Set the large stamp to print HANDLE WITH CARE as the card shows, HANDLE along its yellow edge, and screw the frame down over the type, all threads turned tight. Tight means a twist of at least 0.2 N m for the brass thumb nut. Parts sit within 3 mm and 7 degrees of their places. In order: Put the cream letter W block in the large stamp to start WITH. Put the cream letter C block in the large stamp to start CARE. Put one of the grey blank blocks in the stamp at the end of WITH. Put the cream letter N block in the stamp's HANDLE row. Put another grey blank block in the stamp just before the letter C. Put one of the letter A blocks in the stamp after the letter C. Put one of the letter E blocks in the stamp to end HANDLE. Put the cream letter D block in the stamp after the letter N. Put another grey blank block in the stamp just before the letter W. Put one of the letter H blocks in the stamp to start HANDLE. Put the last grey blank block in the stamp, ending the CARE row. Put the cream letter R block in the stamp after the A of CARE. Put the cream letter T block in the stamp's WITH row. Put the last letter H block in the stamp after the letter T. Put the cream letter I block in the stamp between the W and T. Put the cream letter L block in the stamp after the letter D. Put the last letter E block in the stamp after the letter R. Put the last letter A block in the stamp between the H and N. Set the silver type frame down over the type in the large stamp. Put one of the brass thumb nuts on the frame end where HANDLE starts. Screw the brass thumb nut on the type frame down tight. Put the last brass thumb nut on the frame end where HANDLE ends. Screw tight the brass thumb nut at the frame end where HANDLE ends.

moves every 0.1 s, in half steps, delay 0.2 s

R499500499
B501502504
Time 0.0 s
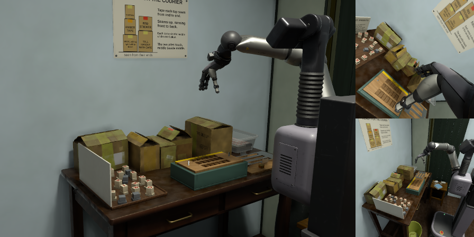C512 R532536567500600500448500585081t513490603i518589604m503590605r489590602e619509546

B504506514
B508512528
R493500498 B511517541
B514522553
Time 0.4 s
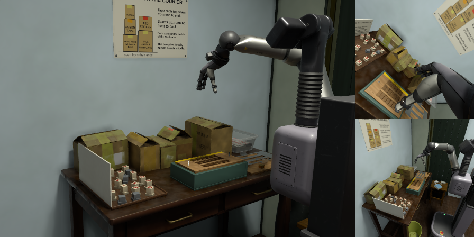C512 R526536564499600500444500583081t513490603i518589604m503590605r489590602e613509546

B517526562
B518530569
B519531572
B519531573
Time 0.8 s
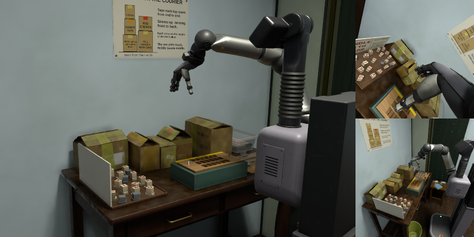C512 R498536548500600500430500571081t513490603i518589604m503590605r489590602e587509547

B518530572
B517529567
B515526559
B513521549
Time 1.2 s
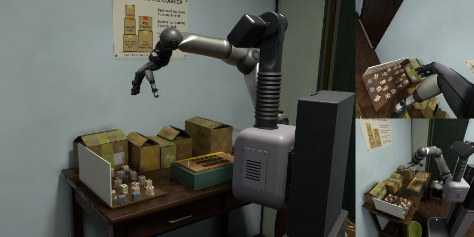C512 R472536526500600500418500557081t513490603i518589604m503590605r489590602e564509543

B510515538
B506510525
hold
hold
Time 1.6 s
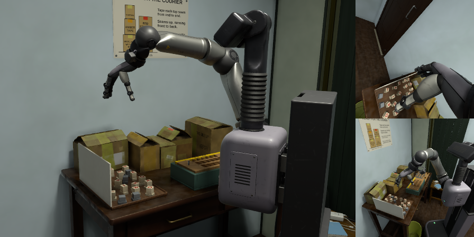C512 R455537506500600500410500544081t513490603i518589604m503590605r489590602e541509535

hold
hold
hold
hold
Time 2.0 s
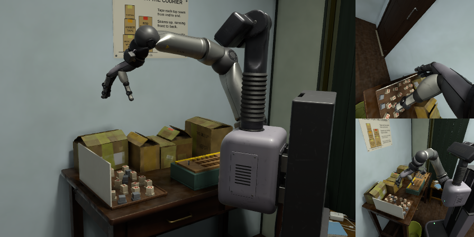C512 R456536506500600500410500544081t513490603i518589604m503590605r489590602e541509535

hold
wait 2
Ri499500500m500490501r500495501
Ri497500500m500463490r500472498
Ri496500500m501450470r501448478
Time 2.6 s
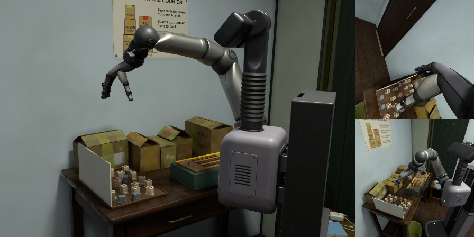C512 R456536506500600500410500544081t513490603i518589604m503588606r489589602e541509535

Ri496500500m502461461r502452460
Rm502482469r501473458
Rm501496486r501493473
Rm500498494
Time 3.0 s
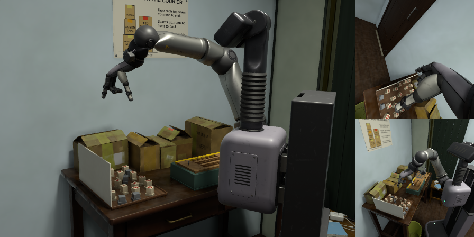C512 R456536506500600500410500544061t513490603i513588604m505538570r491534567e541509535

Rm500499496r500500496
R497500506t500507501i500492501r500500498
R491502522t500512501i500488501
R485506545t500513501i500488500
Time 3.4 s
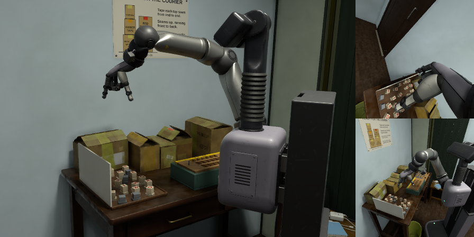C512 R456536506500600500410500544058t513491604i513586605m505536563r491534556e541509535

R477512566t500512500
R470522584506498497500t500512500i500493499
R462534597516492493500t500513500i500488500
R456546602523490489500t500503500i500496500
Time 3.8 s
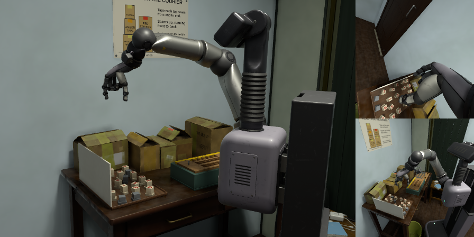C512 R452538517500600501410500544036t513506605i513573605m505536562r492534556e540512540

R455556601526488489500t501513499i501487499m500500498r500500498
R457564597529488489500t500502500i500496500m500501500r501500500
R459570594530486491500t500502500r500500501
R462578588527488491500t500504499i500495499m500500501r500500501
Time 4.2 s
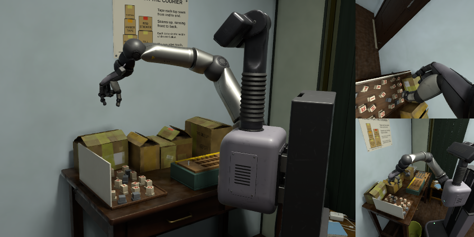C512 R445548536507599516407500537018t513517604i513560605m505536561r492534555e534517545

R463584583526488492500t501517496i502483496m500500498r500500498
R463590577524490494500t500503500i500497500m500499500r500500499
R464596573524490494500t499496501i499506501m500500501r500500501
R464600567523490495500r500500501
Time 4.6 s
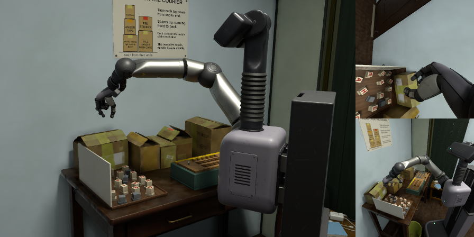C512 R438563553510594532405500530005t514526603i514550603m505537561r492534554e529523549

R467604561520490495500
R469608557518492496500
R470610553517492498500
R472612549516494499500
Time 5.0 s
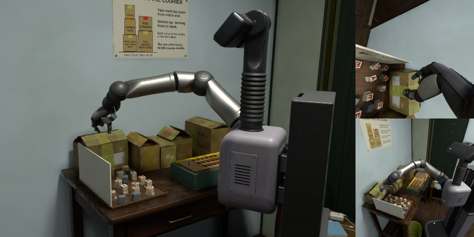C512 R431582566511589545403500524018t512518604i513561605m505537563r492534555e523532551

R472614546514494498500
R476608539511494497500
R479594531510496499500
R485574522
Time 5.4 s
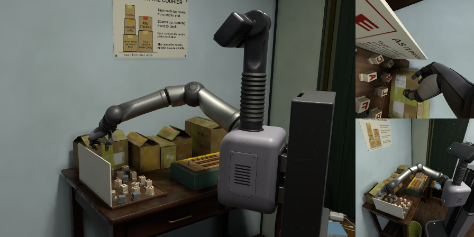C512 R426603575511584553402500520019t512517605i513561605m505537563r492534555e516542552

R490556515506498500500
R493536510
R497518503
hold
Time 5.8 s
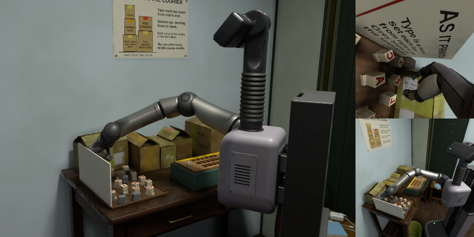C512 R424615579511582556402500519019t512517605i513561605m505537563r492534555e512550551

hold
R501498499
hold
hold
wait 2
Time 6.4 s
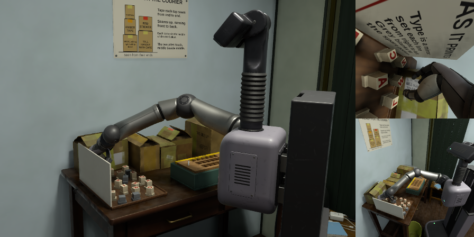C512 R424616579511582556402500519019t512517605i513561605m505537563r492534555e511550551

hold
R502496496
R502494496
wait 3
R501512499
R500524497500498500500
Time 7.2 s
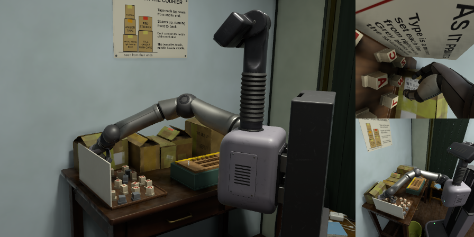C512 R424615579511582556402500519019t512517605i513561605m505537563r492534555e512550551

R500534497
R499532499
R500526497
R500518497
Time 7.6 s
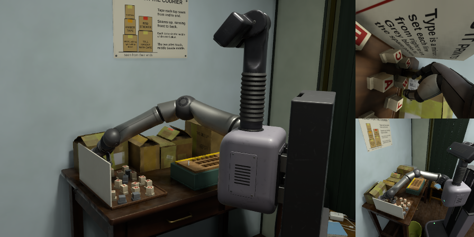C512 R424621579510582556402500518019t512517605i513561605m505537563r492534555e511553551

hold
R501502499
hold
hold
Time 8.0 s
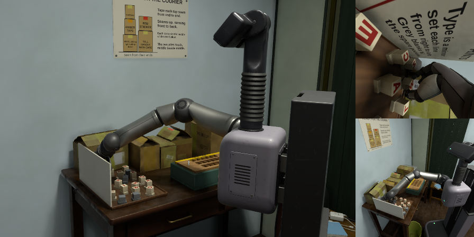C512 R423623579510582556402500518019t512517605i513561605m505537563r492534555e510554551

Rt501506500i500496500
hold
Rt500506500i500496500
Rt500505500i500496500
Ri500496500
Rt500504500i500496500
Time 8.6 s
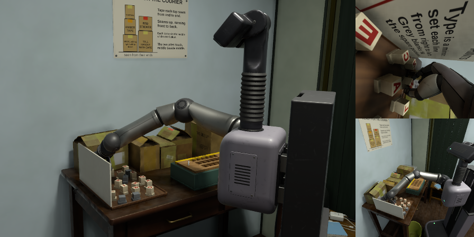C512 R424623579510582556402500518012t513523605i513558605m505537563r492534555e510554551

Rt500501500i500499500
Rt500505499i500495499m500500499
Rt501510497i502491497m500500497r500500498
Rt501513496i502488496
R501490499500502500500m500500497r500500497
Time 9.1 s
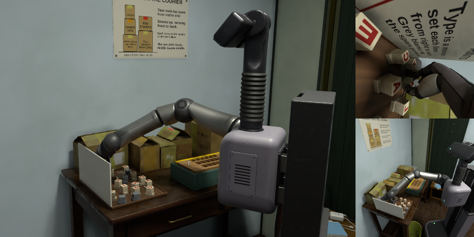C512 R424623579510582556402500518008t513525605i513555605m505537563r492534555e510554551

R501472499500504500500t501513496i501488496m500500497
R510454499500516500500r500500498
R528442501500534500500m500500497r500500498
R552440506501552501500r500500498
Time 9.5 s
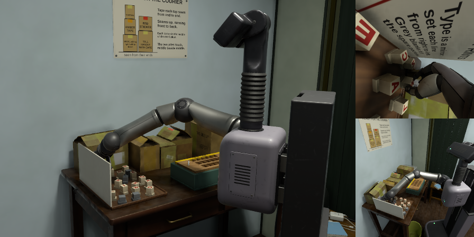C512 R424622579511582556402500519006t513527604i513554605m505537559r492534552e510553551

R579446510500564500500
R600454515501568499500m500500498r500500498
R613460517501566499500
R618468517501562499500
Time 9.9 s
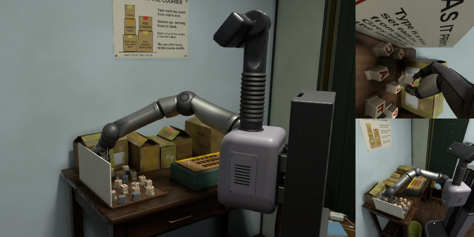C512 R432612580525582551411499545006t513527604i513554605m505537556r492534550e512546550

R621474517500560500500m500501498r500501498
R620478519501560499500e543460517
R621480520500558497500
R621482517500558497500
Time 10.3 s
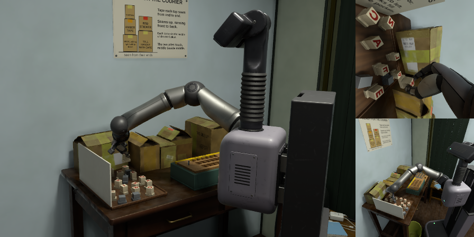C512 R453606583543582537435499576006t513527604i513554605m506537554r492534549e519538552

R623486519499556499500r499501499
R623488519500556500500
R623488519501556499500
R623490519500556497500
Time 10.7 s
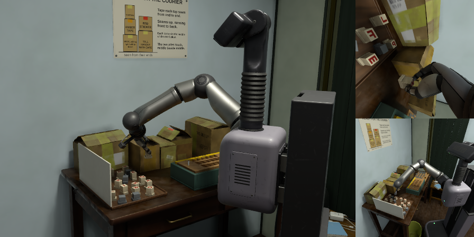C512 R478603586554582517470500596007t513527604i513554605m506538553r491535547e531531558

R623490519500556497500
R624492520499556499500
R625492519500558500500
R625494519499560499500e575492517
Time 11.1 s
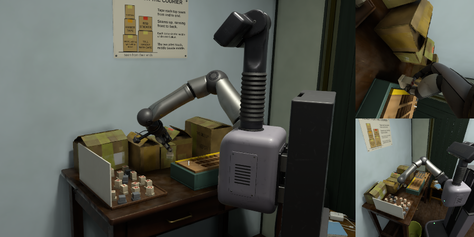C512 R501601589557582498505499600007t513527604i513554605m506538553r491536546e544529563

R624496517499560499500e569486506
R624496517500564497500e564482497
R624496517500568497500e553476489
R613496517499566499500e533472480
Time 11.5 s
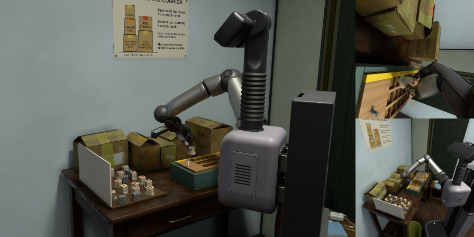C512 R523600592553582476541500591007t513527604i513554605m506538553r491536546e557527565

R589496515500560500500e510472476
R561498511501550499500e491478479
R534498506501538499500e485488487
R517498503501524499500e489496497
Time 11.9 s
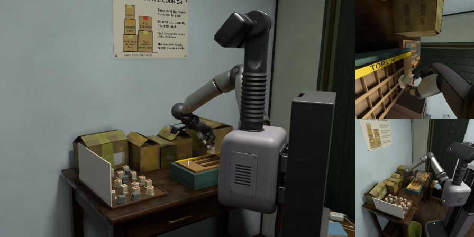C512 R542600594539581457573500568007t513527604i513554605m506538553r491536546e561522561

R507498502500512500500e497500500
hold
hold
hold
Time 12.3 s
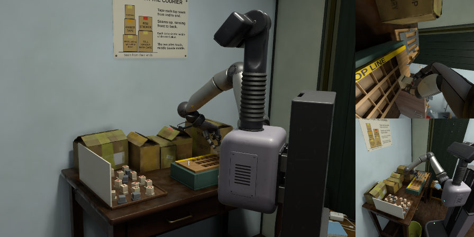C512 R545600595533581452583500556007t513527604i513554605m506538553r491536546e559521561

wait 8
R497500497
hold
hold
hold
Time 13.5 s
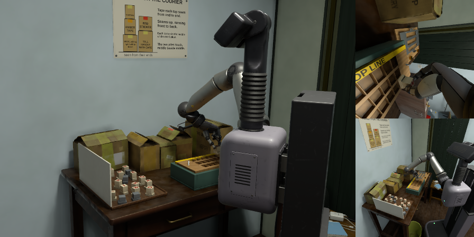C512 R545600595533581452583500556007t513527604i513554605m506538553r491536546e559522561

R499508499501498501500
R497518497501496504500
R497528497
R499530496
R500528497t500513496
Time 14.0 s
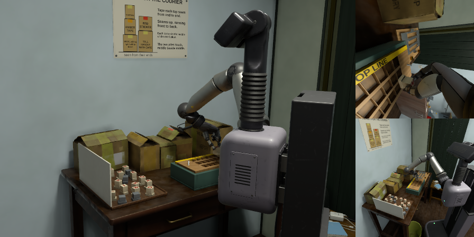C512 R544602595533582453582501558007t513527604i513554605m506538553r491536546e559522562

R500524497
R499520499
R499514499
R499508499
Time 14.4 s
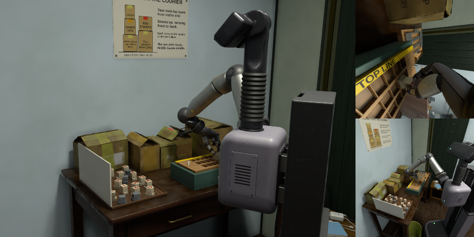C512 R544607595533582453582501558007t512527604i513554605m506538553r491536546e558524564

hold
R500500497
hold
hold
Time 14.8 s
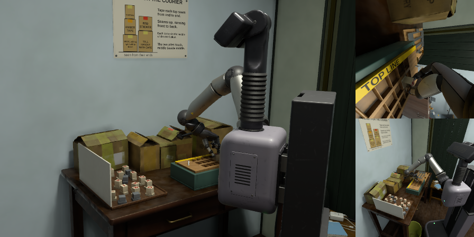C512 R544609595532582453582501558008t512526604i512556606m506538553r491536546e557525564

Rt500506498i501493498
R500502497t500501500i500500501
R500500497t500498500i500501500
R500496497t500497500i500503500
R500482497t500496500i500503499
R499470499503494500500t500493500i500506500m500499502r500499502
R492472494510478504500i500504500m500500505r500499504
R482484490517460512500i500502500m500500505r500500505
R468492484522444518500t501498500m500500505r501499505
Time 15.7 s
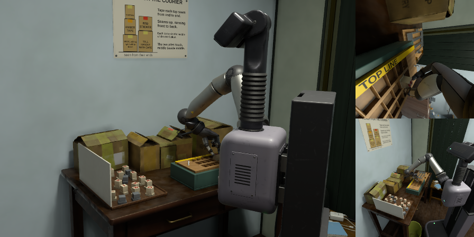C512 R544607595533582453581501559014t512522604i512559605m506538553r491536547e558524563

R452496479525434523500m500499504r501499505
R441496476523430527500m500499504
R431498474520428530500
R424498473516428532500r500500501e511466454
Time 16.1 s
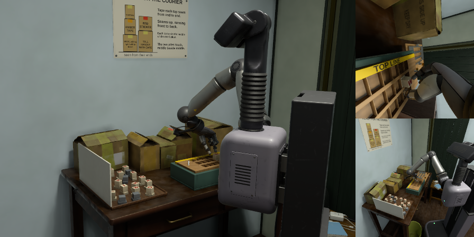C512 R538605593535591479554498584018t513518604i512561605m506537560r492534554e563516555

R419498473513428534500e475450422
R416498472509428536500e452444400
R412498471506428536500e451458408
R409500471501428535500e470478440
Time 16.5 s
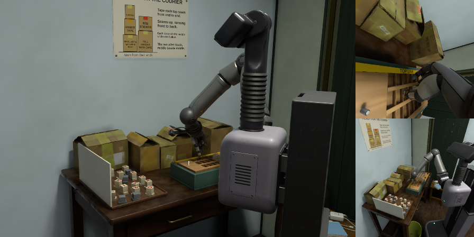C512 R523605589520598502512495599018t513518604i512561605m506536562r492534555e560508543

R406502471496428537500e495494483
R402502469491428537500e519510529
R396502469486428535500e542530573
R390504472485428534500e553552607
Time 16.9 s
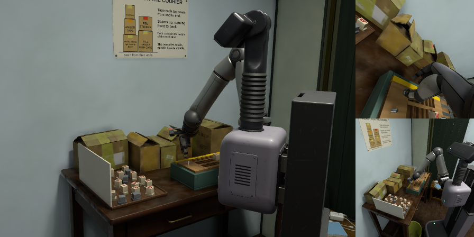C512 R506605585496600507468492595018t513518604i512561605m506536562r492534555e557506537

R386504473482428534500
R383504476479430531500
R380504476477432528500
R379504477477436525500
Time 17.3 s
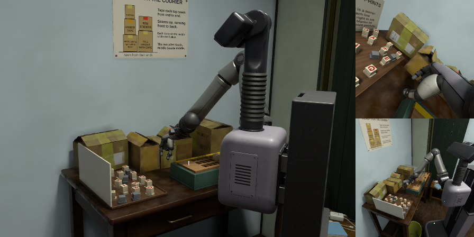C512 R485606578476597490431491572018t513518604i512561605m506536562r492534555e564516556

R380506479474440522500
R380506481474444519500
R379508480476448515500
R379508477480460511500
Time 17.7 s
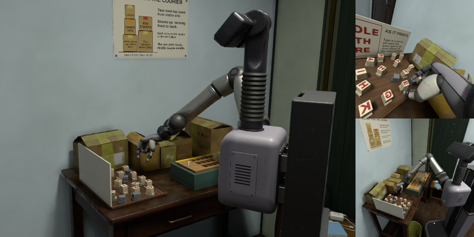C512 R464607573473590464409489540018t513518604i512561605m506536562r492534555e554531568

R379510474487476507500
R379512472493490504500
R382516472
R397518473
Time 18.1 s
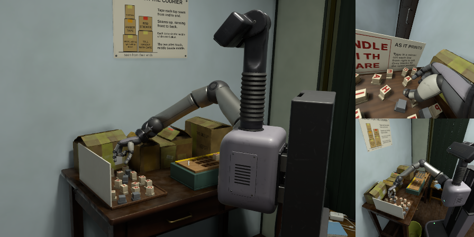C512 R445609568479584449403488519018t513518604i512561605m506536562r492534555e539540569

R417518480
R441520487
R459520492500502503500
R479514495
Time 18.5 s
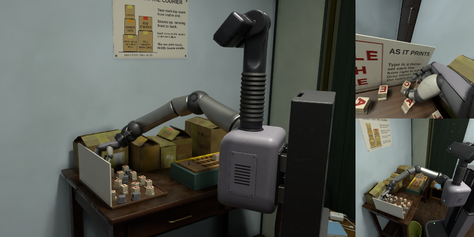C512 R425613563480583448402488518018t513518604i512561605m506536562r492534555e519552560

hold
hold
hold
hold
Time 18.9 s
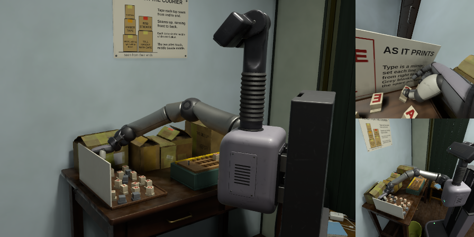C512 R421616562479583448403487518018t513518604i512561605m506536562r492534555e517555559

R501512499
R501526499
R501534499
R499534499
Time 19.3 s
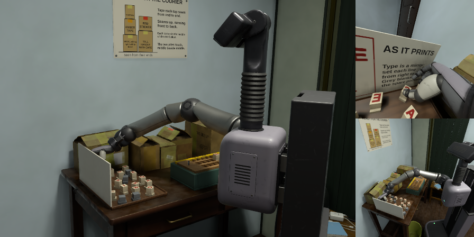C512 R421618563479583448403487518018t513518604i512561605m506536562r492534555e517556559

R499528499
R500520497501498501500
hold
hold
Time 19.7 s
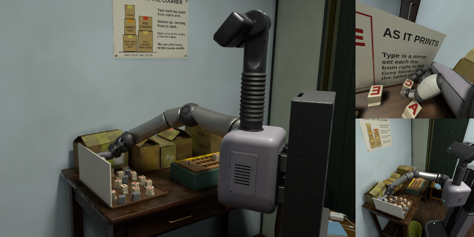C512 R421623563479583448403487518018t513518604i512561605m506536562r492534555e516560559

R501498499500500500500
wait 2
Rt500504500i500497500
Rt500505500i500496500
hold
Rt500504500i500496500
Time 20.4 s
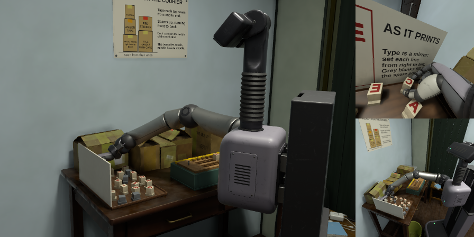C512 R421624563479583448403486518016t513520604i512560605m506536562r492534555e516561560

Rt500504500i500496500
Rt500504500i500496500
Rt500501500i501499500
Rt500505498i501494498m500500499r500500499
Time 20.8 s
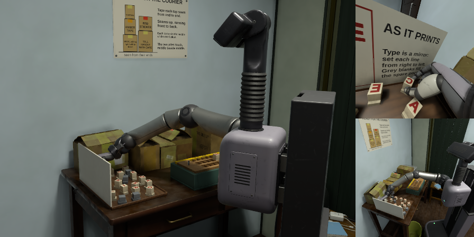C512 R421624563479583448403486518010t513524605i512556605m506536562r492534555e516561560

Rt501510497i502490497m500500497r500500497
Rt501512496i502488497
R502496496i501489497m500500497
R502480496m500500497r500500498
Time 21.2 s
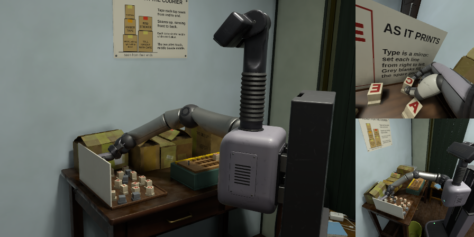C512 R421624563479583448403486518008t513525604i514555605m506536560r492534553e516561560

R504462499r500500498
R520442503m500500497r500500498
R541432505e538430514
R570432513m500500497r500500498
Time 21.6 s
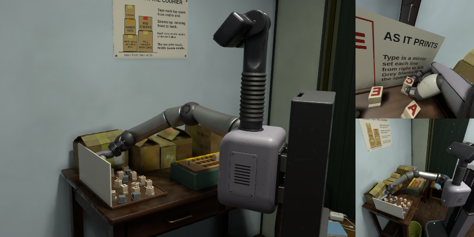C512 R422619563479583448403486518008t513525604i513555605m506536557r492534551e517557560

R593438516
R610448520
R616456520499500499500m500501499r500501498
R618466520494504494500
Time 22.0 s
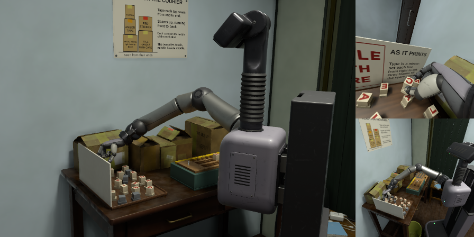C512 R434608566478583448403486518008t513525604i513555605m506536554r492534549e527545564

R618472520486508488500
R620478521479512484500
R621482523474514481500r499501500
R622484524471516481500
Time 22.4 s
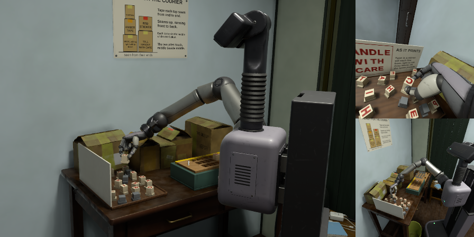C512 R458602570480580444403492523008t513525604i513555605m506537553r492535547e551534569

R622486524471518481500
R622488524472520482500e578472484
R622492524472522482500e573472478
R624494526475522485500e555464467
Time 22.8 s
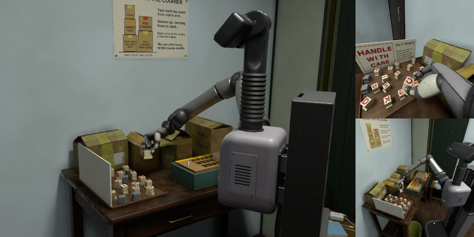C512 R480599574481571432406508534008t513525604i513555605m506537553r491536547e567529567

R625494524476522487500e520448454
R625494524480524491500e489438442
R624492526487526495500e473442443
R624492526496526498500e473452448
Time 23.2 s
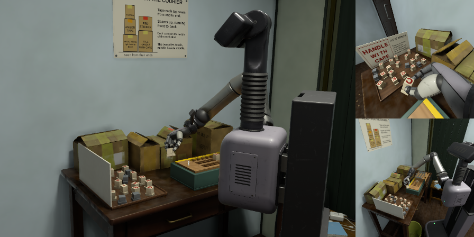C512 R503598578476561425413521545008t513525604i513555605m506537553r491536547e573520560

R627494526504526499500e480462456
R627496523514528500500e484470460
R625496521524530502500e487474463
R624498520538532502500e488476464
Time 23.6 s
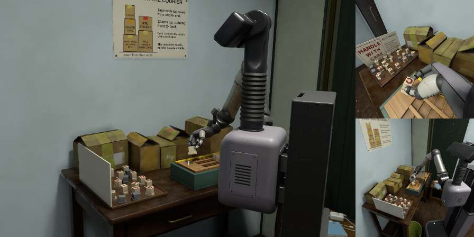C512 R525598582463561430422521559008t513525604i513555605m506537553r491536547e570513551

R621500517550534500500e488478467
R599504511551530498500e484484474
R571504507547526497500e476490484
R541506502537518495500e470496492
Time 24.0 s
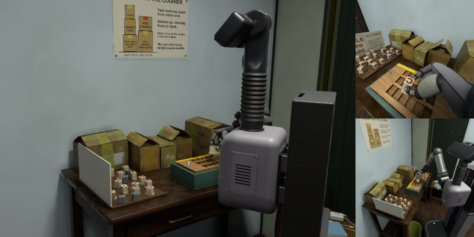C512 R546598586450576458436501577008t513525604i513555605m506537553r491536547e568509545

R523506501528514495500e470498498
R508504500518508496500e479500501
hold
hold
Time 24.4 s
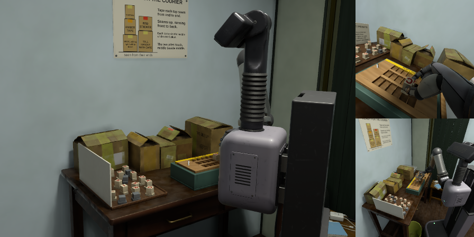C512 R552600587449583479444487582008t513525604i513555605m506537553r491536547e563508544

hold
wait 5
R502510496497500500500e495508513
R503520494494502500500e492514524
R502530496e492520532
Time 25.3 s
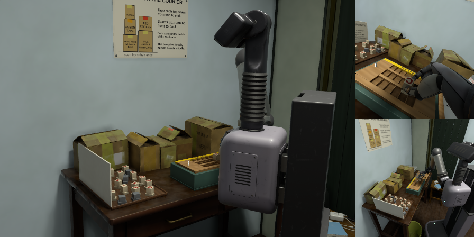C512 R552600587449583480444486582008t513525604i513555605m506537553r491536547e563509545

R500530497497500500500e491522534
R499528499e492522532
R499526499e489522529
R499522499e488520525
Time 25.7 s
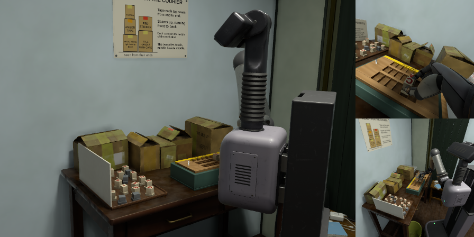C512 R553605587449583477445488583008t513525604i513555605m506537553r491536547e561512550

R499516499e488518520
Re493512513
hold
hold
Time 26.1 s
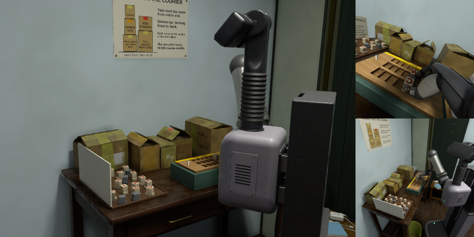C512 R552609587449583477445488583008t513525604i513555605m506537553r491536547e559515554

R499502499t500508498i501491498e494506506
Rt500503499i500497499e486510508
R499500499t500499500i500501500e480510508
R499496499500500500500t500498500i500502500e480508505
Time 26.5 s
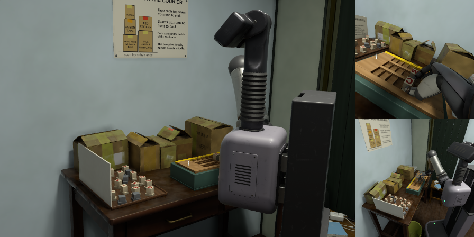C512 R553609587449583477445488582009t513525604i513555605m506537553r491536547e558516555

R499482499t500497500i500503500e480500494
R497470497501496499500
R486474497503478494500t500498500
R470484495509458489500t500497500m500499504r500499504
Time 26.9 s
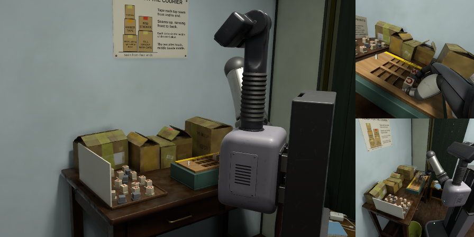C512 R552608587449583477445488582013t513522604i512558605m506537553r491536547e554516554

R445494492512440486500i500501500m500500505
R421498487515430483500m500500505r500499505e448502480
R401500481517426483500m500500505r501499504e436504473
R389500479520424486500m499500504r501499504e433504467
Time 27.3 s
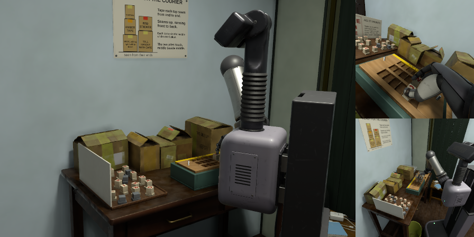C512 R546605586462587469424489564016t513520604i512559605m506537557r491535551e548515551

R380500476523424489500m499500502e436506464
R378500473523426492500m500500502e447504465
R376500471524426496500
R376502471524428499500
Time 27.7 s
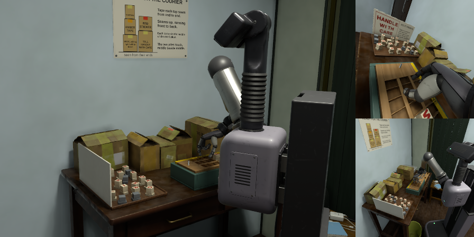C512 R527606582486594468402492519016t513519604i513560605m505537561r492534555e536516544

R376502471524428502500
R376504471523430503500e447524476
R378506473522430506500e447530482
R379508472522430509500e448536486
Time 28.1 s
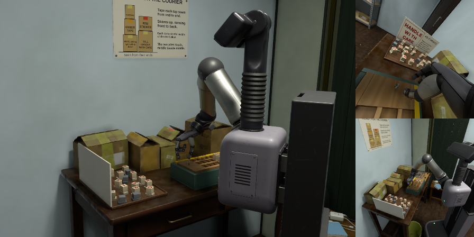C512 R507607578498597478403493478016t513519604i513560605m506537562r492534555e530518540

R380508470520428512500e454540492
R382510472519426515500e455546496
R385512472518426516500e456552503
R389514473518426519500e457558507
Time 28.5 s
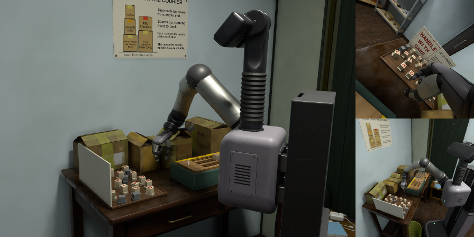C512 R482608573500600493427496432016t513519604i513560605m506537562r492534555e518526537

R397518476515426522500e460566516
R409522479512426522500e464574520
R430522484508436520500e471570522
R451520489505448517500
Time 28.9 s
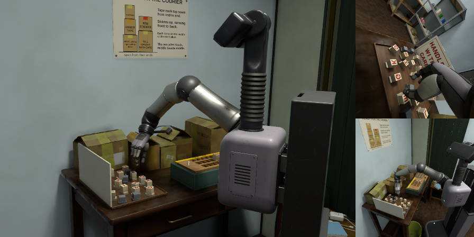C512 R462612569490600501467498406016t513519604i513560605m506537562r492534555e510538540

R472518494502460514500
R486516497503470511500
R494510497501482507500
hold
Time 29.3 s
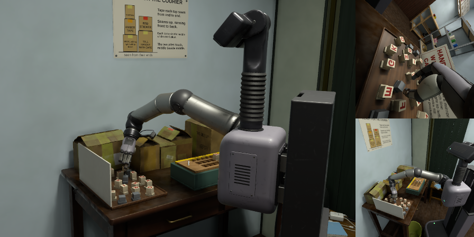C512 R453616568480598499499499400016t513519604i513560605m506537562r492534555e507548543

hold
hold
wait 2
R503510497
R502524496
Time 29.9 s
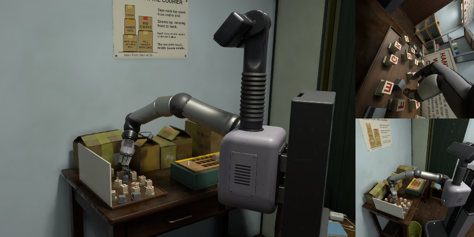C512 R452617568478598498504499400016t513519604i513560605m506537562r492534555e507548543

R502534496
R500534497
R501528499
R501520499
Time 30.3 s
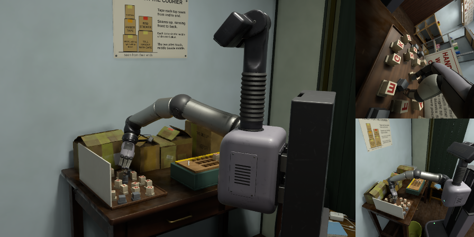C512 R452621567478598499504499400016t513519604i513560605m506537562r492534555e507551544

R500510497501498501500
hold
hold
hold
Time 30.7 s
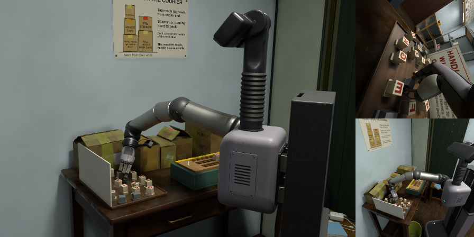C512 R452625567478597499505500400016t513519604i513560605m506537562r492534555e506553544

Rt500503500i500497500
Ri500496500
Rt500504500
Ri500496500
Rt499503500i500496500
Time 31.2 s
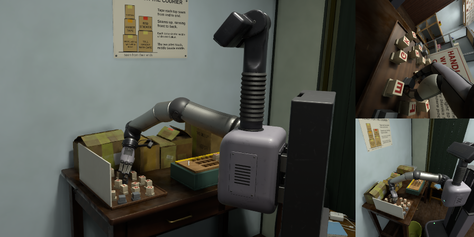C512 R452625567478597499505500400012t513522604i513557605m506537562r492534555e506553544

Ri500496500
R501498499t500502500i501498500
Rt501506498i501494498m500500498r500500499
Rt502511497i502489497m500500497r500500497
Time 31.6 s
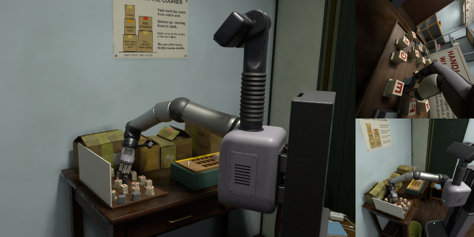C512 R452625567478597499505500400010t512523604i513555606m506537562r492534555e506553544

Rt501512497
R501494499t501512497i501489497m500500497
R501480499i501488496m500500497r500500498
R504460499500498500500r500500498
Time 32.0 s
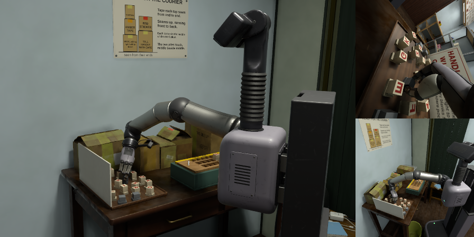C512 R452625567478597499505500400008t513524604i513554605m506537559r492534552e506552544

R521440502500492500500m500500497r500500498
R544428505500486500500e514446486
R575430512500480500500m500500497r500500498
R599438517500478500500e536424494
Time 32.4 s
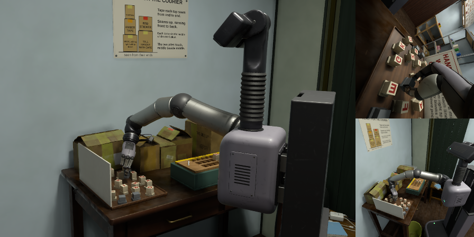C512 R456616568478597498509500400008t513524604i513554605m506537556r492534550e508546543

R616450520500476500500e556418513
R624460520500476500500m500501499r500501499e576420527
R627470520500476500500e588430538
R628476522499476499500e601440545
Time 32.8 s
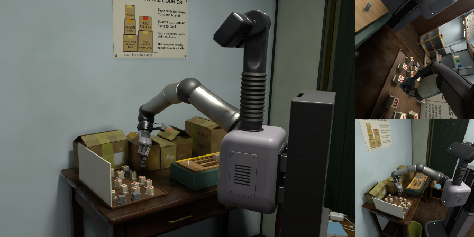C512 R475606572478597495523500403009t513524604i513554605m506537554r492534549e517531544

R628480522499478499500m500500499r499501499e613450552
R628484522500476500500e625462555
R628488522500476500500e630476553
R625490521500476500500e630490547
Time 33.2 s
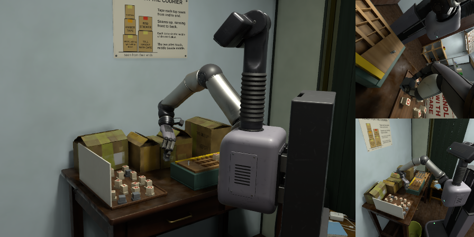C512 R499603576478597491537499407009t513524604i513554605m506538553r491535548e537521553

R608494518500478500500e616502538
R589496515501480499500e597510529
R566498512501480499500e574514523
R549498508501482499500e555514520
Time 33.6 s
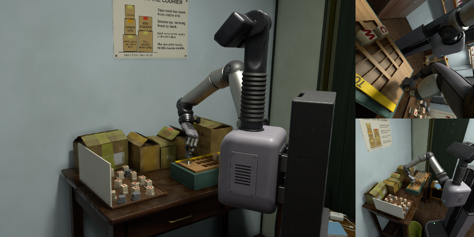C512 R517601579479597488548500412009t513524604i513554605m506537552r491535547e555520559

R527500505500488500500e531512512
Re514506506
hold
R499498499
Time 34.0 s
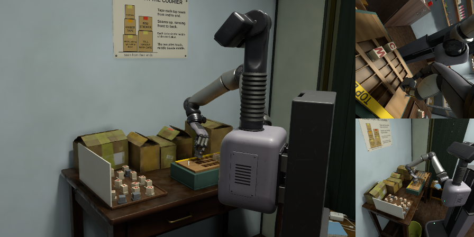C512 R526601580480597486556500417009t513524604i513554605m506537552r491535547e567522562

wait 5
R500508497501500499500
R500520497500500497500
R499528499
R500530500
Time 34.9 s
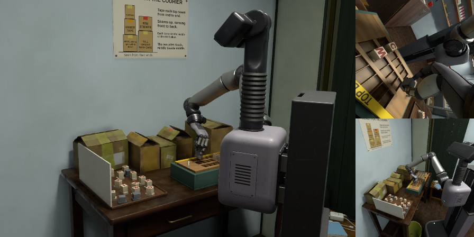C512 R526602580481597487556500417009t513524604i513554605m506537552r491535547e567523562

R500526500
R501524499
R500518497e505514511
R500514497e510516513
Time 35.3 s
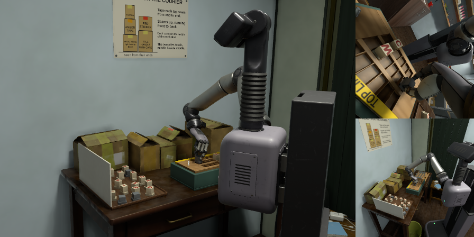C512 R526608581482597486556499417009t513524604i513554605m506537552r491535547e565525565

R500508497
hold
hold
hold
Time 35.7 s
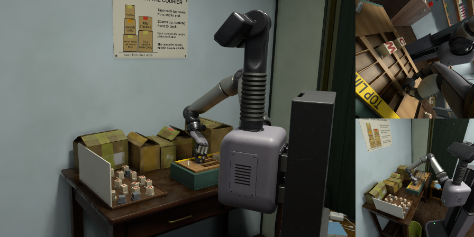C512 R526610581482597486556499417009t513524604i513554605m506537552r491535547e566527566

R499500499t501506499i501494499
R499502499t500501500i500500501e510510507
R499500499t500499500i500501500e517514509
R501496499t500497500i500503500e518512508
R501482499t500496500i500504499e514500500
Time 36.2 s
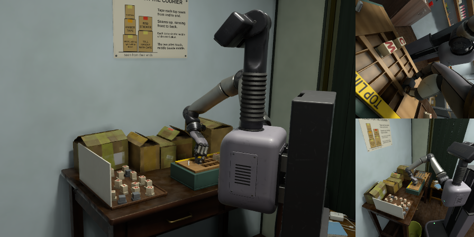C512 R526610581482597486556499417011t513523604i513555606m506537552r491535547e567528567

R497470497501504499500t500496500e512490492
R492470497504522496500i500503500m500499503r500499502
R483478494507542490500t500498500i500502500m500499505r500499504
R469484494509560486500i500502500r500499505
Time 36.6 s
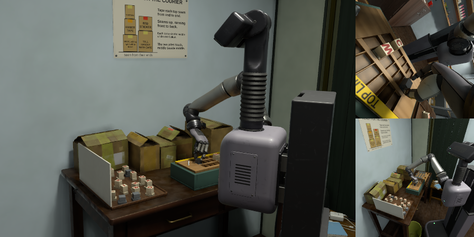C512 R525607580482598488553499415016t513519604i513559605m506537553r491535548e570527566

R455488490509570483500m499500505r500499505e471474478
R441490490509576480500t500499500m499500505r501499504e457474478
R430492490506578480500e450478479
R422492491502578479500m500500502r500500502
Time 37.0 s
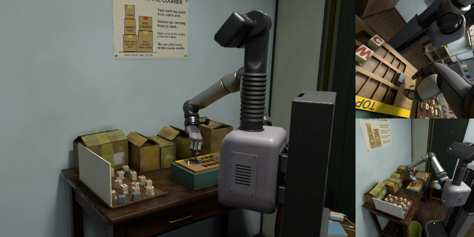C512 R520605580488599498520501402018t513518604i513561605m505536558r491534553e568525564

R418494492499578479500m500500502
R415496492498578480500
R411496491496576479500
R411498491493576481500
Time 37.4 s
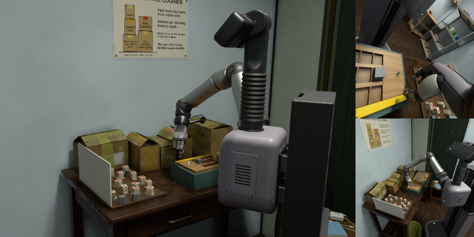C512 R504603579504600502466503406018t513518604i513561605m505536562r491534555e555521560

R407498492491576481500
R407500492489578483500
R407500492486578486500
R407502492485578487500
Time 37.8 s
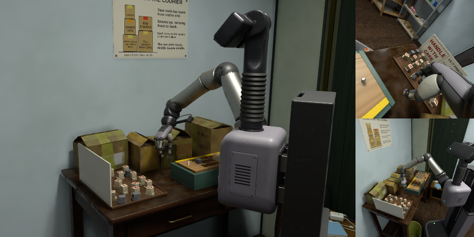C512 R487603577515598492426506433018t513518604i513561605m505536562r491534556e544522557

R408502493483578488500
R408502493482578490500
R408504493480578494500
R408504493480578497500
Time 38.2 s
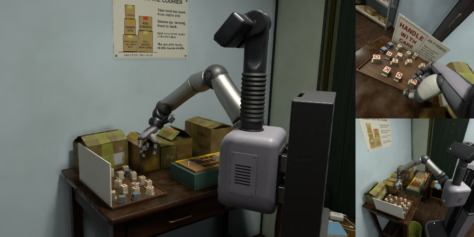C512 R473604576516596476405508469018t513518604i513561605m505536562r491534556e537524555

R410506492480576500500
R412506492479576501500
R414508491479578504500
R417508491480578505500e458508465
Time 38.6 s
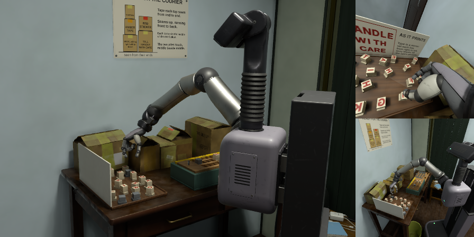C512 R453605574500590457403510522018t513518604i513561605m505536562r491534556e527527550

R418512489480578508500e457510461
R421512490483578511500
R425514488484578512500
R430516487486578514500
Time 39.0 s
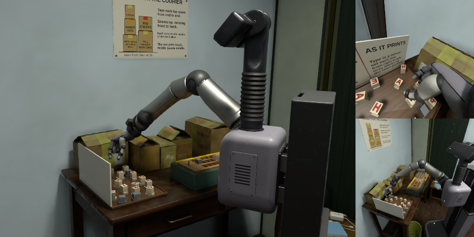C512 R437607573473584453424512564018t513518604i513561605m505536562r491534556e519529544

R432518487487576518500
R438520487488576520500
R447524487491576520500
R461524488494566517500e465534467
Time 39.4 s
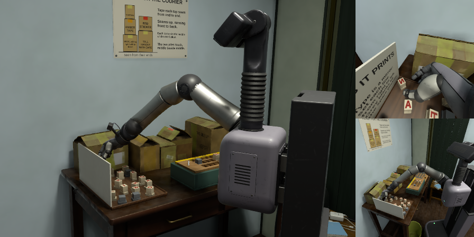C512 R425610572448577463456513589018t513518604i513561605m505536562r491534556e513532537

R472522491497556514500e476532484
R485518495498542510500e483526491
R494514497500532508500e485520484
R499508496
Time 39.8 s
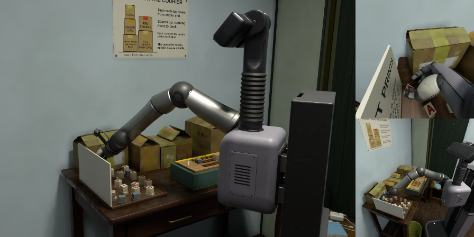C512 R417615571429569487496515599018t513518604i513561605m505536562r491534556e506539531

R500502497501508504500
R501498499501502501500
hold
hold
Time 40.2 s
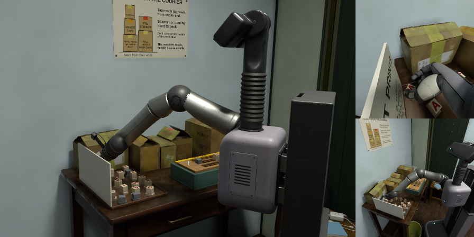C512 R416616571426567493504514599018t513518604i513561605m505536562r491534556e505540529

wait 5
R501510501
R501524501
R501534499500498500500
R500536497
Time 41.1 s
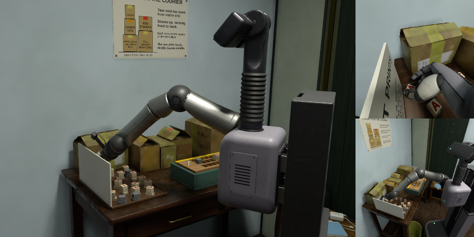C512 R416617571426567493504514599018t513518604i513561605m505536562r491534556e504541529

R500528497
R501520499
R501510499
hold
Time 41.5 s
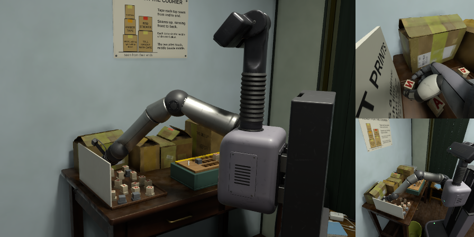C512 R416623571426567492503514599018t513518604i513561605m505536562r491534556e503545529

hold
hold
Rt500504500i500497500
Ri500496500
Rt500504500
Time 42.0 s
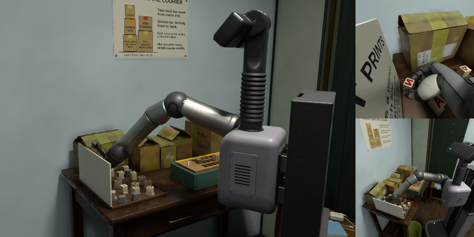C512 R416624571426567492503514599018t513518604i513561605m505536562r491534556e502546529

Rt500504500i500496500
Rt500504500i500496500
Ri500496500
Rt500503500i500496500
Rt500499500i500499500
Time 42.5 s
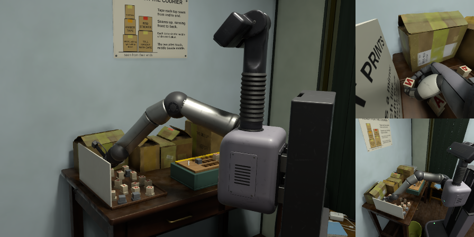C512 R416624571426567492503514599010t513523604i513556605m505536562r491534556e502546529

Rt500504499i500495499m500501499r500500499
Rt500509497i501491497m500500498r500500497
R501494499t501513496i502489496m500500497
R503480497500498500500m500500497
R507464496500494500500t501512497i502489497m500500497r500500498
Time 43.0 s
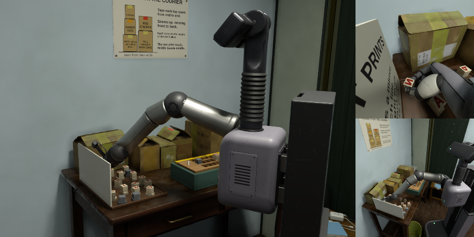C512 R416624571426567492503514599008t513525604i513554605m505537561r491534555e502546529

R523454495500482500500m500500497r500500498e532450525
R541448494500468500500r500500498
R566448500499454499500t501511497m500500497r500500498
R589450506499444499500
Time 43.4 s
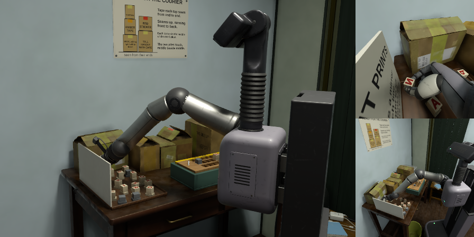C512 R419618570427567488496514599007t513526604i513554605m505536557r491534551e508538534

R603454512500440500500i501488496m500500498r500501498
R610460517499438501500m500500498r500501498
R613466523499440501500
R614474527500442500500
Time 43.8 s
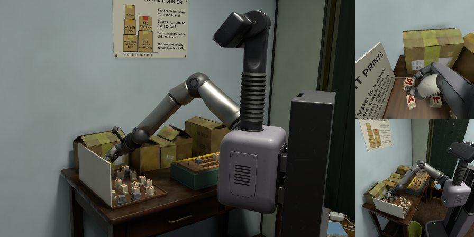C512 R435610572436568464464514592006t513526604i513554605m505536555r491534549e532530558

R614478530500446500500m500501499r500501499
R615482531500446500500
R614486533500446500500
R614488535501446499500
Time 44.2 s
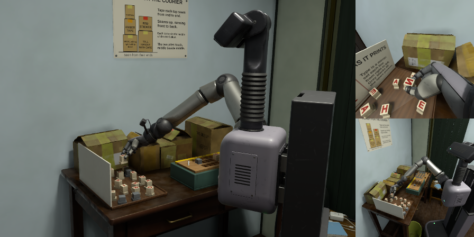C512 R456605576452567444434514574007t513526604i513554605m505537553r491535548e558535571

R614490535501448499500
R612490537501448499500e563530509
R612490537500448500500
R612490537499446499500
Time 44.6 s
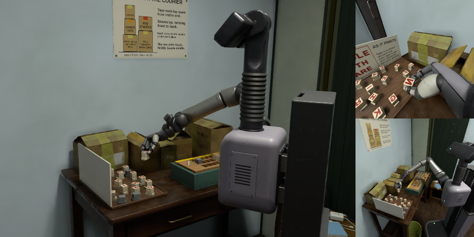C512 R477603582472568432414514549007t513526604i513554605m505537553r491536547e574542575

R612492537499446499500
R612492540500444497500
R611492538500444500500
R611492538500442500500
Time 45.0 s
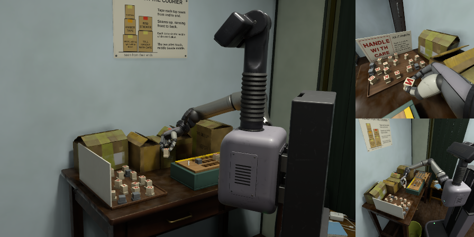C512 R495602587493568427403514522007t513526604i513554605m505537553r491536547e579546575

R611494538500438500500
R609494537501434499500
R595494531501436499500
R573494522500444500500
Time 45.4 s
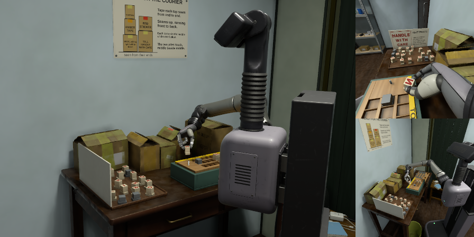C512 R519601595523568430403514482007t513526604i513554605m505537553r491536547e577551577

R546496514499454499500
R525496506499464499500
R511498503500476500500
hold
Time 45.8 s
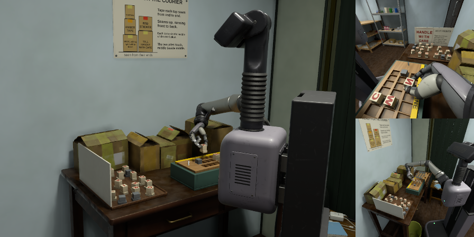C512 R532600600544568442414514451007t513526604i513554605m505537553r491536547e570551578

R501498499500496500500
hold
hold
hold
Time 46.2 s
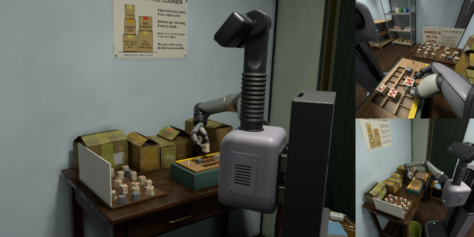C512 R533600600549568445418514444007t513526604i513554605m505537553r491536547e568551578

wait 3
R501510499497502503500
R504520502494502506500
R504530502
R503530500
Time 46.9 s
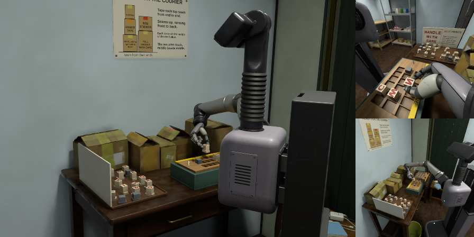C512 R534602600547568444418512445007t513526604i513554605m505537553r491536547e568553579

R500528497
R500524497
R499520499
R499516499
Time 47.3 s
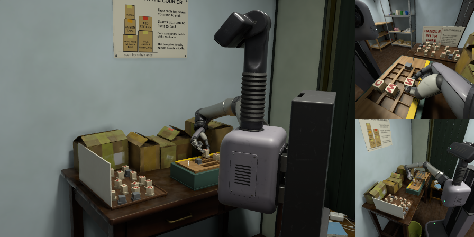C512 R534607600547567443417511445007t513526604i513554605m505537553r491536547e567555579

hold
hold
hold
hold
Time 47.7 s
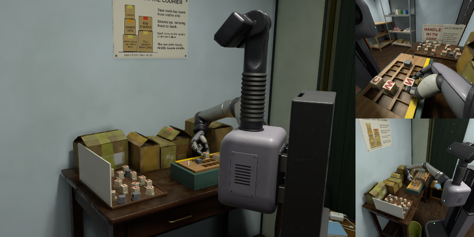C512 R534610600547568443417510445007t513526604i513554605m505537553r491536547e566556580

hold
R500500497
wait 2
R500502497t500506499i501494499
Rt499500500i500500501
R500500497t500499500i500502500
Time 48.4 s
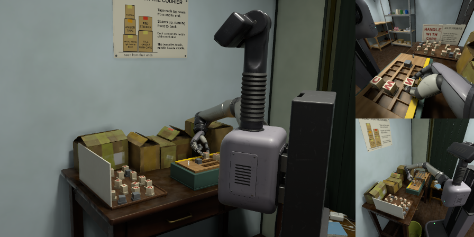C512 R534610600547568443417510445008t513525604i513554605m505537553r491536547e566556580

R500496497t500498500i500503500
R500488497t500497499i500504499
R500480497t500494500i500505500m500499502r500499502
R500474497m500500505r500499504
R500472497m500499506r500499505
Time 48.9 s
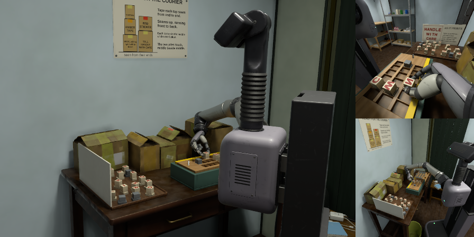C512 R534609600547568443417511445012t513523604i513557605m505537553r491536547e567555579

R500480497m500499506r500499505
Rm500500505r500499504
hold
Rr500500502
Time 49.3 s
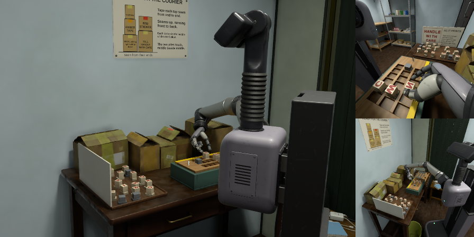C512 R534605600547568443417511445018t513518604i513561605m505536560r491534553e567554579

hold
hold
R500492497e501496501
R500482497e501486501
R500468497e500472500
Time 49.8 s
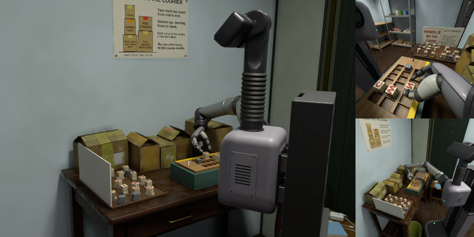C512 R534605600547568443417511445018t513518604i513561605m505537562r491534556e567554579

R500456497e500460500
R499442499e500450500
R499436499e501444499
R501438499e500444500
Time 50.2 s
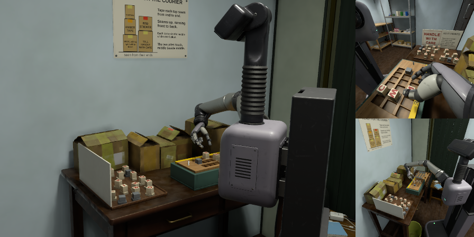C512 R534597600547568443417511445018t513518604i513561605m505537562r491534556e568547579

R501440499e500444500
R500444497e500446500
R500444497e500446500
R500446497e500448500
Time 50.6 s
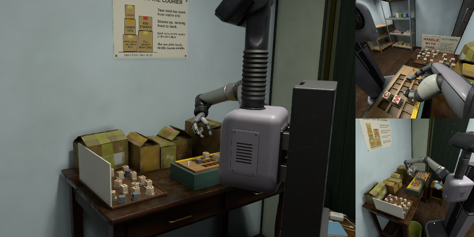C512 R534586600547568443417511445018t513518604i513561605m505537562r491534556e568537579

R500446497e500448500
R500446497e500448500
R500444497e500446500
R500444497e499446499
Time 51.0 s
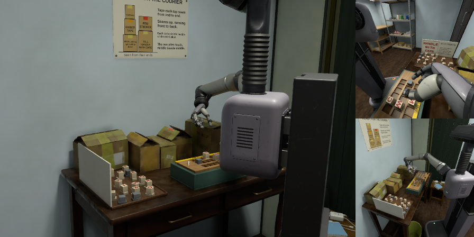C512 R534576600547568443417510445018t513518604i513561605m505537562r491534556e568527579

R500448497e499450499
R500452497e500454500
R500452497e500452500
R500454497e499452501
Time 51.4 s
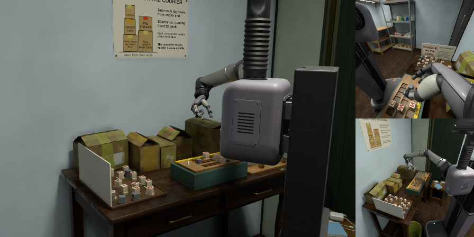C512 R534567600547568443417511445018t513518604i513561605m505537562r491534556e568517579

R500462497e496456501
R499474499e496472501
R499488499e497488500
Re497498500
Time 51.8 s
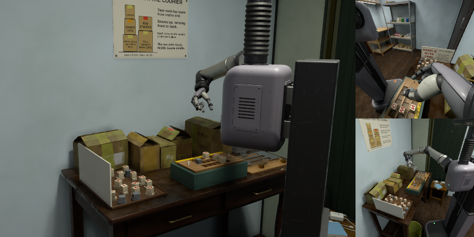C512 R534560600547568443417511445018t513518604i513561605m505537562r491534556e568509579

hold
hold
hold
R490496484506502506500
R478496471512504510500
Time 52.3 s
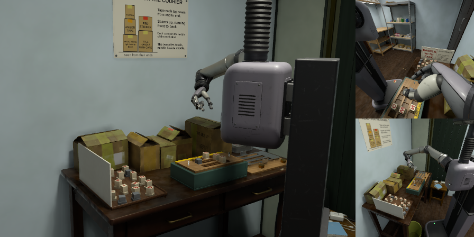C512 R534560600547568443417511445018t513518604i513561605m505537562r491534556e567509579

R463498452518504516500
R449500435521504516500
R435502421521504516500
R424506412521504516500
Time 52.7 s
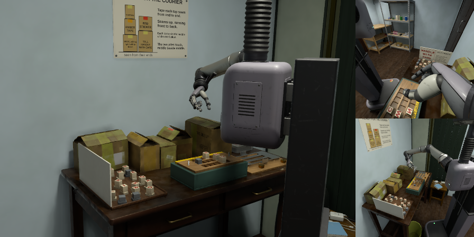C512 R529560595541575448416509447018t513518604i513561605m505537562r491534556e576506578

R419510406521504516500
R417514405521504516500
R419518406519504517500
R420524407518504516500
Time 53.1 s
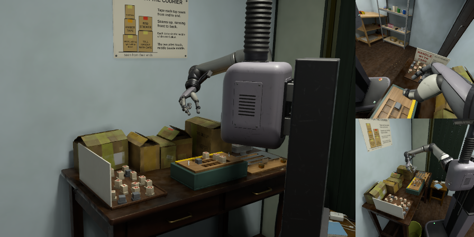C512 R515562580532585458414508450018t513518604i513561605m505537562r491534556e580503576

R420528407518504516500
R420532407519504515500
R422538409519504515500
R423544410518504513500
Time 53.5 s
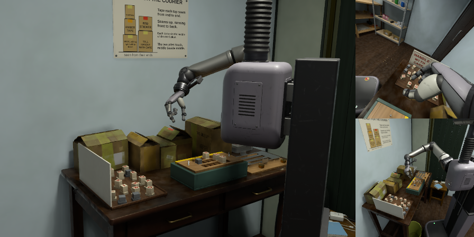C512 R500567564523592468412506453018t513518604i513561605m505537562r491534556e575498575

R424552412518504513500
R427558415518504513500
R430568418517504515500
R434576422517504515500
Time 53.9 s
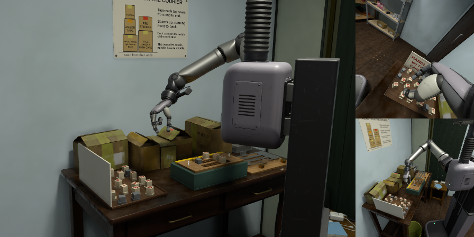C512 R486575548515597479411504455018t513518604i513561605m505537562r491534556e559493573

R441586429517504512500
R448594436517502512500
R455604447517502512500
R463610455514502512500
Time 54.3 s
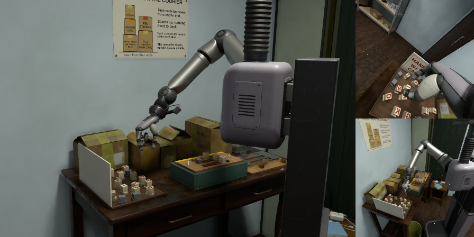C512 R474589535507599489409502458018t513518604i513561605m505537562r491534556e538493567

R475602468511502509500
R488586478508502506500
R495566489507502504500
R499550493
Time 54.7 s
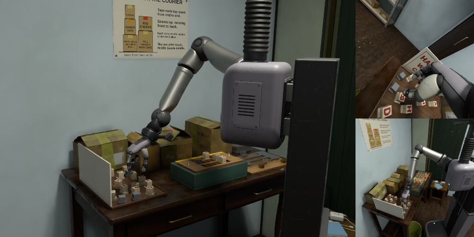C512 R467608529501600497409500459018t513518604i513561605m505537562r491534556e521503561

R500528497503500503500
R500512497
hold
hold
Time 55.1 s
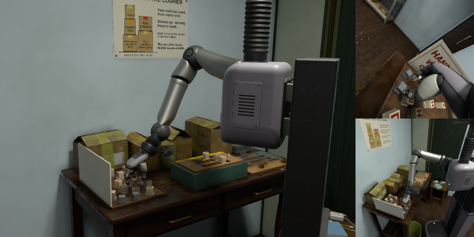C512 R467616528500600500409499459018t513518604i513561605m505537562r491534556e518508559

hold
R500512500501498499500
R499528499501496499500
R499538499500496500500
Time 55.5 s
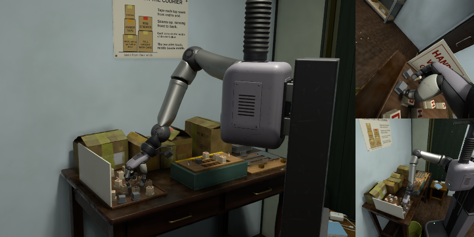C512 R467617528499600500409499459018t513518604i513561605m505537562r491534556e518508559

R499536499
R501528499
R501520499
R500512497
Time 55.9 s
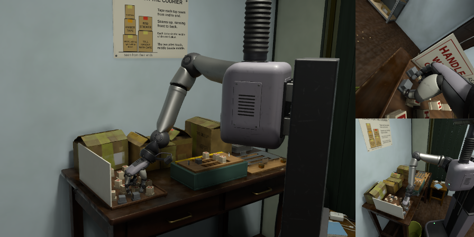C512 R467624528500600500410499457018t513518604i513561605m505537562r491534556e517515560

hold
hold
hold
Rt500504500i500496500
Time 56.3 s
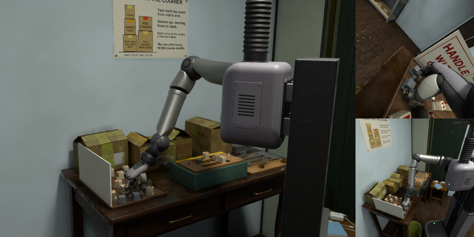C512 R467625528499600500410499457018t513518604i513561605m505537562r491534556e516517560

Rt500505500i500495500
Rt500505500i500495500
Rt500504500i500495500
Rt500504500i500495500
Rt500499500i500498500
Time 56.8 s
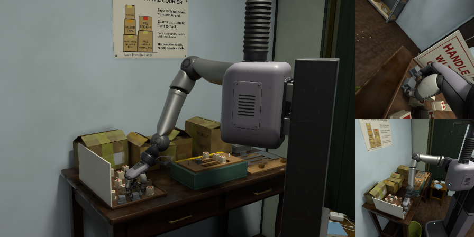C512 R467625528499600500410499457011t513523605i513556605m505537562r491534556e516517560

Rt500504499i501495499r500500499
Rt500509497i501491497m500500498r500500498
R501496499t501514496i502488496m500500497
R501480499r500500497
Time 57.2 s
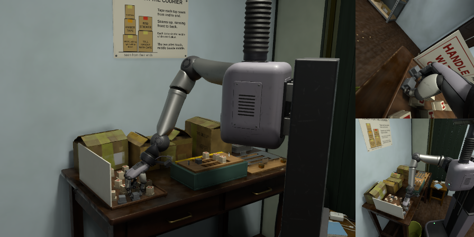C512 R467625528499600500410499457010t513523604i513554605m505537562r491534555e516517560

R504460502500504500500i502488496m500500497
R517440509500516500500r500500498
R533428521500528500500m500500497r500500498
R557426537500538500500t501513496r500500498
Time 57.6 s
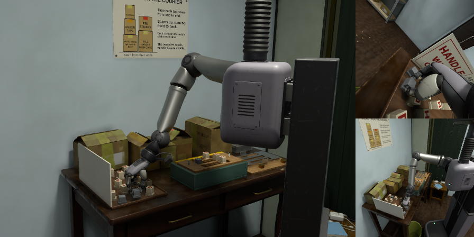C512 R468620529499600500408499460009t513524604i513553605m505537558r491534552e518511560

R578432553501542499500
R595444565501544499500m500500498r500501498
R600454570500544500500
R604464572500542500500
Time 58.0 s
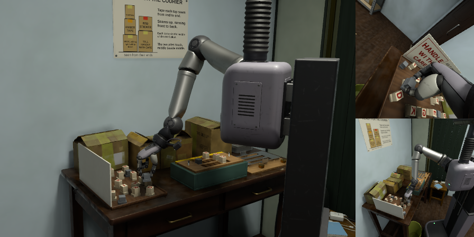C512 R480607537499600500401500485008t513524604i513554605m505537556r491534550e526495561

R604472572500540500500m500501498r500501498
R604478572501538499500
R604480572501538499500
R606484573501540499500
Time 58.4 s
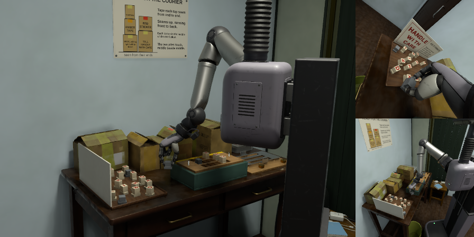C512 R500602551499600500401499510009t513524604i513554605m505538553r491535548e544489567

R607486572501540499500
R607490572501540499500
R607492572500538500500e567478489
R607496575501540499500e534476484
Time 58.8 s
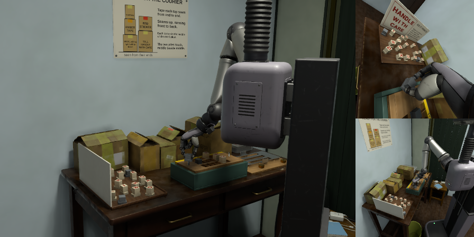C512 R519599564499600500406499535009t513524604i513554605m505538553r491536547e563485568

R608496576501542499500t502512497r500501500e506478483
R606500576501544499500e488486490
R604502575501544499500e473496498
R592504565501542499500e465506503
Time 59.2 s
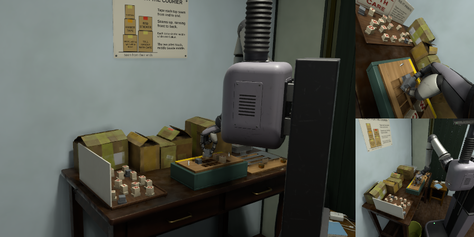C512 R539599578499600501419499558009t513524604i513554605m505538553r491536547e567482566

R574506551501538499500e473512509
R550508535501534499500e487514510
R533510523501530499500
R518508510500520500500
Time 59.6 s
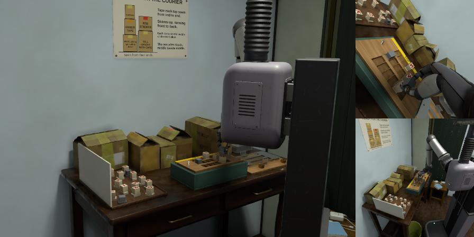C512 R553600588499600501435499576009t513524604i513554605m505538553r491536547e563483567

hold
hold
hold
hold
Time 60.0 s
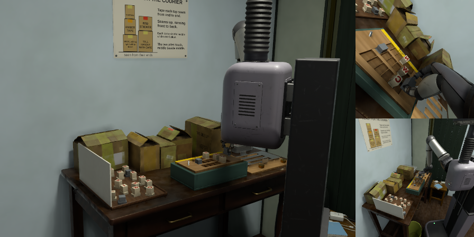C512 R556601589499600501442499582009t513524604i513554605m505538553r491536547e563484568

hold
hold
R499498499
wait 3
R499510499501502499500
R499522499503502497500
R501530499
R500532500
R501530499
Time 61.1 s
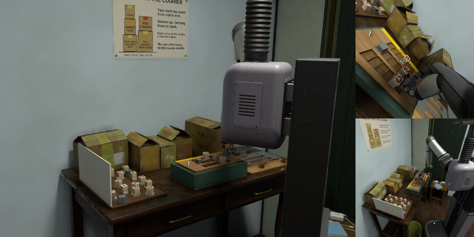C512 R556603589500600502443499582009t513524604i513554605m505538553r491536547e562488570

R500526497
R500520497
R499516499
R499510499
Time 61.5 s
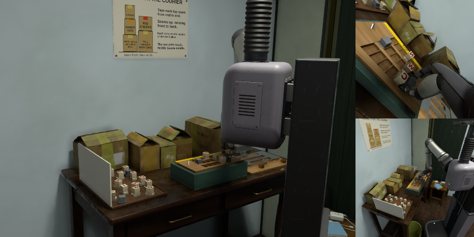C512 R556609590501600502443499582009t513524604i513554605m505538553r491536547e564493573

hold
hold
Rt501510498i501491498
R499502499t500503499i500497499
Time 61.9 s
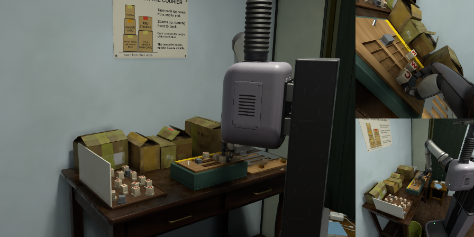C512 R556611590501600502443498582009t513524604i513554605m505538553r491536547e564494574

R499500499t500499500i500501500
R499496499t500498500i500502500
R500482497t500497500i500503500
R497468494t500496500i500504500
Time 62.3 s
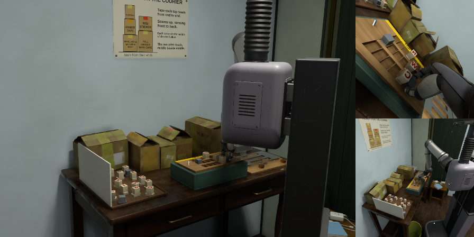C512 R556611589501600502443499582012t513522604i513555605m505538553r491536547e564494574

R476466478499496501500t500496500i500504500m500499504r500499503
R451472463496490504500m500500505r500498505
R420480457494488506500i500502500m500500505r500498506
R400486462494488506500m500500505r500499505
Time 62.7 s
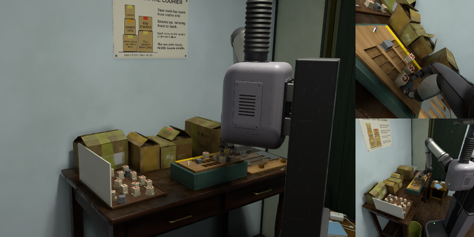C512 R552606586500600501441499581017t513519604i513560605m505537556r491535550e561489571

R386492467496490504500m500499504
R380494470497490506500m500499504r500500502
R379496472497490506500
R380498476496490504500
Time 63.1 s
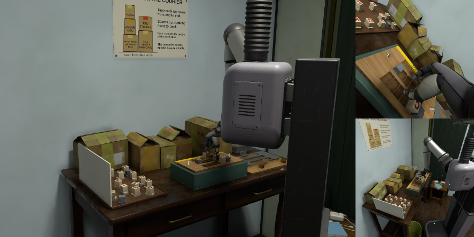C512 R533604580497600498436499577018t513518604i513561605m505537561r491534554e552487568

R379500477496490504500
R379500480496490504500
R379500480497492506500
R379500480498492504500
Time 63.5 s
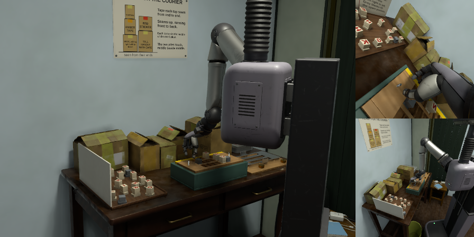C512 R513604577495600496432499573018t513518604i513561605m505536562r491534555e543487565

R379502480497492503500
R379502480496492504500
R380504481496492504500
R382504483496490504500
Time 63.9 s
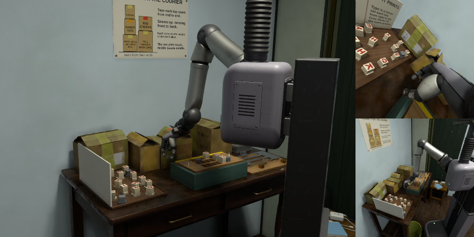C512 R488605573493599493427500569018t513518604i513561605m505536562r491534555e528490558

R382506483496490504500
R379508483496492504500
R379510483497492506500
R380514484497490506500
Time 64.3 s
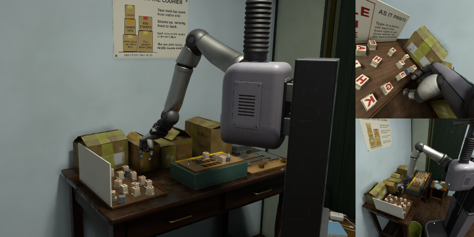C512 R466606571491599490424500565018t513518604i513561605m505536562r491534555e518495553

R383516484496490504500
R386520484496490504500
R400522488496490504500
R421524490498492504500
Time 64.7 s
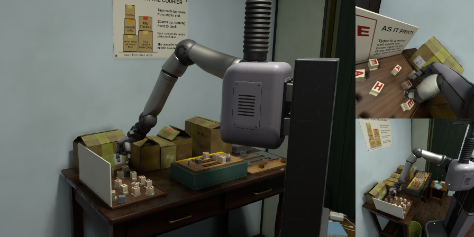C512 R444609568490598486420500560018t513518604i513561605m505536562r491534555e509506548

R445526494498492504500
R465524495497494503500
R484516498
hold
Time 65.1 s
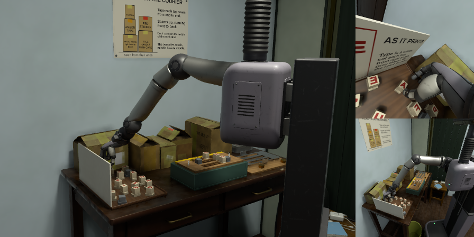C512 R432614567489598484417500556018t513518604i513561605m505536562r491534555e505517546

hold
R501498499501500501500
hold
hold
hold
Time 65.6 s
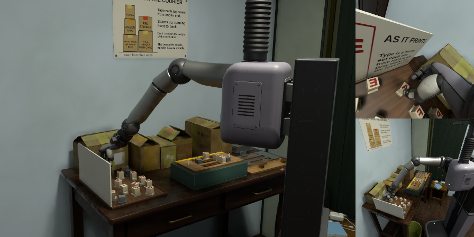C512 R432615567488598483417499555018t513518604i513561605m505536562r491534555e505519547

R500512497
R499526499
R499536499
R500534500
R501528499
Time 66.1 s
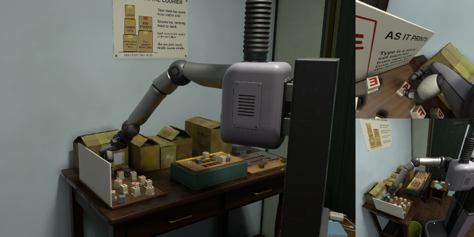C512 R431618567488598483417500555018t513518604i513561605m505536563r491534555e505523547

R501520499
hold
hold
hold
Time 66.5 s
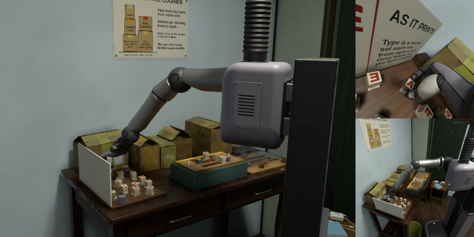C512 R431624567488598483417500555018t513518604i513561605m505536562r491534555e505527547

Rt500504500i500496500
Rt500505500i500495500
hold
Rt500504500i500495500
Rt500504500i500495500
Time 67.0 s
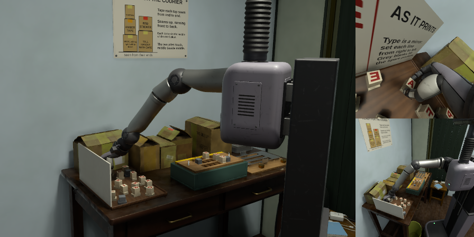C512 R431624567488598483417499555013t513521604i513557605m505536562r491534555e505527547

Ri500497500
Rt500503499i500496499
Rt500508498i501491497m500500498r500500498
R500496497t501512496i502487495m500500497
R501480499i502488496r500500498
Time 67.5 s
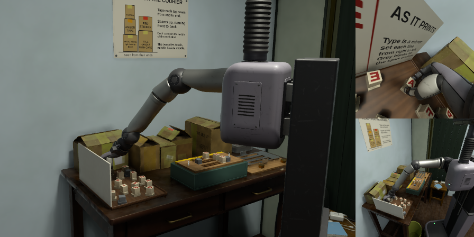C512 R431624567488598483417499555009t513523604i513554605m505536562r491534555e505527547

R504462499t501514496i502488496m500500497r500500498
R518440502500504500500m500500497r500500498
R540430504500508500500r500500498
R569428509500510500500m500500497r500500498
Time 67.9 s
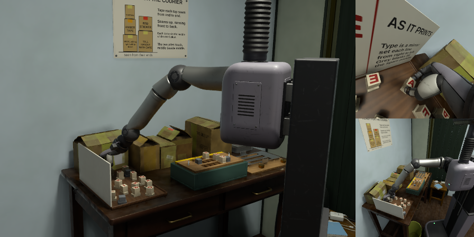C512 R432619567488598483417499556008t513524604i513553605m506537558r491534552e505521547

R593436511500510500500
R609446513500510500500m500500497r500501498
R616456514500510500500
R621466514501510499500
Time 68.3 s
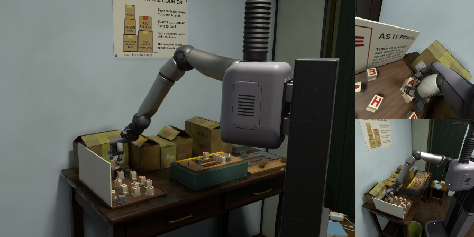C512 R447607570486598484421499561008t513524604i513553605m506537555r491535550e513503551

R623472513500508497500m500501498r500501498
R624476514499508499500
R624480514499508499500
R623482516500510500500
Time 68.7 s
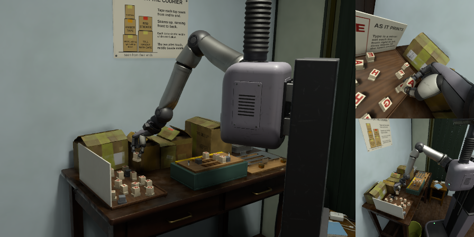C512 R466602572486598485424499565009t513524604i513553605m506537553r491536548e522494557

R621484514501510499500
R621488514501510499500
R624490514500508500500
R624492514500508500500
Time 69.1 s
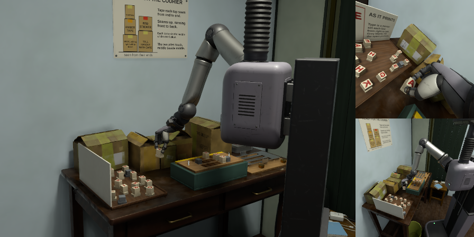C512 R492598576485598487429499570009t513524604i513553605m506538553r491536547e542487565

R624494514500508500500
R623496516501510499500
R621498514499510499500
R621502514499510499500e567488492
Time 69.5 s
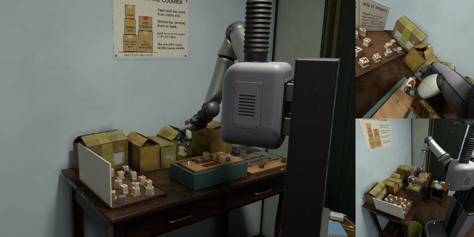C512 R514597579484598488433498574009t513524604i513553605m506538553r491536547e562485568

R621504514499510499500e533486488
R607506511501510499500e500488492
R586506509501510499500e487496498
R564510506501510499500e477504505
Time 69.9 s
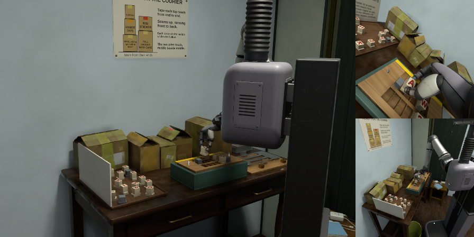C512 R534598581483598488437499578009t513524604i513553605m506538553r491536547e571484567

R545510507500508497500e474510508
R525508503e479508507
hold
R501500499
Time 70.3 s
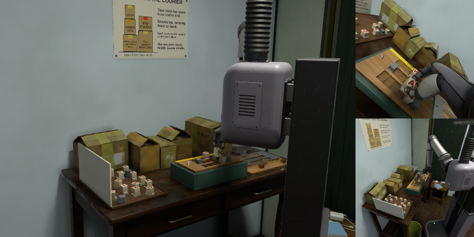C512 R545600583483598489441499581009t513524604i513553605m506538553r491536547e568484567

hold
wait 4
R500510500499504501500
R500522500497506500500
R501530499
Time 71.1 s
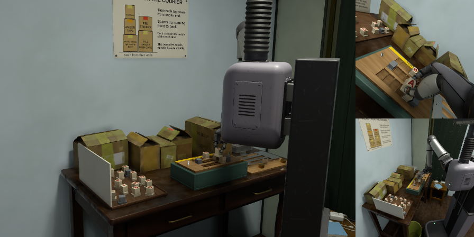C512 R546600583484598489442499581009t513524604i513553605m506538553r491536547e566485568

R500530497499502499500
R499528499
R499526499
R499520499
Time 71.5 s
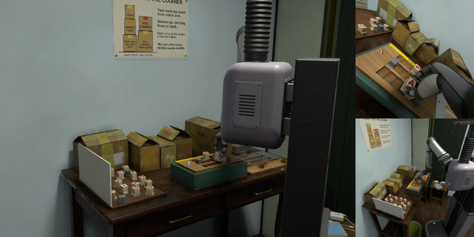C512 R546605583483598488444500583009t513524604i513553605m506538553r491536547e567489571

R499516499
hold
hold
hold
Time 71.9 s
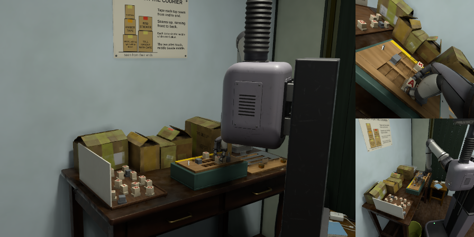C512 R546609583483598488444501583009t513524604i513553605m506538553r491536547e568493573

R499502499t502510497i501492498
Rt500503499i500497499
Rt500499500i500501500
R499496499t500498500i500502500
R499480499t500497500i500503500
R492466497499502501500t500496500i500504500
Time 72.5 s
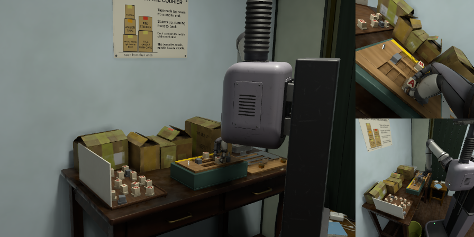C512 R546609583483598488444501583012t513522604i513555605m506538553r491536547e568493573

R466464488497502506500
R435474479494504508500t500497500i500503500m500499504r500499504
R407484469494504511500i500502500m500500505
R390490466494504511500m500500505r500499504
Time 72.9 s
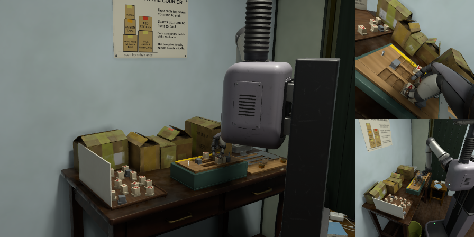C512 R543604582481597487445500583017t513519604i513559605m506538553r491536547e566489571

R382492463496504510500i500501500m500500505r500499504
R379494460494504508500m500500505r500499504
R379496460494504508500
R379498460496502510500
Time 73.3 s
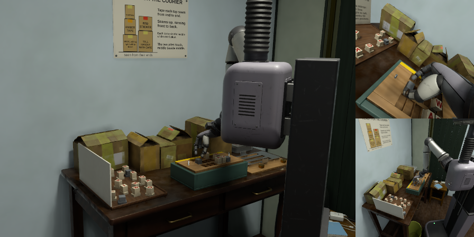C512 R520603575474595484447500585018t513518604i513561605m506537560r491534554e557489571

R381500462496502510500
R381502462496502510500
R381502462496504510500
R379502460497504508500
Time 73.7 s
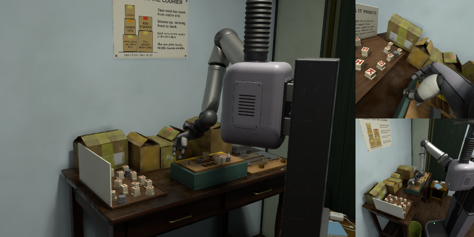C512 R498603569469593482449500586019t513518604i513561605m506537562r491534555e543492569

R379504460496504507500
R381506459494502508500
R381508459496502510500
R382510460496504510500
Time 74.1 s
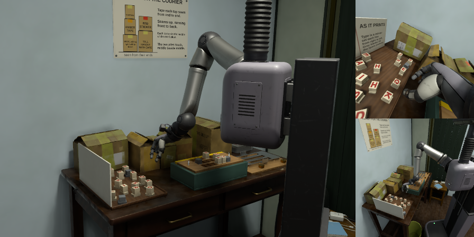C512 R476604562464591480451500587019t513518604i513561605m506537562r491534555e528496563

R382512460496504510500
R382516460496504510500
R384520462496504510500
R386524462496504510500
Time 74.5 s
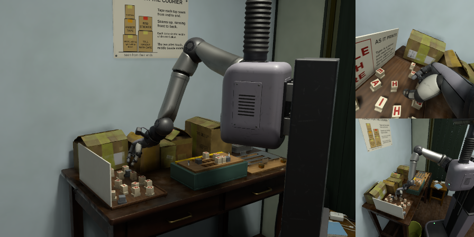C512 R454606555458588478453500588019t513518604i513561605m506537562r491534555e515502554

R403526468496502510500
R424528473496502510500
R450530482497502508500
R471530489498504507500
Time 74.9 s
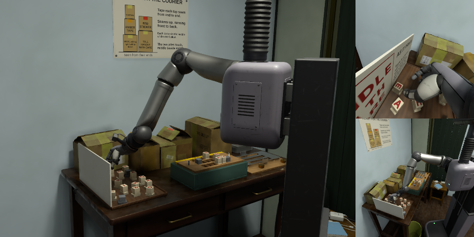C512 R436611550454585476454500589019t513518604i513561605m506537562r491534555e508510548

R486520494
hold
hold
hold
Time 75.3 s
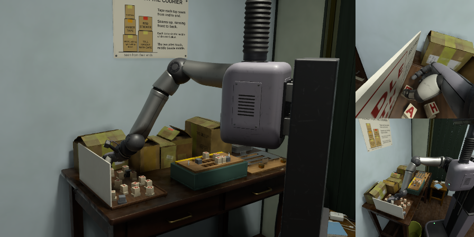C512 R430615548450583476456500590019t513518604i513561605m506537562r491534555e504519545

hold
hold
hold
R501498501
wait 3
R501512499501498501500
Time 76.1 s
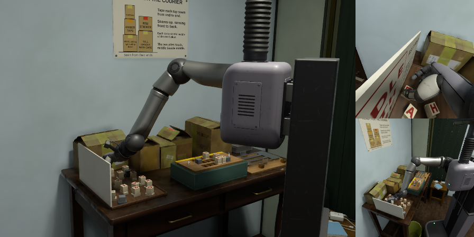C512 R431615548450583476456500590019t513518604i513561605m506537562r491534555e505519545

R501526501
R501536501500498500500
R501534501
R501528499
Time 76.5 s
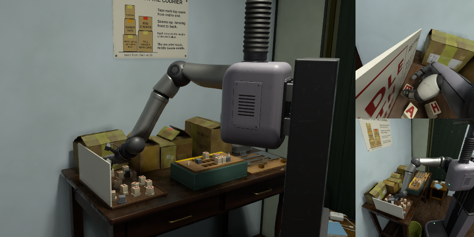C512 R431619549450583476455499589019t513518604i513561605m506537562r491534555e504522545

R501520499
hold
hold
hold
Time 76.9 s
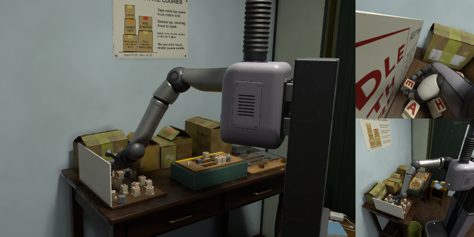C512 R431624549450583475455499589019t513518604i513561605m506537562r491534555e504526545

Rt500503500i500497500
Rt500504500i500496500
hold
Rt500504500i500496500
Ri500496500
Rt500503500i500496500
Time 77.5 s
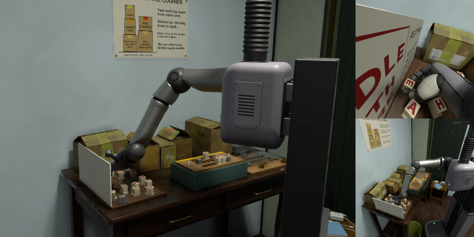C512 R431624549450583475455499589013t513521604i513557605m506537562r491534555e504527545

Rt500503500i500496500
Rt500503500i500496500
Rt500503499i500497499
Rt500508498i501492497m500499498r500500498
R500496497t501512497i502489496m500500497
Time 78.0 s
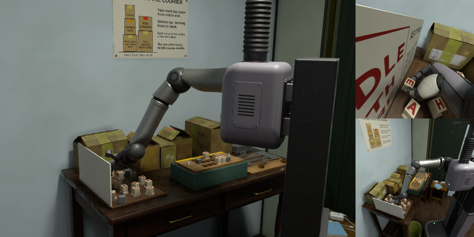C512 R431624549450583475455499589009t513524605i513554606m506537562r491534555e504527545

R501480499500502500500r500500498
R504462499500508500500t501512497i502489497m500500497r500500498
R518444505501526501500m500500497r500500498
R541436511500548500500r500500498
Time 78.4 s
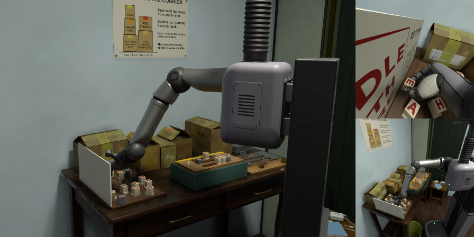C512 R431623549450583476455500589008t513525604i513552605m506537559r491534553e504526545

R569438523500566500500m500500497r500500498
R593444533500576500500
R609454542501576499500m500500498r500501498
R616462547501576499500m500500498r500501498
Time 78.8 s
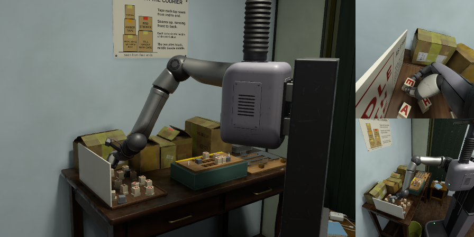C512 R439611552445583492485500599007t513525604i513552605m506537556r491534550e505512544

R619470547501572499500
R618474545501568499500
R616478547501564499500m500501499r500501498
R618482548500562500500
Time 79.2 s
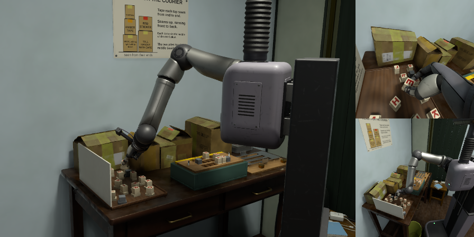C512 R460605561447583517530499595007t513525604i513552605m506537554r491535548e509505547

R619486550500558500500
R618488551499556499500
R618488551500552497500
R616490550501546499500
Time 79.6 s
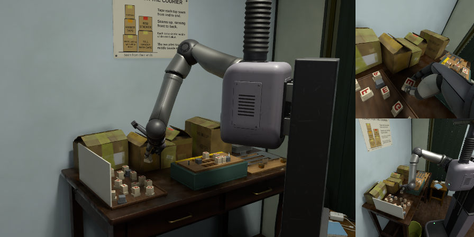C512 R478602570456583534560499580008t513525604i513552605m506538553r491536547e514502552

R616492550501532499500
R616494550500518500500
R602496544
R585496535
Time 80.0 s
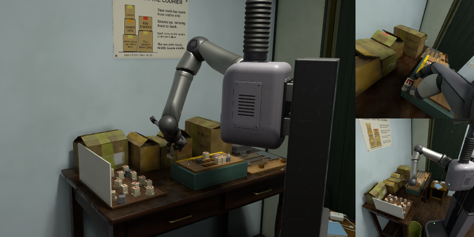C512 R503600581468583545581499559008t513525604i513552605m506538553r491536547e526498562

R563496526
R546496517
R527498511
R511498503501502499500
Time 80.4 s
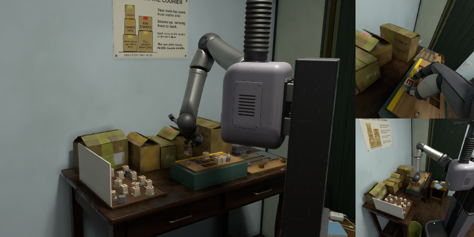C512 R518600587469584545582499558008t513525604i513552605m506538553r491536547e534496566

hold
Rt502512496
hold
hold
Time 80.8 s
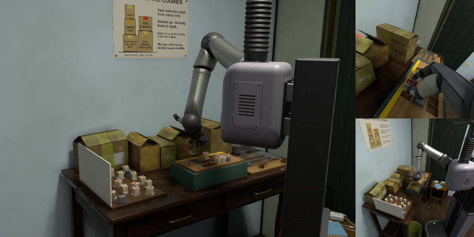C512 R520600588469583546582499557008t513525604i513552605m506538553r491536547e534495566

hold
R500510497500502503500
R502522496498506504500
R502530496
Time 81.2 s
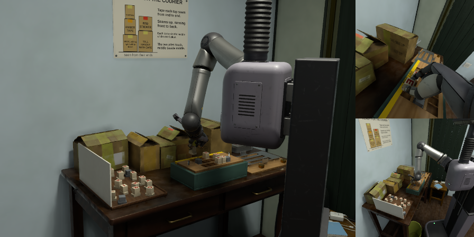C512 R520600588470583546582499557008t513525604i513553605m506538553r491536547e534496566

R500530497
R500528497
R500526497
R501522499
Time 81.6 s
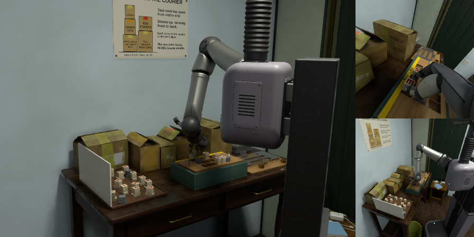C512 R520605588469583546584500555008t513525604i513553605m506538553r491536547e532501568

R500516500
hold
R500502497
hold
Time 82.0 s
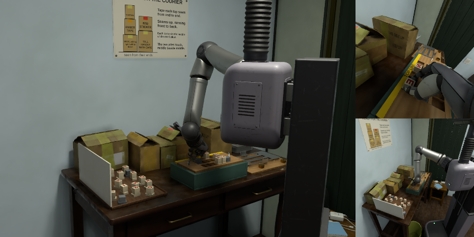C512 R520609588469583546584500555008t513525604i513553605m506538553r491536547e531504568

hold
hold
Rt501508498i501491497
R499502499t500503499i500497499
R499500499t500499500i500501500
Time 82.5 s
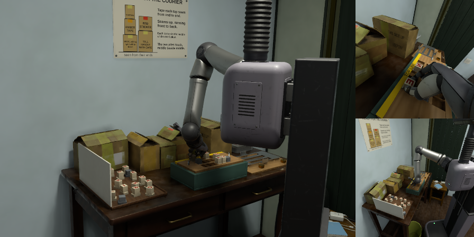C512 R520609588469583546584500555008t514525604i513553605m506538553r491536547e531504568

R500496497t500498500i500502500
R501482499t500497500i500503500
R502468493497504500500t500496500i500504500
R497464467492514497500t500495500i500506500m500499504r500499504
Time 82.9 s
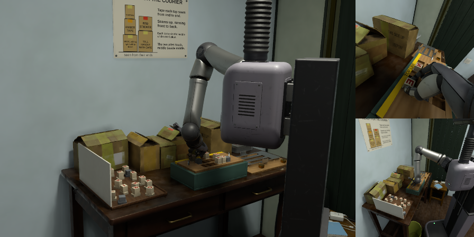C512 R520609588469583546584500555010t513523604i513554605m506538553r491536547e531504568

R489470442486526491500m500500505
R468478420480536488500t499498500r500500505
R446484411478542488500i499501500m499500505r500499505
R432490408475542491500
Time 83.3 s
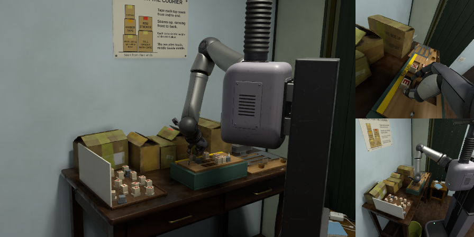C512 R520604582477587544589501546018t513518604i513560605m506537557r491535550e531499566

R424496409473540492500m500499504r500499503
R422500412473540492500
R419506415473540495500
R416510417473540498500m500500501r500500501
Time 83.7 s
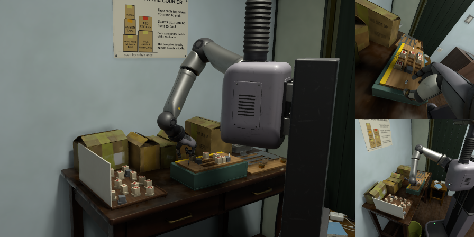C512 R508602565492594534598501521018t512518604i512561605m505537561r491534555e524503563

R416514420475540499500
R417522424473540501500
R421528429473540504500
R432534440476536504500
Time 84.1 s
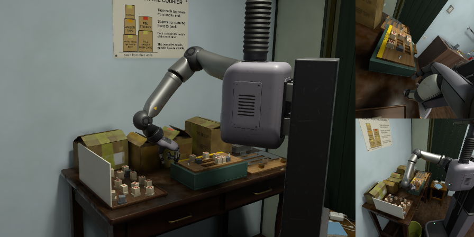C512 R494604552500598521600500499018t512518604i512561605m506537562r491534555e518509560

R449538455479532504500
R468538472484526504500
R482534484489520505500
R493522493493512504500
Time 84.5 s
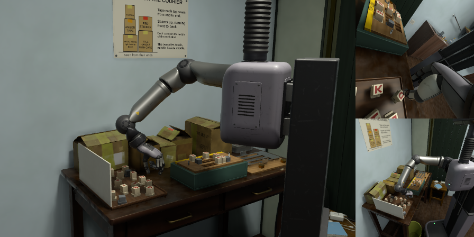C512 R481611540502600504596499473018t512518604i512561605m506537562r491534556e511523555

hold
R501502499
hold
hold
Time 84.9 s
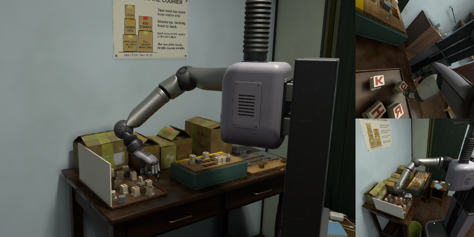C512 R479615538500600499594499466018t512518604i512561605m506537562r491534556e511526556

hold
R501512499
R501526499
R502536496500498500500
R500534497
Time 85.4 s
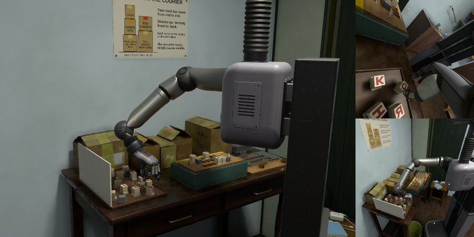C512 R479617538500600499594499466018t512518604i512561605m506537562r491534556e511527555

R500528497
R501520499
hold
R501504499
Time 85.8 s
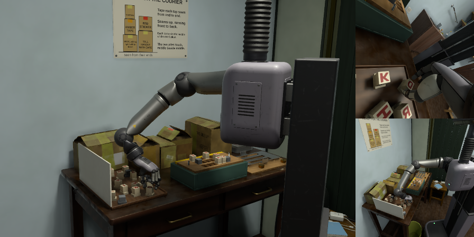C512 R479623538500600499594499467018t512518604i512561605m506537562r491534556e510531554

hold
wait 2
Rt500504500i500495500
hold
Ri500495500
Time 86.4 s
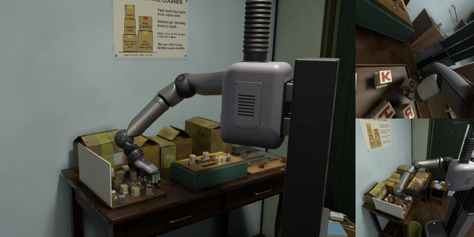C512 R479624538500600499594500467017t513519604i512560605m506537562r491534556e510532554

Rt500503500i500495500
Rt500503500i500495500
Ri501495500
hold
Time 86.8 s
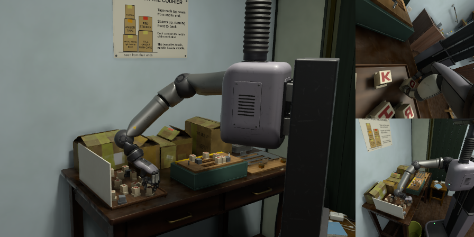C512 R479624538500600499594500467011t513522604i512555606m506537562r491534556e510532554

Rt500507498i501493497m500500498r500500498
Rt501512497i502488496m500500497
Rr500500497
R500488497t502513497i502488497m500500497
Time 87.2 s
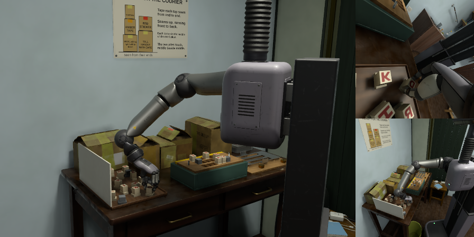C512 R479624538500600499594500467010t512523604i513553605m506537561r491534554e510532554

R500472497500496500500i501488496m500500497r500500498
R504452504500484500500r500500498
R511436512500464500500m500500497r500500498
R523430525500444500500
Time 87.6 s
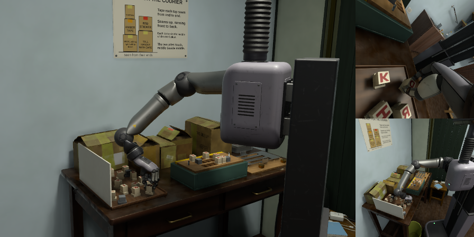C512 R479620539500600499596499470009t513523604i513553605m506537557r491534552e511529554

R537430539500430500500m500500497r500500498
R548438554501424499500
R556446562501420499500
R562456568501418499500t501513496m500501498r500501498
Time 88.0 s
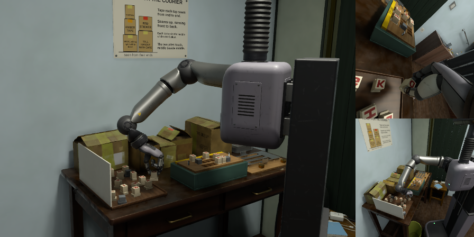C512 R485607545500600499599500510009t513523604i513552605m506537554r491534550e515516558

R565464571500418500500
R566470575500420500500
R569476578501420499500
R569480578501420499500r500501499
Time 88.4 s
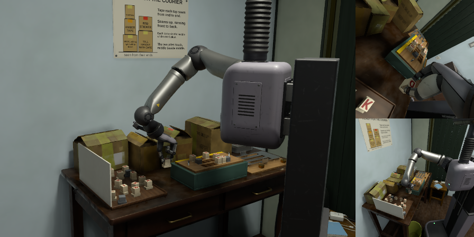C512 R497601559500600499581500558009t513523604i513553605m506538553r491535548e526505565

R570484577501418499500
R569486575501418499500
R569490575501418499500
R565494574500420500500
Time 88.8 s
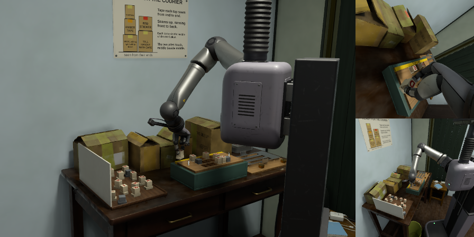C512 R508598572501600500548500588009t513523604i513553605m506538552r491536547e538499570

R563498569500418500500
R561502567503418500500
R556504562503418500500e571462479
R547506552503426500500e535460475
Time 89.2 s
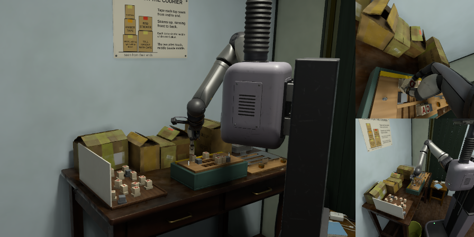C512 R521597587500600500492500600009t513523604i513553605m506538552r491536547e567493573

R537506539501436499500e512470480
R525508523500450497500e507486490
R515508513500462497500e506496497
R508506506501474499500e503500500
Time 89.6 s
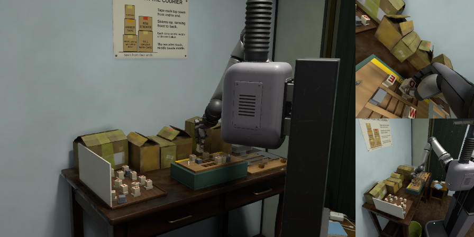C512 R528599595500600501451499587009t513523604i513553605m506538552r491536547e571487570

hold
hold
hold
R499500499500500500500
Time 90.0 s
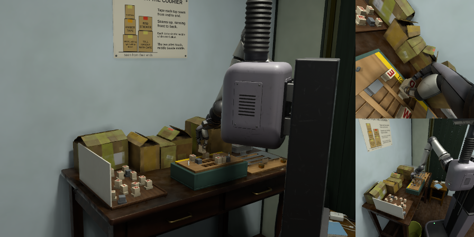C512 R530600596500600502442499581009t513523604i513553605m506538552r491536547e572487570

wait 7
R497498497
hold
hold
R499498499
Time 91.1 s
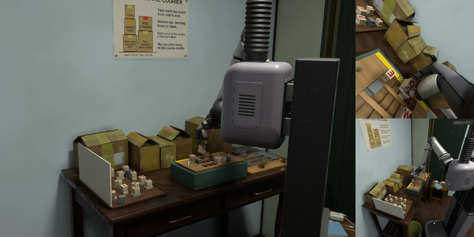C512 R529600596500600501442499581009t513523604i513553605m506538552r491536547e571487570

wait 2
R499510499
R499520499501500499500
R500528500
R500530500
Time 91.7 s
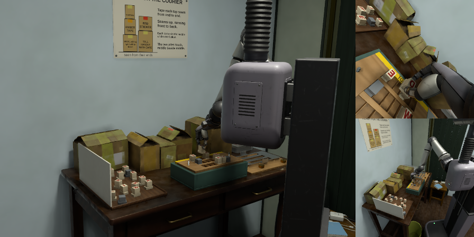C512 R529601596501600501442499581009t513523604i513553605m506538552r491536547e571488570

R499528499t500512497i502488496
R500526497
R500520497
R499514499
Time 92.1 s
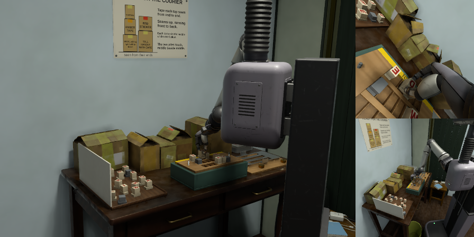C512 R529606596501600502442499581009t513523604i513553605m506538552r491536547e571493573

R499508499
hold
hold
hold
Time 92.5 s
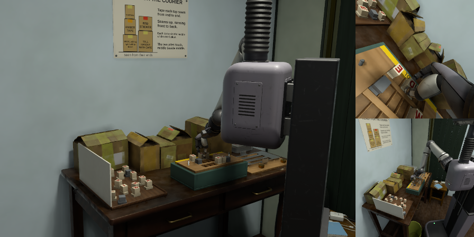C512 R529609596501600502442499581010t512523604i513553605m506538552r491536547e571496575

R499500499t500506498i501494498
R499502499t501500500i500499500
R499500499t500498500i500501500
R500494497t500497500i500503500
R500482497t500496500i500504500
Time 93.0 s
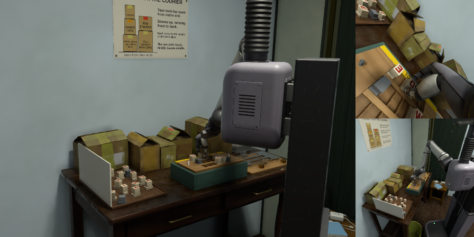C512 R529609596501600502442499581010t512522604i513553605m506538552r491536547e571497575

R496468498501494499500t500495500i500507500m500499502r500499502
R476466495502478496500t500498500i500505500m500500505r500499504
R451470492504460496500m500500505r500499505
R420480488504446496500m500500505r500499505
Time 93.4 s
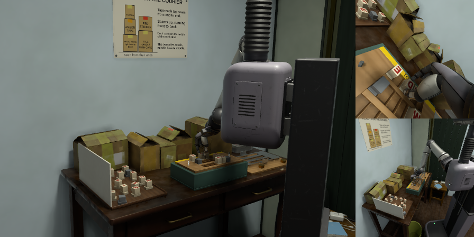C512 R529607596501600502441499581017t512518604i513558605m506538553r491536547e571494573

R399488483506440494500m499500505r500499504
R384492483506440494500m499499504r500499503
R380496481507442496500r500500502
R379500480506446497500
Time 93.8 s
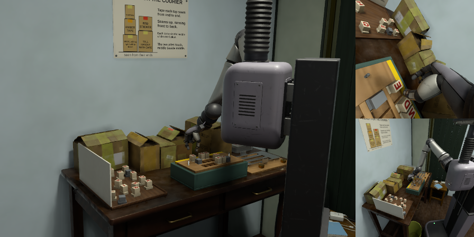C512 R514602594503600506417500556019t512518604i513561605m505537560r491534554e562492572

R382504480507446499500m500500501r500500501
R382506480506448500500
R383508482506448500500
R383512482506448500500
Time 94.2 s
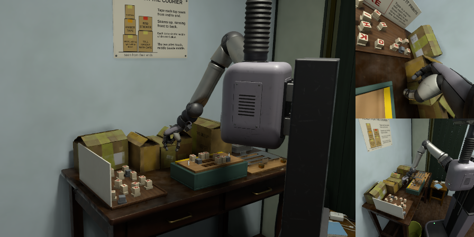C512 R492603591503599511403500524018t512518604i513561605m505536562r491534555e550497573

R383518482507446502500
R386524482508444503500
R391530485508444503500
R411536488508450503500
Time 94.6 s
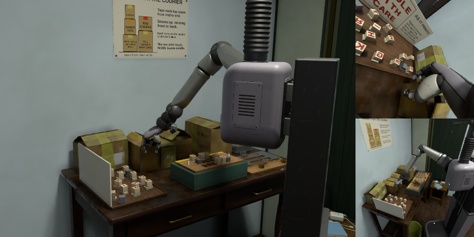C512 R470606588499599515401500490018t512518604i513561605m505536562r491534555e541509575

R432538490506456503500
R458538493504464504500
R476534495503472503500
R492522497
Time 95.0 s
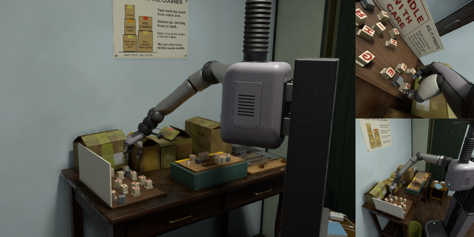C512 R454613586493598518408500460018t512518604i513561605m505536562r491534555e535527574

R497510497501494501500
hold
hold
hold
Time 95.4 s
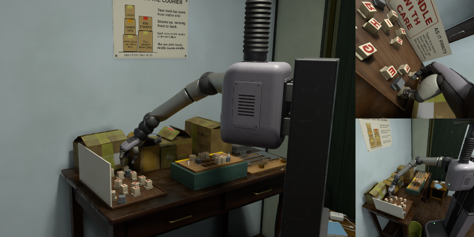C512 R452617586490598518413500451018t512518604i513561605m505536562r491534555e534532573

hold
hold
R503496497
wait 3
R501512499
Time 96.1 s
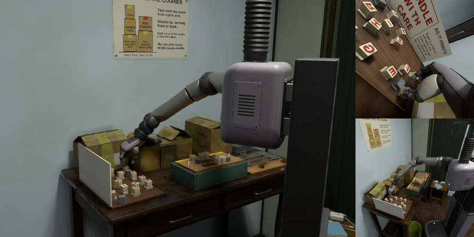C512 R452616586490598518413500451018t512518604i513561605m505536562r491534555e535531574

R501524499
R501534499
R503534497
R501526499
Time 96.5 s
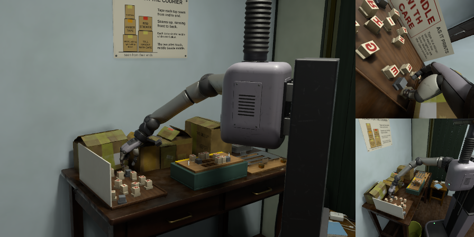C512 R453620586490598518413500451018t512518604i513561605m505536562r491534555e534535573

R501518499
R500510497
hold
hold
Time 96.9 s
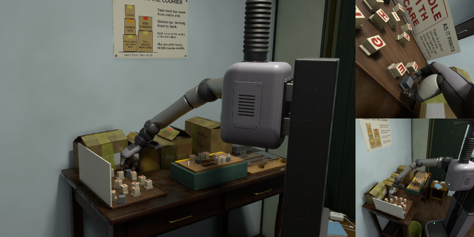C512 R453624586490598518413500451018t512518604i513561605m505536562r491534555e533538572

R501498499
hold
Rt500504500i500496500
Ri500495500
Rt500504500i500495500
Rt500504500i500495500
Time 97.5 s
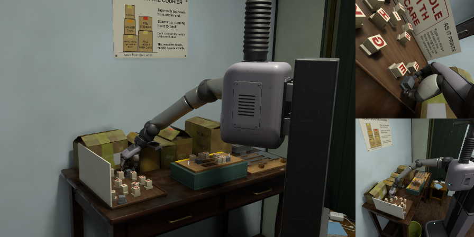C512 R453625586490598518413500451015t512520604i513559605m505536562r491534555e533538572

Ri500495500
Rt500503500i500495500
Rt500502500i500497499
Rt501507498i501493497m500500499r500500498
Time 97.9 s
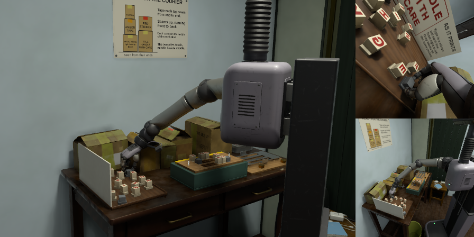C512 R453625586490598518413500451010t512523604i513555606m505536562r491534555e533538572

Rt501512497i502488496m500500497
Rt501513496r500500497
R500494497m500500497
R500480497500502500500m500500497r500500498
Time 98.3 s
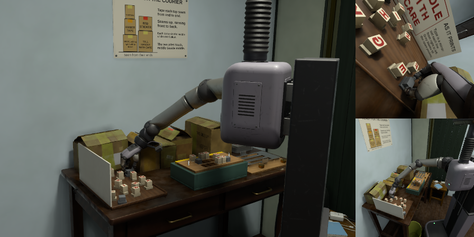C512 R453625586490598518413500451009t512523604i513553605m505537560r491534553e533538572

R501462499500506500500i501488496r500500498
R513442499500522500500m500500497r500500498
R530430499500540500500
R557428501500558500500m500500498r500500498
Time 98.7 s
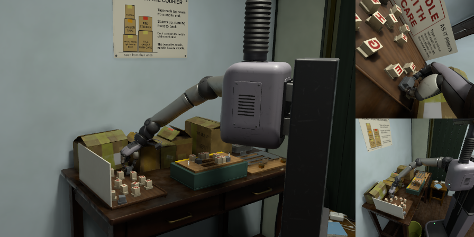C512 R453621586490598519411500454009t512524604i513554605m505537557r491534551e534536573

R583434506500568500500m500500498r500501498
R604444514500572500500
R614452518500572500500e500380459
R618462520500570497500m500501498r500501498e507406463
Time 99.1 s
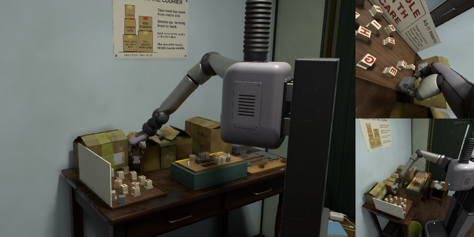C512 R466608587498598521400499493009t512524604i513553605m505537554r491535549e535506571

R618470520500566497500e511426468
R618476517500562497500e513440473
R617480516501558499500e519452479
R617484513501556499500e526462486
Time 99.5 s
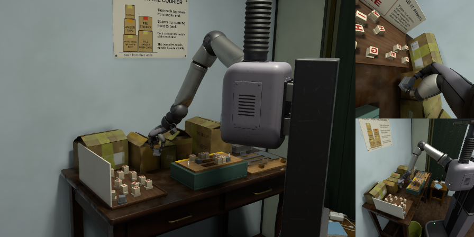C512 R488602591506598519406499534009t512524604i513553605m505538552r491536547e537491565

R617486513500554497500e530470491
R617490513500552497500
R618492514500548497500
R618494514500544497500
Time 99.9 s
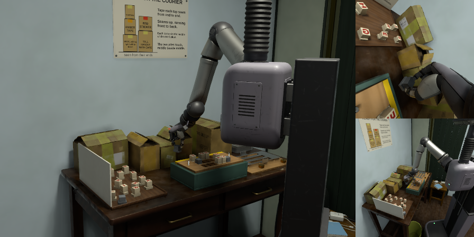C512 R509599593513598516423499564009t512524604i513553605m505538552r491536547e543485564

R618496514501538499500
R618498514501524499500
R614502513
R600506510
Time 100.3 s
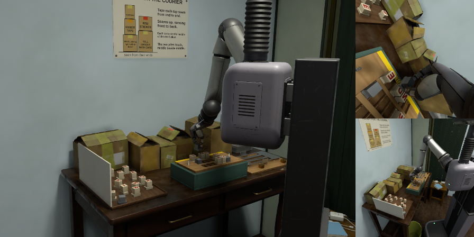C512 R529598596517598513440499580009t512524604i513553605m505538552r491536547e550483565

R582508508
R561510506500500500500e532508508
R542510504e515508507
R524508502
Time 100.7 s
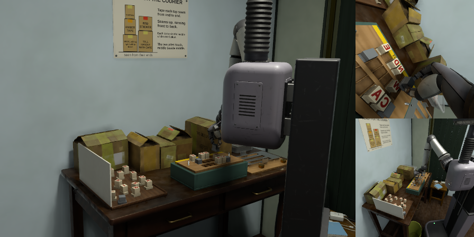C512 R546599598517598513442500581009t512524604i513553605m505538552r491536547e564483567

hold
hold
hold
hold
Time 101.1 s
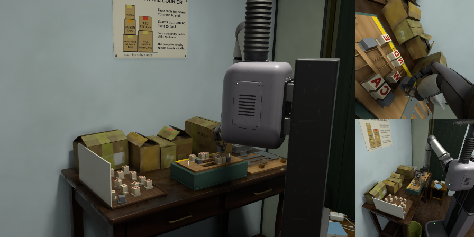C512 R551601598517598513442499581009t512524604i513553605m505538552r491536547e566484568

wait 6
R497510497
R499520496
R500528497500502503500
R500530497
R499528499
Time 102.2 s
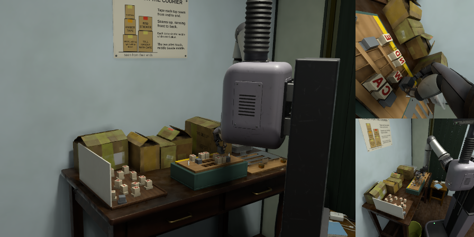C512 R550603598517598513442500581009t512524604i513553605m505538552r491536547e566487570

R499524499
R499520499
R500514497
R500508497
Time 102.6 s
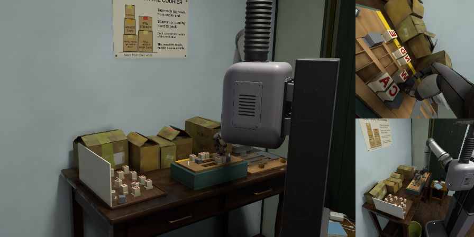C512 R550608598516598513442499582009t512524604i513553605m505538552r491536547e567491572

hold
R499500499
hold
hold
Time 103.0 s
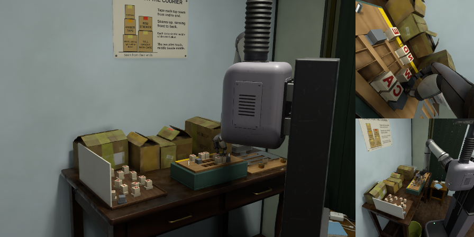C512 R551610598516598513442499582009t512524604i513553605m505538552r491536547e567493573

R499500499t501509498i502491498
Rt500503499i500497499
Rt500499500i500501500
R499496499t500498500i500502500
R499480499500498500500t500497500i500503500
R493466496500496500500
R466464482499490501500i500503500
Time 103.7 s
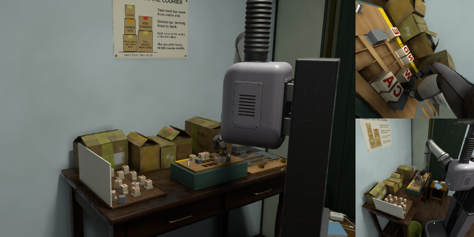C512 R550610598516598513442499582012t512522604i513556605m505538552r491536547e567493573

R436472470497484503500m500499504r500499504
R408482458496482504500t501499500i500502500m500500505
R391488452494482506500m500501506r500500506e458494493
R384492448494482506500m500500505r500499505
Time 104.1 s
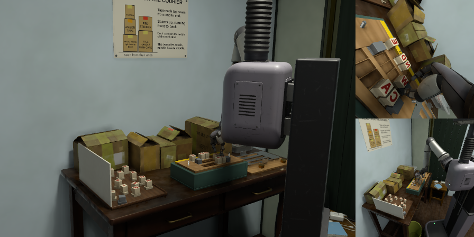C512 R543604595514598513437499578015t512520604i513559605m505537554r491535549e562488570

R381494448496482504500m500499504r500499504
R382498446496484504500m500499503
R380500446496486504500m500500502r500500501
R381500448496486504500m500500502r500500501
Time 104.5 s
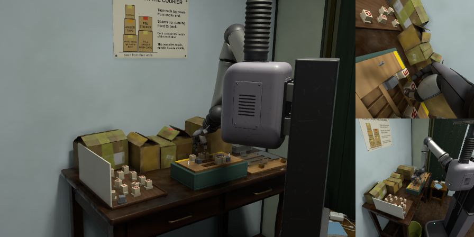C512 R522603586510599511429499570016t513520604i513560605m505537560r492534554e550488568

R381500448496484504500
R382502446496484504500
R381504445496484504500
R382506446496486504500
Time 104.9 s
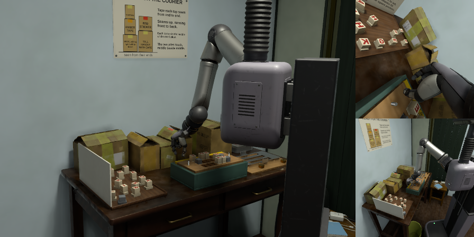C512 R500603577507599509423500563016t513520604i513560605m505536562r491534555e535489563

R382508446496486504500e433522462
R382512446494484506500e437526460
R382514446493484504500e437532457
R384518448494484503500
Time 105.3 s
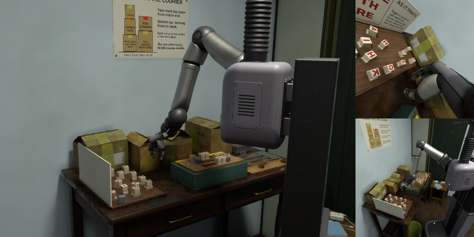C512 R478605567504600507417500556016t513520604i513560605m505536562r491534556e521493555

R387522448496484504500
R404526454496484504500
R424528464496484504500
R448528478496486504500
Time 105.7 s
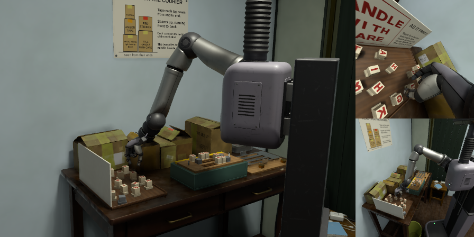C512 R457609558502600503412500547016t513520604i513560605m505536562r491534556e510500546

R468528486497490503500
R485520493499494501500
hold
hold
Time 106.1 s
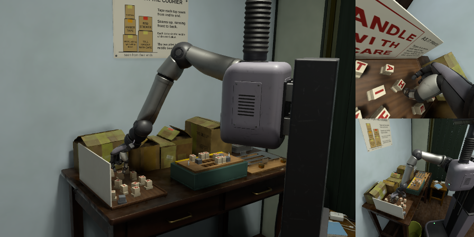C512 R448614554500600501408500540016t513520604i513560605m505536562r491534556e507507545

hold
hold
hold
hold
hold
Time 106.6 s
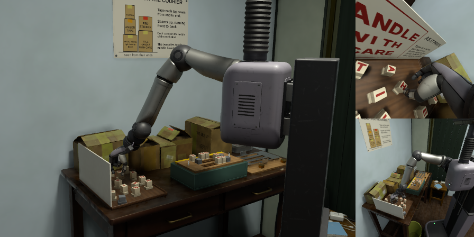C512 R447615554500600501408500539016t513520604i513560605m505536562r491534556e507507545

R503498497
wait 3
R501512499
R501526499
R501536499
R500534497
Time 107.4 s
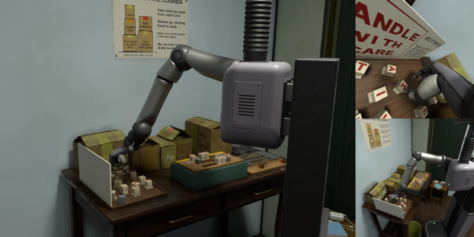C512 R447616554500600501408500539016t513520604i513560605m505536562r491534556e507509546

R500528497
R500520497
R501510499
hold
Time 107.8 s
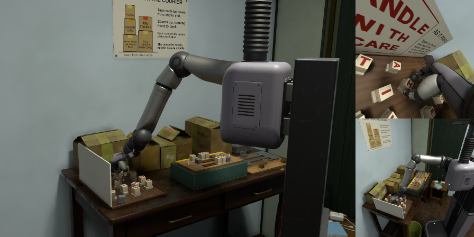C512 R447623554500600501408500539016t513520604i513560605m505536562r491534556e506514546

hold
hold
Rt500504501i500495500
hold
Ri500495500
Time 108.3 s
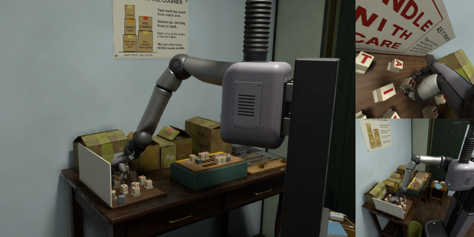C512 R448624554500600501408500539016t513520604i513560605m505536562r491534556e506515546

Rt500505500i500495500
Rt500502500i500499500
Rt500506498i501495498m500500499r500500499
Rt501511497i502490497m500500497r500500498
Rt501514496i502487496
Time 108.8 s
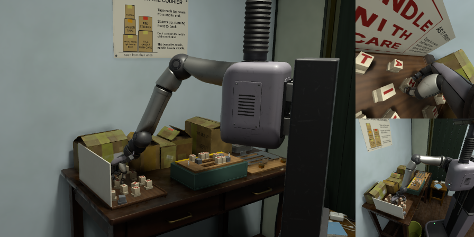C512 R448624554500600501408500539010t513523605i513555606m505536562r491534556e506515546

R500490497t501513496m500500497r500500497
R500474497m500500497
R508452503500502500500r500500498
R522436509500508500500m500500497r500500498
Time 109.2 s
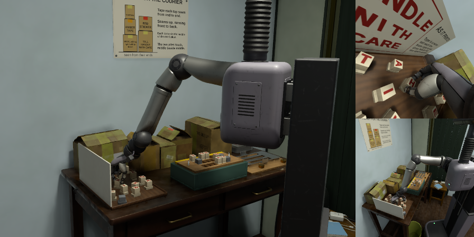C512 R448623554500600501408500539008t513525605i513554605m505536559r492534553e506515546

R543430522500512500500
R566432534500516500500m500500497r500500498
R585440543500516500500
R596450549500516500500m500500498r500501498e574444554
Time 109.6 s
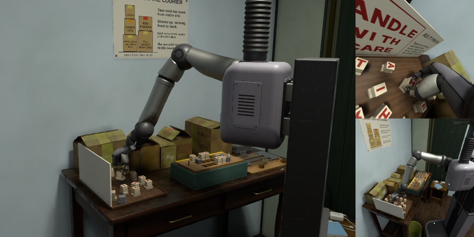C512 R451613556500600501410499543008t513525604i513554605m505537556r492534551e509505547

R601460553500514500500
R602468555500514500500
R602474555501514499500m500501499r500501498
R603476553501514499500
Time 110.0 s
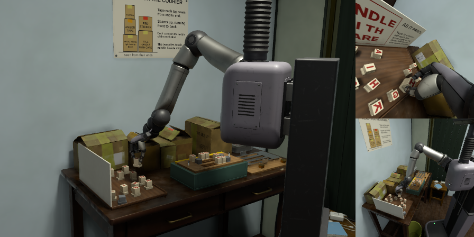C512 R470603566499600501415499553008t513525604i513554605m505537554r491535549e526492558

R603480553501514499500
R605484555499514499500
R605486555499514499500
R605488555500514500500
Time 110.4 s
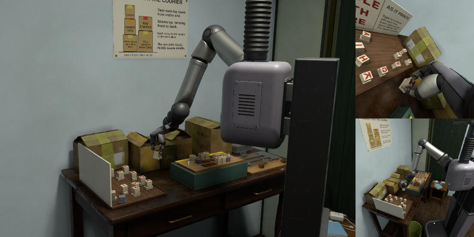C512 R489599576500600501420499560008t513525604i513554605m505538553r491535547e542488566

R605490555501514499500
R605494555501514499500
R605496555501514499500
R603498553500514500500
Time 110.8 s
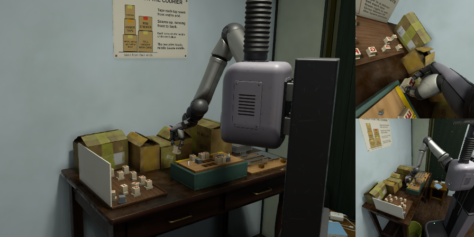C512 R508597587500600501425499567008t513525604i513554605m505538553r491536547e560486569

R603498553500516500500e575498495
R605502555501516499500e555496491
R598504551501516499500e536496491
R582506543500516497500e523498495
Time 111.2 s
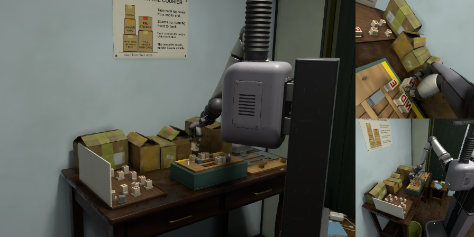C512 R527597597499600501432499573008t513525604i513554605m505538553r491536547e574486569

R563506534500514497500e510502499
R546510525501512499500e497504503
R529510516501510499500e493504504
Re493504504
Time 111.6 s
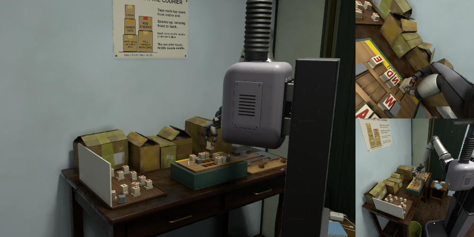C512 R542598605500600501439499579008t513525604i513554605m505538553r491536547e577486568

R504500502
hold
hold
hold
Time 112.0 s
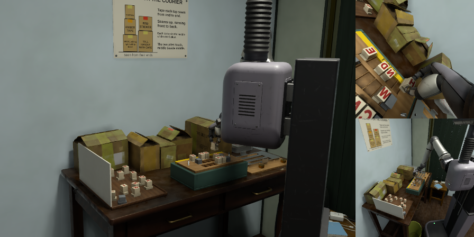C512 R545600606501600501442499581008t513525604i513554605m505538553r491536547e576486568

hold
hold
R499498499
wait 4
R496498498
hold
hold
hold
R500510497501502501500e493510507
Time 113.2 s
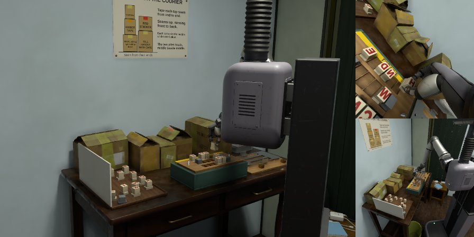C512 R544600606501600501442499581008t513525604i513554605m505538553r491536547e576486568

R500520497503504503500e487518512
R500530497e484524518
R500530497e487526518
R500530497
R500526497
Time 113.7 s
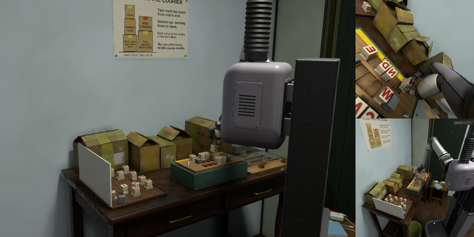C512 R544604606500600502443498582008t513525604i513554605m505538553r491536547e573490571

R500520497
R499514499
R499508499
hold
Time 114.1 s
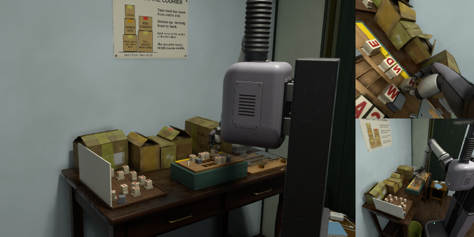C512 R544608606500600502443498582008t513525604i513554605m505538553r491536547e573494573

hold
R499500499t501509498i501490498r500501500
R499502499t500503499i500497499r500501500
R499500499t500499500i500501500r500499500
R499496499t500498500i500502500r500499500
R497480497500502500500t500497500i500503500
R493466493499504501500t500497500i500504500e485468484
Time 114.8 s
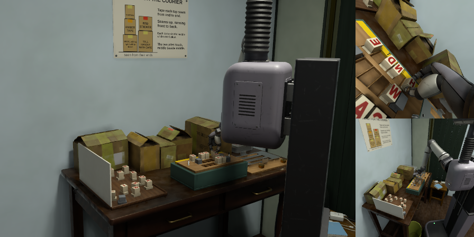C512 R544609606500600503443498582010t513524604i513555605m505538553r491536547e573494573

R474464472497506503500t500497500i500503500m500500501e461464482
R450472451496508504500m500499503r500499502e441468484
R428484430496510504500t500498500m500499506r500499504e428478485
R414490419497510506500m500499506r500499506e420486485
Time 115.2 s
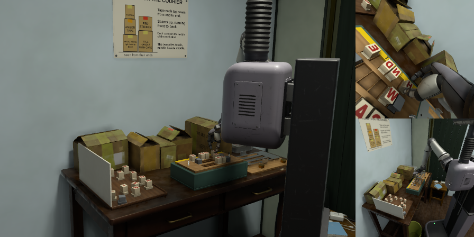C512 R542604603498600501446498584016t513520604i513559605m505537553r491535547e567488571

R410494411497510506500m500500505r500500506e417492482
R410494409497508506500m500500504e414496479
R410496409496508504500m500500502r500500503e414500477
R409498410496508504500m500500502e413504472
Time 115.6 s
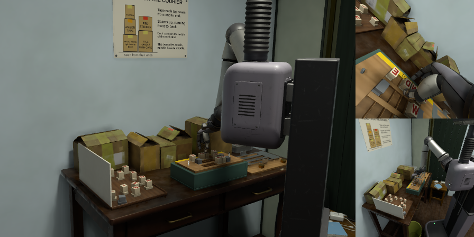C512 R528602591495600500450498587016t512519604i513560605m505536559r492534552e555486568

R407502409496508504500e413508467
R407502409497508506500
R409504407497508506500
R409504410497508506500
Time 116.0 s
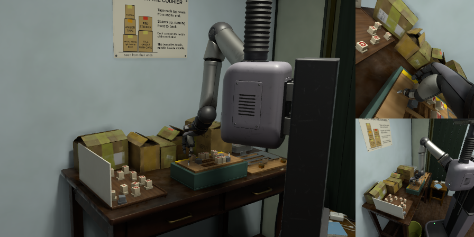C512 R511602575493600498455499589017t512519604i513560605m505536562r492534555e539487563

R410506409497508506500
R409506410497508506500
R410508409498506504500
R410512409498506504500
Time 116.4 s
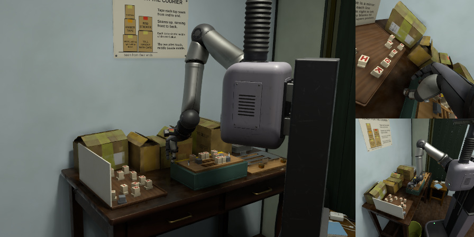C512 R492603557489599497460499592017t512519604i513560605m505536562r492534555e520490551

R410516409497508506500
R410518409497508506500
R412522410497510506500
R416526414497510506500
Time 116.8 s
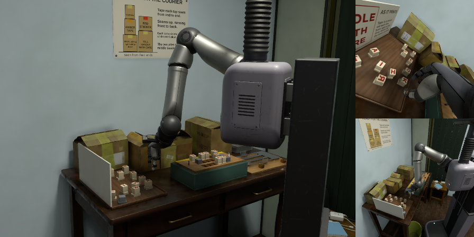C512 R475606540486599496465499594017t512519604i513560605m505536562r492534555e508495539

R427530426497508506500e464560465
R442532442497506506500e474560481
R463534461497506506500e480554488
R478532477498506504500
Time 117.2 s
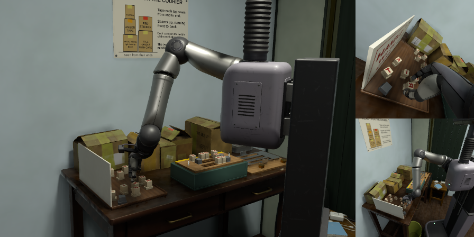C512 R462610527483599496470499595017t512519604i513560605m505536562r492534555e502503532

R490522487
hold
hold
hold
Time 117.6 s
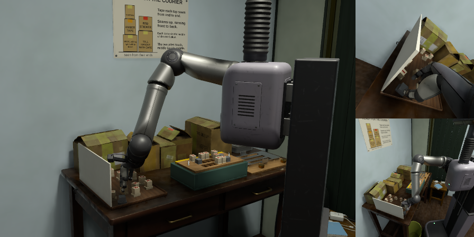C512 R456616521481598495474500596017t512519604i513560605m505536562r492534555e499511529

hold
hold
hold
R501498501
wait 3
R503512500
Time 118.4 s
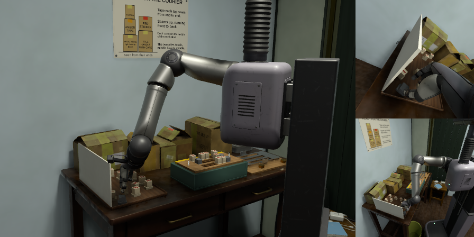C512 R456616522481598495473500596017t512519604i513560605m505536562r492534555e499511530

R504526502
R503536500
R501534499
R501528499
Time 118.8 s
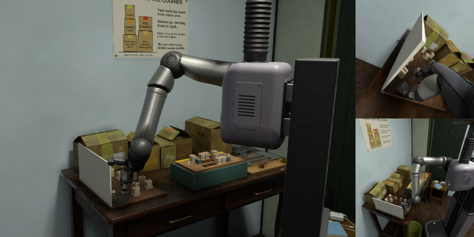C512 R457620522481598495474500596017t512519604i513560605m505536562r492534555e499514529

R501520499
R501512499
hold
hold
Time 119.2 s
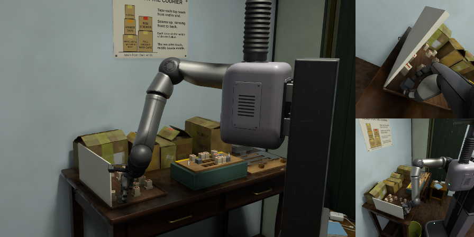C512 R457625522481598495473500596017t512519604i513560605m505536562r492534555e498518529

hold
Rt500505500i500495500
hold
Ri500495500
Rt500504500i500495500
Rt500504500i500495500
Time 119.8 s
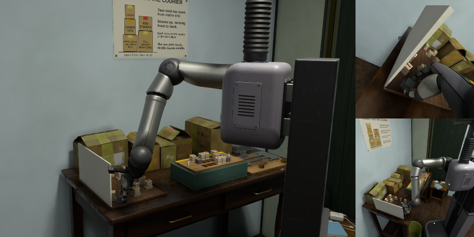C512 R457625522481598495473500596012t513522604i513557605m505536562r492534555e498518529

Rt500499500i500498500
Rt501504499i501495498
Rt501509497i502490496m500500498r500500498
Rt501514496i502488496m500500497
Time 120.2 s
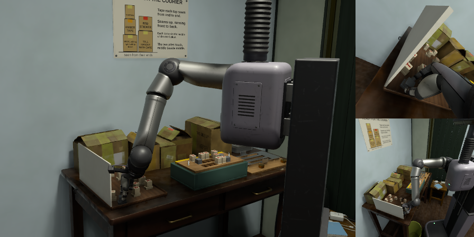C512 R457625522481598495473500596009t513523605i513553606m505536562r492534555e498518529

Rr500500497
R501490499m500500497
R501474499501502501500m500500497r500500498
R510454504501514501500r500500498
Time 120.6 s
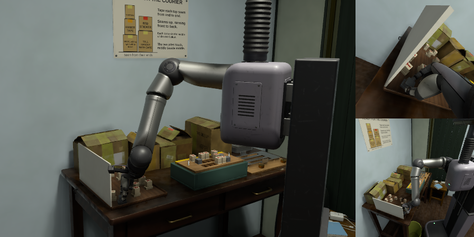C512 R457625522481598495473500596007t513525604i513552605m506536560r492534553e498518529

R524438513500532500500
R546434528500550500500m500500497r500500498
R567440544500562500500
R582450554500566500500r500501498
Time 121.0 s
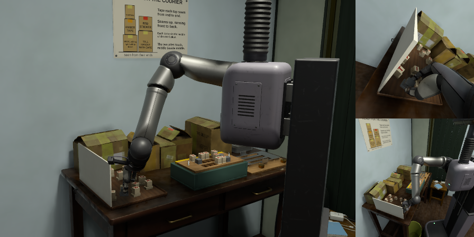C512 R460615525480598499490499600007t513525604i513552605m506536556r492534550e500510531

R590458560501564499500m500501498r500501498
R596466560500562497500
R599474563500560497500
R600478565500556500500r500501499
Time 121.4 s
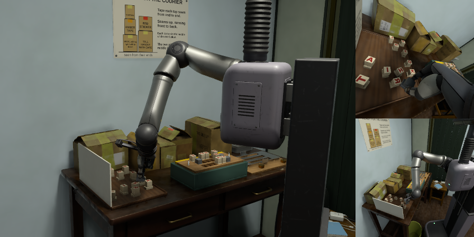C512 R476607535481598507530499595007t512525604i513552605m506537553r492535548e505503539

R599482566500552500500
R597484565501550499500
R597486565500548497500
R597488565500546497500
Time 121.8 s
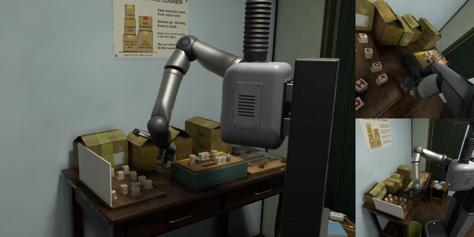C512 R492604546483598512557500582008t512525604i513552605m506537553r492536547e512499547

R599490563499542499500
R599492563500534500500
R599492563501520499500
R590494560501510499500
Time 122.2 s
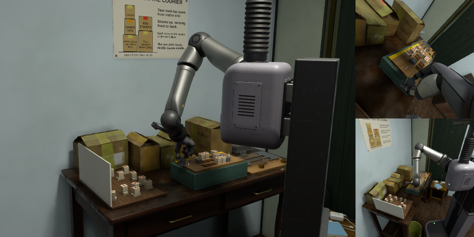C512 R513602560488598515579500561008t512525604i513552605m506537553r492536547e526495560

R578494550
R561496538
R546498528
R529498519
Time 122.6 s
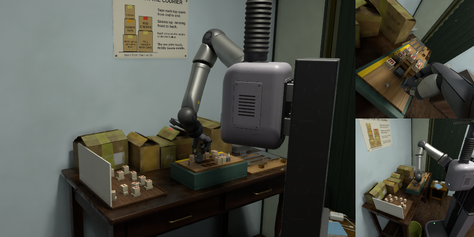C512 R528601570489598516582500558008t512525604i513552605m506537553r492536547e538492566

R515498510
R506498503
hold
hold
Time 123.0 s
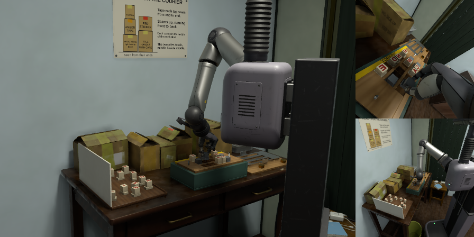C512 R532601573490598516582499558008t512525604i513552605m506537553r492536547e541491567

Rt502512496
hold
hold
R499510496500502503500
R502520493501506504500
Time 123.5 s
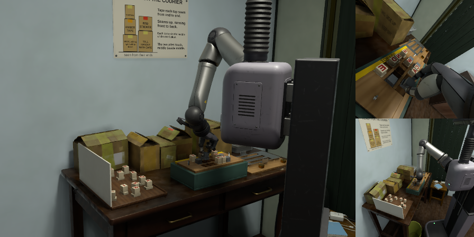C512 R532601573490598516582499558007t513525604i513553605m506537553r492536547e541491567

R502530493
R502530496
R500528497
R499526499
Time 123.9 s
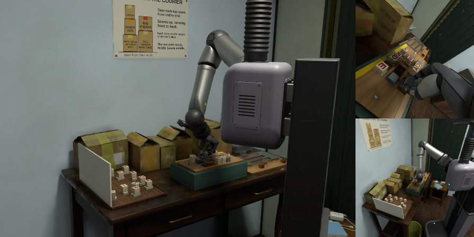C512 R532604572488598517583500556007t513525604i513553605m506537553r492536547e539494568

R499520499
R499516499
hold
R500502497501500501500
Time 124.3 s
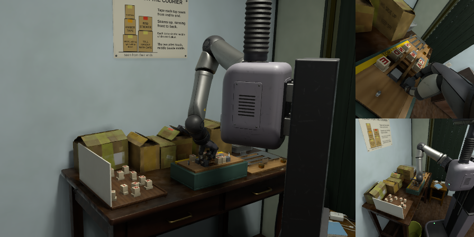C512 R532610572488598517583500555007t513525604i513553605m506537553r492536547e536499569

hold
hold
hold
hold
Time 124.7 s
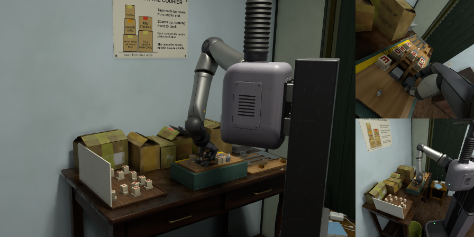C512 R532610572488598517583501555007t513525604i513553605m506537553r492536547e535499569

hold
R500500497
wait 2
R500502497t501506499i501494499
Rt499500500i500499500
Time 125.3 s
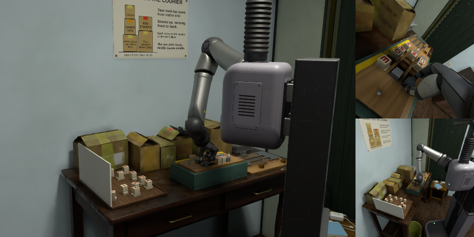C512 R532610572488598518583501555007t513525604i513553605m506537553r492536547e535499569

Rt500498500i500501500
R499496499t500497500i500503500
R499482499t500497500i500504500
R493466496497498500500t500495500i500507500m500499502r500499502
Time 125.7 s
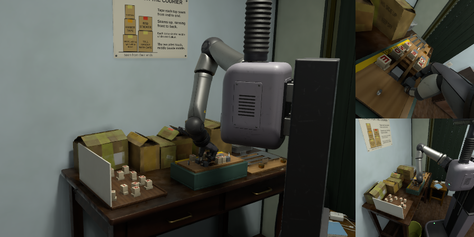C512 R532611572488598517583501555010t513523604i513554606m506537553r492536547e535500569

R469462482494496500500m500500505r500499504
R441470467492494500500m500499506r500498505
R415480454490492498500m500499506r500499505
R397488447489492497500m500500504r500499504
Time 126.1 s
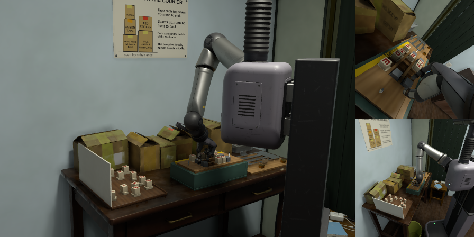C512 R528605570487598515582502557017t513519604i513561606m506537556r492535550e537496568

R390494442489492500500m500500503r500500503
R387498439489494500500
R390502439489494500500
R390506439489494500500
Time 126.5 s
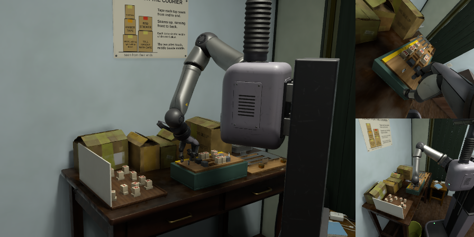C512 R507604559488599507579505561018t513518604i513561606m506536562r492534555e527497562

R390510439489492500500
R388512441490492498500
R391518441490492498500
R395524442489494500500
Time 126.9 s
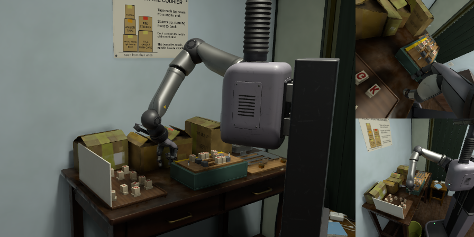C512 R487605549489599500577509563018t513518604i513561606m506536562r492534555e515503555

R409530451490494501500
R430534461492494500500
R454534475494494500500
R472532485496496501500
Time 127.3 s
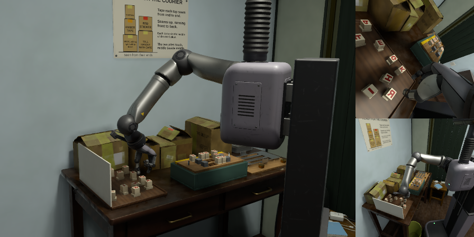C512 R470611539490599493574512566018t513518604i513561606m506536562r492534555e506514547

R487522493
R496510496499498501500
hold
hold
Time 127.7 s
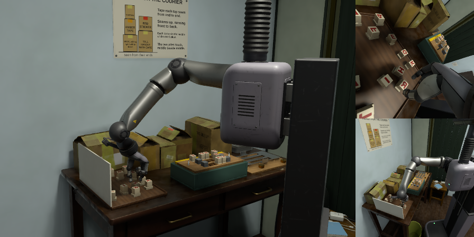C512 R466615537490599491573513567018t513518604i513561606m506536562r492534555e504519545

hold
hold
hold
R503498500
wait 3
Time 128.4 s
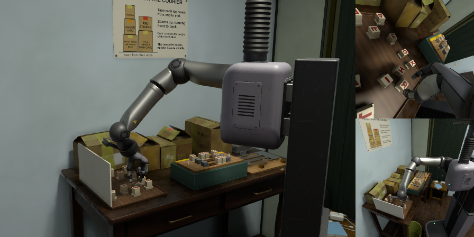C512 R466615538490599491573514567018t513518604i513561606m506536562r492534555e504519545

R501512499
R503524500
R503534500
R503534500
R501528499
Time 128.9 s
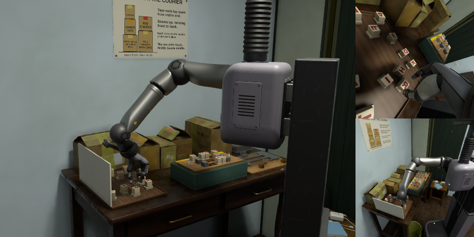C512 R467618538490599491573513567018t513518604i513561606m506536562r492534555e504521544

R501522499
hold
hold
hold
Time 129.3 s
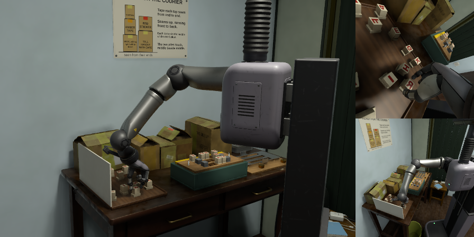C512 R467623538490599491573513567018t513518604i513561606m506536562r492534555e503525544

hold
Rt500504501i500495500
hold
Ri499495500
Rt500506500i500494500
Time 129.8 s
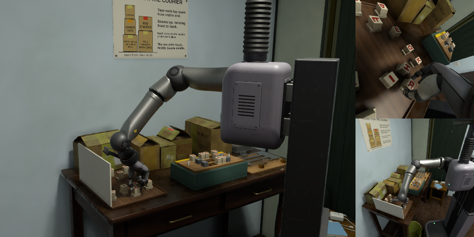C512 R467623538490599491573513567016t513519605i513559606m506536562r492534555e503525544

Rt500506500i500494500
Rt499503500i500494500
Rt500505498i501495498
Rt501510497i502490497m500500498r500500498
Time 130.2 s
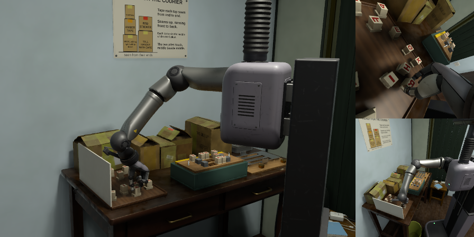C512 R467623538490599491573513567010t513523605i513555606m506536562r492534555e503525544

Rt501515495i502487495m500500497
Rr500500497
R501490499t501514496i502486496m500500497
R501474499500498500500m500500497r500500498
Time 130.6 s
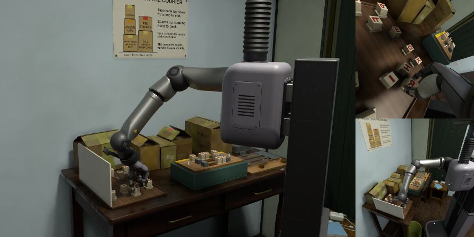C512 R467623538490599491573513567008t513524605i513554605m506536560r492534553e503525544

R508454503500490500500r500500498
R521440510500476500500i502486495m500500497r500500498
R543434525500462500500
R567438538500452500500m500500497r500500498
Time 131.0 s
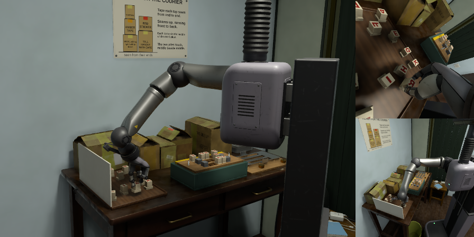C512 R468617539491599490568514572008t513524604i513554606m506536556r492534551e505518546

R585448546500450500500
R595458550500450500500
R598466553501452499500t502514496m500501499r500501498
R599472555500452497500
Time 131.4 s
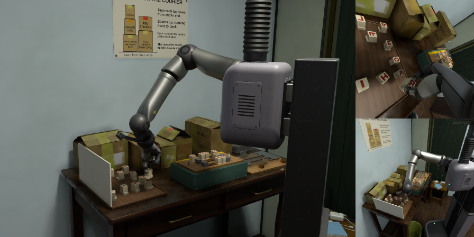C512 R482607547494599488544514589008t513524605i513554605m506536554r492534549e516503555

R601476553500454497500
R601480553500454497500
R601484553500456500500r500501500
R601486553500454500500
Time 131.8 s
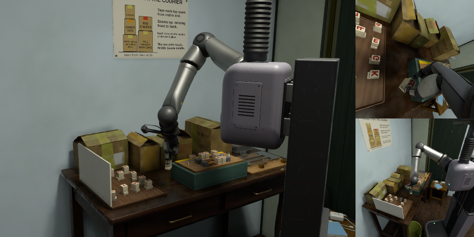C512 R500603557498599487515513598009t513524605i513554605m506537553r492535547e531494563

R601488553500454500500e606466524
R601490553501454499500
R599492555501452499500
R599492555501448499500
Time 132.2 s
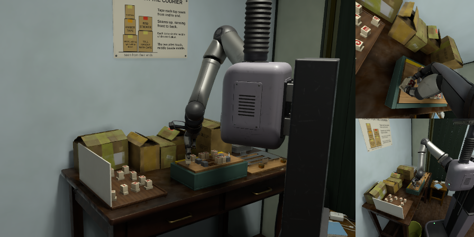C512 R519600568502599486486514598009t513524605i513554605m506537553r492536547e551487568

R592494550501448499500
R580496540501452499500e572480486
R560498531501460499500e543486487
R539500518501468499500e520490489
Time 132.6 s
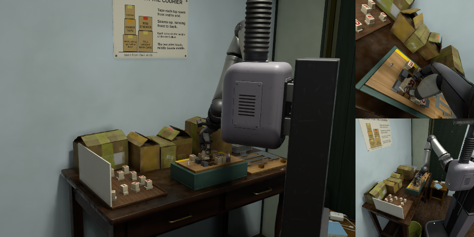C512 R535599577506599488456513589009t513524605i513554605m506537553r492536547e568483567

R520500509501478499500e506494494
R508498503501488499500
R501498501
hold
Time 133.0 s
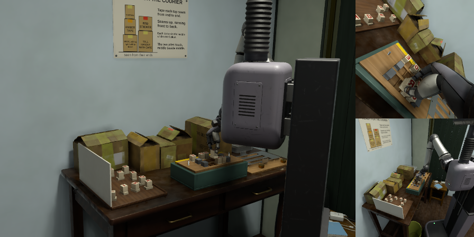C512 R541600579508599489443513581009t513524605i513554605m506537553r492536547e571481565

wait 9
R497498497
hold
hold
R499500499
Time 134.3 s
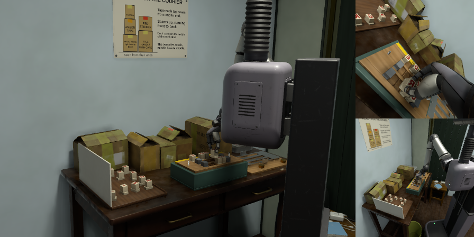C512 R541599579508599490442513581009t513524605i513554605m506537553r492536547e571481565

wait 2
R501510499503500503500
R502520496507502504500e502528520
R503528497507502504500e497534525
R500530497e490534524
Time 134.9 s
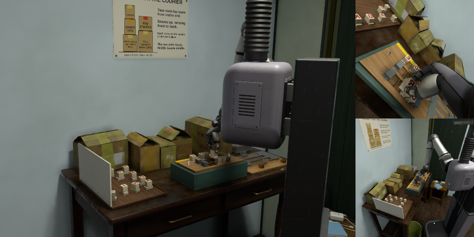C512 R541601579507599491442512581009t513524605i513554605m506537553r492536547e571484567

R499528499e492532521
R499526499
R499520499
R499516499
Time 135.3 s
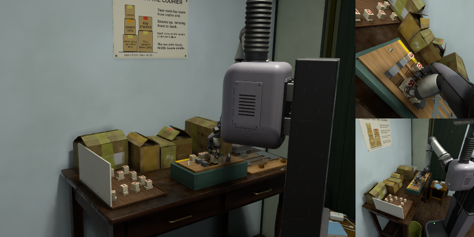C512 R541606579506600493443509582009t513524605i513554605m506537553r492536547e570488570

hold
hold
Rt503514496
hold
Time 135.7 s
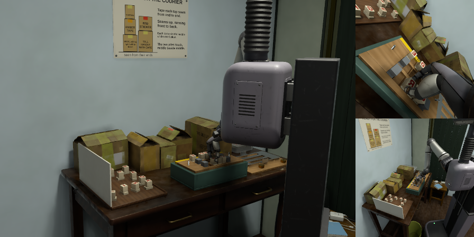C512 R541609579506600493443509582009t513524605i513554605m506537553r492536547e570491572

hold
R499502499t501507498i501493498
Rt499500500i500501500
Rt500499500i500502500
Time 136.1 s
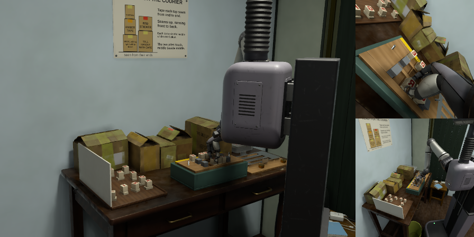C512 R541609579506600493443509582009t514524605i513553605m506537553r492536547e570491572

R499496499t500497500i500503500
R499480499501502501500t500496500i500503500
R493466496500504503500t500494500i500505500m500499502r500499502e486464480
R471464481498508507500t500496500m500500505r500499504e469466479
R443472466496512510500t499498500m500499506r500498505
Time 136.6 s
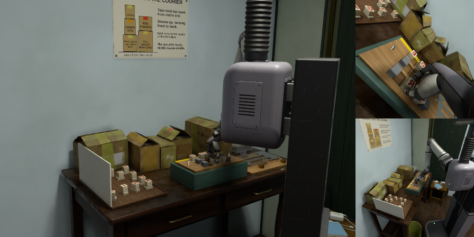C512 R541607580505600493443508582015t514520605i513557605m506537553r492536547e569489571

R418482451495516513500m500499506r500499505
R401490445495518513500m499500505r500499504
R395494439495516513500r500500503
R391496438495514513500
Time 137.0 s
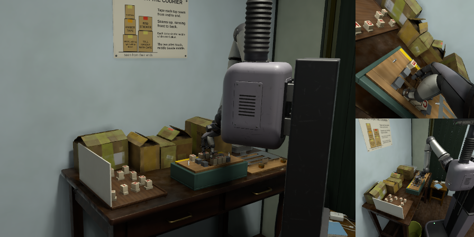C512 R530603573498600491450507586019t513517605i513561605m506536560r492534553e561487570

R391496438497514514500i499500500m500500501
R391498438497514514500
R391500438498514513500
R391502435498512513500
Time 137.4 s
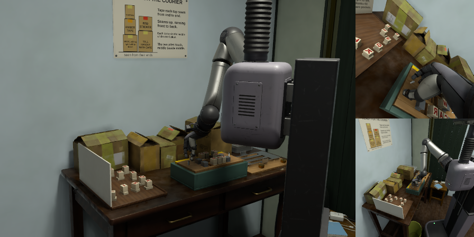C512 R510602563490599490458505590019t513517605i513561606m505536562r492534555e547492570

R391504435498512513500
R391506435498512513500
R393508437498514513500
R393510437498514513500
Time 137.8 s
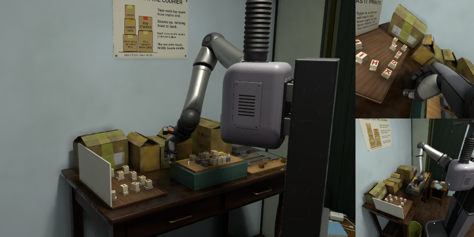C512 R490603552481598490465503594019t513517605i512561606m505536562r492534555e529498564

R394514435497514514500e428544453
R394516435498512513500e433548453
R395520437498514513500e435554446
R400526441500514514500e437554436
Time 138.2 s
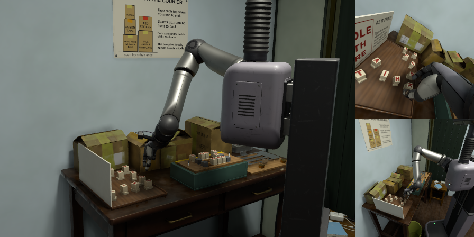C512 R470605541473596491474502596019t513517605i512561606m505536562r492534555e515505555

R414530447500514514500e448556442
R432532457501512513500
R455532473500512511500
R474530484500508508500
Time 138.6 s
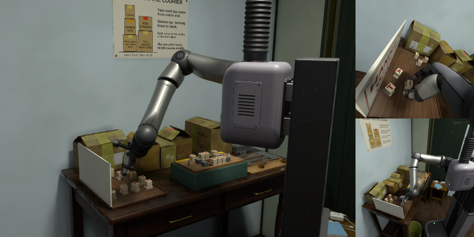C512 R452610531465593493482500598019t513517605i512561606m505536562r492534555e505515545

R489520491500504506500
hold
hold
hold
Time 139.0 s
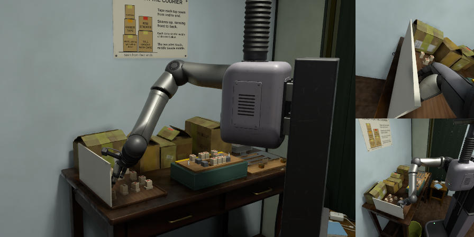C512 R447615528461592495487500599019t513517605i512561606m505536562r492534555e503520542

hold
hold
hold
R503500500
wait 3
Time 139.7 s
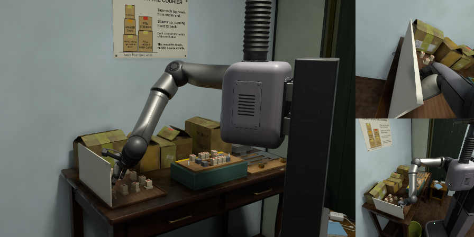C512 R447615528460592495487500599019t513517605i512561606m505536562r492534555e503521542

R504498499507500510500
R506498497512500519500
R509500495515498524500
R507500496515498524500
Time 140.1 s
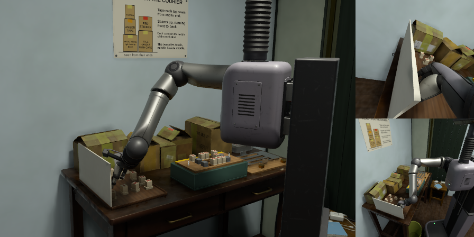C512 R447615528456590498487496599019t513517605i512561606m505536562r492534555e502521541

R509500497511498520500
R504500499508500514500
hold
hold
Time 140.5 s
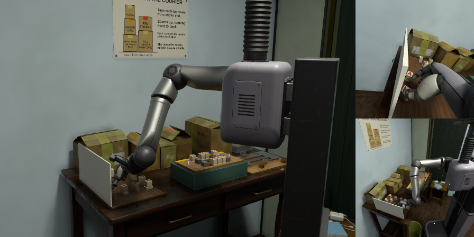C512 R448615528444583504487487598019t513517605i512561606m505536562r492534555e501524538

R501498499501500501500
hold
hold
hold
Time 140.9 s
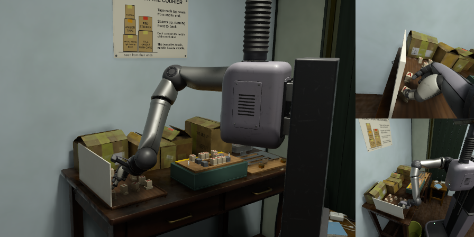C512 R448615528443582505487485598019t513517605i512561606m505536562r492534555e501524538

R501514499
R501526499
R501536499
R501534499
R501528501
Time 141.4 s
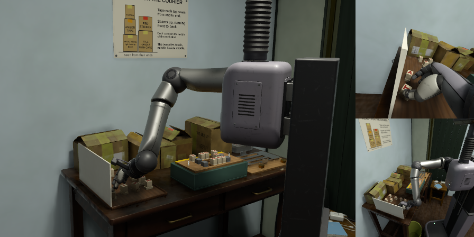C512 R448619528443582505487485598019t513517605i512561606m505536562r492534555e500527537

R501520499
R501512499
hold
hold
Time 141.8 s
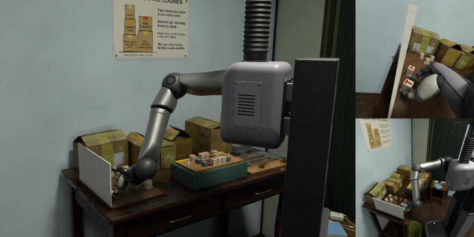C512 R448624528443582505487485598019t513517605i512561606m505536562r492534555e500531536

hold
Rt500505500i500495500
Rt500506500i500494500
Ri500494500
Rt500505500i501494500
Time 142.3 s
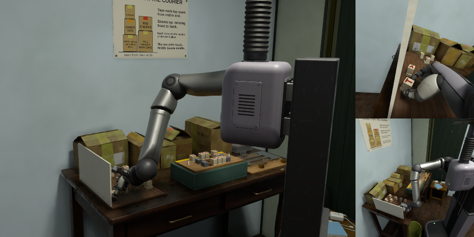C512 R448624528443582505487485598014t513521605i512558606m505536562r492534555e500531536

Rt500505500i501494500
Ri501494500
Rt500503499i500496499
Rt501508497i501491497m500500498r500500499
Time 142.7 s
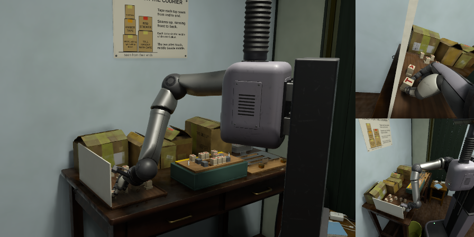C512 R448624528443582505487485598008t513524605i513554606m505536562r492534555e500531536

Rt501513496i502487495m500500497r500500497
Rt501514496
R500494500t501515496i502487496m500500497
R501480499500502500500m500500497r500500498
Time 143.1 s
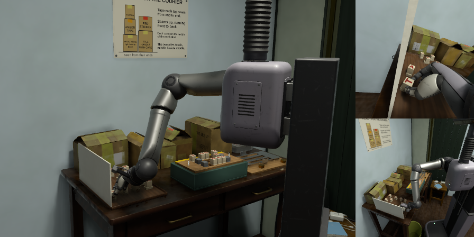C512 R448624528443582505487485598007t513524605i513552605m505536560r492534553e500531536

R503462500500504500500r500500498
R515442507500512500500t502514496m500500497r500500498
R532428519500522500500
R557428534500530500500m500500497r500500498
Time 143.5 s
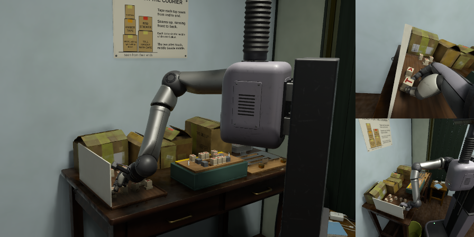C512 R449618529443582506490485598007t513525605i513552606m505537557r492534551e501527538

R578434547500532500500
R592446559501534499500
R599454563501534499500m500501498r500501498
R603464565501534499500
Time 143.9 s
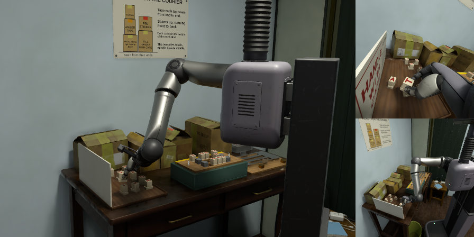C512 R461606537446582517509486599007t513525605i513552606m505537554r492534549e505516545

R604472566500532500500
R604478566500530500500
R604480566501530499500r500501500
R604484566501530499500
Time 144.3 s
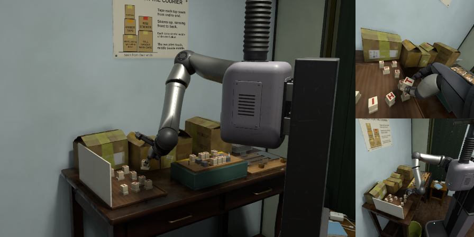C512 R480601549450582527529486595007t513525605i513552606m505538553r492535547e513511555

R604486566501532499500e562490554
R604488566501532499500
R604492566500532500500
R604494566501532501500
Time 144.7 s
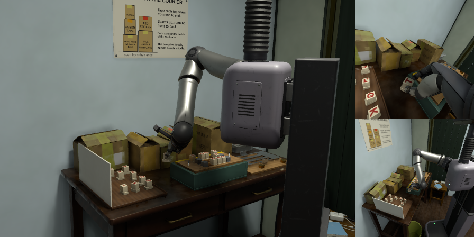C512 R500598562457582537546485587007t513525605i513552606m505538552r492536547e524508565

R603496568503532500500
R604498566501534499500
R602502566501534499500
R589506556500532500500
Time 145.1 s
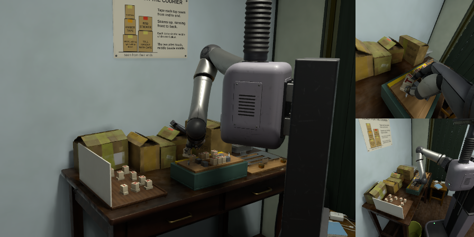C512 R517597573464582544561485578007t513525605i513552606m505538552r492536547e535506571

R572508547500530500500
R552508531501528499500
R533510521501524499500
R518506510501516499500
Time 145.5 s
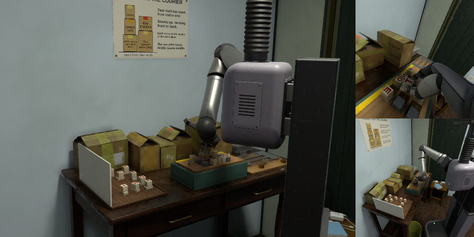C512 R533599584473582550575485564007t513525605i513552606m505538552r492536547e548505576

hold
hold
hold
hold
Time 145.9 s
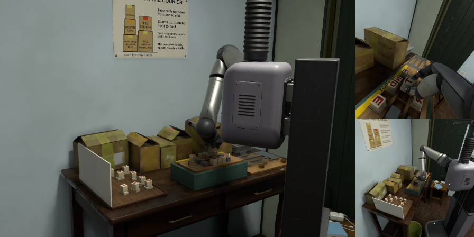C512 R537600586478582553581484557007t513525605i513552606m505538552r492536547e551506577

R499500499
hold
Rt503514496
hold
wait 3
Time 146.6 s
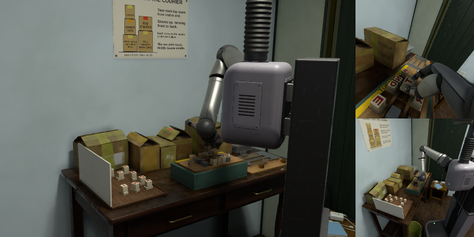C512 R537600586478582553581484557007t514525605i513552606m505538552r492536547e551506577

R499498496
hold
hold
hold
R500510497497502503500
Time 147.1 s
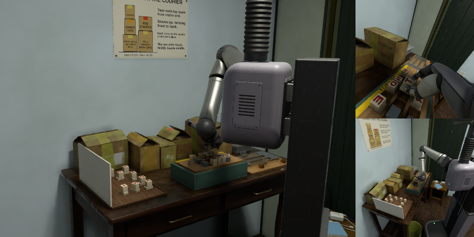C512 R536600586478582553581484557007t514525605i513552606m505538552r492536547e550506577

R499520496496502504500
R499528496
R500530497
R500530497
R500526497
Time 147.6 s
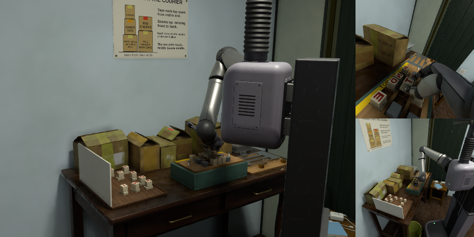C512 R536604586477583552581487557007t514525605i513552606m505538552r492536547e549510577

R500520497
R500514497
R499508499
hold
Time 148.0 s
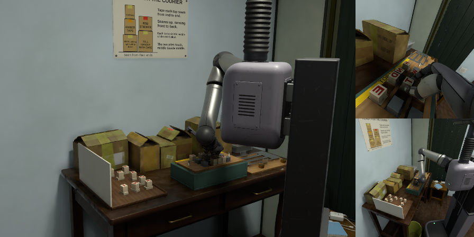C512 R536608585477583552581487557007t514525605i513552606m505538552r492536547e547513577

hold
hold
R500500497t500507498i500493498
R500502497t500499500i500499500
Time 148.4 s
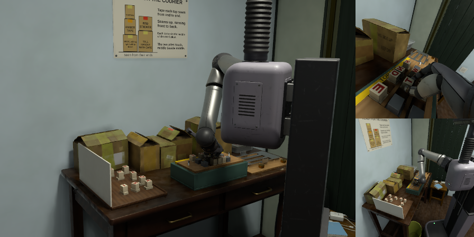C512 R536609585477583551581487557007t514525605i513553606m505538552r492536547e547514577

R500500497t500498500i500501500
R499496499t500497500i500503500
R499482499t500496500i500503500
R497470497499496499500t499493500i500508500m500500502r500499502
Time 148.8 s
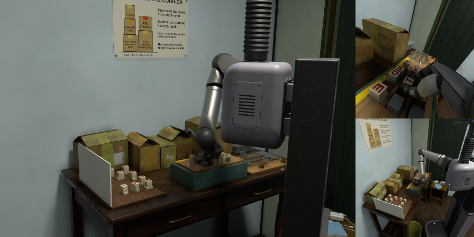C512 R536609585477583551581487557011t514523605i513555606m505538552r492536547e547514577

R490472493494480497500t499495500i500506500m500499506r500499504e518470499
R475484485489462494500t499497500i500504499m500498506r500498505e506472494
R451496475485444490500m500499506r500499505e488474490
R427498464485434487500m500500505r500499504e466474482
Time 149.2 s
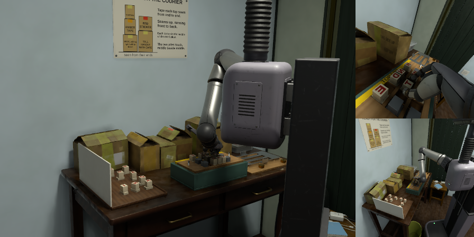C512 R534605584473585546574488566019t513517605i513561606m505536557r492535551e549509577

R411498455485428484500r500500503e455472476
R399500449486428483500e444472470
R397502447489430483500
R394502446491434481500
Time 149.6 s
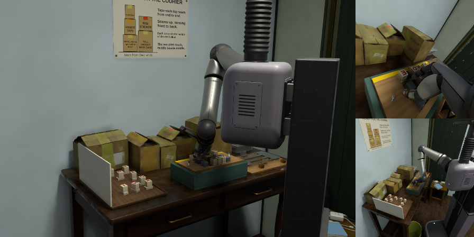C512 R519606577467591524539490592019t513517605i513562605m505536562r492534555e541504573

R394502446493434481500
R394504446495436480500
R395506445496436482500
R395506445498434480500
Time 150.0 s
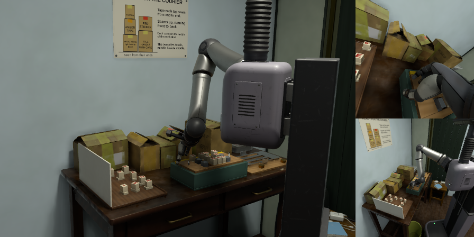C512 R500607567472596506497493600019t513517605i513562605m505536562r492534555e530500566

R394508444500434480500
R394510444503432480500
R398516445506430480500
R404520448509430480500
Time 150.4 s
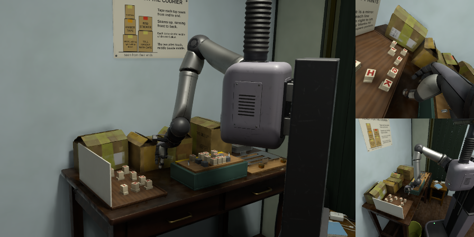C512 R481609557484599497456496590019t513517605i513562605m505536562r492534555e519498556

R423522457509438483500
R444520468507448487500
R468518481506460492500
R485516490506470494500
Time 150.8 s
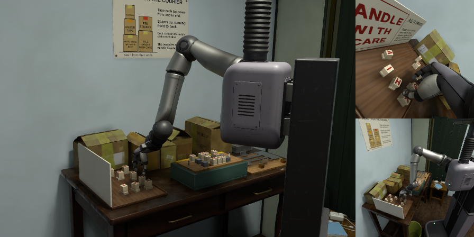C512 R466613549497600498424499565019t513517605i513562605m505536562r492534555e511500547

R493510496
R497504497501492499500
hold
hold
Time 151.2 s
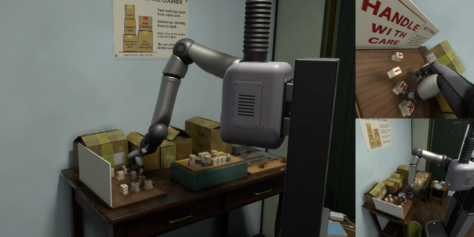C512 R464615548500600500416500554019t513517605i513562605m505536562r492534555e509502546

hold
hold
R501512499
R501526499
R501536499
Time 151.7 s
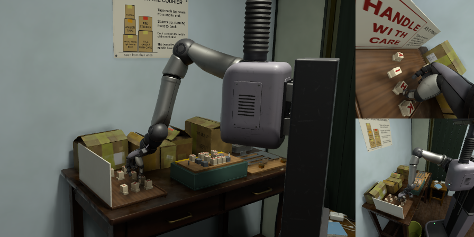C512 R464616548500600500416500554019t513517605i513562605m505536562r492534555e509502546

R501536499
R500528497
R499520499
hold
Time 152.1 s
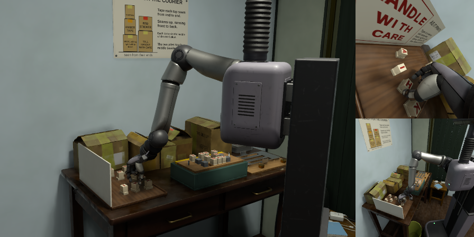C512 R464622548500600500416500554019t513517605i513562605m505536562r492534555e508508547

hold
R501500499
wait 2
Rt500505500i500497500
Rt500506500i500496500
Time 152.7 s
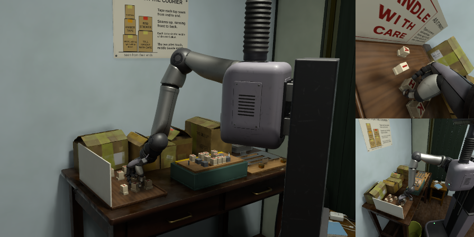C512 R464624548500600500416500554019t513517605i513562605m505536562r492534555e507510547

hold
Rt500505500i500496500
Rt499505500i499496500
hold
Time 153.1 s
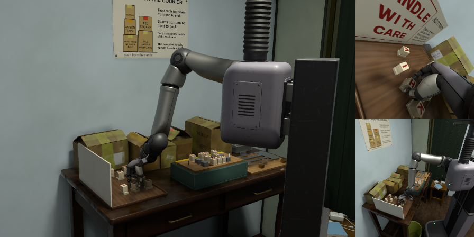C512 R464624548500600500416500554012t513522605i513558605m505536562r492534555e507510547

Rt500501500i500499500
Rt501506498i501494499m500500499
Rt501510496i502490497m500500497r500500497
Rt501513496i502487496
R500496497m500500497
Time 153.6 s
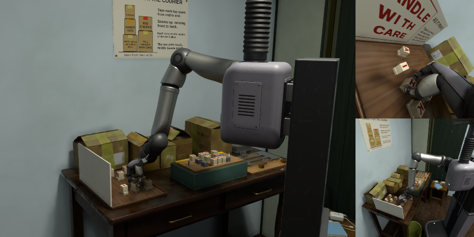C512 R464624548500600500416500554008t513525605i513556605m505536562r492534555e507510547

R500480497m500500497r500500498
R501462499t501513496r500500498
R513442505500504500500m500500497r500500498e520446503
R525430512500508500500e530432505
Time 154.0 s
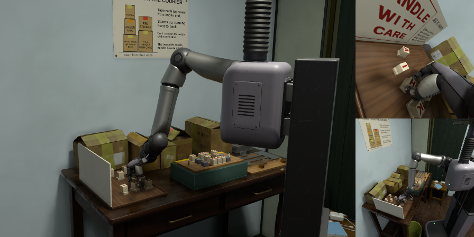C512 R464622548500600500416500554008t513526604i513555605m505536558r492534552e508507547

R549424525500512500500m500500497r500500498e545426515
R568426537500514500500e559428527
R587438545501514499500
R595450550501514499500m500501499r500501498
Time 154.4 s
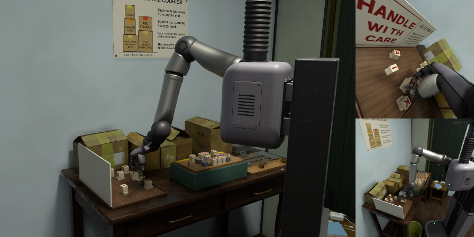C512 R468611550500600500418500557007t513526604i513555605m505536555r492534550e512498548

R598462553500514500500
R599468555500514500500
R602476555500514500500
R605480555501514499500r500501499
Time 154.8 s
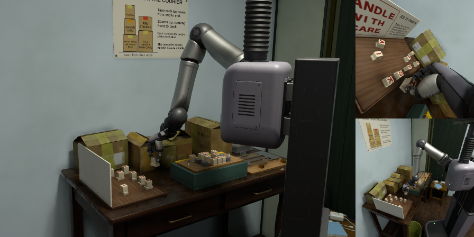C512 R484601559500600501423499564008t513526604i513555605m505537553r492535548e526488555

R605486555501514499500
R605490555500514500500
R603496553500516500500
R601500553500516500500e591498521
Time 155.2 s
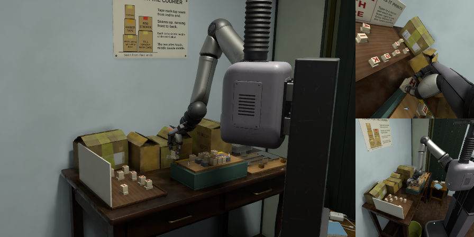C512 R506598571500600501430499571008t513526604i513555605m505537553r492536547e547483564

R588504546501514499500e577502515
R573506539501514499500
R553510527500512497500
R536512521499512499500
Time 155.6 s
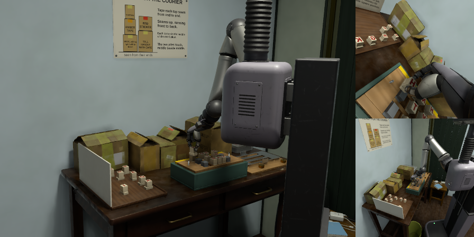C512 R523598580499600501437499578008t513526604i513555605m505537553r492536546e562483567

R520508512
hold
R501500499
R500498497501500499500
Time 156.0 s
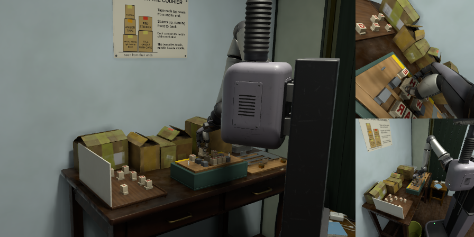C512 R530600584500600500442500581008t513526604i513555605m505537553r492536546e565484568

hold
R499498499
hold
hold
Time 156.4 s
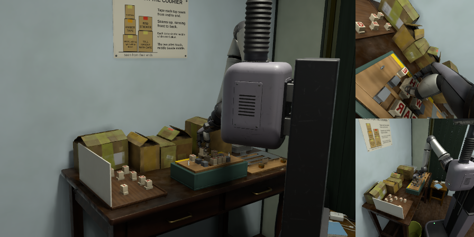C512 R530600584500600500442500581008t513526604i513555605m505537553r492536546e564484568

R500510497504502502500
R502522496t502512497
R502530496504502502500
R502530496
R500528497
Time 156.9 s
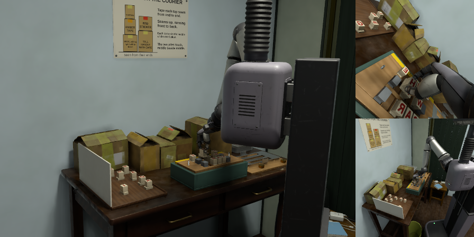C512 R530602584500600502443498582008t513526604i513555605m505537553r492536546e564487569

R500524497
R500520497
R499516499
hold
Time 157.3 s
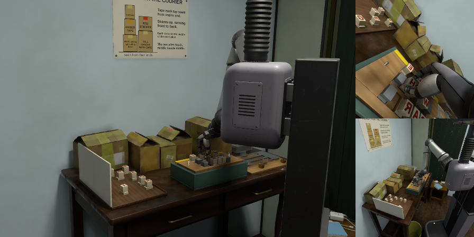C512 R530607584500600503443498582008t513526605i513555605m505537553r492536546e564494573

hold
hold
R500500497t501509497i501491497
R499502499t500503499i500497499
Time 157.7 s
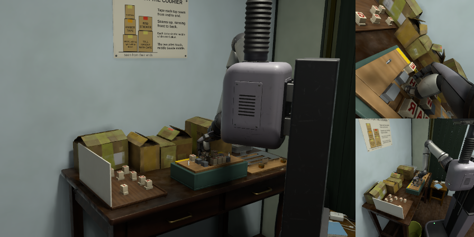C512 R530609584499600503443497582008t513526605i513555605m505537553r492536546e564495574

R499500499t500499500i500501500
R499496499t500498500i500502500
R497482497t500497500i500503500
R492472494t500496500i500504500
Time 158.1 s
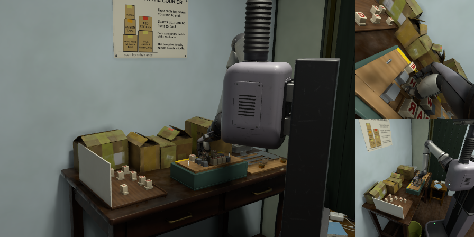C512 R530609584499600503443497582010t513525604i513557605m505537553r492536546e564495574

R467474479t500494500i500504500m500499504r500499504
R439486465500498500500i500502500m500500505r500499505e460496496
R414496450m500500505r500500506
R400500444m500500505r500499505
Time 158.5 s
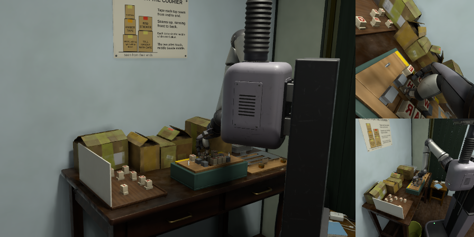C512 R528606583499600503443497582015t513521604i513561605m505537554r492536547e562491572

R393502439499498499500m500500504r500499504
R390504436m500500503
R388504435499496501500
R390504434499496501500r500500501
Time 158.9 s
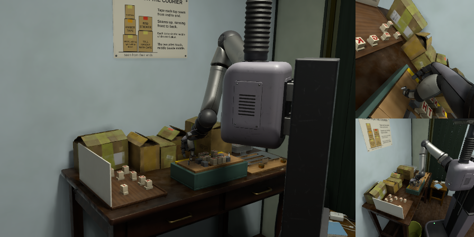C512 R509606572500600502442498581019t513518604i513561605m506537561r492534554e543494570

R391504435m500500501
R391506435
R390508436499498501500e422522447
R391510438499496501500e429526446
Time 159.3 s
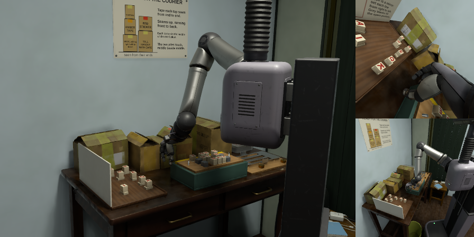C512 R489607561500600502441498580019t513518604i513561605m506537562r492534555e526496561

R393514437e433530445
R397516438499496499500e436534442
R409520445
R426520457
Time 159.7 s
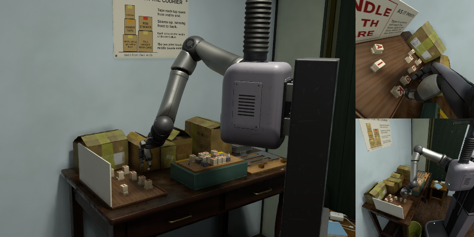C512 R469609550500600501439499579019t513518604i513561605m506537562r492534556e513502551

R448524469499498501500
R467524479
R483516488
hold
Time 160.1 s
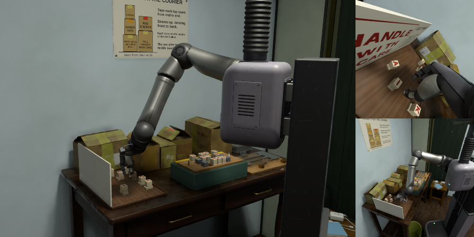C512 R457613543501600501438500579019t513518604i513561605m506537562r492534556e507507545

hold
hold
hold
hold
hold
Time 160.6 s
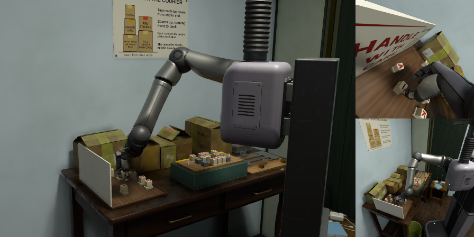C512 R454615542500600500438500578019t513518604i513561605m506537562r492534556e506509544

R503500500
hold
hold
R501498499
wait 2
R501512499
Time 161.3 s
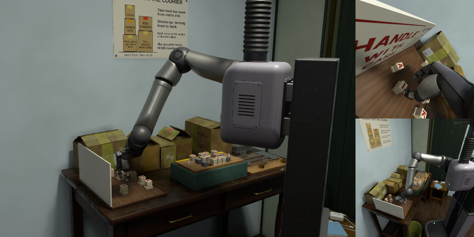C512 R455615542500600500438500578019t513518604i513561605m506537562r492534556e506509544

R501526499
R501536499
R499534499
R500528497
R500520497501498501500
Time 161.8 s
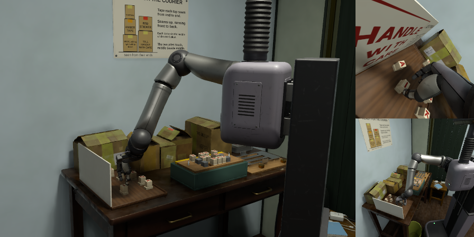C512 R455620542500600500438500578019t513518604i513561605m506537562r492534556e505514544

R501510499
hold
R500500500
hold
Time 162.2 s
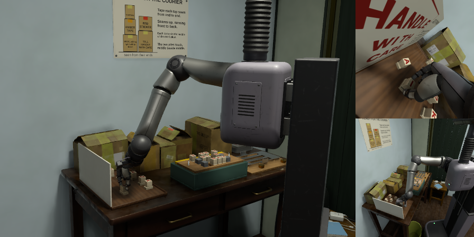C512 R455624542500600501437500578019t513518604i513561605m506537562r492534556e504516543

hold
Rt499504500i500497500
Rt499505500i500496500
hold
Rt500504500i500496500
Rt500504500i500496500
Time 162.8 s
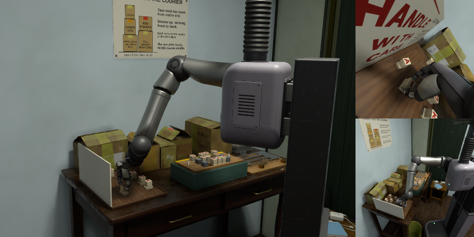C512 R455624542500600501437499578015t512520604i513559605m506537562r492534556e504516543

Rt500504500i500496500
Rt501500500i500500501
Rt501504499i501496499m500500499r500500499
Rt501509497i502491497m500500497r500500497
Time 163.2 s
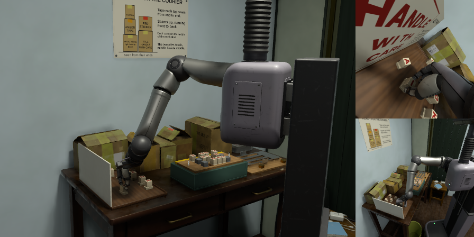C512 R455624542500600501437499578010t512524605i513556606m506537562r492534556e504516543

Rt501512496i502488496
R501496499m500500497
R501482499t501512497i501488497m500500497r500500498
R503462500r500500498
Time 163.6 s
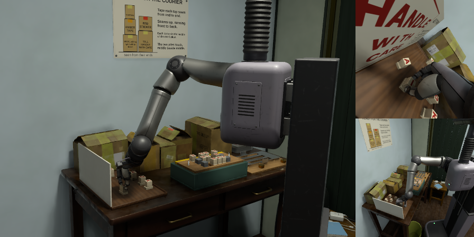C512 R455624542500600501437499578008t513525604i514555605m506537560r492534553e504516543

R514442506m500500497r500500498
R529430513500502500500r500500498
R553428527
R574434540m500500498r500500498
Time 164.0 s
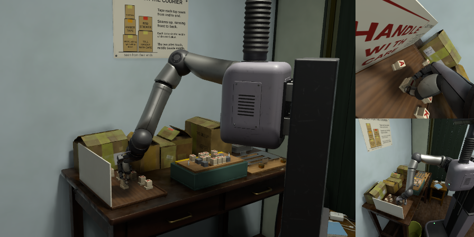C512 R457615543500600501438499578008t513525604i513555605m506537556r492534551e507508545

R589444550e569440555
R596454555500502500500
R598464556m500501498r500501498
R600470556501502499500
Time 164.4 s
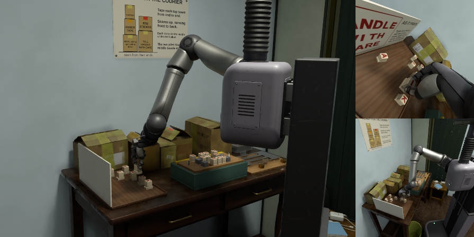C512 R471604552499600501438499579008t513525604i513555605m506537554r492534549e519496554

R600474556
R602478558
R602482558500502500500r500501500
R603486556
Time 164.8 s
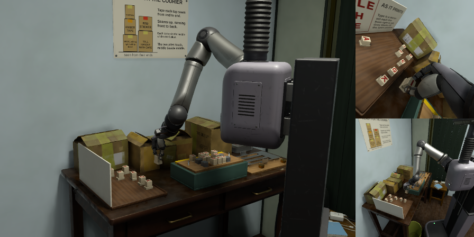C512 R490599563500600501439499579009t513525604i513555605m506538553r492535547e534490563

R603490556e608488530
R603492556500502497500e608488521
R603494556e604488511
R603496556501502499500e598488501
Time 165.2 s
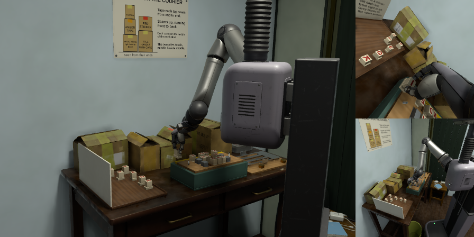C512 R509597573499600501440499580009t513525604i513555605m506538553r492536547e554487569

R603500556e578486492
R602502558e553482486
R589504550501504499500e527484488
R573506541e512490492
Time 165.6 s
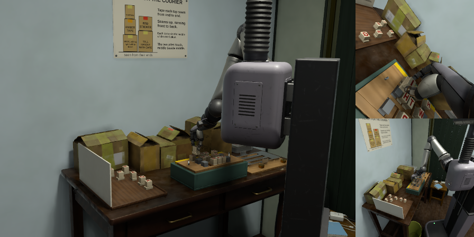C512 R525597583499600501440499580009t513525604i513555605m506538553r492536547e567485569

R554510531e500498497
R538512522e496504501
R522508512e494504503
hold
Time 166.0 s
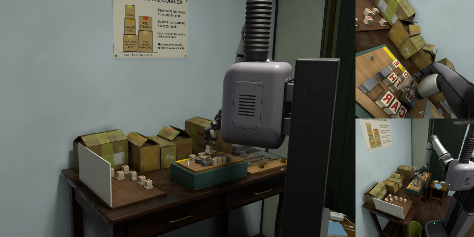C512 R539599590500600501441499581009t513525604i513555605m506538553r492536547e571484567

hold
hold
hold
hold
hold
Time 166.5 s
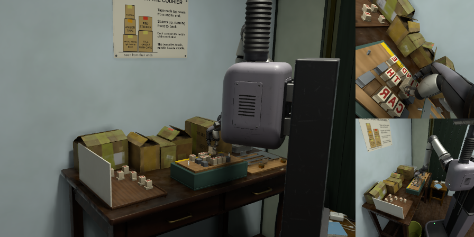C512 R540600591500600501441499581009t513525604i513555605m506538553r492536547e571484567

hold
hold
R497498497
hold
hold
Rt500512496i502488496
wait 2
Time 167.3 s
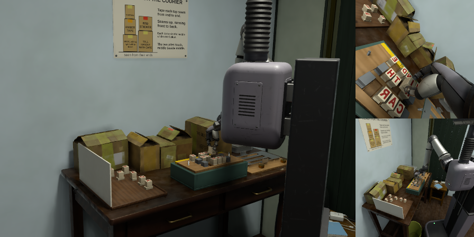C512 R540600591500600501441499581009t513525604i513555605m506538553r492536547e570484567

R500510497
R503522497499502501500e493520515
R503530497e487528521
R503532497e485530519
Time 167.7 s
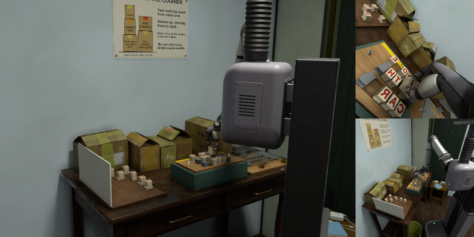C512 R540601591500600501442499581009t512525604i513554605m506538553r492536547e570485568

R500528497
R500526497
R499520499
R499516499
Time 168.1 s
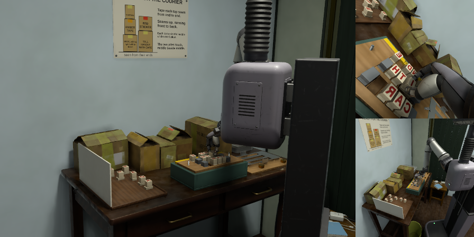C512 R541606591499600501442499581009t512525604i513554605m506538553r492536547e568489571

hold
hold
hold
R499500499t501509498i501491498
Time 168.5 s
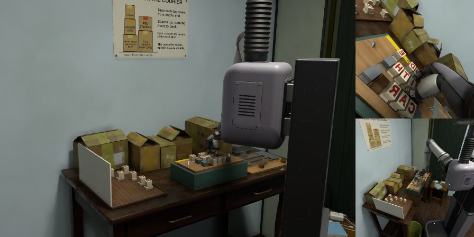C512 R540609591499600501442499582009t512525604i513555605m506538553r492536547e568493573

R499502499t500503499i500497499
R499500499t500499500i500501500
R499496499t500498500i500502500
R499482499t500497500i500503500
R492470497
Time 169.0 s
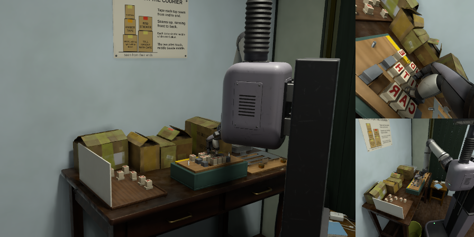C512 R540609591499600501442499582011t512524604i513556605m506538553r492536547e568493573

R465474492497498503500t500497500
R434486488496498504500m500499504r500499504
R406496485497498506500t501498500i500501500m500500505
R389500485497498506500m500500505r500499504
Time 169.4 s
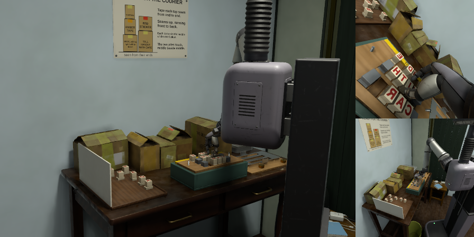C512 R537605590498600500442499581015t512521604i513558605m506538553r492536547e565489571

R380502481497498506500m500500505r500499504
R379502480496498504500m499499504r500499504
R379502480497498506500m499499504
R379502483497498506500m500500502r500500502
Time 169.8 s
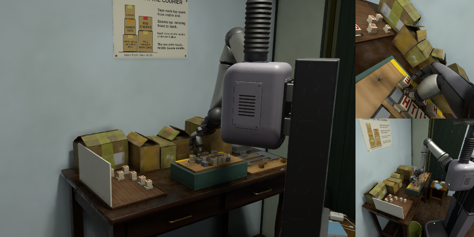C512 R520606588496600498441499581016t513520604i513559605m506537558r492535552e555490571

R379502483496498507500
R379502483m500500501
R380504484497498506500
R380504484497498506500
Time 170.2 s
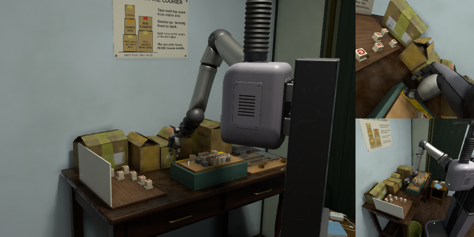C512 R495606585492600495440499580016t513520604i513560605m505537562r492534555e536493566

R380506487497500506500
R380508487496500504500
R380510490496498504500
R380510493497498506500
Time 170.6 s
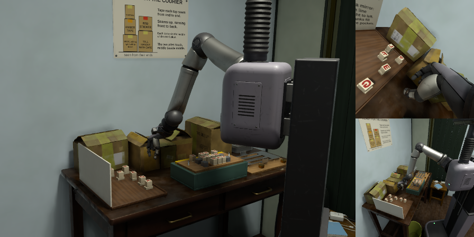C512 R475607583490599493440499580016t513519604i513560605m505536562r492534555e524497560

R381514497497498506500
R384516500497498506500
R398518503497498506500
R418516506497498506500
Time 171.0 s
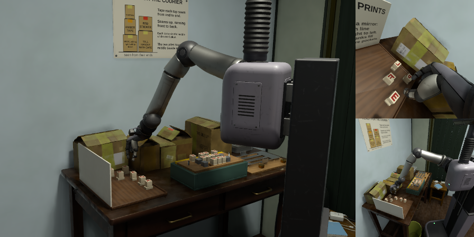C512 R450610582487599490439500579016t513519604i513560605m505536562r492534555e508508547

R442516511
R461516515498500504500
R480510511
hold
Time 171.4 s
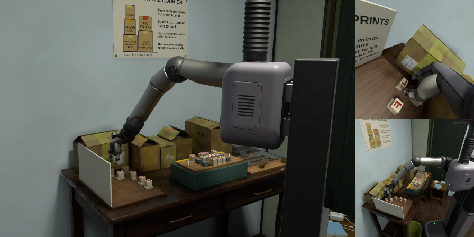C512 R436614584485598488438500578016t513519604i513560605m505536562r492534555e502521541

hold
R501498499501500501500
hold
hold
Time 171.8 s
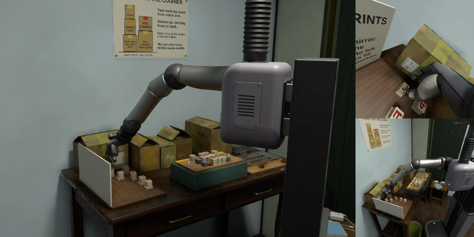C512 R434615585484598487438500578016t513519604i513560605m505536562r492534555e502523541

hold
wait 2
R503496497
hold
hold
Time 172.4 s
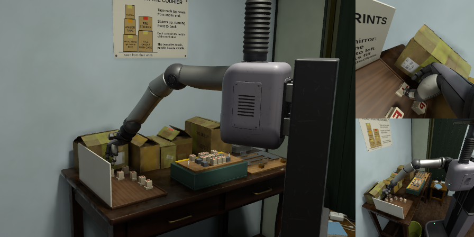C512 R434615585484598488438500578016t513519604i513560605m505536562r492534555e502523541

hold
R501512499
R501524499
R503534497
R501534499
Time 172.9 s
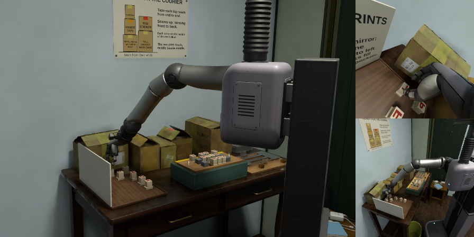C512 R434616585484598488438500578016t513519604i513560605m505536562r492534555e502525541

R501528499
R501520499
hold
hold
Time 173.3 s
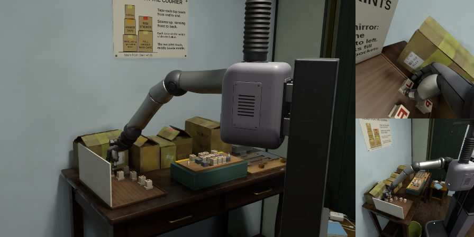C512 R435622585484598488438500578016t513519604i513560605m505536562r492534555e502530541

hold
Rt500503500i500497500
Rt500504500i500496500
Ri500496500
Rt500503500i500496500
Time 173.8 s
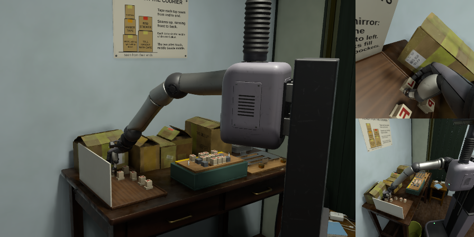C512 R435623585484598488438500578013t513521604i513558605m505536562r492534555e503531541

Rt500503500i500496500
Rt500499500i499500500
Rt500504499i500496499m500500499
Rt500509497i501491497m500500497r500500498
R500496497t501512496i502488496
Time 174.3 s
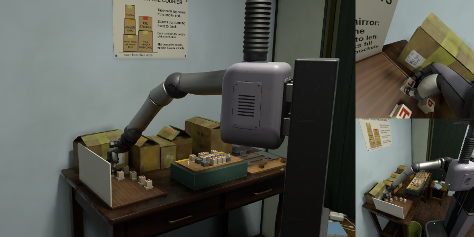C512 R435623585484598488438500578011t513523604i512555605m505536562r492534555e503531541

R502482496t501511497m500500497r500500497
R506462494t501512497i502489497m500500497
R521444491500502500500r500500498
R543432484m500500497r500500498
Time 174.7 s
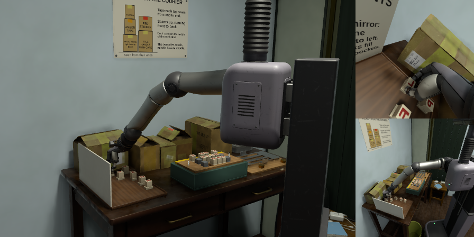C512 R435621585484598488438500578008t513524604i513554605m505536559r492534552e502527542

R570430483t501511497r500500498
R591432485
R605440491500500500500m500500498r500500498
R613450497e590420569
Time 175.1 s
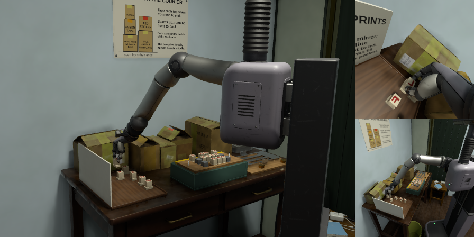C512 R446609583483598488439499579008t513525604i513554605m505537556r492534550e509508549

R617460504e596438566
R620466507499502499500m500501498r500501498e602450561
R621474511
R623478513
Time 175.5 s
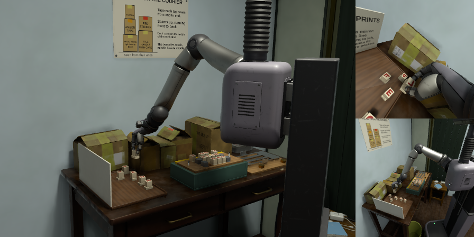C512 R464602583483598488439499579008t513525604i513554605m505537554r492534549e522497558

R621482514
R620486516501502499500r499501499
R621490517
R621494520
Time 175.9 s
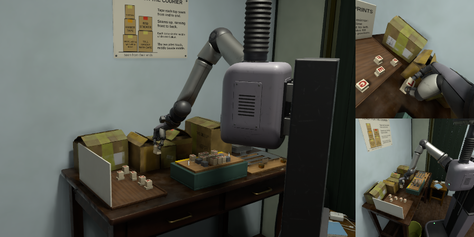C512 R486598586483598488440499580009t513525604i513554605m505538553r492535547e542491567

R621496520
R618500520500502500500
R603504515
R583508512e562502496
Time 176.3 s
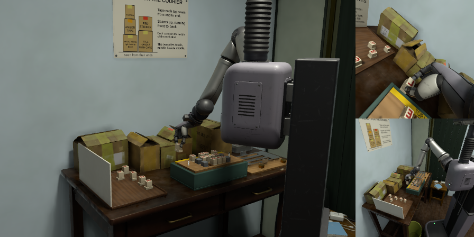C512 R511597590483598489441499580009t513525604i513554605m505538553r491536546e568489571

R561512509e531500495
R544514508e513500499
R524510505499502499500e506502500
hold
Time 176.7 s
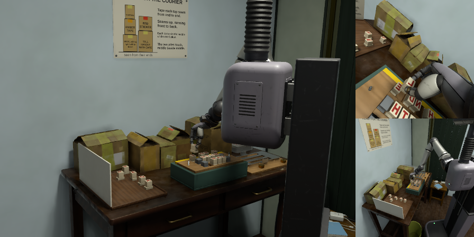C512 R524599592483598489441499581009t513525604i513554605m505538553r491536546e577490570

hold
hold
hold
hold
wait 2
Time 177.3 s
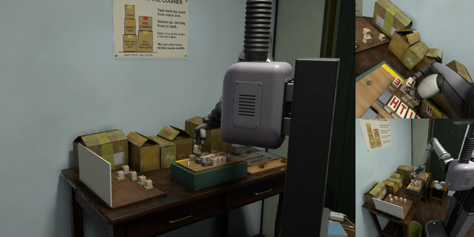C512 R525600593483598489442499581009t513525604i513554605m505538553r491536546e577490570

hold
R499500499
hold
hold
R499498499
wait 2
R500510497501502501500
R502520496504506502500e490518512
R502528496e484524515
R500530497e484524515
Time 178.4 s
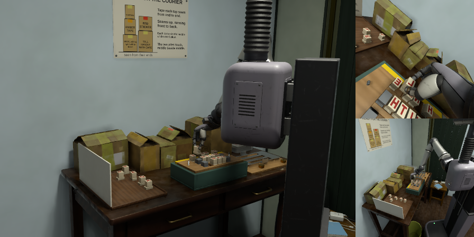C512 R525601593482598490443498582009t513525604i513554605m505538553r491536546e577492571

R499528499e491526514
R499524499e498526513
R500520497e501522510
R500516497e501518507
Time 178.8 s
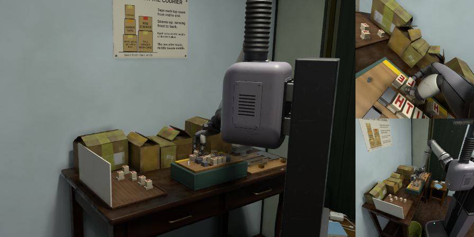C512 R525607593482598491444498583009t513525604i513554605m505538553r491536546e575496574

hold
hold
Rt502511497
hold
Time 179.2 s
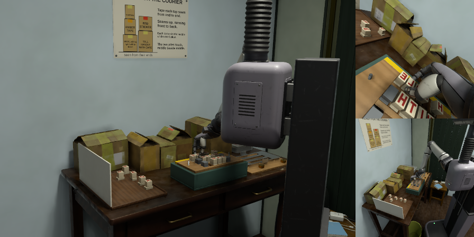C512 R525609592482598491444498583009t513525604i513554605m505538553r491536546e575498575

hold
R499500499t501505499i501494499
R499502499t499500500i500500501
R499500499t499499500i500502500
R499496499t500497500i500503500
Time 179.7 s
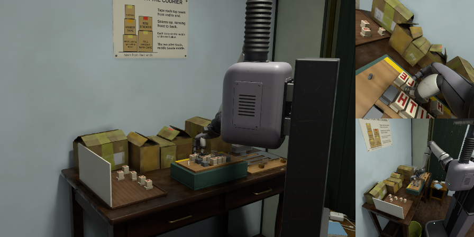C512 R525609592482598491444498583009t513525604i513555605m505538553r491536546e575498575

R499482499499500501500
R494470497t500498500e492472488
R470474492496502507500t500498500i500501500m500499504r500499503e478480494
R441488484491502511500m500499506r500499504
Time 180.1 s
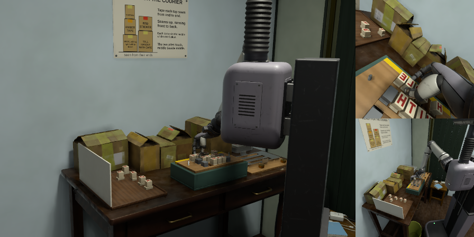C512 R525606593482598490444498583014t513521604i513558606m505538553r491536546e574496574

R413498478490504515500i500501500m500499507r501499504
R399502475490504515500t500499501m500500505r501499505
R392504473491504514500m500500504r500499505
R390504472491502511500m500500502r500499504
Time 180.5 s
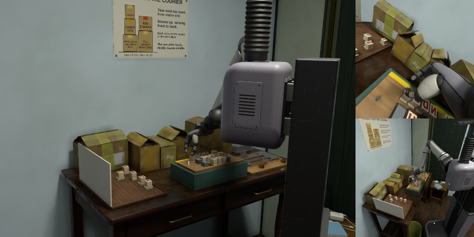C512 R511605589474595485446498584015t513520604i513559606m505536560r492535551e568497575

R389506470493502513500
R389506470491502514500m500500501
R390510472491502514500
R392512473491502514500
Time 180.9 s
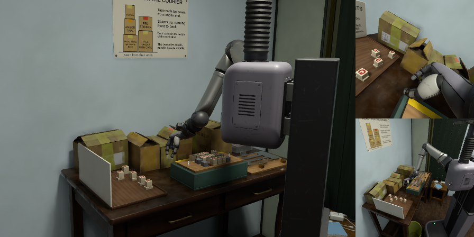C512 R491606584466592481447498585015t513520605i513559606m505536562r492534555e556503577

R393516472491502514500
R396520472491504514500
R410522475491504514500
R428524480493502513500
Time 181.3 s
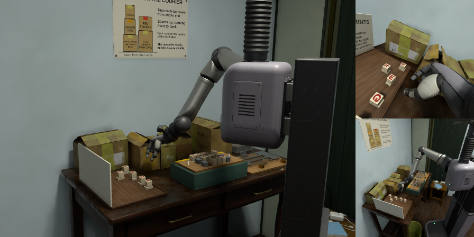C512 R471609580458588476449499586015t513520605i513559606m505536562r492534555e542510575

R452526485494502511500
R472526491496502507500
R487518495497502506500
hold
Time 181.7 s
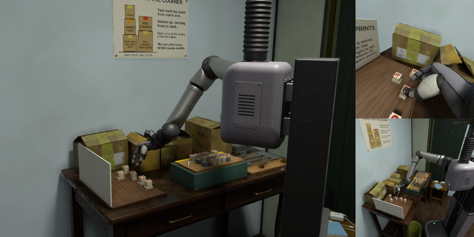C512 R461614577453584473450500587015t513520605i513559606m505536562r492534555e536516574

hold
R500498497
hold
hold
hold
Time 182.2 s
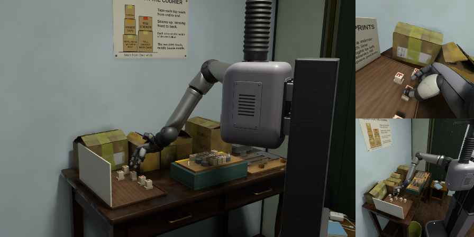C512 R459616577451583473451499587015t513520605i513559606m505536562r492534555e536520574

R500512497t500497500i499502500
R500526497
R499534499
R499534499i500501500
R501528499
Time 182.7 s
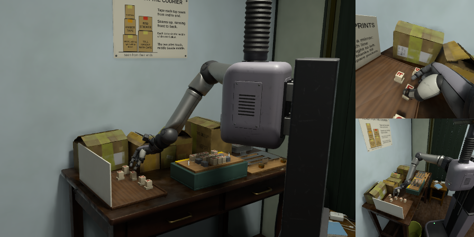C512 R459619577451583473451499587018t513517605i513561606m505536562r492534555e535523574

R503522497
hold
hold
hold
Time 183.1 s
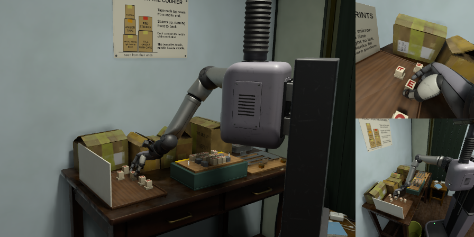C512 R459624577451583473451500587019t513517605i513561606m505536562r492534555e534527573

Rt500506500i500495500
Rt500507500i500494500
Rt500507500i500494500
Rt500506500i500493500
Rt500506500i500493500
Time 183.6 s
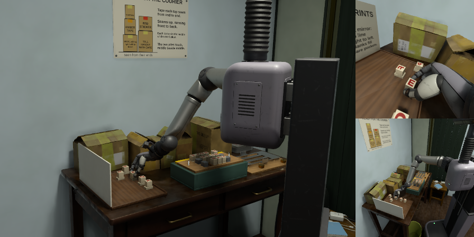C512 R459624577451583473451499587012t513522605i513557606m505536562r492534555e534527573

Rt500504499i500495499
Rt501509497i502491497m500500498r500500499
Rt501514495i502487495m500500497r500500497
R499496499
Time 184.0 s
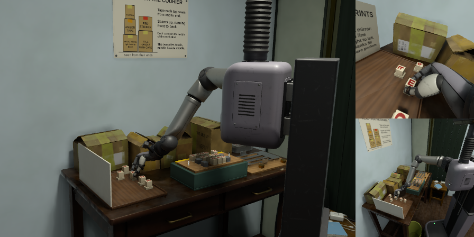C512 R459624577451583473451499587009t513523605i512554606m505536562r492534555e534527573

R500482497500502500500t501515495i502486495m500500497
R501464499500508500500t501515496m500500497r500500498
R509446495500526500500r500500498
R520438495501546499500
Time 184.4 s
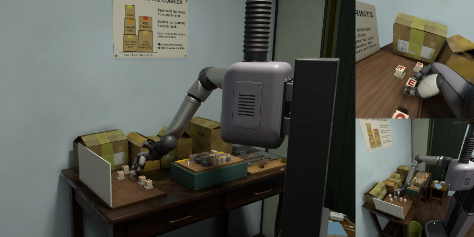C512 R459622577451583473451500587008t513525604i513554605m505536559r492534552e534525573

R536436491501564499500i502486496m500500497r500500498
R551440493501574499500
R567448492501580499500
R574456493501582499500m500501498r500501498
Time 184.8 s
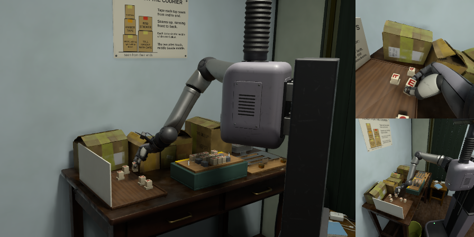C512 R463612576445583489479500598008t513525605i513554606m506536556r492534550e532514571

R578462492501582499500e501490499
R579468491500582500500
R582472491500584500500
R582476491501584499500m500501499r500501499
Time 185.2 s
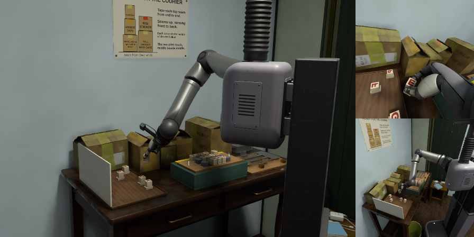C512 R476604576447583517529499596008t513525605i513554606m506537554r492535548e532511571

R585480491501584499500
R584484492501582499500
R585486494500584500500
R584488495500584500500
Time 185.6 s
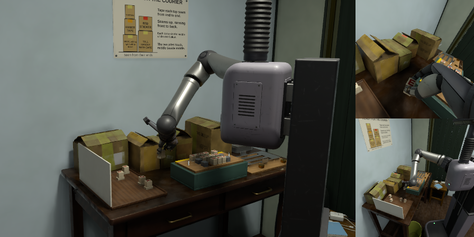C512 R492600576463583541573499568009t513525605i513554606m506538553r492535547e532512571

R584490495500584500500
R581492495501582499500
R579496496501582499500
R576498496500582500500
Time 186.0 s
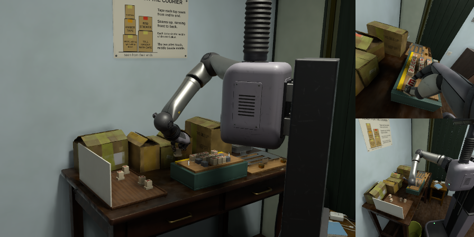C512 R508598576488583554597499523009t513525605i513554606m506538553r492536547e537514574

R574500499500582500500
R571500499500582500500
R566504500499580499500
R558506500499578499500e563520517
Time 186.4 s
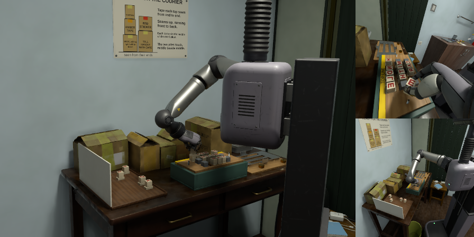C512 R523598575517583553596499471009t513525605i513554606m506538553r492536547e546517578

R545506501500570500500e553520513
R531506501501558499500e538516508
R517506500501544499500e527512505
R507506499500532500500
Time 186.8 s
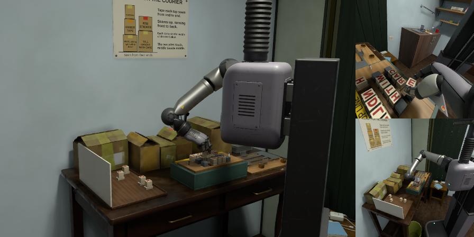C512 R534599575539583539572499431009t513525605i513554606m506538553r492536547e556520580

R503504500500518500500
R501502499500508500500
hold
hold
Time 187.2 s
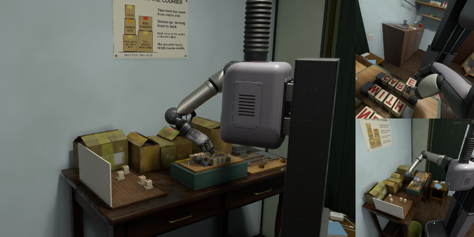C512 R536600575546583531558499418009t513525605i513554606m506538553r492536547e558521580

hold
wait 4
R500508500
R500520503500502500500
R500530503
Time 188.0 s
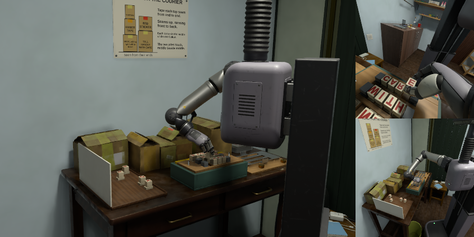C512 R536600575546583531557499418009t513525605i513554606m506538553r492536547e558521580

R500532500
R500528497
R500524497
R499520499
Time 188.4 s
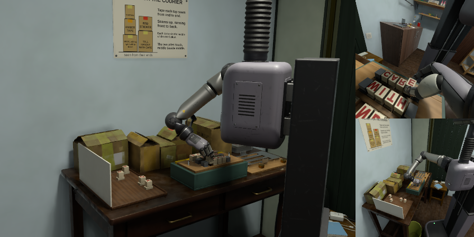C512 R536605576547583530557498418009t513525605i513554606m506538553r492536547e556523580

R499516499
hold
R500502497
hold
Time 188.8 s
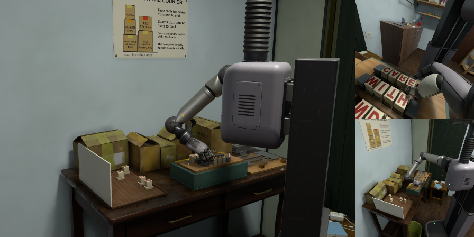C512 R535609576547583530557498418009t513525605i513554606m506538553r492536547e553525580

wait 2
Rt501511497i502489497
R501502499t500504499i500496499
R501500499t500499500i500501500
R500496500t500498500i500502500
R499482499t500497500i500503500
R497472497500494500500t500496500i500504500
R489474491501476499500t500496500i500504500m500499504r500499504
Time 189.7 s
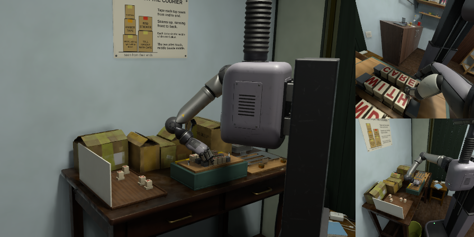C512 R536609576546583530557498418012t513523605i512556606m506538553r492536547e553525580

R479486487503456497500i500502500m500500505
R457494478503436497500m500500505r500499504
R436498470503426497500m500500505r500499505
R417500463504420499500m500499502
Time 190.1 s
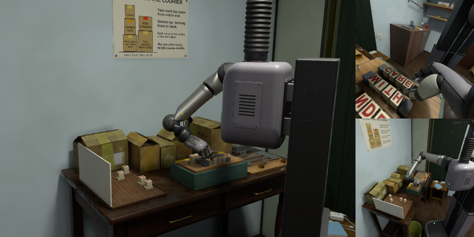C512 R532605574539582541574499433018t512519605i512560606m506538557r492534551e549522579

R408502458506418497500m500500502r500500504
R401502457507418499500m500500502r500500502
R396502455506418500500
R394502455504420502500e421504443
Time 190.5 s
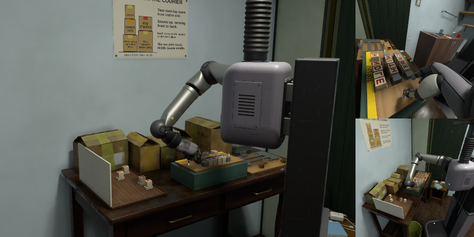C512 R517606569518581556596499472017t512519605i512560606m506537560r492534555e535521574

R391502455504420502500m500500501
R389504456504420502500
R389504456504420502500
R391506458506420503500m500499501
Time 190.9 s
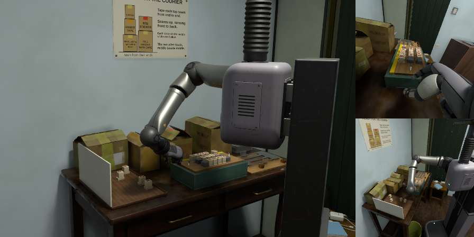C512 R493606561483579559596499529017t512519605i512560606m506537561r492534555e516522560

R389506459504418504500
R391508461504418504500
R392510462503418506500
R396512463503418506500
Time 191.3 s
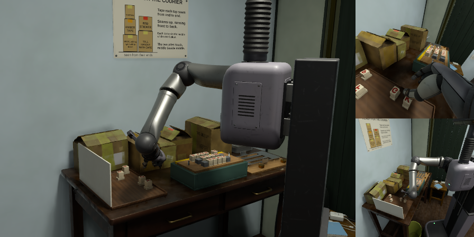C512 R472608553454577545569499572017t512519605i512560606m506536562r492534555e508521551

R399512466503418506500
R406516471501418504500
R414518474500420506500
R435520481500430506500
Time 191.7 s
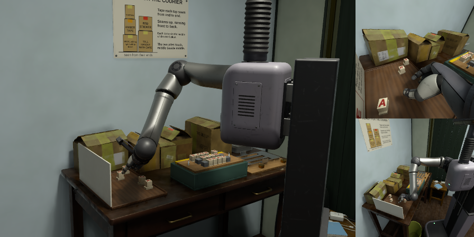C512 R452611546436574517524499597017t512519605i512560606m506536562r492534555e505520546

R455520488498442504500
R476518495498456504500
R486514500499468501500
R496508501499482501500
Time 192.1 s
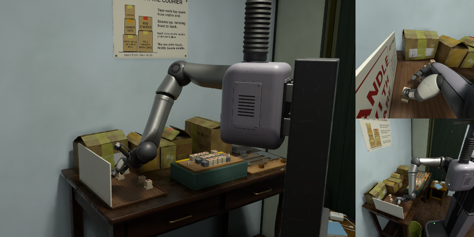C512 R442614542432573491486499599017t512519605i512560606m506536562r492534555e505521547

R500504500500492500500
R501500499
hold
hold
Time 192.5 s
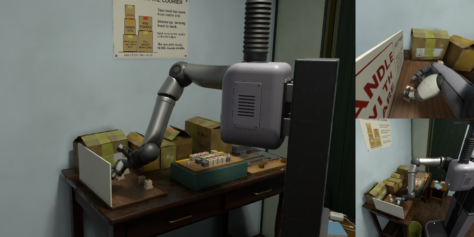C512 R442616542433573485477499597017t512519605i512560606m506536562r492534555e506522548

R501512499500498500500t500498500i500502500
R501526499500496500500
R503536500
R501536499
R501530499
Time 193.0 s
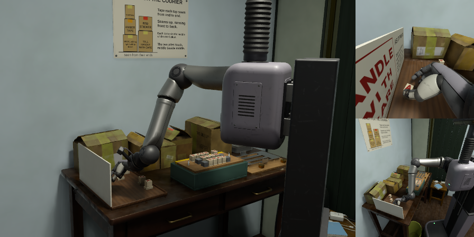C512 R442619542433573484476499597019t512517605i512562606m506536562r492534555e506523548

R501522499
hold
hold
hold
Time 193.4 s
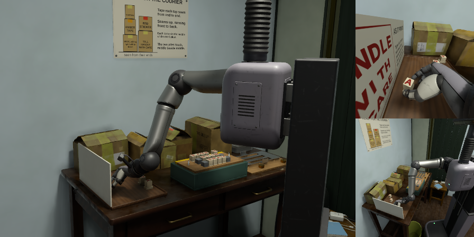C512 R442624543433573484475499597020t512517605i512562606m506536562r492534555e506529547

Rt500506500i500493500
Rt500507500
Ri500492500
Rt500506499i501492499
Rt500503500
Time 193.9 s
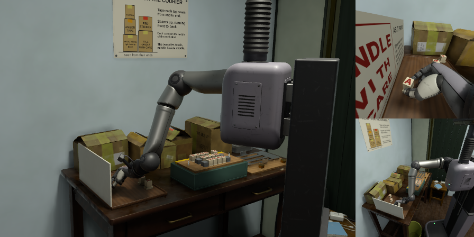C512 R442624543433573484476499597011t512522605i512556606m506536562r492534555e506529547

Rt501505498i501493498
Rt501510497i501489497m500500498r500500498
Rt502514495i502486495m500500497
R500496497t501514496i502487496r500500497
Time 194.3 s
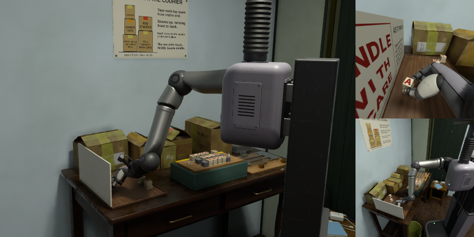C512 R442624543433573484476499597009t513523605i513553606m506536562r492534555e506529547

R500482497t501514496i502486495m500500497
R503462500500498500500r500500498
R515442510500496500500m500500497r500500498
R533430521500492500500
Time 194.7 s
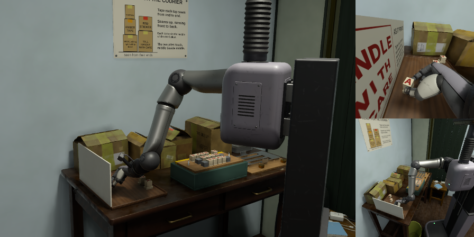C512 R442622543433573483475499597009t513523604i513553605m506536559r492534552e506527548

R559430535501490501500i502487496m500500497r500500498
R578434547501490501500
R592446556500490500500m500500497r500500498
R599454560500490500500
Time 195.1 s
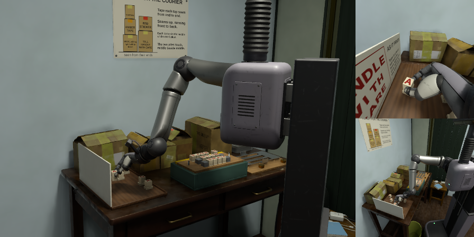C512 R451610548434572480470499595009t512523604i513553606m506537555r492534550e513514556

R602464563500490500500
R605470563500490500500m500501499r500501499
R605476563500490500500
R605480563500492500500
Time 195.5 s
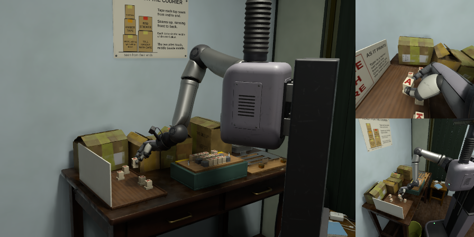C512 R469602560435572476464499593009t512523604i513553606m506537553r492534549e529505567

R605482563500492500500
R605486563500492500500r500501499
R605488563500490500500
R606490562500490500500
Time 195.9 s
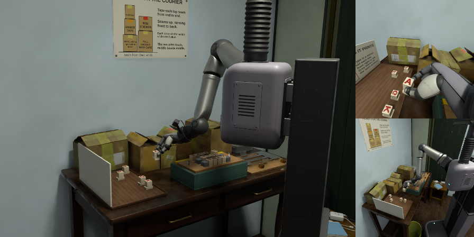C512 R489599572436572473459499591009t512523604i513553606m506537553r492535548e550500574

R606492562501490499500
R607496563501492499500
R606498565501492499500
R606498565500490500500
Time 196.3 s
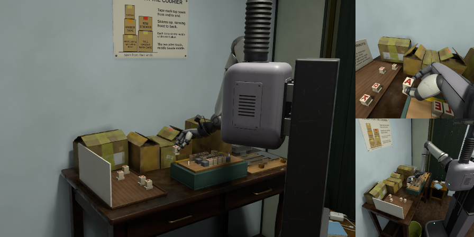C512 R506598582438572469454498589009t512523604i513553606m506537553r492536547e564498575

R604500566500490500500
R603502565501488499500
R591506555501490499500
R574506543500490500500
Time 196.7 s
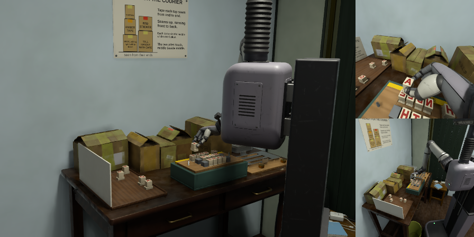C512 R528598596440572466449498586009t512523604i513553606m506537553r492536547e572497575

R553508532500492500500
R539510524501492499500
R521508513
hold
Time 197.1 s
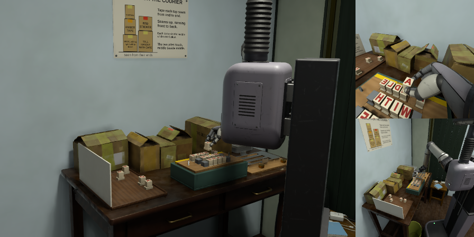C512 R540599603442573462444498583009t512523604i513553606m506537553r492536547e573501576

hold
hold
hold
hold
hold
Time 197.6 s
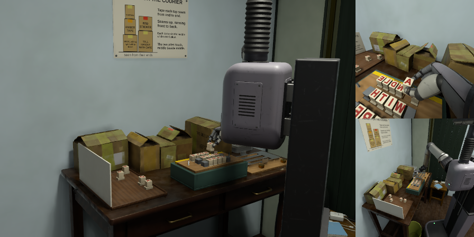C512 R541600604443573462443498582009t512523604i513553606m506537553r492536547e574502576

R500510497499502501500
R501522499499506501500
R501532499
R500532500
R499530499
R499524499
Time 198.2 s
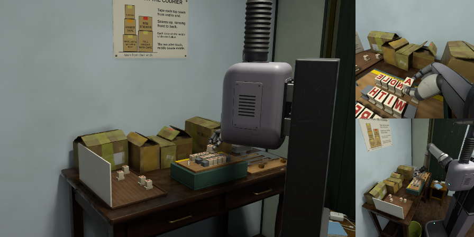C512 R541603604442572463445498583009t512523604i513553606m506537553r492536547e575505577

R500520497500500500500
R500516497
hold
hold
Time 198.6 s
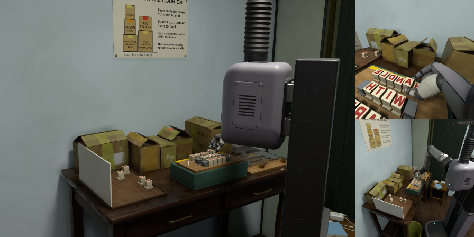C512 R541609604441572463445498584009t512523604i513553606m506537553r492536547e578510578

hold
R499500499t502510498i502490497
R499502499t501503499i501496499
R499500499t500499500i500501500
R499496499t499498500i499502500
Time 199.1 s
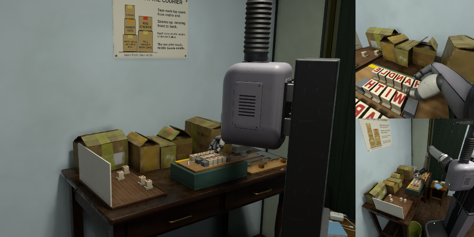C512 R541610604441572463445498584009t513523604i513553606m506537553r492536547e578511578

R499486499t499497500i499503500
R499474499t500496500i500504500
R500460497504500499500
R507450499510502499500t500499500i500504500m500499504r500499504
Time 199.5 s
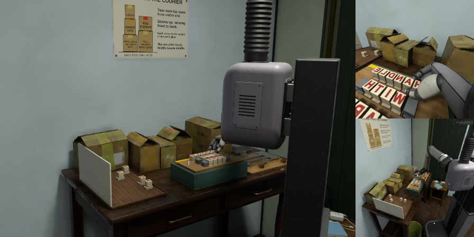C512 R541609604441572463445498584014t512520604i512556606m506537553r492536547e577509578

R527448499521506496500m500500505r500498505
R545452501530510494500m499500505r500498505
R554464501534510492500m499500505r500499505e506466486
R551478501531508492500i500499499m499500504
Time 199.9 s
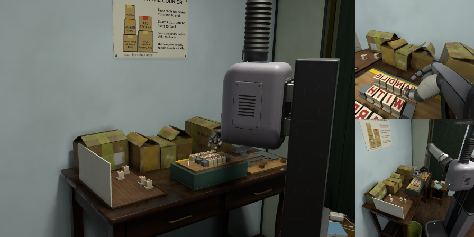C512 R544600604442576471447492584017t513519604i512560606m506537557r492534551e574500576

R542490501528508492500m500499503
R534494501527508494500i500499500m500500502
hold
R507498499509502497500
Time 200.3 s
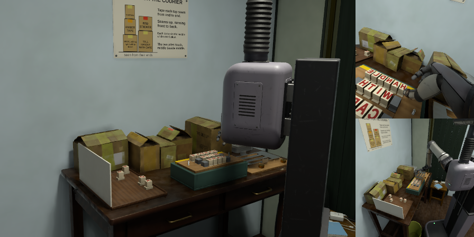C512 R553597605445583490451478584017t513519604i513560605m505536561r492533555e575497574

hold
hold
hold
Rt500499500i500501500m500500501
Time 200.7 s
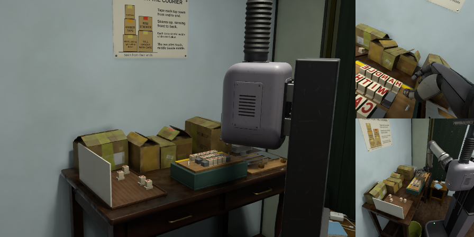C512 R555597606446584495452474584017t513519604i513560606m505536562r492533555e576497574

Rt500493501i501509501m500501509
Rt500483501i503518501m499512529
Rt500476500i505524500m499531540
Rt500477498i505520498m500549533
Ri505513498m501538516
Rm501524502
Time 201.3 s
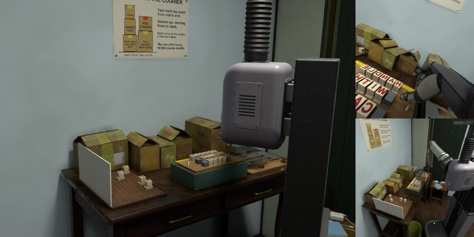C512 R555597606446584495452474584055t512500606i516580606m504553597r492533555e576497574

Rm501511499
hold
R503494500t500507501i500492500m500490500
R510484502t500511501i500488500
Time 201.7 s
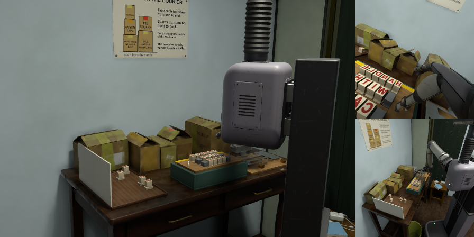C512 R555597606446584495452474584081t512490603i520588605m505587605r492533555e576497574

R529482511t500515501i500489500m500488500
R553490521t500512500i500489500m500488500
R580502532506502500500t500512500i500487500m500488500
R600508538514504498500t500512500i500488500m500488500
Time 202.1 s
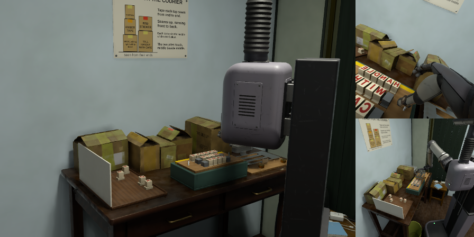C512 R558595607446584495452474584061t513502605i520576605m505576605r492533555e576497574

R611514541526508495500t500512500i500488500m500488500
R612518540534510492500t500511500i500488500m500488500
R611526538540512490500t500510500i500495500m500495500
R608534538544512488500t500506500i500494500m500495500
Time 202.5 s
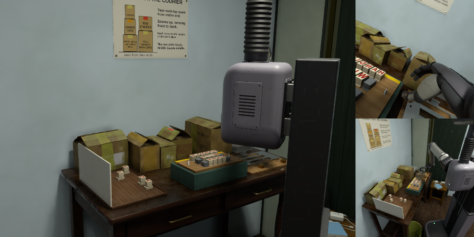C512 R576596614447585506454466582032t512516605i520561605m505561605r492533555e582506576

R602546538547514488500t500504500m500497500
R597560535548514487500i500498500m500498500
R581566527546514490500t501506498i500496499m500496499r500500499
R559568518538512491500t500502499i500498499m500499499r500500501
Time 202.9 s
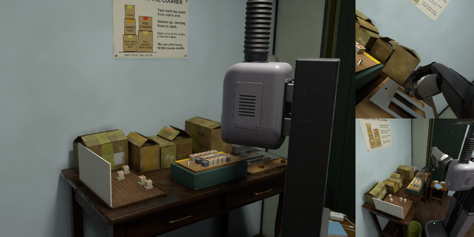C512 R594602621453584529456450575019t512523605i520554606m505555605r492533555e590516576

R534562509528510492500t500501500i500499500m500499500
R514550503520506495500i500501501m500501501r500500501
R504534502510504496500
R500516500504502499500i500501500
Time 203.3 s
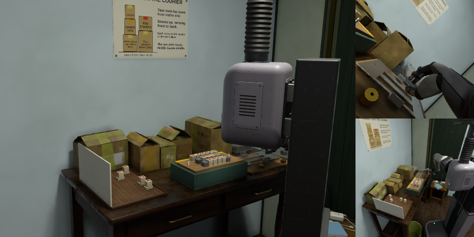C512 R607615626461576553458435563014t513526604i520552605m505553605r492533556e601537570

hold
hold
hold
hold
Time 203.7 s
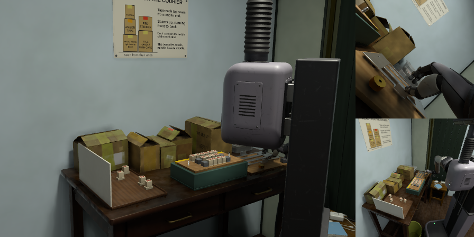C512 R607618627463574556458433561015t513525604i520553605m505553606r492533556e602540569

R497508500
R497520500
R496526498
R496526498
R497520500
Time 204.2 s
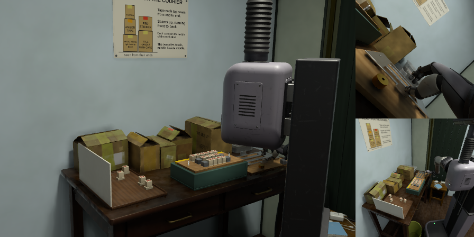C512 R607621627463574556458433561015t513525604i520553605m505553606r492533556e602543568

R497514500
R499508499
hold
hold
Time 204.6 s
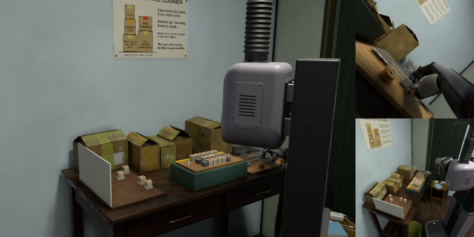C512 R607625627463574556458433561015t513525604i520553605m505553606r492533556e603546566

hold
Rt500506500i498496500m498495500
Rt502516495i498492497m499492496
Rt503517495i498491497m499492496
Rt503518493i499491497m500492496
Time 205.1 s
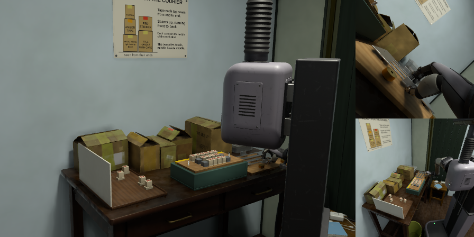C512 R607625627463574556458433561007t513530604i518550605m504549605r492533556e603547566

Rt503518491i499492496m500492495
Rt503519490m500492496
hold
Ri500491497
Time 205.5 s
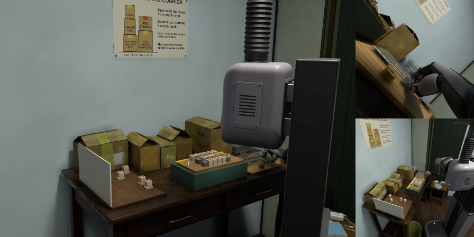C512 R607625627463574555458433561001t514535602i518549604m503548604r492533556e603547566

Rt503516492
hold
hold
hold
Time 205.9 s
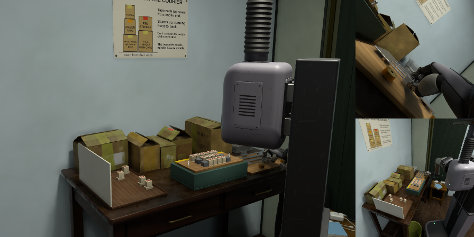C512 R607625627463574555458433561000t514536602i519549604m503548604r492533556e603547566

hold
hold
hold
R496496498
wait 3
R499486499
R499472499
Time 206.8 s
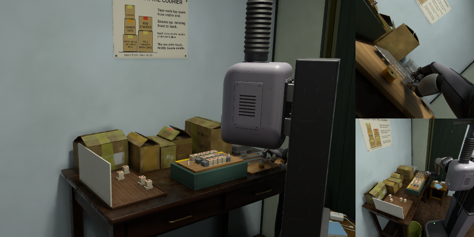C512 R607625627463574555458433561000t514536602i519549604m503548604r492533556e603546566

R499454499
R499442499
R499430499
R499424499
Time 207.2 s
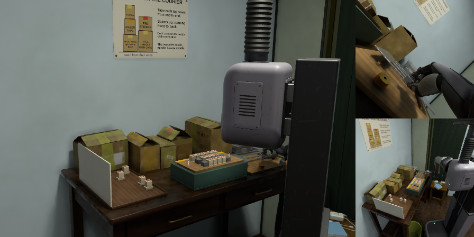C512 R607618627463574555458433562000t514536602i519549604m503549604r492533556e602539569

R499428499
R499438499
R497450497
R499460499
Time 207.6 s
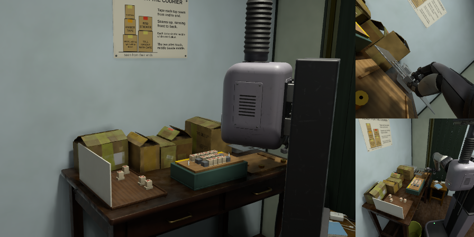C512 R607606627463575555458433562000t514536602i519549604m503549604r492533556e597529573

R499474499
hold
hold
hold
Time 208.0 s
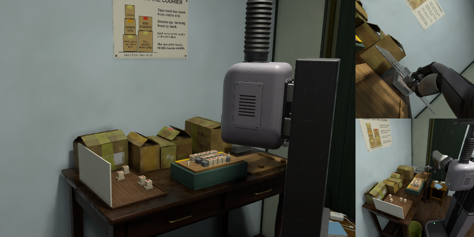C512 R607601627463575555458433562000t514536602i519549604m503549604r492533556e595525575

hold
R497498497503500500500
R490498493
R481498483
R467496471501498501500
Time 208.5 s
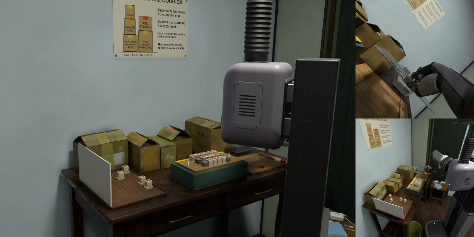C512 R607601627463574556458433561000t514536602i519549604m503549604r492533556e595525575

R453496456
R441498443
R428498433503498500500
R423498427503496500500
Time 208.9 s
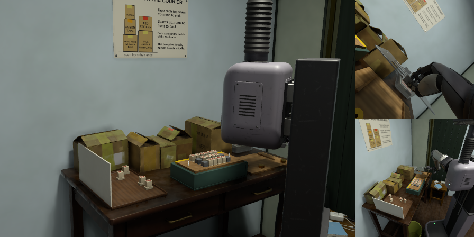C512 R601601621462574556458433561000t514536602i519549604m503549604r492533556e592521576

R418498426e490474501
R418498426
R418498426501496501500
R418500423
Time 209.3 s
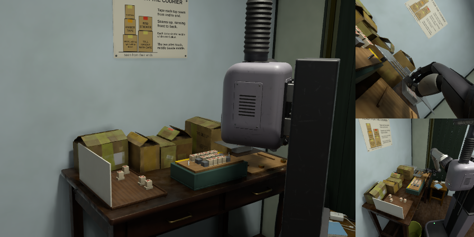C512 R587601609462573556457432560000t514536602i519549604m503549604r492533556e589516576

R418500423
R420500424
R420500424501496501500
R420500424
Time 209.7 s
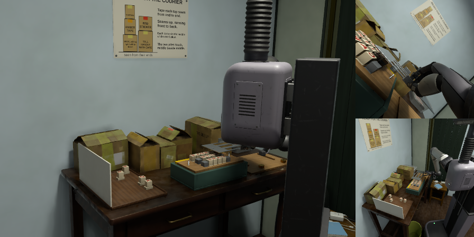C512 R572601595461573556456432559000t514536602i519549604m503548604r492533556e589516576

R420500424501496501500
R425500430
R436502442
R453504456501496501500
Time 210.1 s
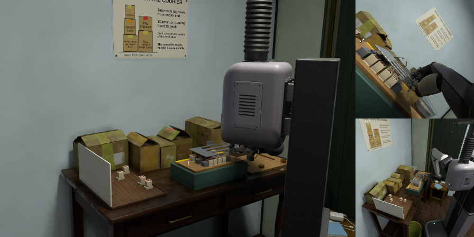C512 R558602581460573556456432558000t515536602i519549604m503548604r492533556e591521576

R468504470
R482502481
R490500490
hold
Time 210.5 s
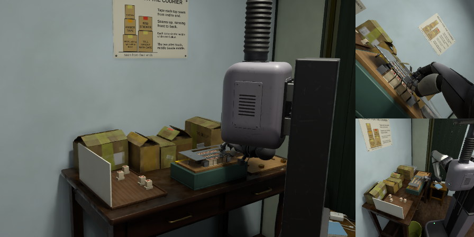C512 R550603575459572555455431557000t514536602i519549604m503549604r492533556e593525575

hold
hold
hold
hold
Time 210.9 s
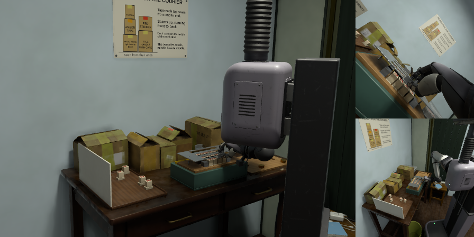C512 R549603573459572555455431557000t514536602i519549604m503549604r492533556e593526575

hold
hold
hold
R500500500
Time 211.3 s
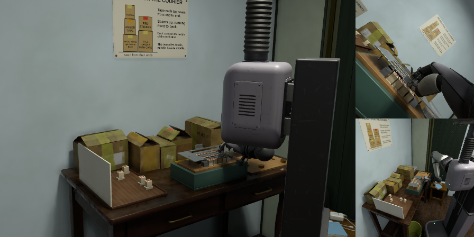C512 R549603573459572555455431557000t515536602i519549604m503549604r492533556e593526575

hold
hold
hold
R499500496
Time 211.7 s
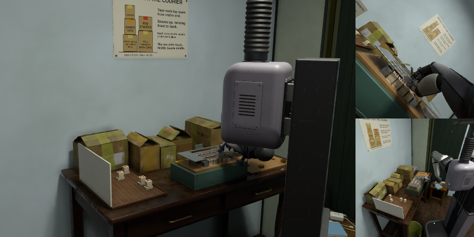C512 R549603574459572555455431557000t514536602i519549604m503549604r492533556e594526575

hold
R499502496500502497500
hold
R497502497
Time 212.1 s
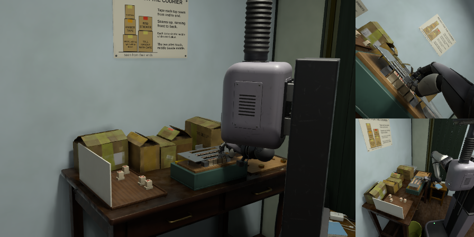C512 R549603573459573555455431557000t515536602i519549604m503549604r492533556e594527575

R497502497500502500500
hold
hold
hold
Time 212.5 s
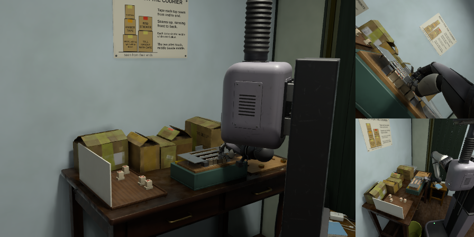C512 R549604573461573555455432558000t515536602i519549604m503549604r492533556e594527575

hold
hold
hold
hold
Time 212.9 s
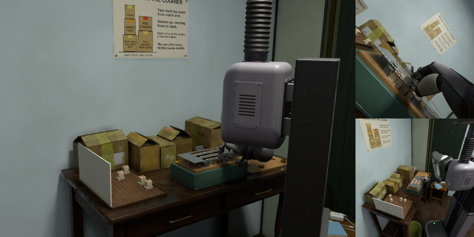C512 R549604573461573555455432558000t515536602i519549604m503549604r492533556e594527575

hold
hold
R499500499
hold
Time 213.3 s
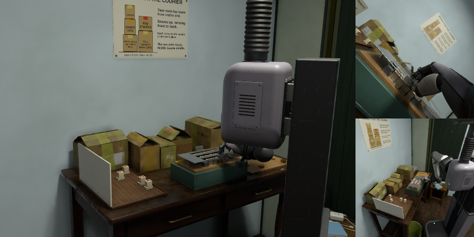C512 R549604573461573555455432558000t515536602i519549604m503549604r492533556e594527575

R500502500
R500504500
R499506499
R499506499
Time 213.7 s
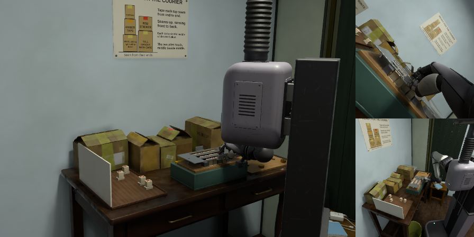C512 R549605573461573555455432558000t515536602i519549604m503549604r492533556e594528575

R499508499
R499508499
R500510497
R500510497
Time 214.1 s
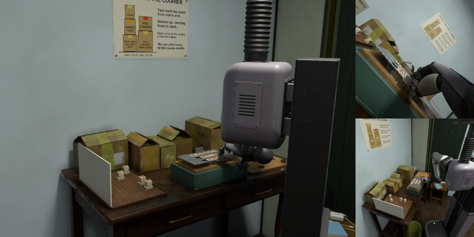C512 R549606573461573555455432558000t515536602i519549604m503548604r492533556e595529574

R499512499
R499512499
R499512499
R499510499
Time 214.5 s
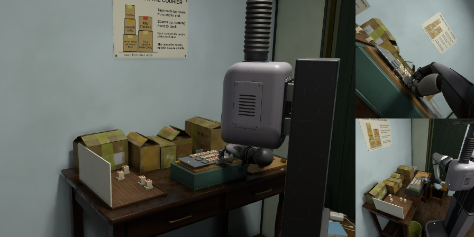C512 R549609573461573555455432558000t515536602i519549604m503549604r492533556e596532574

R499506499
R499504499
R499502499
hold
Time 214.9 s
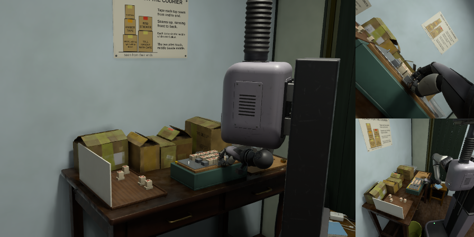C512 R549611573461573555455432558000t515536602i519549604m503549604r492533556e597534573

hold
R499502499t501508496i499495498m500496498
Rt500499500i500499500m500499500
Rt500498500i500501500m500501500
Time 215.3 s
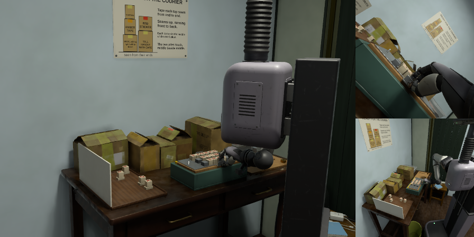C512 R549611573461573555455432558000t515537602i519549604m503549604r492533556e597534573

R499496499i500501500m500501500
R499486499499500499500
R499476499
R499470499
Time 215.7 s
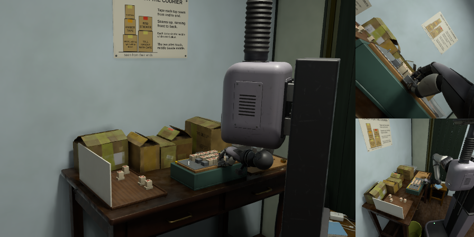C512 R549611573461574555455432558004t514534602i519551605m503551605r492533556e597533573

R499468499i500499500
R499478499
Rt499496501i501500500m501501500
Rt499494502i501501500m502501500
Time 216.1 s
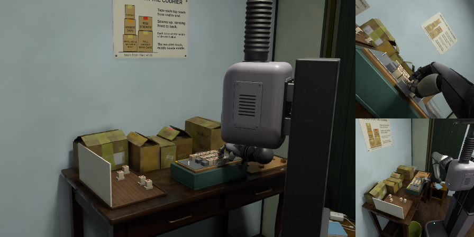C512 R549606573461574555454433558004t514534602i519551605m503550605r492533556e594528575

Rt499493502m502502500
Rt499495502i500502501m501501501
Rm501501501
Rt499495502i500506502m500498498
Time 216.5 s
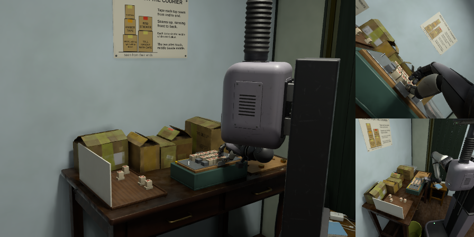C512 R549605573461574555455433558010t513529603i520551605m505552605r492533556e594528575

Rt499485502i498517502m499488488
Rt500472501i498529500m499485473
Rt500468498i495530497m501488465
Rt500475497i495521496m501496474
Rm501499486
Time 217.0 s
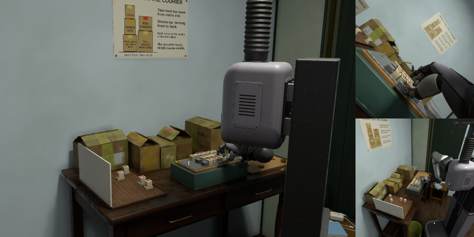C512 R549605573461574555455433558035t512508607i518574607m504538586r492533556e594528575

Rm500499495
Ri499501500m500500495
hold
hold
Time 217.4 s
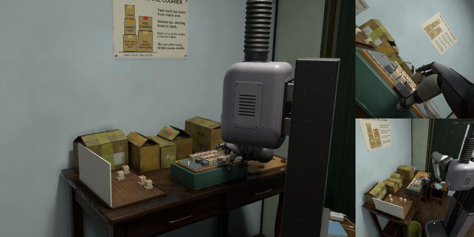C512 R549605573461574555455433558060t512490603i514589604m505536566r492533556e594528575

R511498509496506496500t500509501i499496501
R526498522489512491500t500517501i499488501
R546498536483516488500i499488501
R561498550480516488500t500512500i500490500
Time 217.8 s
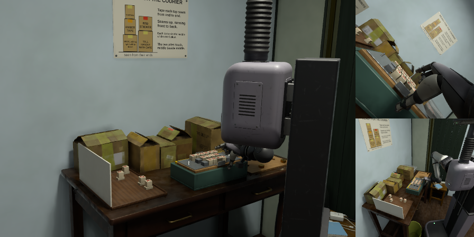C512 R550605574463575555455434560055t512494604i513586605m505537562r492533556e593526575

R576498563480516488500t500511500i500491499
R587498571480518488500t500507500i500489500
R596500575480520488500t500505500i500499500
R599500577480518488500t501511499i501493500m500500499r500500498
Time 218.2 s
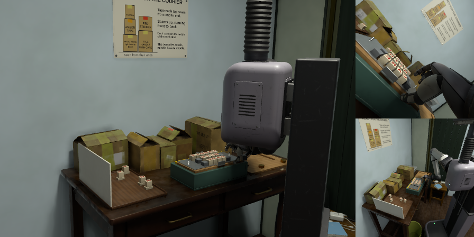C512 R560606582472583549457444570034t512509604i512573605m505537562r492533556e588517577

R599502577480518491500t500499500i500498500m501500500r500501500
R599502577480518491500t501506500i501489499m500500499r500500499e486478497
R597504576480518491500t500497501i500499500m500500501r500500501e494488497
R597506576480518491500t500499500
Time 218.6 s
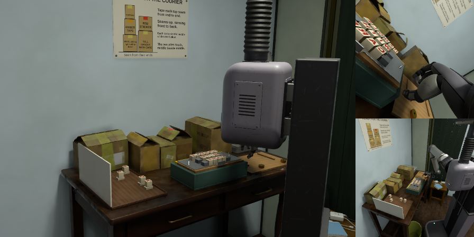C512 R581606597484591539463458583022t513516604i513565605m505537562r492534555e580507577

R597508576480516494500
R597510576480516494500
R597512576480518494500t500499500
R597514576479518492500
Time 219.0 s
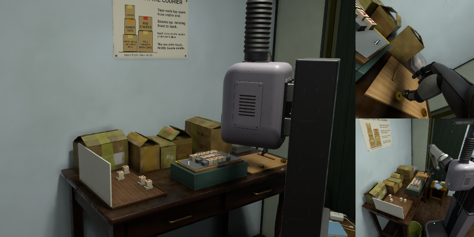C512 R600608611491596528470471591023t513515604i513564605m505537563r492534556e581508577

R597518576478520494500
R594522573478518494500
R580526564479518495500
R564530550480516497500
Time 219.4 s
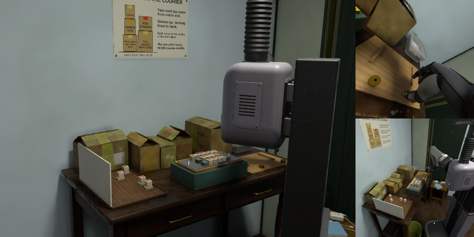C512 R618612625497599515480485597023t513515604i513564605m505537563r492534556e586515577

R543532534483514497500
R526530519486512497500
R511518509
R503508503
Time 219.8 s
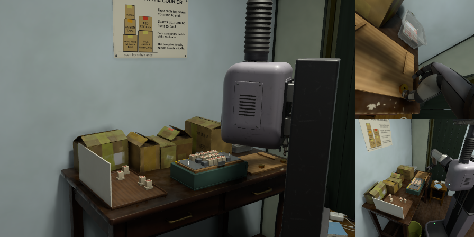C512 R629617633500600502489497599023t513515604i513564605m505537563r492534556e593524576

hold
hold
hold
hold
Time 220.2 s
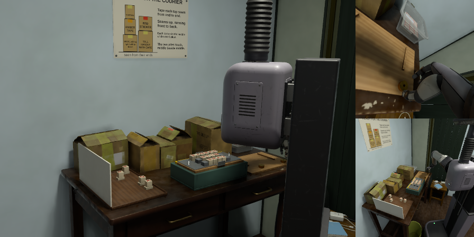C512 R630619634500600500491500600023t513515604i513564605m505537563r492534556e594525575

hold
R496496498
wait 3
R497510500500476500500
R497522500500454500500
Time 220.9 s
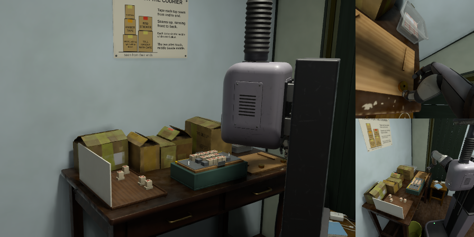C512 R630619634500600500491500600023t513515604i513564605m505537563r492534556e593525575

R500530497500456500500
R502530496500474500500
R497522497
R497516497
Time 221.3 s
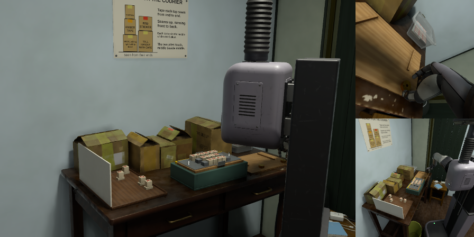C512 R630624634500600500468500595023t513515604i513564605m505537563r492534556e600534572

hold
hold
R497500497
hold
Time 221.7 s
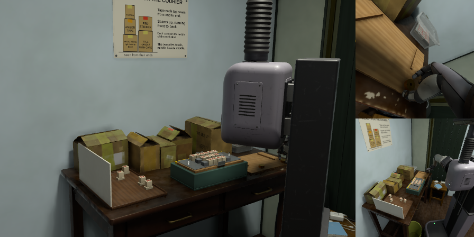C512 R630626634500600500467500595023t513515604i513564605m505537563r492534556e601536570

hold
Rt500504500i500496500
Rt500505500i500495500
Rt500505500i500495500
Rt500504500i500495500
Rt500504500i500495500
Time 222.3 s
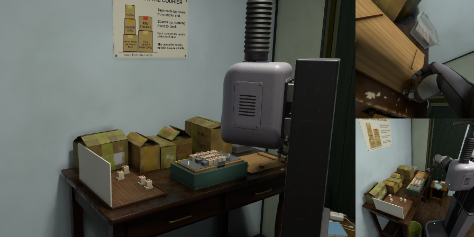C512 R630627634500600500467500595017t513519604i513560605m505537563r492534556e601536570

Rt500504500i500495500
Rt500504500i500494500
Rt500503499i500496499
Rt501507498i501492498m500500498r500500498
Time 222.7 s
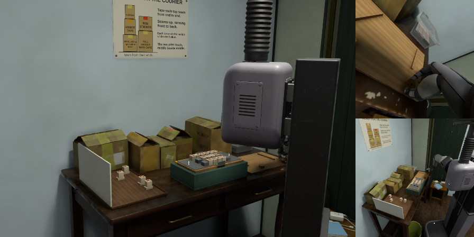C512 R630627634500600500467500595013t513521605i513556606m505537563r492534556e601536570

Rt501513497i502488496m500500497
R499494499500498500500t501513496r500500497
R499480499500496500500t501514496i502487496m500500497
R496462496500490500500m500500497r500500498
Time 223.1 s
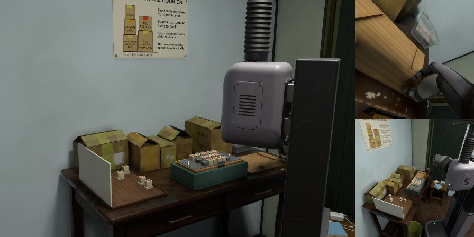C512 R630626634500600500467500594011t513522604i513555605m505537560r492534554e601536570

R486444494501466499500t501513497r500500498
R473436489501440499500m500500497r500500498
R457434481500416500500
R440438472499404501500m500500497r500500498
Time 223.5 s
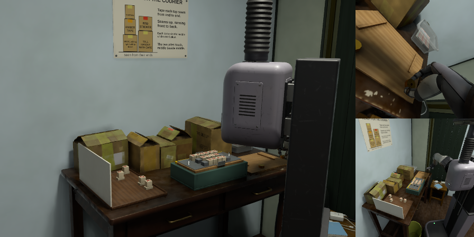C512 R628618634500600501450500587011t513522604i513555605m505537557r492534551e599532572

R424448464499396501500
R413456461500394500500
R406462459500394500500m500501498r500501498
R402466458500394500500e464464515
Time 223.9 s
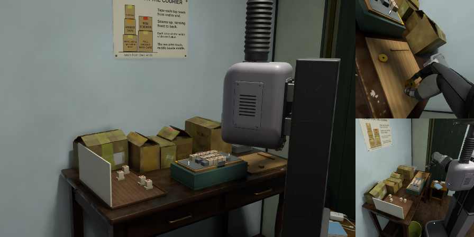C512 R618610629500600501412500548011t513522604i513555605m505537554r492534549e597529573

R399472455499392501500e461462515
R399476455499392501500e457460513
R399480455500392500500r500501499e442458514
R398480456500392500500e416460516
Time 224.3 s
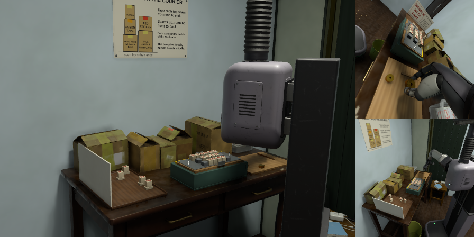C512 R599604621500600500403500475012t513522604i513555605m505538553r492535548e588520577

R399484455500392500500e385468516
R399488455500394500500e358480511
R403492457497394500500e342494496
R408494458497394500500e339502482
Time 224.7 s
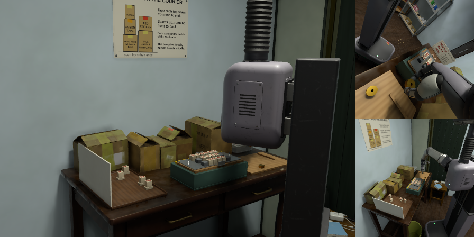C512 R581601614500600501440501420012t513522604i513555605m505538553r492536547e569513580

R416496461497394500500e342508465
R426496466500396500500e353508453
R444496473500408500500e381508450
R462496481500426500500e409510454
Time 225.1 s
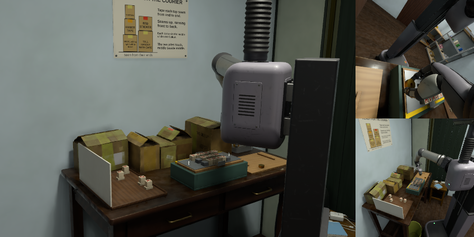C512 R565601607500600500503500400012t513522604i513555605m505538553r492536547e540514575

R480498488499448501500e443514469
R493498496499468501500
R499498499500484500500
hold
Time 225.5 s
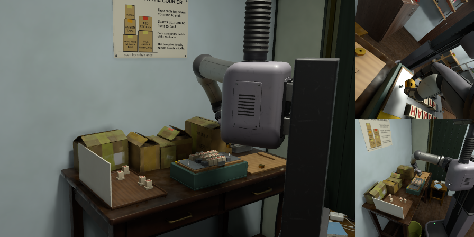C512 R560600605500600499540499408012t513522604i513555605m505538553r492536547e527515568

hold
hold
Rt502514496r500501500
R499498499
hold
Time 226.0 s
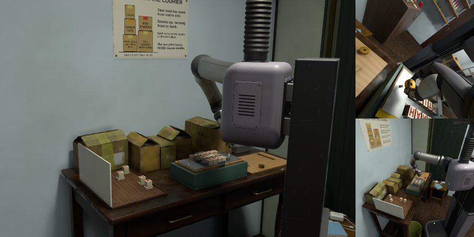C512 R560600605500600499542499409012t513522604i513555605m505538553r492536547e526515568

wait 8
R503498497
hold
hold
hold
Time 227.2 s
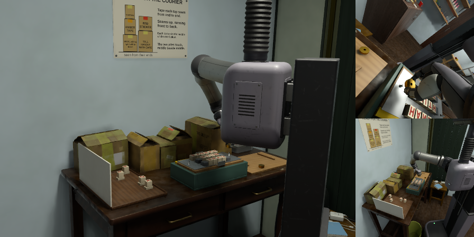C512 R560600605500600499542499409011t513522604i513555605m505538553r492537547e526515568

hold
R503502497
R503506497
R504510496
R502512496
R500512497
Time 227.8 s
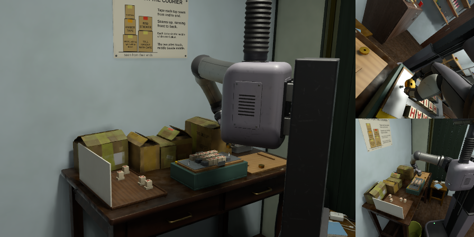C512 R561601605500600499542499409011t513522604i513555605m505538553r492537547e526516568

R499512499
R500512497
R501510499
R501510499
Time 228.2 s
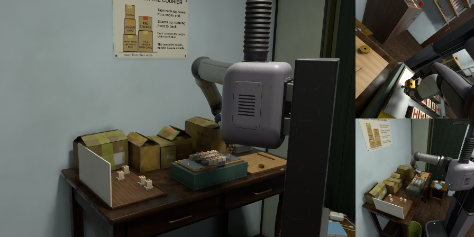C512 R561604604500600499542499409011t513522604i513555605m505538553r492537547e526518569

R499510499
R499510499
R500508497
hold
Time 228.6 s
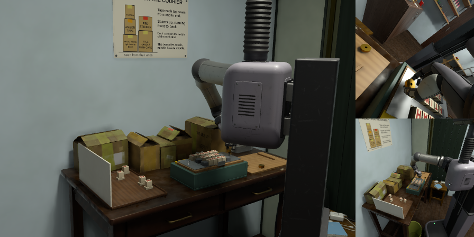C512 R561606605500600499542499409011t513522604i513555605m505538553r492537547e527520569

hold
hold
R500498497t503516496i502485495
R500504497t503517495i502484494
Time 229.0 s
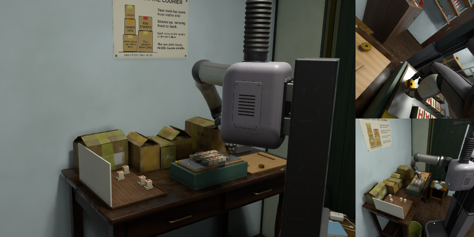C512 R561607605500600499542499409011t513522604i513555605m505538553r492537547e527520569

R499508499500502500500
R499508499500524500500
R499504499501554501500t501518495
R500502497501588501500
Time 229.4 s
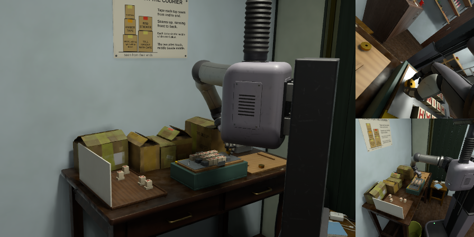C512 R561608604500600499541499409011t514522604i513554605m505538553r492537547e528521570

R501500499501612501500e566496534
R501500499500626500500
R499500499500632500500
R499500499499634501500
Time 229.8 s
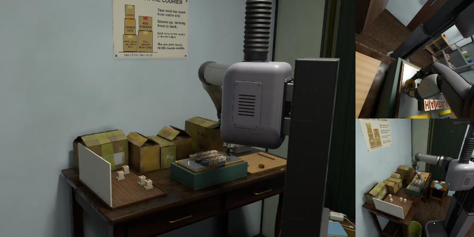C512 R561609604500600500486500401011t512523604i513555605m505538553r492537547e538521575

R499500499499634501500e546462511
R500500500500634500500
R500500500500632500500
R500500500500632500500
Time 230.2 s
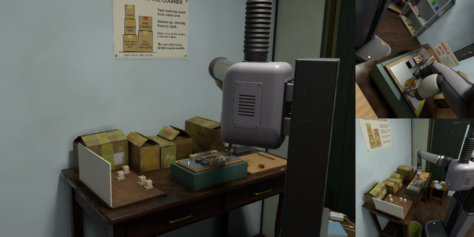C512 R561609604499600500417500444011t513523604i513555605m505538553r492537547e546514577

R500500500500632500500
R500500500500632500500e507448487
R500500500500632500500
R500500500500632500500
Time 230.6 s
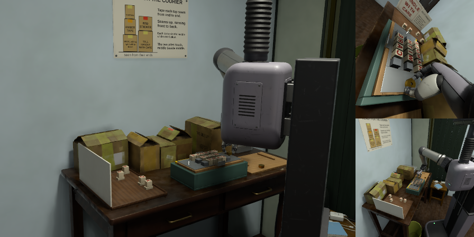C512 R560609605500600500403500525011t513523604i512555605m505538553r492537547e548505576

R503500500500630500500
R503500500501630499500
R503500500501632499500
R503500500500632497500
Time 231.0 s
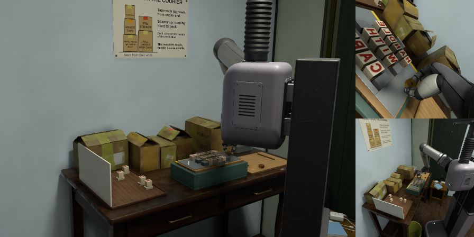C512 R560609605500600500453500588011t514523604i513555605m505538553r492537547e544498572

R504500499500634500500
R506500500501634499500
R504500499501634499500
R503500497500632500500t499518494e362600405
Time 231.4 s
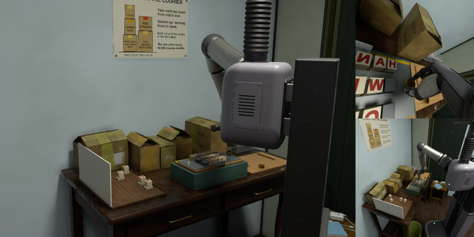C512 R561609605501600500534500594011t514523605i513555605m505538553r492537547e527498563

R500500497501632501500e389622412
R497502497501632501500
R499500496501632499500
R500500497500632497500
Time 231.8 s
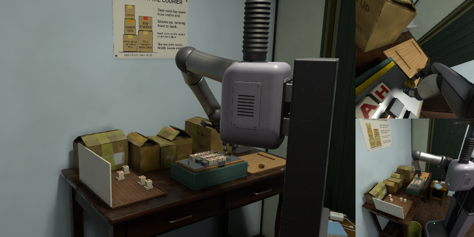C512 R561609605500600499592501538011t513522604i513554605m505538553r492537547e507517549

R500500497500630497500
R502500496499616499500
R501498499499596499500
R501498499499560499500
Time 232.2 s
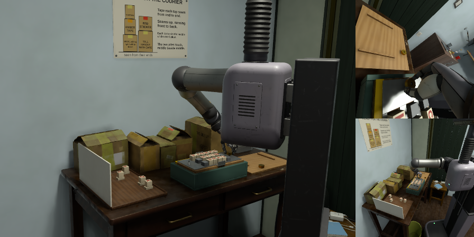C512 R561609605500600500591500458011t513523604i513555605m505538553r492537547e512528556

R501498499500528500500
hold
R500500497500502500500
hold
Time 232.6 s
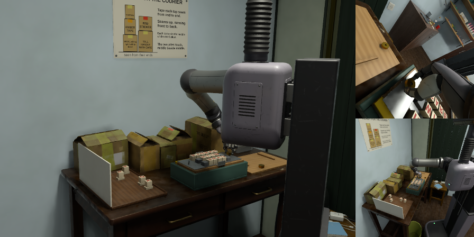C512 R561609605500600499571500429011t513523604i513555605m505538553r492537547e516528560

hold
R501498499t500513496i502486496
R501498499500494500500t500505499i501495499
R501498499500470500500t500499500i500501500
R501498499500442500500t500498500i500502500
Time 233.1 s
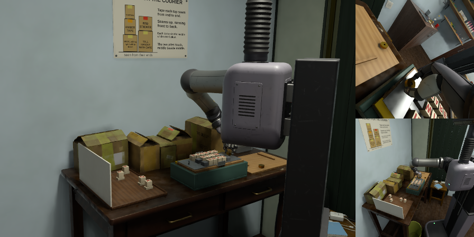C512 R561609604500600499570499429011t513523604i513555605m505538553r492537547e516529561

R501498499501408501500t500497500i500503500
R501496501503384500500t499497500i500504500e448478436
R503496500501370499500t499497500
R503496500501368499500m500500501r500500501
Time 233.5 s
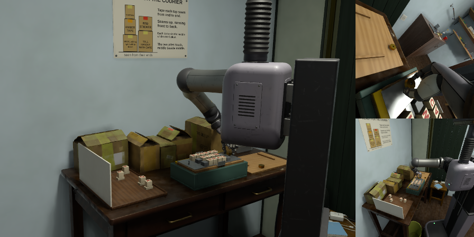C512 R560609604499600499592500462016t514520604i512558605m505538553r492537547e509526553

R503496500500368497500i500501500m500499505r500499504
R504496502500368497500i500501500m500500505r500497505
R504496502500368497500m500500505r500498506e617372591
R500498500501366499500i500501500m500500505
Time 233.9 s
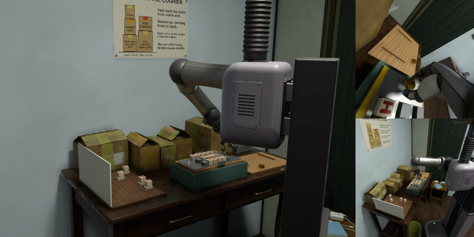C512 R561609605500600499591500542019t513517604i513561605m505537555r492536549e510511551

R493498498501366501500r500500503
R490500498501366504500e641464570
R493498498501366504500e625486555
R497500497500366503500m500500501r500500501
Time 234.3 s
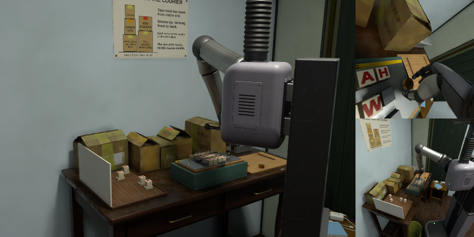C512 R561609605502600500529500596020t513516604i513562605m505537561r492534554e536496567

R501498499501368501500
R504500499500368500500
R504498499500368500500
R503498497499368499500
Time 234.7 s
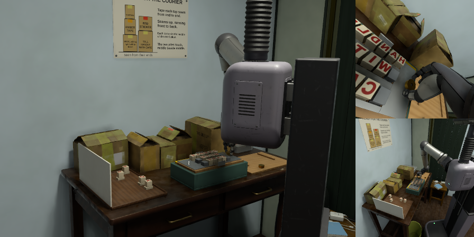C512 R560609605500600501448499586020t513517604i513562605m505537562r492534555e553497574

R504498496499368499500
R503500494499368499500
R503500494499368499500
R502500496500368500500
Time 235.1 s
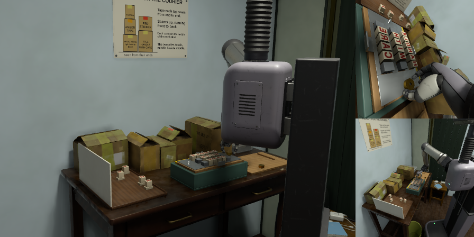C512 R560609605499600501402499519020t513517604i513562605m505537562r492534555e554504577

R500498497500368500500
R500498497500368500500
R500498497499368499500
R500500497500370497500
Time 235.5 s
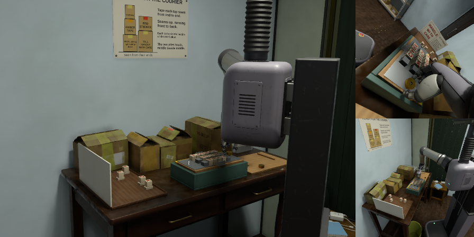C512 R561609605499600500420499440020t513517604i513562605m505537562r492534555e549513578

R500500497500370500500e441522482
R500498497500372500500e427518473
R500498497500386500500e419520464
R500498497500408500500e423522463
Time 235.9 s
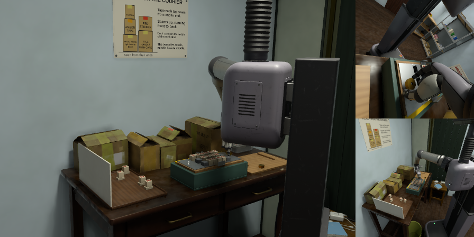C512 R561609605499600500491500400020t513517604i513562605m505537562r492534555e538518575

R500498497500444500500
hold
hold
hold
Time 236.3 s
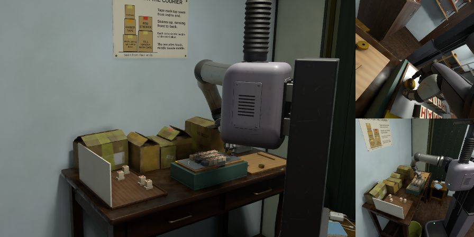C512 R560609604500600499542500409020t513517604i513562605m505537562r492534555e528520570

hold
Rt500504500i500497500
Rt500505500i500496500
R501498499500502500500
R501498499500504500500t500504500i500496500
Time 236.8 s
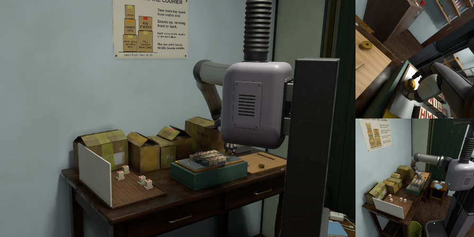C512 R561609605500600499542500409018t513518604i513561605m505537562r492534555e528520570

Rt500499500i500496500
R500498497500506500500i500496500
R500498497500510500500t500503500i500498500
R500498497500528500500t501510498i501493498m500500499r500500498
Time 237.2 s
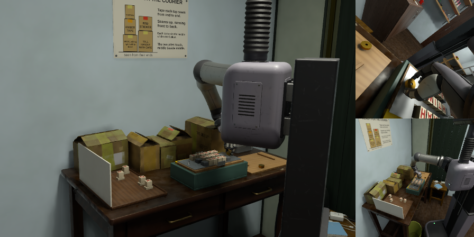C512 R561609605500600499541499409014t513520605i513557605m505537562r492534555e529520570

R500500497500550500500t501511498i501492498m500500497
R500500497500584500500t501508498i501494498r500500497
R500498497500610500500t501509498i501493498m500500497
R500498497500626500500i501492498m500500497r500500498
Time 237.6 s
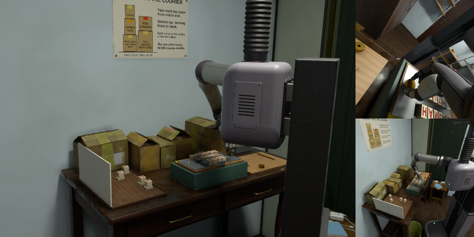C512 R561609604500600499520499402013t512521604i513556605m506537560r492534554e533521573

R499498499500630500500r500500498e564476524
R499498499500632500500
R499498499500632500500i500492498m500500497r500500498
R500498500500632500500
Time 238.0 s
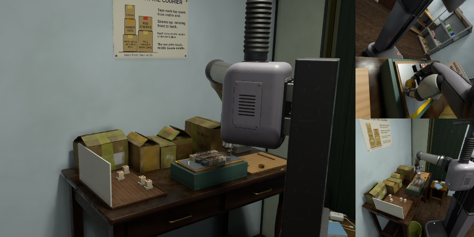C512 R561609604500600500454500411012t512522604i513556605m506537557r492534551e541519576

R499498501500632500500r500500498
R499498501500632500500t501509498i501490498m500501498r500501498
R500498500500632500500t501511497i502489497
R501498501501632499500t501512497i502487497e506446486
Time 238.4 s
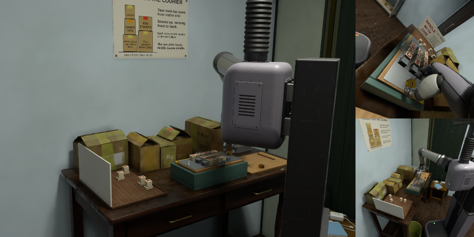C512 R561609604500600500401500485012t513522604i512556605m506537554r492534549e548509577

R501498501501632499500t501514496i502485495r500501499
R503498500500632500500t501515496i502484495
R503498500500630500500t500516495i502483494
R504498499501630499500
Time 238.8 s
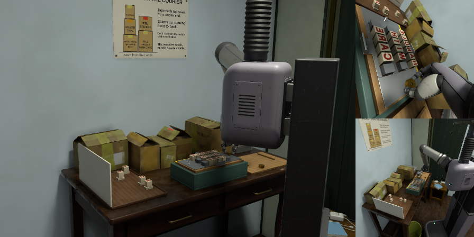C512 R560609605500600500423500564012t514523604i513556605m506538553r492536548e548500574

R504498499501632499500
R506498500500632497500
R507498499500632497500
R509498497500632497500
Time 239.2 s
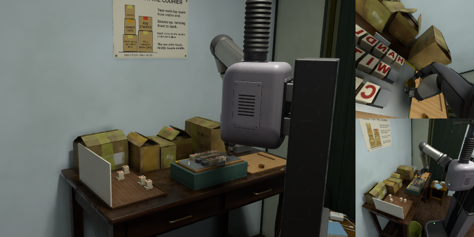C512 R560609605500600500484500599012t514523604i512556605m506538553r492536547e542497571

R507498496501632499500
R504498496503632500500t496518495i502486496e360604402
R500500494501632501500
R499500496500632500500
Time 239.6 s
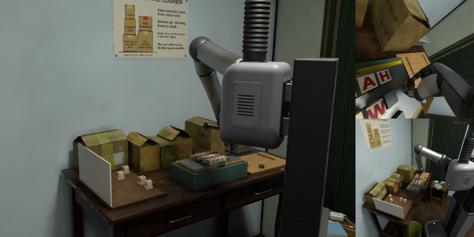C512 R561609605501600499571500571013t516520605i513553604m506538553r492536547e515506555

R499500496499630499500
R500500494499630499500
R500498494497628497500
R500498494497614497500
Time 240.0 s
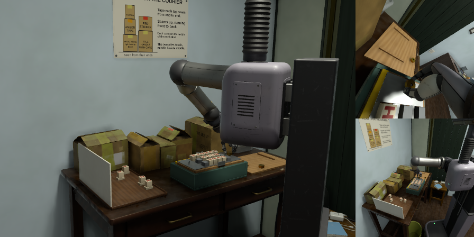C512 R561609605499600500600501495012t513521604i513554605m506538553r492536547e508525551

R499498496497590497500
R499498496499554499500
R499498496500524500500
hold
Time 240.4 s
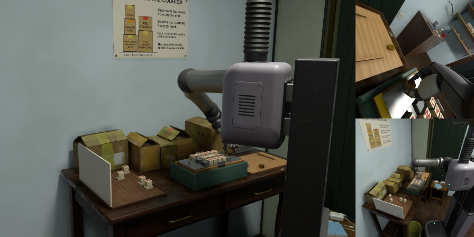C512 R561609605500600499575500433012t512522604i513554605m506538553r492536547e516528560

hold
hold
Rt501514496i502489496
R500496497499492499500t500505499i501496499
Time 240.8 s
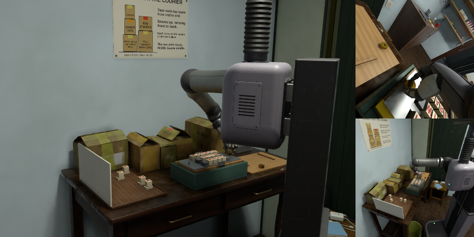C512 R561609605500600500570500428012t512522604i513554605m506538553r492536547e516528561

R500498497499470499500t500499500i500501500
R500500497500440500500t500498500i500502500
R499500499500406500500t499497500i499503500e453490445
R499500499501382499500t499497500i500504500
R500498500501370499500t500497500i500505500m500499504r500499504
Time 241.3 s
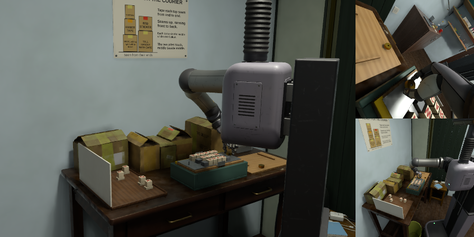C512 R561609604500600499580500440015t513519605i513556605m506538553r492536547e514528558

R501498501501368499500t500498500m500500505
R503496500501368499500m500500505r500499504
R506496500500366497500m500500505r500499504
R503496500500366497500m500499504r500499504e619372591
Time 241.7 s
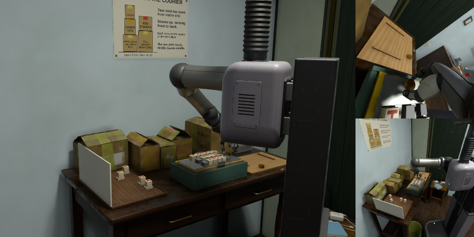C512 R561609605499600500597501522021t512516605i513561605m506537557r492535551e507517549

R497498500501366499500m500499504
R492500500501366501500t501502499r500500502
R490500498501366504500t500501500
R493498498500366503500
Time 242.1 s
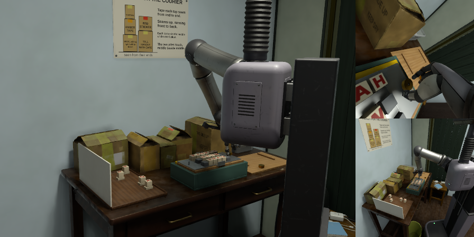C512 R562609605502600499549500587021t512515605i513562605m506537562r492534555e530497565

R499498499501368501500e608500541
R501498499501368501500
R503500497501368501500
R503500497500368500500e536530521
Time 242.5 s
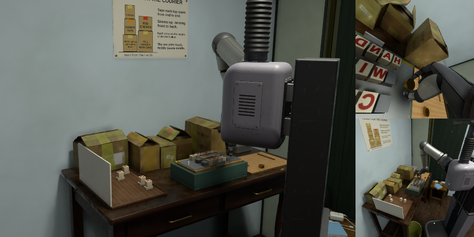C512 R560609605500600500477500597020t512516605i513562605m506536562r492534555e547495572

R504500496499368499500
R504498496499368499500
R502498496499368499500
R502500496499368499500
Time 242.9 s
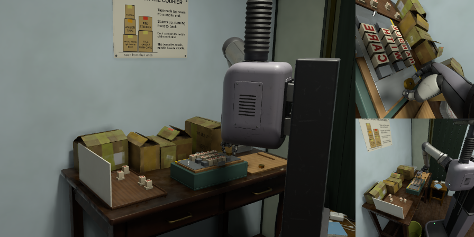C512 R560609605499600501408499539020t512516605i513562605m506536562r492534555e555502576

R502500496500368500500
R502498496500368500500
R500498497500368500500
R500498497500368497500e456536495
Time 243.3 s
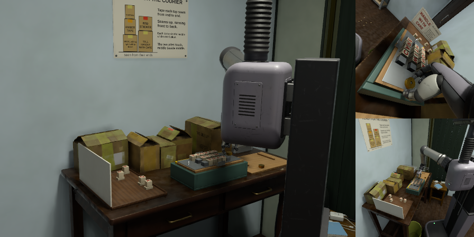C512 R561609605499600500409499458020t512516605i513562605m506536562r492534555e552511578

R500500497500368497500
R500498497500370500500
R500498497500372500500e420522471
R500498497500388500500e412526462
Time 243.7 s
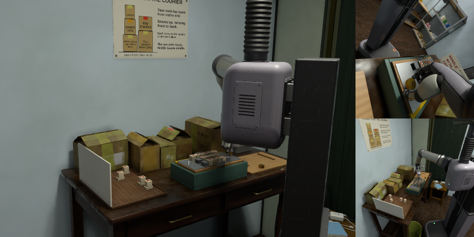C512 R561609605500600500471500404020t512516605i513562605m506536562r492534555e542517577

R499498499500408500500e418528460
R499498499500444500500
hold
hold
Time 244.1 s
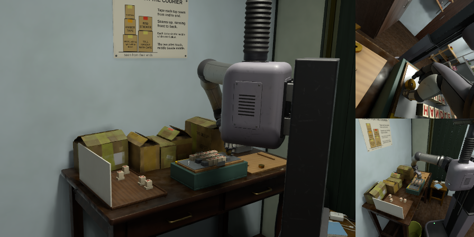C512 R561609605500600500537500407020t512516605i513562605m506536562r492534555e528521570

hold
hold
Rt500505500i500497500
Ri500496500
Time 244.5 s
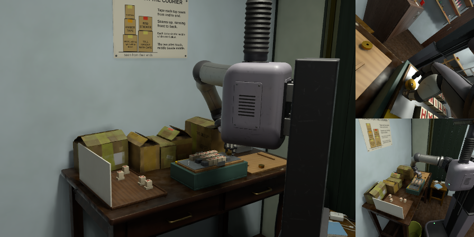C512 R561609605500600499542500409020t512516605i513562605m506536562r492534555e528521570

R500498497500502500500t500506500
Rt500505500i500496500
R500498497500504500500t500505500i500496500
R500498497500506500500t500500499i500496500
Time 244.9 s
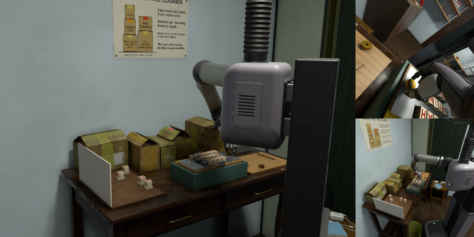C512 R561609605500600499542500409013t513521605i513558605m506536562r492534555e528521570

R500498497500512500500t500504499i500498500
R500500497500528500500t501511497i501492498m500500498r500500498
R500500497500550500500t502518495i502486495m500500497
R500500497500582500500t502518495i502485495r500500497
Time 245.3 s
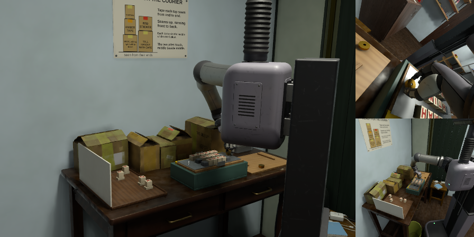C512 R561609605500600499534500406012t512522605i513556605m506536562r492534555e529521571

R500498497500610500500t502518494i502485495m500500497
R500498497500626500500m500500497r500500498
R500498497500630500500r500500498e563478526
R499498499500632500500t503517495m500500497r500500498
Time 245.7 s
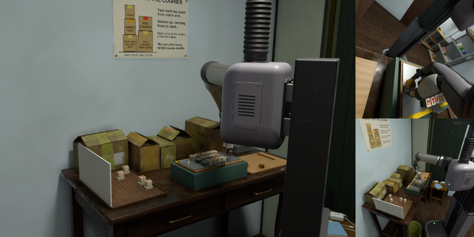C512 R561609604500600500473500404010t512524604i513556605m506537558r492534552e538521575

R499498499500632500500
R499498499500632500500m500500497r500500498
R500498500500632500500
R500498500500632500500e520448495
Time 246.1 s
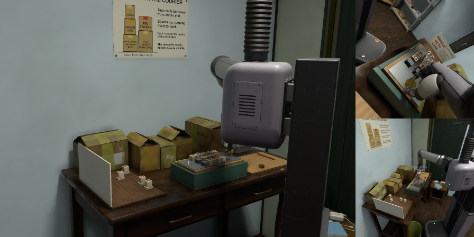C512 R561609604500600500411500455010t513524604i513556605m506537555r492534550e546514577

R500498500500632500500m500501499r500501498
R500498500500632500500
R501498501501632499500
R501498501501632499500
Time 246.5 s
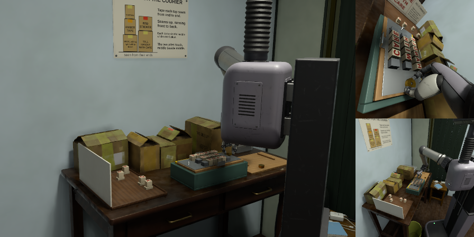C512 R560609604499600500407500537010t513524604i513556605m506537553r492535548e548505576

R501498501501630499500i502484495m500500499r499501499
R503498500500630500500
R503498500500632500500
R503498500501632499500
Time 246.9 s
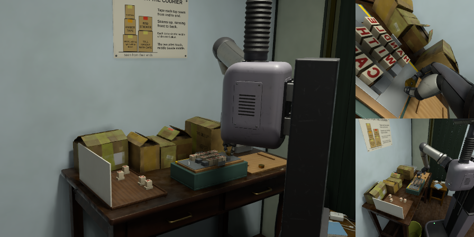C512 R560609605500600500464500593010t514524604i512556605m506538553r491536547e544498572

R504498499501634499500
R506498497501634499500t499517495
R506498497501634499500
R504498499500634500500e362600402
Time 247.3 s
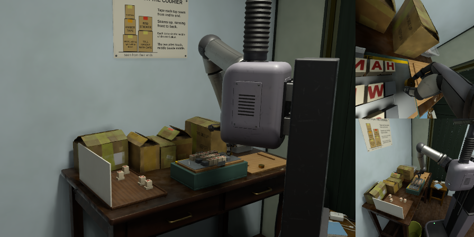C512 R561609605501600500545500589011t515523605i513555605m506537552r491536547e527499563

R500498497501632501500
R499498496503632500500
R499500496501632499500
R502498496499632499500
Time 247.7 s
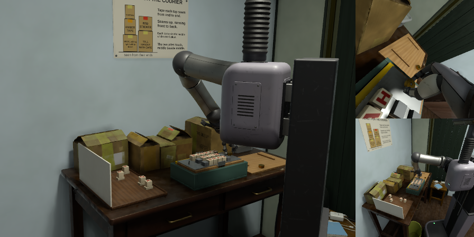C512 R561609605499600500597501526011t513522605i513554605m506537552r491536547e507518549

R502498496499630499500
R502498496499614499500
R500498494499592499500
R500498494499556499500
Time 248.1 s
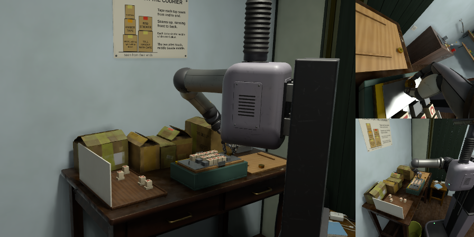C512 R561609605500600500590500456011t512523605i513555605m506537552r491536547e510527553

R499498496500526500500
hold
hold
hold
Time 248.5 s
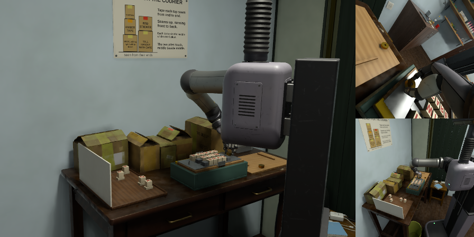C512 R561609605500600500570500429011t512523605i513555605m506537552r491536547e516529560

R500496497t500509498i501492498
R500496497500494500500t499500500i500499500
R500496497500470500500t500498500i500501500
R499498496500442500500t500497500i500503500
R499500496500408500500t500497500i500504500
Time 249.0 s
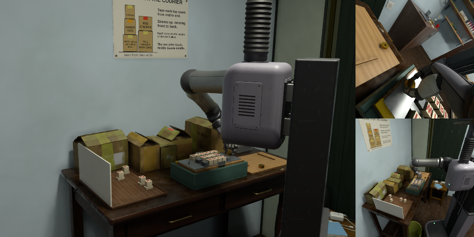C512 R561609605500600500574500433013t512521605i512556605m506537552r491536547e515529560

R500498497500384500500t500495500i500505500m500499502r500499502
R501498499500372500500t500496500m500499506r501498505e459466442
R503496500500368500500t500498500m500499507r501498506
R503496500501368499500m499500507r501499505
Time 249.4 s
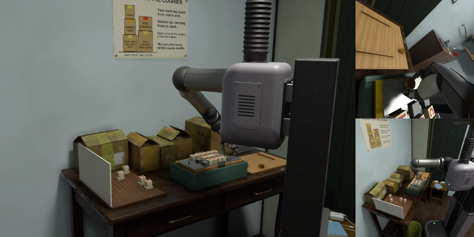C512 R561609604500600500598500482019t512517605i512560605m506537553r491535547e509526553

R504496499500368497500r500500504
R504496499502368496500m500500503r500500503e617374591
R499498499501366499500
R492500500501366501500
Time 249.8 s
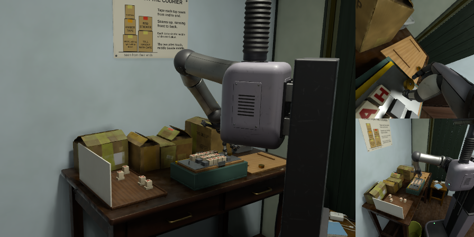C512 R562609604502600499574500568020t512516605i512562605m505536561r492534554e516505556

R489500500501366504500e641466570
R493498498501366504500e622488553
R497498497500368503500
R501498499501368501500
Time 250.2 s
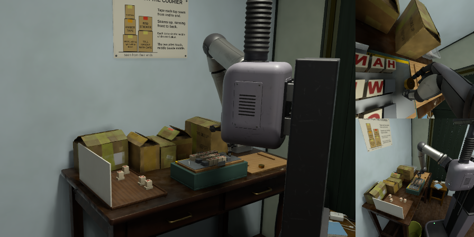C512 R560609605501600500498500600020t512516605i512562605m506536562r492534555e542496570

R504498499500368500500
R504498499500368500500
R503498497500368500500
R503500497499368499500
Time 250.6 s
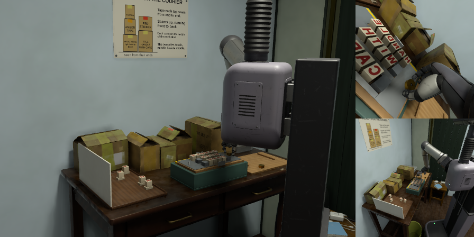C512 R560609605499600501425499566020t512516605i512562605m506536562r492534555e554498575

R503500494499366499500
R503500494499368499500
R502498496500368500500
R500498497500368500500
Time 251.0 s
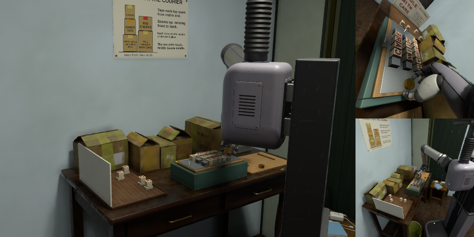C512 R561609605499600500401499488020t512516605i512562605m506536562r492534555e554507577

R500498497500368500500
R500498497500368497500
R500500497501370499500
R500498497500370500500e441520482
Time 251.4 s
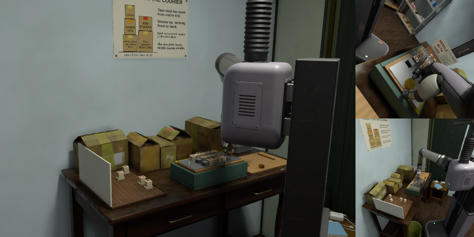C512 R561609605499600500443500418020t512516605i512562605m506536562r492534555e547515578

R500498497500372500500e427518473
R500498497499388499500e420520465
R500498497499408499500e423524463
R500498497500444500500
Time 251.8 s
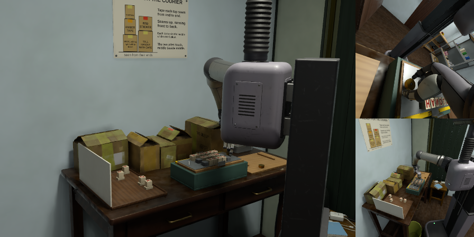C512 R561609605500600500519500402020t512516605i512562605m506536562r492534555e534519573

hold
hold
hold
hold
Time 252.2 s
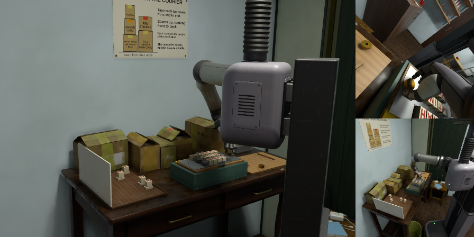C512 R561609604500600499542500409020t512516605i512562605m506536562r492534555e528520570

Rt500506499i500496500
hold
R501498499500502500500t500506500i500495500
Rt500499500i500495500
R501500499500504500500
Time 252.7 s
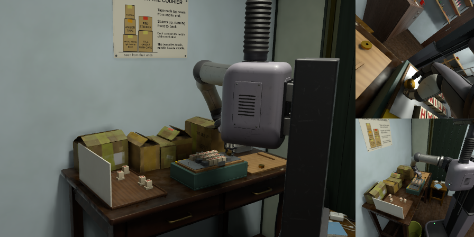C512 R561609604500600500542500409015t512520604i512559605m506536562r492534555e528520570

R501500499500506500500t500502500i500499500
R500498497500512500500t501509498i501493498m500500499r500500499
R500498497500528500500t502516496i502487496m500500497r500500497
R500498497500550500500t502518495i503484495
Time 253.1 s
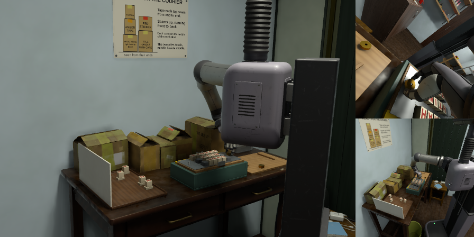C512 R561609605500600499539499408014t512520605i512557605m506536562r492534555e529521571

R501498499500582500500m500500497
R501498499500610500500i502485495m500500497r500500498
R501498499500626500500t503511497i500490497r500500498
R499498499500632500500t505513497i501488497m500500497r500500498e560478523
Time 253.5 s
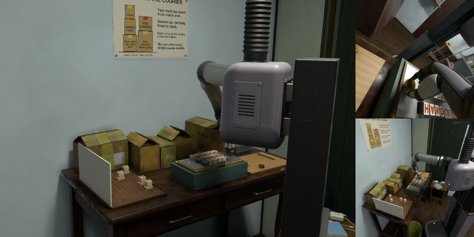C512 R561609604500600499503499400011t510522604i514555605m506536559r492534552e536521575

R499498499500632500500t505514496i502486496r500500498
R499498499500632500500t505516496i503484495m500500497r500500498
R501498499500632500500t503513497i501486496r500500498
R501498499500632500500t503511497i501488496m500501498r500501498e526450498
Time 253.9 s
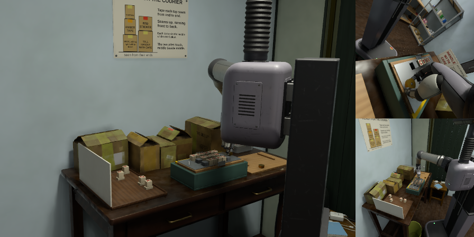C512 R561609604500600500429499430011t512523604i513556605m506536556r492534550e545516577

R501498499500632500500t503513497i501486496
R500498500501632499500t503515496i502485495
R500498500501632499500i503484495m500501499r500501499
R500498500501632499500
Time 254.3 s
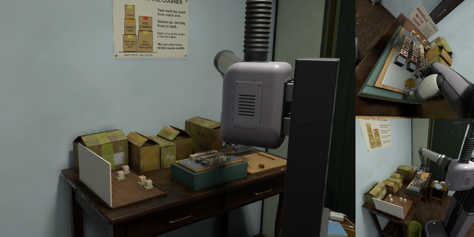C512 R561609605499600500400499506011t512523604i513556605m506537553r492535548e549507577

R501498499500632500500t502516495
R501498499500632500500
R501498499500632500500
R501498499501632499500
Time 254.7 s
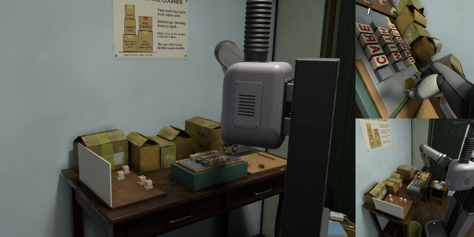C512 R561609605500600500437500578012t512523604i514555605m506538552r492536547e547499573

R503498500501632499500
R504498499501632499500t503514496i500487496r499501500
R504498499501632499500t503516495i500486495
R504498499501634499500t502515496i500489496
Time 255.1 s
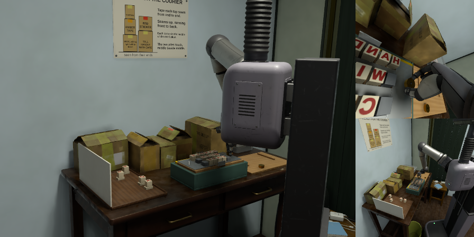C512 R561609605501600500515500599012t513522604i514555605m506538552r492536547e533498566

R501498499501634501500t502518495i502488496e362602402
R497498500503632503500
R496498501501632501500e435624443
R496498501501632499500
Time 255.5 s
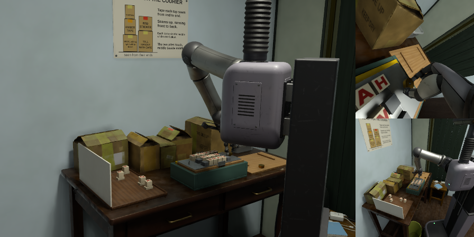C512 R562609604500600499584500554012t513520605i513553604m506538552r491537547e509513551

R499498501500632497500
R501498501500630497500
R503498503500614497500
R504498502499592499500
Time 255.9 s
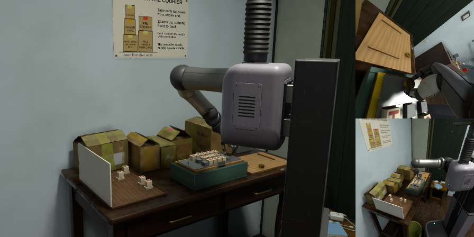C512 R561610604499600500599501485011t512522604i513555605m506538552r491537547e507526550

R504496502500556500500
R506498503500526500500
hold
hold
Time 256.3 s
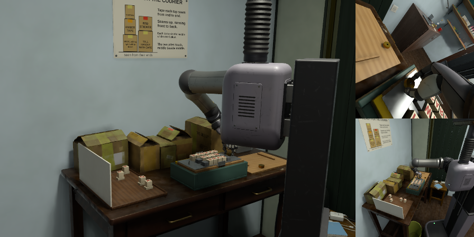C512 R560610604500600499572500430011t512523604i513555605m506538552r491537547e516529560

R504498502501500499500
hold
hold
R504496502t503513497i501489497
R504496502501494499500t501504499i500496499
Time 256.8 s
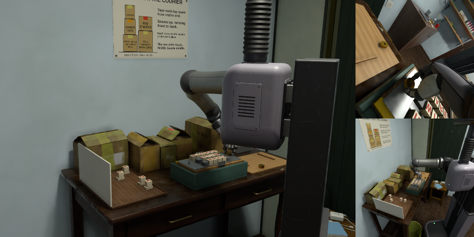C512 R560610604500600499570499429011t512523604i513555605m506538552r491537547e516529561

R506496500503472500500t500499500i500501500
R506498500503442500500t500498500i500502500
R504498499503410500500t501497500i501503500
R501498499501386499500t501497500i501504500e449478435
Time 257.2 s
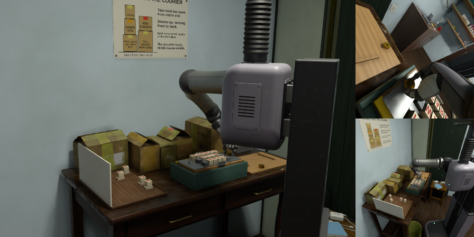C512 R561609605500600500581500441015t511520604i513556605m506538552r491537547e513528558

R500498497501374499500
R500496497501370499500t500498500i500501500
R503496500501370499500i499501500m500499504r500498503
R506496500500368497500i499501500m500499505r500499504
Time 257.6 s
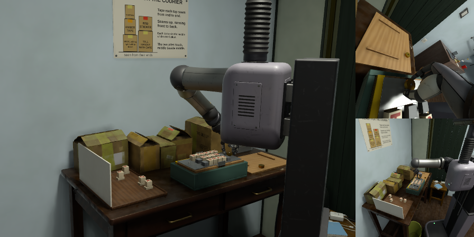C512 R561610604499600501599501512019t512517604i513560605m506538552r491537547e506522548

R504496502500368497500i500502500m500500505r500499504
R497498500501368499500m500500505r501499505e656394603
R492500500501368501500m500500504
R490500498501368504500
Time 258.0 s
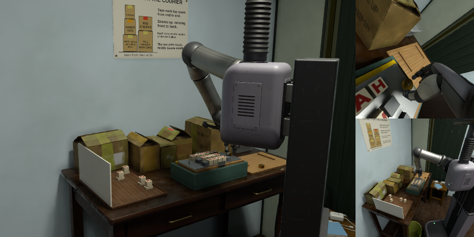C512 R562609605501600499559500581021t512516605i513561605m506537558r491535552e525500562

R493498498501368504500m500500502r500500502e627488553
R499498499501368501500
R501498499501368501500
R504500499500368500500
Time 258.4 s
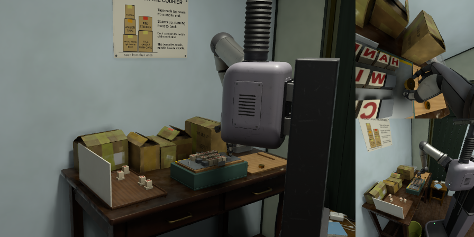C512 R560609605499600500490500600021t512516604i513562605m506537561r492534555e544495570

R506500497500368500500m499500501
R506500497500370497500
R503498494500370497500
R502498496499368499500i499500500
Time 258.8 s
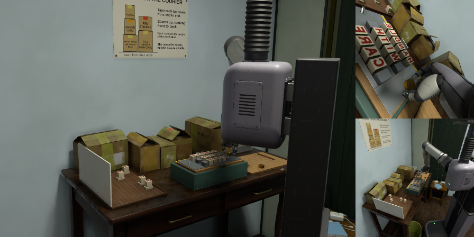C512 R561609605499600500420499560021t512516604i513562605m505537562r492534555e557498575

R502498496499368499500
R502500496499370499500
R502500496499370499500
R500498497500370500500
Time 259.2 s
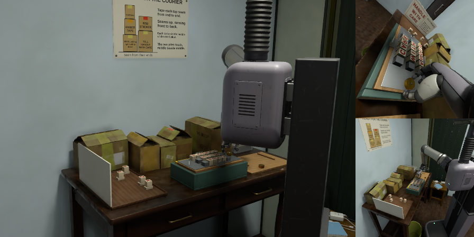C512 R561609605500600500404500471021t512516604i513562605m505537562r492534555e554508578

R500498497500370500500
R500498497500374500500e454530492
R500500497499388499500
R500498497499410499500
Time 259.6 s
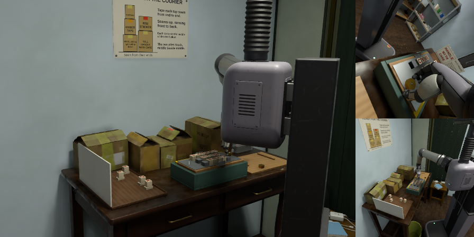C512 R561609605500600500456500410021t512516604i512562605m505537562r492534555e547515578

R500498497500444500500
hold
hold
hold
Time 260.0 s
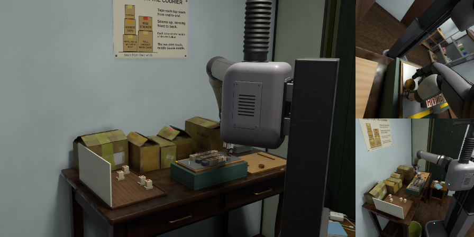C512 R561609604500600500497500400021t512516604i512562605m505537562r492534555e541517576

hold
Rt500505500i500497500
Ri500496500
R499498499500502500500t500505500
R499498499500504500500t500505500i500496500
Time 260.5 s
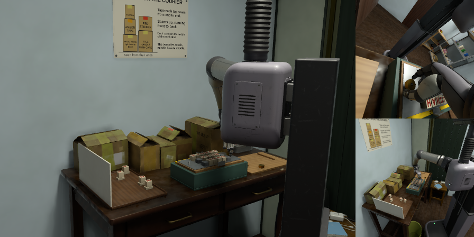C512 R561609604501600500497500400017t512519604i513560605m505537562r492534555e541517576

Ri500496500
R500498497500506500500t500499500i500496500
R500498497500510500500i500496500
R500498497500526500500t501507498i501496499m500500499
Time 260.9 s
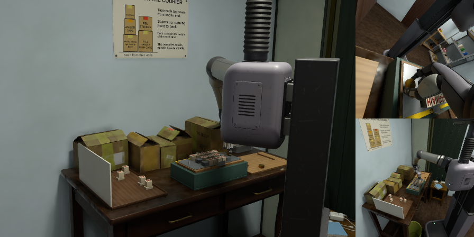C512 R561609605501600500494500400013t512522605i513557605m505537562r492534555e541517576

R500498497501544499500t502514497i502490497m500500497r500500498
R500498497501572499500t502519495i502485495
R500498497500594500500m500500497r500500498
R500498497500610500500i502485495m500500497r500500498
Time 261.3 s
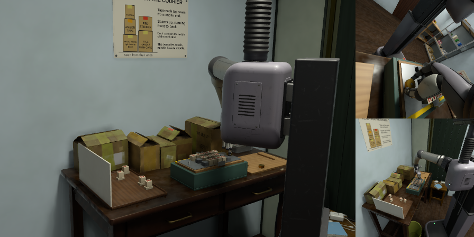C512 R561609605501600500469500405011t512523604i514555605m505537560r492534554e544516577

R499498499500614500500i502485495r500500498
R499498499500616500500t503517495m500500497r500500498
R499498499501616501500r500500498e535460499
R500498500501616501500
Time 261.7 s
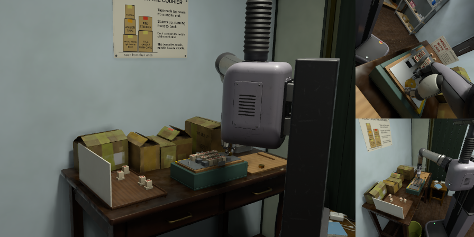C512 R561609604501600499415500448010t511523604i514555605m505537557r492534552e551512578

R500498500500614500500t503517495m501500498r500500498
R500498500500614500500
R500498500500612500500
R501498499500600500500m500501498r500501498
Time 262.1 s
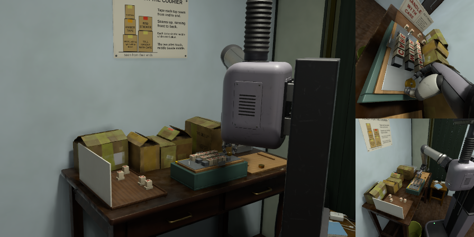C512 R561609604500600499402500518010t512523604i513556605m506537555r492534549e555504577

R501498499500580500500
R501498499501548499500
R501498499501522499500
hold
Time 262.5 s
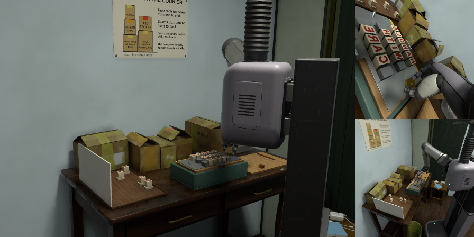C512 R561609604499600499424500565011t512524604i513556605m506538553r492535548e555499575

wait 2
Rt502508498i501492498
R503496500t500499500i500499500
Rt500498500i500501500
R500498500t500497500i500502500
R500500500t500496500i500503500
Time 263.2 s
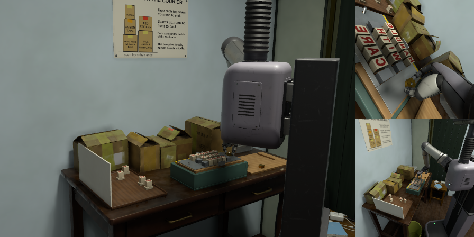C512 R561609604500600499426500567012t512523604i514557605m506538553r492535547e555498575

Rt500496500i500503500
hold
Rt500497500m500499504r500499503
Ri499500500m500498506r500499505
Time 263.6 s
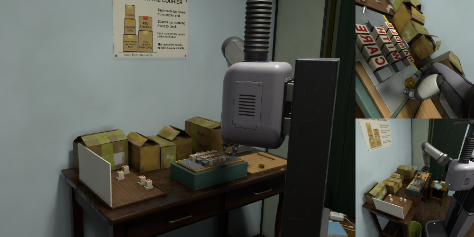C512 R561609605500600499426500567017t512519604i513560605m506538553r492535547e555499575

Ri499500500m500498506
Rm500500505r500499505
Rt501505500i500496500m500501505r500500504
Ri500495500r500500503
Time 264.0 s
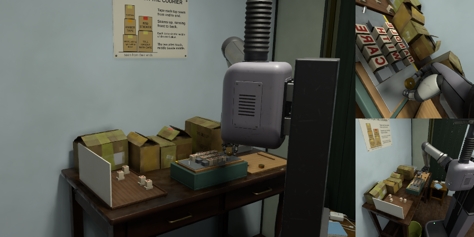C512 R561609605500600500426500567019t512517604i513561605m506536559r492534552e555499575

R497498497500502500500t500505500i500495500
Rt500504500
R497498497500504500500t500504500i500500499
R499498499500504500500t501505499i501493499
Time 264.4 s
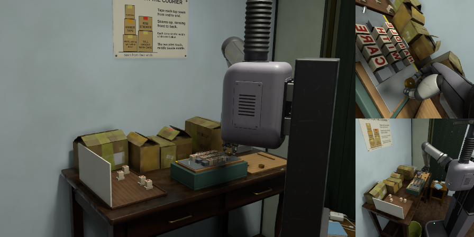C512 R561609605500600500426500567014t513521604i513558606m506537563r492534555e555499575

R499498499500506500500t502517495i503480494m500500498r500500498
Rt503529488i505470487m500500497
R499498499500504500500t504532485i506468484r500500497
R499498499500504500500t505533484i506467483m500500497
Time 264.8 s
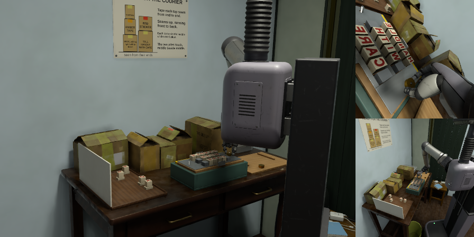C512 R561609605499600499428500570011t512523604i513556605m506537562r492534555e554498575

Rr500500498
R499498499500504500500i506468484m500500497r500500498
R499498499500504500500r500500498
R499498499500510500500
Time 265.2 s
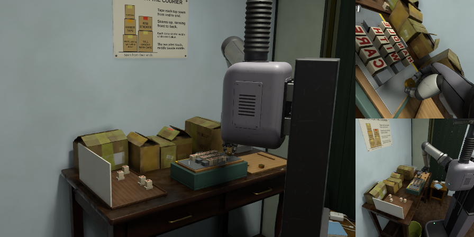C512 R561609605499600499430500571010t512524604i513555605m506537558r492534552e554498575

R500498497500516500500m500500497r500500498e507496499
R500498497500520500500
R500498497500520500500
R499498499500520500500m500500498r500501498
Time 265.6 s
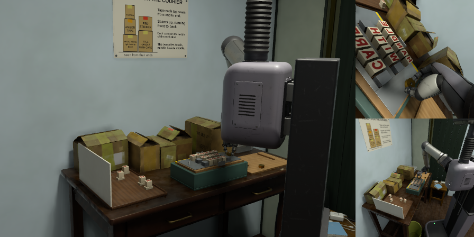C512 R561609605499600499435500576010t512524604i513555605m506537556r492534550e555497574

R499498499500524500500
R499498499500536500500
R499498499501550499500
R499498499501560499500m500501499r500501499
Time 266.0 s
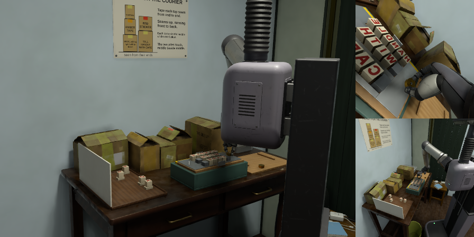C512 R561609605499600499444500583009t512524604i513555605m506537553r492535548e554497574

R500498500500562500500
R500498500500562500500
R500498500500564500500
R500498497500564500500
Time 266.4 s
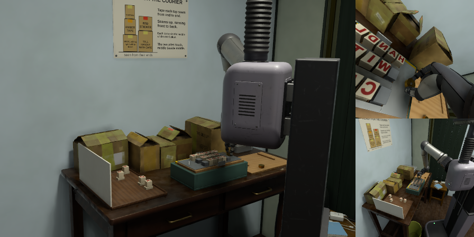C512 R561609605499600500480500598010t512524604i513555605m506538552r492536547e548495572

R501498499500564500500
R501498499499564499500t507533484
R501498499499562499500
R501498499500550500500
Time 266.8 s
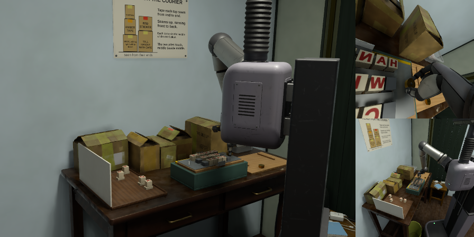C512 R561610605499600500515500599010t510524604i513555605m506538552r492536547e541496569

R503498497500534500500t510533484
R503498497500526500500
R503498497501522499500
R503498497501522499500
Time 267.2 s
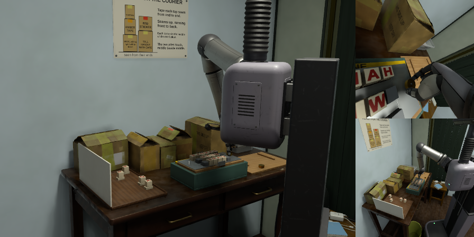C512 R561610605499600500547500588010t508524604i514555605m506538552r492536547e530497565

R500498497500494500500
Rt512534484
hold
hold
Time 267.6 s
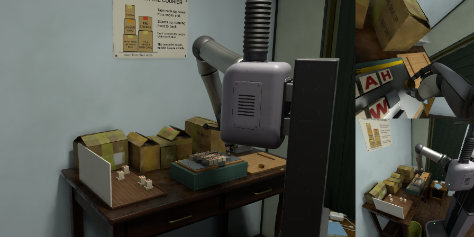C512 R560610605500600500551500586010t509524604i514554605m506538552r492536547e529498564

hold
R501498499500504500500
R501498499499510499500t512534484i506469485
R501498499500514497500
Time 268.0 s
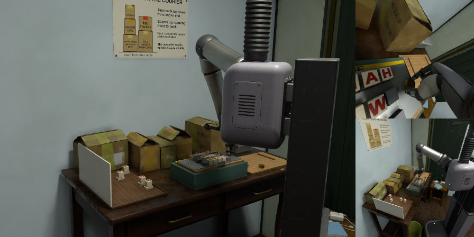C512 R561610605499600500549500587010t510523604i513554605m506538552r492536547e530497564

R500498497500516497500
R502498496500518500500
R503498497500518500500
R503498497500516500500
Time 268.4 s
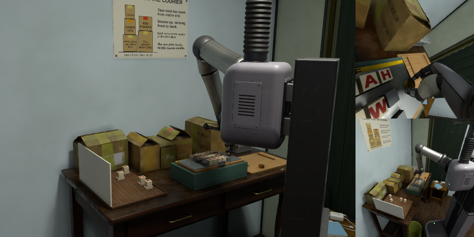C512 R561609605500600500555500583011t511523604i513555605m506538552r492536547e526499562

R500498497
hold
Rt512534483i506470485
hold
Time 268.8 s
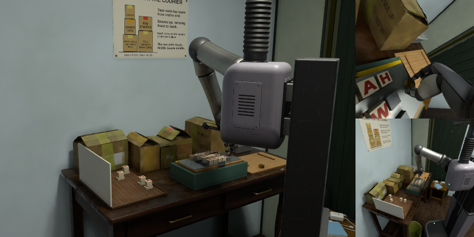C512 R561609605500600500561500579011t510523604i513555605m506538552r492536547e523500561

hold
R501498499500504500500
R501498499500510500500
R501498499500516500500t513534483
R501498499500518500500
R500498497500520500500
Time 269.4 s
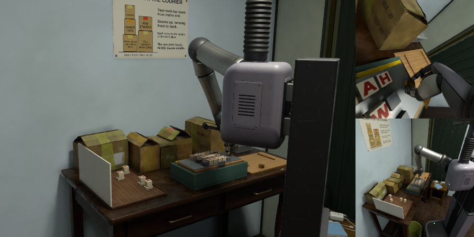C512 R561609605500600500564500577011t511523604i514555605m506538552r492536547e521501560

R500498497500520500500
R500498497500518500500
hold
hold
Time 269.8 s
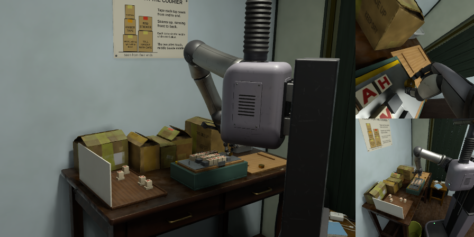C512 R561609605500600500572500570011t511523604i514555605m506538552r492536547e517504557

Rt514535483
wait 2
R501500499t510522492i502480493
Rt502504499i500496499
Rt500499500i500501500
R500496497t500498500i500503500
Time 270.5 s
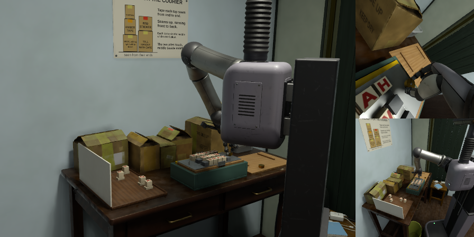C512 R561610605500600500574500568012t510522604i514555605m506538552r492536547e516504557

R502484496500498500500t501497500i500504500
R503472497500490500500t502493500i500506500m500499502r500499501
R516476502501468499500t502492500i499508500m500499505r500499504
R531486506500442500500t502495500i499504500m500498506r500499505
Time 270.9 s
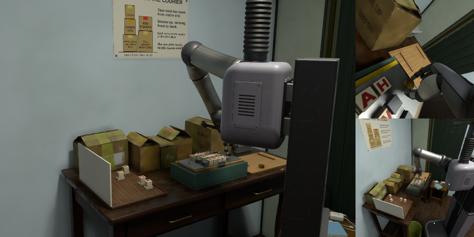C512 R561607605500600500572500569018t510519604i514560606m506538553r492536547e517502556

R551498513500418500500m499499506r500500505
R566504517500402503500t501500500m499500505r500499505e689468580
R575508517500396503500e690490560
R577510515500396503500m500500502e674508538
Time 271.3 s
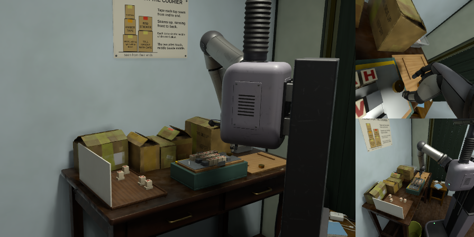C512 R569606608501600500535500594024t512514604i513564606m505536560r492535553e543493569

R582514516501394501500r500500501e651526525
R584518516500394500500m500500501
R584526516500392500500
R580532515499392499500
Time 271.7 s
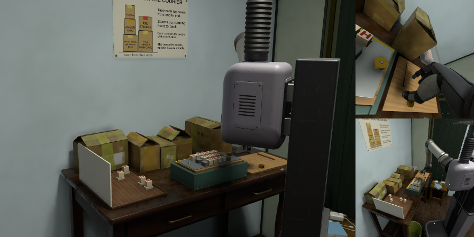C512 R584608611499600501470499595024t512514604i513564606m505536562r492534555e571496574

R568536510499404499500
R549536505499422499500
R531534504499440499500
R517530500501456499500
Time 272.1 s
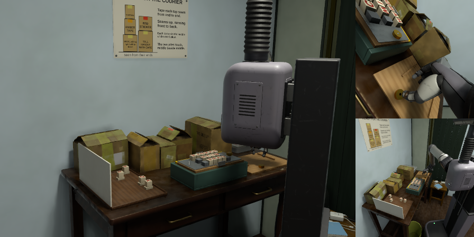C512 R596614614499600500424499566024t512514604i513564606m505536562r492534555e581507577

R506520500501472499500
hold
hold
hold
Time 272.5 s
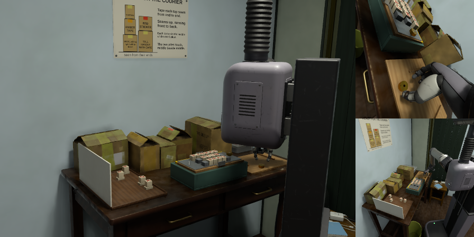C512 R600619614500600500410500543024t512514604i513564606m505536562r492534555e587517577

hold
hold
hold
R497498500
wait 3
R497510500500520500500
R497522500500538500500
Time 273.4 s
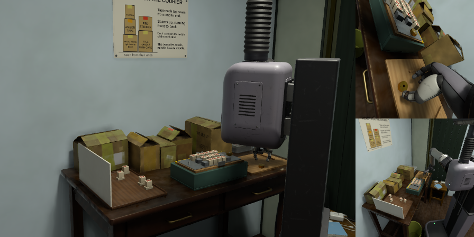C512 R599619615500600500410500543024t512514604i513564606m505536562r492534555e587517577

R499532499500538500500
R499530499500524500500
R499526499
R499518499
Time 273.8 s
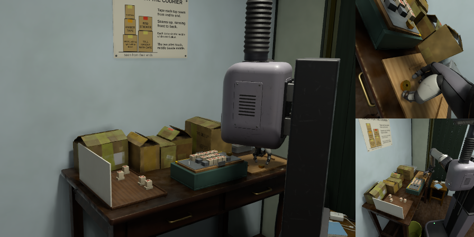C512 R599624615500600500420500560024t512514604i513564606m505536562r492534555e588519577

hold
R499502499
hold
hold
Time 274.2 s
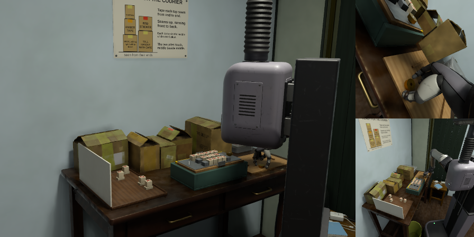C512 R599627615500600500421500561024t512514604i513564606m505536562r492534555e589521577

Rt501505500i500494500
hold
Rt500505500i500494500
Rt500504500i500494500
Rt500504500i500494500
Ri500494500
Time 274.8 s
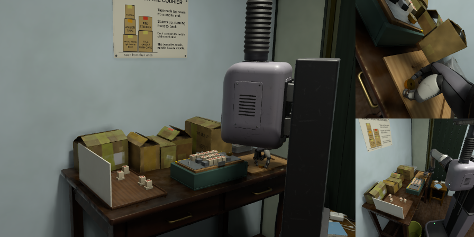C512 R599627615500600500421500561016t513519604i513558606m505536562r492534555e590521577

Rt500501500i500497499
Rt500505499i501493498m500500499
Rt501511497i502489496m500500497r500500497
Rt501513497i502488496
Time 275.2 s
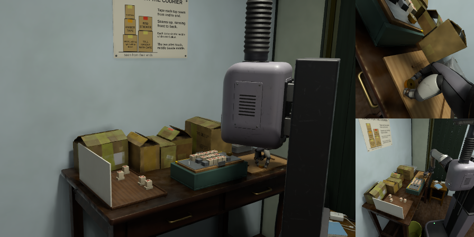C512 R599627615500600500421500561013t513519605i513555606m505536562r492534555e589521577

R499488499500498500500m500500497
R499472499500496500500t501513497i501488496m500500497r500500498
R493450496500484500500r500500498
R479434490500464500500m500500497r500500498
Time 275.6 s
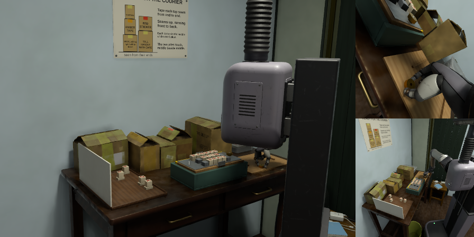C512 R599626615500600500420500561012t513520604i513553605m505537559r492534552e589519577

R459424481500442500500e462450503
R436424467500426500500m500500498r500500498e455446502
R418430457500416500500m500500498e446442499
R404440451500414500500e438444496
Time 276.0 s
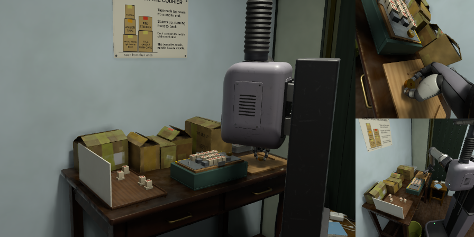C512 R595614613500600500408500539012t513521604i513553605m505537556r492534550e581511578

R397452447500414500500m500501498r500501498e435450493
R394462446499416501500e432456490
R392470445499418501500e430462487
R390474445499420501500e427466484
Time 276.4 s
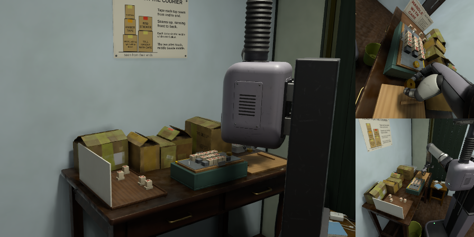C512 R578604604500600501401500487012t513521604i513553605m505537553r492535548e569501576

R390478445500420500500r499501499e424470481
R390482445500420500500e421474478
R391486444500420500500e419482475
R390490442499420499500e414488471
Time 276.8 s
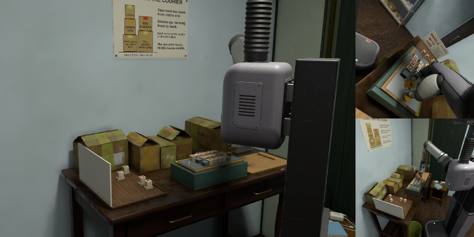C512 R560600596500600500417500445012t513521604i513553605m505538553r492535547e559496574

R391492444500418500500e406494465
R391494444500416500500e389504453
R391498444499412501500e373514436
R391502444500408500500e365528419
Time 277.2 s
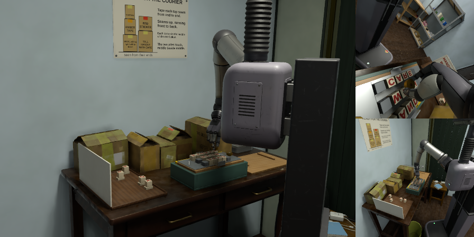C512 R538598585500600500461500408012t513521604i513553605m505538553r491536546e538492566

R405506450500410500500e380532415
R429510460499420501500e404536423
R457510475499438501500e435532443
R478508488499460501500
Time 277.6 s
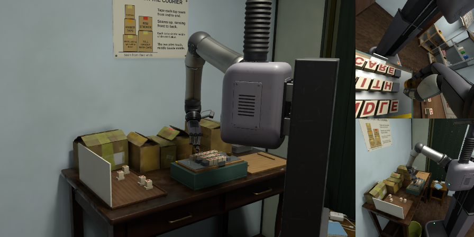C512 R519599576500600500517500401012t513521604i513553605m505538553r491536546e516498552

R492504494500478500500
hold
hold
hold
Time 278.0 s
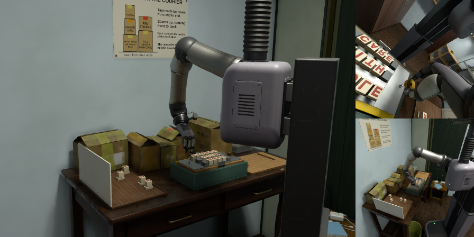C512 R515600574500600499540499409012t513521604i513553605m505538553r491536546e511501547

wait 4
R500498497500498500500
hold
Rt500514497i502488497
hold
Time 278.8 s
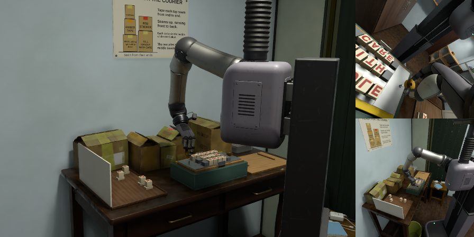C512 R515600574500600500541500409012t513521604i513553605m505538553r491536546e511501547

hold
hold
hold
hold
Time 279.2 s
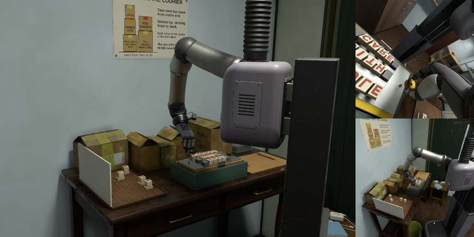C512 R515601574500600499541499409012t512522604i513554606m505538553r491536546e511501547

hold
R503498497
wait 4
R503502497
R506506497
R507510496
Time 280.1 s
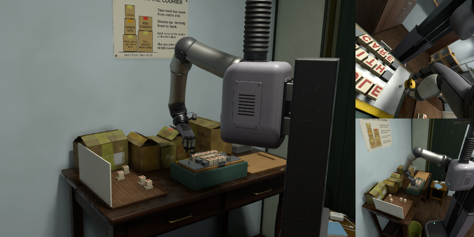C512 R515601573500600500541500409012t512522604i513554606m505538553r491536546e511501547

R504510496
R502512496
R500512497
R500512497
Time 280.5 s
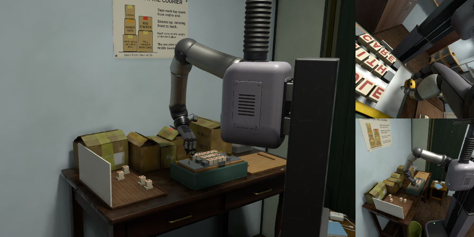C512 R516603573500600499541499409012t512522604i513554606m505538553r491536546e511502548

R500510497
R500510497
R499510499
R499510499
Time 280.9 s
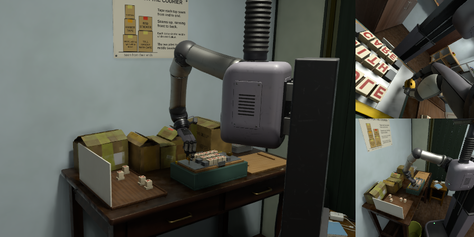C512 R516605573500600499541499409012t512522604i513554606m505538553r491536546e510504549

hold
R501502499t502512497
hold
hold
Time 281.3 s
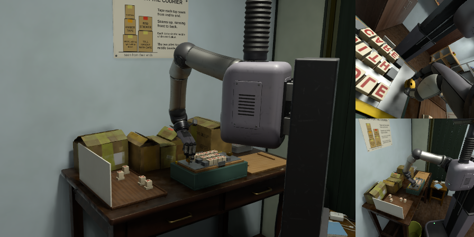C512 R516607573500600499541499409012t512522604i513554606m505538553r491536546e510505549

hold
R500500497t502516495i503483494
R500506497
R500508497500508500500t502518494i503481493
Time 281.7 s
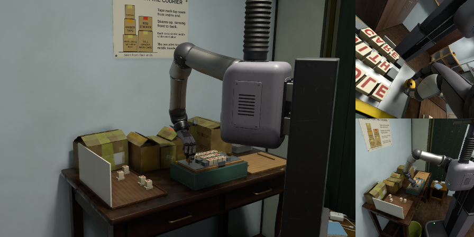C512 R516607573500600499541499409012t513522604i513554606m505538553r491536546e510505549

R500508497500532500500t502518495
R500504500500560500500
R501502499500592500500
R501500499501616499500e548476545
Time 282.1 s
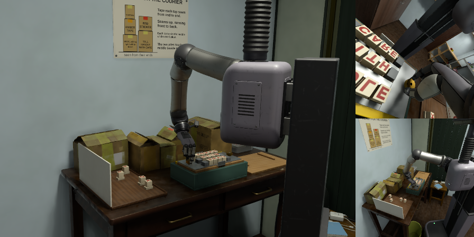C512 R516609573500600499525499403011t512522604i514554606m505538553r491536546e512506552

R501500499501628499500
R500500500500632500500
R500500500501634501500
R500500500501634501500
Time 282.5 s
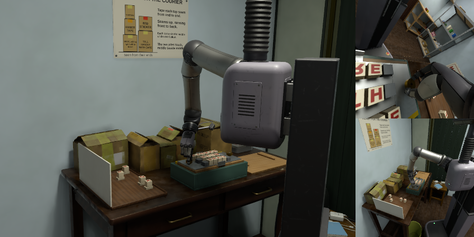C512 R515609573500600500452500412011t511522604i514554606m505538553r491536546e520501559

R503498500500632500500t504518495
R501500499500632500500
R501500499499632499500
R501500499499632499500
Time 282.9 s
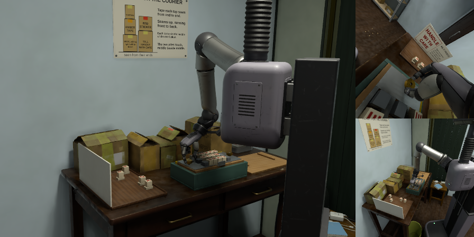C512 R515609573499600500402499478011t512522604i514554606m505538553r491536546e531494564

R501500499499632499500
R503500497501632499500
R504500499501632499500
R504500499501632499500
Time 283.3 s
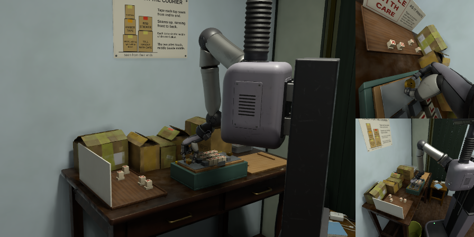C512 R515609574499600499418500557011t512522604i514554606m505538553r491536546e530492561

R504500499501630499500
R504500499501626499500e416502400
R503500497501612499500
R502498496503600500500e437510402
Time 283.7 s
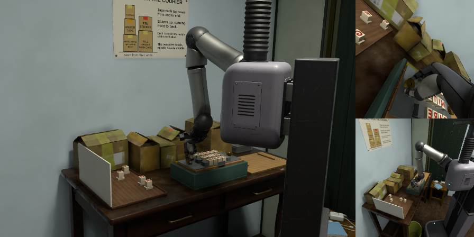C512 R516609574500600500476500597011t514522604i514554606m505538553r491536546e520491553

R500500497501590501500e471508453
R499500499503596503500e519502537
R500500497501606501500e549506589
R503500497499618499500
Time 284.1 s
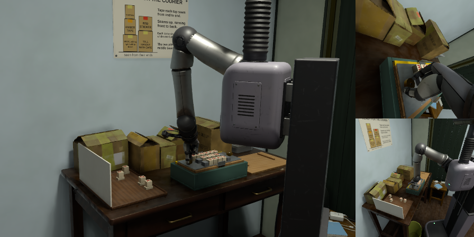C512 R515609574499600501545499589011t513522604i514554606m505538553r491536546e510492539

R503500497496626498500
R502500496497630500500t504518494i502482494
R502500496499634499500
R500500497499634499500
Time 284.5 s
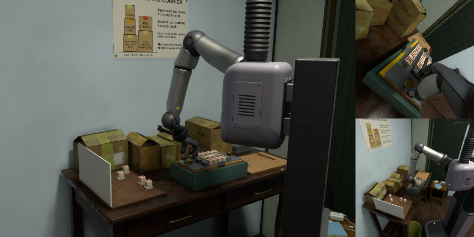C512 R516609574500600500594500534011t513522604i514554606m505538553r491536546e520496556

R500500497499634499500e579548580
R501500499500622500500e593550580
R503500500500604500500e596546569
R503498500501572499500
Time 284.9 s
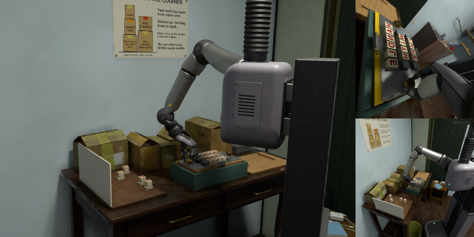C512 R515609573500600500589500454011t515523604i513555606m505538553r491536546e532504569

R503498500500538497500e540518522
hold
R501500499500504500500t501517495
hold
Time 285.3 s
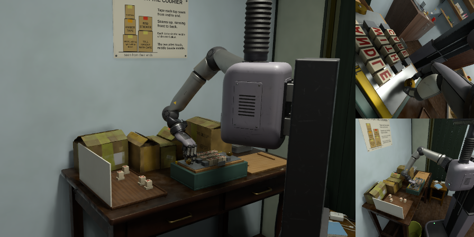C512 R515609573500600500570499429011t515523604i513554606m505538553r491536546e541508574

Rt501516496
Rt500508498i501491498
R501498499t501500500i500501500
R501498499500482500500t500499500i500502500
R501498499500456500500t500498500i500503500
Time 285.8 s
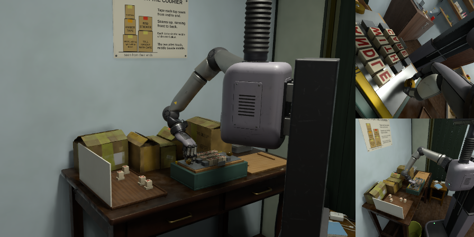C512 R515609573500600500570500428012t514522604i513555606m505538553r491536546e542508575

R501498499500422500500t500497500i500504500
R500498497501394499500t500494500i500507500m500499502r500499503
R500498497501376499500t499494500m500499506r500499504
R500498497500370500500t499497500i500503499m500498506r501499504e454462461
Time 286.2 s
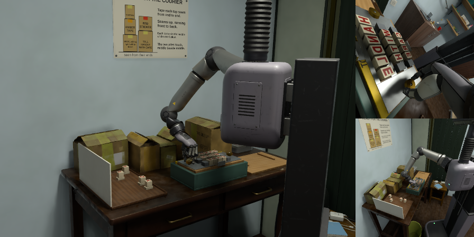C512 R516609573500600500589500454017t514519604i513559606m505538553r491536546e536507572

R501498499500368500500t499501500i500500499m500499506r501499505
R500496500500368500500m500500504r500499505
R499498499500368500500m500501503r500499504
R499498499500370500500
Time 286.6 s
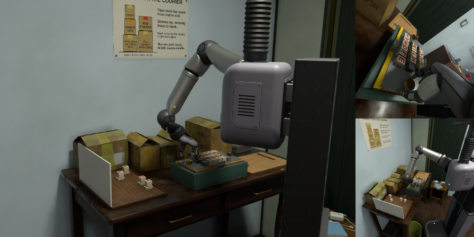C512 R516609573500600500594500534021t513515604i513562605m505536560r492534552e529499565

R500498497501370501500r500500501
R500498497501368501500e500474486
R499498496500368500500
R497498497500368500500
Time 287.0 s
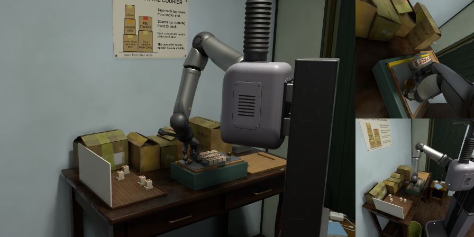C512 R516609574500600500538500593020t513517604i513562605m505537562r492534555e526493559

R497498497499368501500e560496537
R496498496499368501500
R497498494499368501500
R497498494500368503500
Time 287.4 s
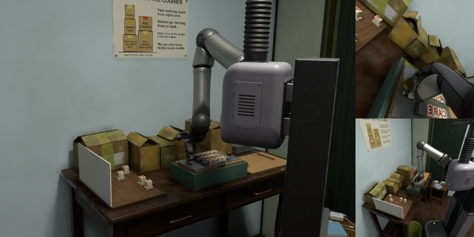C512 R516609574500600500457500590020t513517604i513562605m505537562r491534555e535492564

R499498496501382501500
R503500497501406501500e607512537
R501500499500426500500e621524534
R500498497500436500500e638540532
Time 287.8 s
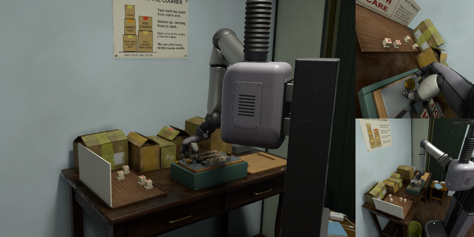C512 R515609573500600500406500534020t513517604i513562605m505537562r491534555e552492571

R500498506504444502500e611542521
R500498506504450502500e501504501
R497500500503454500500e421480490
R495500489499454499500
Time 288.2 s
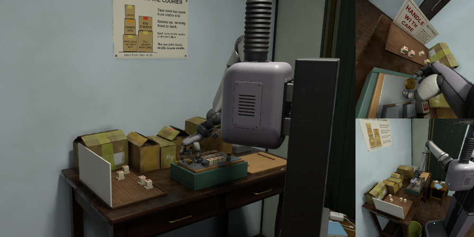C512 R516608573499600500400499499020t513517604i513562605m505537562r491534555e569497575

R496500487497456497500
R502500493499456499500
R503498497499454499500
R500498497500428500500
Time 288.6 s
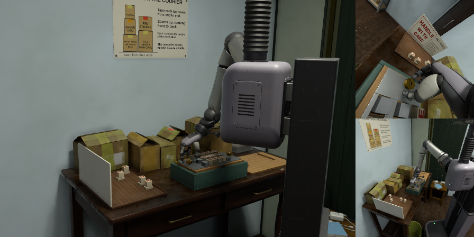C512 R515609573500600500405500468020t513517604i513562605m505537562r491534555e553494572

R499498499500398500500
R499500496500378500500
R500500497499370499500
R503500497499368499500e398540451
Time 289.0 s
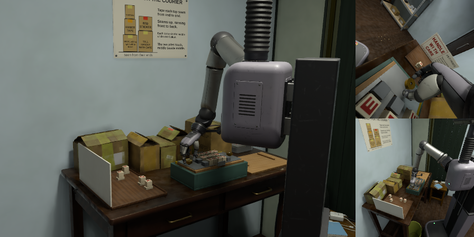C512 R515608574499600500432500427020t513517604i513562605m505537562r491534555e536496568

R503498497500370500500e386542426
R500498497500386500500e392540415
R499498496500406500500e414534421
R500498497501442499500
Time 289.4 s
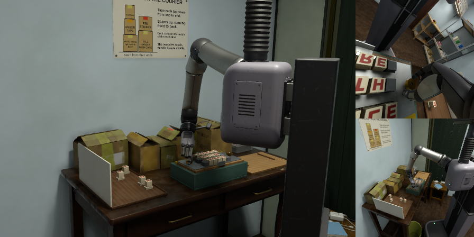C512 R516609573500600500508500400020t513517604i513562605m505537562r491534555e517503556

R501498499500472500500
hold
hold
hold
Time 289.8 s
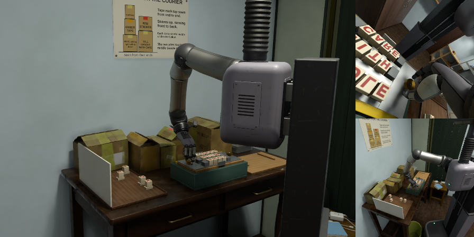C512 R516609573500600500541500409020t513517604i513562605m505537562r491534555e511506550

Rt500503500i500497500
R500498497501502499500t500505500i500496500
Ri500496500
R501500499500504500500t500504500i500496500
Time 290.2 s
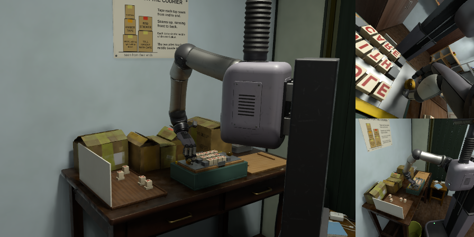C512 R516609573500600499541500409019t513518604i513561605m505537562r491534555e511506550

R501500499500504500500t500499500i500496500
R501498499500506500500i500496500
R500498497500510500500t500501500i500499500
R500498497500526500500t500507499i500496499
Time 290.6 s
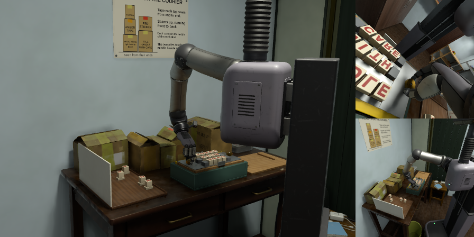C512 R516609573500600500540499408015t513520605i513557605m505537562r491534555e511506551

R500498497500548500500t500510498i501493498m500500497r500500497
R501498499501580501500
R500498497501608501500t501508498i501493498
R500498497500624500500m500500497r500500498
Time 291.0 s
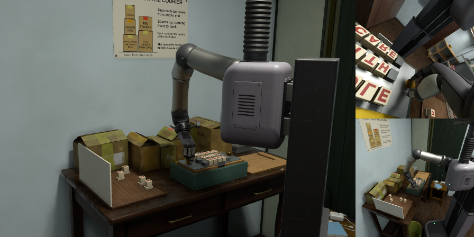C512 R516609573500600500520499402012t512521604i513556605m505537560r491534554e514505554

R499498499500630500500t503507499r500500498e557466540
R500498500500632500500m500500497r500500498
R500498500500632500500
R500498500500632500500m500500498r500500498
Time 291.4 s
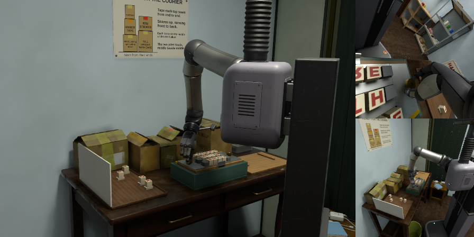C512 R515609573500600500446500416012t512522604i513556605m505537557r491534551e523499561

R500498500500632500500t502508498i500492498m500500498
R500498497500632500500t502510498i501490498r500501498
R500498497500632500500t502508498i501492498m500501498
R501498499500632500500t502510498i501491498r500501499e474492478
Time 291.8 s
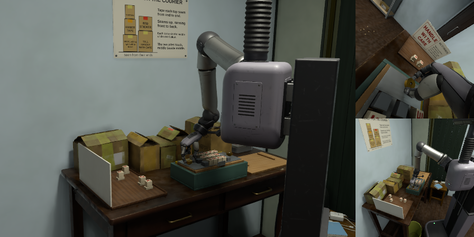C512 R515609574500600500401500484011t513522604i513556605m505537555r491534549e534493564

R501498499501630499500t503512497i501489497r500501499
R501498499501632499500t503513496i501487496
R503498500501632499500t503515496i502486496r500501499
R503498500503630500500t503516495i503484495
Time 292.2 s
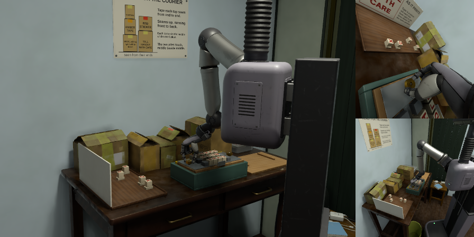C512 R515609573500600499416500554011t512523604i513556605m505538553r491535548e530492561

R503498500504628499500e422502409
R503498500501616499500e426504399
R501498499501602499500t501515496i501487496
R499498499501592501500t501511497i501491497e466506447
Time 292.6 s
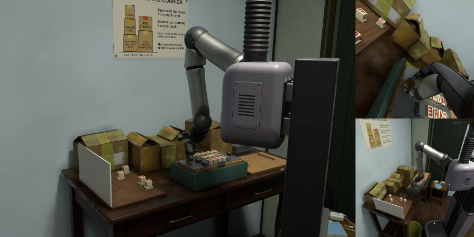C512 R516609574500600500482500598011t514523604i513555605m505538553r491536547e517491549

R499498499503596503500t500508498i500494498e513502529
R501500499501606501500t501507498e549504589
R504498499499618499500t503509498i501492498
R504498499497628500500t503511497i501491497
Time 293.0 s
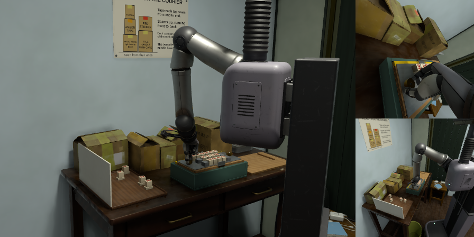C512 R515609574499600501550499587012t512522604i513555605m505538553r491536547e513492544

R503498497497632500500t503514496i501490497
R503498497499634499500t504515496i502488497
R503498497499634499500t504516496i502486496
R502498496499634499500t504517495i502485495e568544571
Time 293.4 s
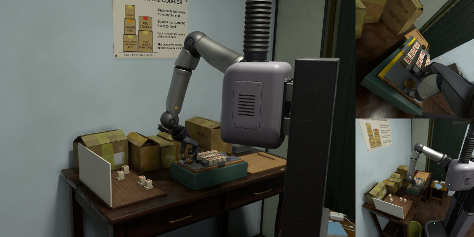C512 R515609574499600501593500536012t512522604i513555605m505538553r491536547e520496556

R503498497499624499500i502485495e589546576
R503498497499604499500t503514496i502487496e597548570
R504498499500574500500t501508498i501493498e578538550
R503498497500540500500t501510498i501491498
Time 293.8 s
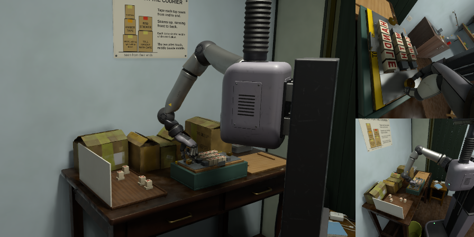C512 R515609573500600500585500448011t514523604i513555605m505538553r491536547e536506572

Rt502513497i501489497
Rt503515496i502488496
R501498499t503510497i501493498
Rt503508498i501495499
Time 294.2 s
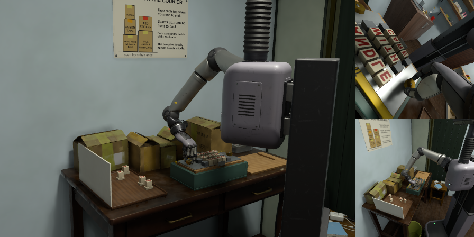C512 R516609573500600500569500428012t512522604i513555605m505538553r491536547e542509575

Rt501504499i500497499
R501496499t500500501i500499500
R501496499501484499500t500499500i500501500
R501498499500458500500t500498500i500502500
R500500497500424500500t500497500i500504500
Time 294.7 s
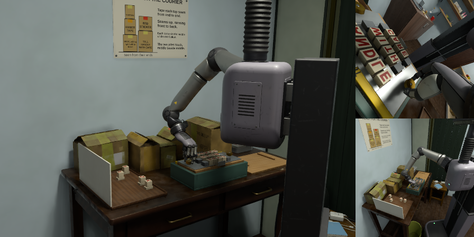C512 R516609574500600500571500430014t512520605i512556605m505538553r491536547e541508575

R500500497500396500500t500496500i500504500
R500498497501378501500
R500498497501370501500i500501500
R501498499500368500500i500501500m500499504r500499504
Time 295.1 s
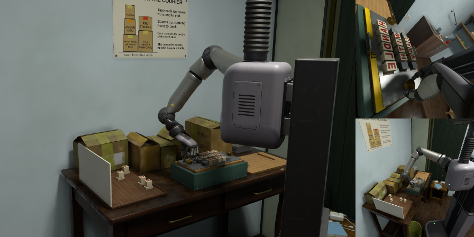C512 R516609573500600500598500481020t512517605i512560605m505538553r491536547e535505571

R500498500501368499500i500501500m500499506r500498505e466458461
R499498499501370499500m500499506r500498506
R499498499500370500500t500501500i500501500m500500505r500499504
R500498497500370500500m500500504r500500503
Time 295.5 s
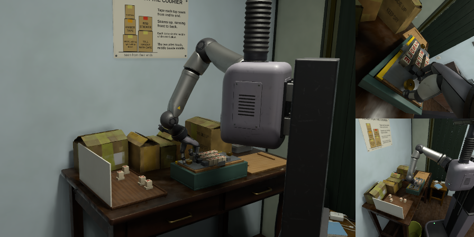C512 R516609574500600500580500560020t512516605i512561605m505536558r491534552e528498564

R500498497500368500500r500500502
R497498497500368500500e517482500
R497498497499368501500r500500501
R497498497499368501500
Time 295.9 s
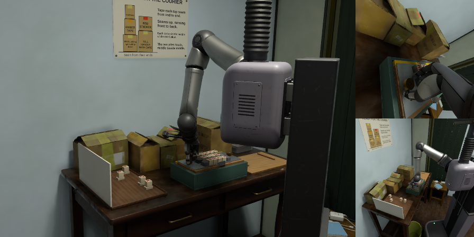C512 R516609574501600500510500600020t512517605i512562605m505536562r491534555e527493560

R499498496500368503500
R497498494500368503500
R496498496500366503500
R499498496501380501500
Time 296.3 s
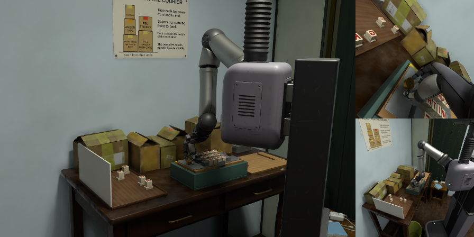C512 R516609574500600500433500574020t512517605i512562605m505536562r491534555e539492567

R502498496500406500500e598510534
R500498497500428500500
R499498499500438500500
R499498499501442501500
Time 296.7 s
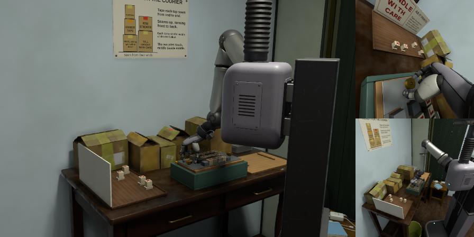C512 R516609573500600499402500520020t512517605i512562605m505536562r491534555e556493572

R499500499501448501500e579534516
R501500501503456500500
R500500500503460500500
R499498496501460499500
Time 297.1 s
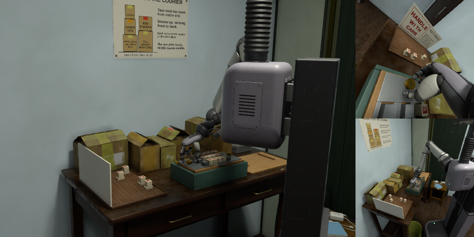C512 R516609574499600500401499487020t512517605i512562605m505536562r491534555e569498575

R497498494499458499500
R499498496499458499500
R500500497500450500500
R500500497500422500500
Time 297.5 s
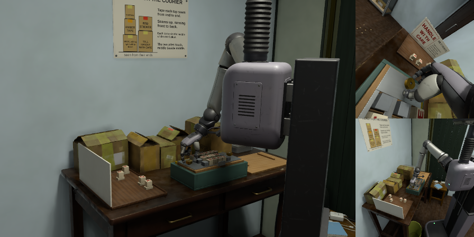C512 R516609574500600500408500462020t512517605i512562605m505536562r491534555e555494573

R500500497500392500500
R500500497499374499500
R500500497499370499500e385536455
R503498497500368500500e374538432
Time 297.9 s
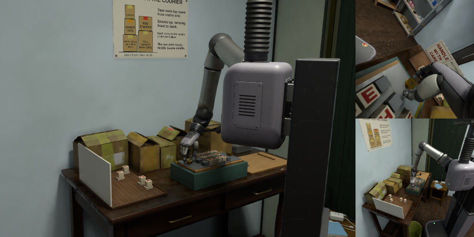C512 R516609574500600500445500416020t512517605i512562605m505536562r491534555e537497568

R502498496500374500500e378540418
R499498496500390500500e395540415
R499498496500416500500e421534426
R500498497500452500500
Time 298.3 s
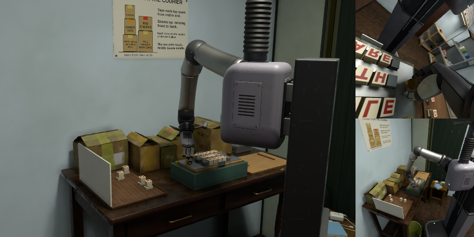C512 R516609573500600500521500402020t512517605i512562605m505536562r491534555e516504555

hold
hold
hold
hold
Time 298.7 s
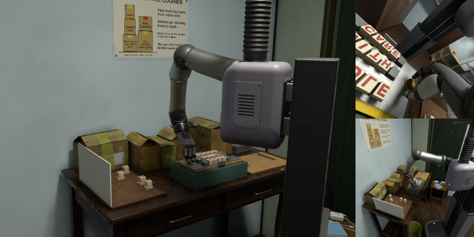C512 R516609573500600500541500409020t512517605i512562605m505536562r491534555e510507550

Rt500506500i500496500
hold
R501498499500502500500i500496500
Rt500500499i500496500
R500498497500504500500i500496500
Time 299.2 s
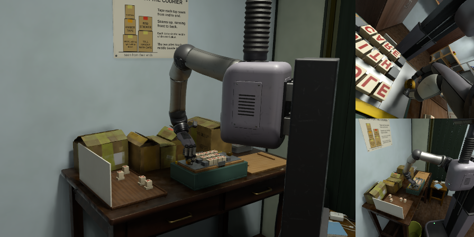C512 R516609573500600500541500409015t512520605i513559605m505536562r491534555e510507550

R500498497500506500500i500496500
R500498497500514500500t500501500i500499500
R501498499500532500500t501508499i501494499m500500499r500500499
R500498497500556500500t501512498i501491497m500500497r500500497
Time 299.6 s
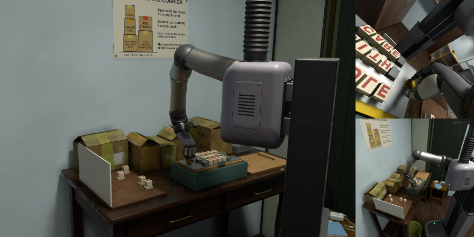C512 R516609573500600499538499408015t512519604i513556605m505536562r491534555e511507550

R500498497500588500500t502508499i501493498
R499498499500614500500t502508498i501493498m500500497
R499498499500628500500m500500497r500500498
R500498500500632500500r500500498e558462538
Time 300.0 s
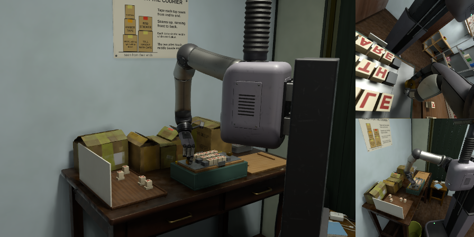C512 R516609573500600499498499400013t512521604i513555605m505536559r491534553e516505556

R500498500500632500500i500492498m500500497r500500498
R500498500500632500500
R500498500500632500500t500507499m500500498r500500498
R499498499500632500500t500508499i501490498m500501498
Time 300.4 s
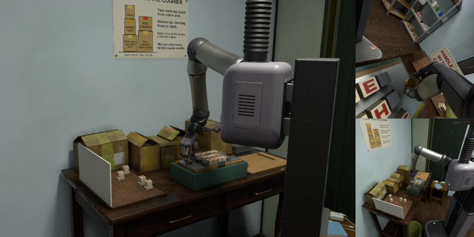C512 R515609573500600499425499434012t513522604i513556605m506537556r491534551e526498562

R499498499500632500500t500509498i502489497r500501498
R500498500500632500500t500512497i502488496m500501498
R501500501500632497500t501514497i502487496r500501499
R504500502500632497500t501515496i502485496r500501499
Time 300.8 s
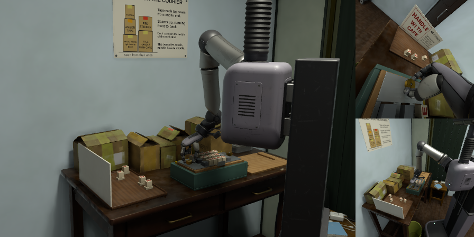C512 R515609573499600499401499511013t513521604i513555605m506537554r491535548e533492564

R504498502501632499500t502517495i502484495
R506498503501632499500r500501499
R507500502501632499500i502483494
R507498502501626499500e420502402
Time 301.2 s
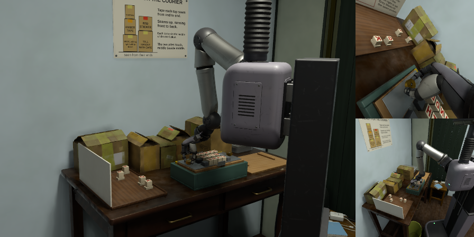C512 R515609573499600499441500581012t513522604i513555605m506538553r491536547e523492555

R507498499501612499500
R504498499501596499500e440510405
R504498499501588501500t498517495e473508457
R503498500503594503500e519502537
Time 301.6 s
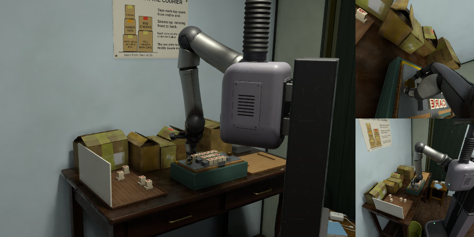C512 R515609574500600500512500599012t515522604i513555605m506538553r491536547e510492538

R504500499501604501500e550504590
R506500497497618500500
R507498496496626498500
R506498494497632500500
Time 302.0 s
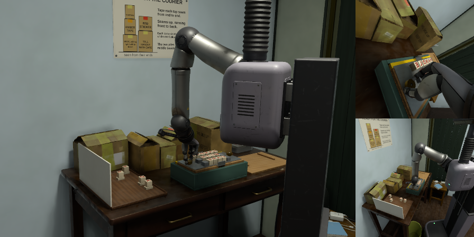C512 R515609574499600502566499575012t513522604i513555605m506538553r491536547e516494548

R503498494499632499500
R503498494499634499500
R502500493500634500500e574548578
R500498494500622500500e593550580
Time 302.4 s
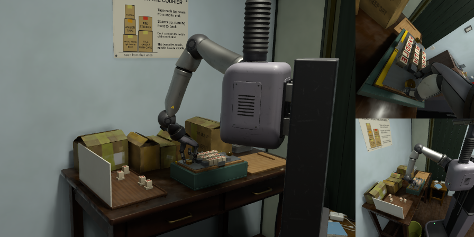C512 R516609574500600500600500503012t513522604i513555605m506538553r491536547e524500562

R502498496500604500500e597548570
R500498497500572500500
R500498497
R500498497501514499500
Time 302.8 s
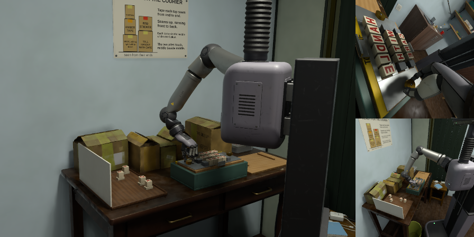C512 R516609574500600500577500436012t514522604i513554605m506538553r491536547e540508574

hold
Rt498517495
Rt498516495i502485495
Rt499508498i501493498
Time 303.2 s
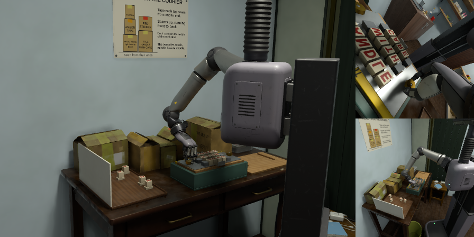C512 R516609573500600500570500428012t514522604i513554605m506538553r491536547e541508574

R500496497t501500500i500501500
R500498497500482500500t501499500i500502500
R501498499500454500500t500498500i500503500
R501500499501420501500t500497500i500503500
R500500500503394500500t499496500i500504500m500499503r500499502
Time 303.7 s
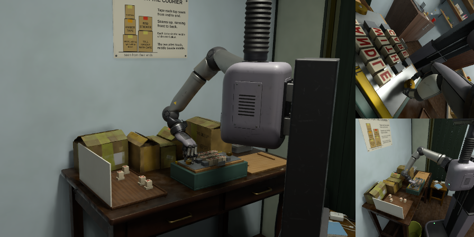C512 R516609573500600499574499432015t514519605i513556605m506538553r491536547e540508574

R500498500503376500500t499497500i500504500m500500505r500499504
R500498500501370499500t499499500m500500505r500499504
R500498500500368500500m500500505r500499505
R500498500500368500500m500500504r500499504
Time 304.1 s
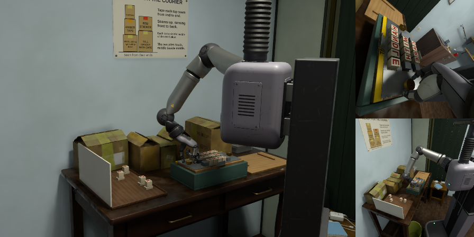C512 R516609573500600500600500504021t513516605i513561605m506537557r491535550e532503568

R500498500500368500500m500499504r500499504
R501498499500370500500
R500498497500370500500
R500498497500368500500
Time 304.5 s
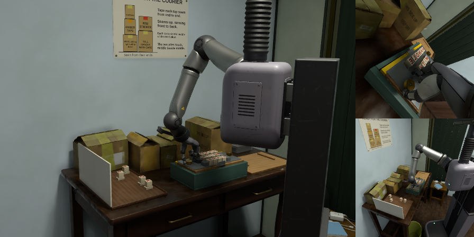C512 R516609574500600500564500577021t513516605i513562605m506536562r492534555e527496562

R497498497500368500500
R497498497500368500500
R497498497500368503500
R497500494500368503500
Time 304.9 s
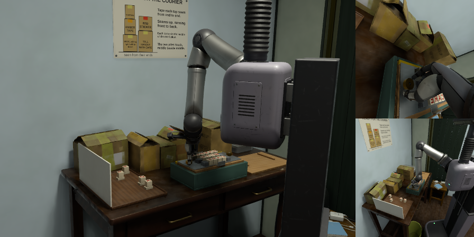C512 R516609574501600500487500599020t513516605i513562605m506536562r492534555e528493560

R497498494500368503500e585498546
R496498496500368503500
R499498496500382500500
R503500497500406500500e602510535
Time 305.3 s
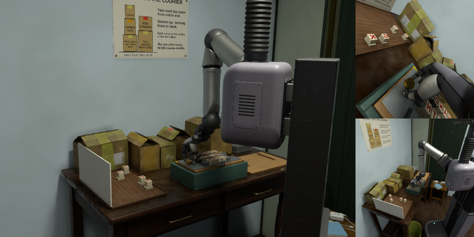C512 R515609574499600500418500557020t513516605i513562605m506536562r492534555e542492568

R501498499500426500500
R500498497501434501500
R499498499501438501500
R499498501503444500500e541518511
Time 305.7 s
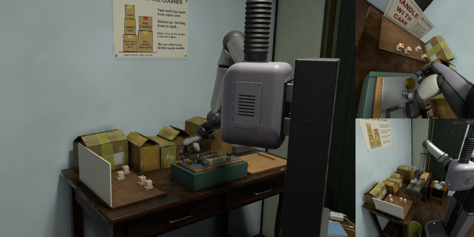C512 R516609573500600499400500508020t513516605i513562605m506536562r492534555e560494573

R500500503503450500500
R500500497501450499500
R499500493499448499500
R497498494499444499500
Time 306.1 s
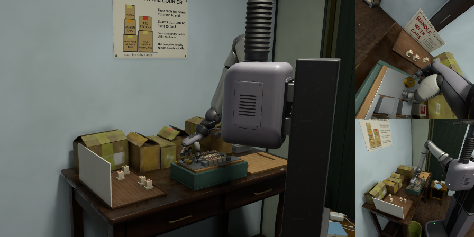C512 R516609574499600501402499478020t513516605i513562605m506536562r492534555e564496575

R499498496500420500500
R500498497500394500500
R502500496499374499500
R502500496500368497500
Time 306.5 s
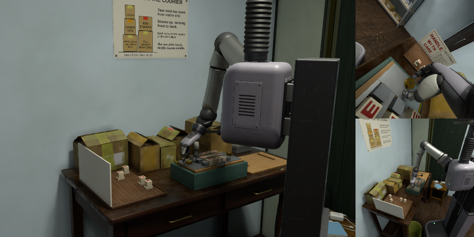C512 R516609574499600500426500433020t513516605i513562605m506536562r492534555e542495570

R503500497500368500500e383540441
R501498499500372500500e372544418
R500498497499388499500e388544414
R497498494499410499500e417534422
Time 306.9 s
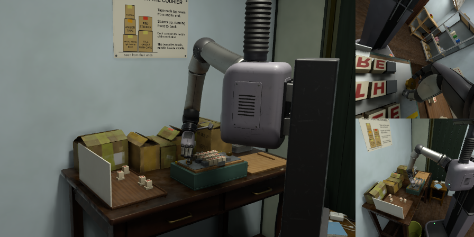C512 R516609574500600500500500400020t513516605i513562605m506536562r492534555e521502560

R500498497500444500500
R501498499
hold
hold
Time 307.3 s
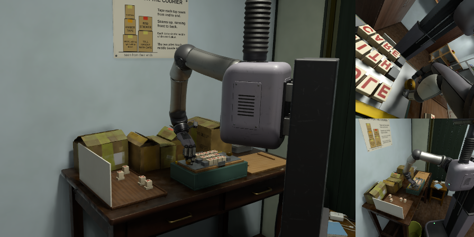C512 R516609573500600499541499409020t513516605i513562605m506536562r492534555e510507550

hold
Rt500505500i500497500
Ri500496500
R500498497500502500500t500505500i500496500
R500498497500504500500t500505500i500496500
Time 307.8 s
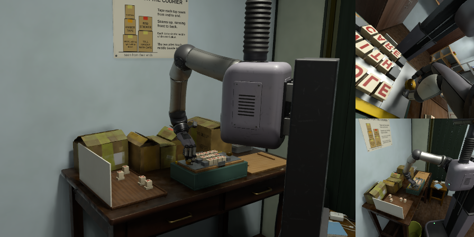C512 R516609573500600500541500409018t513518605i513561605m506536562r492534555e510507550

Rt500505500i500496500
R500498497500506500500t499500500i500496500
R500498497500510500500t499503499i500498500
R501500499500528500500t500510497i501492498m500500499r500500499
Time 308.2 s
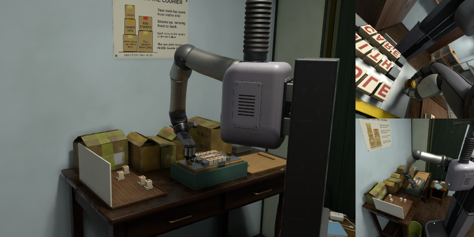C512 R516609573500600500539500408012t513522605i513557605m506536562r492534555e511507550

R501500499500550500500t501517495i502487496m500500497r500500497
R500498497500584500500t502518495i502484495
R500498497500610500500t503518495i502484495m500500497
R500498497500626500500m500500497r500500498
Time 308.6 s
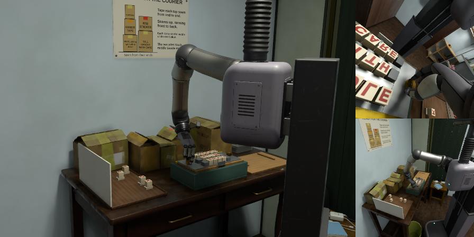C512 R516609573500600499519499402010t512523604i513556605m506536560r492534553e514506554

R499498499500630500500r500500498e557464540
R499498499500632500500m500500497r500500498
R499498499500632500500
R500498500500632500500m500500497r500500498
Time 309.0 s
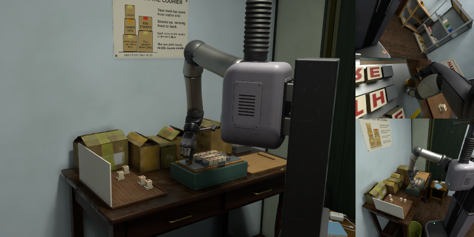C512 R516609573500600500444500417010t513524604i512556605m506536557r492534551e523500561

R500498500500632500500
R499498499500632500500
R499498499500632500500t502517495m500501499r500501498
R500498500501632499500e471492475
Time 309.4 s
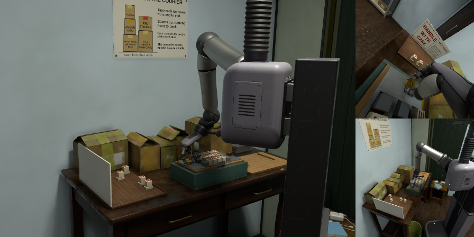C512 R515609573499600500403499476010t513524604i512556605m506536554r492534549e531494564

R501498501501632499500
R504498502501632499500
R504498502501632499500r500501499
R504500502501630499500
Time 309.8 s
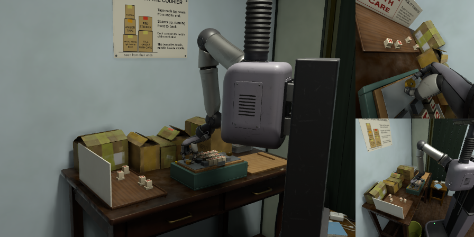C512 R515609573499600500423500564010t513524604i512556605m506537553r492535547e526492559

R506498500501628499500e423500408
R506498500501616499500
R504498499501604499500
R503498500501596501500e473506457
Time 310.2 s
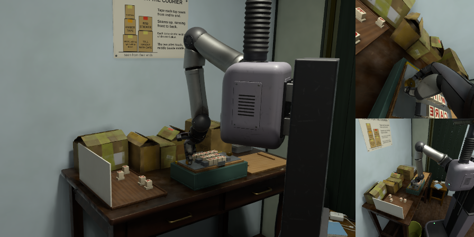C512 R515609574500600500493500600010t515523605i513555605m506537553r492536546e513492544

R501498501503600503500e520502539
R503500500500610503500e551506592
R504500499497622500500
R506498497496628498500
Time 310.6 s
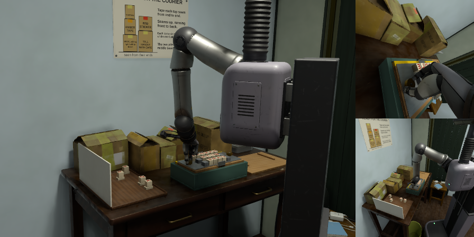C512 R515609574499600502553499585010t513523605i513555605m506537553r492536546e514493545

R504498496499632499500
R504498496499634499500
R504500496499634499500
R502500496497632500500e575544573
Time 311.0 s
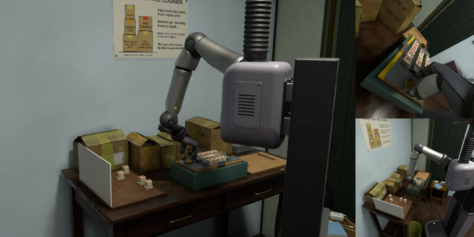C512 R515609574500600501595500531011t513523605i513555605m506537553r492536546e520497557

R502498496500618500500e590548574
R502498496500600500500e597546567
R502498496500566500500
R502498496500534500500
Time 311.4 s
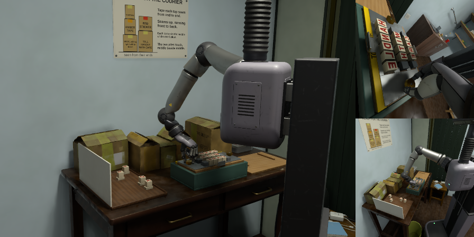C512 R515609574500600500588500452011t513523605i513555605m506537553r492536546e533505569

hold
hold
hold
Rt500512497i502490497
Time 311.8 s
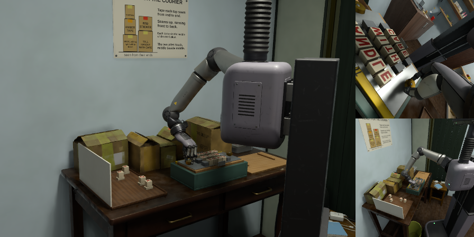C512 R516609573500600500569500428011t513523605i513555605m506537553r492536546e541509575

R500496497500494500500t500503499i500498499
R500498497500470500500t500499500i500501500
R500498497500442500500t500498500i500502500
R500500497500410500500t500497500i500503500
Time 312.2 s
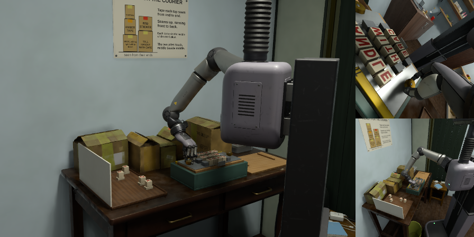C512 R516609574500600500573500432013t513522605i512556605m506537553r492536546e540508574

R501498499500386500500t499495500i500505500m500500501r500500501
R501498499500372500500t499495499i500505500m500499505r500499504
R501498499501370501500i500503500m500499506r500498506
R499498499501370501500t499499500m500499506r500498507
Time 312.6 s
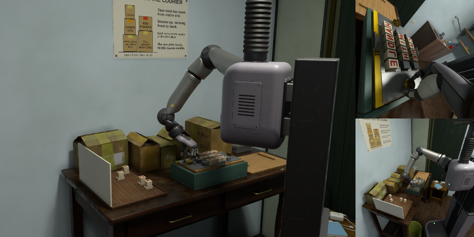C512 R516609574500600500600500490019t513517605i512561605m506537554r492536548e533505570

R499498499500370500500m499500505
R499498499501370499500t500501500r500500503
R500498497501370499500t500501500
R500498497500370500500
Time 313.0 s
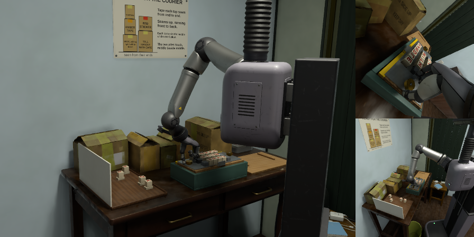C512 R516609574500600500574500567021t513516605i512562605m505536561r492534554e528498563

R500498497500370500500
R499498499499370501500e527486511
R497498497499370501500
R497498497500368503500
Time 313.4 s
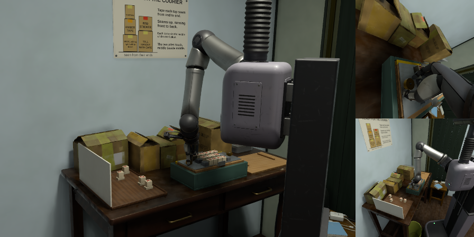C512 R516609574501600500502500600020t513516604i513562605m505536562r492534555e528493560

R497498494500368503500
R497498494500368503500
R496498496501372501500
R500498497500388500500e605506538
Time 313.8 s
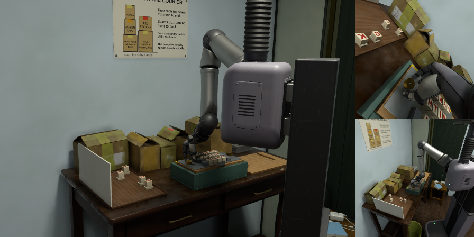C512 R515609574500600499428500569020t513516604i513562605m505536562r492534555e540492567

R500498497500408500500
R502498496500420500500
R500498497501430501500
R500500500501438501500e572528517
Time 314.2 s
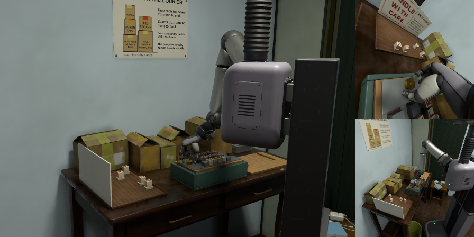C512 R515609573500600499401500513020t513516604i513562605m505536562r492534555e558494573

R500500503503446500500
R500500500501450499500
R497498494501450499500
R497500494500442500500
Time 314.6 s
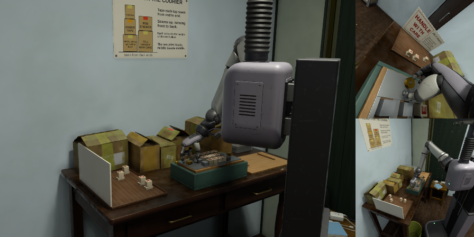C512 R516609574499600500403500477020t513516604i513562605m505536562r492534555e562496575

R499500496500418500500
R502500496499392499500
R502498496499376499500e393524469
R502498496499374499500e399530464
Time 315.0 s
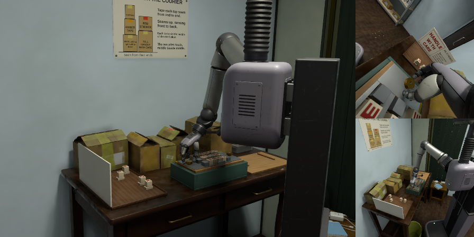C512 R515609574499600501424500435020t513516604i513562605m505536562r492534555e543496571

R503498497499390499500e401530454
R502500496500412500500
R500500497500448500500e448518469
hold
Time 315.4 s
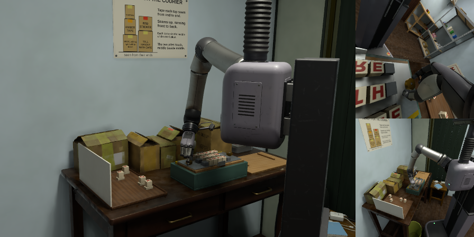C512 R516609574500600500479500402020t513516604i513562605m505536562r492534555e529500565

R501498499
hold
hold
Rt500505500i500495500
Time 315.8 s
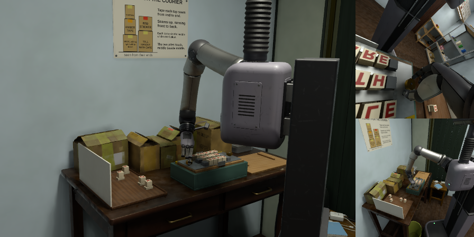C512 R516609573500600500495500400020t513516604i513562605m505536562r492534555e523502562

hold
R501498499500502500500t500505500
Rt500504500i500495500
R500498497500504500500t500504500i500495500
R500498497500506500500t500499500i500495500
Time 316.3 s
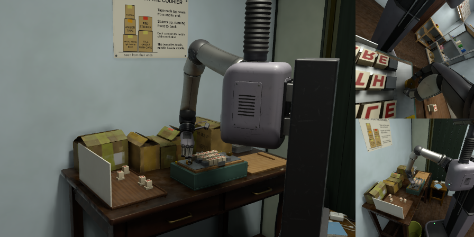C512 R516609573500600499494499400013t513521605i513558605m505536562r492534555e523502562

R500498497500512500500t500504499i500496499
R500500497500526500500t501512497i501491497m500500498r500500498
R500500500500546500500t502518495i503485495m501500497
R500498500500574500500t502518495r500500497e543480522
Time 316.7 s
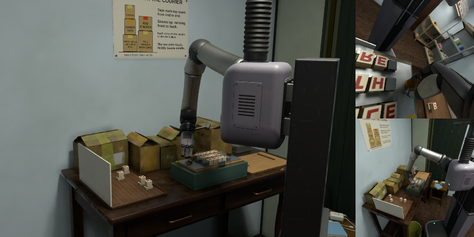C512 R516609573500600499487499401012t512522605i513555605m505536562r492534555e524501562

R499498499501598499500t502518495i502484495m500500497
R500498497500610500500t503517495m500500497r500500498
R501498499500614500500r500500498e584468530
R500498500501614501500m500500497r500500498
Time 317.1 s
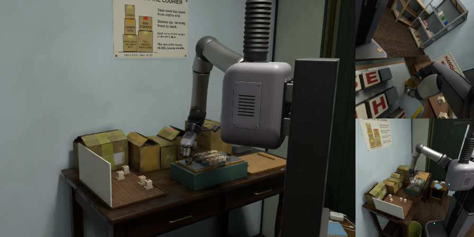C512 R515609573500600500437500422010t512523604i513555605m505536558r492534552e533497566

R499498501501612501500
R500498500500602500500m500500498r500501498
R502498496499590499500
R502498496497584497500t501517495m500501498r500501498e479490490
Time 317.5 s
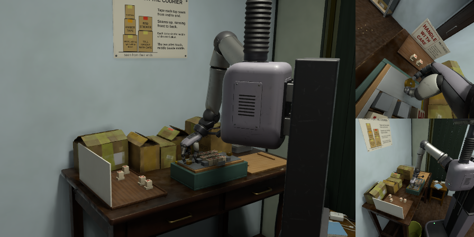C512 R515609574499600501402499482010t513523604i513555605m505536555r492534550e552494572

R500498497499592499500
R500498500501600499500
R503498500503594500500m500501499r500501499
R504500502503576500500
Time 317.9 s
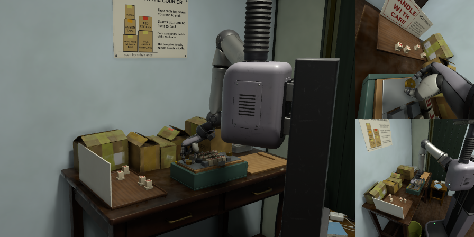C512 R515609573500600499405500530010t512523604i512555605m506537553r492535548e549492571

R503500500501546499500
R503498500501522499500
hold
hold
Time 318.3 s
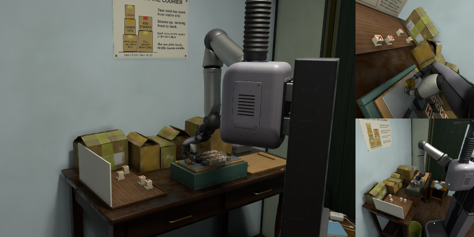C512 R515609573500600500426500567011t513524604i512556605m506538552r492536547e537492566

hold
Rt501511497i502488497
Rt500503499i500496499
Rt500499500i500501500
Rt500498500i500502500
Rt500496500i500503500
Rt500495500i500503500
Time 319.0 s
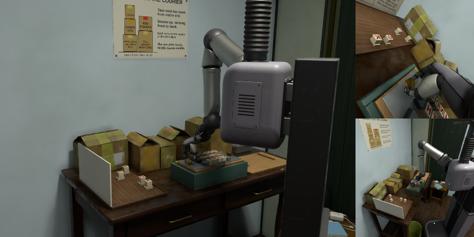C512 R516609573500600500426500568013t513523604i512558606m506538552r492536547e537492566

Rt500495500i500504500m500499504r500499504
Ri500502500m500499505
Rm500500506r500499504
Rm500500505r500499504
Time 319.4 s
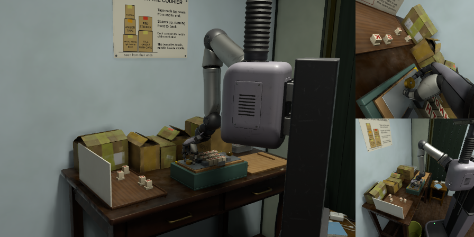C512 R516609573500600500426500568020t513517604i512562606m506537555r492535550e537492566

Rm500500505r500499504
Rt499505500i500494500m500499504r500499504
R499500499i500493500
R497500500500502500500t500505500i500493500
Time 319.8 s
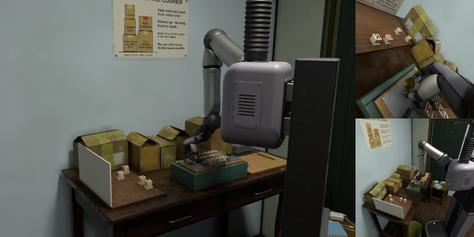C512 R516609573500600500426500568019t513517604i512561606m506537561r492534554e537492566

Rt500504500i500497499
R499498499500504500500t500502500
R500498497500504500500t501512497i502486496m500500499r500500499
R500498497500506500500t503524491i505474490m500500497r500500497
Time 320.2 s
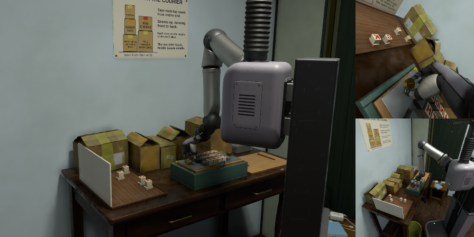C512 R515609574500600500427500569013t512521605i512557605m506536562r492534556e537492566

R500498497500508500500t505533485i507466483
R500498497500512500500m500500497
R500498497500528500500m500500497r500500498
R500498497500546500500r500500498
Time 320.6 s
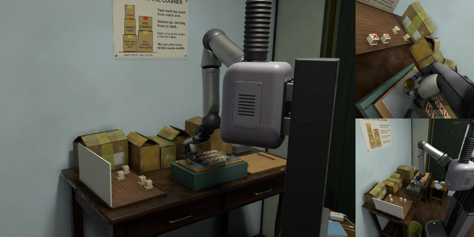C512 R515609574500600500430500571009t512523604i513554605m506536560r492534553e536492565

R500498497500558500500m500500497r500500498
R500498497500562500500
R500498497501562499500m500500497r500500498
R500498497501564499500
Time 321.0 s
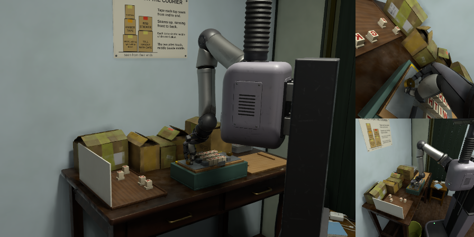C512 R515609574500600500453500588009t512524604i513554605m506536556r492534551e532492563

R500498497500564500500
R500498497500564500500m500501499r500501498
R500498497500564500500
R501498499500564500500t508532485m500501499
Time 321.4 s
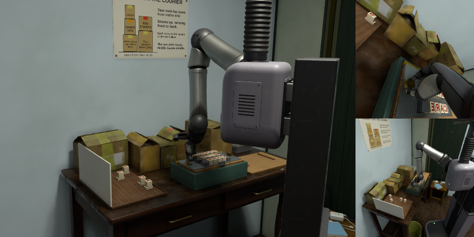C512 R515609574500600500496500600009t509524604i513554605m506537554r492534549e524492557

R501498499500564500500
R503498497500560500500t511533485r500501499
R502498496500548500500
R503498494500536500500
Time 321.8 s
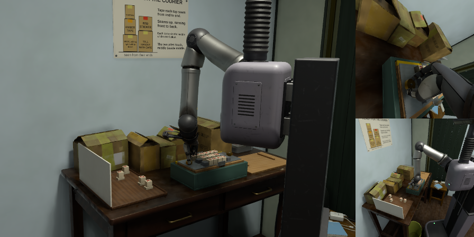C512 R515610574500600500534500594009t506524604i514554605m506538553r492535548e521493554

R503498494500526500500t514533484i505469484r500501500
R503498494499524499500
R503498494499522499500t516533484i505469484
R500498497501494501500
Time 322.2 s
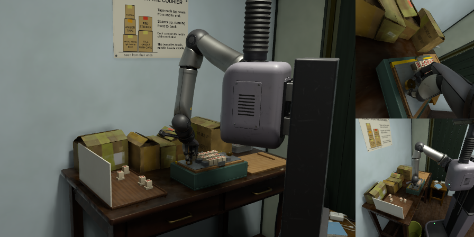C512 R515610574500600500551500586009t505524603i515554605m506538553r492536547e521494555

R501498499501486501500
hold
Rt516533484
hold
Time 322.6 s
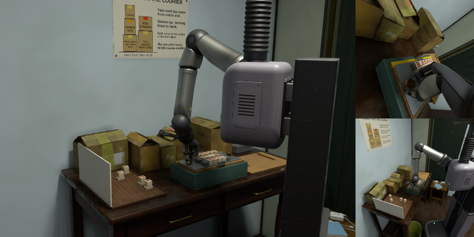C512 R515610574499600501549500587010t507524604i514554605m506538553r492536547e520494554

R500498497500504500500
R502498496500510500500t516534483
R502498496499514499500
R502498496499518499500
R502498496500518500500t517534483i505469485
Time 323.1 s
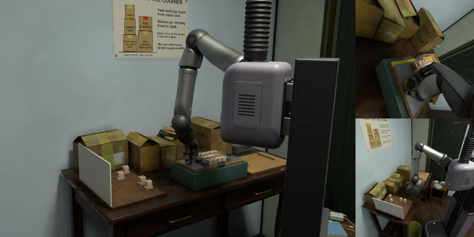C512 R515610574499600500551500586010t508523604i514554605m506538553r492536547e521494555

R502498496500520500500
R500498497500516500500
hold
Rt518534482
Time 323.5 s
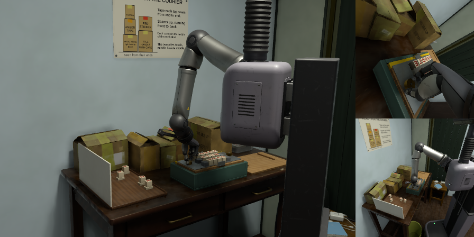C512 R515609574500600500559500581010t508523604i514554605m506538553r492536547e521494555

hold
hold
Rt510519494i502483494
R501500499t498500500i500499500
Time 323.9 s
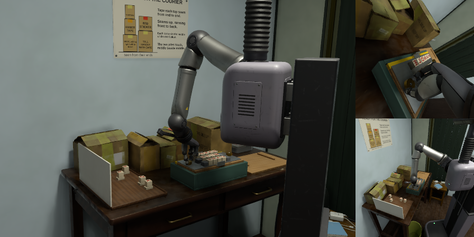C512 R515609574500600500561500579010t510523604i514554606m506538553r492536547e521494556

Rt498499500i500501500
R501496499t499498500i499503500
R500484497t501497500i500504500
R500468497t502493500i500508500m500499502r500499502
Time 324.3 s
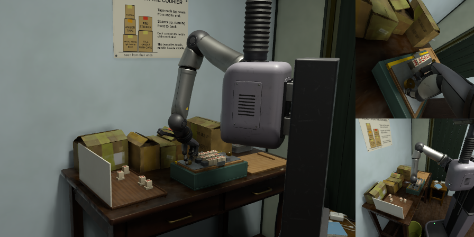C512 R515610574500600500562500579013t508521604i515556606m506538553r492536547e521494556

R500450497t503485500i499515500m500500505r500498505
R502434496500498500500t503484500i499516500m500500505r500498506
R504418493500496500500m500500505r500499505
R507408490501494499500i499506499m499500504r500499504
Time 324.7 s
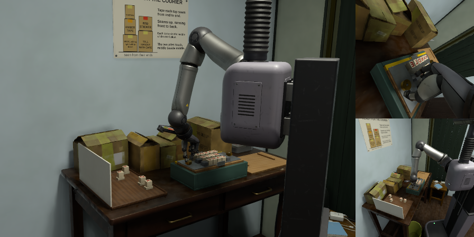C512 R515603574500600500562500579028t511511605i514567606m506537556r492535550e526488555

R512406483501492499500t501498500i499502499m499499504
R515408478501490499500
R519424471500486500500
R519442468500486500500
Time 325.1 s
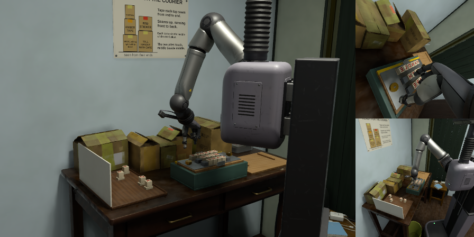C512 R517587572500600500559500581041t512503604i513576605m505537561r492533555e537475551

R519464471500486500500
R515480475500486500500
R509492483
hold
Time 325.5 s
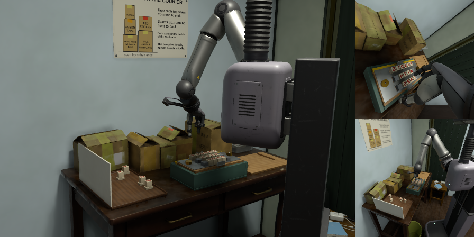C512 R520577567500600500551500586041t512503604i513576605m505536562r492533555e545468546

hold
hold
hold
hold
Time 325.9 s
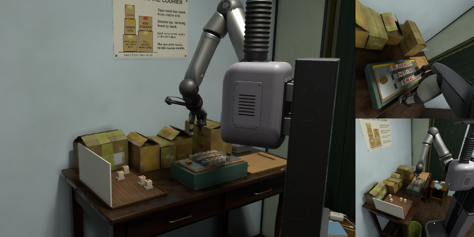C512 R521577565499600500549500587041t512503604i513576605m505536562r492533555e546468546

hold
hold
hold
hold
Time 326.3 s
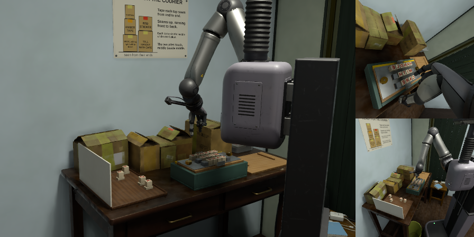C512 R521577565500600500549500587041t512503604i513576605m505536562r492533555e546468546

hold
hold
hold
hold
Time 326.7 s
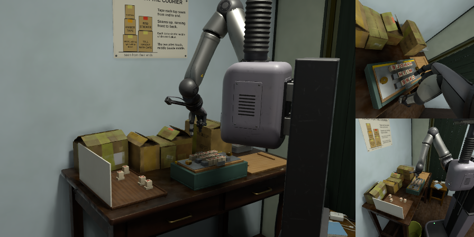C512 R521577565500600500549500587041t512503604i513576605m505536562r492533555e546468546

done
